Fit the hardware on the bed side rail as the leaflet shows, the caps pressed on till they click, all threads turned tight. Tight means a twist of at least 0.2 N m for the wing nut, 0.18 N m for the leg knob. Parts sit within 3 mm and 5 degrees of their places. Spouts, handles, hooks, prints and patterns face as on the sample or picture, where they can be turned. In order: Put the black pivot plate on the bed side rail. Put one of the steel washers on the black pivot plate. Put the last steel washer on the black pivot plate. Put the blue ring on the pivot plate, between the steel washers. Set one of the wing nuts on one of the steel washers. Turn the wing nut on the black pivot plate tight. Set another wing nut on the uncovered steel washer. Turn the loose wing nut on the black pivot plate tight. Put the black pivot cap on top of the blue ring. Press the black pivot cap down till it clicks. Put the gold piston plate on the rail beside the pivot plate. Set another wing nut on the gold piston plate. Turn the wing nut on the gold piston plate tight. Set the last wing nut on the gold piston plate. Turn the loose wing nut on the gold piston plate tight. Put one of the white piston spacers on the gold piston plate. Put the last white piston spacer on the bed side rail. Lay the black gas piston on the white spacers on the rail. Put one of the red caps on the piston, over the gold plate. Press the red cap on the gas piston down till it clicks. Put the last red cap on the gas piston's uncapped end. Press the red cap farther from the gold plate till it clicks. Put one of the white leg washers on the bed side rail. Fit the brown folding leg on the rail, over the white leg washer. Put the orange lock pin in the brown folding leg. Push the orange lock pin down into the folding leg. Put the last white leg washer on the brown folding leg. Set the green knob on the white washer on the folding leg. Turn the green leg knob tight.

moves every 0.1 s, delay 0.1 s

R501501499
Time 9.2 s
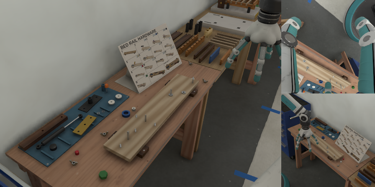C536 R593612445500600500423500436158t500410647i585472647m553573647r447573647l415472647e596491361

B504500504
B513501516
B525502531
B536503544
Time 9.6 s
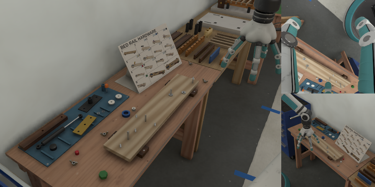C536 R587612447500600500425500433158t500410647i585472647m553573647r447573647l415472647e594491362

B543504553
R500500499 B545504556
B544504555
B538504549
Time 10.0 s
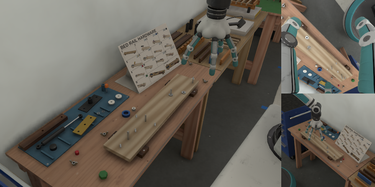C536 R552612455501600500437500422158t500410647i585472647m553573647r447573647l415472647e574491372

B529503538
B517501523
hold
hold
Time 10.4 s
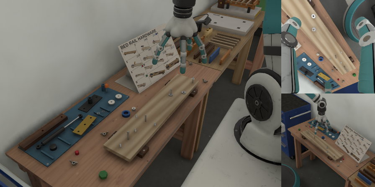C536 R531612458500600500445500417158t500410647i585472647m553573647r447573647l415472647e559491376

hold
hold
hold
hold
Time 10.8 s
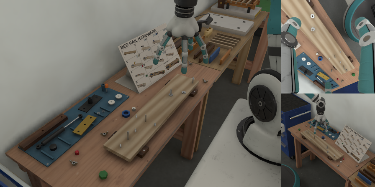C536 R532612457500600500445500417158t500410647i585472647m553573647r447573647l415472647e560490374

hold
R500501499t500501500i499500500l501500500
R498502499t500504500i496501500m498497500r502497500l504501500
R495503500t500507500i493502500m496494500r504494500l507502500
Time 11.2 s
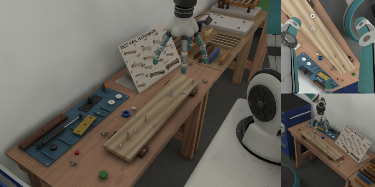C536 R531612457500600500445500417158t500411647i585472647m553573647r447573647l415472647e559490375

R494504501t500510500i491503500m494492500r506492500l509503500
R492505501t500510500i490503500m494491500r506491500l510503500
R490506501t500509500i490503500m494491500r506491500l510503500
R487506501t500506500i490504500m494491500r506491500l510504500
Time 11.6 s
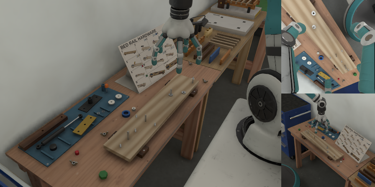C536 R528614458500600500445500417139t500423647i574476647m546563647r454563647l426476647e558491376

R485507502500501500500t500505500i490504500m493491500r507491500l510504500
R483509502500502500500t500505500i490504500m493491500r507491500l510504500
R481510502500502500500t500506500i490503500m493491500r507491500l510503500
R480510503500503501500t500507500i489503500m494491500r506491500l511503500
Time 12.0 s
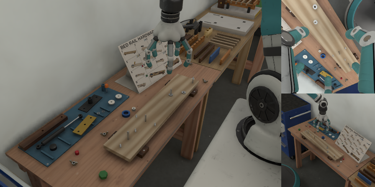C536 R520617459501600500443500418117t500430647i562480647m538552647r462552647l438480647e555493380

R479511503500504501500t500508500i489503500m493491500r507491500l511503500
R479510503501504500500t500509500i489503500m493491500r507491500l511503500
R479510503501504500500t500509500i489504500m493491500r507491500l511504500
R479510502500505501500t500509500i489504500m493490500r507490500l511504500
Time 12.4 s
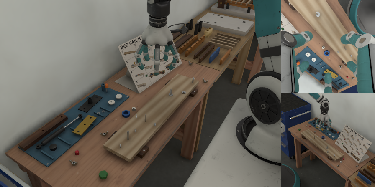C536 R511621460501600500439501421093t500440647i549484647m530542647r470542647l451484647e550496384

R479511503500505501500t500509500i489504500m493490500r507490500l511504500
R479511503500505500500t500510500i489504500m493490500r507490500l511504500
R479511503500505500500t500511500i488504500m493490500r507490500l512504500
R479510503500505501500t500511500i488504500m493490500r507490500l512504500
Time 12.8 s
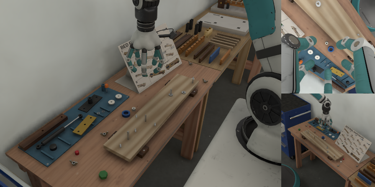C536 R501626462501600500433500426067t500451647i537488647m522530647r478530647l463488647e544500389

R479510503500505501500t500511499i488504499l512504499
R479510502500504500500t500511499i494502499m496495499r504495499l506502499
R479510503501504500500t500511499i496501499m497496499r503496499l504501499
R479510503501505500500t500511500
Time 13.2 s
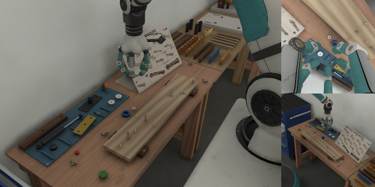C536 R491630463501600500428500431044t500465646i525492647m516522647r484522647l475492647e539504392

R479511503500505501500t500502499i494502498m496495498r504495498l506502498
R479511503500505501500t500510495i481506491m488484491r512484491l519506491
R479510503500505500500t500501501i500500501m500500501r500500501l500500501
R479510503500505500500m503504502r497504502
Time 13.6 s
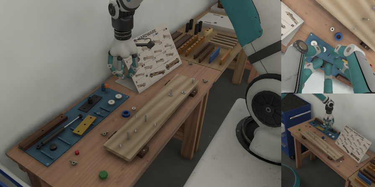C536 R481635465500600500423500437021t500475644i515495642m509513643r491513643l485495642e533510396

R479510502500505501500t500499503
R479510502501505501500
R479510503501505500500t500502500
R479511503500504500500
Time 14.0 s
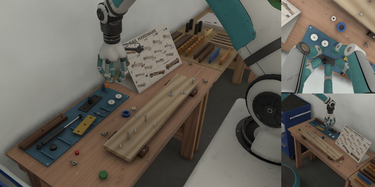C536 R472639466500600500418500443033t500475647i523493647m514520646r486520646l477493647e527516398

R479511503500504501500
R480511503500505501500
R480511503500505500500
R480511503501505500500
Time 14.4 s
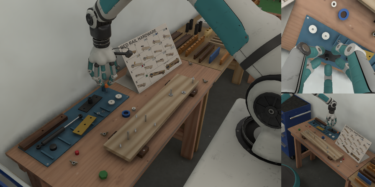C536 R462644468500600500414500449033t500475647i523493647m514520646r486520646l477493647e521523401

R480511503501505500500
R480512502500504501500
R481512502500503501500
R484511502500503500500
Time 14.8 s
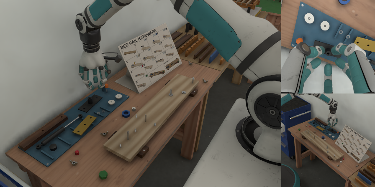C536 R452649469500600500411500455033t500475647i523493647m514520646r486520646l477493647e515532403

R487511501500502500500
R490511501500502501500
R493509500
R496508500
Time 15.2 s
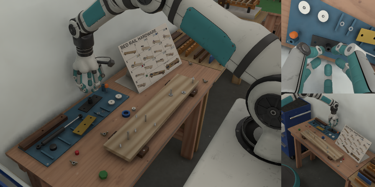C536 R446654470500600500409500458033t500475647i523493647m514520646r486520646l477493647e512540404

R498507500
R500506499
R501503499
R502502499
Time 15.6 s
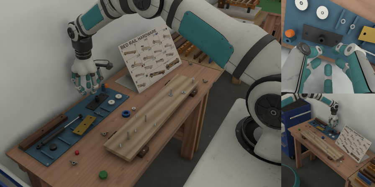C536 R445657470500600500409500458033t500475647i523493647m514520646r486520646l477493647e510543405

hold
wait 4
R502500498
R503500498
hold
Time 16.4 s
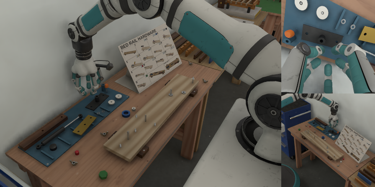C536 R445657470500600500409500458033t500475647i523493647m514520646r486520646l477493647e510543405

hold
hold
R503496500
R506493501
R514495504
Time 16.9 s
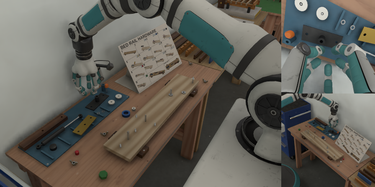C536 R445656470500600500409500458033t500475647i523493647m514520646r486520646l477493647e511542405

R520499507
R517504506
R509506502
R504505499
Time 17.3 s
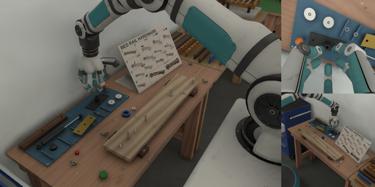C536 R452656473500600500409500458033t500475647i523493647m514520646r486520646l477493647e513540406

R502502499501500500500
hold
hold
R501502499
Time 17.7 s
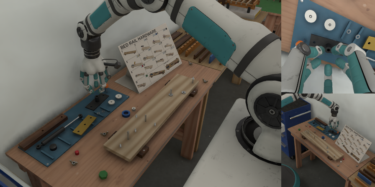C536 R452657473500600500409500458033t500475647i523493647m514520646r486520646l477493647e514540406

R501504499
R501509498
R501513498
R502517499
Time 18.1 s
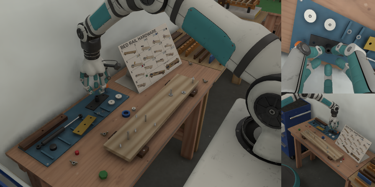C536 R452659473500600500409500458033t500475647i523493647m514520646r486520646l477493647e513541406

R502519499
R502518499
R501515499
R501510499
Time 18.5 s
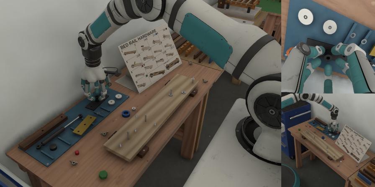C536 R452667473500600500409500458033t500475647i523493647m514520646r486520646l477493647e512546408

R501506499
hold
hold
Rt500502500i498501500m499499500r501499500l502501500
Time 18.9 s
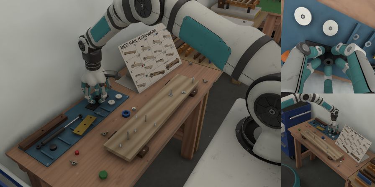C536 R452670473500600500409500458033t500475647i523493647m514520646r486520646l477493647e511548408

Rt500506500i495502500m498496500r502496500l505502500
Ri494502500l506502500
Rt500506500i494502500m497496500r503496500l506502500
Rt500506499i494502499m497496500r503496500l506502499
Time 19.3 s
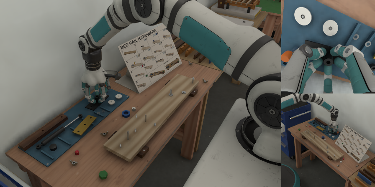C536 R452670473500600500409500458025t500481647i519494647m513517646r487517646l481494647e511548408

Rt500505499i494502499m497496500r503496500l506502499
Rt500505500i494502500m497496500r503496500l506502500
Rt500499500i499500500m497496500r503496500l503501500
Rt500501500i498500499m499498499r501499499l502500499
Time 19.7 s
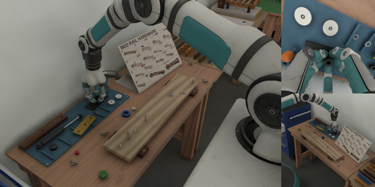C536 R452670473500600500409500458016t500485647i515496648m510514647r490513647l486496648e512548408

Rt500510494i484504490m491487491r509488491l515505490
Rt500520487i472509479m483478480r516479481l527509479
Rt500526482i465511471m479472472r520473473l534511471
Rt500524483
Rr519474475l532512473
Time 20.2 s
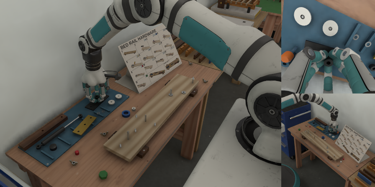C536 R452670473500600500409500458012t500487646i513497646m509512646r492511645l488495646e511548408

hold
Rm480473474l531513473
hold
hold
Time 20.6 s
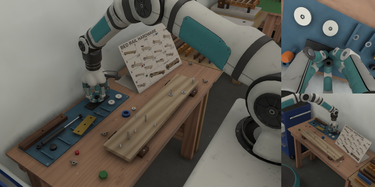C536 R452670473500600500409500458012t500487645i513497646m509512646r491511645l488495646e511548408

Ri466508473l531514473
hold
hold
hold
R501493498
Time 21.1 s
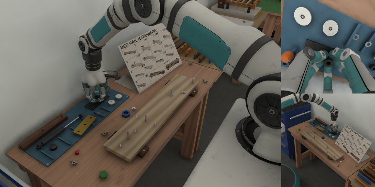C536 R452670473500600500409500458012t500487645i513497646m509512646r491511645l488495646e511548408

R502487498500501500500
R502476498i466507473l531515473
R503467496500501500500
R508461488500501500500
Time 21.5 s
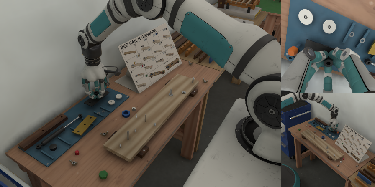C536 R452663473500600500409500459012t500487645i513497646m509512646r491511645l488495646e512544407

R513461477500502500500
R519467467
R523477460500502500500
R525486457
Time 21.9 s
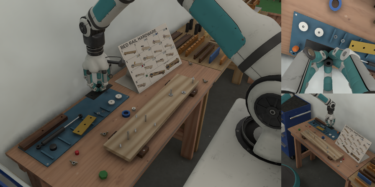C536 R459648462500600501408500461012t500487645i513497646m509512646r491511645l488495646e517526400

R525492455499501500500
R526496454499502500500
R527499455i466506473l531516473
R527500455
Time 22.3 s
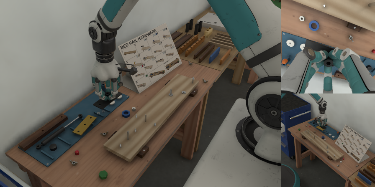C536 R470645443499600501407500464012t500487645i513497646m509512646r491511645l488495646e524511390

R526501455499502499500
R526501455
R525503456500502500500
R522505461
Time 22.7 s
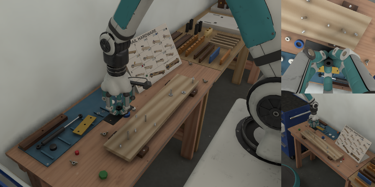C536 R481646423500600501406500466012t500487645i513497646m509512646r491511645l488496646e530502380

R519507469499501500500
R512508482
R506509493
R502506498
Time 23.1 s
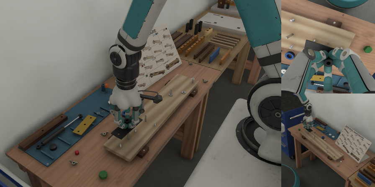C536 R487649412500600500406500467012t500487645i513497646m509512646r491511645l488496646e532498375

hold
hold
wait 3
R501500501
R501501501
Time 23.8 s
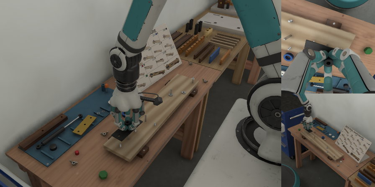C536 R487650412500600500406500467012t500487645i513497646m509512646r491511645l488496646e531499376

hold
hold
hold
R502501500500499500500
R502503500500497499500i466506472r520475476l531516472
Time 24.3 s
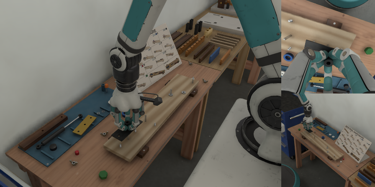C536 R487651412500600500406500467012t500487645i513497646m509512646r491511645l488496646e531500376

R502505500499497499500
R502508500499498499500
R502510500
R501511500500499500500
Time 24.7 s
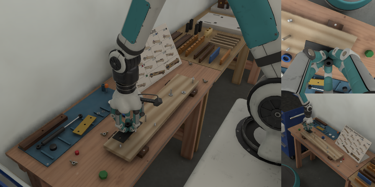C536 R488653412501600499407501464012t500487645i513496646m509512646r492512645l487496646e529501378

R501511500
R501511500
R501512500
R501512500
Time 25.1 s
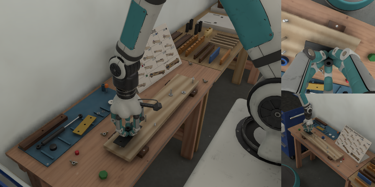C536 R488658412502600499407501463012t500487645i513496646m510512646r492512645l487496646e526504381

R501510500
R502512499r518474477l531515473
R502512499i467510473r519473475l532510473
hold
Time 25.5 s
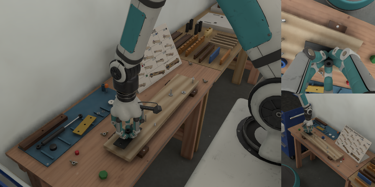C536 R487660412501600499407501463012t500488645i513496646m510511646r492512645l488496645e524506382

R502512499500500500500
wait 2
R502509499
R502506499
R502503499
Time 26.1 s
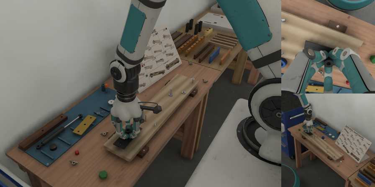C536 R487660412501600499407501462011t500487645i513497646m510511645r492512645l488496645e525506382

R502501499
R501496499500501500500
R501496500500502500500
R501499500500503500500
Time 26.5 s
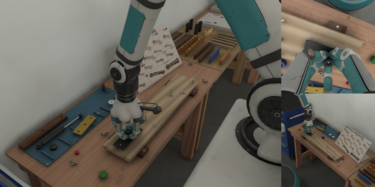C536 R487661412502600499407501463012t500487645i513497646m510511646r492511645l488495645e525506382

R501501500
R501502500
R502503500500501501500
R502505500
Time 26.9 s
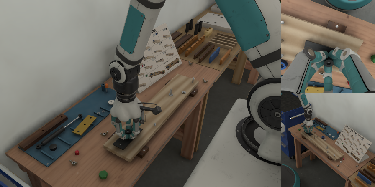C536 R487661412502600499406501465012t500487645i513497646m510511646r492512645l488495645e524506382

R501506499
R501505499
R501504500
hold
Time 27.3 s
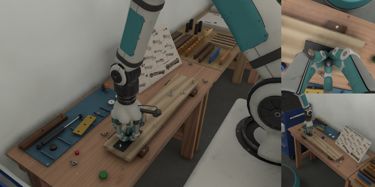C536 R488663412501600499406501466012t500487645i513497646m510511646r492512645l488495645e523507383

hold
R501502500t500512493i481505489m488485489r511485489l518507489
Rt500501500i499500500m500499500r500499500l501500500
Rt500499500i501500500m500501500r500501500l499500500
hold
Rt500500499i500500499m500500499r500500499l500500499
Rt500500499i500500499m500500499r499501499l499500499
Rt500496499i503499499m502503499r497503499l496499499
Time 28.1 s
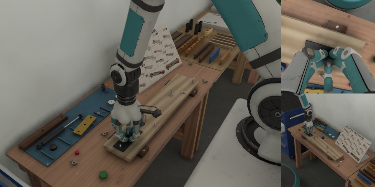C536 R487663412501600499406501466016t500485646i516496647m512513646r491513646l486495646e523507383

Rt500496499i504499499m503503499r497504500
Rt500496500m503503500l496499500
Rt500498501i503499501m501502501r499501501l497499501
Rt500498501i502499501m499501501r499500501l497500501
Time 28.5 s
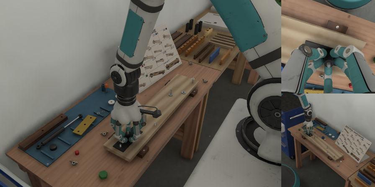C536 R487664412501600499406501466024t500481645i519495645m514516645r488516645l483494645e523508383

R502499499i501499501r499500501l498500501
Rt500499501l498500501
R501500500t500499501r500501501
Ri500499500m500501500
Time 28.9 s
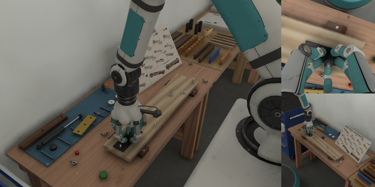C536 R488663412501600499406501466026t500479646i521494647m513517646r487517646l480494646e523507383

hold
hold
R501497500
R501493500
R502485499
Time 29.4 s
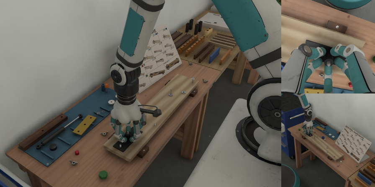C536 R487662412501600499406501466027t500479647i520493646m513518646r487518647l480493646e523507383

R502479499
R501476500
R501478500
R501484500
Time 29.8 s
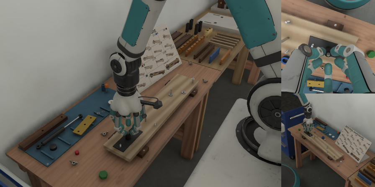C536 R488653412501600499406500466027t500479647i520493646m513518646r487518647l480493646e528502379

R501490500
R501496500
R501499500
hold
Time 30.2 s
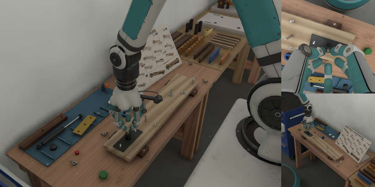C536 R488649412501600499406501466027t500479647i520493646m513518646r487518647l480493646e531499376

hold
Rt500496501i505498502m502503502r498502501l495498502
Rt500480506i526492507m511516506r488516505l474492507
Rt500457506i560480502m525535506r474536506l439480502
Rt500444501i576475488m532545501r467545501l424475488
Rt500452495i568478476m530541495r470541495l432478476
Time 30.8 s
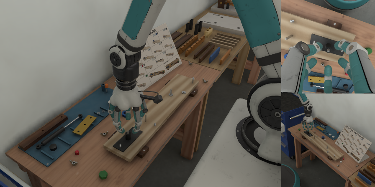C536 R488649412501600499406501466063t500459652i544486653m523532652r477532652l456486653e531499376

Rt500471493m519526493
Ri518495487
Ri507498494l493498494
hold
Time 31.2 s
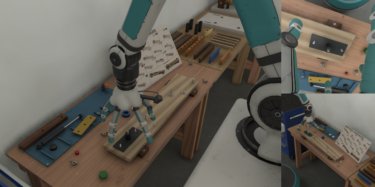C536 R488649412501600499406501466158t500411647i610464632m552571647r448571648l390464632e531499376

Rt500508500m499499500r501499499
R501499500t500513500m497495500r503496499
R501497500t500512500m495493500r505493500
R501495500t500508500m494492500r506492500
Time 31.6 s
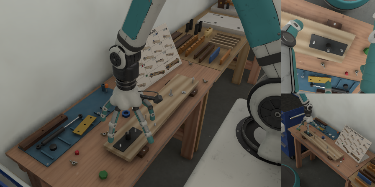C536 R488649412501600499406501466155t500418647i612464630m551571647r449570647l388464629e531499376

R501494500t500506500m494492500r506491500
R501492501500501500500m494491500r506491500
R499491503500502500500t500504500m494491500r506492500
R496491506500504500500t500504500m494491500r506491500
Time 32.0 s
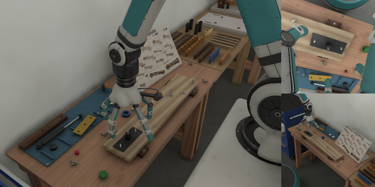C536 R487646412501600499406501467131t500427647i612464630m544560647r456560647l388464629e533498375

R494492509500506500500t500506500m493491500r506491500
R492493513500509500500t500507500m493491500r506491500
R490494515500511500500t500507500m493491500r507491500
R489496517500513500500t500507500m493491500r507491500
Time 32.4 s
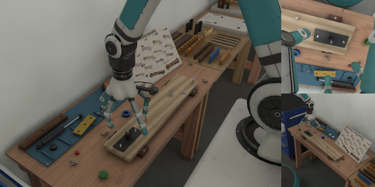C536 R484643416501600499403501476110t500434647i612464630m536550647r463550647l388464629e533498375

R488497517500515500500t500508500m493491500r507491500
R488498517501516500500t500508500m493491499r507491499
R488498518501516501500t500508500m493490495r507490495
R489499518500516501500t500509500m493490491r507490491
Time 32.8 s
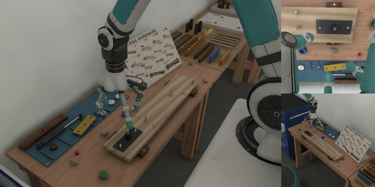C536 R479641424501600499400501497086t500443647i612464630m528539647r471539647l388464629e531500378

R488500518500516500500t500510500m494491489r507491489
R488501518500516500500t500511496m494492490r506492490
R488501518501516501500t500511492m494492494r506492494
R488501518501516501500t500511489m494491497r506492497
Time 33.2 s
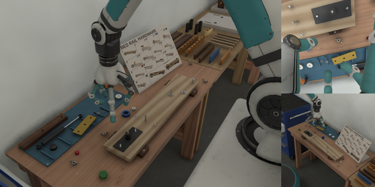C536 R473641432501600499402501522059t500455646i612464630m520527636r480527636l388464629e528504382

R488502517500515500500t500510489m494492499r506492499
R488504517500515500500t500510493m494492500r506491500
R489505517501516500500t500509497m497496500r503496500
R489507517501516501500t500508499m497496500r503496500
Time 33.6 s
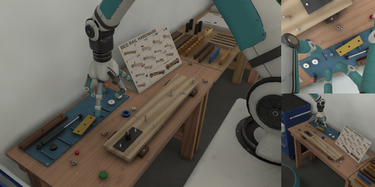C536 R467642440501600499410501545034t500469634i612464630m513518633r487518633l388464629e524509387

R489509516500516501500t500506500m498497500r502497500
R490512515500516500500t500505500
R492514513501516500500t500506500
R493517511501516500500t500505500
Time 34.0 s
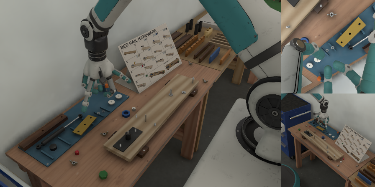C536 R461645447500600499424501565022t500477633i612464630m510514633r490514633l388464629e520515392

R494519509500515501500m499499499r501499499
R497520506500515501500t500503497i499500501m497497497r503497497l501500501
R499519503501515500500t500502500i501500500m500500499r500500499l499500500
R500517501501512500500
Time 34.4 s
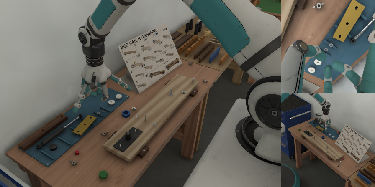C536 R458653451500600499442500581016t500482632i612464629m509513632r491512632l388464629e517522396

R500515500500510500500m501501501
R501513500500508501500
R501512499500505501500i501499499r500500501l499499499
R502509499500503500500
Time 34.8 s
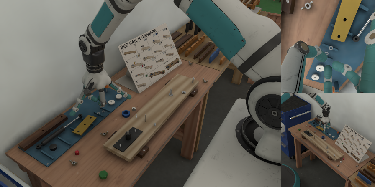C536 R458660452500600500456500590016t500484633i612464630m509513632r491513632l388464630e514527398

R501507499
R501504500
R501503500
hold
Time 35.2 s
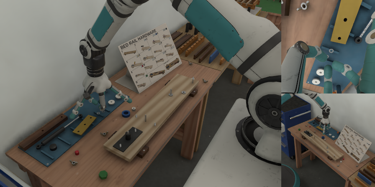C536 R458663452500600500458500591016t500484633i613463629m509513632r491513633l387463629e514529398

hold
hold
hold
R500502499
R498505499
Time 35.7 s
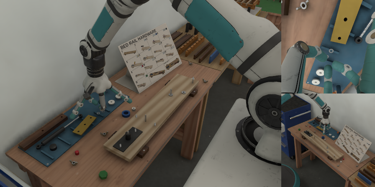C536 R458664452500600500458500591016t500484633i613463629m509513632r491513633l387463629e513529399

R497511500
R497516500
R498518499
R500517499
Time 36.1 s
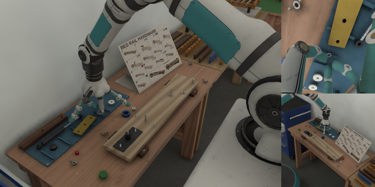C536 R456669452500600500458500591016t500484633i613463629m509513632r491513633l387463629e512533400

R501514499
R501508500
R501504500
hold
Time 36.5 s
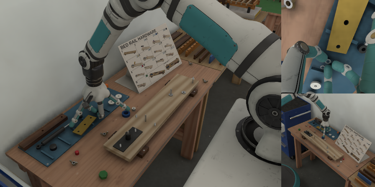C536 R456674452500600500458500591016t500484632i613463629m509513632r491513633l387463629e510537401

hold
Rt500501501m500499501r501498500
Rt500504501m498497501r503496500
Rr503496500
Rt500504501m497497501r503496500
Rt500504501m497497501r503495500
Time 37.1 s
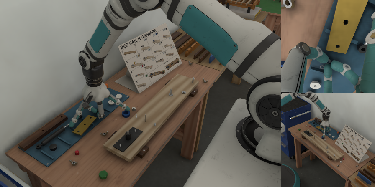C536 R456674452500600500458500591009t500488632i613463629m508510632r493510633l387463629e510537401

Rt500505501m497497501r504495500
Rt500501499m499500499r502498498
Rt500503496i498501502m498498496r503497495l502501502
Ri494502505m498498497l506502505
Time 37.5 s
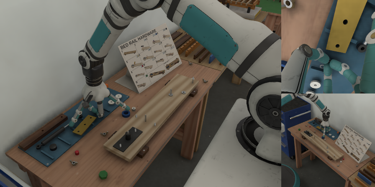C536 R456673452500600500458500591005t500490634i613463629m507509634r493508635l387463629e510536401

Ri493503506l507503506
Rt500503498i494502505m498499499r503498498l506502505
Ri494502505l506502505
Ri494502505l506502505
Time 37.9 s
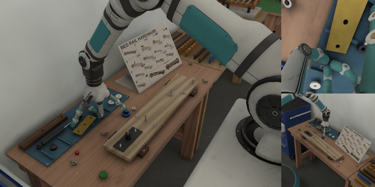C536 R456674452500600500458500591005t500490632i606466635m507509632r493508633l393465634e510537401

R502501499i494502504l506502505
R502500499i496501503
R502498499i497501502m498498499l503501502
R502494499i497501502
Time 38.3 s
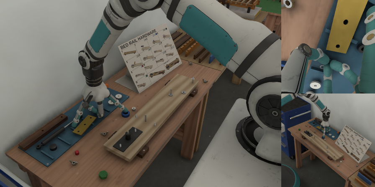C536 R456674452500600500458500591005t500490632i602467639m507509632r493508633l396466637e510537401

R501492499i498500501m498498498
R501492499i498500501
R501491499i498501501
R502486500
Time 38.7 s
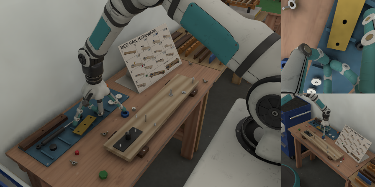C536 R456671452500600500458500591005t500490632i599468640m507509632r493508633l402468641e511534400

R502481499500502500500i498501501
R504475493500507500500i497501501r503498498
R507472487500511500500
R512474478500514500500i497501501
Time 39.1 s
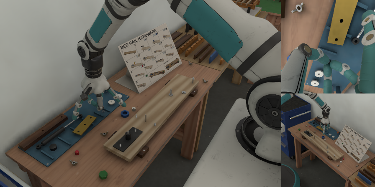C536 R456663451500600500463500593005t500490632i596469642m507509632r493508633l402468641e513528398

R516480471500517500500
R518486467500518500500
R518492465500518500500
R519496464500517500500
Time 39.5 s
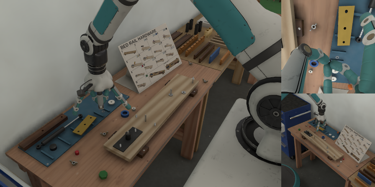C536 R463653439500600500486500599005t500490632i593470643m507509632r493508633l402468641e518516390

R519498464499517500500
R519500464499518500500
R519502464500518500500
R519504464500518500500
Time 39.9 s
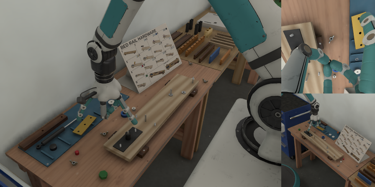C536 R470652424500600500513500599005t500490632i593470643m507509632r493508633l402468641e522508382

R519505465500518500500
R518509467499517500500
R516512471499515500500
R512516480500511500500
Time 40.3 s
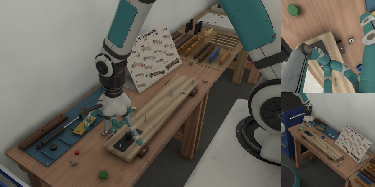C536 R478654409500600501539500592005t500490632i593470643m507509632r493508633l402468641e524503376

R507517489500507500500
R503515496499504500500
R502509499
R502504500500500500500r504499498
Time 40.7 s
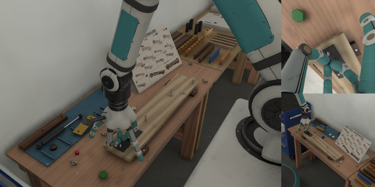C536 R481661403500600500550500586005t500490632i593470643m507509632r493508633l402468641e521505376

hold
hold
R501502500
R501505500
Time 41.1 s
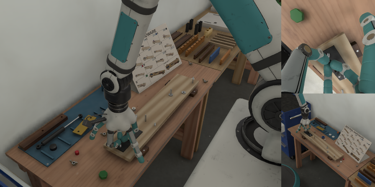C536 R481662403500600500550500586005t500490632i593470643m508509632r494508633l402468641e520506377

R500507500
R500508500
R501509500
R502508500
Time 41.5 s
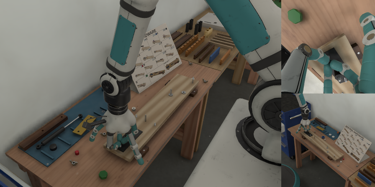C536 R481665403500600500550500586005t500490632i593470643m508509632r494508633l402468641e519508378

R502508500
R502509499t500503498m497498498r502499500
R502509499t500503499m497498499r502497499
hold
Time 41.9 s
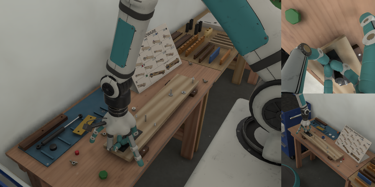C536 R481666403500600500550500586006t500489631i593470643m508509631r495508631l402468641e518509379

hold
R502506499
R502502499
R502497499
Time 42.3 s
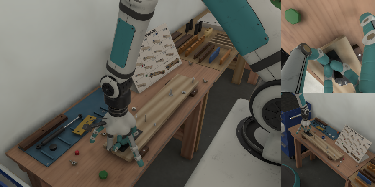C536 R481666403500600500550500586006t500489631i593470643m508509631r494508631l402468641e518509379

R502492499
R502490500
R502491500
hold
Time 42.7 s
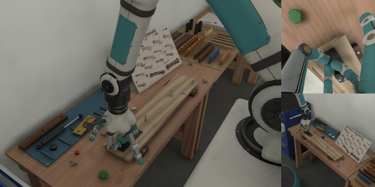C536 R481663403500600500550500586005t500490632i593470643m508509633r494508632l402468641e520507377

hold
hold
R501502500
R501504500
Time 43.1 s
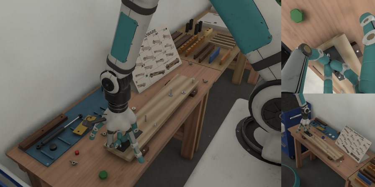C536 R481662403500600500550500586005t500490632i593470643m508509633r494508633l402468641e520506377

R502507500
R502508500
R501509500
R501508500
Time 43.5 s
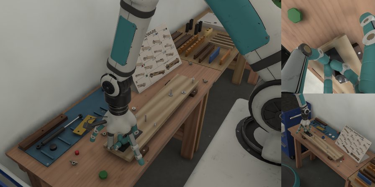C536 R482665403500600500550500586005t500490632i593470643m508509633r494508633l402468641e519508378

R501508500
R501507500
R501504500r503498497
hold
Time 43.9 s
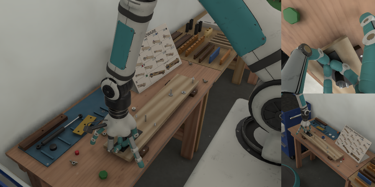C536 R481668403500600500550500586005t500490632i593470643m508509632r494507632l402468641e517510379

hold
Rt500502498m498499499
Rt500501499m499500499r501499499l499499499
Rt500499500m501500500r500501500l499500500
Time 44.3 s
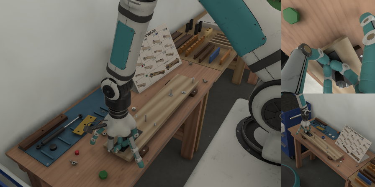C536 R481668403500600500550500586005t500490632i593470643m507509632r494507632l402468641e517510379

Rm501501500
Rt500499500r499501500
Rt500498500m501502500r499502500
Rt500496500i501500499m502503500r497503500
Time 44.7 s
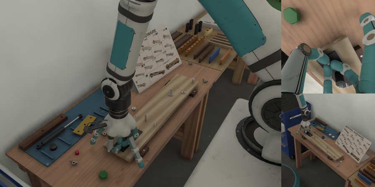C536 R481668403500600500550500586007t500489632i593470643m508509632r493508632l402469641e517510379

Rt500492501i507498496m504507501r495507501l495498497
Rt500491501i510496494l491497493
Ri515495490r498505501
Rt500496501i512496492m501503501r499503501l496498496
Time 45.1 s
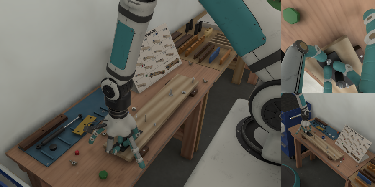C536 R481668403500600500550500586020t500481632i600468639m511515632r489513632l397467638e517510379

R501500500t500501500i510497493r499503501l490497492
Rm501502501
Rt500502500i502499498r500501501l491497492
Ri502499498m500500501
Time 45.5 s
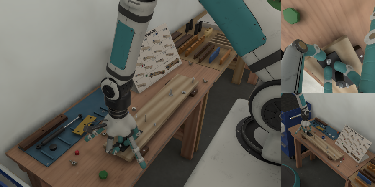C536 R481668403500600500550500586023t500480633i611464631m512517633r489516633l391465633e517510379

hold
Rm500499500l497499497
R502500500
R502496500r500499500
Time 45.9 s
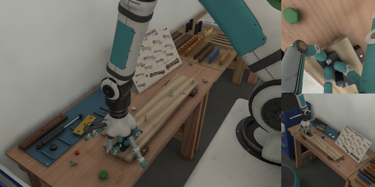C536 R481668403500600500550500586023t500481633i613463629m512516633r489516633l389464631e517510379

R501491501l497499497
R498483507500497500500m499499500
R495478516500494500500
R491482530500491500500
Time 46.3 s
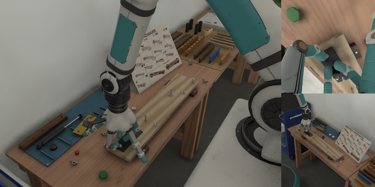C536 R481662405500600500548500588022t500481633i613463629m512516633r489515633l389464631e519507378

R487491541500487500500t500499500m500501500r499501500
R484497547500485500500t500495500m503504500r497504500
R484500549500484500500t500492500m505507500r495507500
R484500549500484500500t500490500m506509500r494509500
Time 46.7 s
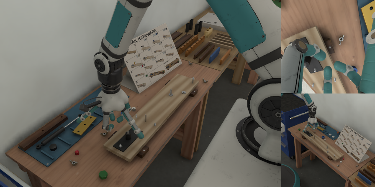C536 R474658423500600500529500596026t500478633i613463629m512517633r487517633l389464630e521509383

R484500548500485501500t500489502m507509502r493510502
R484501548501485501500t500489506m507510506r493510506
R485502547501485500500t500489510m506508509r493510510
R487505541501486500500t500489511m505507509r493510511
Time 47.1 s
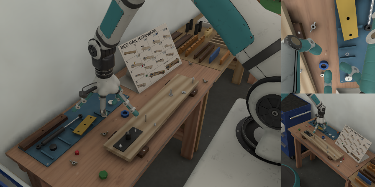C536 R466658444500600500506500600054t500465637i613463629m520528636r479528637l388464630e519518393

R490508532500489500500t500492508m505506508
R495511519500493500500m503505505r498503504
R498511507m502503503
R500507501r500500501
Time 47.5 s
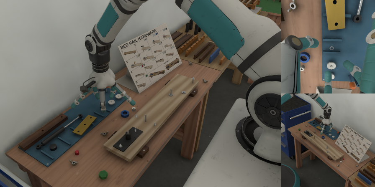C536 R462662456501600499492501600073t500455647i613463629m526536646r473536646l388464630e516528400

hold
hold
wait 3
R501500498
hold
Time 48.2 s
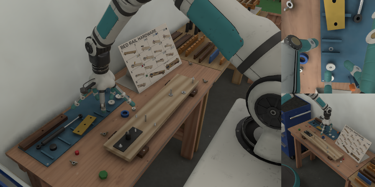C536 R462663456500600500492500600074t500455647i613463629m527537647r473536647l388464630e516529401

hold
hold
R502500498499500499500
R503501496497500498500
R506502492495500496500
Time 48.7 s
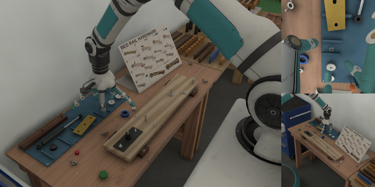C536 R462663456501600499492501600074t500455647i613463629m527537647r473536647l388464630e515529401

R508503489494500495500
R509505486494500495500
R510509485494500495500
R508512489496500497500
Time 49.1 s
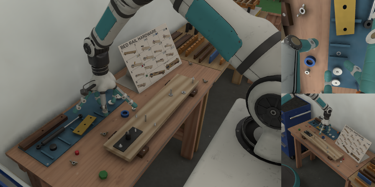C536 R465664451508599491492509599074t500455647i613463629m527537647r473536647l388464630e514531401

R504513495498500499500
R502511498
R501507500
R499503501500500500500
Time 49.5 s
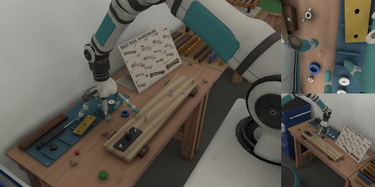C536 R467670448511599487492514599074t500455647i613463629m526537647r473536647l388464630e513534402

R497502502
R494501504
R491501506m502502501
R490501506m503503501
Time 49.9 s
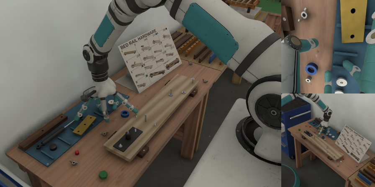C536 R465670450511599487492514599072t500455647i613463629m525535646r473536647l388464630e512536403

R490501506
R490501507
R490501507m503504502
R490501506
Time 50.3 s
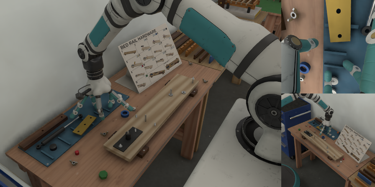C536 R460670453511599487492514599073t500455647i613463629m526535646r473536647l388464630e510541404

R490501506m503504502
R490502506
R491502505
R493502504
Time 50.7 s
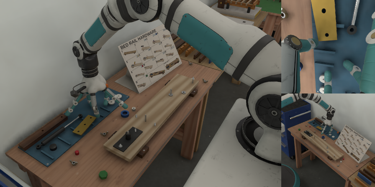C536 R455670456511599487493513599073t500455647i613463629m526536647r473536647l388464630e509545404

R496501502m504504501
R499497501
R501491499
R501481499502500502500m501501500
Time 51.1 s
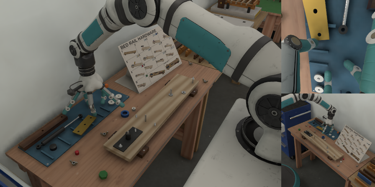C536 R452669457511599487493514599075t500455647i613463629m528538647r473536647l388464630e508548405

R500475501504500504500m498498499
R496484508506500505500
R492497515507500505500t500502498r501499499l499500499
R491505514506500505500t500506494m497496497r503496495
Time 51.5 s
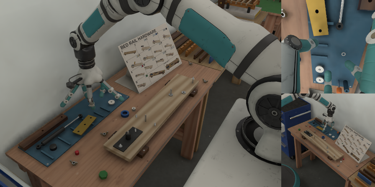C536 R451661459506600493492508599075t500455647i613463629m528538647r473536647l388464630e510540403

R494505509505500505500t500509491m495494493r505493491
R498503504t500510488m494492489r506492488
Rt500510491m493491488r506491490l498499498
Rt500509495m494491492r506491494
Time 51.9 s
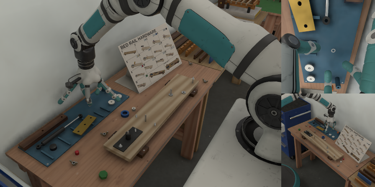C536 R447663464500600500492500600057t500464638i613463629m523531640r479529638l389464631e510541403

Rm494491497r507491498
Rm494491499r506492499
Rt500503500m493491500r507491500
Rt500504500m496496500r503496500
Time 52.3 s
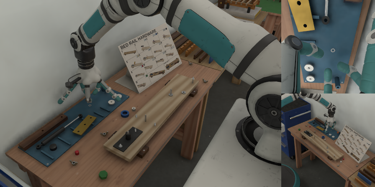C536 R447663464500600500492500600035t500473633i613463629m515521633r486519633l388464630e510541403

Rt500506500m497496500r503496500
Rt500505500m498497500
Rt500505500
Rt500505500
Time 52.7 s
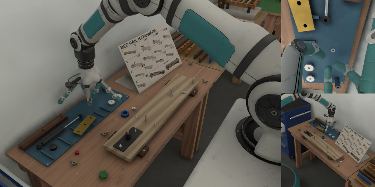C536 R447663464500600500492500600022t500479633i613463629m511515633r490514633l388464630e510541403

Rt500502499i499500501m498498499r501498499
R501501499t500501500m500499500r501500500
R501502500t500501500r500501500
R501503500r500501500
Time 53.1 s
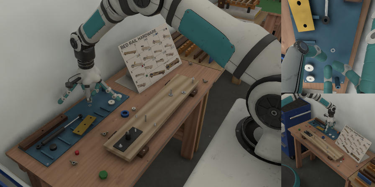C536 R447663464500600500492500600016t500483632i613463629m509513633r491512632l388464630e510541403

R501503500
R500504501
R499505502i500500499
R499506502
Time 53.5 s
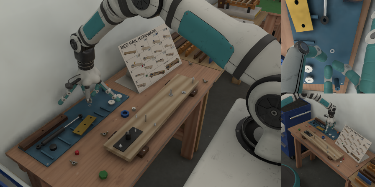C536 R447665465500600500492500600016t500484633i612463630m510513633r491513632l388464630e509543404

R499508502i501500499
R498509501i504499496
R498510501i504499496
R500511501
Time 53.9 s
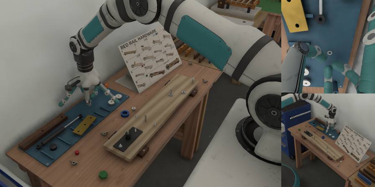C536 R446668466500600500492500600016t500484633i610464632m510513633r491513632l388464630e508547405

R501511501
R501511499i502499498
R501509499
R501507499
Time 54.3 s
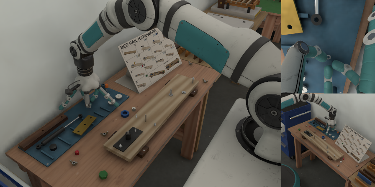C536 R445673467500600499492501600016t500484633i610464632m510513633r491513632l388464630e508551406

R502506499i503499497
R502505499
R502504499
hold
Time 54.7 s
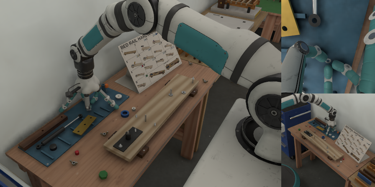C536 R445676467500600500492500600016t500484633i611464631m510512633r491513632l388464630e507553406

R502502498t500502500i502500498m498499500r501498500
Rt500505500m497496500r502496500
hold
R502502499t500505500m497496500r502496500
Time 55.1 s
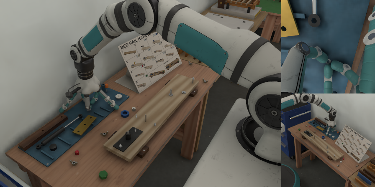C536 R445676467500600500492500600010t500487632i610464632m508510632r492511632l388464630e507553406

Rt500505500m497497500r503497500
Rt500502500m498499500r502499500
R502503498t500501498i502499498m499499498r501499498
Rt500503497i499500501m498498497r502498497l503501503
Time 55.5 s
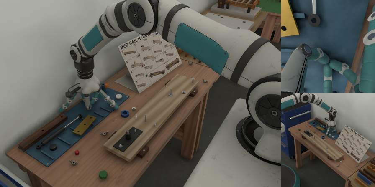C536 R445676467500600500492500600006t500490633i610464632m507508633r493509633l388464630e507553406

Ri496501503l506502505
Ri495502504l507502506
Ri495502504l506502505
Ri494502505l506502504
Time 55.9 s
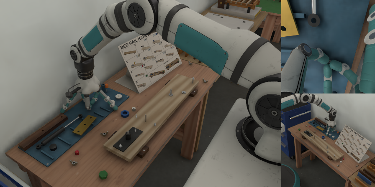C536 R445676467500600500492500600006t500489632i606466635m507509632r493509632l393465635e507553406

Ri494502504m497497498l505502503
hold
R502500498i498500501l506502504
R502498499i496501503
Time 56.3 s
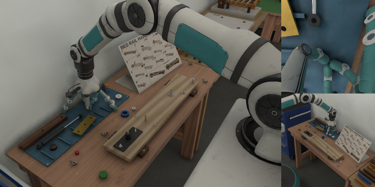C536 R445676467500600500492500600006t500489632i602467638m507509632r493510632l395466635e507553406

R501495499i494501503l506502504
R501491499i496501503r503497498l506502504
R502489499l506502504
R503486498i497501501l506502503
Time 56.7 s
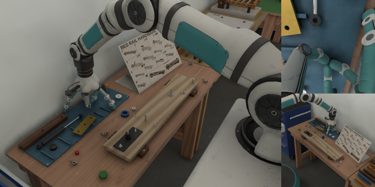C536 R445673467500600500492500600006t500489632i598468641m507509633r493509632l400468639e507552406

R505478495i499500500l505502503
R510471490500501500500
R521472481500503500500i498501501l502501502
R531478471500503500500
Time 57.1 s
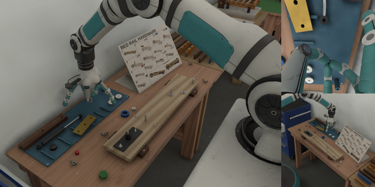C536 R448663464500600500493500600006t500489633i597468641m507508633r493509633l406470642e510542404

R536486466500504500500
R537492464500504500500
R538496464500504500500
R539499464500504500500
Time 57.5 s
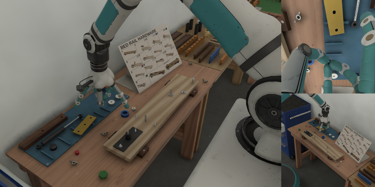C536 R463657449499600501499499600006t500489633i594470643m507508633r493509633l407470643e517523397

R539501464499504499500
R539501464499504499500
R539502464499504500500
R537504465500504500500
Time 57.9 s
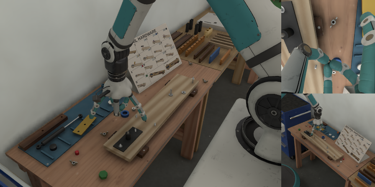C536 R480657434500600500505500600006t500489633i594470643m507508633r493509633l407470643e524511390

R532506469500503499500
R526508475
R516510486499501500500
R507509495
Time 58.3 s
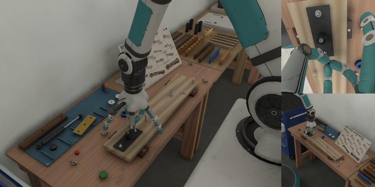C536 R493660422500600500508500600006t500489633i594470643m507508633r493509633l407470643e528506386

R502506499
hold
R501501499
hold
hold
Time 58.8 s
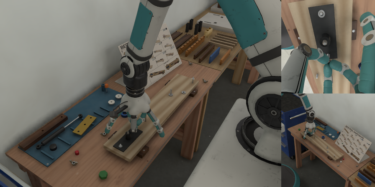C536 R494662421500600500509500600006t500489633i594470643m507508633r493509633l407470643e528507387

R501502500
R501504500
R501507500
R501508500
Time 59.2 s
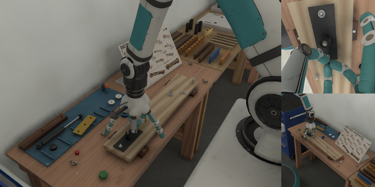C536 R494663421500600500509500600006t500489633i594470643m507508633r493509633l407470643e527507388

R501509500
R501508500
R501507500
R501506500
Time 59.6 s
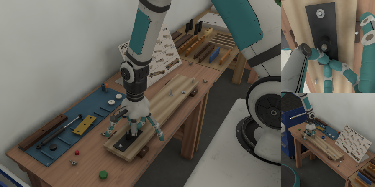C536 R493667421500600500509500600006t500489633i594470643m507508633r493509633l407470643e525510390

hold
R501502499
hold
hold
Rm497499498r502498498
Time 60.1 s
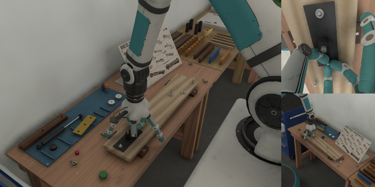C536 R493668421500600500509500600006t500489632i594470643m507508632r493509632l407470643e525511390

Rt500501499m499499499r501499499
R501501500t500499500m500501500r499500500
Rr499501500
Rt500499500m501501500
Rt500498500m501502500r499502500
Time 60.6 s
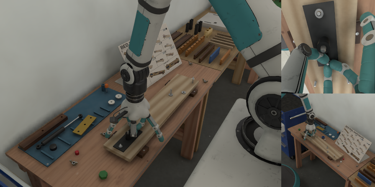C536 R493668421500600500509500600006t500489632i594470643m507508632r493509632l407470643e525511390

Rt500496500m502503500r498503500
Rt500492501i504499497m504507501r496506501l495498497
Rt500492501i511496493m503506501l488496492
Rt500493501i515495490r498503501l487496491
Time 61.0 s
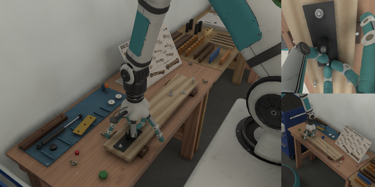C536 R493668421500600500509500600013t500485632i594470643m509511632r491512632l406470643e525511390

Rt500495500i513495490l488496491
Rt500497500i509497493m501502500l491497493
Rl493498494
Rt500501500i503499497m499500500r501499500
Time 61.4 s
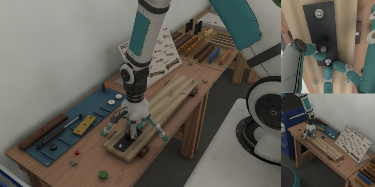C536 R493668421500600500509500600023t500478632i609464632m511515632r489515633l391465633e525511390

Rt500504498i498501501m498497498r502498498l501500501
Ri495502504l504501503
R501500500i495502504l505501504
Ri497501503m499499500l505502504
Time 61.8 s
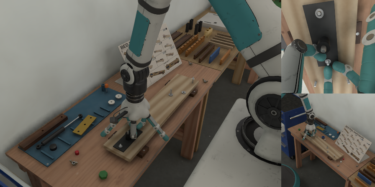C536 R493668421500600500509500600019t500481631i607465634m510513631r490513631l391465633e525511390

Rt500500502i509497492m502502502r499502502l494498495
R502499499i511496490
R502495499i509497492
R501488500
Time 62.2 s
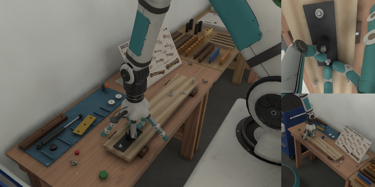C536 R493668421500600500509500600019t500482632i609465633m510514632r490514632l389464631e525511390

R500478500i501500499
R501471500
R501469499
R501472500
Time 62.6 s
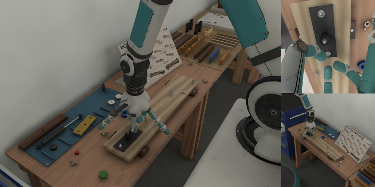C536 R493659421500600500509500600020t500481632i612464629m511515632r490515633l388464630e529505385

R501481500
R501490500
R501496500
hold
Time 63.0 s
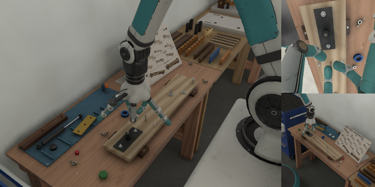C536 R493650421500600500509500600020t500481633i613464629m511515632r490515633l388464630e534500381

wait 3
Rt500498501m501502501r499502501
Rt500489508m507510509r492511509
Rt500465518m520528518r478530517
Rt500445516m532544516r465548515
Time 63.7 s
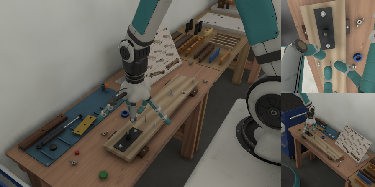C536 R493649421500600500509500600033t500475638i613464629m515520638r486520638l388464630e534500380

Rt500445506m533546506r469542507
Rt500466498m521529499r478530498
Rt500482496m511516496r488516495
Rm506508497
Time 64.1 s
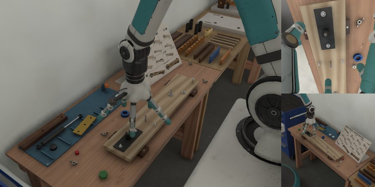C536 R493650421500600500509500600149t500417649i613464629m548566649r451567649l388464630e534500380

Rt500495498
Rt500503499m501501498r500500499
R501496499t500511499m497497499r503496500
R501490501500501500500t500514500m495494500r505493500
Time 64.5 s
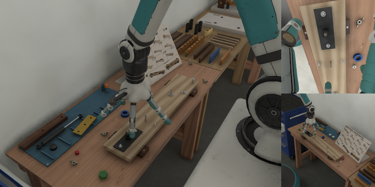C536 R493649421500600500509500600158t500414647i613464629m552571647r448572647l388464630e534500380

R498484508500504500500m494492500r506492500
R494481518500509500500t500506500m494491500r506492500
R488485531500514500500t500504500m494491500r506491500
R484492541500517500500t500504500m494491500r506491500
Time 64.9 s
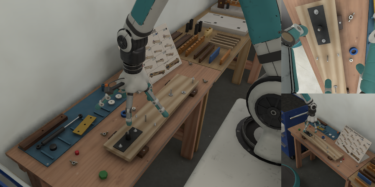C536 R491642427500600500519500598134t500427647i613464629m544561647r455562647l388464630e537498379

R483500545500518500500t500504500m494491500r506491500
R484507544500518500500t500505500m493491500r507491500
R486520538501518500500t500506500m493491500r507491500
R489532530501519500500t500507500m493491500r507491500
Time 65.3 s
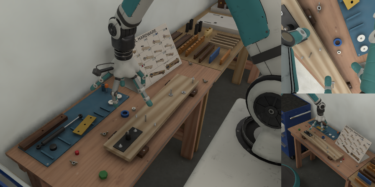C536 R483643446500600499545500590113t500432647i613464629m537551647r463551647l388464630e532505388

R494536517501519501500t500508500m493491500r507491500
R498533506501517501500t500508500m493491500r507491500
R501524500501513501500t500508500m493490500r507490500
R501514499501510500500t500508500m493490500r507490500
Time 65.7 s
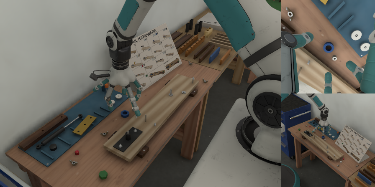C536 R480658453500600500567500574089t500442647i613464629m529540647r471541647l388464630e526516398

R501507499500513500500t500509500m493490500r507490500
R500502499500520501500t500510500m493490500r507490500
R501500499500530500500t500511500m497495500r506491500
R502500499500539500500t500511500m497495500r503495500
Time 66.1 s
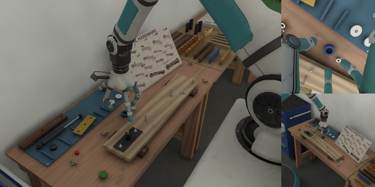C536 R480660452500600500584500555063t500453647i613464629m521529647r479529647l388464630e525518399

R501500499500542500500t500511500m497496500r503496500
R501500500500543500500t500511500
R501500500501543500500t500503499i499500501m497497499r503497499l500500499
R501501499501541500500t500505498i495501505m496495498r503495498l502501502
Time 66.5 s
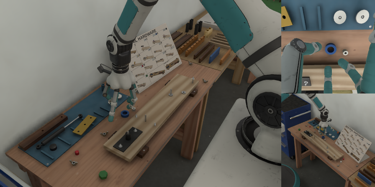C536 R480660453500600500600500494047t500466647i613464629m518525647r482525647l388464630e525518399

R501500499500534500500t500503500i500499500m500500499r500500499l499499499
R501500499500525500500i501500499m501501500l496499496
R501500499500513500500r498503501l497499497
hold
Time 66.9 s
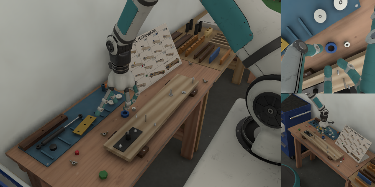C536 R480660452500600500587500451043t500470647i612464630m517524646r483523646l389464631e525518399

Rl498499498
Rl497499497
R502501500
R502502500l499500499
R503505500l499500499
R504509501
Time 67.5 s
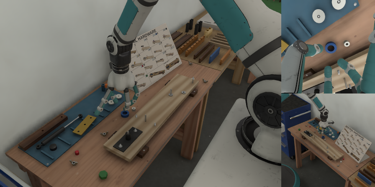C536 R480660452500600500587500450044t500470647i613464629m517524646r482525647l388464630e525519399

R505513501l498499498
R505517501
R504520501
R503519500
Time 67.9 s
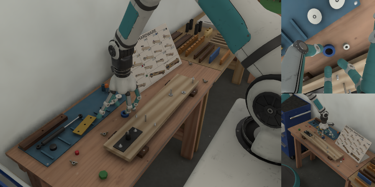C536 R482666453500600500587500450044t500470647i613464629m517524646r482525647l388464630e524522402

R501515499
R501510499
R501506499
R501503499
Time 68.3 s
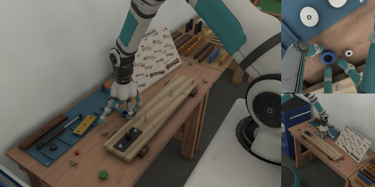C536 R482672453500600500587500450044t500470647i613464629m517524646r482525647l387463629e522526404

hold
Rt500502500m500499500r501499500
Rt500505500m498497500r503496500
hold
Rt500505500m497497500r503496500
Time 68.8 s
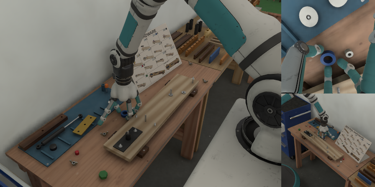C536 R482673453500600500587500450039t500473647i613464629m517523646r483523647l387463629e522526404

Rt500505500m497497500r503496500
Rt500505500m497497500r503496500
Rt500505500m498496500r503496500
Rt500501500m498496500r502498500
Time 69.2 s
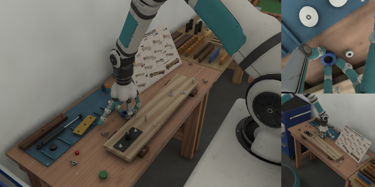C536 R482673453500600500587500450030t500478647i613464629m514520647r486519647l387463629e522526404

Rt500504498m499498499r502497498
Rt500511494i496501504m495494496r506492495l503501502
Rt500517490i494502505m492489492r509488492l506502505
Rt500518490i494502505m491488492r509487492l508503507
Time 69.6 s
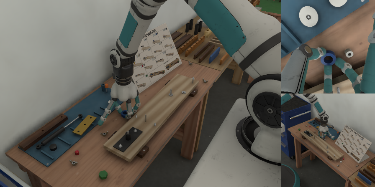C536 R482673453500600500587500450027t500480646i611464631m513518646r487518647l389464631e522526404

Rt500516491i494502505l506502505
Ri494502505l504501503
Ri494502505
Ri494502504l501500501
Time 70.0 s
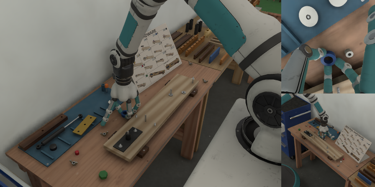C536 R482673453500600500587500450026t500480646i604466637m513518646r487517646l399467639e522526404

Ri494502504r510488492
hold
R501496500i495501503m491489493
R501490500
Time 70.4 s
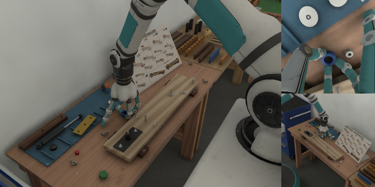C536 R482673453500600500587500450026t500480646i598468641m513518646r487517646l400467640e522526404

R501479499500499501500
R501470497500498500500
R502461493500496500500i498501501l501500501
R503458486500494500500
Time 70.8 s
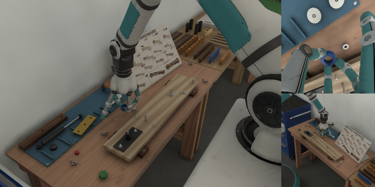C536 R482663453500600500588500452026t500480646i595469643m513518646r487517646l400467640e524521401

R504461474500493500500
R505470463499493500500
R506482456499493500500i498501501
R506492452500493500500
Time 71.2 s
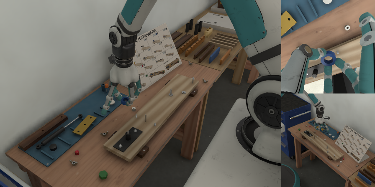C536 R484647440499600500592501461026t500480646i593470644m513518646r487517646l402468641e530507390

R506499450500494500500
R506503451499494500500
R506506458499494500500
R505509468500495500500
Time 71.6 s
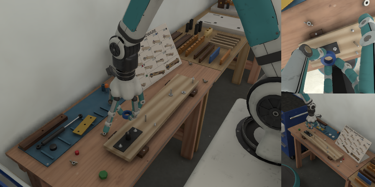C536 R487647419500600500596500470026t500480646i591470644m513518646r487517646l402468641e533500379

R504510481
R502510492
R501507499499500500500
hold
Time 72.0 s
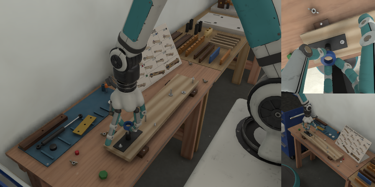C536 R487651412500600500596500474026t500480646i591470644m513518646r487517646l402468641e531499376

hold
hold
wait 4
R501503501497500498500
R500506502493500495500
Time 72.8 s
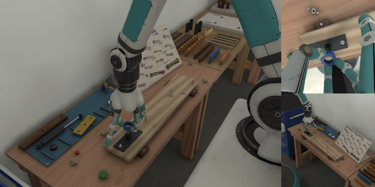C536 R487651412500600500596500474026t500480646i591470644m513518646r487517646l402468641e531500377

R499511503491500493500
R499514503491500493500
R499514501494500496500
R501511500
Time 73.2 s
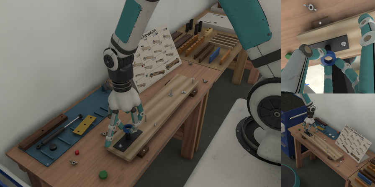C536 R487655413509599488596488474026t500480646i591471644m513518646r487517646l402468641e525506383

R502507498
R503503497t500515492i499500500m490489493
R503502497503500502500
R502502498505500504500
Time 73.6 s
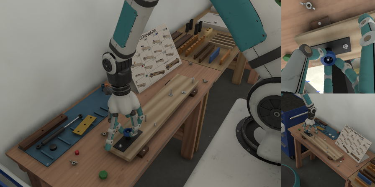C536 R487658412510599486596486475026t500480646i591471645m513518646r487517646l402468641e523508385

R502503498507500505500i499500500
R502505499507500506500
R502508499506500505500
R502511499504500504500
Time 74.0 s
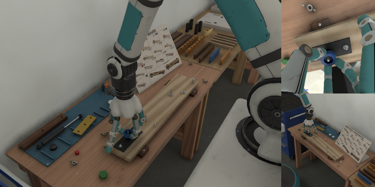C536 R487660412503600495596496474026t500480646i589471645m513518646r487517646l402468641e524506382

R502512499502500502500
R502510500
R501506500
hold
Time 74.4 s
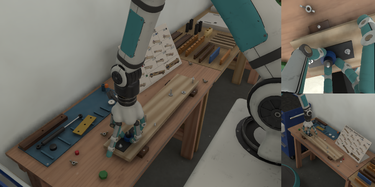C536 R487664412500600499596500474026t500481646i589471645m513518646r487517646l402468641e523508383

hold
Rt500508497m495494497r505494497
R501502500t500501500m500499500r500499500l499500500
Rt500499500m500501500r500501500
Rm500501500r500501500
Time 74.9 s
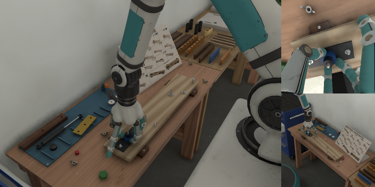C536 R487664412500600499596500474028t500480646i589471645m513519646r487518647l402468641e523508383

Rt500499500m500501500r500501500
Rt500498500m501501500r499501500l501500501
Rt500494500i502500499m503504500r497504500l500500501
Rt500491500i511496494m505506500r496506500l493498495
Rt500490501i516495491m506507501r495507501l490497492
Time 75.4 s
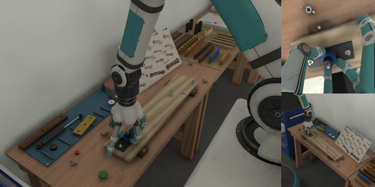C536 R487664412500600499596500474032t500477645i590471644m514520645r486519646l402468641e523508383

Rt500494501m506507501r495507501l492497493
Rt500499500i512496491m505506502r497504501
Rt500502500i509497493m504506502r500500501l495499496
R502500500t500502500i507498494r502498500l489497491
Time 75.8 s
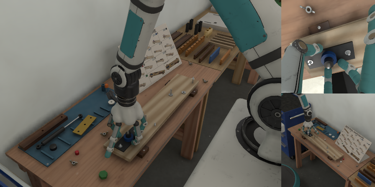C536 R487664412500600499596500474046t500469646i607465634m518524645r481526647l397466637e523508383

Rm503505503
Rl493498493
Ri501500499
Rl497499497
Rm502503502l498499498
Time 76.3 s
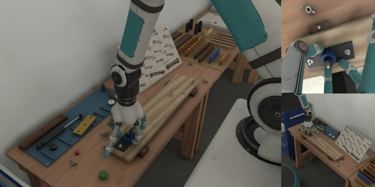C536 R487664412500600499596500474045t500471646i612464630m519526646r483524647l390465632e523508383

Rt500496500m504506502r498502500
R501497500t500493500m507509502r496505500l497499497
R501492500500498500500t500491500m509513501r495507500
R498484501500493500500m505507500r496506500
R491479503500488500500m500499499l497499497
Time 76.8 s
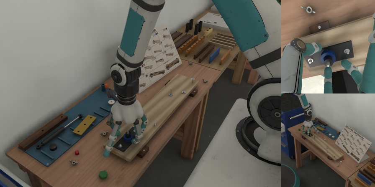C536 R487662412500600499597500475058t500465647i612464629m524533648r480528647l389464631e524507383

R478481509500484501500m497496499
R469487513500482500500m497496499
R463495515500481500500
R464501514500481500500
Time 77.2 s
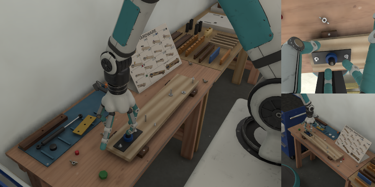C536 R478655416500600500600500497063t500461647i612464629m524533647r477531647l389464631e524505380

R471507511500482501500
R481510508500483501500
R491511504501487501500
R498509501501489501500
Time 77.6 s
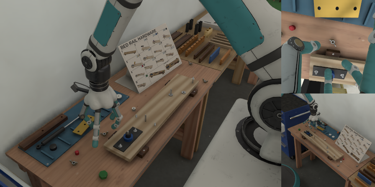C536 R465657420500600499597500525062t500461647i612464629m523532647r477532647l389464631e517511383

R501504500500487501500
R502501500500482500500
R502500500500474500500
R502500499500470500500
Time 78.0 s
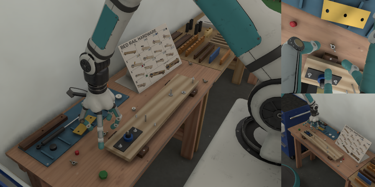C536 R464659421500600500589500545062t500461647i612464629m523532647r477532647l389464631e516513383

R502501499500474500500
R501501500500482500500
R501500500500491500500
hold
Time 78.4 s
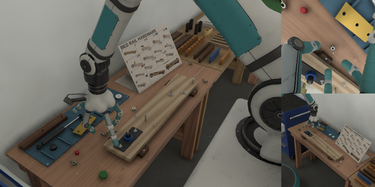C536 R464659421500600500566500575062t500461647i612464629m523532647r477532647l389464631e516513383

hold
R500503500
R498505500
R495509499
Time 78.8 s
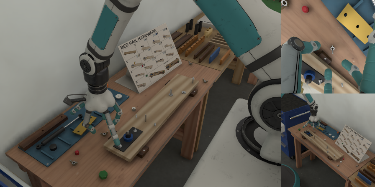C536 R464659421500600500565500576062t500461647i612464629m523532647r477532647l389464631e516513383

R492513499
R491518499
R492521499
R496521500
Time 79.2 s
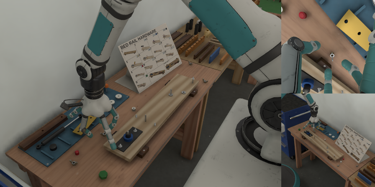C536 R461665420500600500565500576062t500461647i612464629m523532647r477532647l389464631e512518385

R500518500
R501512500
R501507500
R500503500
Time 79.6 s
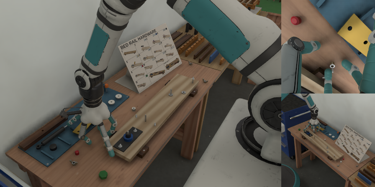C536 R459672420500600500565500576062t500461647i612464629m523532647r477532647l389464631e508523387

R499501501
R497501503m500499500
R495501505
R494500505
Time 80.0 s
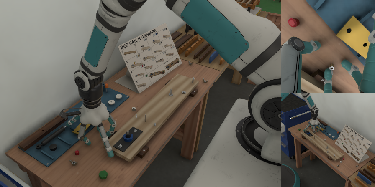C536 R458673421500600500565500576062t500461647i612464629m523532646r477532647l389464631e508524387

R494500505
R495501504
R498500502
R500498500
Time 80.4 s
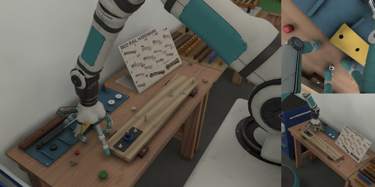C536 R455673423500600500565500576061t500461646i612464629m523531646r477532647l389464631e507526388

R502495499
R502489499
R502484500
R502482500
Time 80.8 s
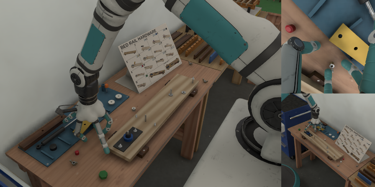C536 R455671423500600500565500576061t500461646i612464629m523531647r477532647l389464631e508524387

R502481500t500501500m499499500r501499500l499500498
R501480500t500505500m497496500r503496500
R502480500500498500500t500508500m495493500r505493500
R507484502500493500500t500511500m493491500r506491500l497499497
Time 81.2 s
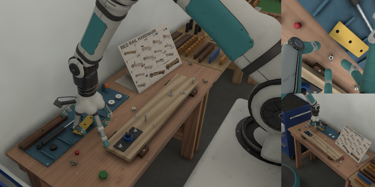C536 R455662423500600500565500576059t500463646i612464629m522530647r478531647l390464632e511519385

R513489506499488500500t500511500m493491500r507490500
R516495507499484500500t500511500m493491500r507490500
R516499507500483500500t500503499m498497499r502497499l497499497
R513501505500485500500t500501500m499499500r501499500l497499497
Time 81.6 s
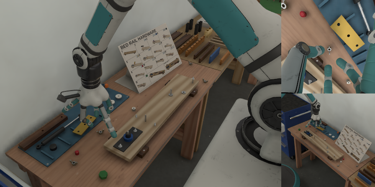C536 R459657425500600500551500586033t500476647i613464629m515520647r485520647l390465632e515515385

R508500503500486500500t500502500m498498500r501498500
R504500501500483500500t500502499m499498499r501498499
R502500500500477500500t500506498i497501503m497495498r504495498l499499499
R502501500500467500500t500501500i500499500m499498500r501498500l497499497
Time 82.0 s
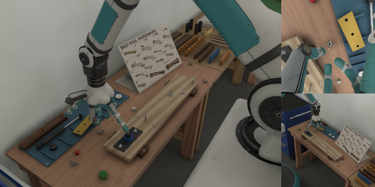C536 R463657427500600500529500596027t500479646i613464629m513518647r487518647l390465632e517514385

R501501500500458500500t500502500i499500500m499498500r501498500
R501500500500454501500t500498501i501499499m501501501r499501501
R501500500500453501500t500501500i501500499m499499500r501499500
R502500500500453500500t500499501m500501501r500501501l496499496
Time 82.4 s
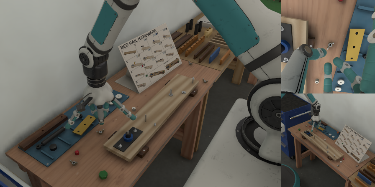C536 R463657427500600500471500596022t500481646i611464630m512515646r488515646l390464632e517514386

R501500500500454500500
R501500499500462500500i502500498
R501500499500473500500i503499497
R501500500500486500500
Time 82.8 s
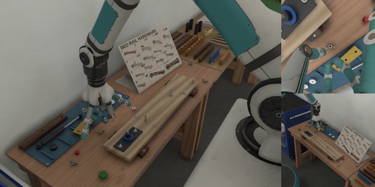C536 R463657427500600500418500558024t500480647i611464631m512516647r488516647l390464631e517514386

hold
hold
hold
R501503499500504500500t500499500m501501500r499501500
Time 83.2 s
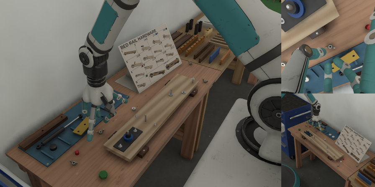C536 R463657427500600500412500547024t500480647i612464630m512516647r488516647l389464631e517514386

R500507499500508500500
R499512500500511500500
R498517500500513500500t500499500
R498521500500512501500
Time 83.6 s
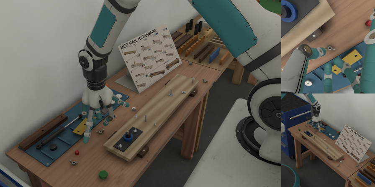C536 R462661427500600500419501558026t500479647i612464630m512517647r488517647l389464631e515516386

R499525499500510501500
R499523500
R500519500501502500500
R501513500
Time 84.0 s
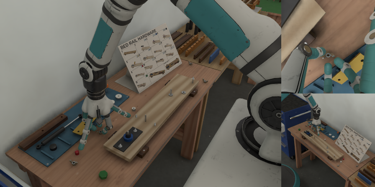C536 R461670427500600500426500567027t500478647i612464630m513517647r488517647l389464631e511522389

R502508499500500500500
hold
R502502499
Rt500502500i501500499m499498500r501498500l498499498
Rt500505500m497496500r503496500
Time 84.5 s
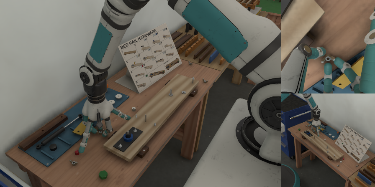C536 R461673427500600500426500568026t500478647i612464630m512517647r488517647l389464631e510525390

hold
Rt500505500m497496500r503496500
Rt500505500m497496500r503496500
Rt500505500m497496500r503496500
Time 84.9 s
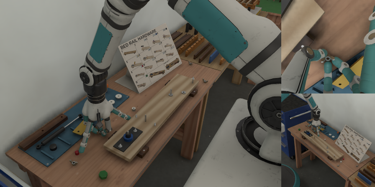C536 R461673427500600500426500568016t500484647i611464631m510513647r490513647l389464631e510525390

Rt500505500m497496500r503496500
Rt500505500m497496500r503496500
Rt500500499m500500499r504495500
Rt500506497i501499499m497495497r503496497l499500499
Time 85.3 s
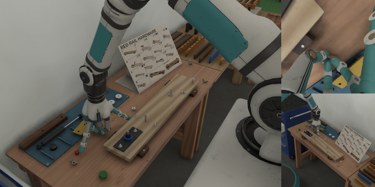C536 R461673427500600500426500568009t500488648i611464631m508510648r493510648l389464631e510525390

R502503499t500512492i498500501m493491493r506492493l502501502
Rt500517490i495501504m491488492r507490491l505502504
Ri494502505m491489492l507502506
Rt500514491i494502505l507502505
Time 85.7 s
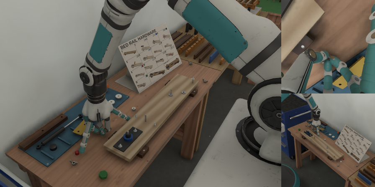C536 R461673427500600500426500568006t500489646i608465634m507510646r494508646l393465634e510525390

Ri494502505m492489492l506502505
Ri494502504l505502504
Ri494502504l506502504
R502501500i497501502l502500501
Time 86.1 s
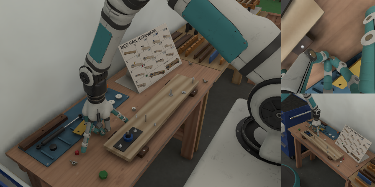C536 R461673427500600500426500568006t500489646i600467639m507510646r493508646l399467639e509525390

R502497500i495502503
R502491500500499500500l501500501
R502480499500497500500l503501502
R504472499500494500500i497501502r508491493l503501502
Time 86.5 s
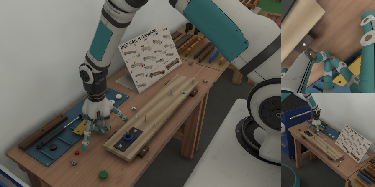C536 R461670427500600500426500567006t500489646i595469642m507510646r493508646l401468641e510524390

R511465498500491500500i497501501l499500500
R522463496500490500500l499500499
R534472494500489500500
R543484492500489500500i497501501l499500499
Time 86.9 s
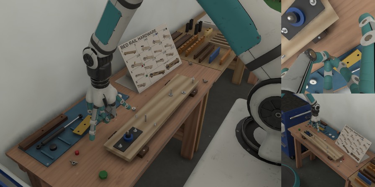C536 R468655426500600501417499556006t500489646i592470644m507510646r494508646l403469642e518512385

R547494492499489500500
R547500492499489500500
R540506492500489500500m493488492
R531510494500491499500
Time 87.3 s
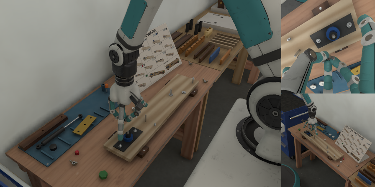C536 R487653422499600500409499541006t500489646i589471645m507510646r494508646l406470644e529504383

R519511496500495499500
R508510499500498500500
R502507499500499500500
hold
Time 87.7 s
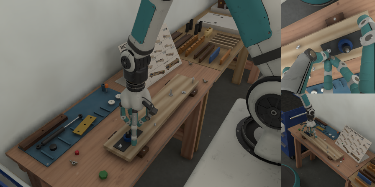C536 R494658421500600500406500535006t500489646i589471645m507509646r494509646l406470644e530504385

hold
hold
R501502500
R501505501
R501508501
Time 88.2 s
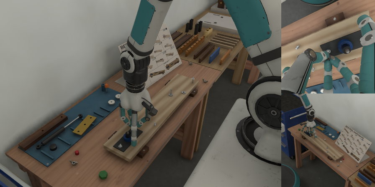C536 R494658421500600500406500534006t500489646i589471645m507509646r494509646l406470644e530504385

R501509500
R502508499
R501507500
R501506500
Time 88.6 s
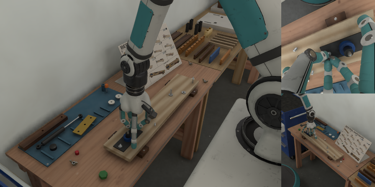C536 R494661421500600500406500534006t500489646i589471645m507509646r494509646l406470644e528506387

R501504500500501500500
R501502500500509500500
R501501500500519500500
R501501499500523500500r506490493
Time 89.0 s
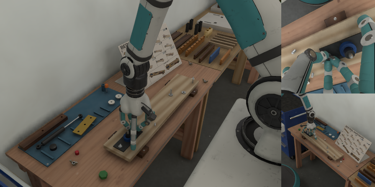C536 R494663422500600500408500540006t500489646i589471645m508509646r494509646l406470644e527508388

R501501499500521500500
R501501500500513500500
hold
hold
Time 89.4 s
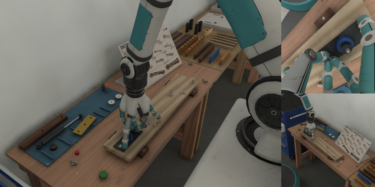C536 R494663422500600500423500564006t500489646i589471645m508509646r494508646l406470644e527508388

Rt501511494m493492494r504493495l496498497
Rt500504498m498497498r502497498l498499499
Rt500499500m501500500r500501500l499500500
Rm501500500
Rm501501500r499501500
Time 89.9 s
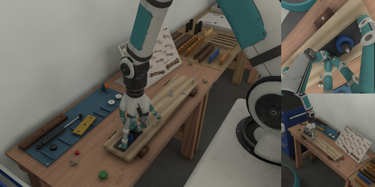C536 R494663422500600500423500564008t500487647i589471645m509510647r494509646l405469644e527508388

Rt500499500
Rt500497500i506498497m502503500r497503500l496499497
R501501499t500492500i511496494m504507500r495506500l491497494
Rt500489500i513496492m505509500r494509501l487496491
Rt500489500i513496492m506510500r493510501l488496490
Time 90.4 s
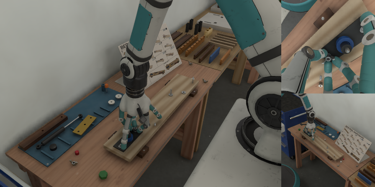C536 R494663421500600500423500564019t500482647i596469641m511514646r490513646l400468640e527508388

Rt500489500i511497492m506510501r493510501l491497492
Rt500491500i509497493m506508500r493509500l493497494
Ri506498494m504506500
hold
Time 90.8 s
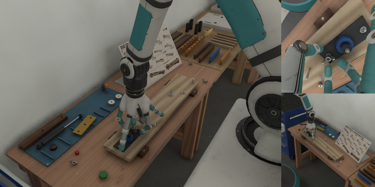C536 R494663421500600500423500564045t500469647i609465632m518524647r483524647l392465634e527508388

Ri503499498l496499496
hold
hold
R501500500l496499496
R501499500l496499496
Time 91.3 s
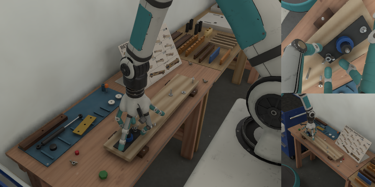C536 R494663421500600500423500564050t500467647i613463629m519527646r481527646l390464632e527508388

R498497500
R495496500
R490497501
R486498503
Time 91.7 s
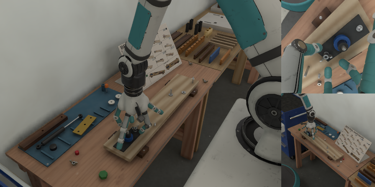C536 R492662422500600500423500564050t500467647i613463629m519527646r481527646l389464631e527507387

R485500504500501500500
R485500506
R489501510
R493501515
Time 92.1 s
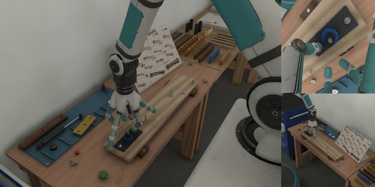C536 R485661424500600500424500565051t500465647i613463629m519527646r481527646l389464631e524509387

R500500516
R508500514t500503499
R514501509t500503499
R517501503t500502499
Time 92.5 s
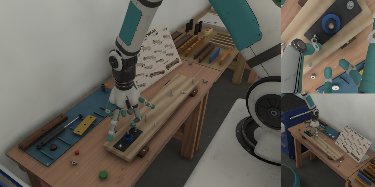C536 R485661430500600500424500565049t500468646i613463629m519527646r481527646l389464631e525511390

R516501495
R513501490t500498501
R507501486
R501501484t500496502
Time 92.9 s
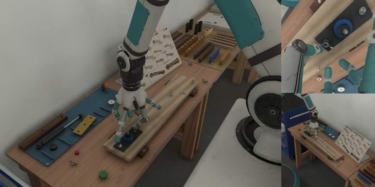C536 R491662428500600500424500565048t500470645i613463629m519527646r481527646l389464631e527509390

R495501486
R490500490t500496501
R486500496
R486500502
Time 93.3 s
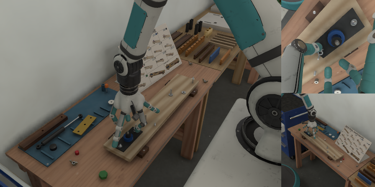C536 R488662423500600500424500565051t500466647i613463629m519527646r481527646l389464631e526508387

R489501509
R494501513
R500500515t500503499
R507500514t500504499
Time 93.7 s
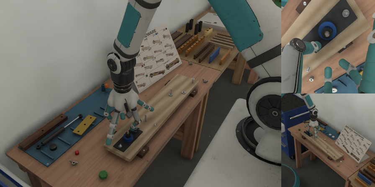C536 R483662427500600500424500565052t500463648i613463629m519527646r481527646l389464631e524510388

R513501511t500504499
R516501505
R517501497
R514501491
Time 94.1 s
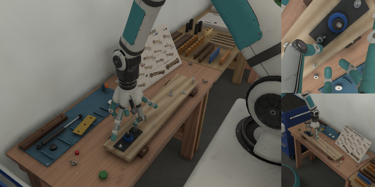C536 R488662430500600500424500565048t500470646i613463629m519527646r481527646l389464631e526510391

R509501487t500497501
R503500485
R496501485t500496501
R490501488t500496501
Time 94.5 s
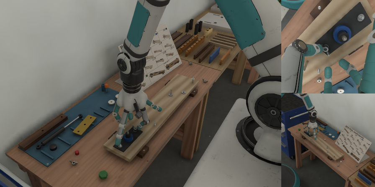C536 R491662425500600500424500565048t500469646i613463629m519527646r481527646l389464631e527508389

R487501494t500496501
R486500501t500498501
R488500508
R493500512t500502500
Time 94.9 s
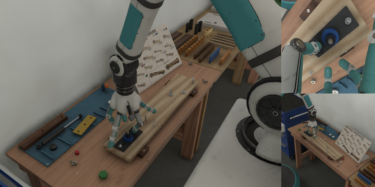C536 R485662424500600500424500565052t500463648i613463629m519527646r481527646l389464631e524509387

R499500515
R505501515t500505499
R512501513
R516501507t500504499
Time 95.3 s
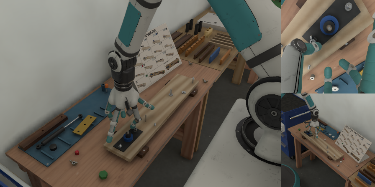C536 R484662429500600500424500565051t500466647i613463629m519527646r481527646l389464631e524511390

R517501499
R515501492
R510501487t500498500
R504501485t500497500
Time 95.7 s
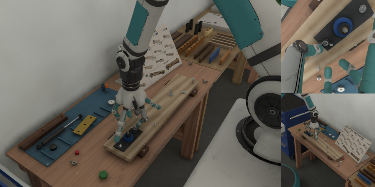C536 R491662429500600500424500565047t500471646i613463629m519527646r481527646l389464631e527510390

R497501485t500496501
R492500488t500495501
R488500492
R486500499
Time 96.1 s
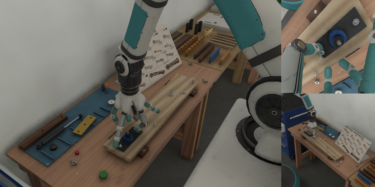C536 R489662423500600500424500565050t500466647i613463629m519527646r481527646l389464631e526508388

R487501506
R491501511t500501500
R497500514t500502500
R503500515t500504500
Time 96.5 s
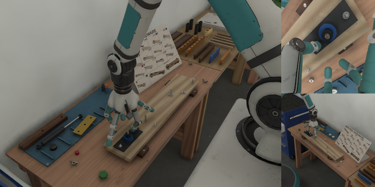C536 R484662426500600500424500565053t500463647i613463629m519527646r481527646l389464631e523510388

R510501513t500505499
R516502508t500504499
R517502501
R515502494
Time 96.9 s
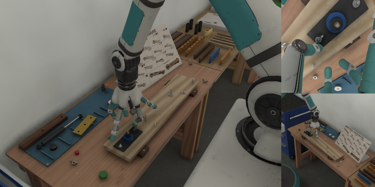C536 R487662431500600500424500565048t500469646i613463629m519527646r481527646l389464631e525511391

R509501495
Rt500497501
Rt500496501
hold
R502501498t500496501
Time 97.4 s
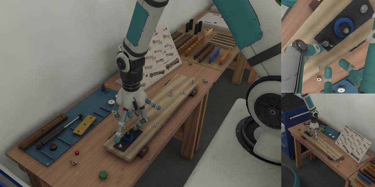C536 R490663429500600500424500565048t500470646i613463629m519527646r481527646l389464631e527510391

R503501494t500495502
R503501491
R502501491
R500501492t500496501
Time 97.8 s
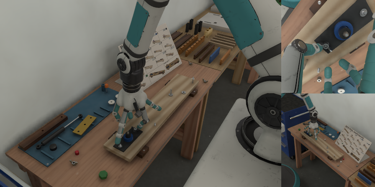C536 R491663427500600500424500565049t500468647i613463629m519527646r481527646l389464631e527509390

R500501494
hold
hold
R498501496t500495501
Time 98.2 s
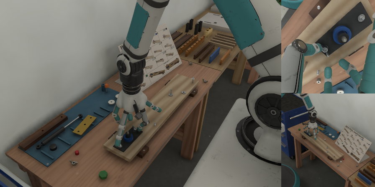C536 R491663426500600500424500564049t500468646i613463629m519527646r481527646l389464631e526509389

R494501496
R491500497t500495501
R489500498
R490501498
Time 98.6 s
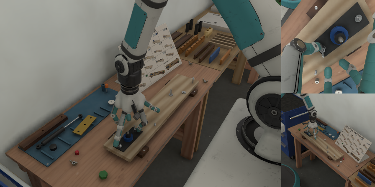C536 R489663425500600500423500564052t500464647i613463629m519527646r481527646l389464631e525509389

R491501499t500503499
R492501498t500506499
Rt500509498
Rt500512498
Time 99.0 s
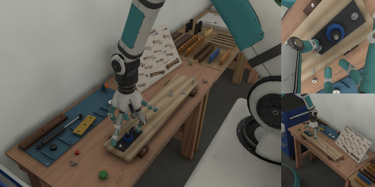C536 R487663426501600500423501563056t500457648i613463629m519527646r481527646l389464631e524510389

Rt500513497
R494501498t500515497
Rt500516496
Rt500517496
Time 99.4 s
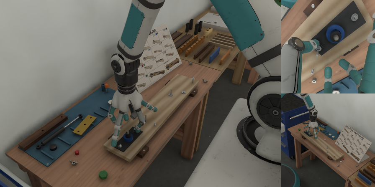C536 R487663426502600499422502563055t500459648i613463629m519527646r481527646l389464631e524510389

R491501500t500518495
R489501501t500519494
R489501501t500521494
Rt500523493
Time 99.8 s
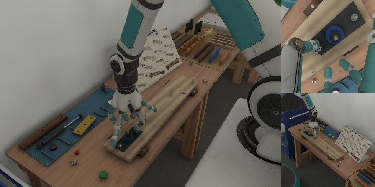C536 R487663425502600499422502563055t500459649i613463629m519527646r481527646l389464631e524511389

Rt500525492
Rt500526491
Rt500527490
Rt500528489
R489500502t500529489
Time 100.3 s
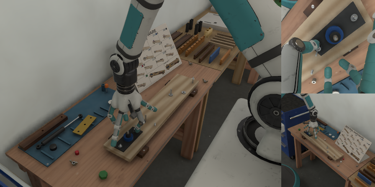C536 R487663425503600498422503563055t500460648i613463629m519527646r481527646l389464631e524511389

R487500503t500530488
R485500504t500531487
R486500505t500533487
Rt500534486
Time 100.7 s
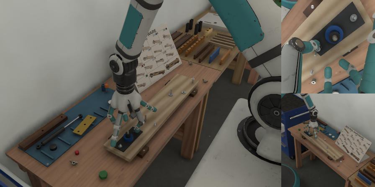C536 R487663425503600498422504563055t500460648i613463629m519527646r481527646l389464631e523511389

Rt500534485
hold
Rt500532485m502502500r498503500
R489500503m502503500
R493500500t500532484
R500499497t500532484l497499497
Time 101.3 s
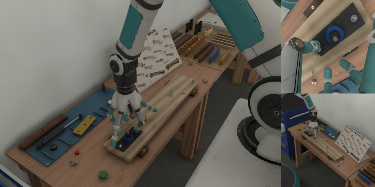C536 R487663425503600498422504563057t500462647i613463629m521529646r479529646l389464631e523511389

R506498493
R506491493t500525487
R504484495t500518490l498499498
R501483498t500511493
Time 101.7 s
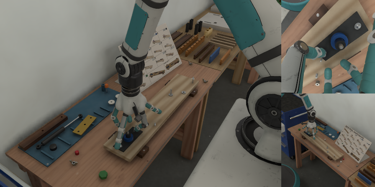C536 R491662422501600500423501564045t500481640i613463629m521530646r479529647l388464630e526508388

R501489499t500492504
Rt500478511l500500499
R502499500t500477510
Rt500484506
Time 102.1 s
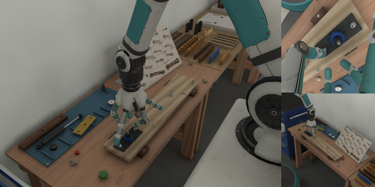C536 R491658422500600500424500565049t500475643i613463629m521530646r479529647l388464630e529505385

R501500500l497499497
Rl496499496
R500502502l496499496
R499505503
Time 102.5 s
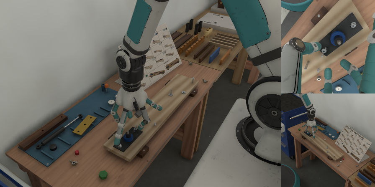C536 R491657422500600500424500565057t500464646i613463629m521530646r479529647l390464631e529505385

R500510503l496499496
R500513502
R500511501
R501507500
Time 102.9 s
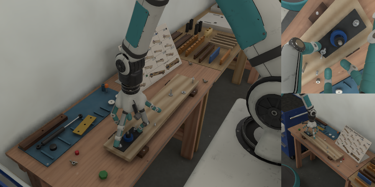C536 R490662423500600500424500565057t500464646i613463629m521530646r479529647l389464631e527507387

hold
R502502499
hold
hold
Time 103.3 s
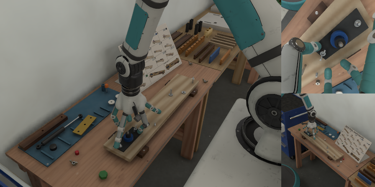C536 R490663423500600500424500565057t500464646i613463629m521530646r479529647l389464631e526509388

R500500501
R498500501
R497500501
R496500501
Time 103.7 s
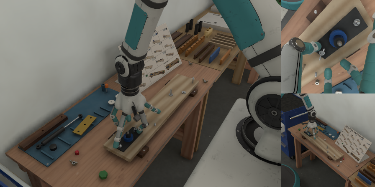C536 R489663424500600500424500565057t500464646i613463629m521530646r479529647l389464631e526509388

R492500506500506500500
R489501510500512500500
R491500510500514501500
R494500509501515501500t500508499
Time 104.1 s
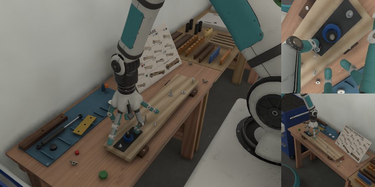C536 R487663426501600499431501573063t500454648i613463629m521530646r479529647l389464631e524510389

R495501508501515501500t500513498
R495501508501515502500t500517497
R495501508502514502500t500520496
R494501507502512502500t500523495
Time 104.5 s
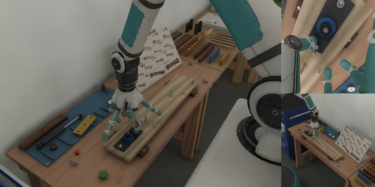C536 R487663428502600498446503584066t500450649i613463629m521530646r479529647l389464631e525511391

R492500506502508502500t500526494
Rt500528493
Rt500530491
Rt500532490
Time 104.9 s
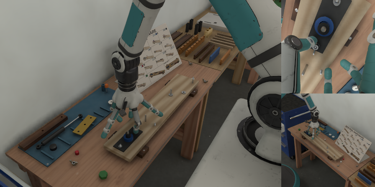C536 R488663429502600497451503587065t500451649i613463629m521530646r479529647l389464631e525512391

R491500506t500534489
R491500506t500531489m502503500r498503500
R493500504t500532488
R497499501t500532488
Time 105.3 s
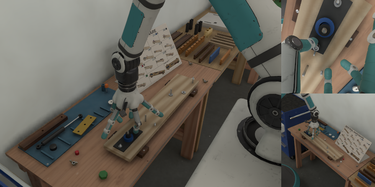C536 R488663428503600497451504587065t500454648i613463629m522531646r478531647l389464631e524512391

R502499496t500532488m501501500
R505497493
R506491493
R505484496t500517491
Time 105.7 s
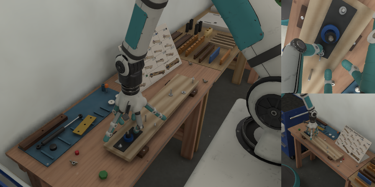C536 R491663424501600499453501588056t500471644i613463629m523532647r477532647l389464631e526510389

R502484499t500511494
R501490500t500493503
R502496499t500479509
Rt500478508
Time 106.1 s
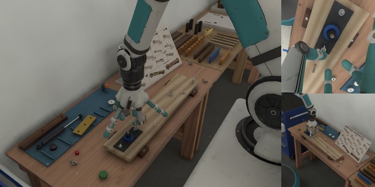C536 R491658424500600500454500589051t500479640i613463629m523532647r477532647l388464631e529505386

Rt500485505
hold
hold
R501500500
R501496500
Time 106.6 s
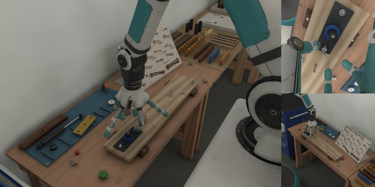C536 R492657424500600500454500589063t500461647i613463629m523532647r477532647l388464630e529505386

R500491499
R494486494500502500500
R486484489500506500500
R476487482500511500500
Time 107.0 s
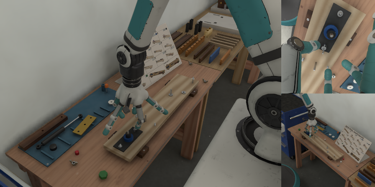C536 R490654423500600500455500589063t500461647i613463629m523532647r477532647l388464630e531503383

R468490476500515500500t500502500m499499500r501499500l499499499
R464494473500517500500t500505500m497496500r503496500
R463497472500518501500t500509500m495493500r505493500
R463500471500519501500t500511500m494491500r506491500
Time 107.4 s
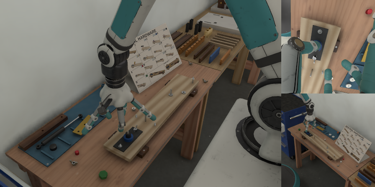C536 R477649413500600500474500597060t500462647i613463629m523531647r477531647l388464630e527502376

R463500472500519501500t500511500m493490500r507490500
R463502472500519500500t500511500m493490500r507490500
R464505473499519500500t500505500m497496500r503496500
R465509474499519501500t500504500m497496500r503496500
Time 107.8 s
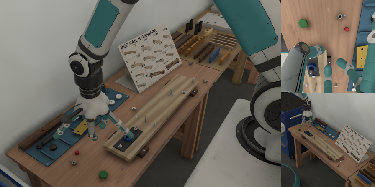C536 R460649401501600501503499600035t500476647i613463629m515521647r485521647l388463630e519504370

R468513476500518501500t500503499m498498499r502498499
R477518482500515501500t500507497i497501503m496494497r504494497l502501501
R487522489500511501500t500501500i500500499m499499500r501499500l500500499
R495519496500506501500t500504498i499500501m498497498r502496498l501500500
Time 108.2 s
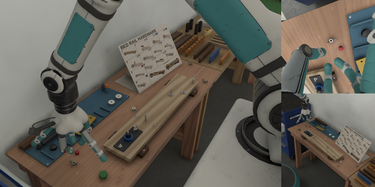C536 R446655390501600500529500596024t500481646i612464630m512517646r488517646l388464630e509511367

R500512499t500497501i501500499m501501501r499501501l498499498
R502505500t500498501i503499497l499500500
Ri502499497l499500500
hold
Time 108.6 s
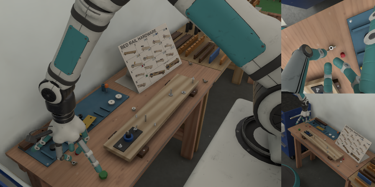C536 R445660389500600500534500594022t500481646i611464631m512516646r489515646l388463629e506515367

Ri503499497
Ri502499498
R501502501
R500505502i503499497l500500499
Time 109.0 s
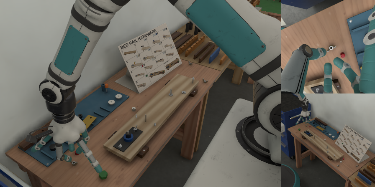C536 R445660389500600500534500594024t500480647i610464631m512516646r488516646l388463630e506515367

R500509503
R499512504500501500500l499500499
R499517503l496499496
R500520502l496499496
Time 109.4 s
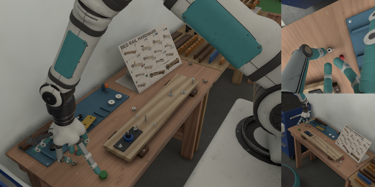C536 R444665391500600500534500594024t500480647i611464631m512516646r488516646l390464632e504517368

R500519502
R501515501
R502511500l498499498
R501506500
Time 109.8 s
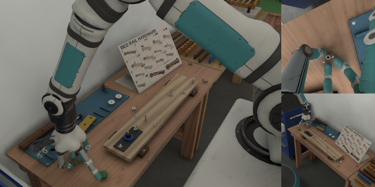C536 R444672391500600500534500594024t500480647i611464631m512516646r488516646l390464632e500523370

hold
Rl497499497
Rt500501500i502500498m499500500r501500500l498499498
Rt500504500m498497500r503497500
hold
Rt500504500m498497500r502496500
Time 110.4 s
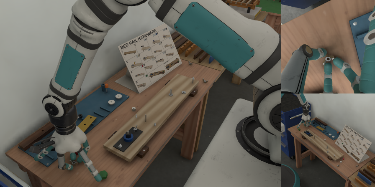C536 R444673391500600500534500594022t500482646i611464631m511516646r489516646l389464631e499524370

Rt500504500m497497500r502496500
Rt500504500m497497500r502496500
Rt500504500m497497500r503497500
Rt500504500m498496500r503496500
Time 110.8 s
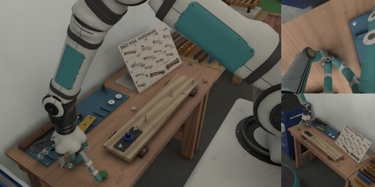C536 R444673391500600500534500594012t500487646i610464632m509512646r492511646l388463630e499524370

Rt500499500m497496500r500501500
Rt500503498i502499498m499498498r502498498
Rt500509494i500499500m496494495r505494495l502501501
Rt500515491i497501503m494491493r508489493l505502504
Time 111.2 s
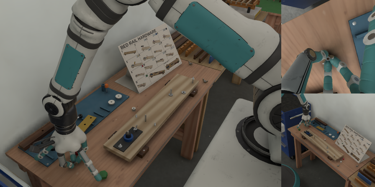C536 R444673391500600500535500594010t500487647i610464632m507510647r492511647l388463630e499524370

Rt500515491i494502505m493490493r508489493l507503506
Ri493503506r507489493l506502505
R501501500t500513492i494502505m492492493l503501502
Ri495502504l502500501
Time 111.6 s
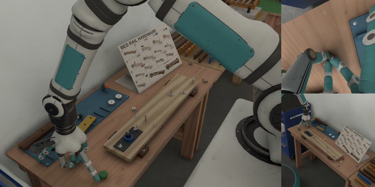C536 R444673391500600500534500594007t500489645i605466636m507509646r493510646l398467638e499524370

Rl501500501
R501500500m493492494l504501502
R501496500
R502489500500499500500
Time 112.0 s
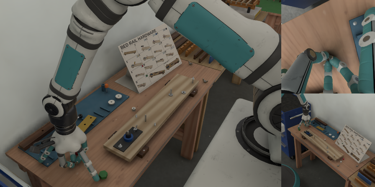C536 R444673391500600500534500594006t500489646i601468640m507509645r493510646l400467640e499524370

R503477500500495500500i499500500r507488492l504502502
R506468501500491500500l505502503
R517464505500487500500
R530465509500483500500i496501502l505501502
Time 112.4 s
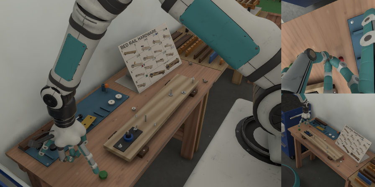C536 R445664391500600500528500596006t500489646i599468641m507509645r493510646l406469643e504518369

R541475512499482500500i494502503l503501501
R548487514499482500500
R551496515500482500500i495502503m492493494l501500500
R550501514500481499500i495502502
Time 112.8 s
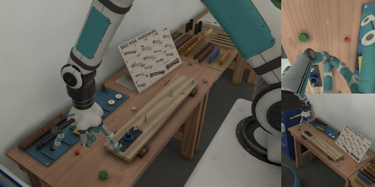C536 R461653396499600500502500600006t500489646i594469643m507509645r493510646l410471645e517506370

R544506512500481499500
R535509510500482500500
R522510506501486500500
R510510502501490500500
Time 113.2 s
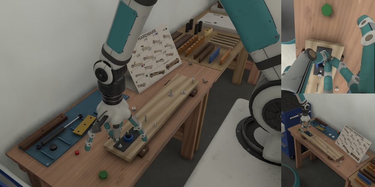C536 R479655402500600499474500597006t500489646i589471645m506509645r493510646l411471645e524502374

R503507500500487499500
R501503500500481499500
R501501500500472500500
R501500500500466500500m493492495r507487492
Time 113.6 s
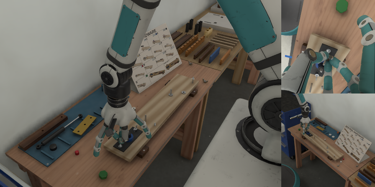C536 R481658403500600500453500588006t500489646i589471645m506509645r493510646l411471645e523503375

R501500500500470500500
R501500499500478500500
R501500499500488500500
R501500500
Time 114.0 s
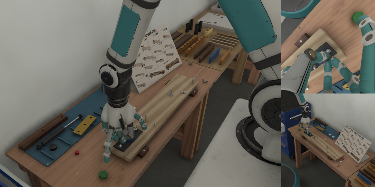C536 R481658403500600500420500561006t500489645i589471645m506509646r492509646l411471645e523503375

hold
hold
R502503500
R501506500
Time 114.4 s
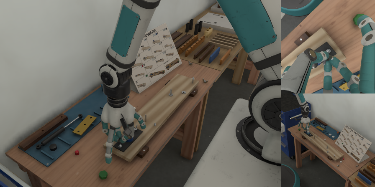C536 R481658403500600500418500558006t500489645i589471645m506509646r492509646l411471645e523503375

R501509501
R501510501
R501509500
R501507500
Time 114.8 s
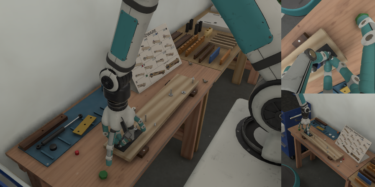C536 R481662403501600500419500558006t500489645i589471645m506509646r492509646l411471645e521506377

R501505500500499501500
R501504500500501501500
R501503500500510500500
R501503500500519500500
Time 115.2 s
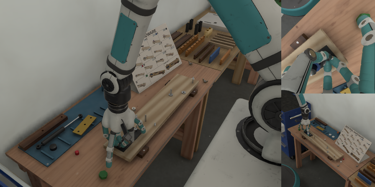C536 R481663403500600500420500560006t500489646i589471645m506509646r493509646l411471645e520507377

R502502501500522500500
R502502501500522500500
R501502501500514500500
hold
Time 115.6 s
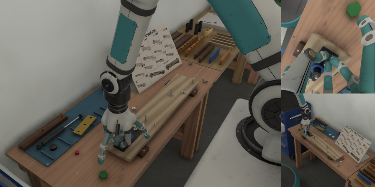C536 R481663403500600500441500581006t500489646i589471645m507508646r493509646l411471645e520507378

hold
Rt500510494m494496495r504491494
Rt500503498m498498498r502497498
R502502500t500499500m500501500r500501500
R502502500m500501501
Rm500501500r499501500
Rt500499500m500501500
Rt500497500i502499499m502503500r497503500l498500499
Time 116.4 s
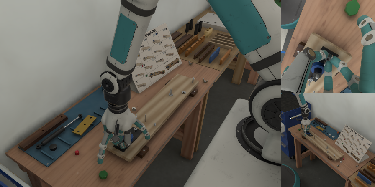C536 R481663403500600500443500582009t500487646i589471645m508509646r493510646l411471645e520507378

Rt500492500i509497496m504507500r494507501l491497495
Rt500489500i515495491m506510501r491511501l487496493
Rt500489500m507511501r492511501l483495490
Rt500489500i512496491m507510500r493510500
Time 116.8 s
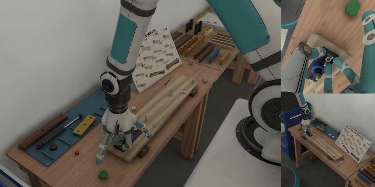C536 R481664403500600500443500582027t500477646i599468640m512516646r487517646l401468640e519507378

Rt500491500i509497494m506509500r495508500l490497492
Ri506498495m504506500l494498495
Ri505498496
Rl497499497
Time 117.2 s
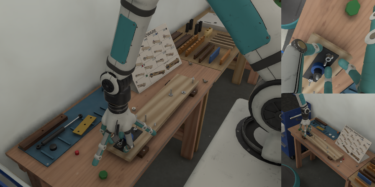C536 R481664403500600500443500582049t500467646i610464632m519526646r481526646l389464631e519507378

R501500500i504499496
R500498500
R499496501i503499497
R498496502i502499498
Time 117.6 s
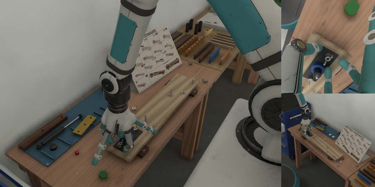C536 R481663403500600500443500582050t500467646i610464632m520527646r481527646l387464629e520507378

R496497504
R493498506i503499497
R489500505
R486500504
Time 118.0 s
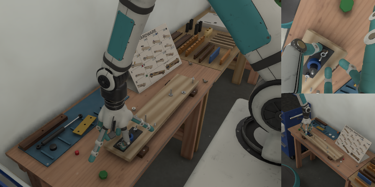C536 R478661405500600500443500582050t500467646i611464631m520527646r481527646l387464629e520507378

R488500508
R491500514
R497501516t500502500
R504501515t500504499
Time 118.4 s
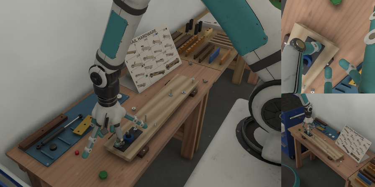C536 R473662409501600500443500582052t500463647i611464631m520527646r481527646l387464629e518509379

R510501512t500505499
R516501508t500505499
R517500501
R516501495
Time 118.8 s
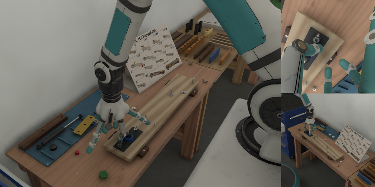C536 R477661414500600500443500582048t500470646i611464631m520527646r481527646l387464629e519509381

R512501489500500500500
R507501486t500496501
R500501485t500495501
R494501486t500494501
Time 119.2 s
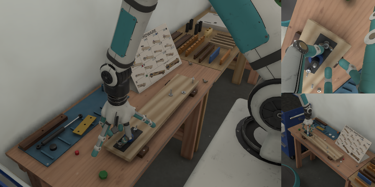C536 R480662409500600500443500582047t500472645i611464631m520527646r481527646l387464629e521507380

R489501490t500494501
R487501495t500493502
R486500503t500495502
R488500509t500498501
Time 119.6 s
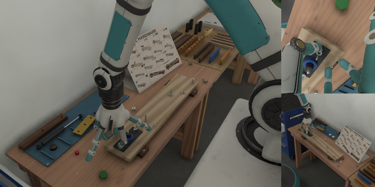C536 R476662406501600500443500582052t500464647i611464631m520527646r481527646l387464629e519508378

R494501513t500501500
R500501515t500503499
R506500514t500505499
R513501511t500506499
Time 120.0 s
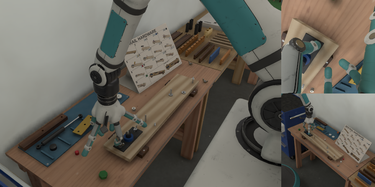C536 R473662411500600500443500582054t500462648i611464631m520527646r481527646l387464629e518510380

R518501506t500505499
R518501500t500504499
R515501492
R511501487
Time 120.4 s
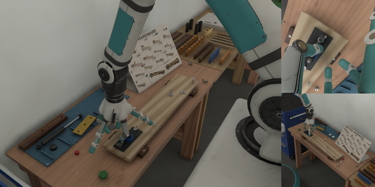C536 R479662413500600500443500582048t500471646i612464630m520527646r481527646l387464629e520509382

R504501485t500496501
R498501485
R492501488t500494502
R487500493t500494502
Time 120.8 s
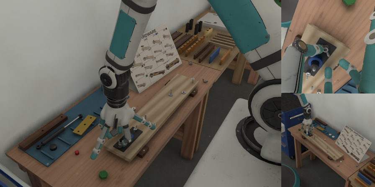C536 R480662407500600500443500582048t500470646i612464630m520527646r481527646l387464629e520507379

R486500499
R487500505
R490501511
R496501515
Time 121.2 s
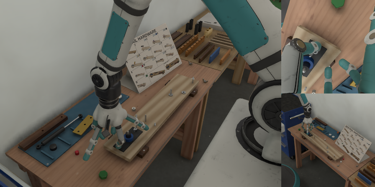C536 R474662407501600500443500582053t500463648i612464630m520527646r481527646l387464629e518509378

R503500515t500504499
R508500513
R515501509t500506498
R518501504
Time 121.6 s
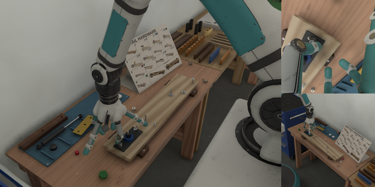C536 R474662413500600500444500583052t500465647i612464630m520527646r481527646l387464629e518510381

R517501497t500502499
R514501490
R508501486
R502501485t500496502
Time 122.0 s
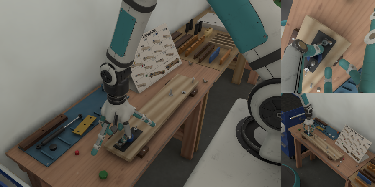C536 R480662411500600500443500582047t500471645i612464630m520527646r481527646l387464629e521508381

R495501487t500495502
R490501489t500494502
R487500495
R486500502t500496501
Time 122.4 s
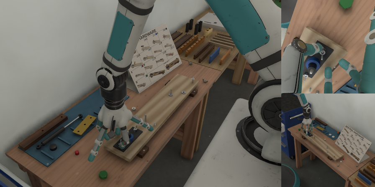C536 R478662406500600500443500582050t500467647i612464630m520527646r481527646l387464629e519508379

R488500508t500499501
R492501512
R499501515t500503499
R505500515t500505499
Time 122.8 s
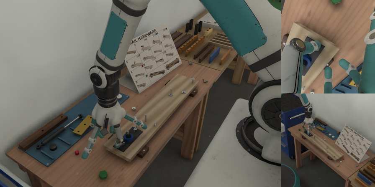C536 R473662409501600500443500582054t500461648i612464630m520527646r481527646l387464629e517510379

R511501511t500506498
R517502508t500506498
R512501504t500504499
hold
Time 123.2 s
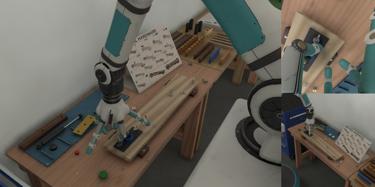C536 R477663414500600500443500582048t500470646i612464630m520527646r481527646l387464629e519510382

hold
Rt500498501
R503501499t500497501
R507501496t500496501
R511502493
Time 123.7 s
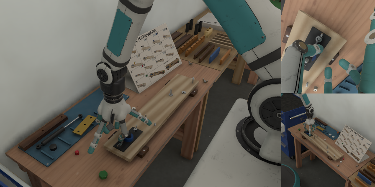C536 R477662414500600500443500582048t500470646i612464630m520527646r481527646l387464629e519509382

R510502490t500495501
R507502490t500494501
R503502490t500494502
R500501492t500494502
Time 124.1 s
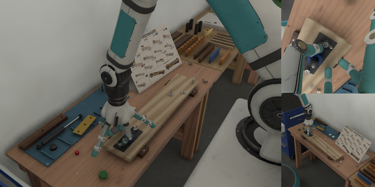C536 R480663410500600500443500582049t500469646i612464630m520527646r481527646l387464629e520508381

R500501494
hold
Rt500494502
hold
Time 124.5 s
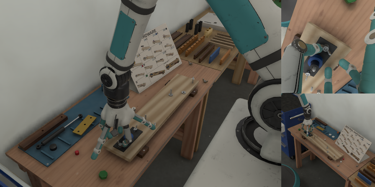C536 R480663409500600500443500582049t500469646i612464630m520527646r481527646l387464629e520508380

Rt500493502
R504501501
R506501503
R503500501t500497501
R498500499t500503499
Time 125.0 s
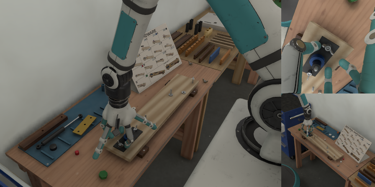C536 R481663409500600500443500582053t500462648i612464630m520527646r481527646l387464629e520508381

R493500496t500505499
R490500496
R487500498t500504499
R485500501
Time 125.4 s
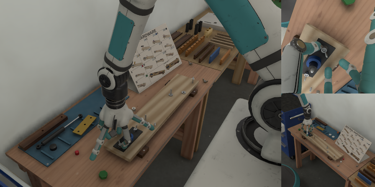C536 R479663408501600500443501582053t500463648i612464630m520527646r481527646l387464629e519508380

R484500505t500506498
R484500506t500510497
R487500505t500514496
Rt500518495
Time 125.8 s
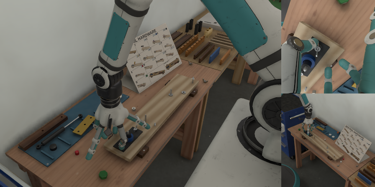C536 R476663409502600499441502581058t500455649i612464630m520527646r481527646l387464629e517510380

R491499503t500521494
Rt500523493
Rt500525493
R493499503502507503500t500527492
R494499504502511503500t500528491
R493499506502513503500t500528490
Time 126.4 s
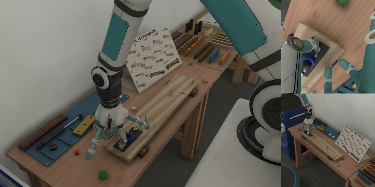C536 R476663408502600499443502582056t500458649i612464630m520527646r481527646l387464629e517510380

R490499508501513503500t500529489
R489499510502512503500t500529488
R488499510502510503500t500531488
R487499509502507503500t500532487
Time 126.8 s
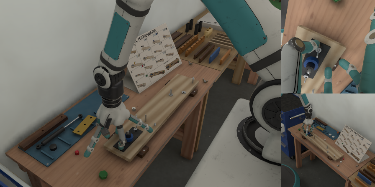C536 R477663409503600498455503589055t500459648i612464630m520527646r481527646l387464629e518510381

Rt500533486
Rt500534485
Rt500535484
R488498508t500532485m502503500r498502500
R490498506
R492498504t500532484r498502500
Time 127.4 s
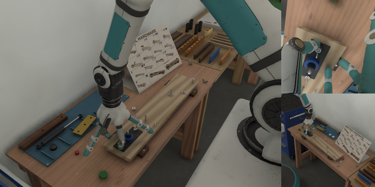C536 R477664409503600497458504591055t500460648i612464630m520527646r481527646l387464629e517510381

R498498498
R503496493
R504490494
R503484496t500519489
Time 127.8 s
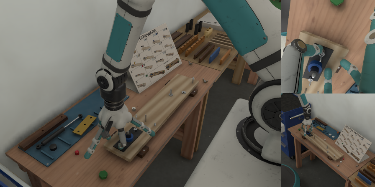C536 R479664406501600499459501591050t500473644i612464630m522530647r479529646l387464629e518509379

R501483499t500512492
R501488500t500495502
R502495499t500479511
Rt500477511
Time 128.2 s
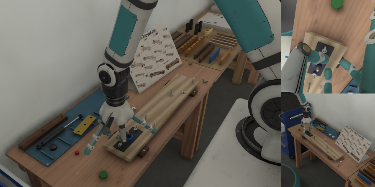C536 R480658405500600500460500592040t500488635i612464630m522530647r479529646l387464629e522504376

Rt500483507
hold
R501499500
R501495500
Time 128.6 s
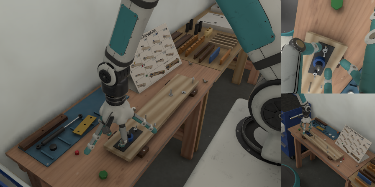C536 R480658405500600500460500592056t500465646i612464630m522530647r479529646l387464629e523504376

R500491500
R491486501500499500500
R478483501500498500500
R465486502500497500500
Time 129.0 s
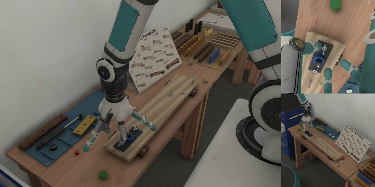C536 R478654405500600500460500591056t500464646i612464630m522530647r479529646l387464629e524502374

R456491503500496500500t500501500i501500499m499499500r501499500
R451496503500495500500t500504500m497496500r503496500
R450498503500495500500t500508500m495493500r505493500
R450500503500495501500t500505500m498497500r502497500
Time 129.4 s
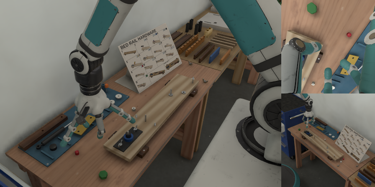C536 R459649406501600500454500589054t500465646i611464631m521529647r480528646l387464629e518506373

R451502503500495501500t500504499i501499499m497497499r502497499l502500502
R452506503500495501500t500500501i502499498m499499500r500499500l500499500
R454510502500495501500t500503500m497496500r502497500l500499500
R464516502500495501500t500503501l500500499
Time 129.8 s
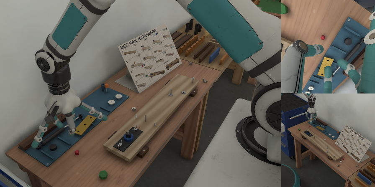C536 R437650407501600500448500585043t500471646i611464631m517524646r483524646l388463629e507516374

R476520501500496501500t500503499m499498499r501499499l500501500
R489518501t500508496i498501501m496494497r504494497l502501502
R498513500t500501500i501500499m501500500r500501500l498500498
R502506500t500504499i499500500m498497499r502497499l498499498
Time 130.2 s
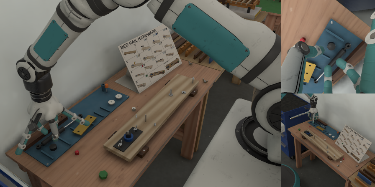C536 R425658407501600500443501582035t500475645i612464630m515521645r484521645l390464632e499527375

Rt500507497i499500501m496494497r504495497l501500501
R502500500t500512494i496501504m493491495r507491495l504501504
Rt500495502i504499496m502503502r499502502l497499497
R502500500500499500500i504499496
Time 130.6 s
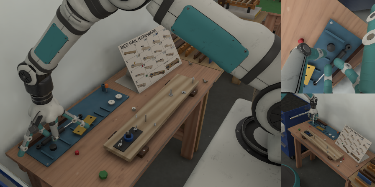C536 R425659407500600500443500582020t500484642i607465634m511515643r489516643l392465633e499528375

R503501500500497500500t500490505i506498495
R504503499500496500500
R507506499500494500500r499501501
R509509498500492500500
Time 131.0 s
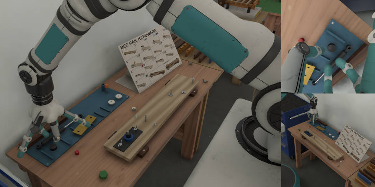C536 R425660407500600500440500580034t500475646i612464630m515520646r486520646l388463630e499528375

R509513498500492500500
R509516498500493500500
R506516499500495501500
R503513500500497501500
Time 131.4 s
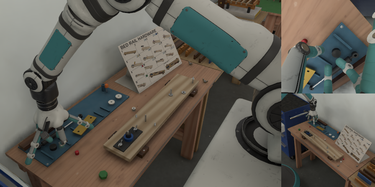C536 R429665407501600500431500573035t500474647i613463629m515521646r485521647l388463629e498529376

R502509500
R502505499
R503503498
R505503497
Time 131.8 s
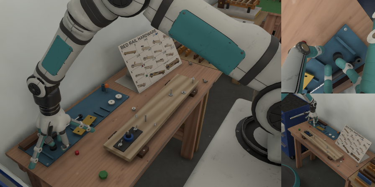C536 R429669406499600500429500571035t500474647i613463629m515520646r485521647l388463629e497531376

R508503495m501501501
R509503494
R508503494m502501502
R506502496
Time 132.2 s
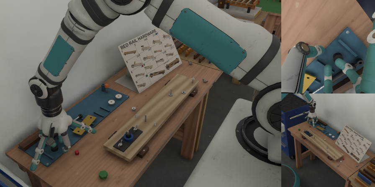C536 R431669405499600500429499571034t500474647i613463629m514520645r485521647l388463629e498530376

R505498497
R503493498m503503503
R501486499500501499500
R501479500500503500500m500500499
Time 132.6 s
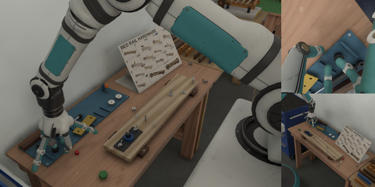C536 R432668404499600500429500571036t500474647i613463629m516521647r485521647l388463629e498528375

R496479502500504500500m499499499
R492483504500505500500
R491491504500504500500
R493498503500503500500
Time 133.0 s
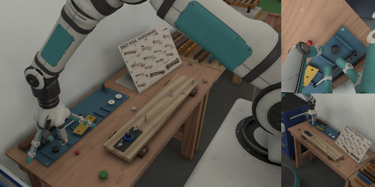C536 R430660405500600500434500575035t500474647i613463629m515521647r485521647l388463629e500525374

R497501501500502500500
hold
hold
hold
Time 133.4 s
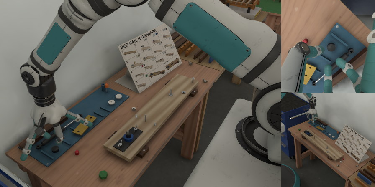C536 R427659405500600500436500577035t500474647i613463629m515521647r485521647l388463629e500526374

R500503500
R499505500
R498509500
R497512499
R497517499
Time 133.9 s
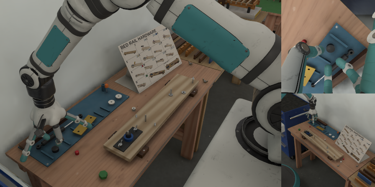C536 R426661405500600500436500577035t500474647i613463629m515521647r485521647l388463629e498528375

R499520499
R500518500
R501515500
R501511500
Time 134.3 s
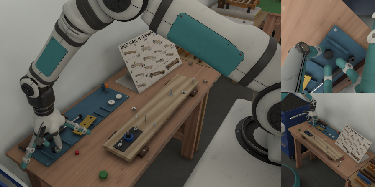C536 R425669405500600500436500577035t500474647i613463629m515521647r485521647l388463629e495533375

R501506500
hold
R502501500
Rt500502500m499498500r501498500
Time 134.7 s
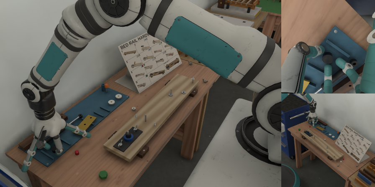C536 R425672405500600500436500577035t500474647i613463629m515520647r485521647l388463629e494535376

Rt500505500m497496500r503496500
Rt500505500
Rt500505500m497496500r503496500
Rt500505500m497496500r503496500
Rt500505500m497496500r503496500
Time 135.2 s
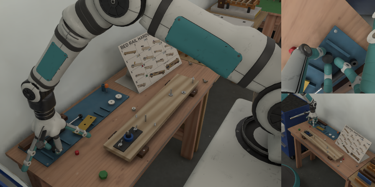C536 R425672405500600500436500577026t500479647i613463629m513517647r487517647l388463629e494535376

Rt500503500m496496500r503495500
Rt500503498m498498498r502497498
Rt500508495i497501502m496494495r505494495l503501503
Rt500513492i494502505m493491493r507491493l506502505
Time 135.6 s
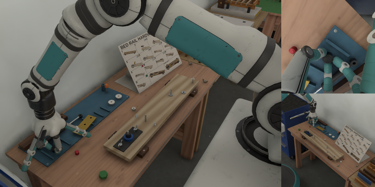C536 R425672405500600500436500577021t500481648i613463629m511515648r489515648l388463629e495535376

Rt500514493i494502505
Rt500513493i494502505l506502505
Ri494502505l506502505
Ri494502505r507491494l506502505
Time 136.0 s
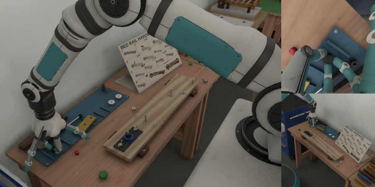C536 R425672405500600500436500577019t500483646i607465634m510514646r489515646l394465635e494535376

Ri494502504l506502504
R502500500i494502504l506502504
R502496500i494502504
R502490500i493502504l505502503
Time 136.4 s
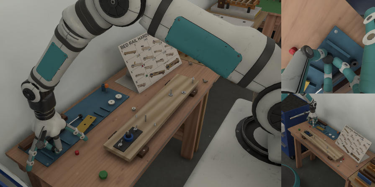C536 R425672405500600500436500577019t500483646i599468640m510514646r489515646l401468640e494535376

R501480500
R503471500
R509463500i497501501l503501502
R517459502
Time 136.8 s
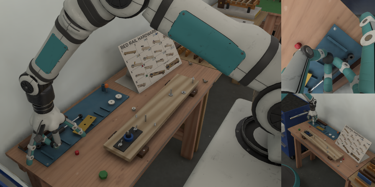C536 R425664405500600500436500577019t500483646i593470643m510514646r489515646l405469643e497530375

R529463503i497501501
R538471504
R544481504
R548488504l499500499
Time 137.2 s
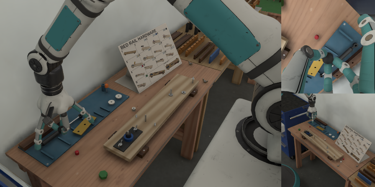C536 R436648407499600500436499577019t500483646i590471645m510514646r489515646l407470644e508515373

R550494505
R550497505
R550500505l502500501
R550501505
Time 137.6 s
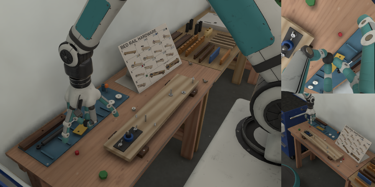C536 R457645409499600500436499577019t500483646i590471645m510514646r489515646l407470644e520505373

R550502505
R548504504m495490494
R541506504
R532508503
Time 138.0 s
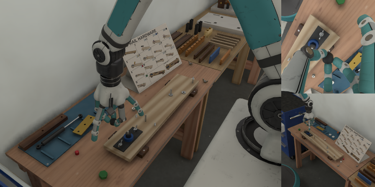C536 R478646411499600500436500577019t500483646i589471645m510514646r489515646l409470645e530499374

R520509501
R509509500m493491495r506490495
R503506500
hold
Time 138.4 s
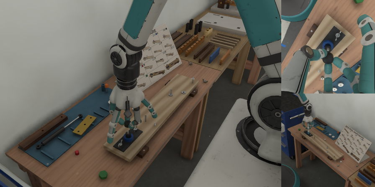C536 R488649412500600500436500577019t500483646i589471645m511514646r490515646l409470645e532499376

hold
R500502500
R500504500
R501508500
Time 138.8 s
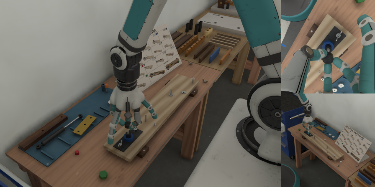C536 R487650412500600500436500577019t500483646i589471645m510514646r489514647l409470645e531499376

R501511500
R501511500
R501510499
R501509499
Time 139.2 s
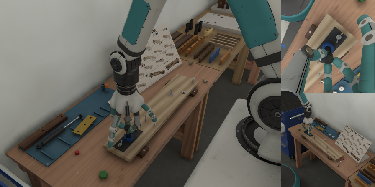C536 R487654412500600500436500577019t500483646i590471645m510514646r489514647l409470645e529501378

R501508500
R501506500
R502505500
hold
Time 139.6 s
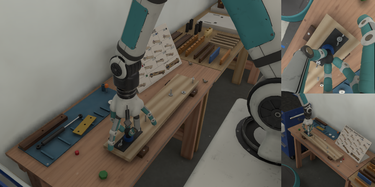C536 R487657412500600500436500577019t500483646i590471645m510514646r489514647l409470645e527503380

R501502500
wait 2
Rt500509495m496493496r505493495
Rt500503499m499498499r502498499
R502501500t500499500m500501500r500501500
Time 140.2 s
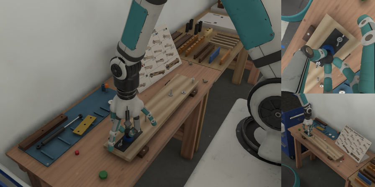C536 R487658412500600500436500577019t500483646i590471645m510514646r489514646l409470645e526504380

Rm500501500
Rm500501500r499501500
Rt500500499m501501500r499501500
Rt500497500m502503500r498503500
Rt500496500m502503500r497503500
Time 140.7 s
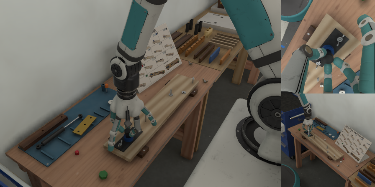C536 R487658412500600500436500577023t500481646i590471645m512516647r488516647l409470645e527503380

Rr498502500
Ri511497494l489497494
Ri513496492r500501500l487496492
Ri517495490l488496492
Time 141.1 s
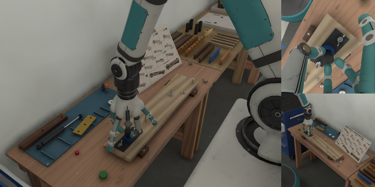C536 R487658412500600500436500577030t500477646i594469642m513518647r486518647l404468642e526504380

R501499500i514495490l489496491
R501495500i510497492l489497491
R501492499i505498495
R501491499l496499497
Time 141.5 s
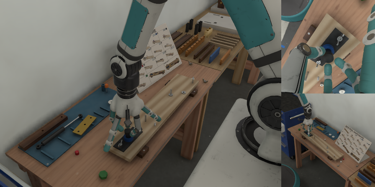C536 R487656412500600500436500577030t500477646i609465633m514518647r486519647l391465633e527503380

R501491500i502499498l498499498
R501494500
Rl498499498
hold
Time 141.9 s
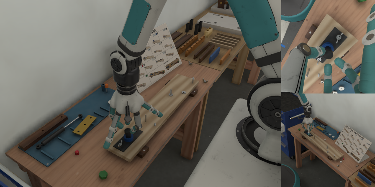C536 R487653412500600500436500577030t500477646i608465634m514518647r486519647l388463630e529501378

Ri504499496
Rt500501500i505499495m499499500r501499500
Rt500505500m497496500r503496500
R501501500
Rt500505500m497496500r503496500
Rt500505500m497496500r503496500
Rt500505500m497496500r503496500
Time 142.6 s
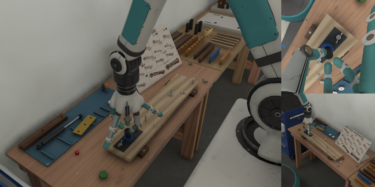C536 R487653412500600500436500577021t500482646i608465633m511515647r489515647l387463629e529501378

Rt500505500m496496500r503496500
Rt500505500m496495500r504495500
Rt500505500m496495500r504495500
Rt500505500m496495499r504495499
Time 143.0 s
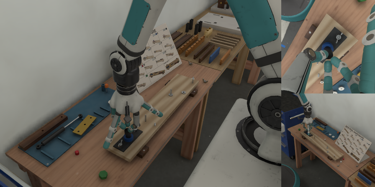C536 R487653412500600500436500577010t500488647i608465633m507510647r492511647l387463629e529501378

Rt500505500m495494501r505494501
Rt500505500m495495501r505494501
Rt500505498i504498496m495495497r505495497
Rt500514491i502499498m488485491r512487489l503501502
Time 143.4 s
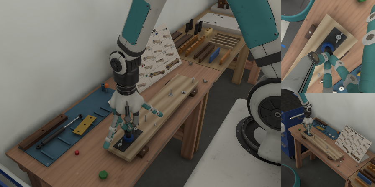C536 R487653412500600500436500577001t500493647i608465633m506506650r493507650l387463629e529501378

Rt500518487i497501503m485483488r514484487l507502506
Rt500511494i491503507m489489494r510490494l506502505
R501501500t500503499i491503507m494495497r506495498l506502505
Rt500502499i496501503m494496497r505497498l506502505
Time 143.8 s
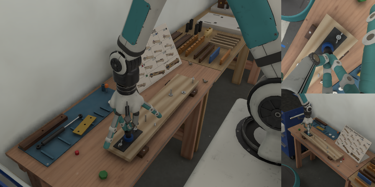C536 R487653412500600500436500577000t500495646i606466636m506504650r494505649l392465634e529501378

Rm494496497l506502505
R502501500i504499497
R502502500i504499497l501500500
R502505500m494496497r505496497l497499498
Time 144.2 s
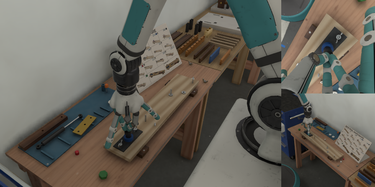C536 R487653412500600500436500577000t500494647i602467639m506504651r494505650l398467639e529501378

R501508499i502499498l497499498
R502510499l500500499
R502512499t500506496i502499499m493494496r507495496l497499497
R502514499i500500499
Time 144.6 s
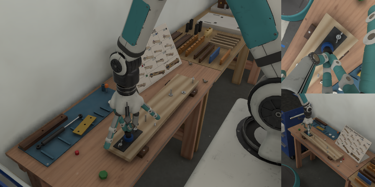C536 R487654412500600501436499577000t500493647i605466636m506504650r493504650l397466637e528501379

R502516499i501500499l497499498
Rt500507497i502499498m492494496r508494496
hold
hold
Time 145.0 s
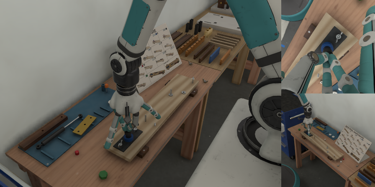C536 R487654413500600501436499577000t500493647i603466638m506503650r493504650l394465635e528502379

R502515498i505499496l499500499
R502513498r507495496
R502510498t500502498m496499499r504500498l498499498
R502507498t500492499i504499497m499504497r498509498l495499496
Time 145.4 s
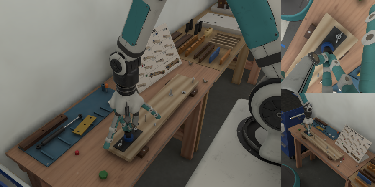C536 R487654413500600500436500577000t500493647i607465634m506503650r494503650l394465635e528502379

R502503498t500484501i504499496m504511496r493515498l494498495
R503500498t500484500i504498496m508517497r492517499
R503497498t500490500i503499497m510518498r494512499
R502496499t500497499m507510500r497505499
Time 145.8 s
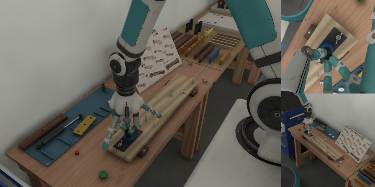C536 R487654412500600500436500577017t500480647i611464631m508510646r489514647l388464630e528502378

Rm502503500
hold
hold
R501496500
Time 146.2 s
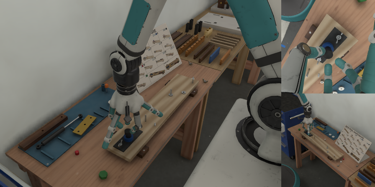C536 R487653412500600500436500577031t500477646i613464629m514519646r487519647l387463629e529501378

R500491501
R494485505500498500500
R485483510500495500500
R473486516500492500500
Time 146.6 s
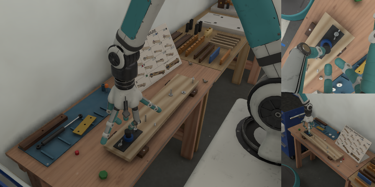C536 R485648414500600500434500575030t500477646i613464629m514519646r487519647l387463629e531499376

R465491521500490500500t500498500m502502500r498502500
R461496524500489500500t500494500m504505500r496505500
R460498525500489500500t500491500m505507500r495507500
R460502525500488501500m505506500r495506500
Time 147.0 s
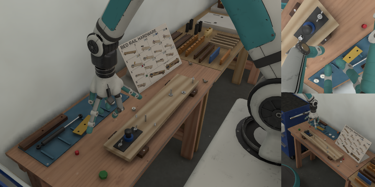C536 R469644423501600500424500565037t500473646i613464629m516522646r484522646l387463629e526503379

R460506524500488501500r497504500
R462512523500489500500
R466518520500489500500
R478525513501490501500
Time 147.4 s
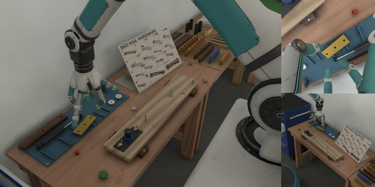C536 R451648433501600499413501550049t500468646i613464629m520526646r481526646l387463629e516514385

R490527507501492501500
R498521502500495501500
R501514500
hold
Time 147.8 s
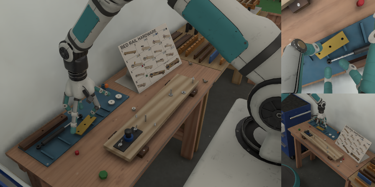C536 R446658436501600499409501541049t500468646i613464629m520527646r481527646l387463629e509524389

hold
R502500500
hold
R501501500
R500502499
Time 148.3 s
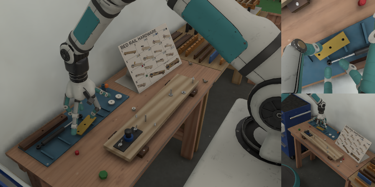C536 R447659436500600500409500541049t500468646i613464629m520527646r481527646l387463629e509525390

R500504498
R499508497
R498513497
R498518497
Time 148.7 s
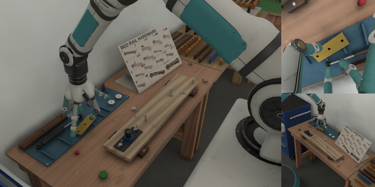C536 R446661435500600500409500541049t500468646i613464629m520527646r481527646l387463629e508526390

R498520497
R499519498
R501515499
R502511500
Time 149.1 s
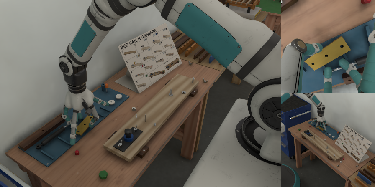C536 R444669434500600500409501541049t500468646i613464629m520527646r481527646l387463629e505532391

R501506500
R501503500
hold
Rt500501500m499500500r501499500
Rt500504500m497497500r502496500
hold
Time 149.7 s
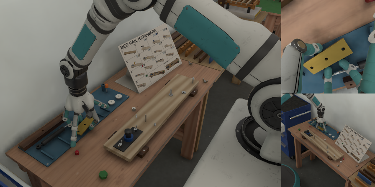C536 R444672434500600500409500541049t500468646i613464629m519526646r481527646l387463629e504534392

Rt500504500m498497500r503496500
Rt500504500m498497500r503496500
Rt500499500m498497500r500501500
Rm499499500r500501500
Rt500506498i498500501m498497499r503495498l501500501
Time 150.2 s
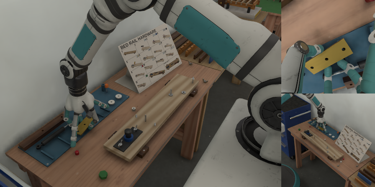C536 R444672435500600500409500541041t500471647i613464629m516523647r483523647l387463629e504534392

Rt500513495i494502505m495493496r507491496l504501503
Rt500517493m492489494r509488494l507502506
Rt500515493i494502505r507489494l506502505
Ri494502505m494489494r506488494l506502505
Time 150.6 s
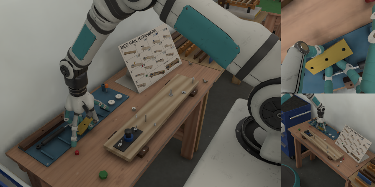C536 R444672434500600500409500541037t500473646i608465633m515522646r486522646l392465633e504534392

Ri494502505l506502505
Ri494502504m495489495l506502505
Ri494502504l506502504
R502499499i493502504l503501502
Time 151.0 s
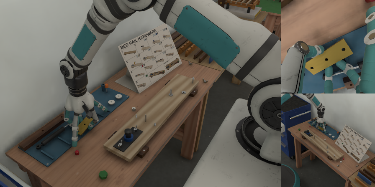C536 R444672434500600500409500541037t500473646i601467639m514522645r486522646l398467639e504534392

R502495499i493502504
R501489500i493502504r505488495l503501502
R502479500500498500500i494502503
R506470500500495500500i495502503m496489495
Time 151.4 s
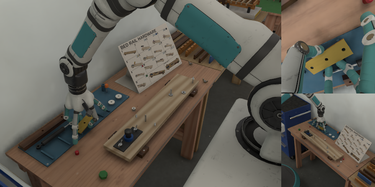C536 R445669434500600500409500541037t500473646i593470643m514522646r486522646l402468641e505532391

R516465500500490501500
R529466499500486500500
R540473499500483500500
R546482499500482500500
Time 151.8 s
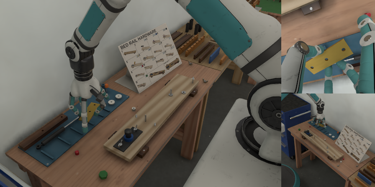C536 R453654434500600500403500525037t500473646i589471645m515522646r486522646l404469642e512520388

R549490500500482500500
R551495499500482499500
R552499499500481499500
R551500499500481500500
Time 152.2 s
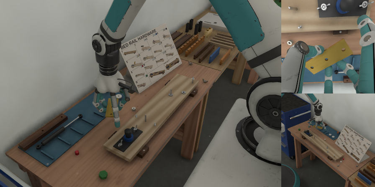C536 R475651434500600500400500497037t500473646i589471645m515522646r486522646l404469642e524509387

R550502499500482500500
R549503499500482499500
R543506499500482499500
R533507499500483500500
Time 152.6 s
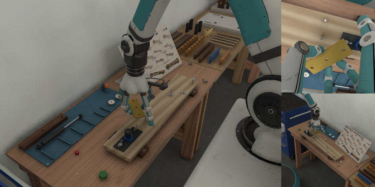C536 R496652434500600500405500469037t500473646i589471645m515522646r486522646l404469642e534504387

R520509499500488500500
R509509499500491499500t500515493m497489495r504487494
R503506499500489499500
R501502500500485500500
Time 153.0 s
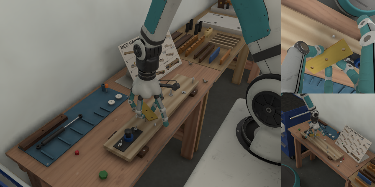C536 R503655434500600500412500452037t500473646i589471645m515522646r486522646l404469642e536504390

R501500500500477500500
R501500499500471500500
R500499499500474500500
R501499500500481500500
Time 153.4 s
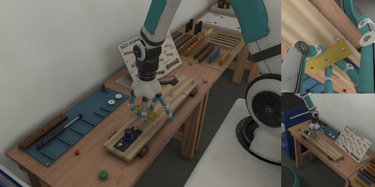C536 R503656434500600500435500424037t500473646i589471645m515521645r485521646l404469642e536504390

R501500500500490500500
hold
hold
hold
R501501499502500501500
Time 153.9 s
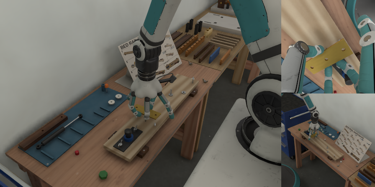C536 R503656434501600500445500417037t500473646i589471645m515521645r485521646l404469642e536504390

R500503499503500501500
R500506498m498489496
R501508498501500500500
R501510499
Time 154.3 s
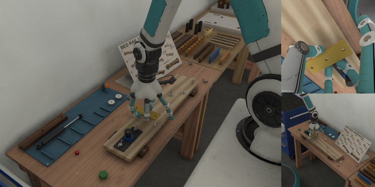C536 R503657434500600502445502417037t500473646i589471645m515521645r485521646l404469642e535505390

R501511500
R501511500
R501511499
R501511499
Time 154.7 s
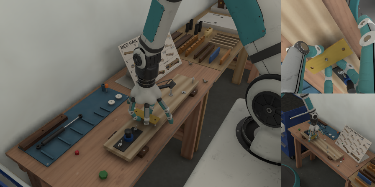C536 R503662434500600503445502417037t500473646i589471645m516521646r486521646l404469642e533507393

R501509500
R501505500
hold
R501501500501500500500
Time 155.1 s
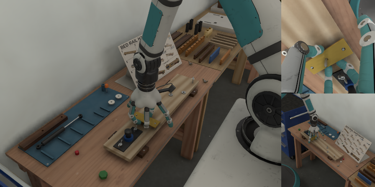C536 R503665434500600503445502417037t500473646i589471645m516521645r486521646l404469642e532510395

Rt501516492
hold
R501502500t500513494m498492497r503491496
Rt500504498m499497499r501497499
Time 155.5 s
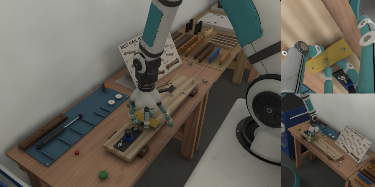C536 R503665434500600503445503417037t500472646i589471645m516521645r486521646l404469642e532510395

R501501500t500499500m500501500r500501500
Rr499501500
Rm501501500r499501500
Rt500499500m501501500r499501500
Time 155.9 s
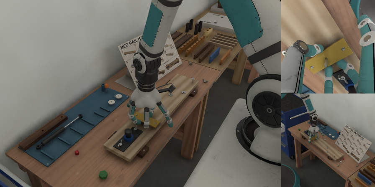C536 R503665434500600503445503417039t500470647i589471645m516522645r486522646l404469642e532510395

Rt500497499m503503500r497503500
Rt500495500i508497496m505506501r495506501l494498496
Rt500495500i513496492m505507502r493507501l491497493
Rt500498500i516494489m505508502r493507501l491497493
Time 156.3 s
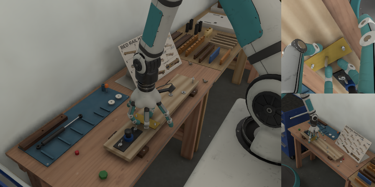C536 R503665434500600503445503417046t500467646i593470644m518524645r483525645l402468641e532510395

Ri515495489m505507502r494505501l491497493
R501501499m505507502r496504501l491497493
Ri507498494l493498494
Ri504499496r498501501
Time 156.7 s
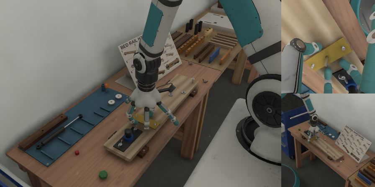C536 R503665434500600503445503417055t500466646i609465632m521528646r478530646l390464632e532510395

Rm503505502r499501501
Rr499500501l497499497
Rm503504502r500500501
R501501499m502504502r500499501
R501497499r501499501
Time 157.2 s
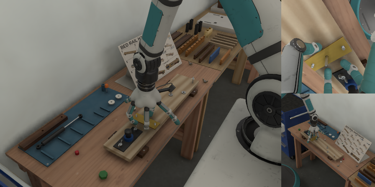C536 R502665434500600503445503417056t500466646i612464629m522529646r478530647l389464631e532509395

R502491500m502503502
R505481503m499499500
R510474509m497496499r501499499
R520475520r501499499
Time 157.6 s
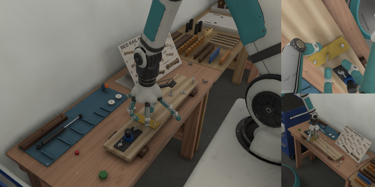C536 R504659435500600504445503417057t500466646i612464629m523532648r478529648l389464631e534507392

R529480530499501500500t500501500i501500500m498497499r503497499l498500498
R533487536499502500500t500504500m497495499r504495499
R535493537500502500500t500508501m495493500r506492500
R536497537500502500500t500510500i499500501m494491500r507491500l498499498
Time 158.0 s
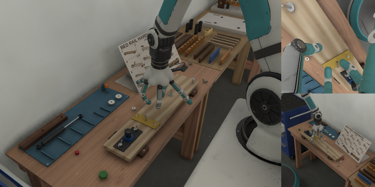C536 R515651449500600503443502418048t500468646i614463628m519527647r482525646l389464631e543503393

R535499537500502500500t500510500m493490500r506492500
R535500538500502500500t500504498i499500501m497496498r502497498l498499498
R535501538500503500500t500501500m499499500r501499500l498499498
R535500537500503499500t500502500m499498500r501499500
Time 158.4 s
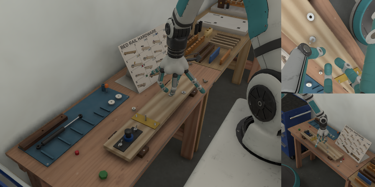C536 R531650466499600502441501419028t500478646i613463629m513518646r487517646l389464631e551506401

R535500537500502499500t500503499m498497499r502498499l499500499
R536500537500502500500t500509496i497501503m494492496r505493496l502501502
R536501537500503500500t500501500i500500499m499499500r500499500l499500499
R535501537t500502499i499500500m499498499r501498499l499500499
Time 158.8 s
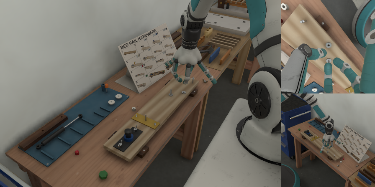C536 R546650483499600501438501422018t500483644i611464631m510514644r490514644l390464632e558513409

R534501537500502500500t500496502i502499498m502503502r498503502l498499497
R535501537500503500500t500501500i503499497m500499500r500500501l498499498
R535503536500503499500t500506498i501500499m497496498r503496498l501500500
R534505536500502499500t500512494i496501503m493491495r506491495l503501503
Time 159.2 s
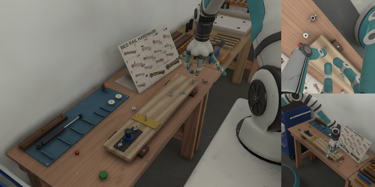C536 R561651500500600500435500424021t500482645i610464632m511515645r489515646l390464632e565522417

R532509534t500497502i504499496m501502501r499502501l496499496
R526515527501501500500l496499497
R519519518l495498495
R510517509m502503502
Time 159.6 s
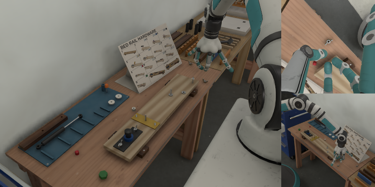C536 R573656514500600500433500425019t500482646i609465633m510514645r490514645l388464630e572536425

R503512502r499501501l498499498
R500506498
R500502497500500500500
R500500498l499500499
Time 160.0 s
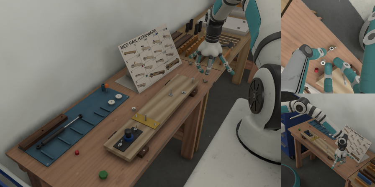C536 R575661515500600500433500425024t500480647i611464631m512516647r488516647l388463630e573542428

R500500499
hold
R500502497
R500504496
R501508495500501500500
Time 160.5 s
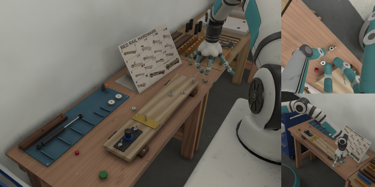C536 R575661515500600500433500426024t500480647i611464631m512516647r488516647l387463629e573542428

R501512494
R501517494
R500520495
R500519496
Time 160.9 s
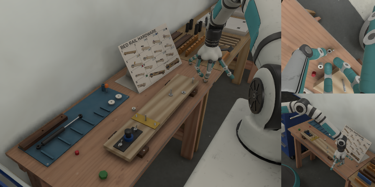C536 R575666514500600500433500426024t500480647i611464631m512516647r488516647l387463629e573544429

R500515498
R501510498
R501506498
hold
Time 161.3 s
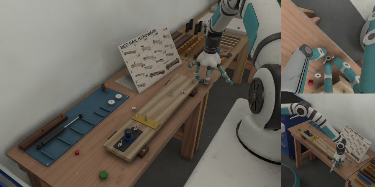C536 R575673513500600500433500426024t500480647i611464631m512516647r488516647l387463629e573548430

hold
R500502499t500502500i502499498m499498500r501498500
Rt500505500m497496500r503496500
hold
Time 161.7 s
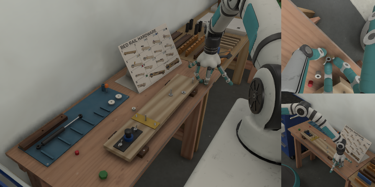C536 R575673513500600500433500426022t500481647i611464631m511515647r489516647l387463629e573548430

Rt500505500m497496500r503496500
Rt500505500m497496500r503496500
Rt500505500m497496500r503496500
Rt500505500m497496500r503496500
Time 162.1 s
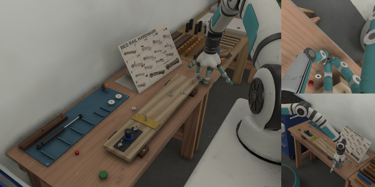C536 R575673513500600500433500426011t500487647i611464631m508511647r492511647l387463629e573548430

Rt500501499m499499499r501499499
Rt500507496i501500499m496494496r503495496l502501502
Rt500512492i498501502m493490493r506491493l505502505
Rt500516490i495502505m491488491r508489492l506502505
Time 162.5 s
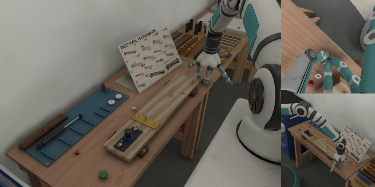C536 R575673513500600500433500426008t500488647i610464632m507510647r493510646l388464630e573548430

Ri493502506l506502505
Ri493502506l506502505
Ri494502504l506502505
Rt500514491i496501503m493488492r507491494l506502505
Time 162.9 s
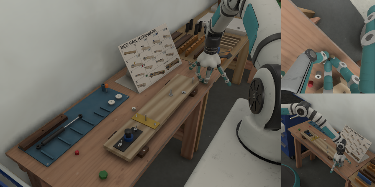C536 R575673513500600500433500426006t500489646i603466638m507510646r494508646l395466636e573549430

R500500498i496501502
R500496498i495501503
R500490497t500512492i497501502m494489493r505493495
R499479497t500510494i496502503m495491495r504495496
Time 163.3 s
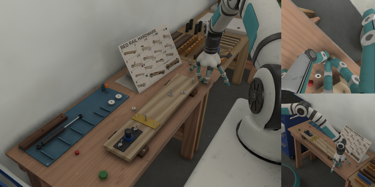C536 R575672513500600500433500426006t500489646i598468641m507510646r494508646l400468640e573548430

R497470494500499500500
R490467484500496500500i498501501
R482468474500494500500i501499499m495490494
R475475467500490500500
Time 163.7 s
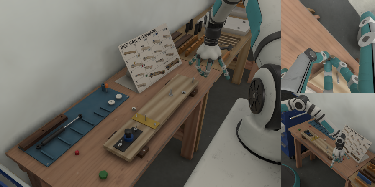C536 R571660509500600500435500424007t500489646i595470643m507510647r494509646l400468640e572537426

R471484462500487500500i499500500
R470492460500485500500
R470496459499484501500
R470498459499484501500i497501501r504495497
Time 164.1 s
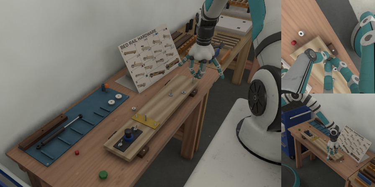C536 R559653492500600501452501412007t500489646i594469643m508510647r494509646l400468640e566521417

R469499459500485500500i497501501
R469500459500485500500i497501502
R469500459500484500500i497501501
R470500459499484501500
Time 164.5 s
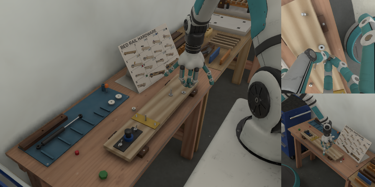C536 R545653475500600501474501403007t500489646i591470644m508510647r494509646l400468640e559512409

R470500459499485501500
R470501459500485500500t500511493m494488492r505494495
R469501459500484500500t500510494m494490493r504495496
R470501459499484501500
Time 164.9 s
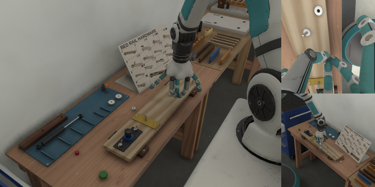C536 R532653457501600501498501400006t500489646i588471645m508510647r494509646l400468640e552506400

R470501460499485501500t500511494m494490493r504495497
R470502460500487500500t500512493m493488492r505494496
R471504461500489500500t500510494m495490493r504495497
R475506466500492501500m495490494
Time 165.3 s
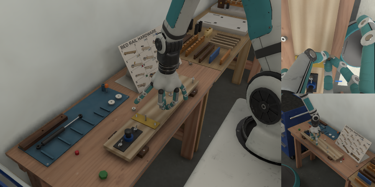C536 R519654439501600500519500402006t500489646i589471645m507510646r494509646l400468640e545502393

R481508473499495501500t500511494
R489509484
R496509493
R500506498
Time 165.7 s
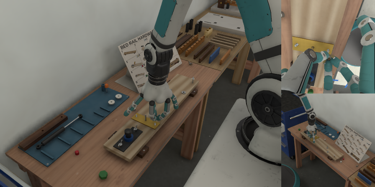C536 R511657429500600500526500403007t500489646i589471645m508510646r494509646l400468640e539502389

hold
hold
R501503500
R501506500
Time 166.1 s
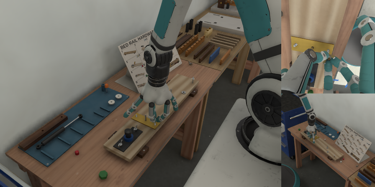C536 R511658429500600500525500403007t500489646i589471645m508510646r494509646l400468640e539503390

R500508500
R500510500
R501509500
R501507500
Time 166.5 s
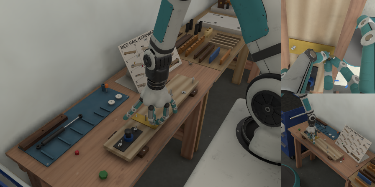C536 R511662429500600499525499403007t500489646i589471645m508510646r494509646l400468640e537505392

R501505500
R501504500501502500500
R501502500501510500500t501510494m494489493r504495497
R501501500500518500500t501510494m493488493
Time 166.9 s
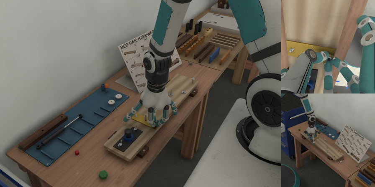C536 R511663429500600500522500403007t500489646i589471645m508510647r494509646l400468640e536506393

R501501500500522500500t501512493m492488492r505493496
R501502500500521500500t501514492m491487491r506492495
R501502500500513501500t501514491m490487490r506491494
R501501500500505501500t501514491r504490494
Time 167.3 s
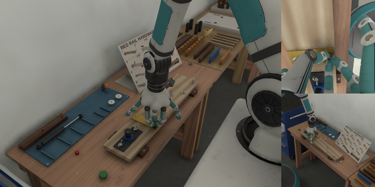C536 R511663430500600500493500400007t500490646i589471645m509509647r496510646l400468640e536506393

R501501500500501500500t501514491m489488490
Rt501514491
Rt501514491
Rt501510494m491491493r503492496
Rt500504498m497497498r501497499
Rt500499500m501500500r500501500
hold
Rt500499500m500501500r499500500
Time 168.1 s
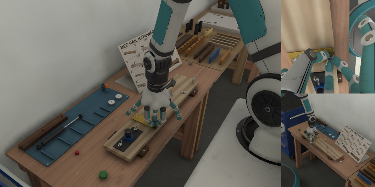C536 R511663430500600500491500400010t500488646i589471645m511510647r496512646l400468640e536506394

Rr498500500
Rt500497500i502500499m501503500r497502500l499500499
Rt500492500i509497495m503506500r493506500l495498496
Rt500489500i513496493m505510499r490509500l491497493
Rt500488500i517494490m506511500r490510500l491497493
Rt500489500i512496492m506510500r492509500l494498495
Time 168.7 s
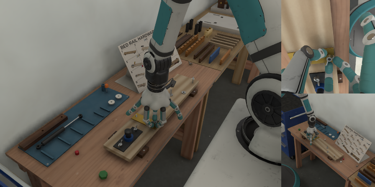C536 R511664430500600500491500400022t500481646i596469641m513515646r490516646l399467639e536507394

Rt500490500i511497492m505509500r494508500l496498496
Ri507498494m503505500l494498495
hold
hold
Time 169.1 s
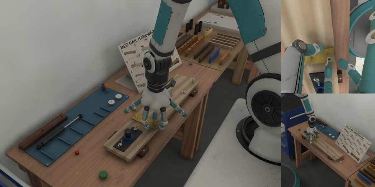C536 R511664430500600500491500400047t500468646i610464631m519526646r482526646l391465633e536507394

R501500499
R501499498l499500499
R502497497
R503496496
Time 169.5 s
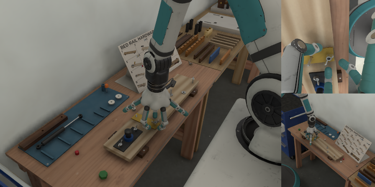C536 R511663429500600500491500400049t500467646i613464629m519526646r481527646l388464630e536506393

R504497492
R505498489
R507500487
R509501487
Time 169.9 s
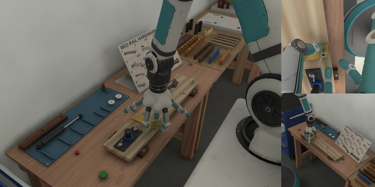C536 R512662426500600500491500400049t500467646i613464629m519526646r481527646l387464629e537504391

R506501485
R501500482
R495501484r500500501
R490501489
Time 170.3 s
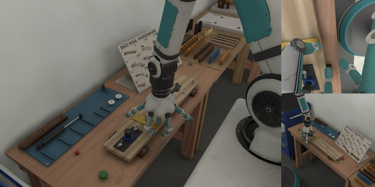C536 R513662419500600500491500400052t500464647i613464629m519526646r481527646l387464629e537503389

R486501496t500504499
R485500503t500504499
R489500510
R494501514
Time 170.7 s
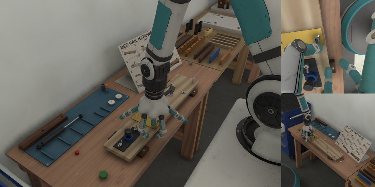C536 R508662418500600500491500400048t500469646i613464629m519526646r481527647l387464629e534503387

R501501515
R506501514t500497501
R512501510t500496502
R515501504t500495502
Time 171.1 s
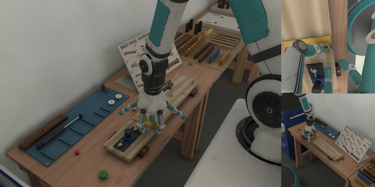C536 R508662424500600500491500400047t500471645i613464629m519526646r481527647l387464629e535505390

R516500497t500495502
R514501491t500496501
R509501487
R503501485
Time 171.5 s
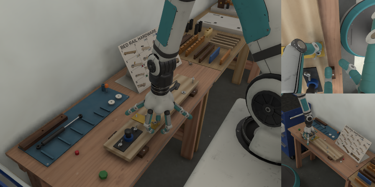C536 R514662423500600500491500400051t500465648i613464629m519526646r481527647l387464629e538504390

R496501486
R492501488t500503499
R488500494t500504499
R484501501t500505498
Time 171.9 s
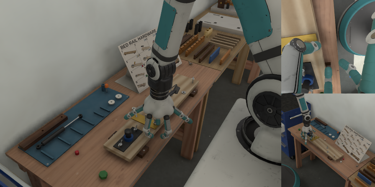C536 R512662417500600500491500400052t500464648i613464629m519526646r481527647l387464629e536503388

R486501507t500504499
R491501512
R498500515
R504500515
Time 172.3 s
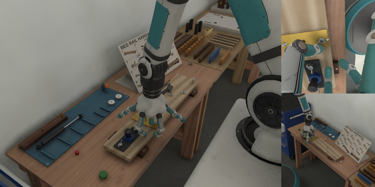C536 R507662421500600500491500400047t500471645i613464629m519526646r481527647l387464629e534504388

R510501512t500497501
R515501507t500496501
R516501500t500495501
R515501493
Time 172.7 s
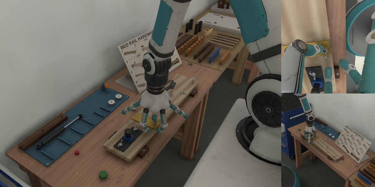C536 R511662425500600500491500400048t500469646i613464629m519526646r481527647l387464629e536505391

R511501487t500497501
R505500485
R498501485
R493501487t500502500
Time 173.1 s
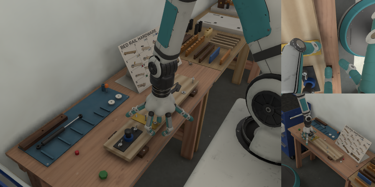C536 R514662420500600500491500400052t500463648i613464629m519526646r481527647l387464629e537503390

R489501492t500504499
R485501498t500505499
R485501506t500504499
R489500511t500503499
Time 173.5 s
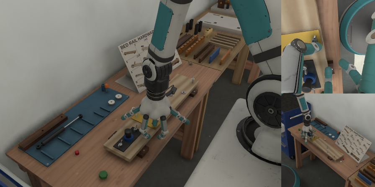C536 R509662418500600500491500400050t500467647i613464629m519526646r481527647l387464629e535503388

R495500515
R502501515
R509501513t500497501
R513501508t500496501
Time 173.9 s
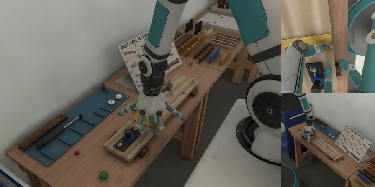C536 R507662423500600500491500400047t500471645i613464629m519526646r481527647l387464629e534505390

R515501502t500495502
R516501496t500495502
R513501490t500496501
R508500486
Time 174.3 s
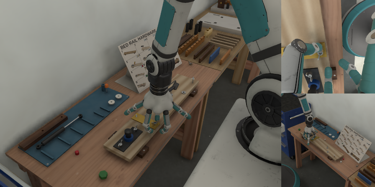C536 R513663424500600500491500400051t500465647i613464629m519526646r481527647l387464629e537504391

R501500485
R495501486t500502499
R490501490t500504499
R486501495t500506499
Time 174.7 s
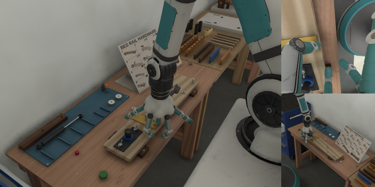C536 R513663418500600500491500400053t500462648i613464629m519526646r481527647l387464629e536503389

R484501503t500506499
R487501508
R493501507
hold
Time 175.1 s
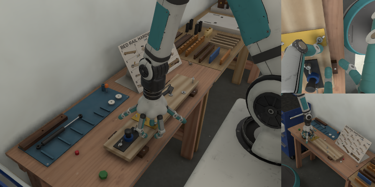C536 R507663419500600500491500400048t500470646i613464629m519526646r481527647l387464629e533504388

Rt500497501
hold
Rt500496501
R501501505t500496501
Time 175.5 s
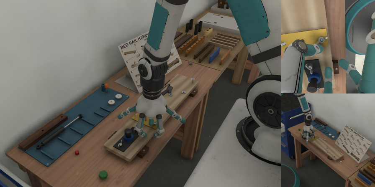C536 R507663419500600500491500400048t500470646i613464629m519526646r481527647l387464629e533504388

R502501511t500496501
R505502513t500496501
R507502510t500494502
R509502507t500491503
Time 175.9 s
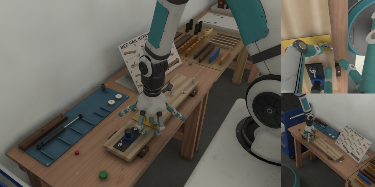C536 R507663423500600500491500400046t500472645i613464629m519526646r481527647l387464629e534505390

R510502504t500490503
R508501502t500491502
hold
Rt500491502
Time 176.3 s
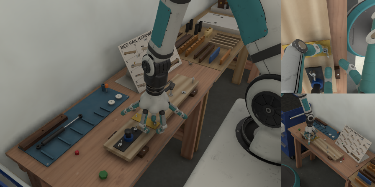C536 R509663425500600500492500400048t500470646i613464629m519526646r481527647l387464629e535505391

Rt500490503
hold
R503501499500506500500t500490503
R502501497500512500500t500489503
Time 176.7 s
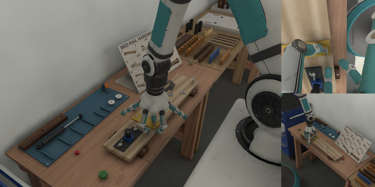C536 R509663425500600500491500400049t500469646i613464629m519526646r481527647l387464629e535505391

R502501497499516500500
R503502498499517500500
R504502498499517500500
R505502498499517499500
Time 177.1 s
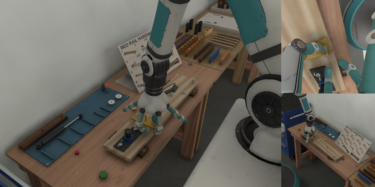C536 R508663425499600501470500405050t500466647i613464629m519526646r481527647l387464629e535505391

R505502497499518499500
R506502496499518500500t500493502
R507502495499518500500
R508502494499518499500
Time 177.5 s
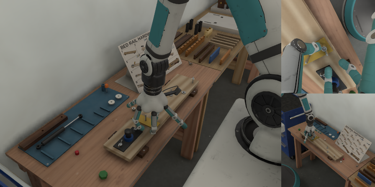C536 R507663425499600501449500414051t500465647i613464629m519526646r481527647l387464629e535505391

R508502493498518499500t500494501
R508503492498518499500
R509503491498517499500t500495501
R510503490498515498500t500496501
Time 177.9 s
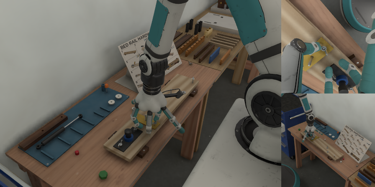C536 R506663426498600502431500427050t500465647i613464629m519526646r483527647l387464629e534505391

R510503489498511498500r496500500
hold
R511503488497505498500t500498501r494501501
Rt500498500r495502501
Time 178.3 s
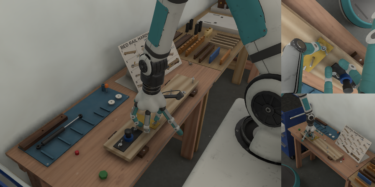C536 R506663426498600503426500433050t500464647i613464629m519526646r482525646l387464629e534505390

Rt500498500
Rt500498500
R510503490497508498500t500499500r499502501
R509503493497512498500r499503501
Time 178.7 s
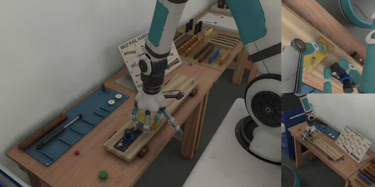C536 R506663427498600502425500434051t500465647i613464629m519526646r479526646l387464629e534505391

R509503493498514498500t500499500r501501500
R509502491498515498500r502500499
R509502489498513498500r502499500
R509502488498511498500
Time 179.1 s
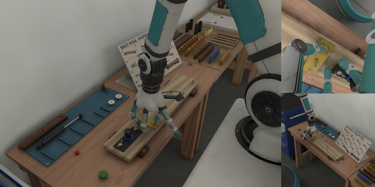C536 R506663428498600502416500446050t500468646i613464629m519526646r479527646l387464629e534506391

R510502487497509498500
hold
R510503486t500496501
hold
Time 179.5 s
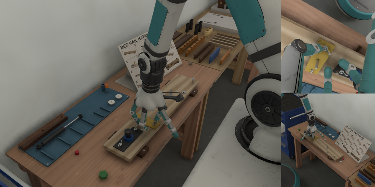C536 R506663428498600502413500451049t500468646i613464629m519526646r480527647l387464629e534506391

hold
R509503488498507498500t500495501
R509503491498511499500
R509502491497514499500t500495502
R509502490497515498500t500494502
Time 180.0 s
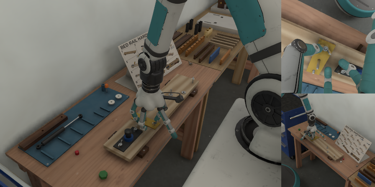C536 R506663429498600502410499457048t500469646i613464629m519526646r480527647l387464629e534506392

R509503488498513498500
R509503487498511498500t500492502
R510503486497509498500
Rt500491502
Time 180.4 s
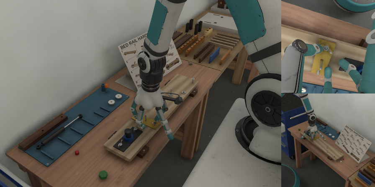C536 R505663430499600503405499469048t500469646i613464629m519526646r480527647l387464629e534506392

hold
Rt500490503
hold
R509503487497505498500t500489503
R508503489497507498500
R508503488498508499500t500488502
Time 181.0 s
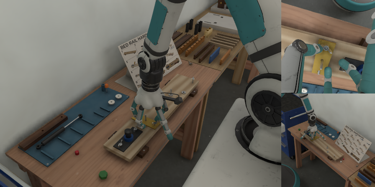C536 R505663430499600502404499470048t500469646i613464629m519526646r480527647l387464629e534506392

R509503487498508499500
R510503486497507498500t500488502
R510503485497507498500
Rt500487503
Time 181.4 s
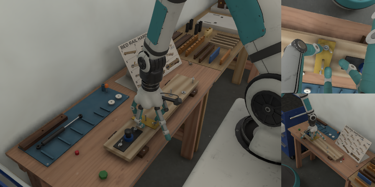C536 R505663431498600502403499476048t500469646i613464629m519526646r480527647l387464629e534506392

hold
Rt500486503
hold
Rt500486504
R510503486
R509503488t500485504
Rt500485503
R510503486
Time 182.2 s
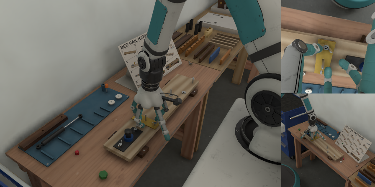C536 R505662431498600502402499478049t500468646i613464629m519526646r480527647l387464629e534506392

R510503485
hold
R510503484
hold
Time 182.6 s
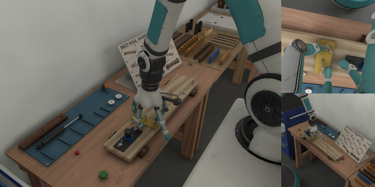C536 R505662431498600503402499478049t500468646i613464629m519526646r480527647l387464629e535506392

Rt500485503
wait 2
R510504488t500481502m502503500r498503499
R509503492t500480502
R507498497t500479502
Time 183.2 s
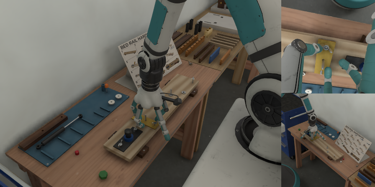C536 R505663431498600502402499478050t500468645i613464629m520527646r480528647l387464629e534506392

R506492501t500478503r499501500
R505489502
R500489503t500506500
R500494500t500514499
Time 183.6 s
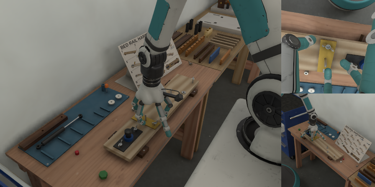C536 R507659432500600500402500481067t500447648i613464629m521529646r478529646l387464629e536505391

R501498499t500514498
hold
Rt500504499
hold
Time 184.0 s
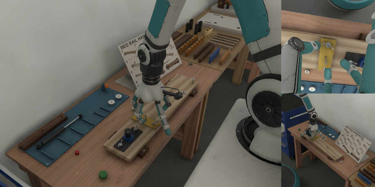C536 R506658432500600500402500481057t500463646i613464629m521529646r478529646l387464629e537504391

R501497500
R501492500
R501485499
R501478499
R501479500
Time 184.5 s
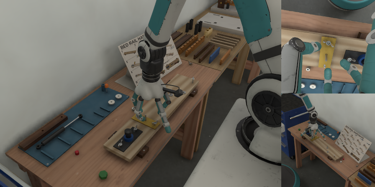C536 R506654432500600500402500481056t500464646i613464629m521529646r478529646l387464629e538502388

R501485500
R501492499
hold
hold
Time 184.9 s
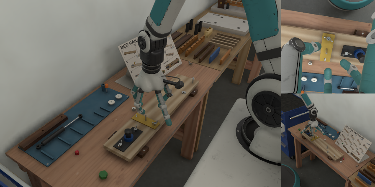C536 R506647432500600500402500481056t500464646i613464629m521529646r478529646l387464629e541498384

hold
hold
B501498500
B505490500
B512477500
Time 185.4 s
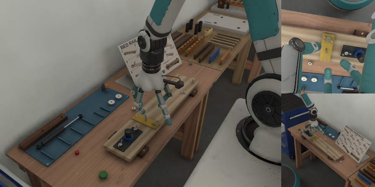C536 R506647432500600500402500481056t500464646i613464629m521529646r478529646l387464629e541498384

B519463500
B523454500
B524452500
B523456500
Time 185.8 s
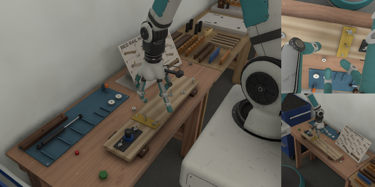C536 R509647451500600500402500481056t500464646i613464629m521529646r478529646l387464629e543499400

B519465500
B512477500
hold
hold
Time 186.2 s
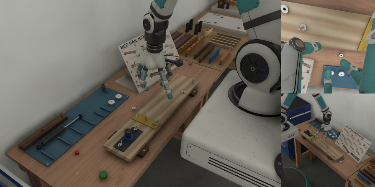C536 R510647467500600500402500481056t500464646i613464629m521529646r478529646l387464629e545499418

hold
hold
hold
hold
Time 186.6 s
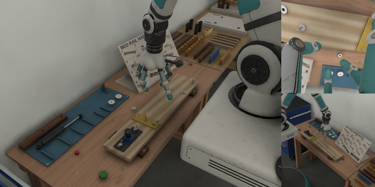C536 R510647465500600500402500481056t500464646i613464629m521529646r478529646l387464629e545499418

hold
hold
R501495499t500501500m499499500r501499500
R502490501t500505500m497496500r503496500
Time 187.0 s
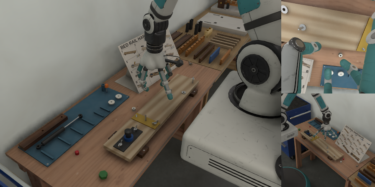C536 R510647466500600500402500481056t500464646i613464629m521529646r478529646l387464629e545499418

R507485510t500508500m495493500r505494500
R514483521500499500500t500510500m494491500r506492500
R520486532500498500500t500511500m493491500r507491500
R525492540500496500500t500501500m499499500r501499500
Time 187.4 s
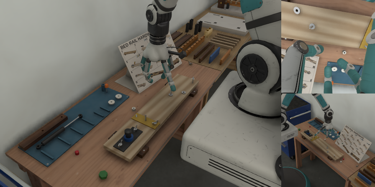C536 R514640472500600500402500480039t500473646i613464629m516522647r483523646l387464629e548497417

R527496544500493500500t500506498i499500501m497496498r503496498l502500502
R528497545500491500500t500501500i500500499m499498500r501499500l500499500
R528499544500490500500t500504501m498497501r502497501
R528500544501490500500t500502501m498498501r502498501l499500499
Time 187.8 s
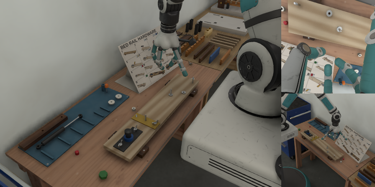C536 R525638492500600499405499469030t500478646i611464630m513518646r486519646l388463630e553500425

R527500544501490500500t500501500i502499498m499499500r501499500
R527500544501490499500t500507497i502499498m496494497r504494497l502501502
R527500544501490499500t500501500m500499500r501498500l499500499
R527500544501490500500i504499496
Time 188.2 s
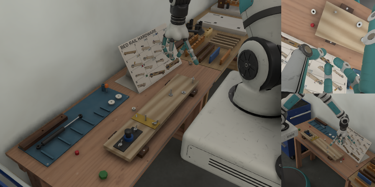C536 R537638512500600500411500455021t500482645i610464632m511515646r488516646l389464631e557507435

R527500543500489500500
R527500543500489500500
R527502544501490500500
R527504543501490500500t500499500
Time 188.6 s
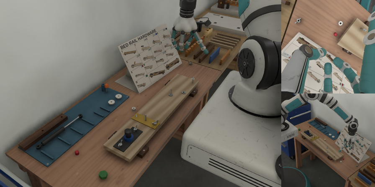C536 R548639531500600499419499441023t500481646i610464632m512516647r488516647l389464631e562516446

R526508542501490500500
R525513541501490500500
R522523536501491500500
R519531529501493500500
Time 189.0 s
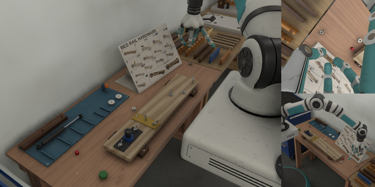C536 R559643550500600499429499429024t500480646i610464632m512516647r488516647l389464631e567532457

R511535517501495500500
R505533507501497500500
R501524501
R500515498
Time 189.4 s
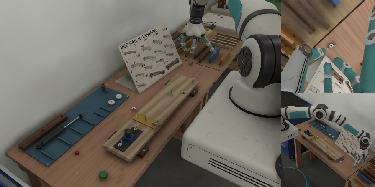C536 R563658558500600499434499425024t500480646i610464632m512516647r488516647l389464631e569550464

R500506498
hold
hold
hold
R500500498
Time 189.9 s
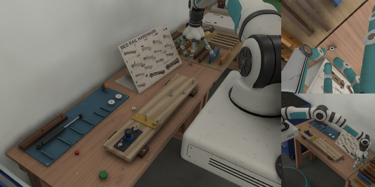C536 R563661558500600500434499425024t500480646i610464632m512516647r488516647l389464631e569552465

hold
R499499497
R499499496
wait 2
R501501497
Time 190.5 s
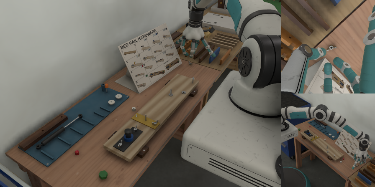C536 R563661557500600500434499425024t500480646i610464632m512516647r488516647l389464631e569552465

R501504496
R501508495
R501512494
R502516494
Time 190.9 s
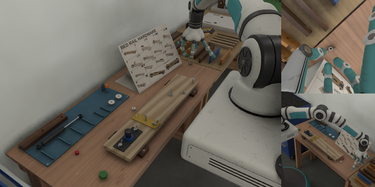C536 R563663556500600500434499425024t500480646i610464632m512516647r488516647l389464631e569552465

R502519495
R501518496
R500514498
R500509499
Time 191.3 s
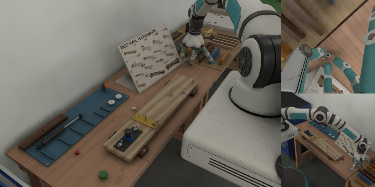C536 R564670555500600499434499425024t500480646i610464632m512516647r488516647l389464631e569556466

R500506498
hold
hold
Rt500501500i503499497m499499500r501499500
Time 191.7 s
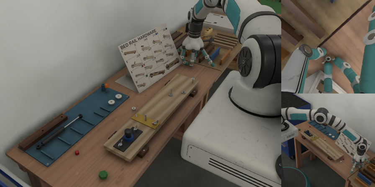C536 R564673555500600500434499425024t500480646i610464632m512516647r488516647l389464631e569558466

Rt500504500m497496500r503496500
hold
Rt500504500m497496500r503496500
Rt500504500m497496500r503496500
Rt500504500m497496500r503496500
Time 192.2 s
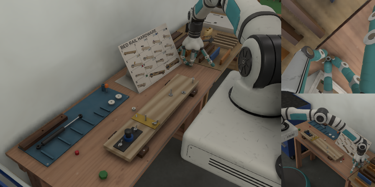C536 R563673555499600500434499425014t500484646i610464631m509512647r491512647l389464631e569558466

Rt500504500m497496500r503496500
Rr503496500
Rt500501499m499499499r501498499
Rt500506496i501500499m496495496r504495496l499500499
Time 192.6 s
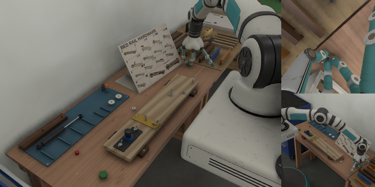C536 R563673555499600500434499425008t500486647i611464631m508510648r493509648l389464631e569558466

Rt500512493i498500501m493491493r506492493l502501502
Rt500516491i495501504m491489492r508489492l505502504
Rt500515491i494502505l507502506
Ri496502503l507502505
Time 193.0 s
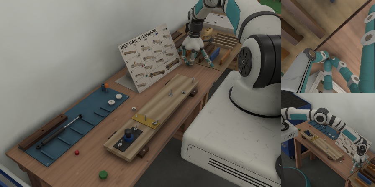C536 R564673555500600500434499425006t500488646i605466636m507509646r494508646l393465634e569558466

Ri497501502m492489492l506502505
Rl505502504
Rl505502504
Ri502499499r508490493l502500501
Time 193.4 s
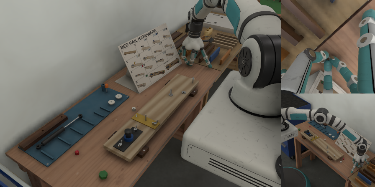C536 R564673555500600500434499425006t500488646i597468642m506509646r494508646l399468639e569558466

R500495498
R500488498
R500477498i501500499m493489492l502501501
R501467498
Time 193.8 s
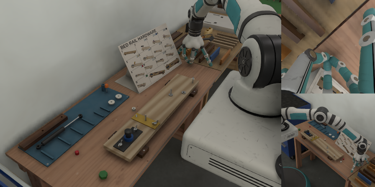C536 R563670555500600500434499425000t500492644i599467640m505506645r494505645l401468640e569556466

R501456499i499501500m493492494r507493494l504501502
R500450498i497501502l504501502
R497448494500501499500i496501503l504501502
R494451488500502499500i495501503l504501502
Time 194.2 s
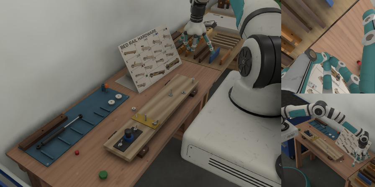C536 R563651554500600500434500425000t500491644i598468641m505506645r494504645l405469643e569544462

R486463476500504500500i499500501
R479478464500505501500i502499498l503501501
R474490457500505500500i502500499
R473497454499505500500i503499498l502501501
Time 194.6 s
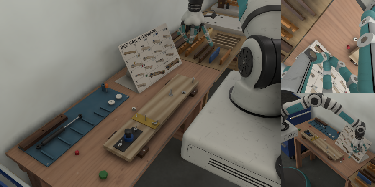C536 R556637543500600501429500429000t500491644i596468642m505506645r494504645l409470644e567526454

R472500454499506500500
R473500455500506500500
R473499454500506500500
R473499454499506500500
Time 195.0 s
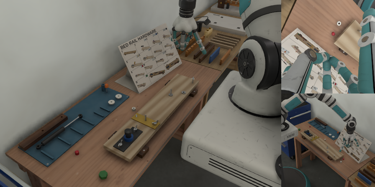C536 R544637523501600501424501436000t500491644i599468641m505506645r494504645l411471645e561513443

R472500455499505501500
R473500455499505501500
R473500454500506500500
R473500454500506500500
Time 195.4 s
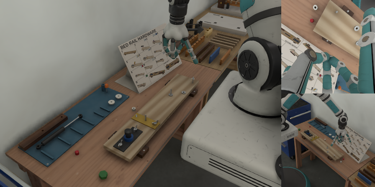C536 R532637503500600500418500442000t500491644i599467640m505506645r494504645l411471645e557504432

R473500455499506500500
R473500455499506500500
R473500455500506501500
R473500455500505501500
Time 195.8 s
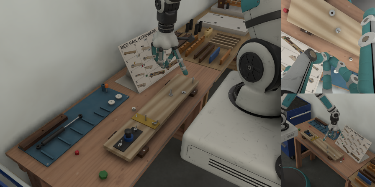C536 R520637483501600500413501450000t500491644i599467640m505506645r494504645l411471645e552498422

R473500455499505500500
R473500456499506500500
R474500456500506501500
R474500455500505501500
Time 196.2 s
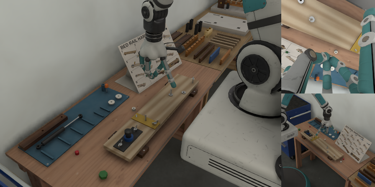C536 R508637464501600500409501458000t500491644i599467640m505506645r494504645l411471645e549495412

R474503455499505501500
R475508458499504500500
R479522466499503500500
R486536476499502501500
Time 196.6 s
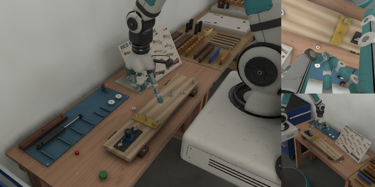C536 R497639445501600501407501464000t500491644i599467640m505506645r494504645l411471645e544493404

R493540488
R499536496500501501500
R502526500
R502515500
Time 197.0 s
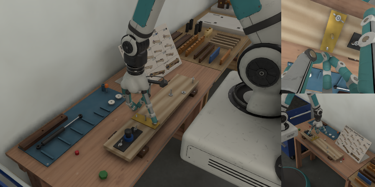C536 R494655440500600500406500466000t500491644i599467640m505506645r494504645l411471645e533500410

R501506500
R501502500500500500500
hold
hold
hold
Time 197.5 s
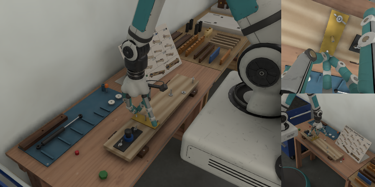C536 R494658440500600500406500466000t500491644i599467640m505506645r494504645l411471645e530503412

hold
R501499501
R502499502
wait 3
R501498500
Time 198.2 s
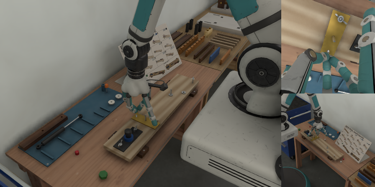C536 R494658441500600500406500466000t500491644i599467640m505506645r494504645l411471645e530503412

R501495501
R504492502501500498500
R508490505502500495500
R513492509504500492500
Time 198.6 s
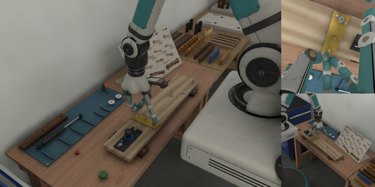C536 R495655441502600501406503466000t500491644i599467640m505506645r494504645l411471645e532502411

R518496514506500490500
R522498516506500489500
R524500517506500488500
R523505517506500488500
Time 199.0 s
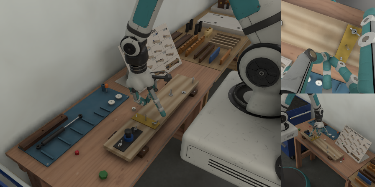C536 R503653448517598509408519467000t500491644i599467640m505506645r494504645l411471645e532501411

R520510515506500488500
R514515510506500490500
R507519504505499491500
R503517501504499495500
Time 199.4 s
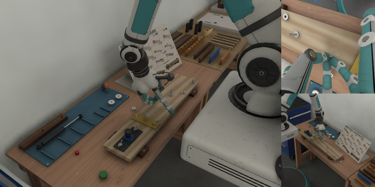C536 R511658454533593517412537470000t500491644i599467640m505506645r494504645l411471645e527506415

R501513499502500498500
R501509499
R501508500
R501505500
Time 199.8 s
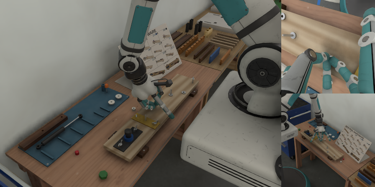C536 R511664454536591520414541470000t500491644i599467640m505506645r494504645l411471645e522511417

R501503500t500510494r508494494
Rt500505496i503499497m496497496r505498496l494498497
Rt500495500i508498494m503505500r499507500l487496492
Rt500489502m507510502r494512502l478493485
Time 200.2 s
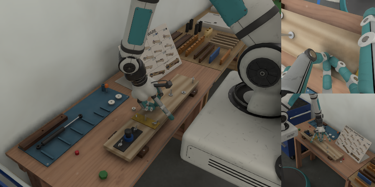C536 R511665454536591520414541470000t500491644i600467640m505506644r494504644l408470644e521512418

Rt500487503i513496489m507510503r494512503
Rt500491502i509497492m505508502l488496490
Rt500497501m505508503r496507502
Rm505508503r497507502
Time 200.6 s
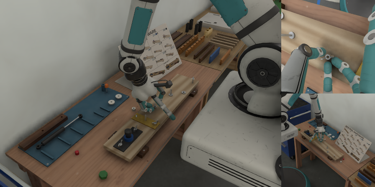C536 R511664454536591520414541470019t500479646i610464632m510512645r490513645l389464630e521512418

Rm505508503r497507502
Rm505509504r497507503
R501501499m505509504r497507503
R501500499i502499498m505510504r496507503
Rr496507503
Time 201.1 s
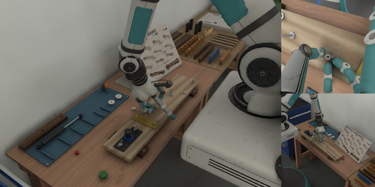C536 R511664454536591520414541470023t500479647i611464631m511515645r488515645l387463629e521512417

R501500500m505509504r497507503
R501500500
R501500500m505508504
R501499500
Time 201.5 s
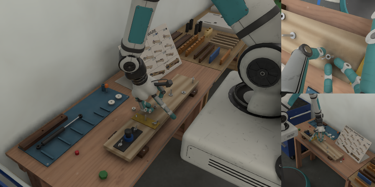C536 R511663454536591520414541470027t500479647i613463629m512518646r487518647l387463629e521512417

R501497499
R501495499r499502502
R501492500m502504502r501497500
R501489501499500501500m498498499r502495498
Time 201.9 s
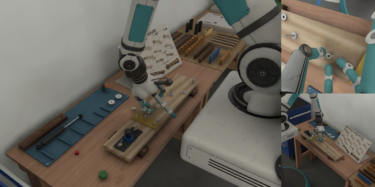C536 R511662454536591520414541470035t500479647i613463629m516524649r485522649l387463629e522510416

R503487502497500505500m496494498
R505487503495500509500m496494497
R506488504494500513500m498495498
R506489504493500514500
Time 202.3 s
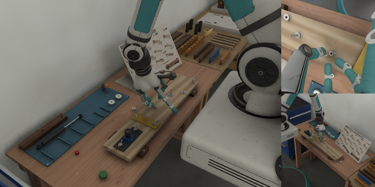C536 R512656455527595515410530468028t500479647i613463629m513519647r487518647l387463629e529505415

R505491504492500514500
R504494504492500514500
R504496503494500512500
R503498502495500510500
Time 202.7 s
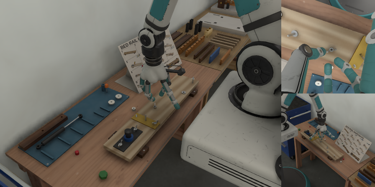C536 R513653456507600503406508466027t500479647i613463629m513517647r487518647l387463629e540500416

hold
R501499500
hold
hold
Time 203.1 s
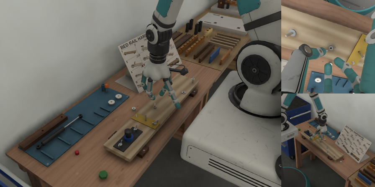C536 R513652457500600500406500466027t500479647i613463629m513517647r487518647l387463629e543499417

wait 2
R501503499500505501500t500501500m499499500r501499500
R500505498500510501500
R500509497500514500500r501499500
R500512496500516500500
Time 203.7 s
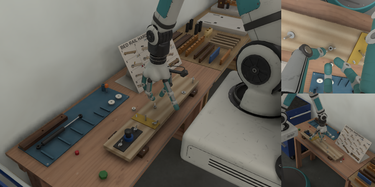C536 R513653456500600500404500473025t500480647i613463629m512516647r488517647l387463629e543499418

R500517496500515500500
R500520497500512500500
R500519498500507500500
R500515499
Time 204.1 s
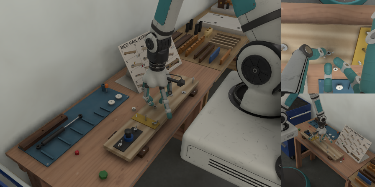C536 R512660455500600500400500495024t500480647i613463629m512516647r488517647l387463629e539503422

R501510500
R501506499
R501503500
hold
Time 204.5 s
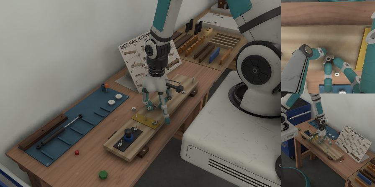C536 R512665455500600500400500497024t500480647i613463629m512516647r488516647l387463629e536507425

hold
Rt500502500m499499500r501499500
Rt500505500m497496500r503496500
hold
Rt500505500m497496500r503496500
Rt500505500m497496500r503496500
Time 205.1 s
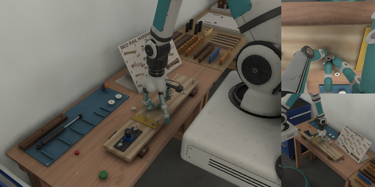C536 R512665455500600500400500497017t500484647i613463629m510513647r490514647l387463629e536507425

Rt500505500m497496500r503496500
Rt500505500m497496500r503496500
Rt500500499m500500499r503495500
Rt500504498m498497498r502497498l500500501
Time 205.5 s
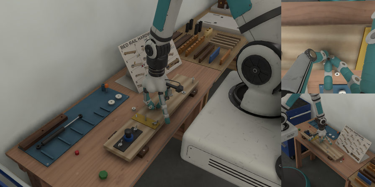C536 R512665455500600500400500497009t500488648i613463629m508511647r493511647l387463629e536507425

Rt500508495i498501502m496495496r503495496l502501502
Rt500512494i494502505m493492495r504494495l505502505
Rt500511494i493503507l506502505
Ri494502505l506502505
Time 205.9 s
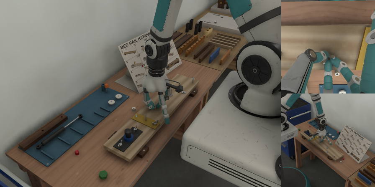C536 R512665455500600500400500497007t500489647i611464631m508510647r494509646l389464630e536507425

Ri494502505m495492495l506502505
Ri494502505l506502505
Ri494502504l506502504
Rl506502504
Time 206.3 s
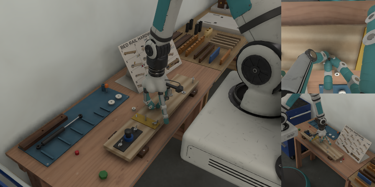C536 R512665455500600500400500497007t500489646i603467637m507510647r494509646l396466636e536507425

R502501499l507502504
R502496499500499500500i496501503l507502504
R501490499500498500500i494502503m495491495r505494496l507502504
R496479496500494500500t500507496i495501503m497493496r503497497l507502504
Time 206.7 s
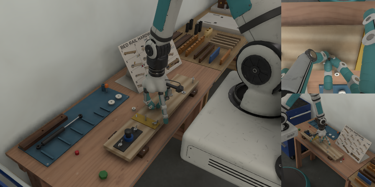C536 R512664455500600500400500496007t500489647i599468640m507510647r494509646l404469641e537506425

R489472491500490500500i499500500
R477477482500488500500i498500501l504501502
R466488474500488500500
R465499473500488500500
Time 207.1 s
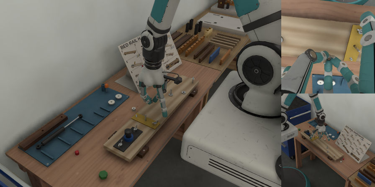C536 R507655451500600500401500484007t500489647i594469643m508510647r494509646l410471645e539500416

R471506478500488500500
R484510487499491501500t500508495i499501500m495492495r504495497
R495511494499495501500t500507496m496492496r503496498
R500507499i499501500m496493496r503497498
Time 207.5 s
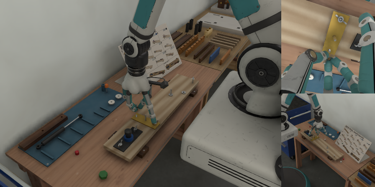C536 R494656441501600500405501467007t500489646i592470644m508510647r494509646l411471645e532502411

Ri498501501
hold
hold
R501502501
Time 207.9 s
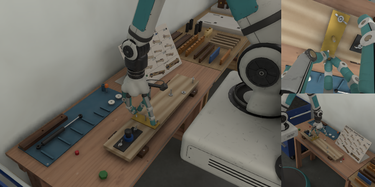C536 R494658441500600500406500466007t500489646i590471645m508510647r494510646l411471645e530503412

R501505501
R501508501
R501509501
R501508501
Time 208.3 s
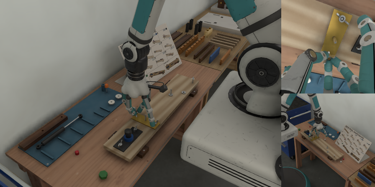C536 R494661441500600500406500466007t500489646i589471645m508510647r494510646l411471645e529504414

R501507500
R501505499
R501504500500502500500
R501502500500512500500
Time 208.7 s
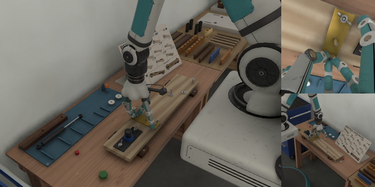C536 R494663441500600500406500466007t500489646i589471645m508510647r494510646l411471645e527506415

R502501500500523500500t501507496m495492495
R502501500500528500500t501508496m495491495r503496498
R502501500500527500500t501509495m493491494r503494497
R501501500501517500500t501510495
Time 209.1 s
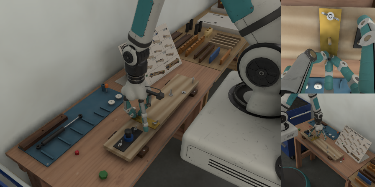C536 R494663441500600500400500499008t500489647i589471645m509509647r495510646l411471645e527506415

Rt501510495
R501501500500501501500t501510495m492492494r501493497
hold
Rt501510494
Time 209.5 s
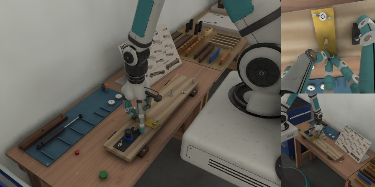C536 R494663441500600500400500509007t500489647i589471645m509509647r495510646l411471645e527506415

Rt501508496m494494496r501495498
Rt500503499m498498499r501499500
Rt500499500m501500500r500501500
Rm501500500
Rt500499499m500501499r499501499
Rm500501500r499501500
Rt500497500m501503500r497503500
Rt500492500i508497496m503507500r495505501l492498496
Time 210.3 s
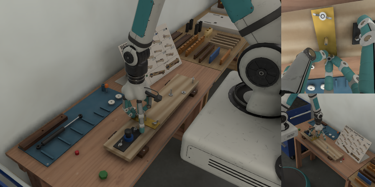C536 R494663441500600500400500509011t500487647i589471645m510510647r494511646l411471645e527506415

Rt500489500i513496492m505509500r493507501l487496492
Rt500489500i516495489m506510500r492509501l485495491
Rt500490500i515495489m506510500r492510500l486495490
Rt500491500i511496491m506509500r492509500l489496491
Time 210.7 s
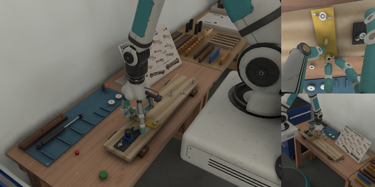C536 R494664441500600500400500509032t500475647i602467637m515519646r487519647l398467638e527506415

Ri507497494m503506500l492497493
Rt500496500i504499497
Rl497499497
Ri501500499
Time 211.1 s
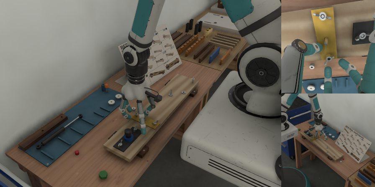C536 R494664441500600500400500509049t500467647i612464629m519526646r481526647l389463630e527506415

R501500499500499500500
R501499499500495500500
R501498499500491500500
R499497498500489500500
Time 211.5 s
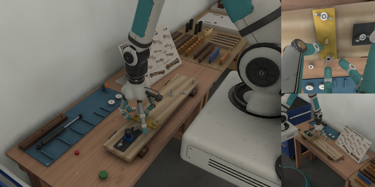C536 R494663441500600500400500503050t500467647i612464629m519527646r480526647l388463629e527506415

R497496496500489500500
R494497494500489500500
R491498491500490500500
R488499489500494500500
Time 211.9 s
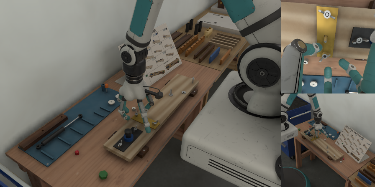C536 R492662439500600500401500487050t500467647i613464629m519527646r480526647l388463629e527505413

R487500490
R485500495
R484500501
R487500507t500503499
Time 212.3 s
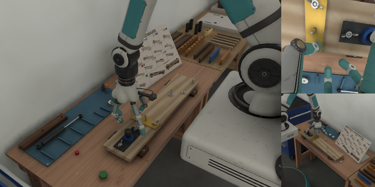C536 R485662436500600500401500483051t500464647i613464629m519527646r480526647l388463629e524506411

R492501513
R498500517500499501500t500505499
R505500516
R511500511t500501500
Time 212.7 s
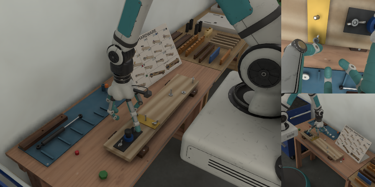C536 R482662441500600500401500483048t500469646i613464629m519527646r480526647l388463629e523508413

R516501506
R517501499t500497501
R515500493t500495501
R510500488
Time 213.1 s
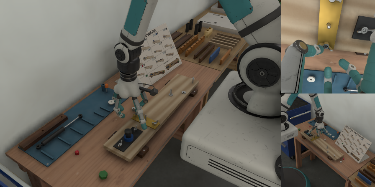C536 R488662442500600500401500483047t500471646i613464629m519527646r480526647l388463629e525507415

R505501484t500495501
R497501485t500495501
R491500488t500497501
R487500494
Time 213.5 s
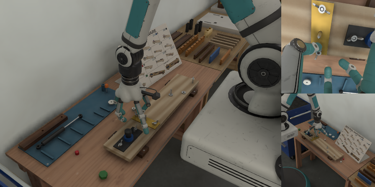C536 R488662437500600500402500483051t500464647i613464629m519527646r480526647l388463629e525506412

R486500500t500501500
R488500506t500503499
R491500512t500505499
R496501516t500506499
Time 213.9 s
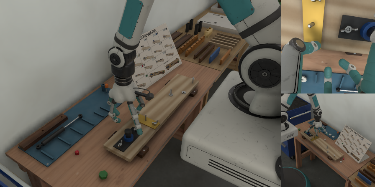C536 R483662436501600500401501483052t500463647i613464629m519527646r480526647l388463629e523507411

R501500520
R510500514t500503499
R516500507
R517501499t500498501
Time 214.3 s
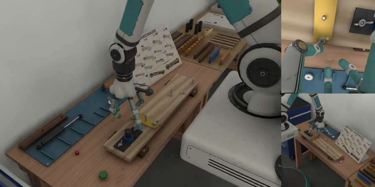C536 R485662443500600500401500483047t500471645i613464629m519527646r480526647l388463629e524508414

R515501494t500496501
R511500489t500495502
R506500485t500495502
R499501484t500495502
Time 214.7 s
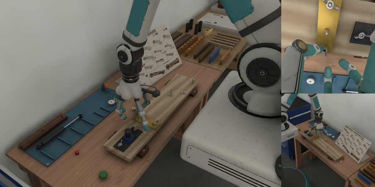C536 R489662440500600500401500483048t500469646i613464629m519527646r480526647l388463629e526506414

R493501487t500497501
R488500493
R486500499
R487500505t500503499
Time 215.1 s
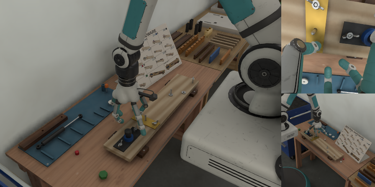C536 R486662436500600500401500483053t500463648i613464629m519527646r480526647l388463629e524506411

R490500511
R495500516t500505498
R500500519
R509500515t500503499
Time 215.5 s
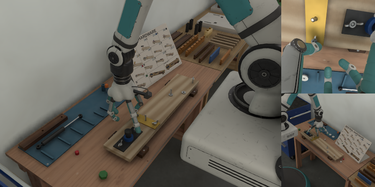C536 R482662440500600500401500483050t500467646i613464629m519527646r480526647l388463629e522508412

R515501509
R516501501t500498501
R515500494t500497501
R512500489t500496502
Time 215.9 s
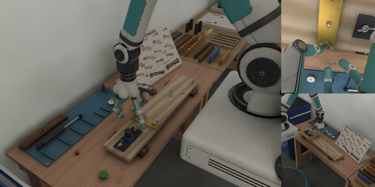C536 R487662443500600500401500483047t500471645i613464629m519527646r480526647l388463629e525508415

R507500486t500495502
R500501485t500495502
R494501486
R488500491
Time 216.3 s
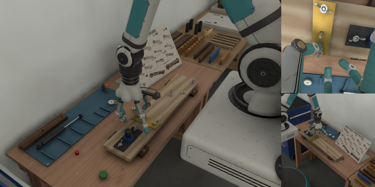C536 R489663437500600500402500483051t500465647i613464629m519527646r480526647l388463629e525506413

R486500497
R487500504t500502499
R490500510t500504498
R494500515t500505498
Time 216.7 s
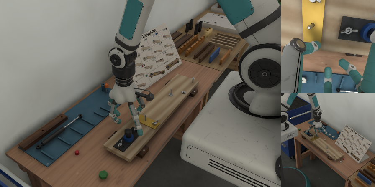C536 R484663436501600500401501483052t500463648i613464629m519527646r480526647l388463629e523507411

R499501519t500505499
R508501515
R512501510
R510501504t500497501
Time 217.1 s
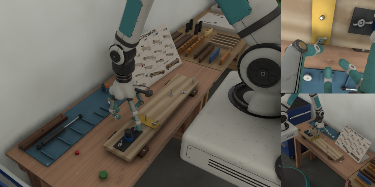C536 R484663443500600500401500483047t500471645i613464629m519527646r480526647l388463629e523509414

R505501501t500496501
Rt500495501
Rt500495501
Rt500495502
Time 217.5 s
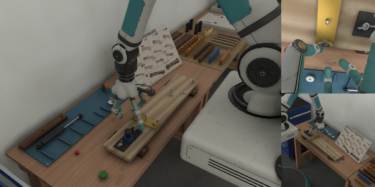C536 R485663443500600500401500483048t500469646i613464629m519527646r480526647l388463629e524508415

R505500499
R509501498t500496502
R510501496
R508500495
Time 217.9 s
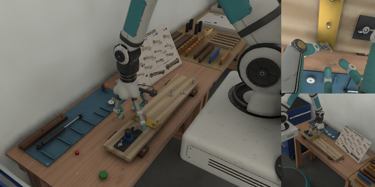C536 R488663443500600500402500483050t500467647i613464629m519527646r480526647l388463629e524508415

R505500496
Rt500498500
hold
hold
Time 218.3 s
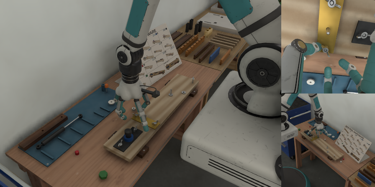C536 R489663442500600500402500483050t500466647i613464629m519527646r480526647l388463629e525507415

R501500502t500499500
R501500505
R501500503
R501500498500501500500t500502499
R501500496500505500500
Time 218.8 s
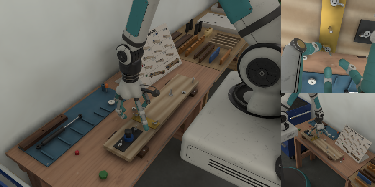C536 R489663443500600500401500483051t500465647i613464629m519527646r480526647l388463629e525508415

R501500497500509500500
R502500497500511500500
R502500496500512500500t500502500
R501500496500512500500
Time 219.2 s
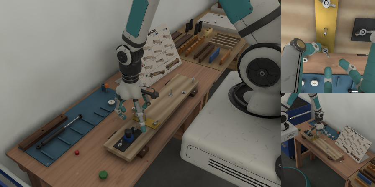C536 R489663442500600500400500494051t500466647i613464629m519527646r480526647l388463629e525507415

R500500496500512500500
R499500496500511500500t500503499
R499500495500509500500t500504499
hold
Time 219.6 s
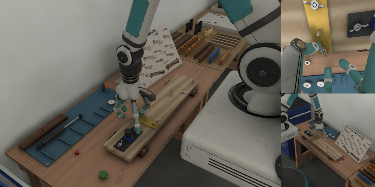C536 R489663442500600501400500510051t500464647i613464629m519527646r480526647l388463629e525507414

Rt500506499
Rt500506498
Rt500507498
hold
R498501494499499500500t500508497
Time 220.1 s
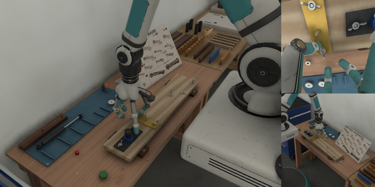C536 R489663442500600501401500512051t500464648i613464629m519527646r480526647l388463629e525507414

R495501492499496500500
R493501491500494500500t500509497
R491501491500494500500t500511497
R490500491499496501500t500513496
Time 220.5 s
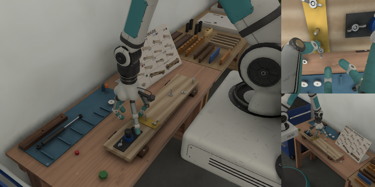C536 R488663440501600501400501503054t500460648i613464629m519527646r480526647l388463629e524507414

R491501492499497501500t500517495
R493501493t500521494
Rt500524493
Rt500526492
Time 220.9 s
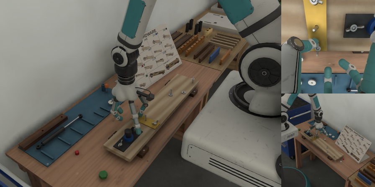C536 R486663440501600500400501496057t500456649i613464629m519527646r480526647l388463629e523508413

Rt500528491
Rt500526490m502503500r498503500
R498501495t500527490
R501501497t500528489
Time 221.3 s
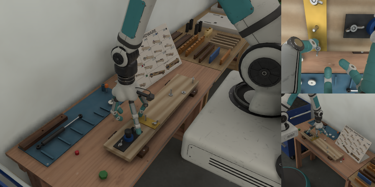C536 R486663439501600500400501496058t500457649i613464629m520528646r480528647l388463629e523508413

R507500500t500528489m501501500
R512499502t500526489
R511492502
R507485502
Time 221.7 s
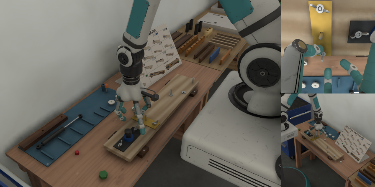C536 R491663440500600500400500497050t500473644i613464629m521529647r478529647l388463629e525507414

R503484501t500508495
R501490500t500490505
R501496500t500481509
Rt500482508
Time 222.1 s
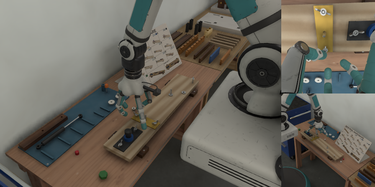C536 R491658441500600500400500499046t500479641i613464629m521529647r478529647l388463629e529503412

Rt500489504
hold
R501499500t500501500m499499500r501498500
R501496500t500506500m497496500r504496500
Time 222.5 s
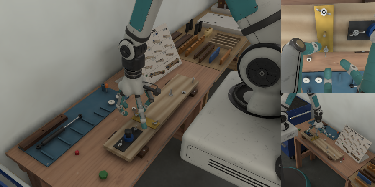C536 R492658441500600500400500499056t500464647i613464629m521529647r478529647l388463629e529503412

R501493501500502500500t500509500m495493500r505493500
R500489508500508500500t500511500m494491500r507491500
R498487517500514500500t500511500m493490500r507490500
R497490527500517500500t500502499m499498499r501498499
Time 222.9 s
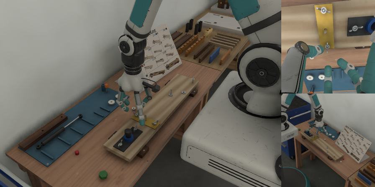C536 R491654443500600500400500507037t500475647i613464629m516522647r484522647l388463629e531502411

R496494533500518500500t500505498i498500502m497496498r503495498l501501501
R496498532500519500500t500502500i500499500m499498500r502498500l499500500
R496499527500518500500t500503501m498497501r502497501
R498500518501515500500t500502501i501500499m498498501r502498501
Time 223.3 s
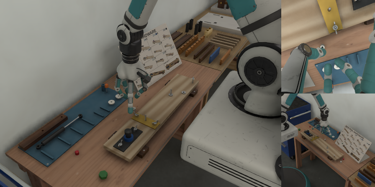C536 R489652456500600500406500534027t500480646i612463629m513518646r487517646l387463629e532503416

R499500510501513500500t500501499m499499499r501498499l501500501
R500500504500517501500t500506497i497501503m497496497r504495497l503501503
R501500501500525501500t500500501i501500500m499499500r501499500l501500500
R502500500500537500500t500499501
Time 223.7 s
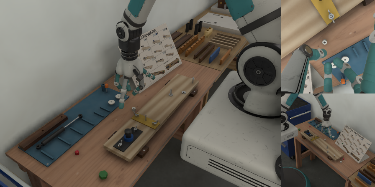C536 R488652461500600500418500557019t500483645i612464630m511515645r490514645l388463630e532505418

R501500500500547500500i501500499
R501500500500552500500l496499496
R501500499500553500500l496499496
R501500499500553500500i503499497
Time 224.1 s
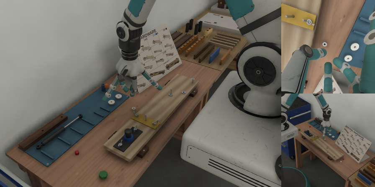C536 R488652461500600500475500597022t500481646i611464631m511516647r489515647l390464632e532505418

R501500500500553500500l496499496
R501500500500553500500i503499497
R501500500500553500500
R501500499500553500500
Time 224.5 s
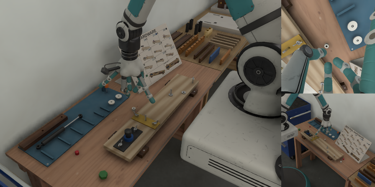C536 R488652461500600500552500585022t500481646i612464630m511516647r489515647l390464632e532505418

R501500499501553500500
R501500500501553500500
R501500500500553500500
R502500500500553500500
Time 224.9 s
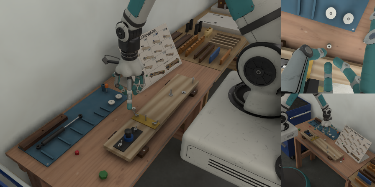C536 R488652461500600500598500522022t500481646i612464630m511516647r489515647l390464631e532505418

R501500500500551500500
R501500500500542501500
R501501499500530500500
R501503499500516500500
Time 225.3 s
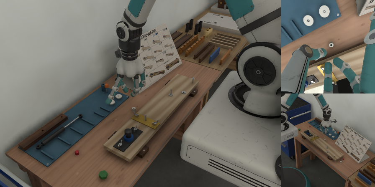C536 R488652461500600500589500455022t500481646i612464630m511516647r489515647l390464631e532505418

R501508500
R501514500500501500500
R501518500
R501516500
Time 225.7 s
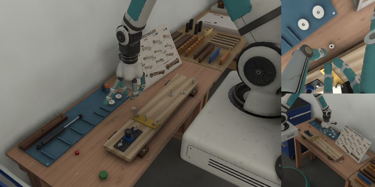C536 R488656461500600500584500446022t500481646i612464630m511516647r489515647l390464631e530507420

R501510500
hold
R501501499
hold
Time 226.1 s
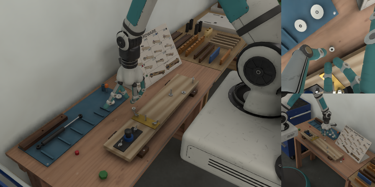C536 R488660461500600500584500447022t500481646i612464630m511516647r489515647l390464631e528510422

hold
R502502500
R503504500
R505508500500500499500
R507512501499500499500
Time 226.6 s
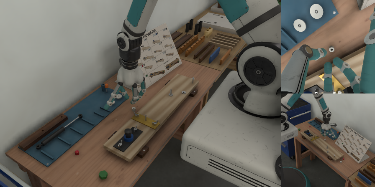C536 R488661461500600500585500447022t500481646i612464630m511516647r489515647l390464631e528510423

R506517501499500499500
R505520500
R504519499
R502515500
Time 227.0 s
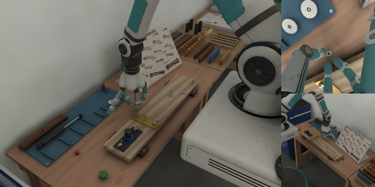C536 R491668461502600499584498447022t500481646i612464630m511516647r489515647l390464631e525515426

R501510500500500500500
R501507500
hold
hold
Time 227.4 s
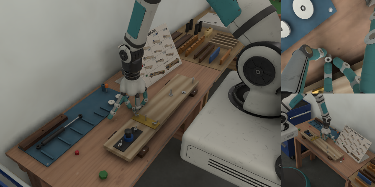C536 R491673461502600499584497447022t500481646i612464630m511516647r489515647l390464631e523518428

Rt500500501i501500499m499499500r501498500l498499498
Rt500504501m497496500r503496500
Rr503495500
Rt500505500i502499498m497496500r503495500
Rt500506500m497496500r504495500
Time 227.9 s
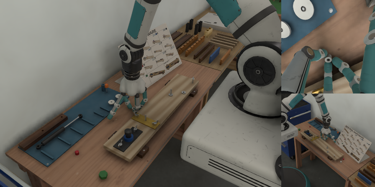C536 R491673461502600499585498447015t500484647i611464631m509513647r491512647l390464632e523518428

Rt500502500m497495500r504495500
Rt500503498m499498498r502497498
Rt500506496i499500501m497495496r504495496l500500499
Rt500510494i495501504m495494495r505494494l503501503
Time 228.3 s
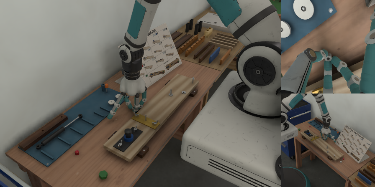C536 R491673461502600499584498447010t500485648i612464630m508511648r493509648l390464631e523518428

Ri493502506l506502505
Ri493502506l506502505
Ri494502505l506502504
Ri494502505l505502504
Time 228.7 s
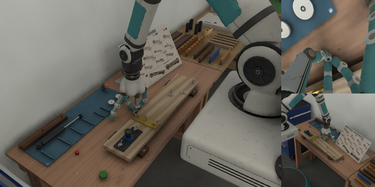C536 R491673461502600499584498447009t500487647i606465635m508511647r493509647l395466636e523518428

hold
Rl505502503
Rl501500501
R501499499
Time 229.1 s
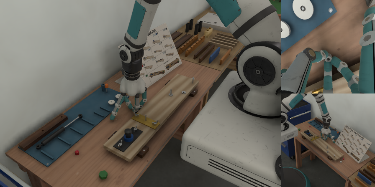C536 R491673461502600499584498447010t500487647i600467640m508511647r493509647l402468641e523518428

R501496499m495494496l502501501
R501490500500498500500l501501501
R501485500500496500500
R501480500500492500500l501500501
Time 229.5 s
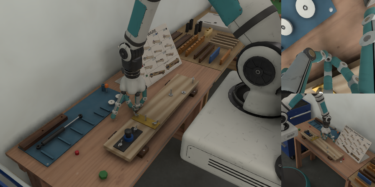C536 R491670461502600499586497448010t500487647i600467640m508511647r493509647l402468641e524517427

R501475499500487500500l499499499
R502471497500484501500
R504469493500482501500
R506469488500481501500
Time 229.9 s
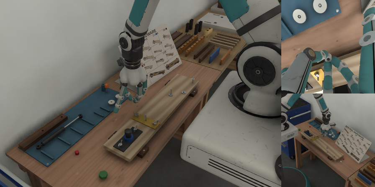C536 R491659460502600499594498467010t500487647i600467640m508511647r493509647l403468642e529510423

R508472483500481500500
R511480477500482500500
R513488472500482500500
R514495470500482501500
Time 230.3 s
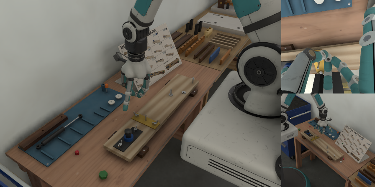C536 R495648452501600500600499494010t500487647i600467640m508511647r493509647l403468642e536500413

R514499470500481501500
R514503473499482500500
R512505476499483500500
R509508482499487500500
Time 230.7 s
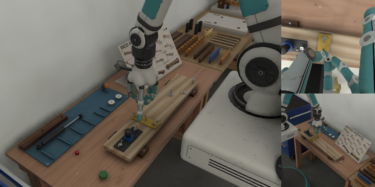C536 R501648439500600500597499522010t500487647i600467640m508511647r493509647l403468642e540496407

R506510489500491500500
R503509495500495500500
R501506499
R501503500
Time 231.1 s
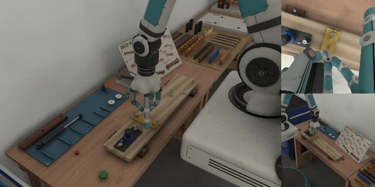C536 R503652435501600500594499534010t500487647i600467640m508511647r493509647l403468642e538496406

hold
hold
hold
R502503500
R502506500
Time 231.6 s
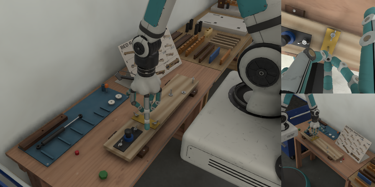C536 R503652435500600500594499534010t500487647i600467640m508511647r493509647l403468642e538497407

R502509500
R502511500
R501510500
R501509500
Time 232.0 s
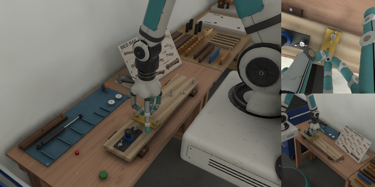C536 R503656435501600500594499534010t500487647i600467640m508511647r493509647l403468642e535499409

R501509500
R501510499
R501511499
R501512500
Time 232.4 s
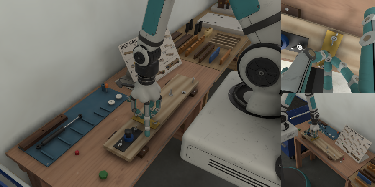C536 R503661435501600500594499534009t500487647i600467640m508511647r493509647l403468642e532501411

R501510500
R501506500
hold
hold
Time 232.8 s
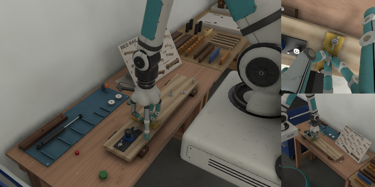C536 R503664435500600500594499534009t500487646i600467640m508511647r493509647l403468642e529504414

Rt500504498m497497498r502497498l498500499
Rt500501500m500499500r501500500l499500500
Rt500499500m500501500r500501500
Rm501501500r500501500
Rt500499500r499501500
Rt500498500i501500499m501501500r499502500
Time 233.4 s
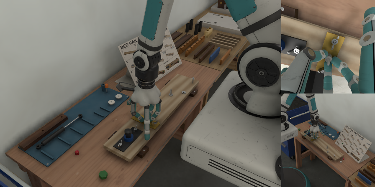C536 R503664435500600500594500534012t500486647i600467640m509512647r492510647l403469642e529504414

Rt500494500m503504500r496505500l499499499
Rt500492500i507498495m504506500r495507500l492497494
R501500500t500492500i510497492m504506500r495507500l490497492
Ri509497492m502503500r498503500l490497492
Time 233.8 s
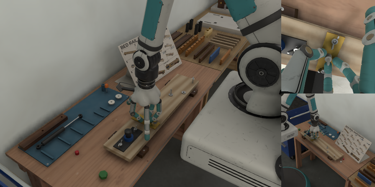C536 R503664435500600500594499534022t500480646i603466637m511516646r489515646l399467639e529504414

Ri507498494m500500501l491497492
Rt500502500m499499500r501499500l493498494
hold
Rt500503500i501500499
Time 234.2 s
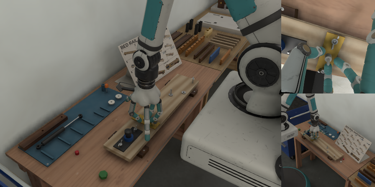C536 R503664435500600500594499534026t500478646i612464630m512517647r488517646l389464631e529504414

hold
hold
hold
R502494500
R502488501
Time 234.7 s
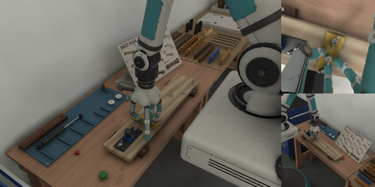C536 R503664435501600500594499534024t500480646i613464629m512517647r488516646l388464630e529504414

R505481505
R510476511
R518477523500501500500
R526482534t500498500m501502500r499502500
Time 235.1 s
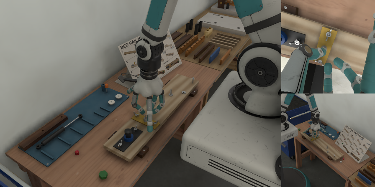C536 R506655439500600500594500534024t500480646i613464629m512517647r488516646l388464630e536499410

R530488540500502500500t500494500m503504500r497505500
R531493542500503500500t500491500m505507500r495508500
R531497542500503500500t500489500m507509500r493509500
R532500541500503500500t500489500m507510500r493510500
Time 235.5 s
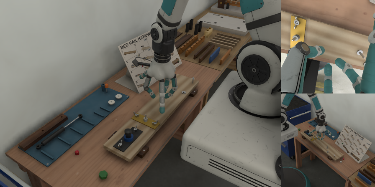C536 R518650456500600500595500530036t500473646i613464629m515521646r485521646l388464630e546497415

R532501541501503499500t500489500m508510500r493510500
R531500541501503499500t500489500m507510500r493510500
R531500541501503500500t500490500m506508500r493509500
R531500541500503500500
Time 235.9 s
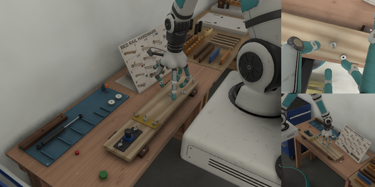C536 R531650475500600500597500526064t500459646i613464629m523533646r477533646l388464630e553499424

R531501541500503500500
R531501541501503499500
R531501541501503499500m501501500
R531502541500503500500
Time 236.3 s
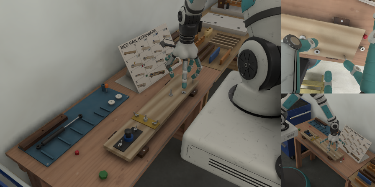C536 R544650493500600500598500521075t500454646i613464629m526536646r473537646l388464630e559504433

R530506540500503500500
R529509538501502500500
R523515530501501500500
R516519521501501500500
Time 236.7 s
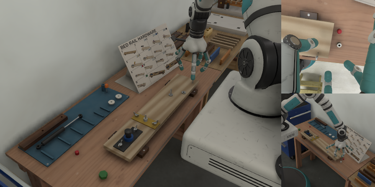C536 R557653511499600500598501518075t500454646i613464629m527537646r473537646l388464630e565512442

R508518510
R503512502
R500506498
hold
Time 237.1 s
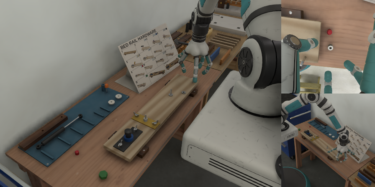C536 R560660515499600500599501517075t500454646i613464629m527537646r473537646l388464630e567519448

hold
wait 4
R500500498
hold
hold
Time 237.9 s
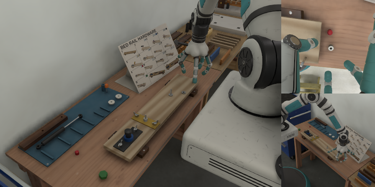C536 R560660515500600500598500517075t500454646i613464629m527537646r473537646l388464630e567519449

hold
R502500500500499500500
R504501501500498500500
R508502504500497500500
R511504506500496500500
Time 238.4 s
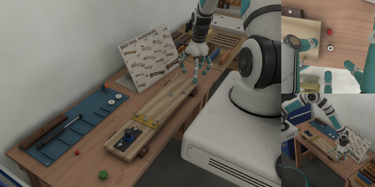C536 R560661515500600500598500519075t500454646i613464629m527537646r473537646l388464630e567519449

R514507508500496500500
R515509509500497500500
R511515506500498500500
R505519502501498500500
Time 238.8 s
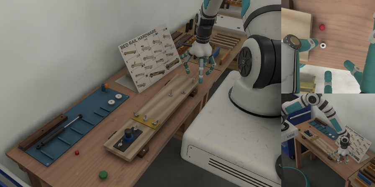C536 R566664519500600500597500524075t500454646i613464629m527537646r473537646l388464630e570523452

R502519499
R501515499
R501510499
R501506499
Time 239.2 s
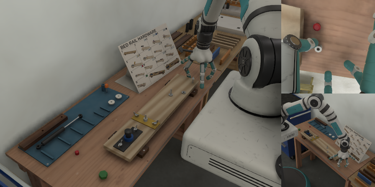C536 R567671520500600500597500526075t500454646i613464629m527537646r473537646l388464630e571528455

R502503499
R503501498
R507499498
R510499498
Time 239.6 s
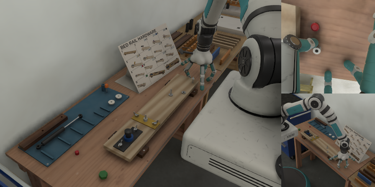C536 R568673520500600500597500526075t500454646i613464629m527536646r473537646l388464630e571529456

R511500498
R511500498
R511500498
R510500498
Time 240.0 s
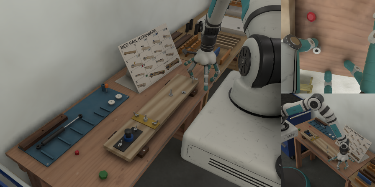C536 R572673520500600500597500526075t500454646i613464629m527537646r473537646l388464630e573529456

R507500498
R504499498
R501497499
R499493499
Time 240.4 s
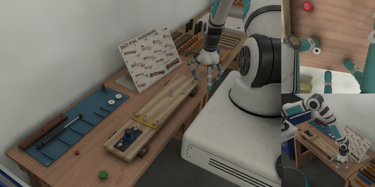C536 R576673519500600500597500526075t500454646i613464629m527537646r473537646l388464630e575529456

R498487499
R497483498t500501500m499499500r501499500
R494483496t500505500m497496500r503496500
R490486492t500508500m495493500r505494500
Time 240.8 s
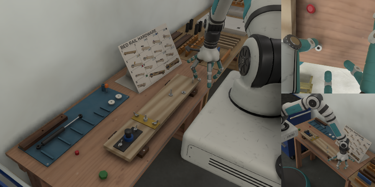C536 R575668519500600500597500526075t500454646i613464629m527537646r473537646l388464630e575526454

R488489489t500510500m494492500r506492500
R487492489t500511500m493491500r506491500
R490494491t500511500m493491500r506491500
R494497493t500511500m493491500r506491500
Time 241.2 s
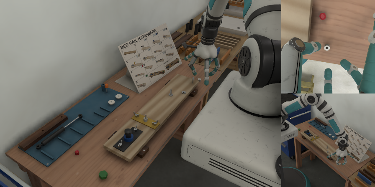C536 R570663516500600501597500526055t500465646i613464629m521529646r479529646l388464630e572520450

R497498497t500511500m493491500r507491500
Rt500502499m499498499r501499499
Rt500505498i497501503m497496498r503496498l502501502
Rt500502500i500499500m499498500r501499500l499500499
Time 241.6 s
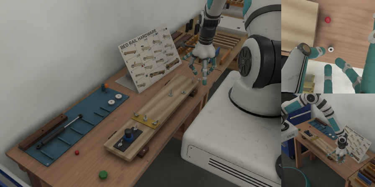C536 R568662514500600500597500526031t500477646i613464629m514519647r485520646l388464630e571519449

Ri500500499m498497501
Rr501498501l499499499
Rt500499500m501500500r500501500
R501502499t500504499i501500499m498497499r502498499l502500502
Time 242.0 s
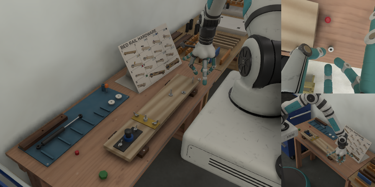C536 R568662514500600500597500526028t500479646i611464631m512517647r486519646l387464629e571519449

R502505501t500500501i504499496m500501500r501498500l500500501
R502510503i504499496m500501500
R502515504t500498501
R501518502t500499500
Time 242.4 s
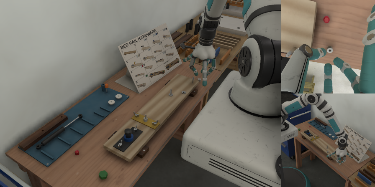C536 R568664515500600500597500526025t500480647i609465633m512517646r487517646l387463629e571521451

R501518500l499500499
R500515499
R500509499
R500504499l498499498
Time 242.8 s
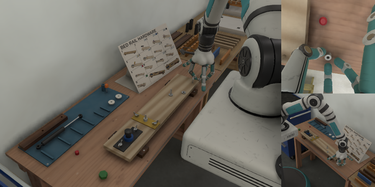C536 R569672516500600500597500526026t500479647i609465633m513518646r487517646l389464631e571527454

hold
Rt500501500m500499500
Rt500505500m498497500r502497500l499500499
Rm497496500r503497500
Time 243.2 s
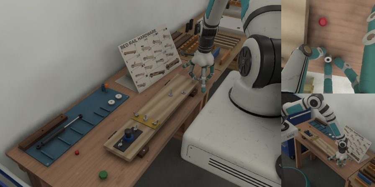C536 R568673516500600500597500526026t500479647i609465633m513518646r487517646l387463629e571527455

Rt500505500m497496500r503497500
Rt500505500m497496500r503496500
Rt500505500m497496500
Rt500505500m497496500r503496500
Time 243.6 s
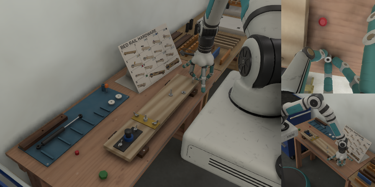C536 R568673516500600500597500526016t500485647i609465633m510513647r490514646l389464631e571527455

Rt500502500m497496500r503496500
Rt500503498i503499497m498498498r502498498
Rt500506495i501499499m497496496r503496496l501500500
Rt500510494i498500502m495494495r505494495l504501504
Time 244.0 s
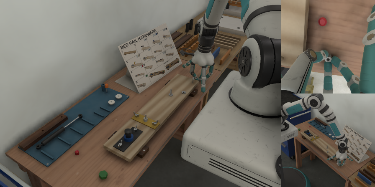C536 R569673516500600500597500526011t500487648i609465633m508511648r492511647l389464631e571527455

Ri495501504l507502505
Rt500508496i494502505l506502505
Ri494502505m496494496l506502505
Rl506502504
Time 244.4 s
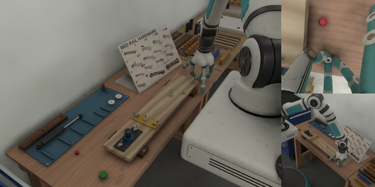C536 R568673516500600500597500526010t500489646i605466636m508511646r492511646l396466636e571527455

hold
R501496498i498501502
R500491498l504502503
R500481499l506502503
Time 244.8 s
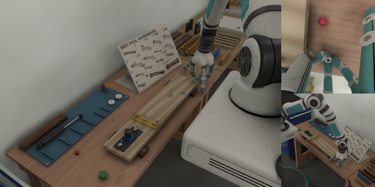C536 R569673516500600500597500526010t500488646i601467639m508511646r492511646l402468641e571527455

R499471498
R495463493l502500501
R489459487l503501501
R480464479
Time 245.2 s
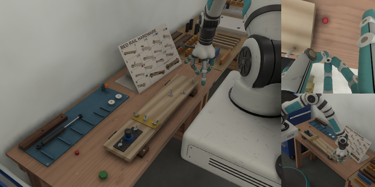C536 R567661515500600500597500526010t500488646i598468641m508511646r492511646l407470644e571519449

R473472471
R468482466
R466490465499500500500
R465496464
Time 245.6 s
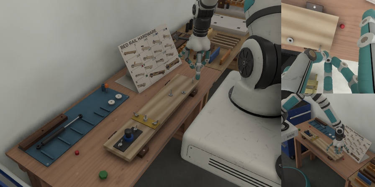C536 R557648504500600501597500526010t500488646i598468641m508511646r492511646l410471645e566507437

R465499464
R466501463
R466503464
R470505468
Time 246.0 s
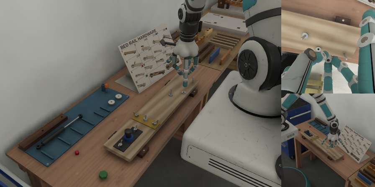C536 R541648488500600500597500526010t500488646i598468641m508511646r492511646l410471645e559502429

R476508474
R485509484
R494510493
R499507498
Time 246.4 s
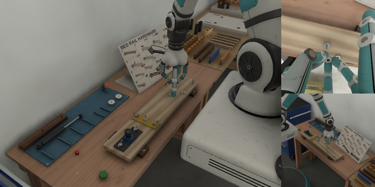C536 R530651477500600500597500526010t500488646i598468641m508511646r492511646l410471645e553501426

hold
hold
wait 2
R502500500
hold
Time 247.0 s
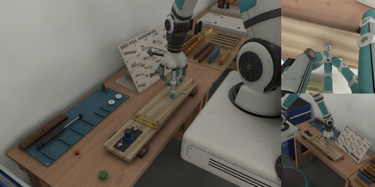C536 R530652476500600500597500526010t500488646i598468641m508511646r492511646l410471645e552502427

hold
hold
R501504500m495495497l501500501
R501507500
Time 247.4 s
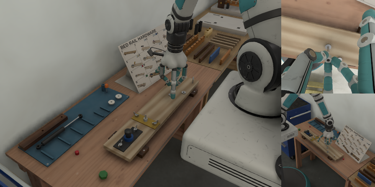C536 R530652476500600500597500526010t500488646i598468641m508511646r492511646l410471645e552502427

R500510499
R500511499
R501511499
R501509500
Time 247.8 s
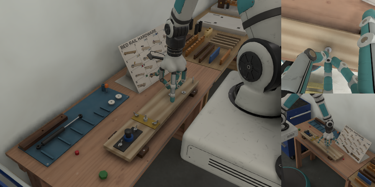C536 R530657476500600500597500526010t500488646i598468641m508511646r492511646l411471645e551504430

R501509500
R501510499
R501511499
R501512499
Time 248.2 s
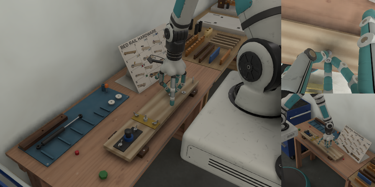C536 R530661476500600500597500526010t500488646i598468641m508511646r492511646l411471646e550506433

R501510500
R501506500
hold
hold
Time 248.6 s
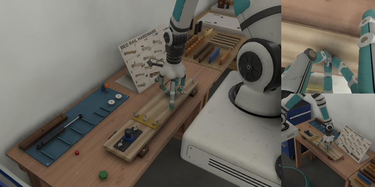C536 R530664477500600500597500526010t500488646i598468641m508511646r491511646l411471646e549509435

Rt500504498i501500499m498497498r503497498
Rt500499500i501500500m500499500r500499500
R501501499m500501500r500501500
Rm500501500r499501500
Rt500499500m501501500
Ri499500501m501501500r499501500
Rt500494500i500500501m503505500r497505500l498500499
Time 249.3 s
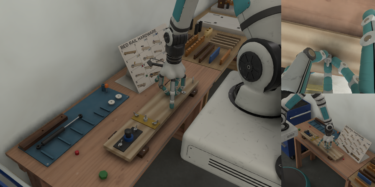C536 R530664477500600500597500526013t500487647i598468641m508512646r490512646l411471646e549509435

Rt500493500i507497495m503505500l488496493
Rt500495500m503503500l484495490
Ri511496491r500501500l484495489
Rl488496491
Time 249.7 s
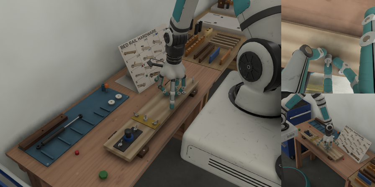C536 R530665476500600500597500526024t500480647i603466638m511516646r488516646l402468641e549509435

R501499499i507498494l491497493
Ri504499497l494498495
Ri504499496
Rl498499498
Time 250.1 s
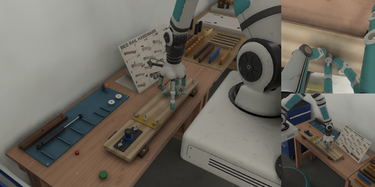C536 R530664476500600500597500526024t500480647i610464632m512516646r488516646l389464631e549509435

hold
hold
R501495500
R500488499
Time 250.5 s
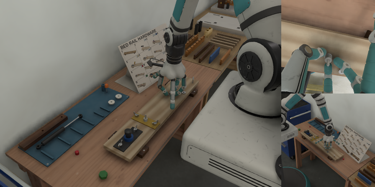C536 R530664476500600500597500526024t500480647i612463629m512516646r488516646l387463629e549509435

R495479497
R488473493500499500500
R475474486500497500500
R463480480500495500500t500498500m501502500r499502500
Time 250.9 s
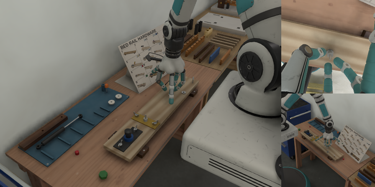C536 R527656475500600500597500526024t500480647i612463629m512516646r488516646l387463629e550504429

R456487477500491500500r498502500
R454493476500487500500t500498500
R453497476500484501500
R454499476499482501500
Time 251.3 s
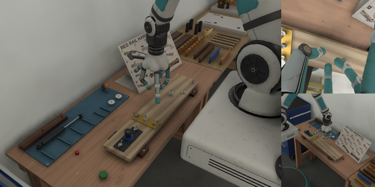C536 R509650466500600501592499539028t500478647i612463629m513518646r487518646l387463629e543500420

R454500476499482500500
R454500476500482500500
R454500476500481501500
R454500477499481501500
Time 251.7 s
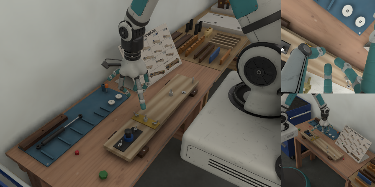C536 R488649455501600500578499562029t500478647i612463629m513518646r487518646l387463629e533502414

R454500477499482501500
R454500476500482501500
R455500476500482501500
R455500476500481501500
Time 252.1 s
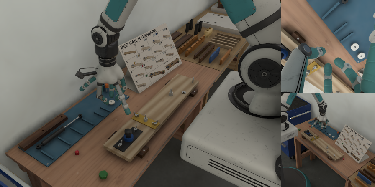C536 R468649444500600500558499582029t500478647i612463629m513518646r487518646l387463629e523506409

R454500477499481500500
R454500477499482500500
R454501477500482501500
R455502476500482501500
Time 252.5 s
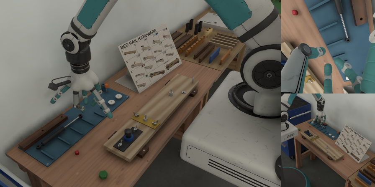C536 R447649434501600500532500595029t500478647i612463629m513518646r487518646l387463629e513512404

R455505477500482501500
R457508478500483501500
R465514482500485501500
R476519487499488501500
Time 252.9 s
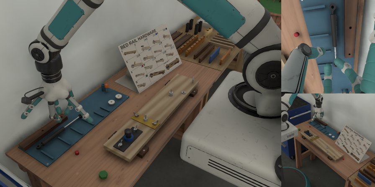C536 R427652423501600501506499600029t500478647i612463629m513518646r487518646l387463629e503522399

R489518494499492501500
R497512499500494501500
R501506500500490501500
R502502500500483500500
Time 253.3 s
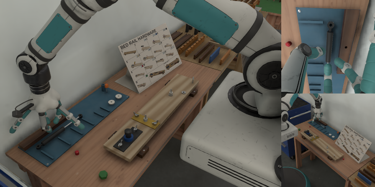C536 R420659420500600500491500600029t500478647i612463629m513518646r487518646l387463629e498530399

R502500500500473500500
R501499500500466500500
R502499500500463500500
R502500500500463500500
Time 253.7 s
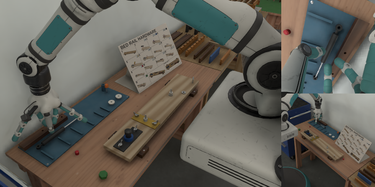C536 R420659419500600500455500589029t500478647i612463629m513518646r487518646l387463629e497530398

R502500500500470500500
R501499500500478500500
R501499500500488500500
hold
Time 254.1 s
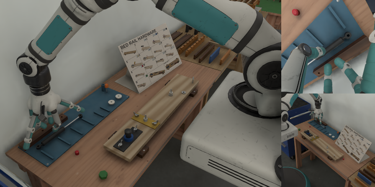C536 R420659419500600500420500560029t500478647i612463629m513518646r487518646l387463629e497530398

hold
R500501500
R498504500
R496509500
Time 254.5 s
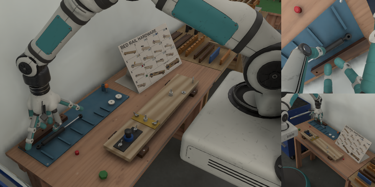C536 R420660419500600500418500557029t500478647i612463629m513518646r487518646l387463629e497531398

R495514500
R497516500500500501500
R500516499
R502512500
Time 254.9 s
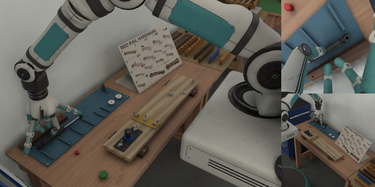C536 R417665419500600500418500558029t500478647i612463629m513518646r487518646l387463629e495536399

R501507500
R500503501
R500501501
R500500502
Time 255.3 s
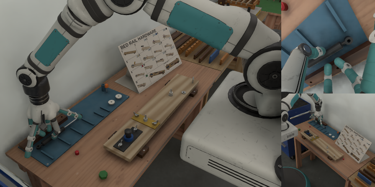C536 R417669419500600500418500558029t500478647i612463629m513518646r487518646l387463629e493538399

R499500502
R501501500
R503503499m500501501
R505505498
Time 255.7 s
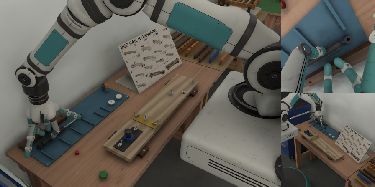C536 R416669420500600500418500558028t500478647i612463629m513518646r487518646l387463629e493539399

R506506497
R506505497
R505504497
hold
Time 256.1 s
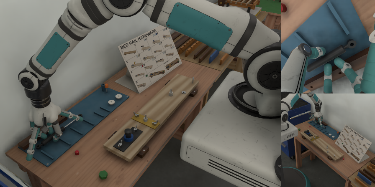C536 R418672419500600500418500558028t500478647i612463629m513518647r487518646l387463629e493539399

Rm501501500
Rt500502500m500498500r501500501
Rt500505500m498495500r503497501
hold
Rt500505500m497495500r503496500
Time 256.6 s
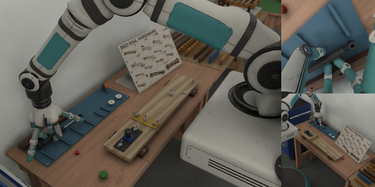C536 R418672419500600500418499558024t500481647i612463629m512516647r488517647l387463629e493539399

Rt500505500m497495500r504495500
Rt500505500m496496500r504495500
Rt500500499m500499500r504495500
Rt500505497m497496497r503496497l501501501
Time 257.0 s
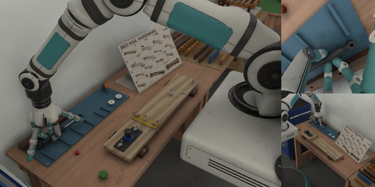C536 R418672419499600501418499558016t500484648i612463629m510513648r490513648l387463629e493539399

Rt500511493i496501504m494492494r505493494l504502504
Rt500518490i494502505m491488491r507489491l506502505
Ri494502505m492488492l506502505
Ri494502505l506502505
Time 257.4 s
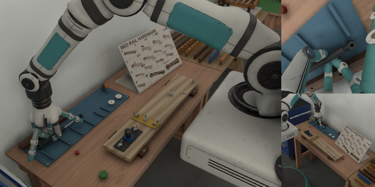C536 R418672418500600500418500558013t500485646i608465633m508512646r492512646l391465633e493539399

Ri494502505m494488493r506488493l506502505
Ri494502505l506502505
Ri494502504l506502504
R501500500i494502504l506502504
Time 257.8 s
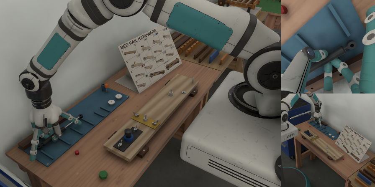C536 R418672418500600500418500558013t500485646i602467638m508512646r492512646l398467638e493539399

R501495500
R502489500i495502503m495487493l506502503
R503477501
R506467502
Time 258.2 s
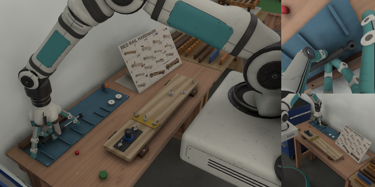C536 R419669418500600500418500558013t500485646i596469642m508512646r492512646l405469642e494537399

R517462505i497501502l505501502
R531464508
R541472512500499500500
R546481514
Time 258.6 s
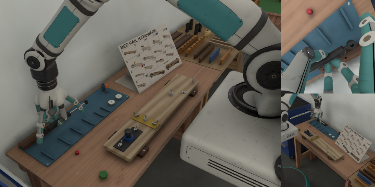C536 R428654421499600500418499557013t500485646i593470644m508512646r492512646l410470644e501524399

R550490514i500500499r505487492
R551494514
R551497515
R551499515i497501501m495487493r505488493
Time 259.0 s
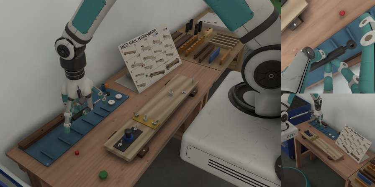C536 R449650428499600500418499557013t500485646i592470644m508512646r492512646l410471645e513511401

R551500515500499499500
R551499514
R551499514
R551500515
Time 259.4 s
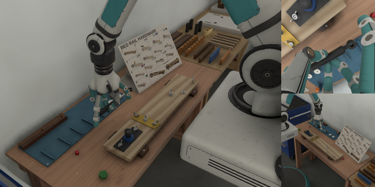C536 R471650434500600500417500556013t500485646i589471645m508512646r492512646l410471645e524504404

R551500515
R551501515t500517490m496487493r504487493
R551502515
R549503514
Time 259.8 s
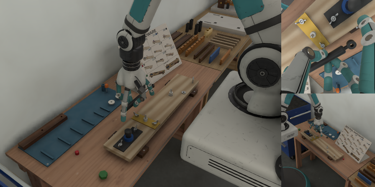C536 R493650441500600500417500556013t500485646i589471645m508512646r492512646l410471645e534499408

R544505512500499499500
R535507510
R521509506
R509509502m497486493r504487493
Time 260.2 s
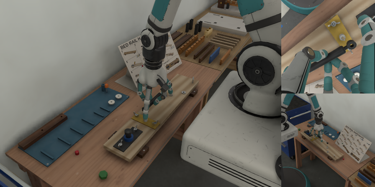C536 R510653446500600500417500555013t500485646i589471645m508512646r491512646l410471645e541497412

R503505500
hold
R501500500
hold
hold
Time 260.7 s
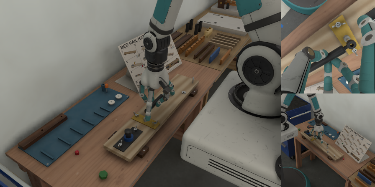C536 R511655447500600500417500555013t500485647i589471645m508511646r492512646l410471645e540499414

R500501500501501500500
R499504500501501499500
R499507500501501499500
R499508500501501499500
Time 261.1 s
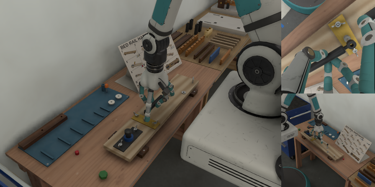C536 R510656447501600501417501556013t500485647i589471645m508511646r492512646l410471645e539499415

R501508500
R501508500
R501507500m497486493r503487493
R501507500
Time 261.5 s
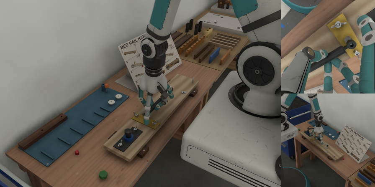C536 R510660447502600502418501557013t500485647i589471645m508511646r492512646l410471645e537502417

R501507500
R501506500
hold
hold
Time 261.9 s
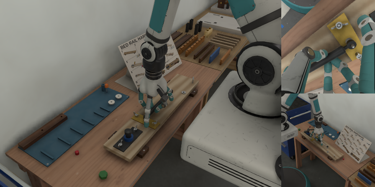C536 R510662447502600502418501557013t500485647i589471645m508511646r492512646l410471645e535504419

hold
R501501500t500510494m498492496r501493496
Rt500501500m500499500r500499500
Rt500499500m500501500r500501500
Rm501501500r499501500
Rt500499500
Rm501501500r499501500
R501500499t500496500m504503500r497503500
Rt500493499i511496494m506506500r495505500l489497494
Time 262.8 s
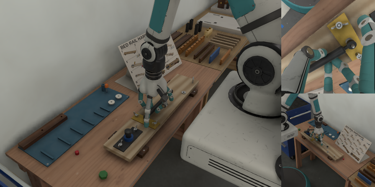C536 R510663447502600502418501557017t500482647i589471645m509513647r491514646l410471645e535504419

Rt500495499i513496492m504505500r496504500l487496492
Ri516495490l483495490
Ri514495490m500501500l486496490
Rt500501500i511496492l490497492
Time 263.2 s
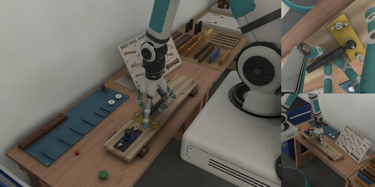C536 R510662447502600502418501557029t500477646i603467637m514518647r487518646l395466636e535504419

hold
Ri503499497l498499498
hold
Ri501500499
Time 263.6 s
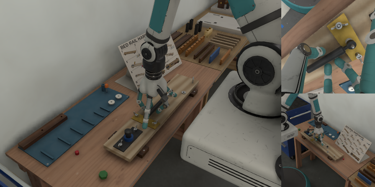C536 R510662447502600502418501557029t500478646i611464631m513518647r487518646l392465634e535504419

hold
Ri502499498l496499497
Ri504499496
R501497500i503499497
R501492500l497499497
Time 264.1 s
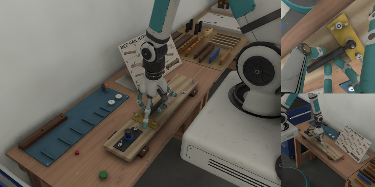C536 R510662447502600502418501557029t500478646i610464632m513518647r487518646l390465632e535504419

R499485498i503499497
R493478494
R483475487
R470479479
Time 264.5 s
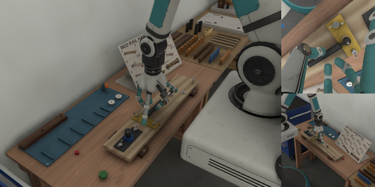C536 R508656446502600502418501557029t500478646i611464631m513518647r487518646l388464630e538500414

R461485474499500501500t500502500i502499498m499498500r501498500
R458491471t500503499i501500499m498497499r502498499l501500501
R457496470t500500501m499500500r501500500l500499500
R457499470t500502499i501500499m499498499r501499499l501500500
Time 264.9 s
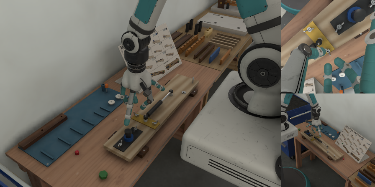C536 R493649435501600501418500557026t500479646i612464630m513517646r487517646l387464629e535497405

R457500471499501501500t500507497i499500500m496494497r504494497l503501502
R457500471t500501500i502499498m500499500r499500500l499500500
R457501471t500504498i501499499m498497498r502497498l501501501
R457502471t500496502m502503502r498503502l498499498
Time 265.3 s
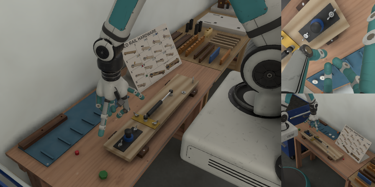C536 R473649422501600501418501557018t500484644i609465633m510513645r490514645l390464631e526500398

R458504471i503499497r499502502
R459508471
R464514475499500502500
R473521482i503499497
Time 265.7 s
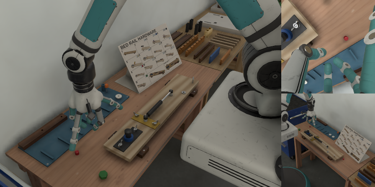C536 R454651409501600501418501558024t500480646i611464631m512516646r488516647l388463629e516506393

R484522489
R494517496
R500510500
R502504501
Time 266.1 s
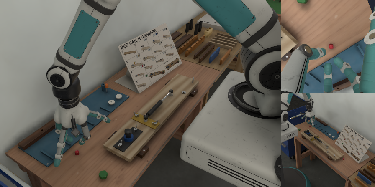C536 R446659403500600500418500558025t500480646i612463630m512516647r488517647l388463629e508514391

R502501500
hold
hold
R501502500
R500504500
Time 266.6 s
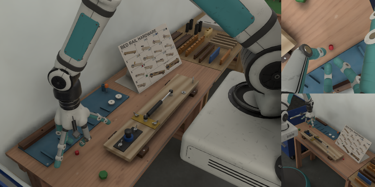C536 R446660403500600500418500558025t500480646i612463630m512516647r488517647l388463629e507514391

R498508499
R497512498
R497517498
R498520499
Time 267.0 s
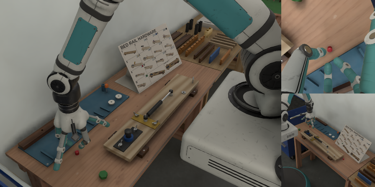C536 R445664403500600500418500558025t500480646i612463630m512516647r488517647l388463629e505517391

R500518500
R501514500
R501510500
R501506500
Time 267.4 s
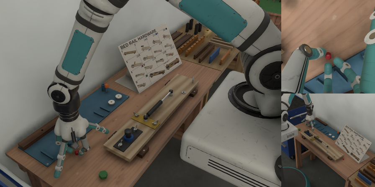C536 R444672402500600500418500558025t500480646i612463630m512516647r488517647l388463629e501523392

hold
hold
Rt500501500i501500499m499499500r501499500
Rt500505500m497496500r503496500
hold
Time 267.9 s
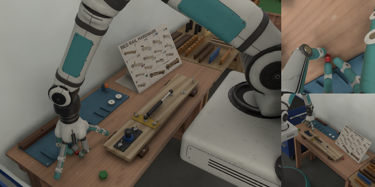C536 R444673402500600500418500558024t500480646i611464630m512516647r488516647l388463629e500524392

Rt500505500m497496500r503496500
Rt500505500m497496500r503496500
Rt500505500m497496500r503496500
Rt500505500m497496500r503496500
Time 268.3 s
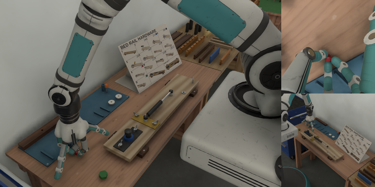C536 R444673402500600500418500558012t500486647i611464631m509511647r491512647l388463629e500524392

Rt500502499m498498499r502498499
Rt500505496i500500499m497496496r503496496l501501502
Rt500508494i497501503m495494494r505494494l503502503
Ri494502505m495494495r505494495l506502505
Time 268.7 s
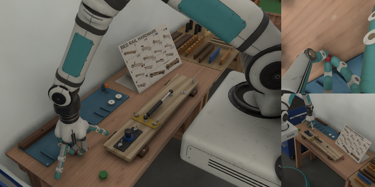C536 R444673402500600500418500558010t500487647i609464632m508510647r492511647l387463629e500524392

Ri494502505l506502505
Ri494502504l506502505
Ri495502504m496494497l506502505
Ri496501503l506502504
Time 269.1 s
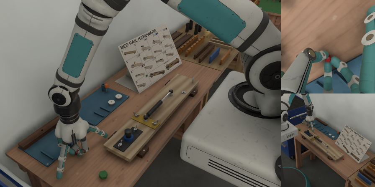C536 R444673402500600500418500558009t500488646i602467638m508510646r492510646l394466635e500524392

Ri495502503l506502504
R501496500i498500501l506502504
R501489500r504495497l507502504
R502479500i498501501l507502504
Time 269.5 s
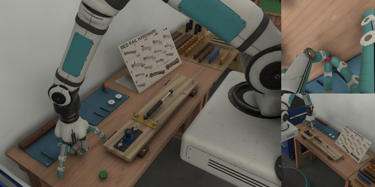C536 R444672402500600500418500558009t500488646i598468641m508510646r492510646l402468640e500523392

R504470501i497501502l507502504
R511463505i496502502l506502503
R520460510
R530466516
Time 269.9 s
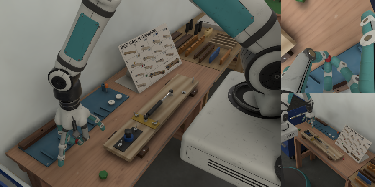C536 R447658404499600500418499557009t500488646i595469643m508510646r492511646l409470644e507515391

R538475521i497501502
R542485523i496501502
R544491523
R545496523
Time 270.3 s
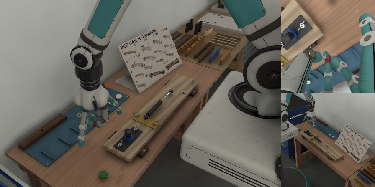C536 R463649413499600500418500557009t500488646i592470644m508510646r492511646l411471645e521503394

R546498524
R546500524
R545501524
R545502523
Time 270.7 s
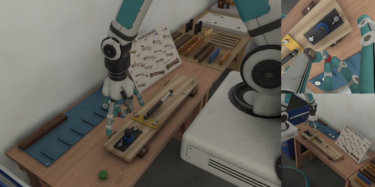C536 R482648424499600500418500557009t500488646i590471645m508510646r492511646l411471645e531498399

R544503523
R538505520
R530508516
R519510509
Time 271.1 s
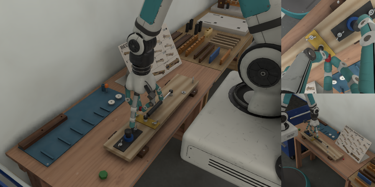C536 R500650433499600500418500557009t500488646i590471645m508510646r492511646l411471645e538495404

R508509504
R503506500
hold
hold
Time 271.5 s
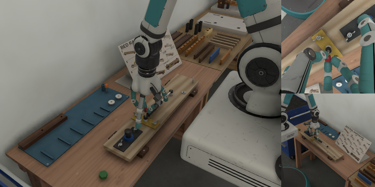C536 R503653435500600500418500558009t500488646i590471645m508510646r492511646l411471645e538497407

hold
R500502500
R500505500
R501508500
R501510500
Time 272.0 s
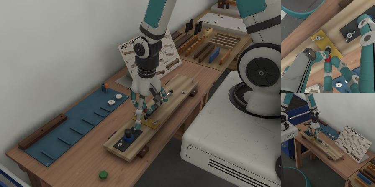C536 R503654435500600500418500557009t500488646i590471645m508510646r492511646l411471645e537497408

R501509500
R501508500
R501506500i499500500m495493495
R501505500
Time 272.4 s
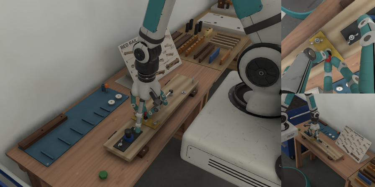C536 R503658435500600500418500558009t500488646i590471645m508510646r492511646l411471645e534500410

hold
hold
Rt500506497m497496497r503496498
Rt500502499m499498499r501499499
Rt500499500m501500500r500501500
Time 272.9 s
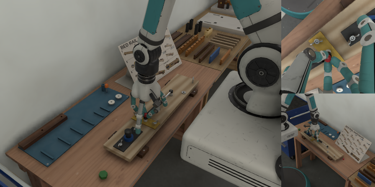C536 R503659435500600500418500558009t500488646i589471645m507510646r492510646l411471645e533501411

hold
Rt500499500m500501500r499501500
Rt500499500m500501500r499501500
Rt500497500m501502500r498502500
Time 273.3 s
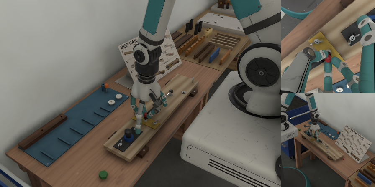C536 R503659435500600500418500558012t500486646i589471645m508511646r491511646l411471645e533501411

Rm502502500
Rr499501500
Ri511496494m501502500r500501500l489496494
Rt500499500i513496492r500501500l487496492
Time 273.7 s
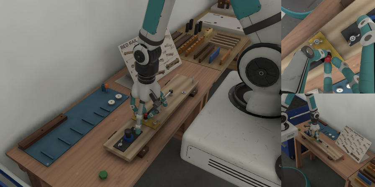C536 R503659435500600500418500558017t500483646i589471645m510513646r490513646l411471645e533501411

Ri513496492l487496492
R501498500i512496491l488496491
R501495500i509497493
R501491500i507498495l493498495
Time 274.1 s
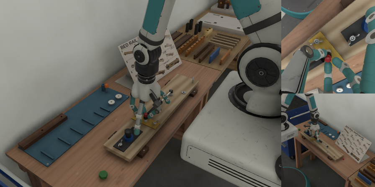C536 R503659435500600500418500558018t500482646i603466637m510514646r490514646l397466636e533500411

R501490500i504499497l496499497
R501490500i503499498l496499497
R501494500i503499497
hold
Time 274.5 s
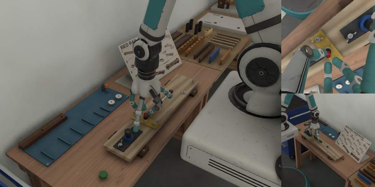C536 R502655435500600500418500558019t500482646i610464631m510514646r490514646l390464631e536498408

hold
Rt500501500m500499500r501499500l499500499
Rt500504500m498497500r503497500
R501501500
Rt500504500m497497500r503496500
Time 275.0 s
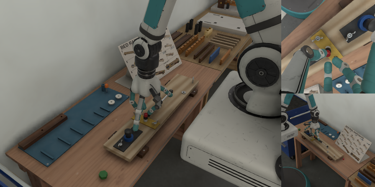C536 R502654435500600500418500558017t500484646i612463629m510513646r491513646l388464629e537498408

Rt500504500m497496500r502496500
Rt500504500r502496500
Rt500504500m497496500r503496500
Rt500504500m497496500r504496500
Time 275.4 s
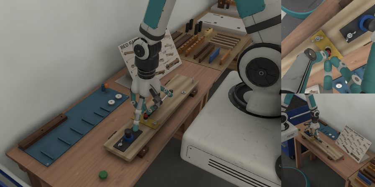C536 R502654435500600500418500558007t500489646i613463629m507509647r493509647l387464629e536498408

Rt500504500m496495501r505495502
Rt500505500m495495501r505495501
Rt500504498m494495498r505495497l501500501
Rt500513492i499501502m489488490r512486491l504501503
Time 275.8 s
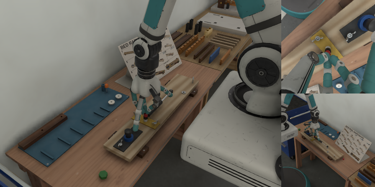C536 R502654435500600500418500558001t500493647i613463629m507506650r494506651l387464629e536498408

Rt500517488i495502504m486484488r515483488l506502505
R501501500t500510494i494502505m490490494r511489494l506502505
R501502500t500503499i494502505m494496498r506495497l506502505
R501504500t500502498i494502505m495497497r505496497l506502505
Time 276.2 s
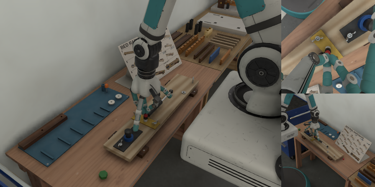C536 R502654435500600500418500558000t500495646i609465632m506504649r494504650l392465633e536498408

R502507500t500503498i494502504m495497497l506502504
R502509500i494502504l505502504
R502510499i496501503l503501502
R502511499t500506497i501500500m493496496r507495496l499499499
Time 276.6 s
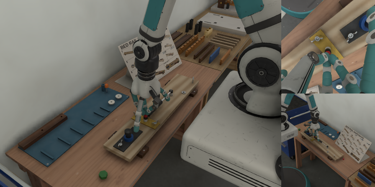C536 R502656435500600500418499558000t500493646i602467638m507504649r494503650l399467638e535499409

R502514499i503499498l496499497
Rt500507497i504498497m492495496r508494496l495498497
Rl496499497
hold
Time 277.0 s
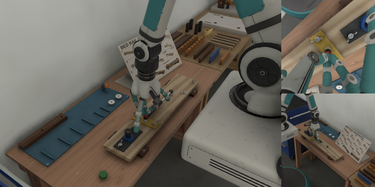C536 R502656435500600500418500558000t500493646i603467637m507504649r494504650l396466637e534499410

Ri502500499l499500499
hold
R502513499
R502511499t500505498m494496497r506496497
R502508499t500502499m498499499r502499499
R502504499t500499500m500500499r500501500
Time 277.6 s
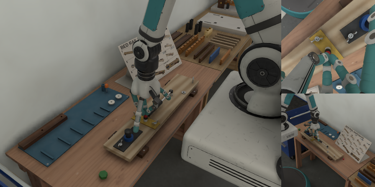C536 R502656435500600500418500558000t500493647i606466635m507504650r494503650l394466635e535499409

R502500499m501501498r499501499
R502497499m501502498r497505500
R502495499t500499499r498504498
R502496499t500496499i503499498m501505499r498506497l497499498
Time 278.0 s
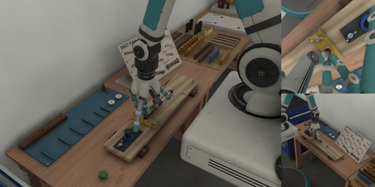C536 R502655435500600500418500558001t500491647i606466635m508505648r493504650l394466635e536498409

Rt500493500i504498496m501507499r497508498l496498496
Rt500491500i505498496m503509499r496509498l495498496
R501500500t500494500i504498496r497507499
Rm502504500l497499498
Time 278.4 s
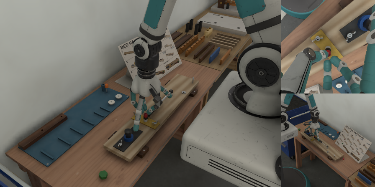C536 R503654435500600500418500558012t500485647i610464632m509510646r491510647l390464632e536498408

R501499500
R501495500i501500499
R503490502l499500498
R508486511500501500500
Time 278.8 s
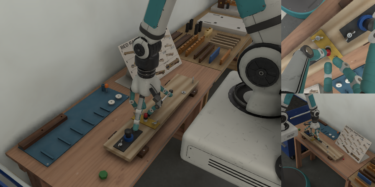C536 R502653435500600500418500558020t500482646i612463630m511514646r489514646l389464631e537497407

R515484521500502500500l497499497
R522487533500505500500
R527491541500508500500t500497500m501502500r499502500
R529495544500512500500t500494500m503505500r497505500
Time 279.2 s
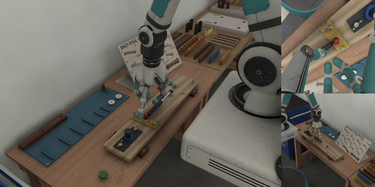C536 R508647444500600500421500561020t500482646i613463629m511514646r489515646l389464631e544494408

R530498544500516500500t500491500m505508500r495507500
R530500545500518499500t500490500m506509500r494509500
R529500545501518499500t500489500m507510500r493509500
R529500544501518500500t500489500m507510500r493510500
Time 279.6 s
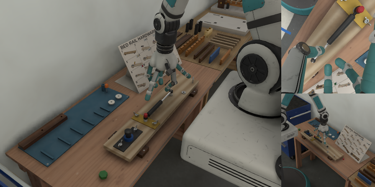C536 R520645464500600499436500577035t500474646i613463629m515521646r485521646l388464630e550496416

R529500544501519500500t500488500m507510500r493510500
R529501544500519499500t500488500m507510500r493510500
R529501544500518499500t500489500m507510500r493510500
R529500544501518500500t500489500m507510500r493510500
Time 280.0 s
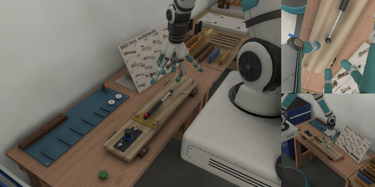C536 R532645483500600499460500592063t500459646i613463629m523532646r477532646l388464630e555500426

R529500544501519500500t500489500m507510500r493510500
R529502544501519500500t500489500m507510500r493510500
R529504543500518499500t500489500m507510500r492510500
R528506542500518499500t500489500m507510500r492510500
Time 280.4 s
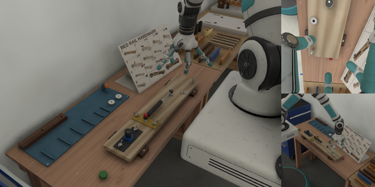C536 R545646503499600500487500599091t500446646i613463629m531544646r469543646l388464630e561506436

R527510541501518500500t500488500m507510500r493510500
R522517532501516500500t500488500m507509500r493510500
R515521521501513500500t500488500m507509500r493509500
R507519510501509500500t500489500m507509500r493509500
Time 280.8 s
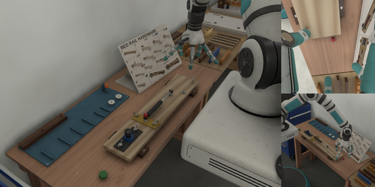C536 R556650521500600499514501599120t500431647i613463629m539555647r460555646l388464630e565517447

R502513502501507500500t500489500m507509500r493509500
R500506499501512499500m505507500
R500502498500520499500
R500500498500531500500
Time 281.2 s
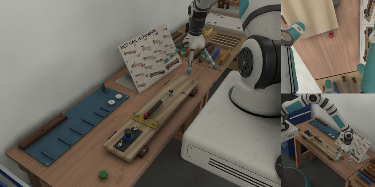C536 R558656524500600500530500596147t500418647i613463629m548566647r452566647l388464630e566521451

R500500499501540500500
R500500499501544500500
R500500498500543500500
R501499498500535500500
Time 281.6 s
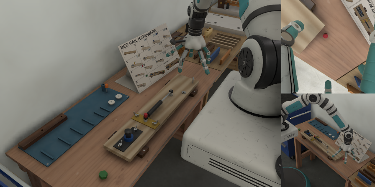C536 R557657524500600500576500565150t500417647i613463629m549568647r451567647l388464630e566521451

R501500499500525500500
R500500499500514501500
hold
hold
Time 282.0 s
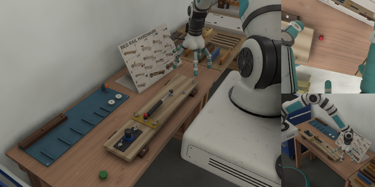C536 R557657524500600500595500531150t500417647i613463629m549568647r451567647l388464630e566522451

hold
hold
R500499498
hold
hold
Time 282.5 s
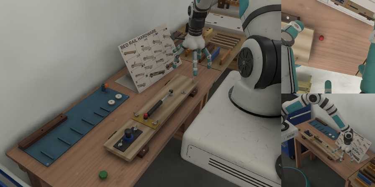C536 R557657524499600500595501531150t500417647i613463629m549568647r451567647l388464630e566521451

hold
R503501499
R506502501
R510505503
R514507505
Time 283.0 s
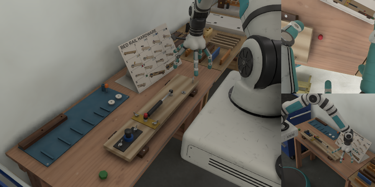C536 R559657524499600500595501531150t500417647i613463629m549568647r451567647l388464630e566522451

R516511506
R516514505
R511519503
R504522501
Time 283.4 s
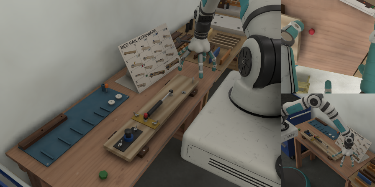C536 R565663527499600500595501531150t500417647i613463629m549568647r451567647l388464630e569526454

R500522499
R500519499
R500513498
R500507498
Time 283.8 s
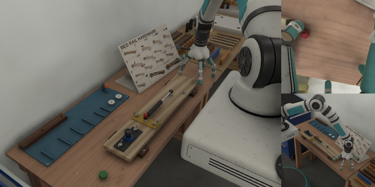C536 R566672527499600500595501531150t500417647i613463629m549568647r451567647l388464630e570533458

R502503499
R504501499
R507500498
R509499498
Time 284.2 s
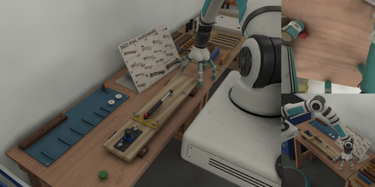C536 R567673527500600500595501531150t500417647i613463629m549568647r451567647l388464630e570534458

R511499498
R512500498
R512500498
R511500498
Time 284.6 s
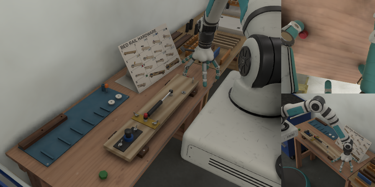C536 R571673527499600500595501531150t500417647i613463629m549568647r451567647l388464630e573534458

R511499498
R512499497
R512500497
R511500498
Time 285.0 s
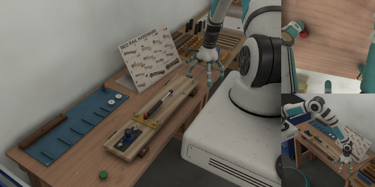C536 R576673527499600500595501531150t500417647i613463629m549568647r451567647l388464630e575533458

R511500498
R510500498
R508500498
R505499499
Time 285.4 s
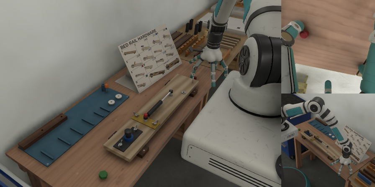C536 R581673526499600500595501531150t500417647i613463629m549568647r451567647l388464630e578534458

R502498499
R499497499
R498496499
R499496499t500503500m499498500r501499500l499500499
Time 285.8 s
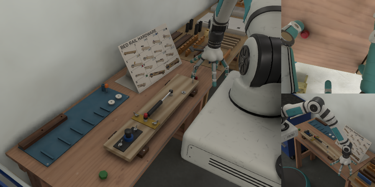C536 R581672526499600500595501531150t500417647i613463629m549568647r451567647l388464630e578533458

R500497499t500506500m497496500r503496500
R500498499t500509500m495493500r505493500
R500496499t500510500m494492500r506491500
R500494499t500508500m494491500r507491500
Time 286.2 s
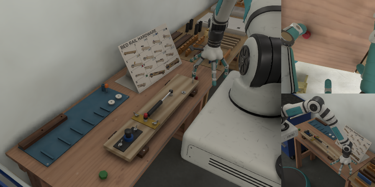C536 R581671526500600500595501531137t500424647i613463629m545562647r455562647l389464631e578532457

R500492499t500506500m494491500r507491500
R500491498t500505500m493491500r507491500
R498491497t500505500m493490500r507491500
R496492497t500507500m493490500r507490500
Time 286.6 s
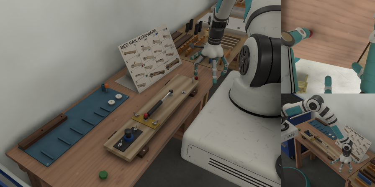C536 R581668526500600500595500531114t500432647i613463629m537552647r463551647l389464631e578530456

R494493496t500508500m493490500r507490500
R493494495t500508500m493491500r507490500
R492496494t500508500m493491500r507490500
R491497494t500508500m493490500r507490500
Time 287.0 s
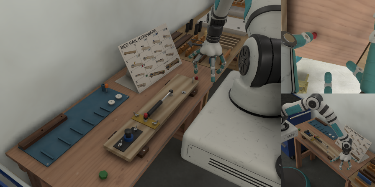C536 R578665525500600500595500531089t500441647i613463629m529540647r471540647l389464631e576527455

R491498494500499500500t500509500m493490500r507490500
R491498494t500510500m493490500r507490500
R491498494t500511500m493490500r507490500
R491498494t500511500m493490500r507490500
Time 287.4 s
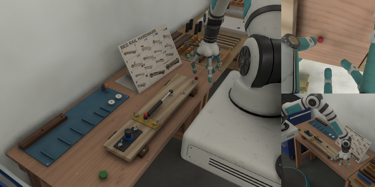C536 R574664523500600500595500531063t500452647i613463629m521529647r479528647l389464631e574525454

R492498494500499500500t500511500m493490500r507490500
R492498494t500511500m495494500r504495500
R491498494t500512500m496495500r504495500
R491498494500499500500t500512500m497497500
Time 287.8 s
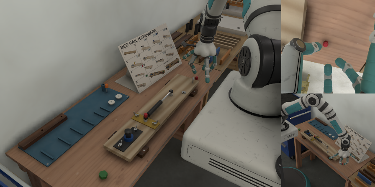C536 R570663521500600500595500532038t500466647i613463629m514519647r486519647l389464631e572524452

R492498494t500511500
R493498494t500503498i499500501m497496498r503497498l499499499
R494498495t500501500i501500500m500499500r500500499l498499498
R495498496t500502500
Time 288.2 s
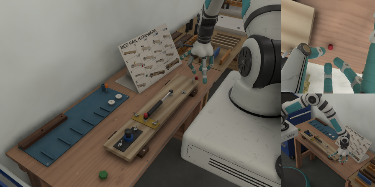C536 R566663518500600500594500533025t500477646i612463629m511516646r489516646l389464631e570522451

R496499497500499500500t500504499i499500501m499498499r501498499l499500499
Rt500507497i496501503m496495497r504495498l503501502
Rt500501501i501500499m500501500r500500501l500500499
Rt500501500i501500499m500499500r500500499l499500499
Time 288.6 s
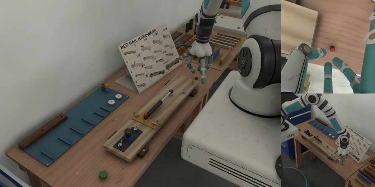C536 R565662518500600500594500534018t500482645i610464632m510513645r490514645l391464632e569521451

Rt500498502m503503502r498503502l498499498
R500499499i504499496m502502501
Rl497499498
Rl496499496
R501501499
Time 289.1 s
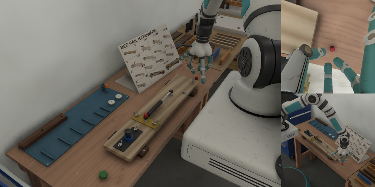C536 R565662518500600500594500534024t500480647i610465632m512516647r488516647l391464633e569521451

R501503501i502499497l497499497
R502508503
R502513506
R502517505501500500500i502499498
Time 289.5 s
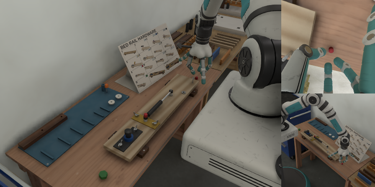C536 R565665519500600499594500534025t500480647i609465633m512516647r488516647l388463629e570523452

R502519502i502499498
R501517499
R500511499
R500505499
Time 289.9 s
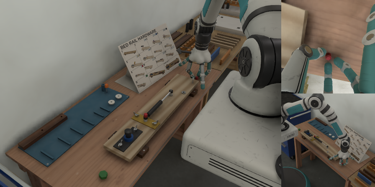C536 R566672520500600500594500534025t500480647i608465634m512516647r488516647l387463629e570529456

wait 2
R500501499t500502500i505499495m499498500r501498500
Rt500505500m497496500r503495500
Rt500505500
Rt500505500m496496500r504495500
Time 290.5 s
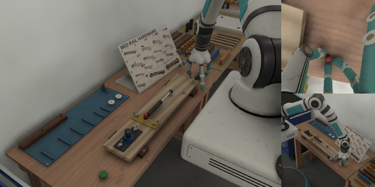C536 R566673521500600500594500534021t500482647i609465633m511515647r489515647l387463629e570530456

Rt500505500i504498496m496496500r504495500
Rt500505500m497496500r504495500
Rt500501499m497495499r501499499
Rt500503498m498497498r502497498
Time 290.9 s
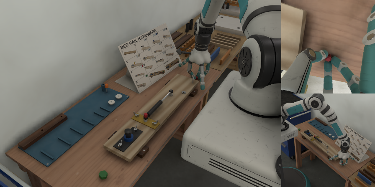C536 R566673521500600500594500534011t500486648i609465632m508511648r492510648l387463629e570530456

Rt500507496i501500499m497496496r504495496l503501503
Rt500511494i498501502m496494495r506493495l506502505
Ri495502504r506493495l506502505
Ri494502505m495494496l506502505
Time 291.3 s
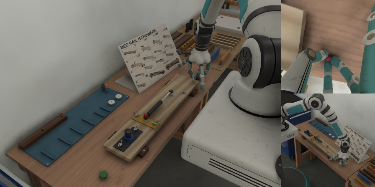C536 R566673521500600500594500534009t500487647i609465633m508510646r493510647l390464631e570530456

Rt500509495i494502504l506502505
Ri494502504l506502505
Rl506502504
R500500499i494502504l506502504
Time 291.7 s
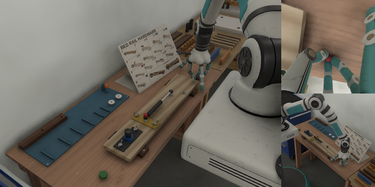C536 R566673521500600500594500534009t500487647i601467639m507510646r493510647l397466637e570530456

R500496498i493502504r505493496l506502504
R500489498l507502504
R500478499
R499469497i497501502r505492495
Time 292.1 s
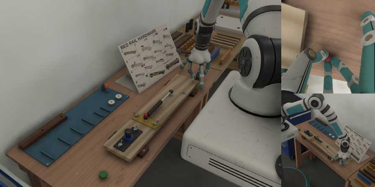C536 R566671520500600500594500534009t500487647i594469643m507510646r493510647l404469642e570528455

R494461490i497501502l503501502
R487459483
R479466474i499500500l503501501
R474475466l501500500
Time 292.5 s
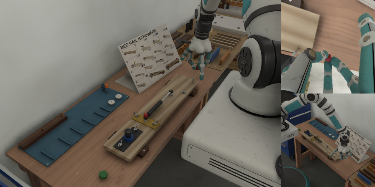C536 R563655517500600501594500534009t500487647i591470645m507510646r493510647l408470644e568516447

R470485462
R469492461i499501500l501500500
R468497460
R468499460
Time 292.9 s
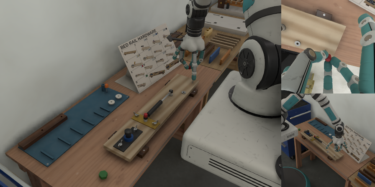C536 R550648501500600501594499534009t500487647i591470644m507510646r493510647l410470645e563506436

R468502460
R469503461
R473505466
R479508473
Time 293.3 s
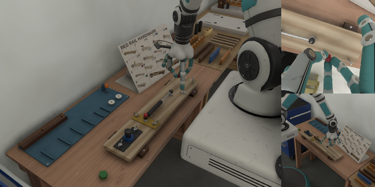C536 R536648484500600501594499534009t500487647i590471645m507510646r493510647l411471645e556501428

R488510484
R496510493
R500506499
hold
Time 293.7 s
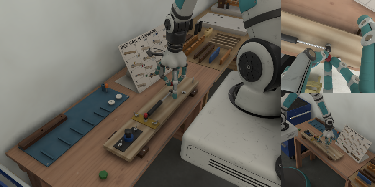C536 R530652476500600500594499534009t500487647i590471645m507510646r493510647l411471645e552501427

hold
R501500499
hold
R501503499
R501506500
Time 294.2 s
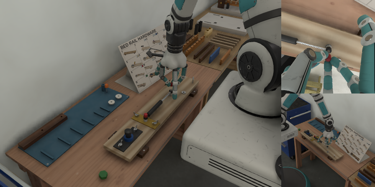C536 R530653476500600500594500534009t500487647i590471645m507510646r493510647l411471645e552502427

R501508500
R502510500
R502510499
R501508499
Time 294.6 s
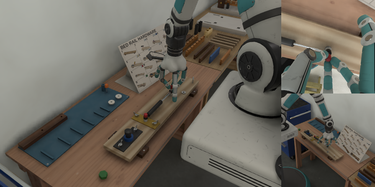C536 R530656476500600500594500534009t500487647i590471645m507510646r493510647l411471645e551504429

R500506499
R501505499
R501503499i499500500m497494496
hold
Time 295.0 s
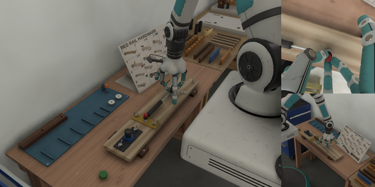C536 R530659476500600500594500534008t500487647i590471645m507510646r493509647l411471645e550505431

hold
Rt500507497m497495498r504494496
Rt500502499m499498500r501498499
Rt500499500m500501500r499500500
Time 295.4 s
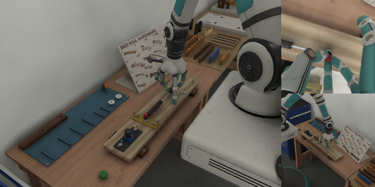C536 R530659476500600500594500534009t500487647i588471645m507510646r493509647l411471645e550505431

Rr499501500
R501501499t500499500m500501500
Rt500499500m501501500r499501500
Rt500497500i502499499m502503500r498503500l498500499
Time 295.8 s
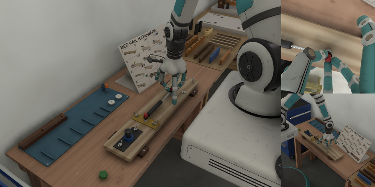C536 R530659476500600500594500534012t500486647i589471645m508512647r492511647l411471645e550505431

Rt500496500m503503500r497504500
Rt500497500i505499498m502502500r498503500l496499498
Ri511497494l487496493
Ri517495490l484495490
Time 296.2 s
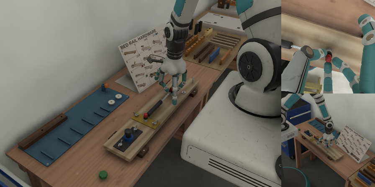C536 R530659476500600500594500534019t500482647i592470644m510514647r489514647l408470644e550505431

R501499500i515495490l485495490
R501498500i512496491l489496491
R500495500i507497494l493497494
R500492499i505498496l495498496
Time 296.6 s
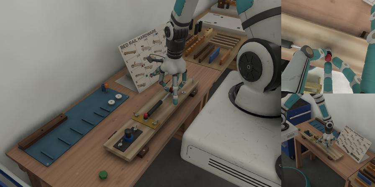C536 R530658476500600500594500534020t500482647i609465633m510514647r489514647l391465632e550505431

R501490499
R501490499
hold
hold
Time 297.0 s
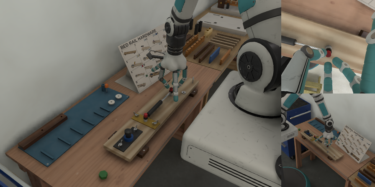C536 R530654476500600500594500534020t500482647i613463629m510514647r489514647l387463629e551503428

R500500500
Ri500500499
hold
hold
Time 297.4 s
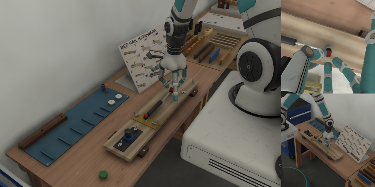C536 R530654476500600500594500534020t500482647i612464630m510514647r489514647l387463629e551503428

R501500500i504499496
Ri504499496
R502500500
hold
hold
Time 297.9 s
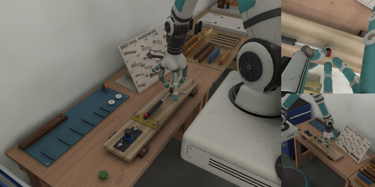C536 R530654476500600500594500534020t500482647i610465632m510514647r489514647l387463629e552503428

hold
Rt500504500i503499497m498497500r503497500
R500501500t500506500m497496500r504496500
Rm497496500r504495500
R501501499t500506500m497496500r504495500
Rt500506500m497496500r503495500
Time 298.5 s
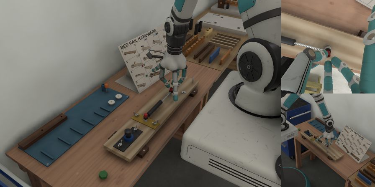C536 R530654477500600500594500534011t500487647i610465632m508511647r492511647l387463629e551503428

R501500499t500506500m497495500r504494501
Rt500506499m496495500r505494501
Rm495494501
Rt500508495i502499498m493493495r508490495l501501501
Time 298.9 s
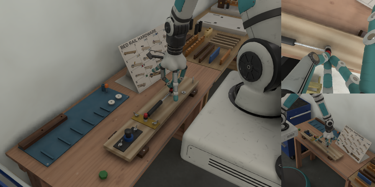C536 R530654476500600500594500534001t500493647i610465632m507507648r494507650l387463629e551503428

Rt500512492i497501502m491490491r511487492l506502505
R501501499t500506497i492502506m495497495r507494496l506502505
Rt500504499i495501504r506495497l506502505
R501503500i500500499l506502505
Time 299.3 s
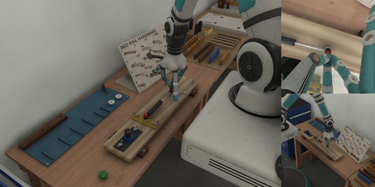C536 R530655476500600500594500534000t500495646i605466636m507505648r494505650l392465633e551503428

R501505500t500504498i505499496m495497497l506502505
R501508499l504501503
R500510499t500507496i506498495m494495496r508492495l501500500
R500511499i507498495l498499498
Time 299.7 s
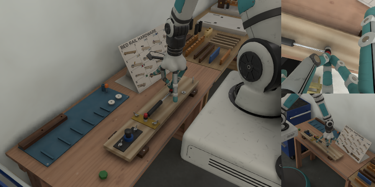C536 R530656476500600500594500534000t500495647i601467639m507506648r494505651l398467638e551504429

R501514499l496499497
R501515499i506498495
hold
hold
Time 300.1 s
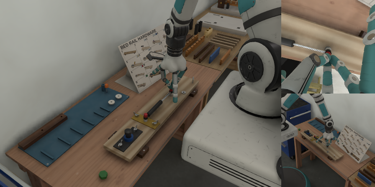C536 R530656476500600501594500534000t500496646i607466634m507506648r494505651l395466636e551504430

R501513499l499500499
R501512499t500504498m495496497r506494497
R501508499t500502499m498499499r502498499
R501504499t500499500m500501500r500501500l500500501
R501501499m500501500r499502500
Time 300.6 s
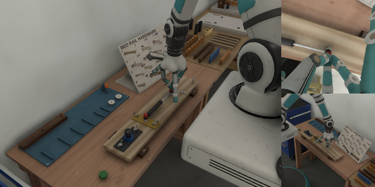C536 R530656476500600500594500534000t500495647i609465633m507507648r494505651l394466635e551504430

R501497499t500499500m500501500r499502498
R501496499t500500499m500501499r498504498
R501497499t500497499m501502499r497505497
R501498499t500493500i502499498m502504499r496507498l497499497
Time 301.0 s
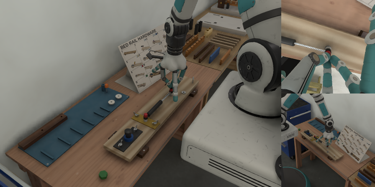C536 R530655476500600500594500534002t500494646i609465633m508508648r493507649l394466636e551503429

Rt500490500i503499497m503507499r497507498l495498495
Rt500491501l494498495
Rt500494500i502499498l495498496
R501500500l497499497
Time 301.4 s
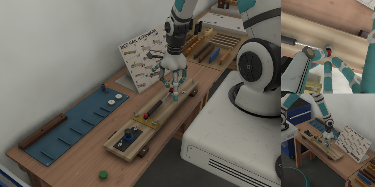C536 R530654476500600500594500534017t500484647i611464630m510514647r490513647l389464631e552503428

R501497500
R500492500i501500499l499500499
R493487498500499500500
R483484496500497500500l498499498
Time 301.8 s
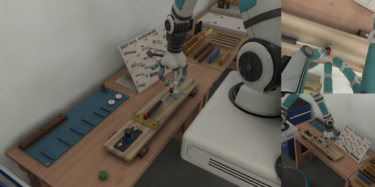C536 R530652477500600500594500534020t500482646i612464629m511515647r489514647l391464632e552502427

R470485495500493500500l496499496
R459490494500490500500t500499500r500501500
R453494493500488500500t500496500m502503500r497504500
R451497493499486500500t500492500m504506500r495507500
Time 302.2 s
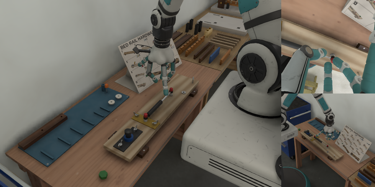C536 R515646474501600501589499545021t500481646i613464629m511515647r489515647l390464632e548500422

R451499493499486501500m505506500
R451500493500486501500t500495500
R452502492500486501500
R452504493500486501500
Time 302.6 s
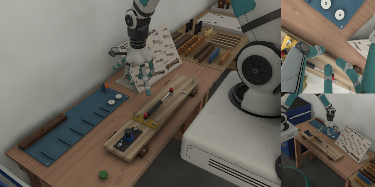C536 R493646471501600500578499563036t500474646i613464629m515521647r485521647l390464631e538503421

R453508493500487501500m500501500
R454512494500487501500
R465519495500488501500
R478525497500490501500
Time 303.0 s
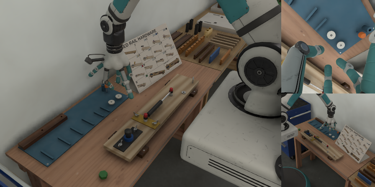C536 R472650468500600500564500577037t500473646i613464629m516521647r485521647l390464631e527510421

R490522498500494501500
R498515499
R502508500
hold
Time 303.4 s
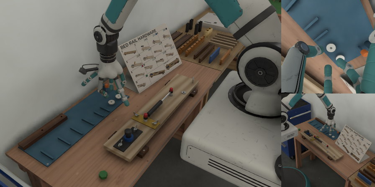C536 R468658467500600500558500582037t500473646i613464629m516522647r485521647l389464631e520517423

hold
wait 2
R501502500
R501505501
R500509503
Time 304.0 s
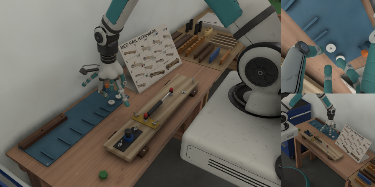C536 R468659467500600500558500582037t500473646i613464629m516522647r485521647l389464631e520517424

R500512504
R500516504
R500519503
R500518501
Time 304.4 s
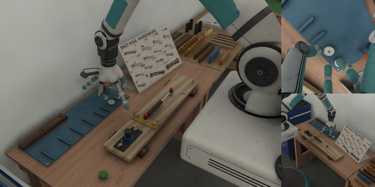C536 R468664469500600500558500582037t500473646i613464629m516522647r485521647l389464631e518521426

R501515500
R502511499
R501506500
hold
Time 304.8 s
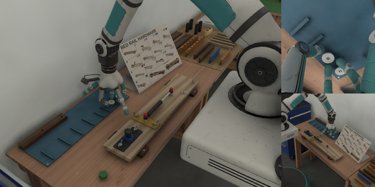C536 R467671469500600500558500582037t500473646i613464629m516522647r485521647l389464631e516526428

hold
R501500499t500501500m499498500r501498500l498499498
Rt500505500m497496500r503496500
R501500500m497496500r503496500
Rt500505500m497496500r503496500
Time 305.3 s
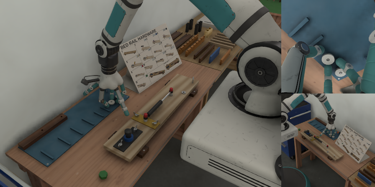C536 R467672469500600500558500582034t500475646i613464629m515520647r485520647l389464631e515526428

Rt500505500m497496500r503495500
Rt500505500m497496500r503495500
Rt500499500m497495500r501499500
Rt500502498m498498498r502497498
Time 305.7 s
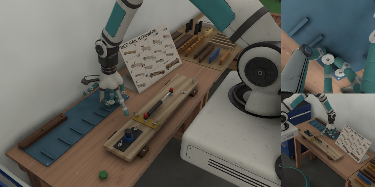C536 R467672469500600500558500582024t500480647i613464629m512516647r488516648l389464631e516526428

Rt500507496i497501503m497496496r504494496l500500499
Rt500512494i494502505m495494495r506492495l503501503
Rt500511495r505493496l506502505
Ri494502505l506502505
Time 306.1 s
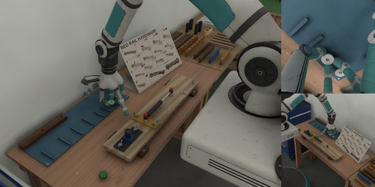C536 R467672469500600500558500582022t500480646i611464631m511515646r489515647l391465633e516526428

Rt500508496i494502505m497496498r503493496l506502505
Rt500508497i494502505l506502504
Ri494502504l504501503
Ri494502504
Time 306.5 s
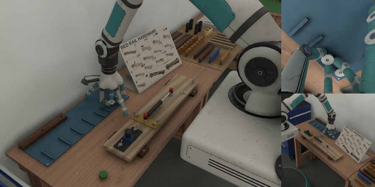C536 R467672469500600500558500582022t500481646i604467637m511515646r489516647l398467639e516526428

R501496500i493502504l503501502
R501492499t500508496i493502504l501500500
R501484499i493502504
R502477500i494502503l501500501
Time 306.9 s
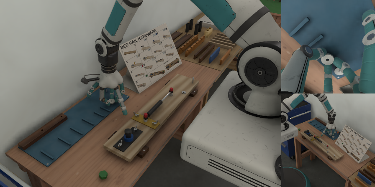C536 R467670469500600500558500582022t500481647i596469642m511515646r489516647l402468641e516525428

R504469501i495501502l504502503
R508464502
R516463505m498496498r503492497l500500499
R524466508
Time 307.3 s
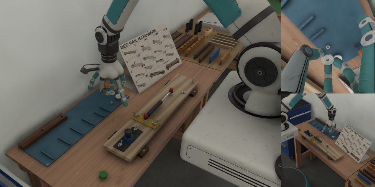C536 R469657470500600500558500582022t500481647i589471645m511515646r489516647l404469643e521517424

R533473510l499500499
R537480511m497495498r504491496l504501502
R540487512m498496498r504492496l506502503
R541491513
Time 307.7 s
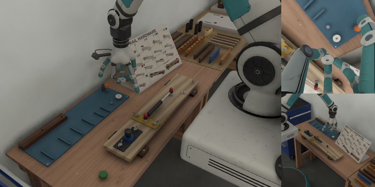C536 R482645474499600500558500582022t500481647i589471645m511515646r488516647l404469642e532507422

R542495514500502499500l504501502
R542498513500506499500
R542500513500511500500
R543500513500514500500
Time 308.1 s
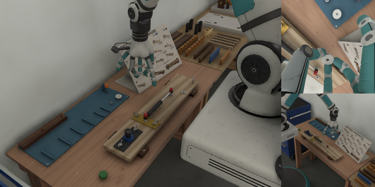C536 R499642480500600500561500579022t500481647i589471645m511515646r488516647l410471645e541503423

R543500513500517499500
R542500513500518499500
R542500513500518500500
R542500513501518500500
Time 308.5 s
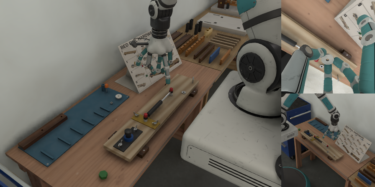C536 R518642486500600500578500562022t500481647i589471645m511515646r488516647l410471645e549502426

R542501513501519499500
R542502513500518499500
R542503513500518500500
R542504512500518500500
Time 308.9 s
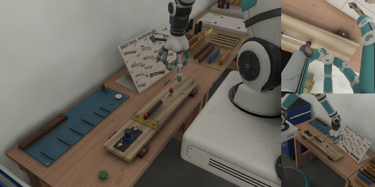C536 R536643493500600500592500538022t500481647i589471645m511515646r488516647l410471645e557502429

R540507511500517499500
R536511511500515499500r503491496l501500500
R526515508500510500500
R516518504500505500500
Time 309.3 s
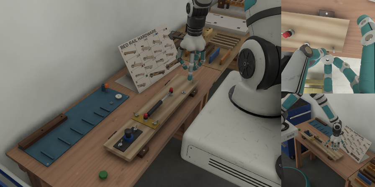C536 R553646498500600500599500513022t500481647i589471645m511515646r488515647l411471645e564504433

R507515501
R503509500
R501504499501500500500
hold
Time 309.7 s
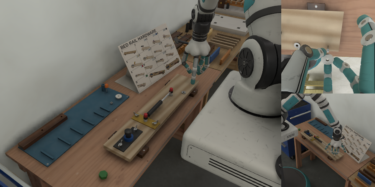C536 R557652500500600499600500509022t500481647i589471645m511515646r488515647l411471645e566508438

R500500499m498497499
hold
hold
R500502499
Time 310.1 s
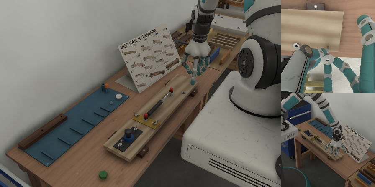C536 R557653500500600500600500508022t500481647i589471645m511515647r488515647l411471645e566508438

R500504499
R501507499
R501510499t499509495m498496498r505491495
R500512499
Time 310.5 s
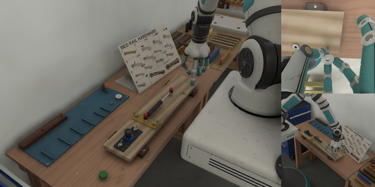C536 R557654500500600500600500508022t500481647i589471645m511515647r488515647l411471645e566509439

R500511499m498495498
R501508499
R501506499
R500504499
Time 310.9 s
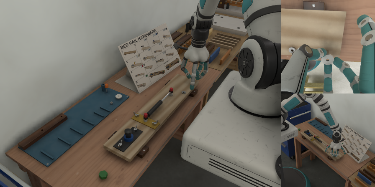C536 R557659500500600500600500508022t500481646i589471645m511515647r488516647l411471645e565511442

R500503499m499497498r504491495
R501502499
R501501499
hold
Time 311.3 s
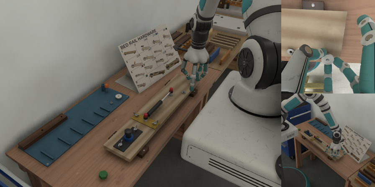C536 R557660500500600500600500508022t500481646i589471645m511515647r488515647l411471645e565512443

hold
hold
R500502499
R500505499
R501508499
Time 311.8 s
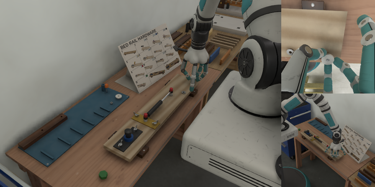C536 R557661500500600500600500508022t500481646i589471645m511515646r488515647l411471645e565512443

R501511499
R501509499
R500506499
R500503499
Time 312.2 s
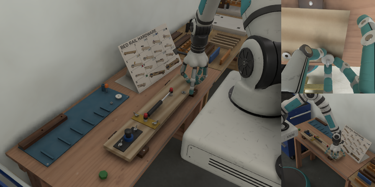C536 R557665500500600500600500508022t500481646i589471645m511515646r488515647l411471645e565515445

hold
Rt499509495m498495498r505489494
Rt499510495m497494498
Rt499508496m497496498r504491495
Rt500503499m499499500r502497499
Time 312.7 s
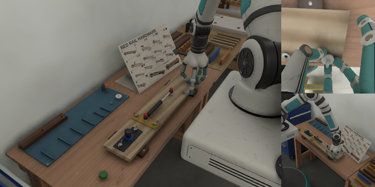C536 R557665500500600500600500508022t500481646i589471645m511515646r488516647l411471645e565515446

Rt500499500m500501500r500501500
Rm501501500
R501501499t500499500m501501500r499500500
Rt500498500m502502500r499500499
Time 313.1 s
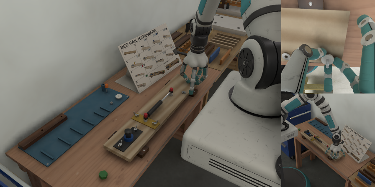C536 R557665500500600500600500508024t500480646i589471645m511516646r488517648l411471645e565515446

Rt500496500i502500499m503503500r498502499l498500499
Rt500493500i509497495m505506500r496505499l491497495
Rt500492501i513496493m505506501l484495491
Rt500493501i517495489m505506501r498503500l484495490
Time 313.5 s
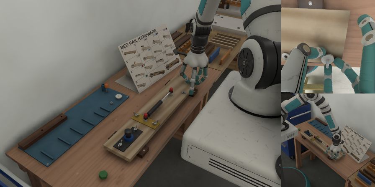C536 R557665500500600500600500508029t500477645i591470644m513518645r486519646l409470644e565515446

Rt500495501i514496490m504505501l488496492
R500500499t500499501i512496491m501501501r501499500l490497491
Rt500505498i505498497m497496499r503496498l495499496
Rt500510496i496501503m494493497r505493496l503501503
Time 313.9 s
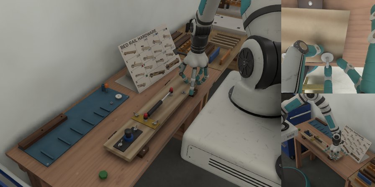C536 R557665500500600500600500508039t500472646i609465632m517523646r484522646l392465633e565515446

Rt500510495i494502505m494492496r505493496l506502505
Rt500507497i492503506
Rt500493504i508498493m503504503r496505503l494498495
R501499499i508497493
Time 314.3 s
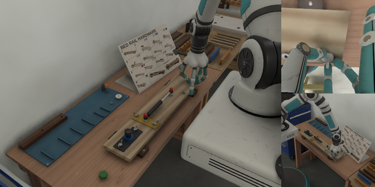C536 R557665500500600500600500508020t500482642i602467638m511515643r489515643l395466636e565515446

R501496499
R500491498m502503501
R498483497i503499497
R494476495
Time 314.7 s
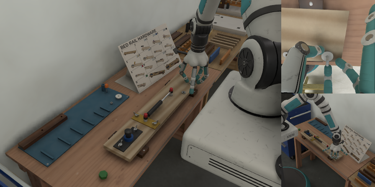C536 R557663500500600500600500508035t500474647i607465635m515520646r485521646l388464630e565514444

R482475489
R471478483500498500500t500498500m501502500r499502500
R464484479500495500500t500495500m503504500r497505500
R461490478500493500500
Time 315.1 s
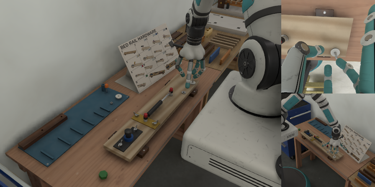C536 R549653496500600500600500510037t500473647i606465635m515522646r484521646l388464630e562507437

R459495477500491500500
R459497476499488501500
R460498477499484501500m501501500
R460500477500482500500
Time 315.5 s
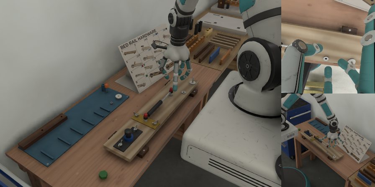C536 R532650486500600500597500524046t500469647i606465635m518525646r482525646l388464630e554503430

R460500477500481500500
R460500477500481501500
R460500477500482501500
R460500477499482501500
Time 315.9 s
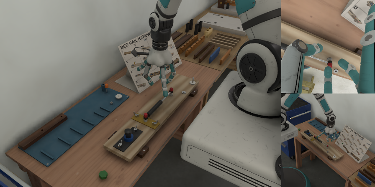C536 R514650476500600500587499550047t500469647i606465635m519526646r482526646l388464630e545503425

R459500477499481501500
R460500478500481500500
R460500477500481500500
R460500477500482501500
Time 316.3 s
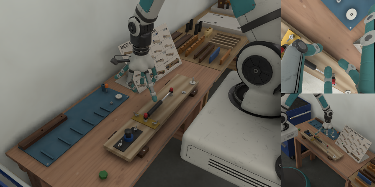C536 R496650466501600500569499572047t500469647i606465635m519526646r482526646l388464630e536504420

R460500478500482501500
R460500478499481501500
R460500477499481500500
R460500477500482500500
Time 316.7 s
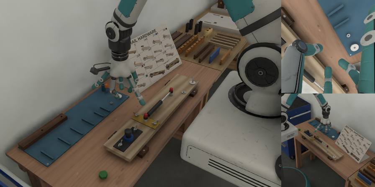C536 R478650456500600500546500589047t500469647i606465635m519526646r482526646l388464630e528506415

R460500478500482501500
R460500478500481501500
R461500478500481501500
R461500478500482501500
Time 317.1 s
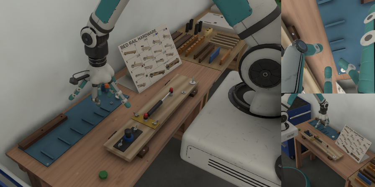C536 R460650445501600500519500598047t500469647i606465635m519526646r482526646l388464630e519510410

R460500478499482500500
R460500478499482500500
R460501478500485501500
R461501478500488501500
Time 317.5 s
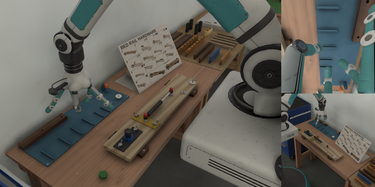C536 R442650435501600500491500600047t500469647i606465635m519526646r482526646l388464630e510516405

R462502478500490501500
R463503479500493501500
R469505482500496501500
R476507486
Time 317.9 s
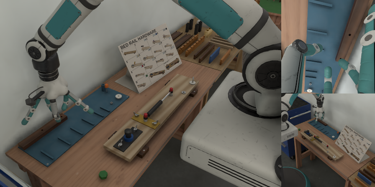C536 R424651425500600500476500597047t500469647i606465635m519526646r482526646l388464630e502524401

R487508493
R496508497
R501505500
hold
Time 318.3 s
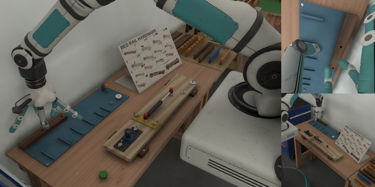C536 R417655421500600500475500597047t500469647i606465635m519526646r482526646l388464630e498530399

hold
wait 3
R502499501
hold
R502499500
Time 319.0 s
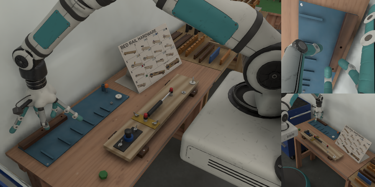C536 R417655422500600500475500597047t500469647i606465635m519526646r482526646l388464630e498530399

hold
hold
R501499500500497500500
R501498500500494500500
R501498500500490500500
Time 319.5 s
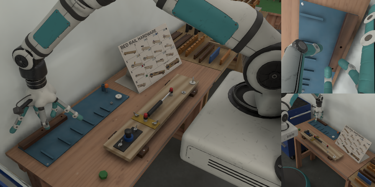C536 R417655422500600500472500596047t500469647i606465635m519526646r482526646l388464630e498530399

R501498500500487500500
R500498499500485500500
R498498499500484500500
R497499498500483500500
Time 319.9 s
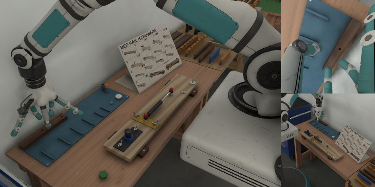C536 R416654421500600500453500588047t500469647i606465635m519526646r482526646l388464630e498530399

R497499498500483500500
R497500498500484500500
R497501498500484500500
R499502499500484500500
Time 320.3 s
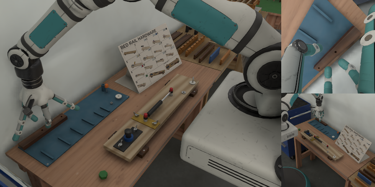C536 R414654421500600500432500574047t500469647i606465635m519526646r482526646l388464630e497531398

R500501500500486500500
R501501500500489500500
R501501500500493500500
R501500500500497501500
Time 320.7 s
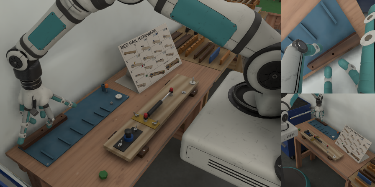C536 R414655420501600500419500559047t500469647i606465635m519526646r482526646l388464630e496532398

hold
R502499500500500500500
hold
hold
R502497500
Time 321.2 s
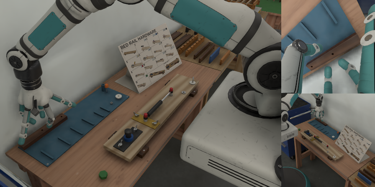C536 R414655420500600500418500558047t500469647i606465635m519526646r482526646l388464630e496532398

R503494502
R507492508
R512494514
R514499517
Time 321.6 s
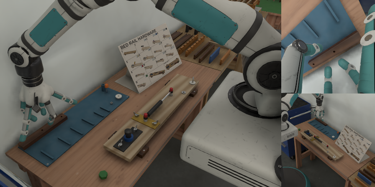C536 R415653423500600501418500558047t500469647i606465635m519526646r482526646l388464630e497530399

R513504515
R509506509
R505506504
hold
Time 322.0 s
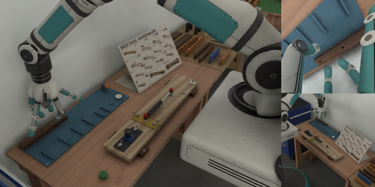C536 R419654428500600500418500558047t500469647i606465635m519526646r482526646l388464630e499529402

R501501500
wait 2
R501501500
R500504499
R499509499
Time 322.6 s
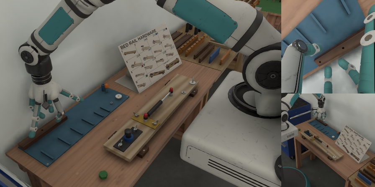C536 R419655428500600501418500558047t500469647i606465635m519526646r482526646l388464630e499530402

R498513499
R498518498
R498519498
R499519499
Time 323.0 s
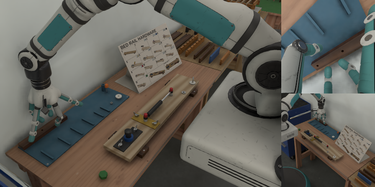C536 R418661428500600500418500558047t500469647i606465635m519526646r482526646l388464630e496534402

R500515500
R501510500
R502506500
R503502499
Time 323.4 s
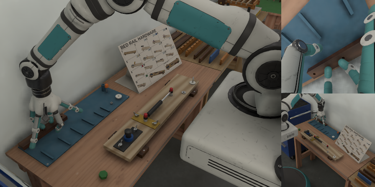C536 R417668427500600500418500558047t500469647i606465635m519526646r482526646l388464630e494539403

R505502497
R507502494r500500501
R510502492m501500501
R511502491
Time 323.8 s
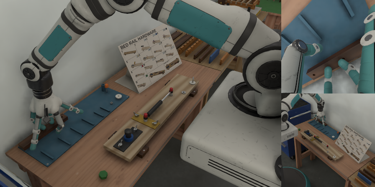C536 R418668426500600501418499558047t500469647i606465635m518526646r481526646l388464630e494538402

R510502491
R508502492m501499501
R506501494
R505497497r499499500
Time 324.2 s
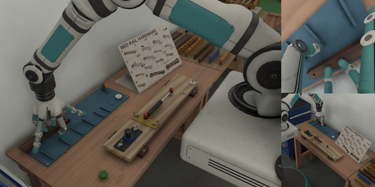C536 R421668423499600501419499558047t500469647i606465635m518526647r482526647l388464630e495535401

R504492499
R502482500m500499500
R500476500m500500499
R493480502m499500499r501501500
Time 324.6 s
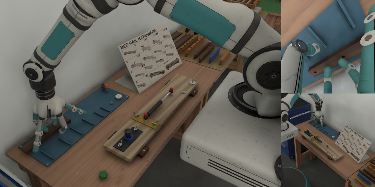C536 R422664422500600501418500558047t500469647i606465635m519525647r481525647l388464630e497532400

R486488503499499500500
R486497503
R490501503500500500500
R495501502
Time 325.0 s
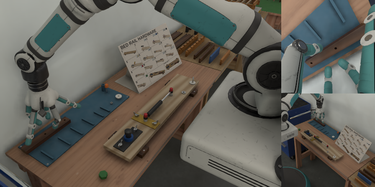C536 R417659423500600500418500557047t500469647i606465635m518525646r482526647l388464630e496533400

hold
hold
R502499500
hold
R501501499
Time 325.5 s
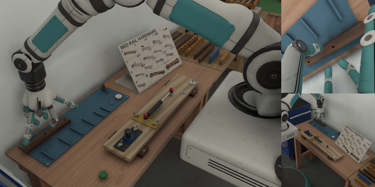C536 R415659424500600500418500557047t500469647i606465635m518525646r482526647l388464630e496534400

R500504499
R498508499
R497512499
R498517498
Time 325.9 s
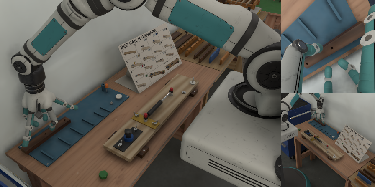C536 R414662423500600500418500557047t500469647i606465635m518525646r482526647l388464630e495536400

R499519498
R500518499
R501515500500501501500
R502510500
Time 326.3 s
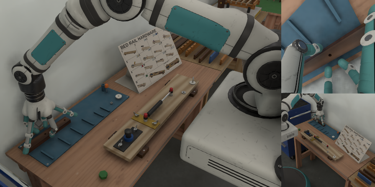C536 R413670423500600500418500557047t500469647i606465635m518525646r482526647l388464630e492542401

R502506501500500500500
hold
R501500500
Rt500502500i507498494m499499500r500498500
Rt500505500m497496500r502496500
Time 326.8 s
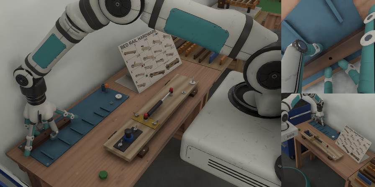C536 R413672423500600500418500558046t500469647i606465635m518525646r482526647l388464630e492544401

Rt500505500r503496500
Rt500505500m497496500r503496500
Rt500505500m497496500r503496500
Rt500505500m497496500r503496500
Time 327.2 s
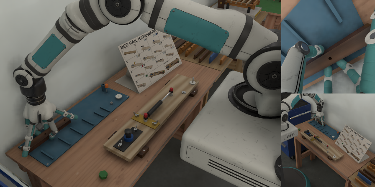C536 R413672423500600500418500558037t500474647i612464630m516522646r484522647l388464630e491544401

Rt500505500m497496500r503496500
Rt500504498m498497498r502497498
Rt500513493i498501502m494491494r507491494l501500501
Rt500521488i495502505m489485490r511485490l504501504
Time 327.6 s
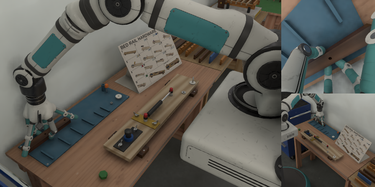C536 R413672423500600500418500558032t500476647i612463630m514520647r486520647l388464630e491544401

Rt500523486i492502507m488483489r512483489l507502506
Ri493502506l507502506
Ri493502505m490483490r510483490l506502505
Ri495502504l506502504
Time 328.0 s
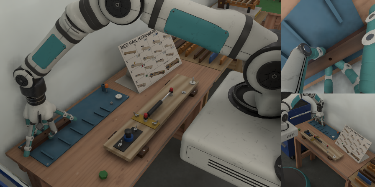C536 R413672423500600500418500558028t500478646i605466636m512519646r488519646l395466636e491544401

Ri496501503
R502498500i495502503l503501502
R502494500i498501501l505502503
R502487500i499500501m491483490r509483490l506502504
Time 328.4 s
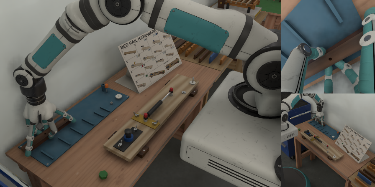C536 R413672423500600500418500558028t500478646i599468641m512519646r488519646l400467640e492544401

R503476501i497501502l505502503
R506467502
R517462507i498501501m491482490l502501501
R529463512
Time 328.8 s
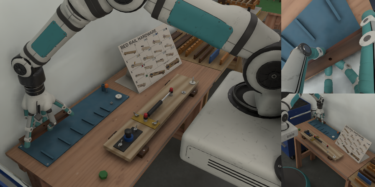C536 R414660423500600500418500558028t500478646i596469642m512519646r488519646l406470643e494537400

R539471516i499500500r509482490l502500501
R545480519i498501501
R548489521i497501502l502500501
R550494521500499500500i496501502
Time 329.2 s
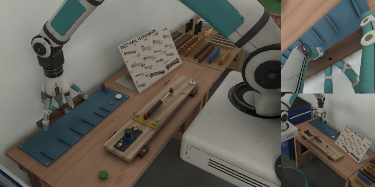C536 R431649431500600500418500558028t500478646i595469643m512519646r487519646l407470644e505521403

R550497521
R550498521
R550500521500500499500
R550500522i499501500m492482490r508482490
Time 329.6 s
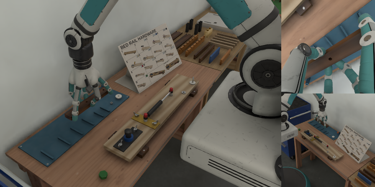C536 R453648441499600500418499557028t500478646i591470644m512519646r487519646l408470644e516511407

R550500522
R550500521i498501501
R550499521
R549499521
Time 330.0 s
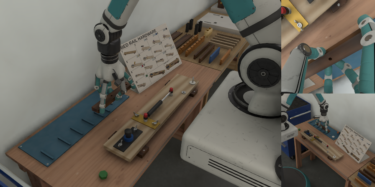C536 R474648450500600500418500557028t500478646i590471645m512518646r487519646l408470644e526505412

R549500521500499500500
R550500521
R550500521
R549500521
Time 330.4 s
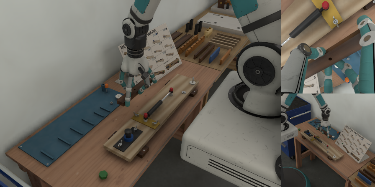C536 R495648460499600500417499556028t500478646i589471645m512518646r487519646l408470644e536501416

R549499521
R550499521
R550500521
R549501521501499499500m493481490r507482490
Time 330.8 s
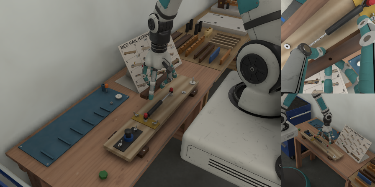C536 R517648470499600500417500556028t500478646i589471645m512518646r487519646l408470644e546500420

R549502521
R548503521
R542505518
R534507515
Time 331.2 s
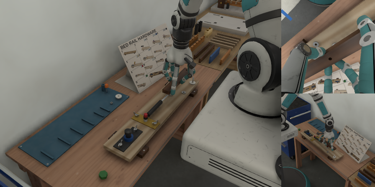C536 R538649479499600500417499555028t500478646i589471646m513518646r487518646l408470644e556500426

R521509509
R509509503
R502506500
R501502499
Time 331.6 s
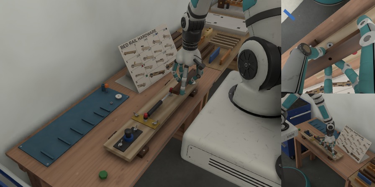C536 R545653483500600500417500555028t500478646i589471646m513518646r487518646l408470644e560502430

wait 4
R500500499
hold
R500500499m494481490r506481490
hold
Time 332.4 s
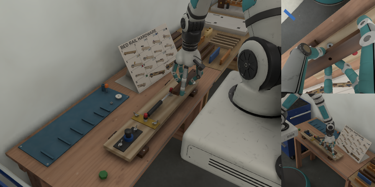C536 R545653483500600500417500555028t500478646i589471646m513518646r487518646l408470644e559503431

hold
R500502499
R500504499
R500507500
R500508500
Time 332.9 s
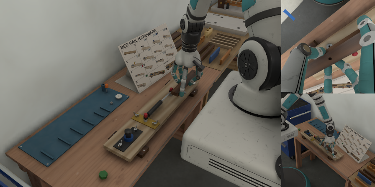C536 R545655482500600500417500555028t500478646i589471646m513518646r487518646l408470644e559503431

R500507500
R500505499
R501503498
R502502498
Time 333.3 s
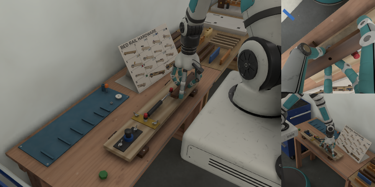C536 R544658483500600500417500555028t500478646i589471646m513518646r487518646l408470644e558505434

R502502499
R501503500
hold
hold
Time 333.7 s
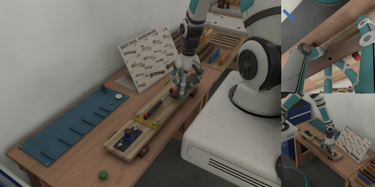C536 R545659483500600500417500555028t500478646i589471646m513518646r487518646l408470644e558506434

hold
R500502499
R500505499
R501509499
R501512499
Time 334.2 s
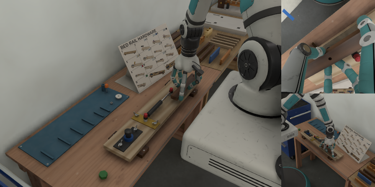C536 R545660483500600500417500555028t500478646i589471646m513518646r487518646l408470644e558506435

R501510499
R501506499
R501503499
hold
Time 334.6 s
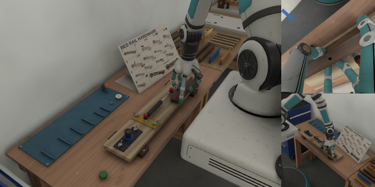C536 R545664483500600500417500555028t500478646i589471646m513518646r487518646l408470644e557509438

hold
Rt500512494m497490496r503491496
Rt500499500m500499500r500499500
Rm500501500r500501500
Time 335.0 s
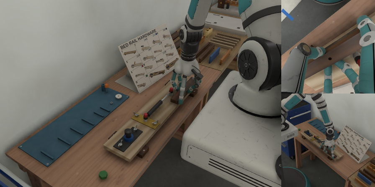C536 R545664483500600500417500555029t500477646i589471646m513518646r487518646l408470644e557509438

Rm501501500r499501500
Rt500500499
Rm501501500r499500500
Rt500495500i502499499m504504500r497503500l499500499
Rt500494500i512496493m505505500r495505500l489497493
Ri513496492m504504500r496505500l487496492
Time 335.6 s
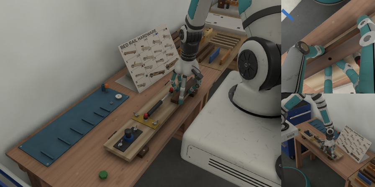C536 R545664483500600500417500555037t500473646i590471645m515521646r485521646l408470644e557509438

Rt500498500i513496492r498503500l486495490
Ri512496491l488496491
Ri510496492l491497493
Ri508497493
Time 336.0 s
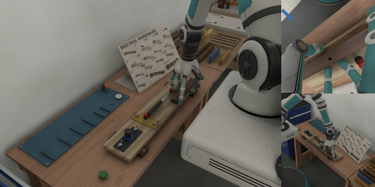C536 R545664483500600500417500555045t500469646i606466635m518524646r482525646l391464633e557509438

Ri505498495
Ri503499497
Rl499500499
Ri501500500
R500497499
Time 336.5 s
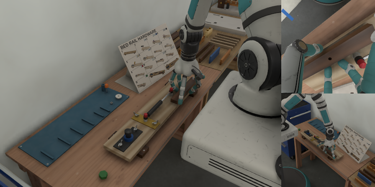C536 R545664483500600500417500555045t500469646i612463629m518525646r482525646l388463630e557509438

R500492499
R501483499
R501473499
R501462499
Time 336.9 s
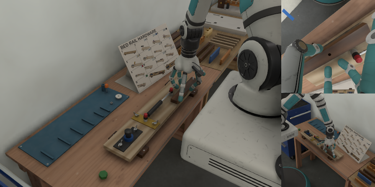C536 R545659482500600500417500555045t500469646i613463629m518525646r482525646l387463629e558507436

R501453500
R501449499t500503500m498498500r501498500
R500448499t500506500m496495500r503495500
R493451500t500509500m495493500r505493500
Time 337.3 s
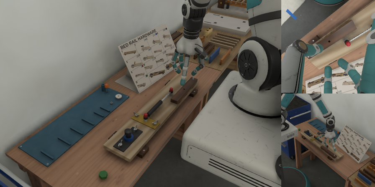C536 R545638482500600501417500555043t500471646i613464630m517524646r482524646l387463629e562496421

R482456502t500502499m499498499r501498499
R468468504t500510496i498501502m495493497r506493497l504501503
R457484505t500501500i500500499m499499500r501499500l499500500
R451496505499499500500t500502501m499498501r501499501
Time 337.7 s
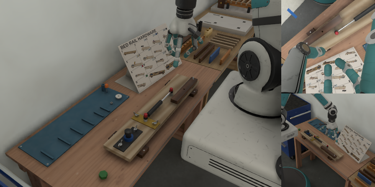C536 R534621484500600501417500555027t500479644i612464630m513518645r487518645l389464631e562491410

R449500505499497500500t500496502i501499498m501502501r499502501
R449500506500493501500t500508496i498500502m496494497r504494497l502501502
R449500506500488501500t500500501i501500500m500500501r500500501l500499500
R449500506500485501500t500500501m500500501r500500501l500499500
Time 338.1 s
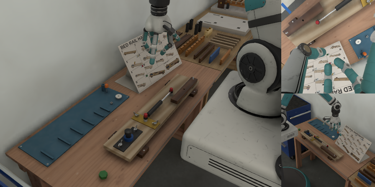C536 R511621486501600500413501549022t500482644i612464630m512516645r488516645l388464630e554494414

R449500505500484501500t500506497i497501502m496495497r504495497l503501502
R450500505500483501500t500499501i500500499m500500501r500500501l499500500
R450500506500483501500t500504498i499500500m498497498r502497498l500501500
R449500506500483501500t500507497i497501503m496494497r504494497l504501503
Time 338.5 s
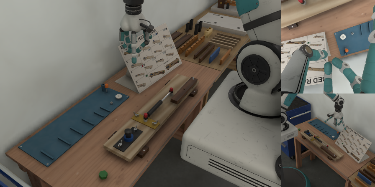C536 R489621488501600500403501526019t500483645i610464631m510514645r490514645l389464631e543500419

R449501506501483501500t500497501i501500499m502502501r499502501l498500499
R454510505501483501500t500494503i502499499
R461523504500483501500l497499497
R473536503500484501500
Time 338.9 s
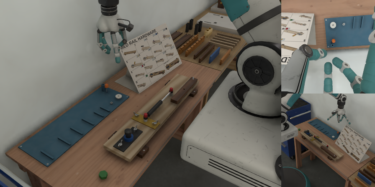C536 R467624491500600500400500500021t500481646i612464630m511515645r489515645l387464629e531509424

R487546501500485501500r499501501l499499499
R498547500500488501500l498499498
R502542500501493501500
R502531500501497500500
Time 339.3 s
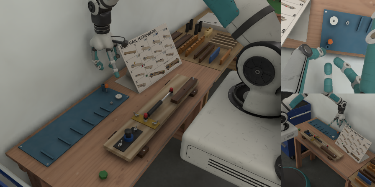C536 R461643491500600500402500480025t500479647i613463629m512516646r488517647l388464630e522521430

R502520499500499500500
R501511499
hold
hold
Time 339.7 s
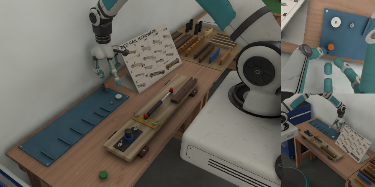C536 R461651491500600500402500478025t500479647i613463629m512516646r488517647l387463629e520525432

hold
R502500500
hold
hold
R502500500
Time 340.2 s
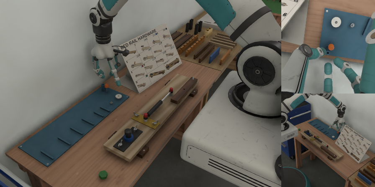C536 R461651491500600500402500478025t500479647i613463629m512516646r488517647l387463629e520526432

hold
hold
hold
R501501499500499501500
R501504498500498502500
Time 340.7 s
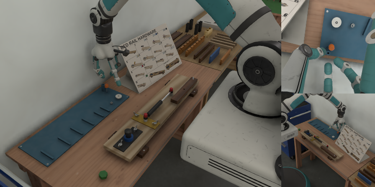C536 R461651492500600500402500478025t500479647i613463629m512516646r488517647l387463629e520526432

R501508496500498503500
R500512495499498503500
R500517495499498502500
R500520496500498502500
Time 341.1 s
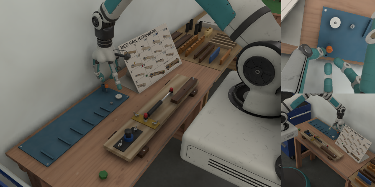C536 R461655490496600499403496475025t500479647i613463629m512516646r488517647l387463629e520526433

R500518497
R501515499
R501510500
R501506500
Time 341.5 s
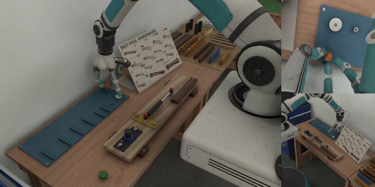C536 R461663489495600499404495473025t500479647i613463629m512516646r488517647l387463629e518530435

hold
hold
R502500499t500502500m499500500r501499500
Rt500505500m497497500r503496500
hold
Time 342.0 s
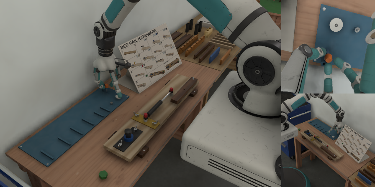C536 R461664489495600499404495474024t500480647i613463629m512516646r488517647l387463629e518531435

Rt500505500r500500499
Rt500505500m498496500r499501499
Rt500505500m498497500r498502500
Rt500500499m501500500r499500500
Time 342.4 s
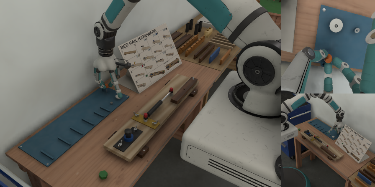C536 R461664489495600499404495474017t500486647i613463629m510513646r489515646l387463629e518531435

Rt500504497m498497497r502496498l501501501
Rt500508494i496501503m495493495r505493496l505502504
Rt500512493i493502506m493491494r507491495l506502505
Rl506502505
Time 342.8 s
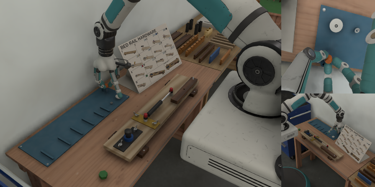C536 R461664489495600499404495474014t500487646i612463630m509513646r490513645l389464631e518531435

Rt500507496i494502505m496493496r504496497l506502505
Ri494502505l506502505
Ri494502505l506502504
Ri494502504l506502504
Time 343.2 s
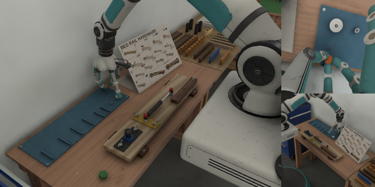C536 R461664489495600499404495474013t500488645i604466637m509512646r490513645l396467637e518531435

Ri497501502l507502504
Rl507502504
R500500499i497501502l507502504
Rl506502503
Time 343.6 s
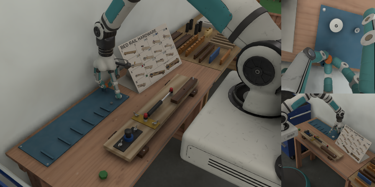C536 R461664489495600499404495474013t500488645i599467640m509512646r491513645l404469642e518531435

hold
hold
R501496499l502501501
R501492499
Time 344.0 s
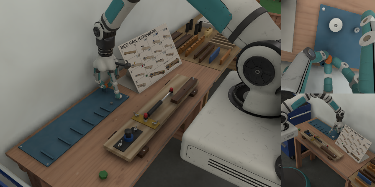C536 R461664489495600499404495474013t500488645i596468642m509512646r491513645l410471644e518531435

R501488500
R502486500
R502485499
R501486499
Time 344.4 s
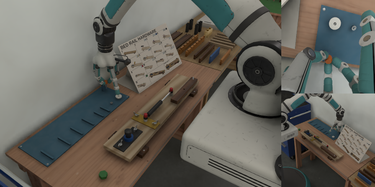C536 R461658489495600499404495474013t500488645i596468642m509512646r491513645l411471645e519528434

R500488500
R501487500
R501479499
R502472496
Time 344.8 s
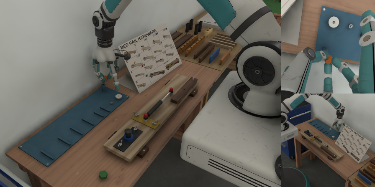C536 R461653489495600499404495474013t500488645i596468642m509512646r491513645l411471645e521525432

R505474482
R510481466500500499500
R512488456
R512494452m495492495r504495497
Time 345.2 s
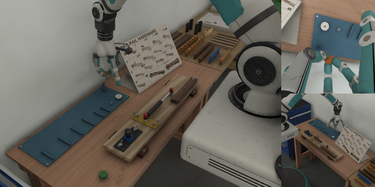C536 R463643479495600499404495474013t500488645i596468642m509512646r491513645l411471645e524515426

R513498451t501506497m495493496
R514499451499500499500
R517500453
R522500456500500499500r504496498
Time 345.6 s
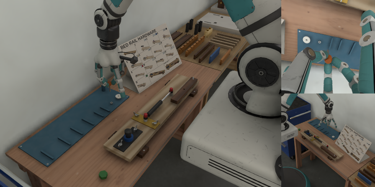C536 R469642458496600499404496474013t500487646i596468642m509512646r491513645l411471645e528505415

R531500463
R540500473t501507496
R546500490t501507496r504496497
R548500505499500499500
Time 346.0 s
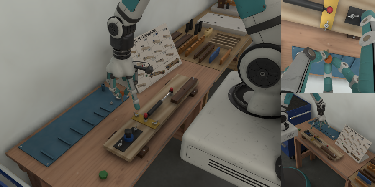C536 R484642444497600500404497474013t500487646i596468642m509512646r491513645l411471645e535498406

R547500516
R545500523500501499500t501509496m495492495r505495497
R544500526t501510495m494491494r506494496
R543500527500500499500t501511494m493490493r506493495
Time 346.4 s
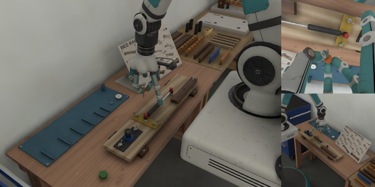C536 R503642452497600499403497474012t500487646i596468642m509512646r491513645l411471645e545494408

R542500529t501511493
R542500529501500499500t501511493
R542501529t501511493
R541502529501500498500
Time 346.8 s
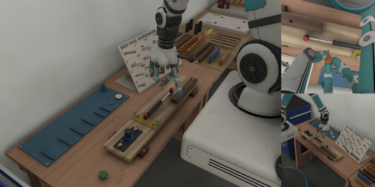C536 R522642464498600499403498474012t500488646i596468642m509511645r491512645l411471645e552494413

R541504528
R540505526
R534508523
R526512517
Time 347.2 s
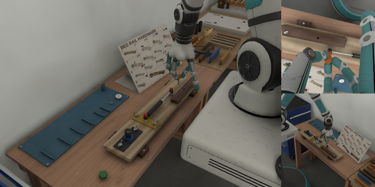C536 R539643477499600500403499474012t500488646i596468642m509511645r491512645l411471645e558496420

R515513509t501511494
R505511503t501507497m495493496r503496498
R501506500t501507497
R500502499t501507496
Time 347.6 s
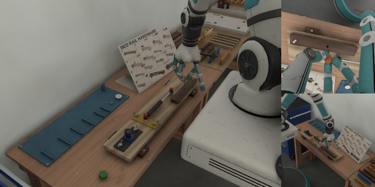C536 R544648481500600500403500474012t500487646i596468642m509512646r491512645l411471645e560499426

Rt501507496r504496497
hold
hold
R502501499
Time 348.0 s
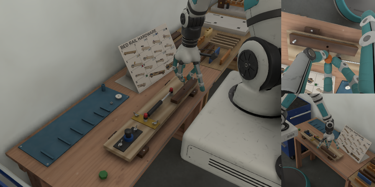C536 R544649480500600500403500474012t500487646i596468642m509512646r491512645l411471645e560499426

R503504500t501507496
R503507500500500501500t501507496
R502509500t501507496
R501509499t501507496r503496497
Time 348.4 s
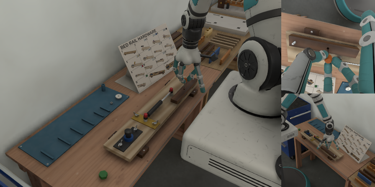C536 R544651481499600500403499474012t500487646i596468642m509511646r491512645l411471645e560500428

R501508499t501507496
Rt501507496
Rt501507496
Rt501507496
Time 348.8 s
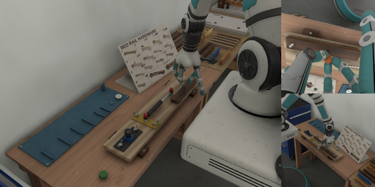C536 R545653481499600500403499474013t500487646i596468642m509511646r491512645l411471645e559502430

Rt501508496
R501501500t501510495m494492495r505495497l500499500
R501504500t502515491m492488491r508491493l499499500
R500507499t502515491r508490493
R500509499t502515491m491487491l501500500
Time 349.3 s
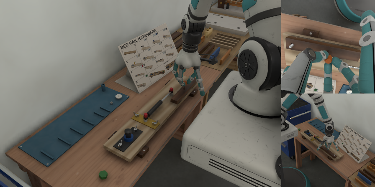C536 R545654481499600500403499474012t500488646i596468642m509511645r491512645l410471645e559502431

R500510499t502515490l501500500
R501510498t502517489m490486490r509488492
R501510499t502520487m489484488r510487490
R501509499t502518488m490485489r510487491l500501500
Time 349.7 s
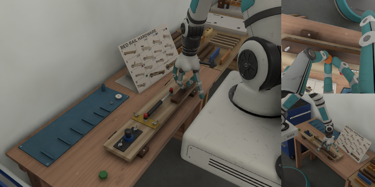C536 R545658481499600500403499474011t500488646i596468642m509511645r491512644l411471645e559505433

R500508499t502519487m489484488r510487490
Rt502518488m489485489r509488491l501501500
Rt502515491m490486491r508489493
R501502499t502518489m489485489r509487491
Rt502520487m488483487r510486490l499499500
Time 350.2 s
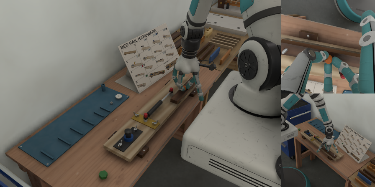C536 R544660481499600500403499474011t500488645i596468642m509511646r491512645l412472645e558506435

Rt502516490m490486490r509488492
Rt500506497m497495497r503496498l501500500
R501501499t500499500m501500500r500501500l501501500
R501500499m501501500
R501500499t500499500r500501500
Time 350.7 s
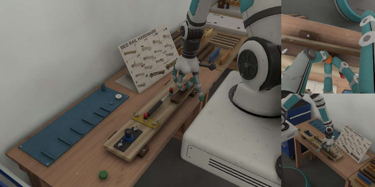C536 R544660481499600500403499474014t500487646i596468642m510512646r491513645l412472645e558506435

R501498499t500499500m500501500r500500499
R500495499t500497500i502499499m501501500r499502500l497499499
R500490499t500497500m501501500r498502500
R500488499500500499500r499501500
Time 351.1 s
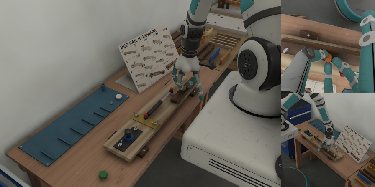C536 R544659481499600500403499474017t500485646i597468642m510514646r490515645l411471645e558505434

R501490499t500498500i505499496r499500500l490496494
R500493500t500498500m500501500r500500501l485495491
Ri511497491l485495490
R501499500i512496491l487496491
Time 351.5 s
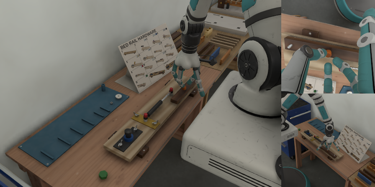C536 R544655481500600500403500474021t500482646i599468641m511514646r489516646l399467638e559503431

Ri510497492l492497493
Rl494498495
Rt500501500i505498495
Rt500504501m498497501r502497501
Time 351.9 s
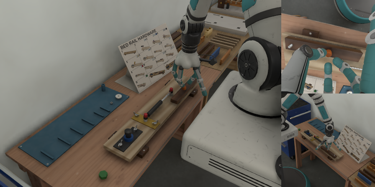C536 R544655481500600500403500474021t500481646i609465633m511515646r489516646l389464631e559503431

R500501499
Rt500505500m497496500r503496500
Rt500506500m496495500r504495500
Rt500506500m496495500r504495500
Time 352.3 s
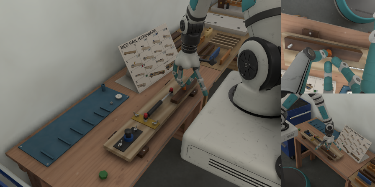C536 R544655481500600500403500474013t500486647i612463629m509512647r491513647l388464629e559503431

Rt500505500m497495500r503495500
Rt500506499m496494500r504494499
Rt500505499m495494501r505493501
Rt500504498m495495498r505495498
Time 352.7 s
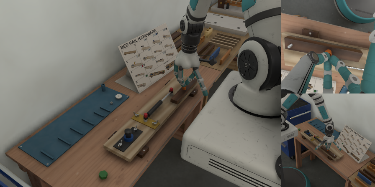C536 R544655481500600500403500474001t500493647i612463629m507507648r493507648l388464629e559503431

Rt500514492i496502504m490488490r510488490l504501503
R501501499t500518488i494502505m487485487r513486486l506502505
Rt500511494i494502505m491491493r508492492l506502505
R501503499t500502499i494502505m495497498r504497497l506502505
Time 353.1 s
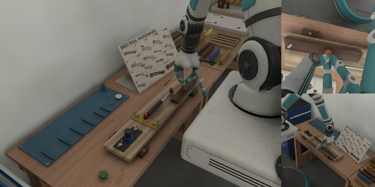C536 R544655481500600500403500474000t500496646i608465633m506505648r494505648l392465633e559503431

R501504499t500501499i494502505r504498497l506502505
R501505500i494502504m495497497l506502504
R500506500i495502504l506502504
R500507499i497501502l503501502
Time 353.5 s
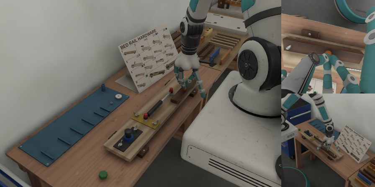C536 R544657481500600500403500474000t500495646i601467638m506505649r493506648l399467638e558504432

R501508499i499500500l500500501
R501510499t500505497i502499498m494496496r506495496l497499498
R501512499i505499497m494495497l496499497
Rt500506497i505498497l496498496
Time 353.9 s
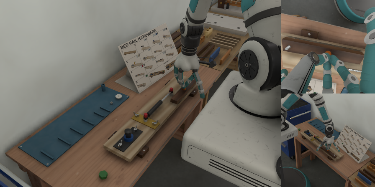C536 R544657481500600500403500474000t500494646i601467638m506505648r493506647l399467639e558504433

Ri504499497m493494497
hold
hold
R501513499l498500499
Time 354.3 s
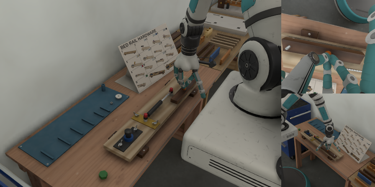C536 R544657481500600500403500474000t500494646i605466635m506505649r493506647l395465635e558505433

R501514499
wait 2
R501512499
R501510499i501500500
R502506499t500502499i502499498m496499497r503499498l499499499
R502502499t500493500i504498496m503508500r499505499l496499497
R501498499t500488500i505498495m507513500r496510499l494498495
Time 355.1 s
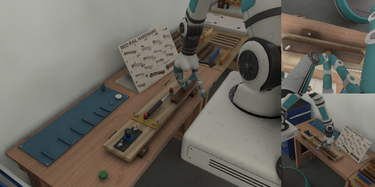C536 R544657481500600500403500474000t500494646i607465634m506505649r493506647l393465634e558505433

R501494499t500487501m505511499r496509500
R501493499
R501495499t500497500i502500499
R501498499m500501499
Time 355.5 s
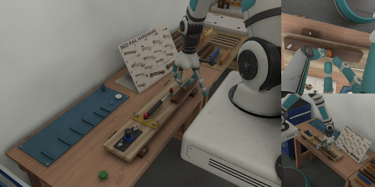C536 R544655481500600500403500474020t500481647i612463630m511515647r490514646l388463630e559503431

Rr499501500
hold
hold
R501495499
R499489497
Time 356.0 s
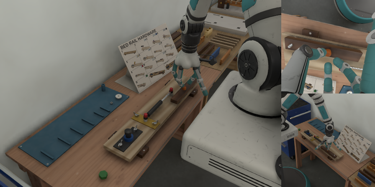C536 R544655481500600500403500474022t500481646i613464629m511516646r489516647l387463629e559503431

R492485490
R483484481
R474487471500499500500
R467491464500497500500t500498500m501501500r499502500
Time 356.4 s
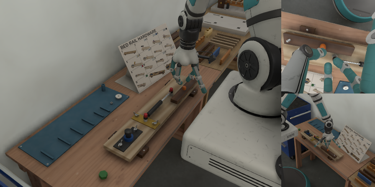C536 R540649476500600500403500474023t500481646i613464629m511516646r488516647l387463629e558499424

R464495461500496500500t500494500m504504500r497504500
R464498461500496501500t500493500m505506500r496506500
R464500461499495501500
R464500461499494501500r498503500
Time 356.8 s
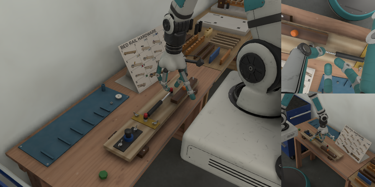C536 R525646460500600501405501469031t500476646i613464629m514519646r486519647l387463629e552495414

R464500462499494500500
R462500464500495500500
R458501470500495501500
R454501480499494501500
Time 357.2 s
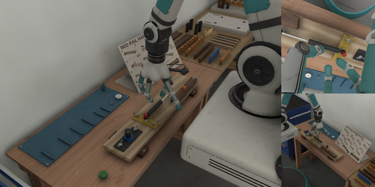C536 R509646444501600501408501462037t500474646i613464629m516522646r484522647l387463629e545494407

R454500500499494501500
R458500520499495501500
R467501536499495501500
R476501545500495501500
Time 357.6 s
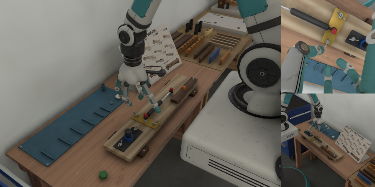C536 R489646442501600500411501454037t500474646i613464629m516522646r484522647l387463629e536498407

R482501550500495501500
R485503551500494501500
R486508550501495500500
R487513546501496500500
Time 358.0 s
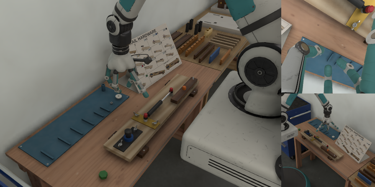C536 R480647463500600499415500447037t500474646i613464629m516522646r484522647l387463629e530506418

R490520535
R494524522501499501500
R497521510501499501500
R500515503
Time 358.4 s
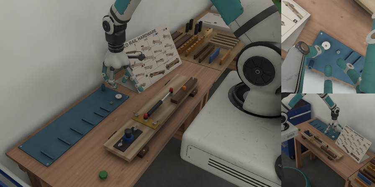C536 R474655479500600500418500443037t500474646i613464629m516522646r484522647l387463629e525517428

hold
R501502499
hold
hold
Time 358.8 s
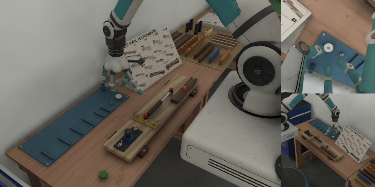C536 R474659480500600500418500443037t500474646i613464629m516522646r484522647l387463629e524519429

R501502499
R501505499
R502509499
R502512499
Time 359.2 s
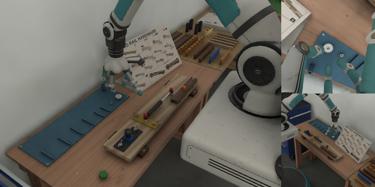C536 R474660480500600500418500443037t500474646i613464629m516522646r484522647l387463629e523520430

R501517500
R501520500
R501518500
R501514499
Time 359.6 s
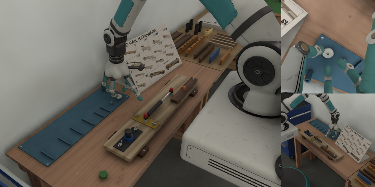C536 R474667479500600500418500443037t500474646i613464629m516522646r484522647l387463629e521524432

R501510499
R501506499
R501502500
hold
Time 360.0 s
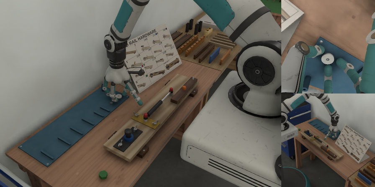C536 R474672479500600500418500443037t500474646i613464629m516522646r484522647l387463629e520527433

R501500500t500501500m499499500r501498500
Rt500505500m497497500r503496500
Rr503496500
Rt500505500m497496500r503496500
Rt500505500m498496500r503496500
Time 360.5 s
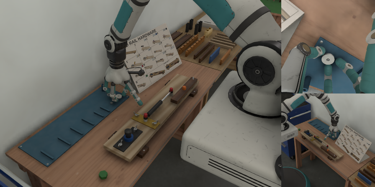C536 R474672479500600500418500443031t500477646i613464629m514520646r486519647l387463629e520527433

Rt500504500m498496500r503496500
Rt500505500m497496500r503495500
Rt500499500m497496500r500499499
Rt500503498m498498499r502497498
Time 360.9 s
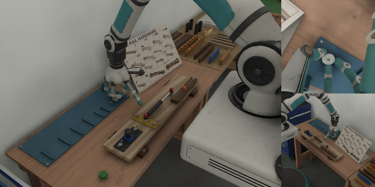C536 R474672480500600500418500443023t500481647i613464629m512516647r489516648l387463629e520527433

Rt500508496i497501502m497496497r505494496l502501502
Rt500511494i494502506m496495495r506493495l506502505
Rt500508496m497496497r505494497l507502506
Ri494502505m496495497l506502505
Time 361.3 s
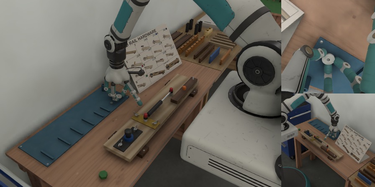C536 R474672479500600500418500443021t500482646i610465632m512516646r489515647l389464631e520527433

Ri494502505r504494497l506502505
Ri494502505r505493496l506502505
Ri494502504l506502504
Ri495501503
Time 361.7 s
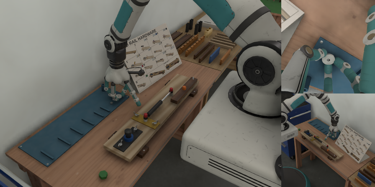C536 R474672480500600500418500443021t500482646i604467637m512516646r489515647l397466637e520527433

R501499499t500508496m495494496
R501495499i495501503l505501503
R501489499i495502503r506492495l506502503
R501479500i495502503l506502503
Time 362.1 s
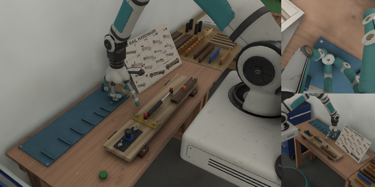C536 R474671479500600500418500443021t500482646i598468641m512516646r489515647l402468640e520527433

R501469499500501500500
R502460493500503500500i497501501l504502502
R504457485500505500500
R505465472500509500500t500509495i498501501m495494496
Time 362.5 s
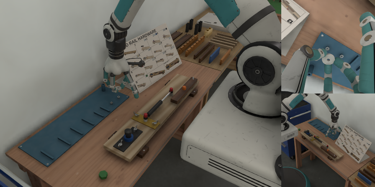C536 R474658478500600500417500444021t500482646i593470644m512515646r489515647l408470644e524518428

R508478460499513500500t500510495i497501501m494493496r506492495
R516490456499515500500
R526497463499516500500
R537500484500516500500
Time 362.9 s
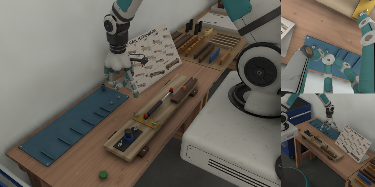C536 R478647463500600500408500460021t500482646i589471645m512515646r489515647l410471645e530506418

R545501506500516499500
R547501519499517500500
R546500524499517500500
R545500526500516500500
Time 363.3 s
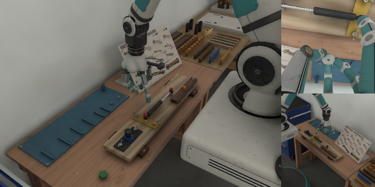C536 R496647463500600500401500484021t500482646i589471645m512515646r489515647l410471645e538501417

R545500526500516499500
R545500526500516499500
R545500526500516500500
R545500526501517500500
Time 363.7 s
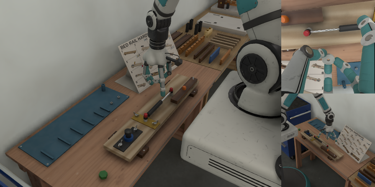C536 R515647474500600500400500509021t500482646i589471645m512515646r489515647l410471645e547501423

R545500525501517499500
R544500525500516499500
R544500525500515499500
R545501525500514500500
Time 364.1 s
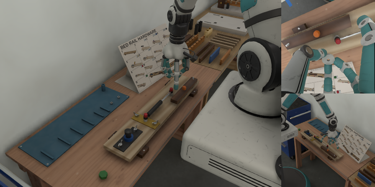C536 R535647486500600500406500534021t500482646i589471645m512515646r489515647l410471645e556502428

R543502524500511500500
R537505521501507499500
R529509516501504499500
R517511509
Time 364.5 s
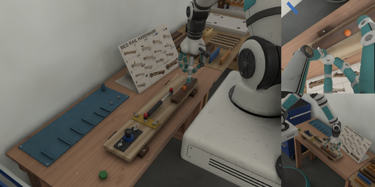C536 R553648497500600500413500549021t500482646i589471645m512515646r489515647l410471645e564505434

R507510503
R501506499
hold
hold
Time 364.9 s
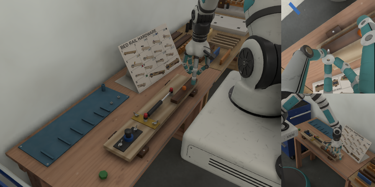C536 R557653500500600500414500550021t500482646i589471645m512515646r489515647l410471645e566508438

hold
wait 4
R500502499
R500504499
R501508499
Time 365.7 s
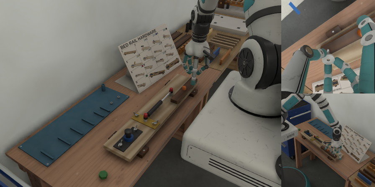C536 R557653500500600500414500550021t500482646i589471645m512515646r489515647l410471645e565508438

R501510499
R501511499
R501510499
R501508499m494494496r507492494l501500500
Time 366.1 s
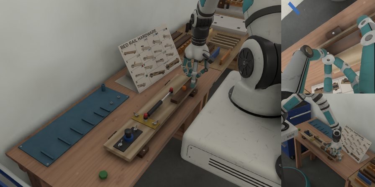C536 R557657500500600500414500550021t500482646i589471645m512515646r489515647l410471645e565510441

R501507499
R500505499
R500504499
hold
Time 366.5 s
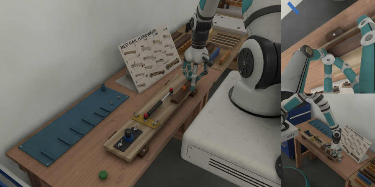C536 R557660500500600500414500550021t500482646i589471645m512516646r489515646l411471645e565512442

hold
Rt500507496m495495497r505494497
Rt500502499m498498499r502498499
Rt500499500m500501500r499500500
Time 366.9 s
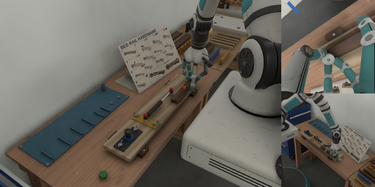C536 R557660500500600500414500550021t500482646i589471645m512515646r489515646l411471645e565512443

Rr499501500
Rm501501500
Rt500500499m501501500r499501500
Rt500497499i502499499m502503500r498503500l498499499
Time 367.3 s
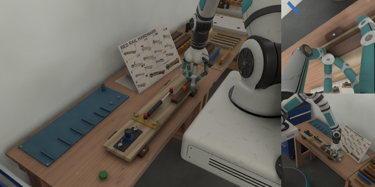C536 R557660500500600500414500550023t500480647i589471645m512516646r489515646l411471645e565512443

Rt500493499i509497495m504506500r496506500l491497495
R501500499t500494500i513496492m505508501r495507501l487496493
Ri517494489m505508501r495507501l483494490
Rt500499501i514495490r498503501l486495490
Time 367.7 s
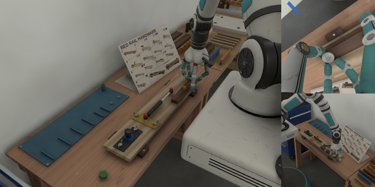C536 R557660500500600500414500550034t500475646i595469641m515520645r486520646l404469641e565512443

Ri509497494m500500501r500500501l490496492
Ri505498496m498497500r501498500
R500499499i504499497
Ri503499497l496499496
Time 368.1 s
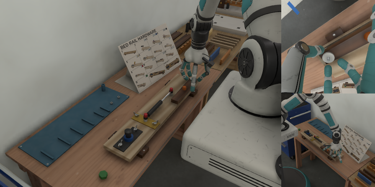C536 R557660500500600500414500550039t500473647i609464632m517524647r484522647l392465634e565512443

Rm499499500
hold
R501499499l498500498
R501495499
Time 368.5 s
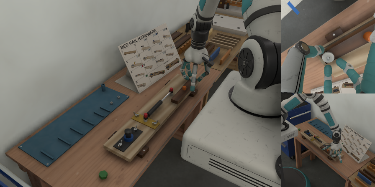C536 R557660500500600500414500550037t500473647i612463629m515521646r484521647l392465634e565512442

R501490499
R500482499l497499497
R500477499
R501480499
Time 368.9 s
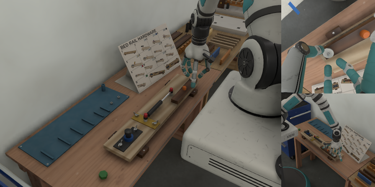C536 R557654500500600500414500550037t500473647i612463629m515521646r484521647l394466635e565509440

R501487499
R501494499
hold
hold
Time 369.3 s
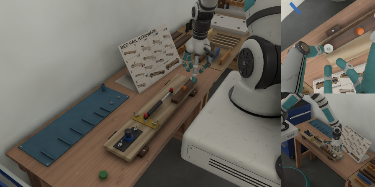C536 R557649500500600500414500550037t500473647i612463629m515521646r484521647l394466636e566506436

R500500499
Rl491497492
Rt500491503i497501503m505507503r495507503l495498495
Rt500471506i488504510m517524506r483524506l505501504
Rt500450503i479507515m530541503r471541503l519506512
Rt500449497i477508514m532544497r469544497l523508514
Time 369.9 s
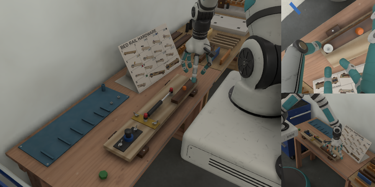C536 R557649500500600500414500550070t500456652i606465634m525534651r475534651l393465634e566506436

Ri483506510r477531494
Rt500481495
Ri496501502l504501502
hold
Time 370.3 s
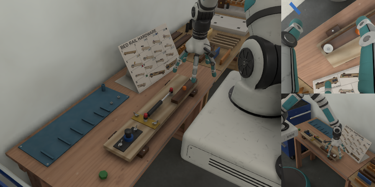C536 R557649500500600500414500550158t500411647i587472647m552571647r448571647l413472646e566506436

Rt500502500r500500499
R501497499t500511500i496501500m498497500r503497500l504501500
R501492499t500513500i493502500m496494500r505494500l507502500
R496487492t500511500i490503500m494492500r506493500l510503500
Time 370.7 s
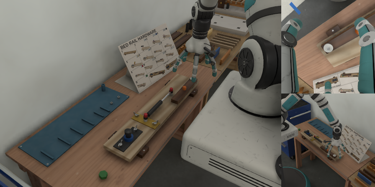C536 R557648500500600500414500550156t500416647i583473647m551570647r449570647l417473647e566506436

R489483483t500508500i490503500m494492500r506492500l510503500
R481484473t500506500i490503500m494491500r506492500l510503500
R474489465i490503500m494492500r506491500l510503500
R471494460500499500500t500504500i490503500m494492500r506491500l510503500
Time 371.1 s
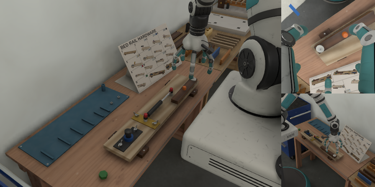C536 R551642491500600500414500550131t500427647i571477647m543560647r457560647l429477647e564500428

R470497459t500505500i490503500m494492500r506491500l510503500
R470498459500498500500t500506500i490503500m494491500r507491500l510503500
R471499459499497501500t500507500i490504500m494491500r507491500l510503500
R471500458499497501500t500508500i490504500m494491500r507491500l510504500
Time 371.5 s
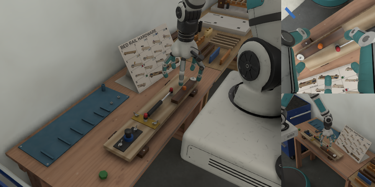C536 R538641473501600501412500548111t500433647i559480647m536550647r464550647l441480647e559495418

R471500459499497501500t500508500i490504500m493491500r507490500l510504500
R470500459500497500500t500508500i489503500m493491500r507490500l511504500
R470500459500497500500t500508500i489503500m493491500r507490500l511504500
R470500459499496501500t500509500i488504500m493490500r507490500l512504500
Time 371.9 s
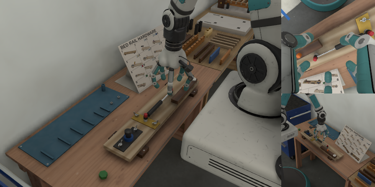C536 R524641455501600501410501544087t500442647i547485647m529540647r472538647l453485647e555492408

R471500459499497501500t500510499i488504499m493490499r507490499l512504499
R471501459499497501500t500511499i488504499m493490499r507490499l512503499
R470500460500497501500t500511500i489504500m493490500r507490500l511503500
R470500460500497501500t500511500i489504500m493491500r506492500l511503500
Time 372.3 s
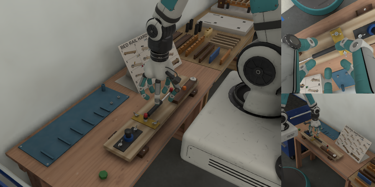C536 R511641437501600501408500540060t500455646i533489647m521529647r480527646l466489647e551490400

R470500459499496501500t500511500i495502500m497496500r502497500l505502500
R470500459499496501500t500511500i495501500m497496500r502497500l505502500
R470500460499497501500t500511500
R470500460499497500500t500501499i493502498m496494498r504495498l507502498
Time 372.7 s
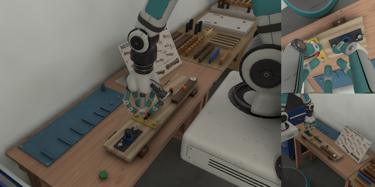C536 R498641419500600501406500535041t500468647i526492647m516522647r484522647l474492647e547490394

R470500460499497500500t500499500i499501500m499499500r500499500l501500500
R470501459499497501500t500502500
R470502459499497501500t500503500i498501499m499498499r501498500l502501499
R470505460499497501500t500507498i492503496m495493496r505493496l509503496
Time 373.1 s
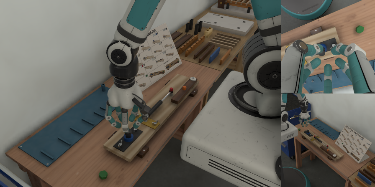C536 R485641401500600501405500531036t500471646i523493647m514520647r485520646l477492647e541491387

R470508461499497501500t500501500i501499500m501501500r500501500l499500500
R472516463499498500500t500501501i504498501r498504501l496499501
R475524466499498500500r497505502l494498502
R483529476i503499501
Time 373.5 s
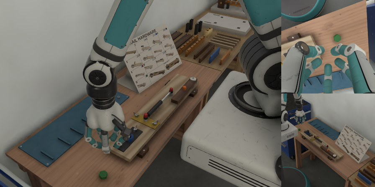C536 R473646384501600501404500527033t500474646i523492646m514519646r486519646l477493646e530495381

R491531488
R497526497
R500517500
R502509500
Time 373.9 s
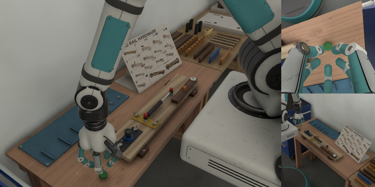C536 R469658379501600500404501526035t500474647i524492646m515520646r485520646l476492646e518503378

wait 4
R501500501
hold
R502500501
hold
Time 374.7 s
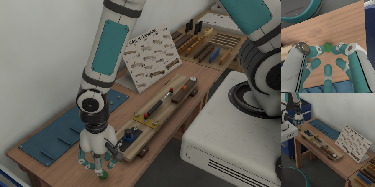C536 R469659379500600500403500526035t500474647i524492646m515520646r485520646l476492646e516505378

hold
R501502500
R501504500
R501509500
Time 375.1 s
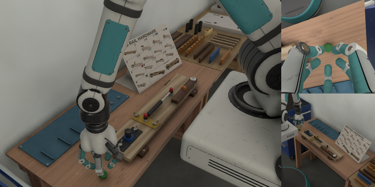C536 R469660379500600500403500526035t500474647i524492646m515520646r485520646l476492646e516505379

R501513500
R501517500
R501519500
R501517500
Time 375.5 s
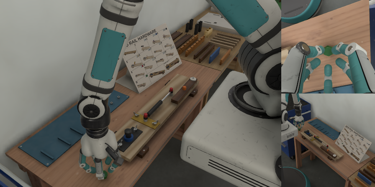C536 R469665379500600500404500526035t500474647i524492646m515520646r485520646l476492646e512509378

R501514500
R501510500
R501506500
hold
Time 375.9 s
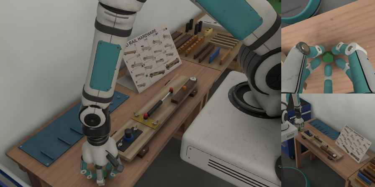C536 R469672379500600500404500526035t500474647i524492646m515520646r485520646l476492646e507513378

hold
Rt500502500i499501500m499499500r500499500l501500500
Rt500506500i496502500m497496500r502497500l504501500
hold
Rt500506500i495501500m497496500r503497500l504501500
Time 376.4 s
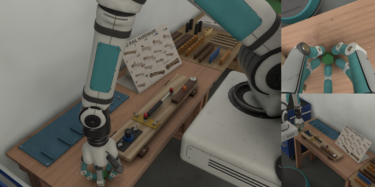C536 R469672379500600500403500526032t500476647i523493647m514519647r486520646l477492646e507514378

Rt500506500i495501500m497496500r503497500l504502500
Rt500506500i495501500m497496500r502497500l504502500
Rt500500499i495502500m500500499r499500500l504502500
Ri495502500m500500499l501500500
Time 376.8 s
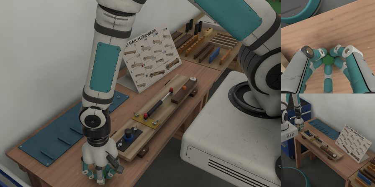C536 R469672379500600500403500526023t500482648i518494647m512516647r488517647l481494647e507514378

Rt500508496i493502496m494492495r505493496l507502496
Rt500514493i485505490m489485491r510486491l515504491
Rt500518491i479507485m486480486r514481487l521507486
Ri480506487m487481487l521506487
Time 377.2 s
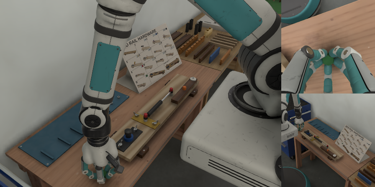C536 R469672379500600500403500526021t500484646i516495646m511515646r488516646l482495646e507514378

Ri481506488
hold
Rl521505488
hold
R502496500
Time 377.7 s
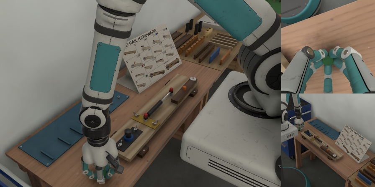C536 R469672379500600500403500526020t500484646i515495646m511515646r488516646l482495646e507514378

R502490500i482506489m486483488
R501480501
R502471502
R506463506500499500500
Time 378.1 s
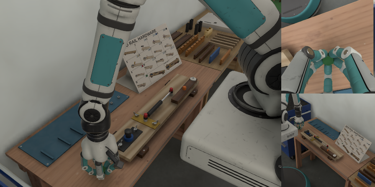C536 R469666379500600500403500526020t500484646i515495646m511515646r488516646l482495646e510510379

R511459512500498500500
R518463522500495500500
R523470529500493500500
R527480535500490500500i483506489m485483487l521504488
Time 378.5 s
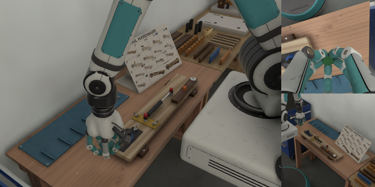C536 R474650387499600500402500521020t500484646i515495646m511515646r488516646l482495646e525499381

R529487537500486499500
R530493538501484499500
R530497539501483500500
R530499540501482500500
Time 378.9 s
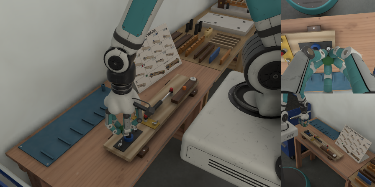C536 R486644403500600500400500500020t500484646i515495646m510515646r488516646l482495646e536493388

R531500540501482500500
R531500540500482500500
R531500540500482500500
R531501540501482499500
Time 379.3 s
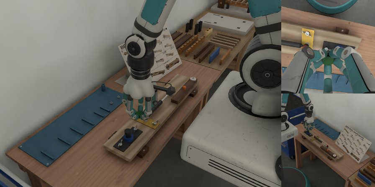C536 R499644420499600499404499473020t500484646i515495646m510515646r488516646l482495646e543491395

R530501540501482499500
R530501540501482500500
R531500540501482500500t500517490i484505490m486482486
R531500540501482500500
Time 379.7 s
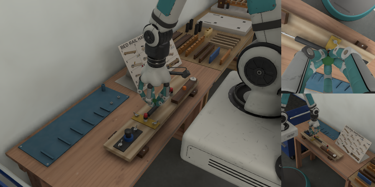C536 R512644438500600499415499448020t500484646i515495646m510515646r488516646l482495646e548491402

R530501540501482500500
R530501541501482499500
R531501541501482499500
R531501540501482500500
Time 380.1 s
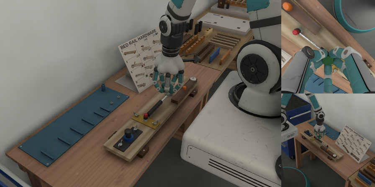C536 R525644455500600500432499427020t500484646i515495646m510515646r488516646l482495646e553493410

R531501540500482500500
R530501540500482499500
R530501540501483499500
R530501539501484500500
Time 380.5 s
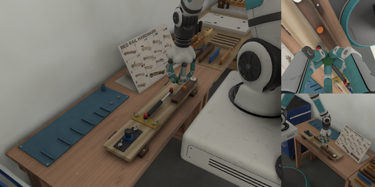C536 R537644473500600499454499411020t500484646i515495646m510515646r488516646l482495646e557495418

R530501539501486500500
R530502539501490499500
R529504537500493499500i485505491m485482486r515483487l520505488
R525506532500496500500
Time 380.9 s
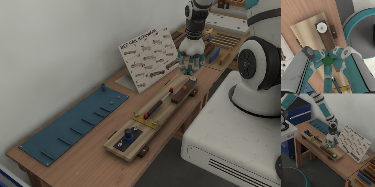C536 R550645491500600500471500404020t500484646i515495646m510515646r488516646l482495646e563500428

R520507524501498500500
R512508514
R504509505
R501506500
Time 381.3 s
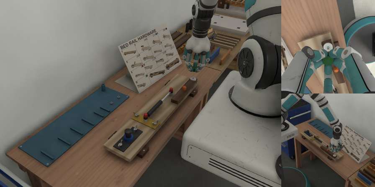C536 R557648500500600500474500403020t500484646i515495646m510515646r488516646l482495646e566505435

hold
hold
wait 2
R500500498
Rt500518490i486505492r514482487
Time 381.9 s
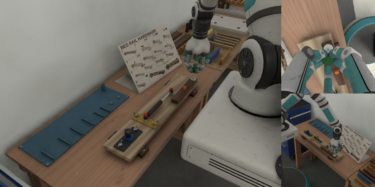C536 R557649500500600500474500404020t500484646i515495646m510515646r488516646l482495646e566506436

R500500498
hold
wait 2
R501501499
R501504499
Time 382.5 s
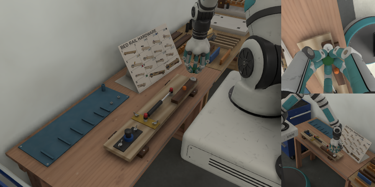C536 R557649500500600500474500404020t500484647i515495646m510515646r488516646l482495646e566506436

R501509500
R502512500
R502512500
R501511500
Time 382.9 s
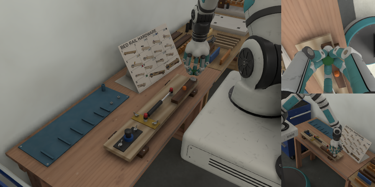C536 R557653500500600500474500404020t500484647i515495646m510515646r488516646l482495646e566508438

R500509499
R500506499
R501504499
R501504499500502500500t500519489i486504493
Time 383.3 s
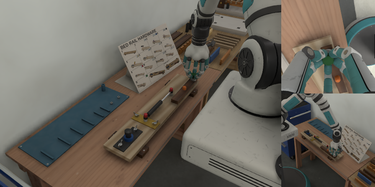C536 R557657500500600500474500404020t500484647i515495646m510515646r488516646l482495646e565510441

R501502499500511500500
R500501499500523500500
R501502498500537500500i486505492m484482485l520504489
R501502498500548500500
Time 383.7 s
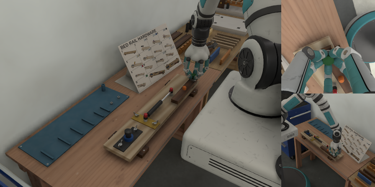C536 R557657500500600500457500410020t500485646i516495647m511515646r488516646l482495646e565510441

R500501498500552500500
R500501498500553500500
R500502498500554500500
R500501498500554501500
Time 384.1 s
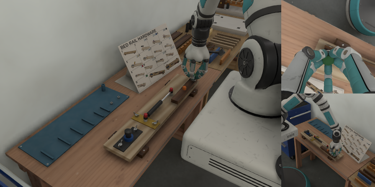C536 R557657500500600500407500462020t500485646i516495647m511515646r488516646l482495646e565510441

R500501498500554501500
R500502499500554500500
R499501499500553500500
R499501499500553500500
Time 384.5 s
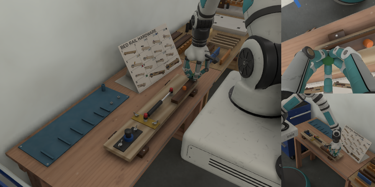C536 R557657499500600500409500541020t500485646i516495647m511515646r488516646l482495646e565510441

R500502499500554500500
R500501499500554500500
R500501500500554501500
R500501500500554501500
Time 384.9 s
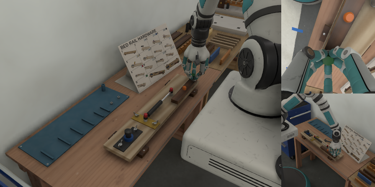C536 R557657499500600500465500594020t500485647i515495647m511515646r488516646l482495646e565510441

R500501500500553500500
R500501500500553500500
R500501500500554500500t500519488m483482485l520503489
R500501500500554500500
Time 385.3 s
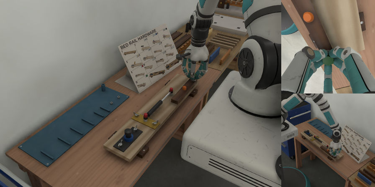C536 R556657499500600500543500590020t500484647i515495647m511515646r488516646l482495646e565510441

R501501500500553500500
R501501500500553500500
R501501500500553500500
R501501500500554499500
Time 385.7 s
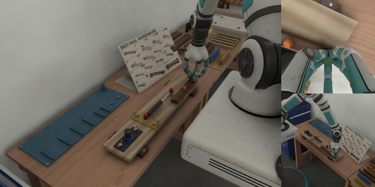C536 R556657500500600500595501532020t500485646i515495646m510515646r488516646l482495646e565511441

R501501500500554499500
R502501499501553500500
R502501499501553500500
R502501499500551500500
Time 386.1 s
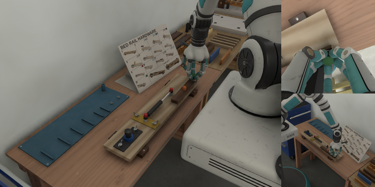C536 R557658500500600500588500453020t500485646i515495646m510515646r488516646l482495646e565511441

R501501499500542500500
R501501499500530500500
R501501499500516500500
hold
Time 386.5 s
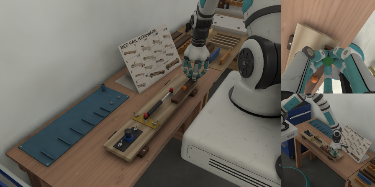C536 R557658500500600500544500410020t500485646i515496646m510515646r488516646l482495646e565511441

hold
R500501499500500500500t500515491i490503494m487485489r511486491l515503492
R500501499500501500500t500505498i496501499m495495497r504495498l505501498
Rt500499500i501500500m500501500r499500500l499500500
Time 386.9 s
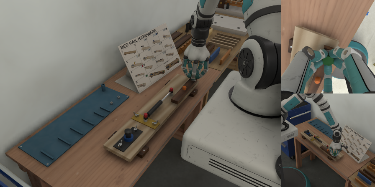C536 R557658500500600500539500408020t500485646i515495646m510515646r488516646l482495646e565511441

hold
Rt500499499m500500499r500500499
Ri501500499m500500499r500500499l500499499
R501501498500499500500t500497500i503499500m501502500r498502500l497498500
R501501498500491500500t500493500i507497500m503504500r497504500l495497500
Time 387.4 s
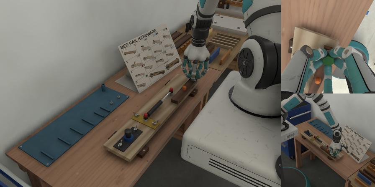C536 R557658500500600500538500408025t500482646i517495646m512517646r487518646l480495646e565511441

R500501499500480500500t500492500m503504500r497505500l495497500
R500500499500467500500t500495500i503498500m502502500r499502500l498499500
R500500499500455500500t500499500m501500500
R500500498500449500500m500499500r501498500l501501500
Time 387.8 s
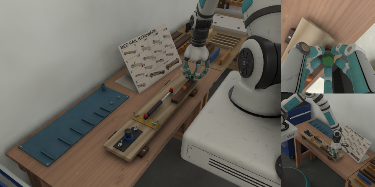C536 R557658500500600500570500428035t500475646i523492647m514521646r484522646l476492646e565511441

R500500498500448500500r502498500
R500499499500448501500
R500499499500448501500
R500500498500448500500
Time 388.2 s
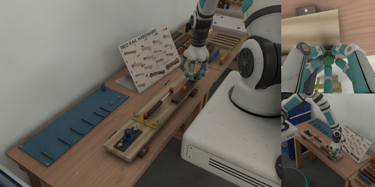C536 R557658500500600500600500499033t500476646i523492647m514520646r486520646l477493646e565511441

R500500498500447500500
R501500498500447500500
R501500499500448500500
R501500499500448500500
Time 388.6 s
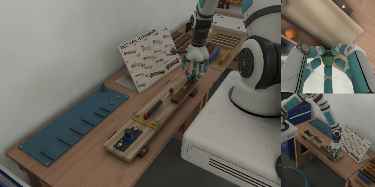C536 R557658500500600500571500570032t500476646i523492647m514520646r486520646l477493646e565511441

R501500499500448500500
R501500499500448500500
R501500499500448500500
R501500499500448501500
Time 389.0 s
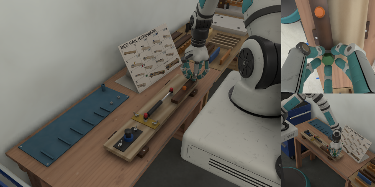C536 R557658500500600500500500600032t500476646i523492647m514520646r486520646l477493646e565511441

R501500499500447501500
R501500499500447500500
R501500499500448500500
R501500499500448500500
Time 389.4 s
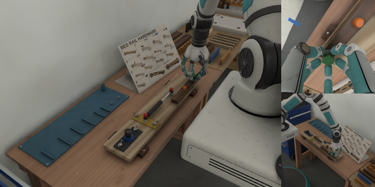C536 R557658500500600500429500570032t500476646i523492647m514520646r486520646l477493646e565511441

R501500499500448500500
R500500499501448500500
R500500499501448500500
R500500499500447500500
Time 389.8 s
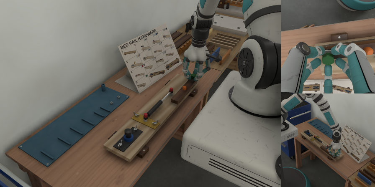C536 R557658500500600500400500500032t500476646i523492647m514520646r486520646l477493646e565511441

R501500500500447500500
R501500499500448500500
R501500499500454500500t500503500i497501500m498498500r501498500l503501500
R500500499500463500500t500504500i496502500m497496500r502496500l504501500
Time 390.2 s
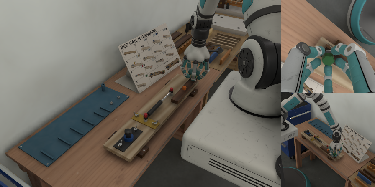C536 R557658500500600500429500429032t500476646i523492647m514520646r486520646l477493646e565511441

R500500499500476500500t500504500i495502500l504501500
R500500499500489500500t500504500i495502500m497496500r503496500l504501500
R501500499500503500500t500504500i495502500m497496500r503496500l504501500
R501500499500517500500t500504500i500500499m499498500r502498500l504501500
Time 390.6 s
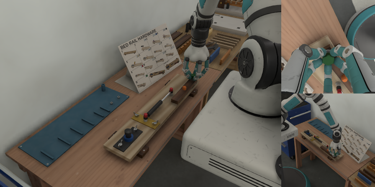C536 R557658500500600500453500412024t500480646i519494647m512516647r488516647l481494647e565511441

R500500499501531500500t500502499i494502497m497496498r503496498l504501498
R500500499501543500500t500509495i486505492m492488492r509488492l513504493
R501500499500550500500t500514491i478507486m487482486r513482486l520506487
R501500499500552500500t500517490i476508484m485481484r514480485l522507485
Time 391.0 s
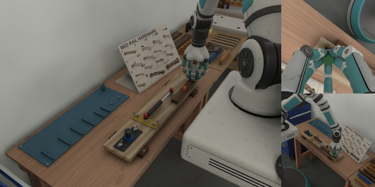C536 R557658500500600500415500447021t500482646i518494647m511515647r489515647l483495646e565511441

R501500499500552500500t500516491m485481485
R500499499500552500500t500515491i477507485
R500499499500552500500
R501499499500552500500m486482486
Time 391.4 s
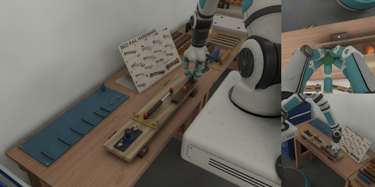C536 R557658500500600500403500522019t500482646i517495646m511514646r489514646l484494646e565511441

R501499499500553500500
R500499499501553500500
R500499499501552500500
R500499499500552500500
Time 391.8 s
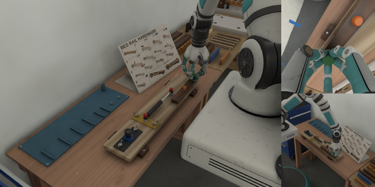C536 R557658500500600500448500585019t500482646i517495646m511514646r489514646l483494646e565511441

R501499499500552500500
R501499499500552500500
R500499499500552500500
R500499499500553500500
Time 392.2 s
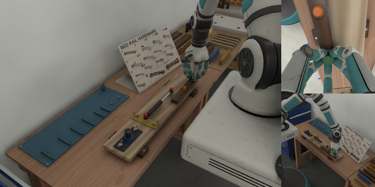C536 R557658500500600500523500597019t500482646i517495646m511514646r489514646l484494646e565511441

R500499499501553500500
R501499499501552500500
R501499499500552500500
R500499499500552500500i477506486r514482486
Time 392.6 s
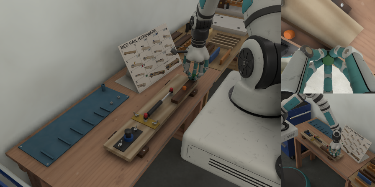C536 R557658500500600500586500552019t500482646i517495646m511514646r489514646l484494646e565511441

R500499499500552500500
R501499499500552500500
R501499499500553500500
R501499499500553500500
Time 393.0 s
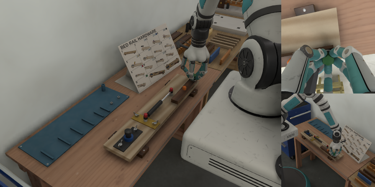C536 R557658500500600500597500476019t500482646i517495646m511514646r489514646l483495646e565511441

R501499499501552500500
R500499499501548500500
R500499499500539500500
R501499499500527500500t500510495i486504492m491489492r509488492l513505492
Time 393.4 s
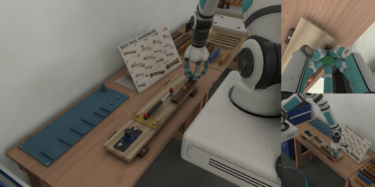C536 R557658500500600500555500417019t500482646i517495646m511514646r490515646l484495646e565511441

R501499499500514500500t500502499i497501499m498498499r502498499l502501499
Rt500499500i501500500m500501500r500501500l499500500
hold
Rt500499499i501500499m500500499r500500499
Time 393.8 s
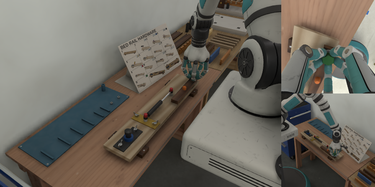C536 R557658500500600500539500408023t500480646i519494647m512516647r488516647l481494646e565511441

Rm500500499r500500499l500500499
Rt500497499i503499499m502502499r498502499l498499499
R500500499500498500500t500497500l497499500
R500500499500489500500t500498500i502499500l498499500
R501500499500477500500t500499501i502499501m501502501
R501500499500463500500r499501501l499499501
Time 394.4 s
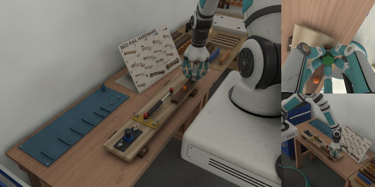C536 R557658500500600500545500411029t500477646i521493646m513518645r487518646l479493646e565511441

R501500499500453500500t500499501
R500500499500449500500l499500500
R500500499500448500500l499500500
R500500499500447501500
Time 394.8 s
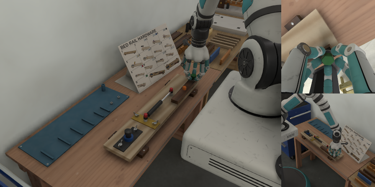C536 R557658500500600500590500456031t500476647i522493646m514519646r486519647l478492647e565511441

R501500499500447501500
R501500499500448500500
R501500499500448500500
R500500499500448500500
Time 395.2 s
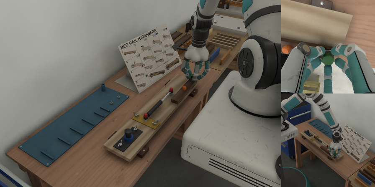C536 R557658500500600500594500534031t500476647i522493646m514519646r486519647l477493647e565511441

R501499499500448500500
R500499499500448500500
R500500499500448500500
R501500499500447500500
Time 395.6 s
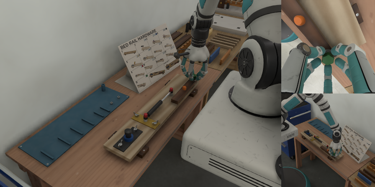C536 R557658500500600500543500590031t500476647i522493646m514519646r486519647l477493647e565511441

R501500499500447501500
R501500499500448501500
R500500499500448500500
R500500499500448500500
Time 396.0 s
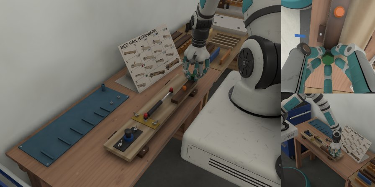C536 R557658500500600500465500594031t500476647i522493646m514519646r486519647l477493647e565511441

R500500499500448500500
R501500499500448500500
R501500499501447500500
R501500499501447500500
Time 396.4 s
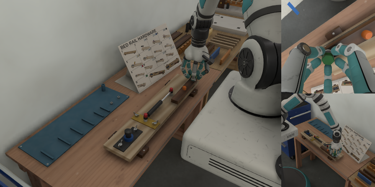C536 R557658500500600500409500542031t500476647i522493646m514519646r486519647l477493647e565511442

R500500499500448500500
R500500499500448500500
R501500499500448500500
R501499498500448500500t500501500i499500500m500499500r501499500l501500500
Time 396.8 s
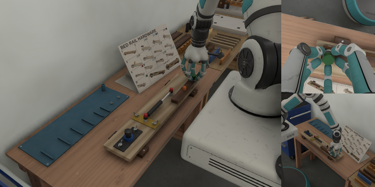C536 R557658500500600500407500464031t500476647i522493646m514519646r486519647l477493647e565511441

R500500499500456500500t500505500i496501500m498497500r503496500l504501500
R500500499500467500500m497496500l505502500
R501500499500480500500t500505500i495502500r503496500
Rt500505500i495502500m497496500r503496500l505502500
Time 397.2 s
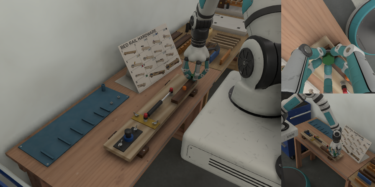C536 R557658500500600500447500415025t500480647i520493647m513517647r488517647l480493647e565511441

R501500499500508500500t500500499i497501500m500499500r501499500l501500500
R500500499500521500500t500506497i492502496m495493496r506493495l508503496
R500500499500534500500t500512493i484505490m490485490r511485489l517505490
R501500499501546500500t500518490i477508484m485480484r515479484l524508484
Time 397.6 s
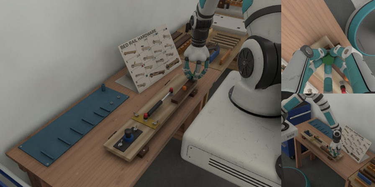C536 R557658500500600500441500419022t500481647i518494647m511516647r489516647l482494647e565511441

R501500499501551500500r514480485
R500499499500552500500r513480485l522507485
R500499499500552500500m487481486
R500499499500552500500
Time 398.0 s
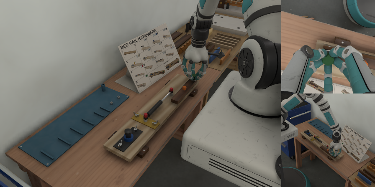C536 R557658500500600500402500479019t500483646i517494646m510514646r490515646l483494646e565511441

R500499499500553500500
R501499499500553500500
R500499499500552500500
R500499499500552500500
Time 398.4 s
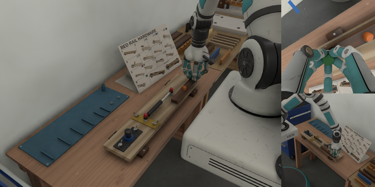C536 R557658500500600500417500555019t500483646i517494646m510514646r490515646l483494646e565511442

R500499499501552500500
R501499499501552500500
R501499499500552500500
R500499499500553500500
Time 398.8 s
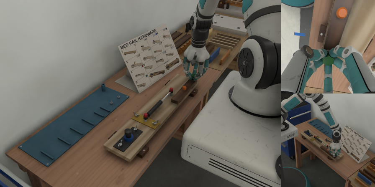C536 R557658500500600500480500598019t500483646i517494646m510514646r490515646l483494646e565511441

R500499499500553500500
R501499499500552500500
R501499499500552500500
R501499499501552500500i479509486r512480486l521508486
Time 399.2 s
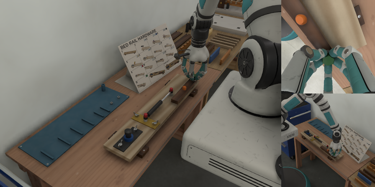C536 R557658500500600500556500583019t500483646i517494646m510514646r490514646l483494646e565511442

R501499499501552500500
R501499499500553500500
R501499499500553500500
R501499499500552500500
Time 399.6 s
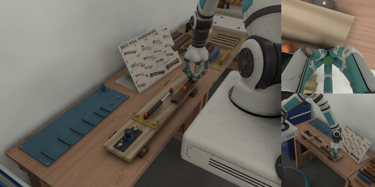C536 R557658500500600500598500519019t500483646i517495646m510514646r489514646l483494646e565511442

R501499499500552500500
R501499499500552500500
R501499499500552500500
R501499499500546500500
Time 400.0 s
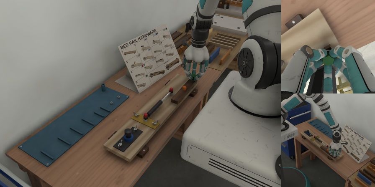C536 R557658500500600500582500443019t500483646i517495646m510514646r489514646l483494646e565511442

R500499499500536500500t500515491i479507486m488482487r512481486l520508487
R500499499500523500500t500507496i490504494m494491494r506490494l510504494
R501499499500510500500t500499500i499500500m500499500r500499500l500500501
Ri501500500m500501500r500501500l499500500
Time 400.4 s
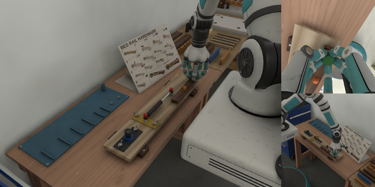C536 R557658500500600500541500409020t500482646i517494646m510515646r489515646l483494646e565511442

Rm500501500
Rt500500499i501500499m500500499r500500499l500500499
Rt500499499i501500499m501501499r499501499l499500499
Rt500496499i504499499m503503499r498503499l497499499
R500500499500496500500t500496500i503499500r498503499l497499499
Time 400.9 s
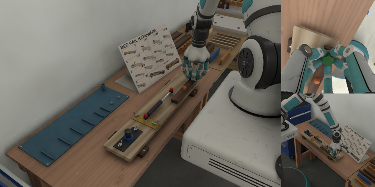C536 R557658500500600500539500408025t500480646i519494646m511517646r488517646l480493646e565511442

R500500499500486500500m502502500r498502500l498499500
R500500499501473500500m501501501r499501501
R501500499501459500500l499500501
R501500498500451500500
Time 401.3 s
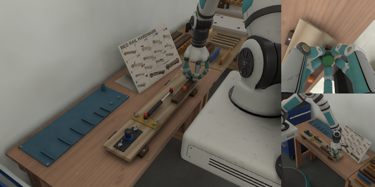C536 R557658500500600500564500423031t500476646i522493646m514519646r486519646l478492646e565511442

R501500499500448500500
R500500499500448500500
R500500499500448500500
R501500499500448500500
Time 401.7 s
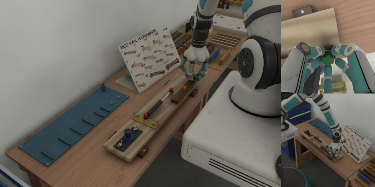C536 R557658500500600500600500491032t500476646i522493646m514519646r486519647l477493647e565511442

R501500499500448500500
R501500499500448500500
R500499499500447500500
R500499499500447501500
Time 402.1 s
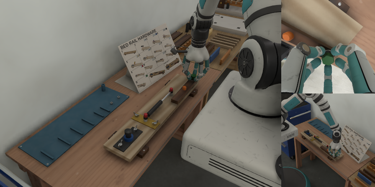C536 R557658500500600500577500564032t500476646i522493646m514519646r486519647l477493647e565511442

R500500499500448501500
R501500499500448500500
R501500499500448500500
R501500499500448500500
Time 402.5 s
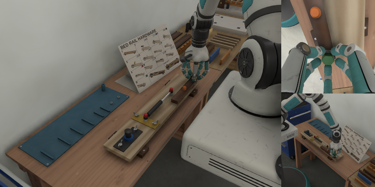C536 R557658500500600500508500600032t500476646i522493646m514519646r486519647l477493647e565511441

R501500499500448500500
R500500499500447500500
R500500499500447500500
R500500499500448500500
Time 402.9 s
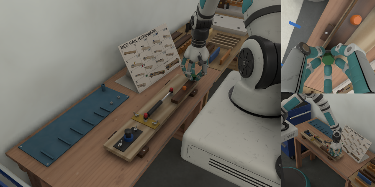C536 R557658500500600500435500576032t500476646i522493646m514519646r486519647l477493647e565511442

R501500499500448500500
R501500499501448500500
R501500499501448500500
R500500499500448500500
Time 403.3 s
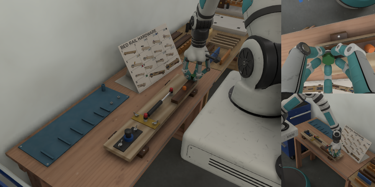C536 R557658500500600500400500507032t500476646i522493646m514519646r486519647l477493647e565511442

R500500499500448500500
R500500499500448500500
R501499499500450500500t500501501i499500501m499498500r502498500l502501500
R501500499500459500500t500504501i496501501m497496500r503496500l505502500
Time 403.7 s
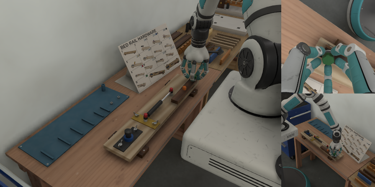C536 R557658500500600500424500435032t500476646i522493646m514519647r486519647l477493647e565511442

R501500499500470500500r503496500
R500500499500484500500t500506500i495502500m497496500r503495500l505502500
R500500499500497500500t500506500i494502500m497496500r504495500l505502500
R501500499500511500500t500504499i498501499m500500499r501499499l501500499
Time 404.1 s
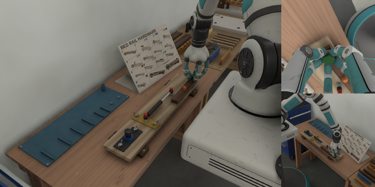C536 R557658500500600500453500412023t500481647i519494648m512516647r488516647l481494647e565511442

R501500499500525500500t500507496i489503494m494491494r507491494l510503494
R501501498500539500500t500513491i481506487m488484488r512484487l519506488
R500500498500548500500t500517489i476508483m485479484r515479483l524507484
R500499499501551500500i477509484m486480485
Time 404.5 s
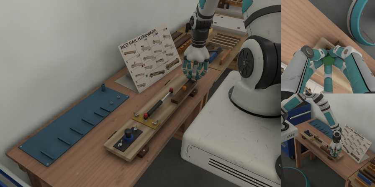C536 R557659500500600500420500440020t500483646i517494646m511515646r489515646l483495646e565511442

R500499499501552500500i478509485m486481486r514480485l523507485
R500499499500553500500
R500499499500553500500
R500499499500552500500
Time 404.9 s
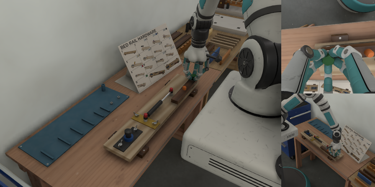C536 R557659500500600500401500515019t500483646i516494646m510515646r490514646l483495646e565511442

R500499499500552500500
R500499499500552500500
R500499499501552500500
R500499499501553500500
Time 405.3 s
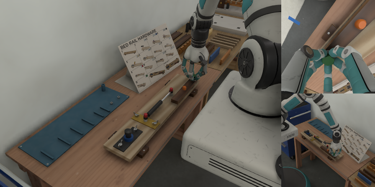C536 R557659500500600500441500581019t500483646i516494646m510515646r490514646l483495646e565511442

R500499499500553500500
R501499499500552501500i478510485m487481486
R501499499500552500500
R500499499500552500500
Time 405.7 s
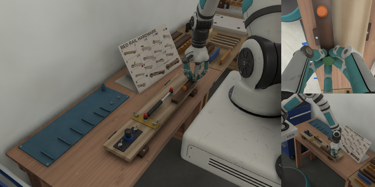C536 R557659500500600500516500599019t500483646i516494646m510515646r490514646l483495646e565511442

R500499499500552500500
R501499499500552500500
R501499499500552500500
R501499499500553500500
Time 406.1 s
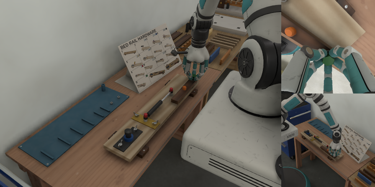C536 R557659500500600500581500559019t500483646i516494646m510515646r489514646l483495646e565511442

R501499499500553500500
R501499499500552500500
R501499499500552500500i478511485m488481486r513479485
R501499499500552500500
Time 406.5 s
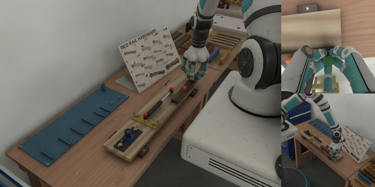C536 R557659500500600500599500483019t500483646i516494646m510515646r489514646l483495646e565511442

R501499499500552499500
R501499499500551499500
R501499499500543500500
R501499499500532500500t500513493i482509489m490484490r511483489l519506489
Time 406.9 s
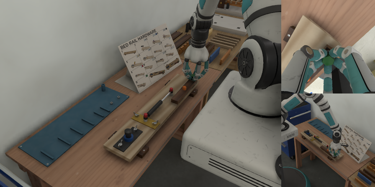C536 R557659500500600500560500420019t500483646i516494646m510515646r489514646l483495646e565511442

R501499499500519500500t500505497i493503496m496494496r505493496l507502496
R501499499500508500500t500499500i501500500m501500500r500500499l500500499
Rr500500499l499500500
Ri501500500m501500500r500500499
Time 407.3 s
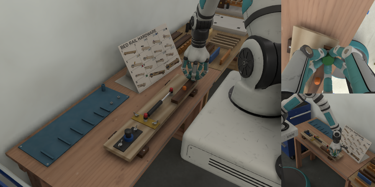C536 R557659500500600500538500408022t500481647i518494647m511516646r488515647l481494646e565511442

Rt500500499m500500499r500500499
Rt500498500i502500500m501502500r499502500l499499500
Rt500496499i504499499m502503499r498503499l497499499
R500499499501492500500i503499500m502503500r498502500l497499499
R500500499501482500500t500498500m501501500r499501500
R500500498500469500500i502500501r500501501
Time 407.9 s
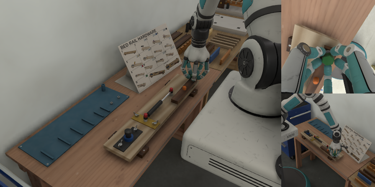C536 R557658500500600500546500411030t500477646i521493646m513519646r486518646l478493646e565511442

R501500499500457500500i501500500m501500501l499500501
R501500499500452500500i501500500
R501500499500450500500t500499501
R500500499500450500500t500499500
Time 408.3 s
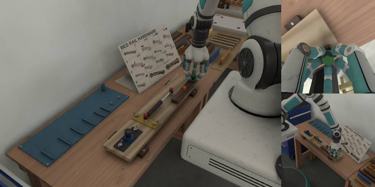C536 R557659500500600500590500457031t500477646i522493647m514519647r486519647l477493647e565511442

R500500499500450500500
R500500499500450500500
R501500499500450500500
R501500499500450500500
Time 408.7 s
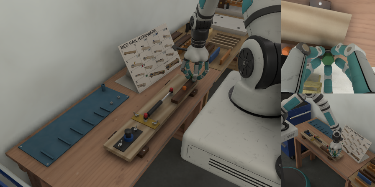C536 R557659500500600500595500530032t500476646i523493647m514519647r486519647l477493647e565511442

R501500499500450501500
R500500499500450501500
R500500499500450500500
R500500499500449500500
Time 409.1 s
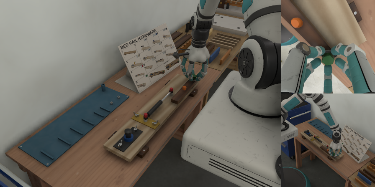C536 R557659500500600500548500588032t500476646i523493647m514519647r486519647l477493647e565511442

R501500499500449500500
R501500499500450500500
R501500499500450500500
R500499499500450500500
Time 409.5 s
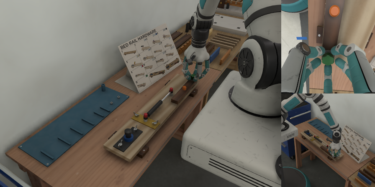C536 R557659500500600500474500597032t500476646i523493647m514519647r486519647l477493647e565511442

R500499499500450500500i499500500m499499500r501499500l501500500
R501500499500457500500t500503500i496501500m497496500r503496500l504501500
R501500499500468500500t500504500i495502500l505501500
R501500499500481500500i495502500m497495500r503495500l505502500
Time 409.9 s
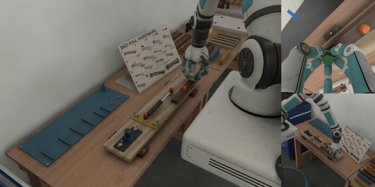C536 R557659500500600500419500559028t500477646i521493647m513518647r487517647l479493647e565511442

R500500499501492500500t500504501i495502500m497495500r504495500l505502500
R500500499501506500500t500504500i499500499m500499499r501499499l505502499
R501500499500519500500t500502499i495502498m497496498r503496498l504501498
R501501499500533500500t500513492i479507487m487482487r513482487l520506487
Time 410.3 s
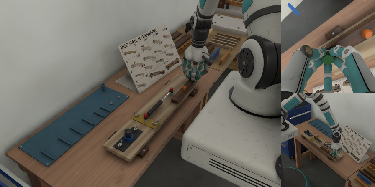C536 R557658500500600500417500556023t500480647i519494647m512516648r489515648l482495648e565511441

R500500499500545500500t500521486i468511477m480473477r519473477l530509477
R500500498500551500500t500523485i467512474m479472474r520472474l532509475
R501500498500553500500t500525483i465513471m478470471r522470471l535510472
R501499499500554500500t500527481i462514467m477467467r523468467l538510468
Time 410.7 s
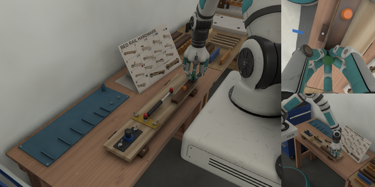C536 R557659500500600500471500596018t500482646i517494646m509514646r490513646l483496646e565511442

R500499499500553500500t500527480i462514466r524468466l538510467
R500499499500545500500r523468466l538509467
R500499499500535500500
R500499499500521500500t500526481i463515467r523468467l538509468
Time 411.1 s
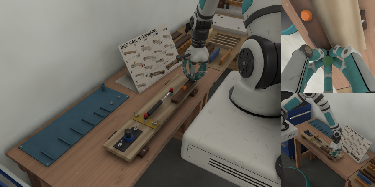C536 R557659500500600500541500591018t500482645i516493646m509514646r490513646l484496646e565511442

Rt500521486i469513475m482473476r519473475l532506476
Rt500522485i468514474m481471474r520472474l533507475
Rt500525482i464515469m479469469r522469469l537508470
Rt500527481i463516466m477467467r523467466l538508467
R500499499501507500500
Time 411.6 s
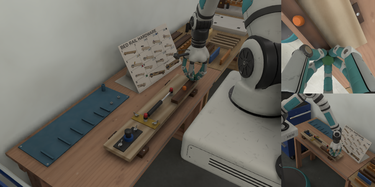C536 R557659500500600500552500585018t500482645i516493646m510514646r490513646l484496646e565511442

R500499499501516500500
R500499499500528501500
R500499499500538501500
R500499499500543500500
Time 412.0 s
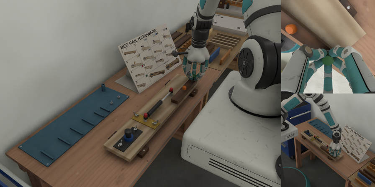C536 R557659500500600500576500565018t500482645i516494646m510514646r490513646l484496646e565511442

R500499499500544500500
R500499499500538500500i463517466r522467466l538507468
R500499499500529500500
R500499500500518500500m476468467l539505468
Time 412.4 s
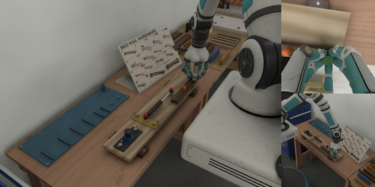C536 R557659500500600500599500512018t500482645i516493646m511513646r492514646l484497646e565511442

hold
Ri464520466m475469467r520466467l539503468
hold
hold
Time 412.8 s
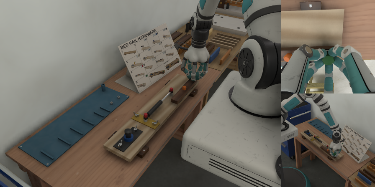C536 R557659499500600500600500501018t500482645i516492646m511513646r492514646l484497646e565511442

R500499500500507500500
R500499500500515500500i464521466r519465467l539502468
R500499500500525500500
R500499500500535500500
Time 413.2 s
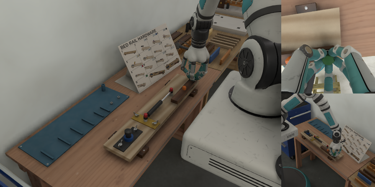C536 R557659499500600500599500486018t500482645i516493646m511513646r492514646l484496646e565511442

R500499500501540500500
R500499500501541500500
R500499500500535501500i464522466m475469467r519465467l539501468
R501499500500527501500
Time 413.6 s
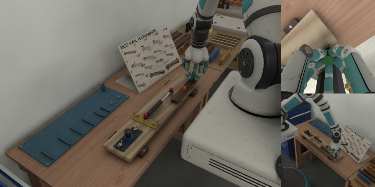C536 R557659499500600500576500435018t500482645i516491646m512512646r493514646l484497645e565511442

R501499501500517500500i465525465m472471467r515464468l539498469
hold
Rm470472467l539497469
Ri465527465r513463468
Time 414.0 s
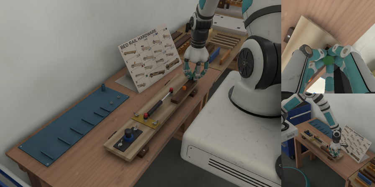C536 R557659499500600500563500422018t500482645i516491646m514511646r494515646l485496645e565511442

Rt501524483i465524466m473472469r515465469l537502471
Rt500512494i481511488m486487490r506482490l518501490
R501499501500499500500t500499500i499500500m500499500r501500500l501500500
Ri501500500m500501500r499500500l500499500
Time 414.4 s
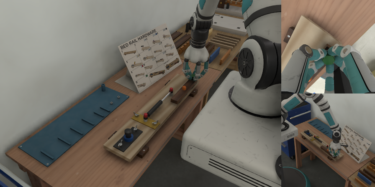C536 R557659499500600500563500423019t500482645i516490647m514512647r494515646l484498646e565511442

R501500501500499500500r499500500l500498500
R501500500501499501500t500500499i500501499m500500499r499500499l500498499
R501500500501498501500t500499499i502500499m500501499r499500499l500497499
R502496500t500494500i507500500m503505499r496504499l495495499
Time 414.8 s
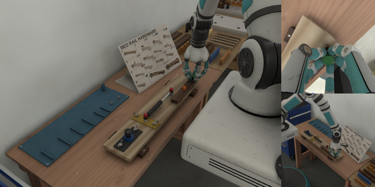C536 R557659499500600500565500424023t500480645i518489647m515514647r493518647l481497646e565511442

R501491500t500488501i511500500m505511499r490508499l490493500
R501481498t500487501i512499500m505512500r486512499l486492500
R502472497i509499500m504510501r490508501l489496501
R506464495i506500500m502506501r495504501l494498501
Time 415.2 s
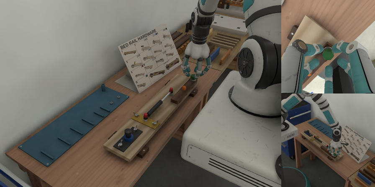C536 R557653500500600500566501424046t500468646i528489646m519524646r483526645l471490646e566508439

R511461492
R514463490m500501500
R516469489
R514477490
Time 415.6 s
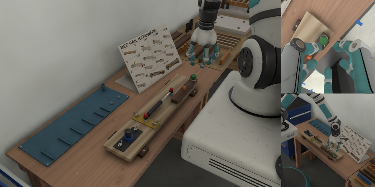C536 R562637496500600501566501425052t500466646i533489646m520527647r480528646l467489647e568499428

R510486493
R505493496
R502498498
hold
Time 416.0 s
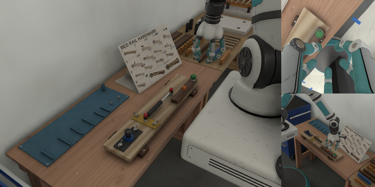C536 R565631494500600500566501425052t500466646i533489646m520527647r480528646l467489647e570495421

hold
hold
hold
hold
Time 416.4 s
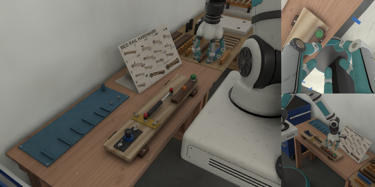C536 R565631494500600500566500425052t500466646i533489646m520527647r480528646l467489647e570495421

hold
hold
hold
hold
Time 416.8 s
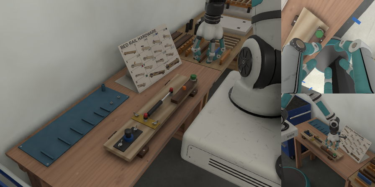C536 R565631494500600500566500425052t500466646i533489646m520527647r480528646l467489647e570495421

done
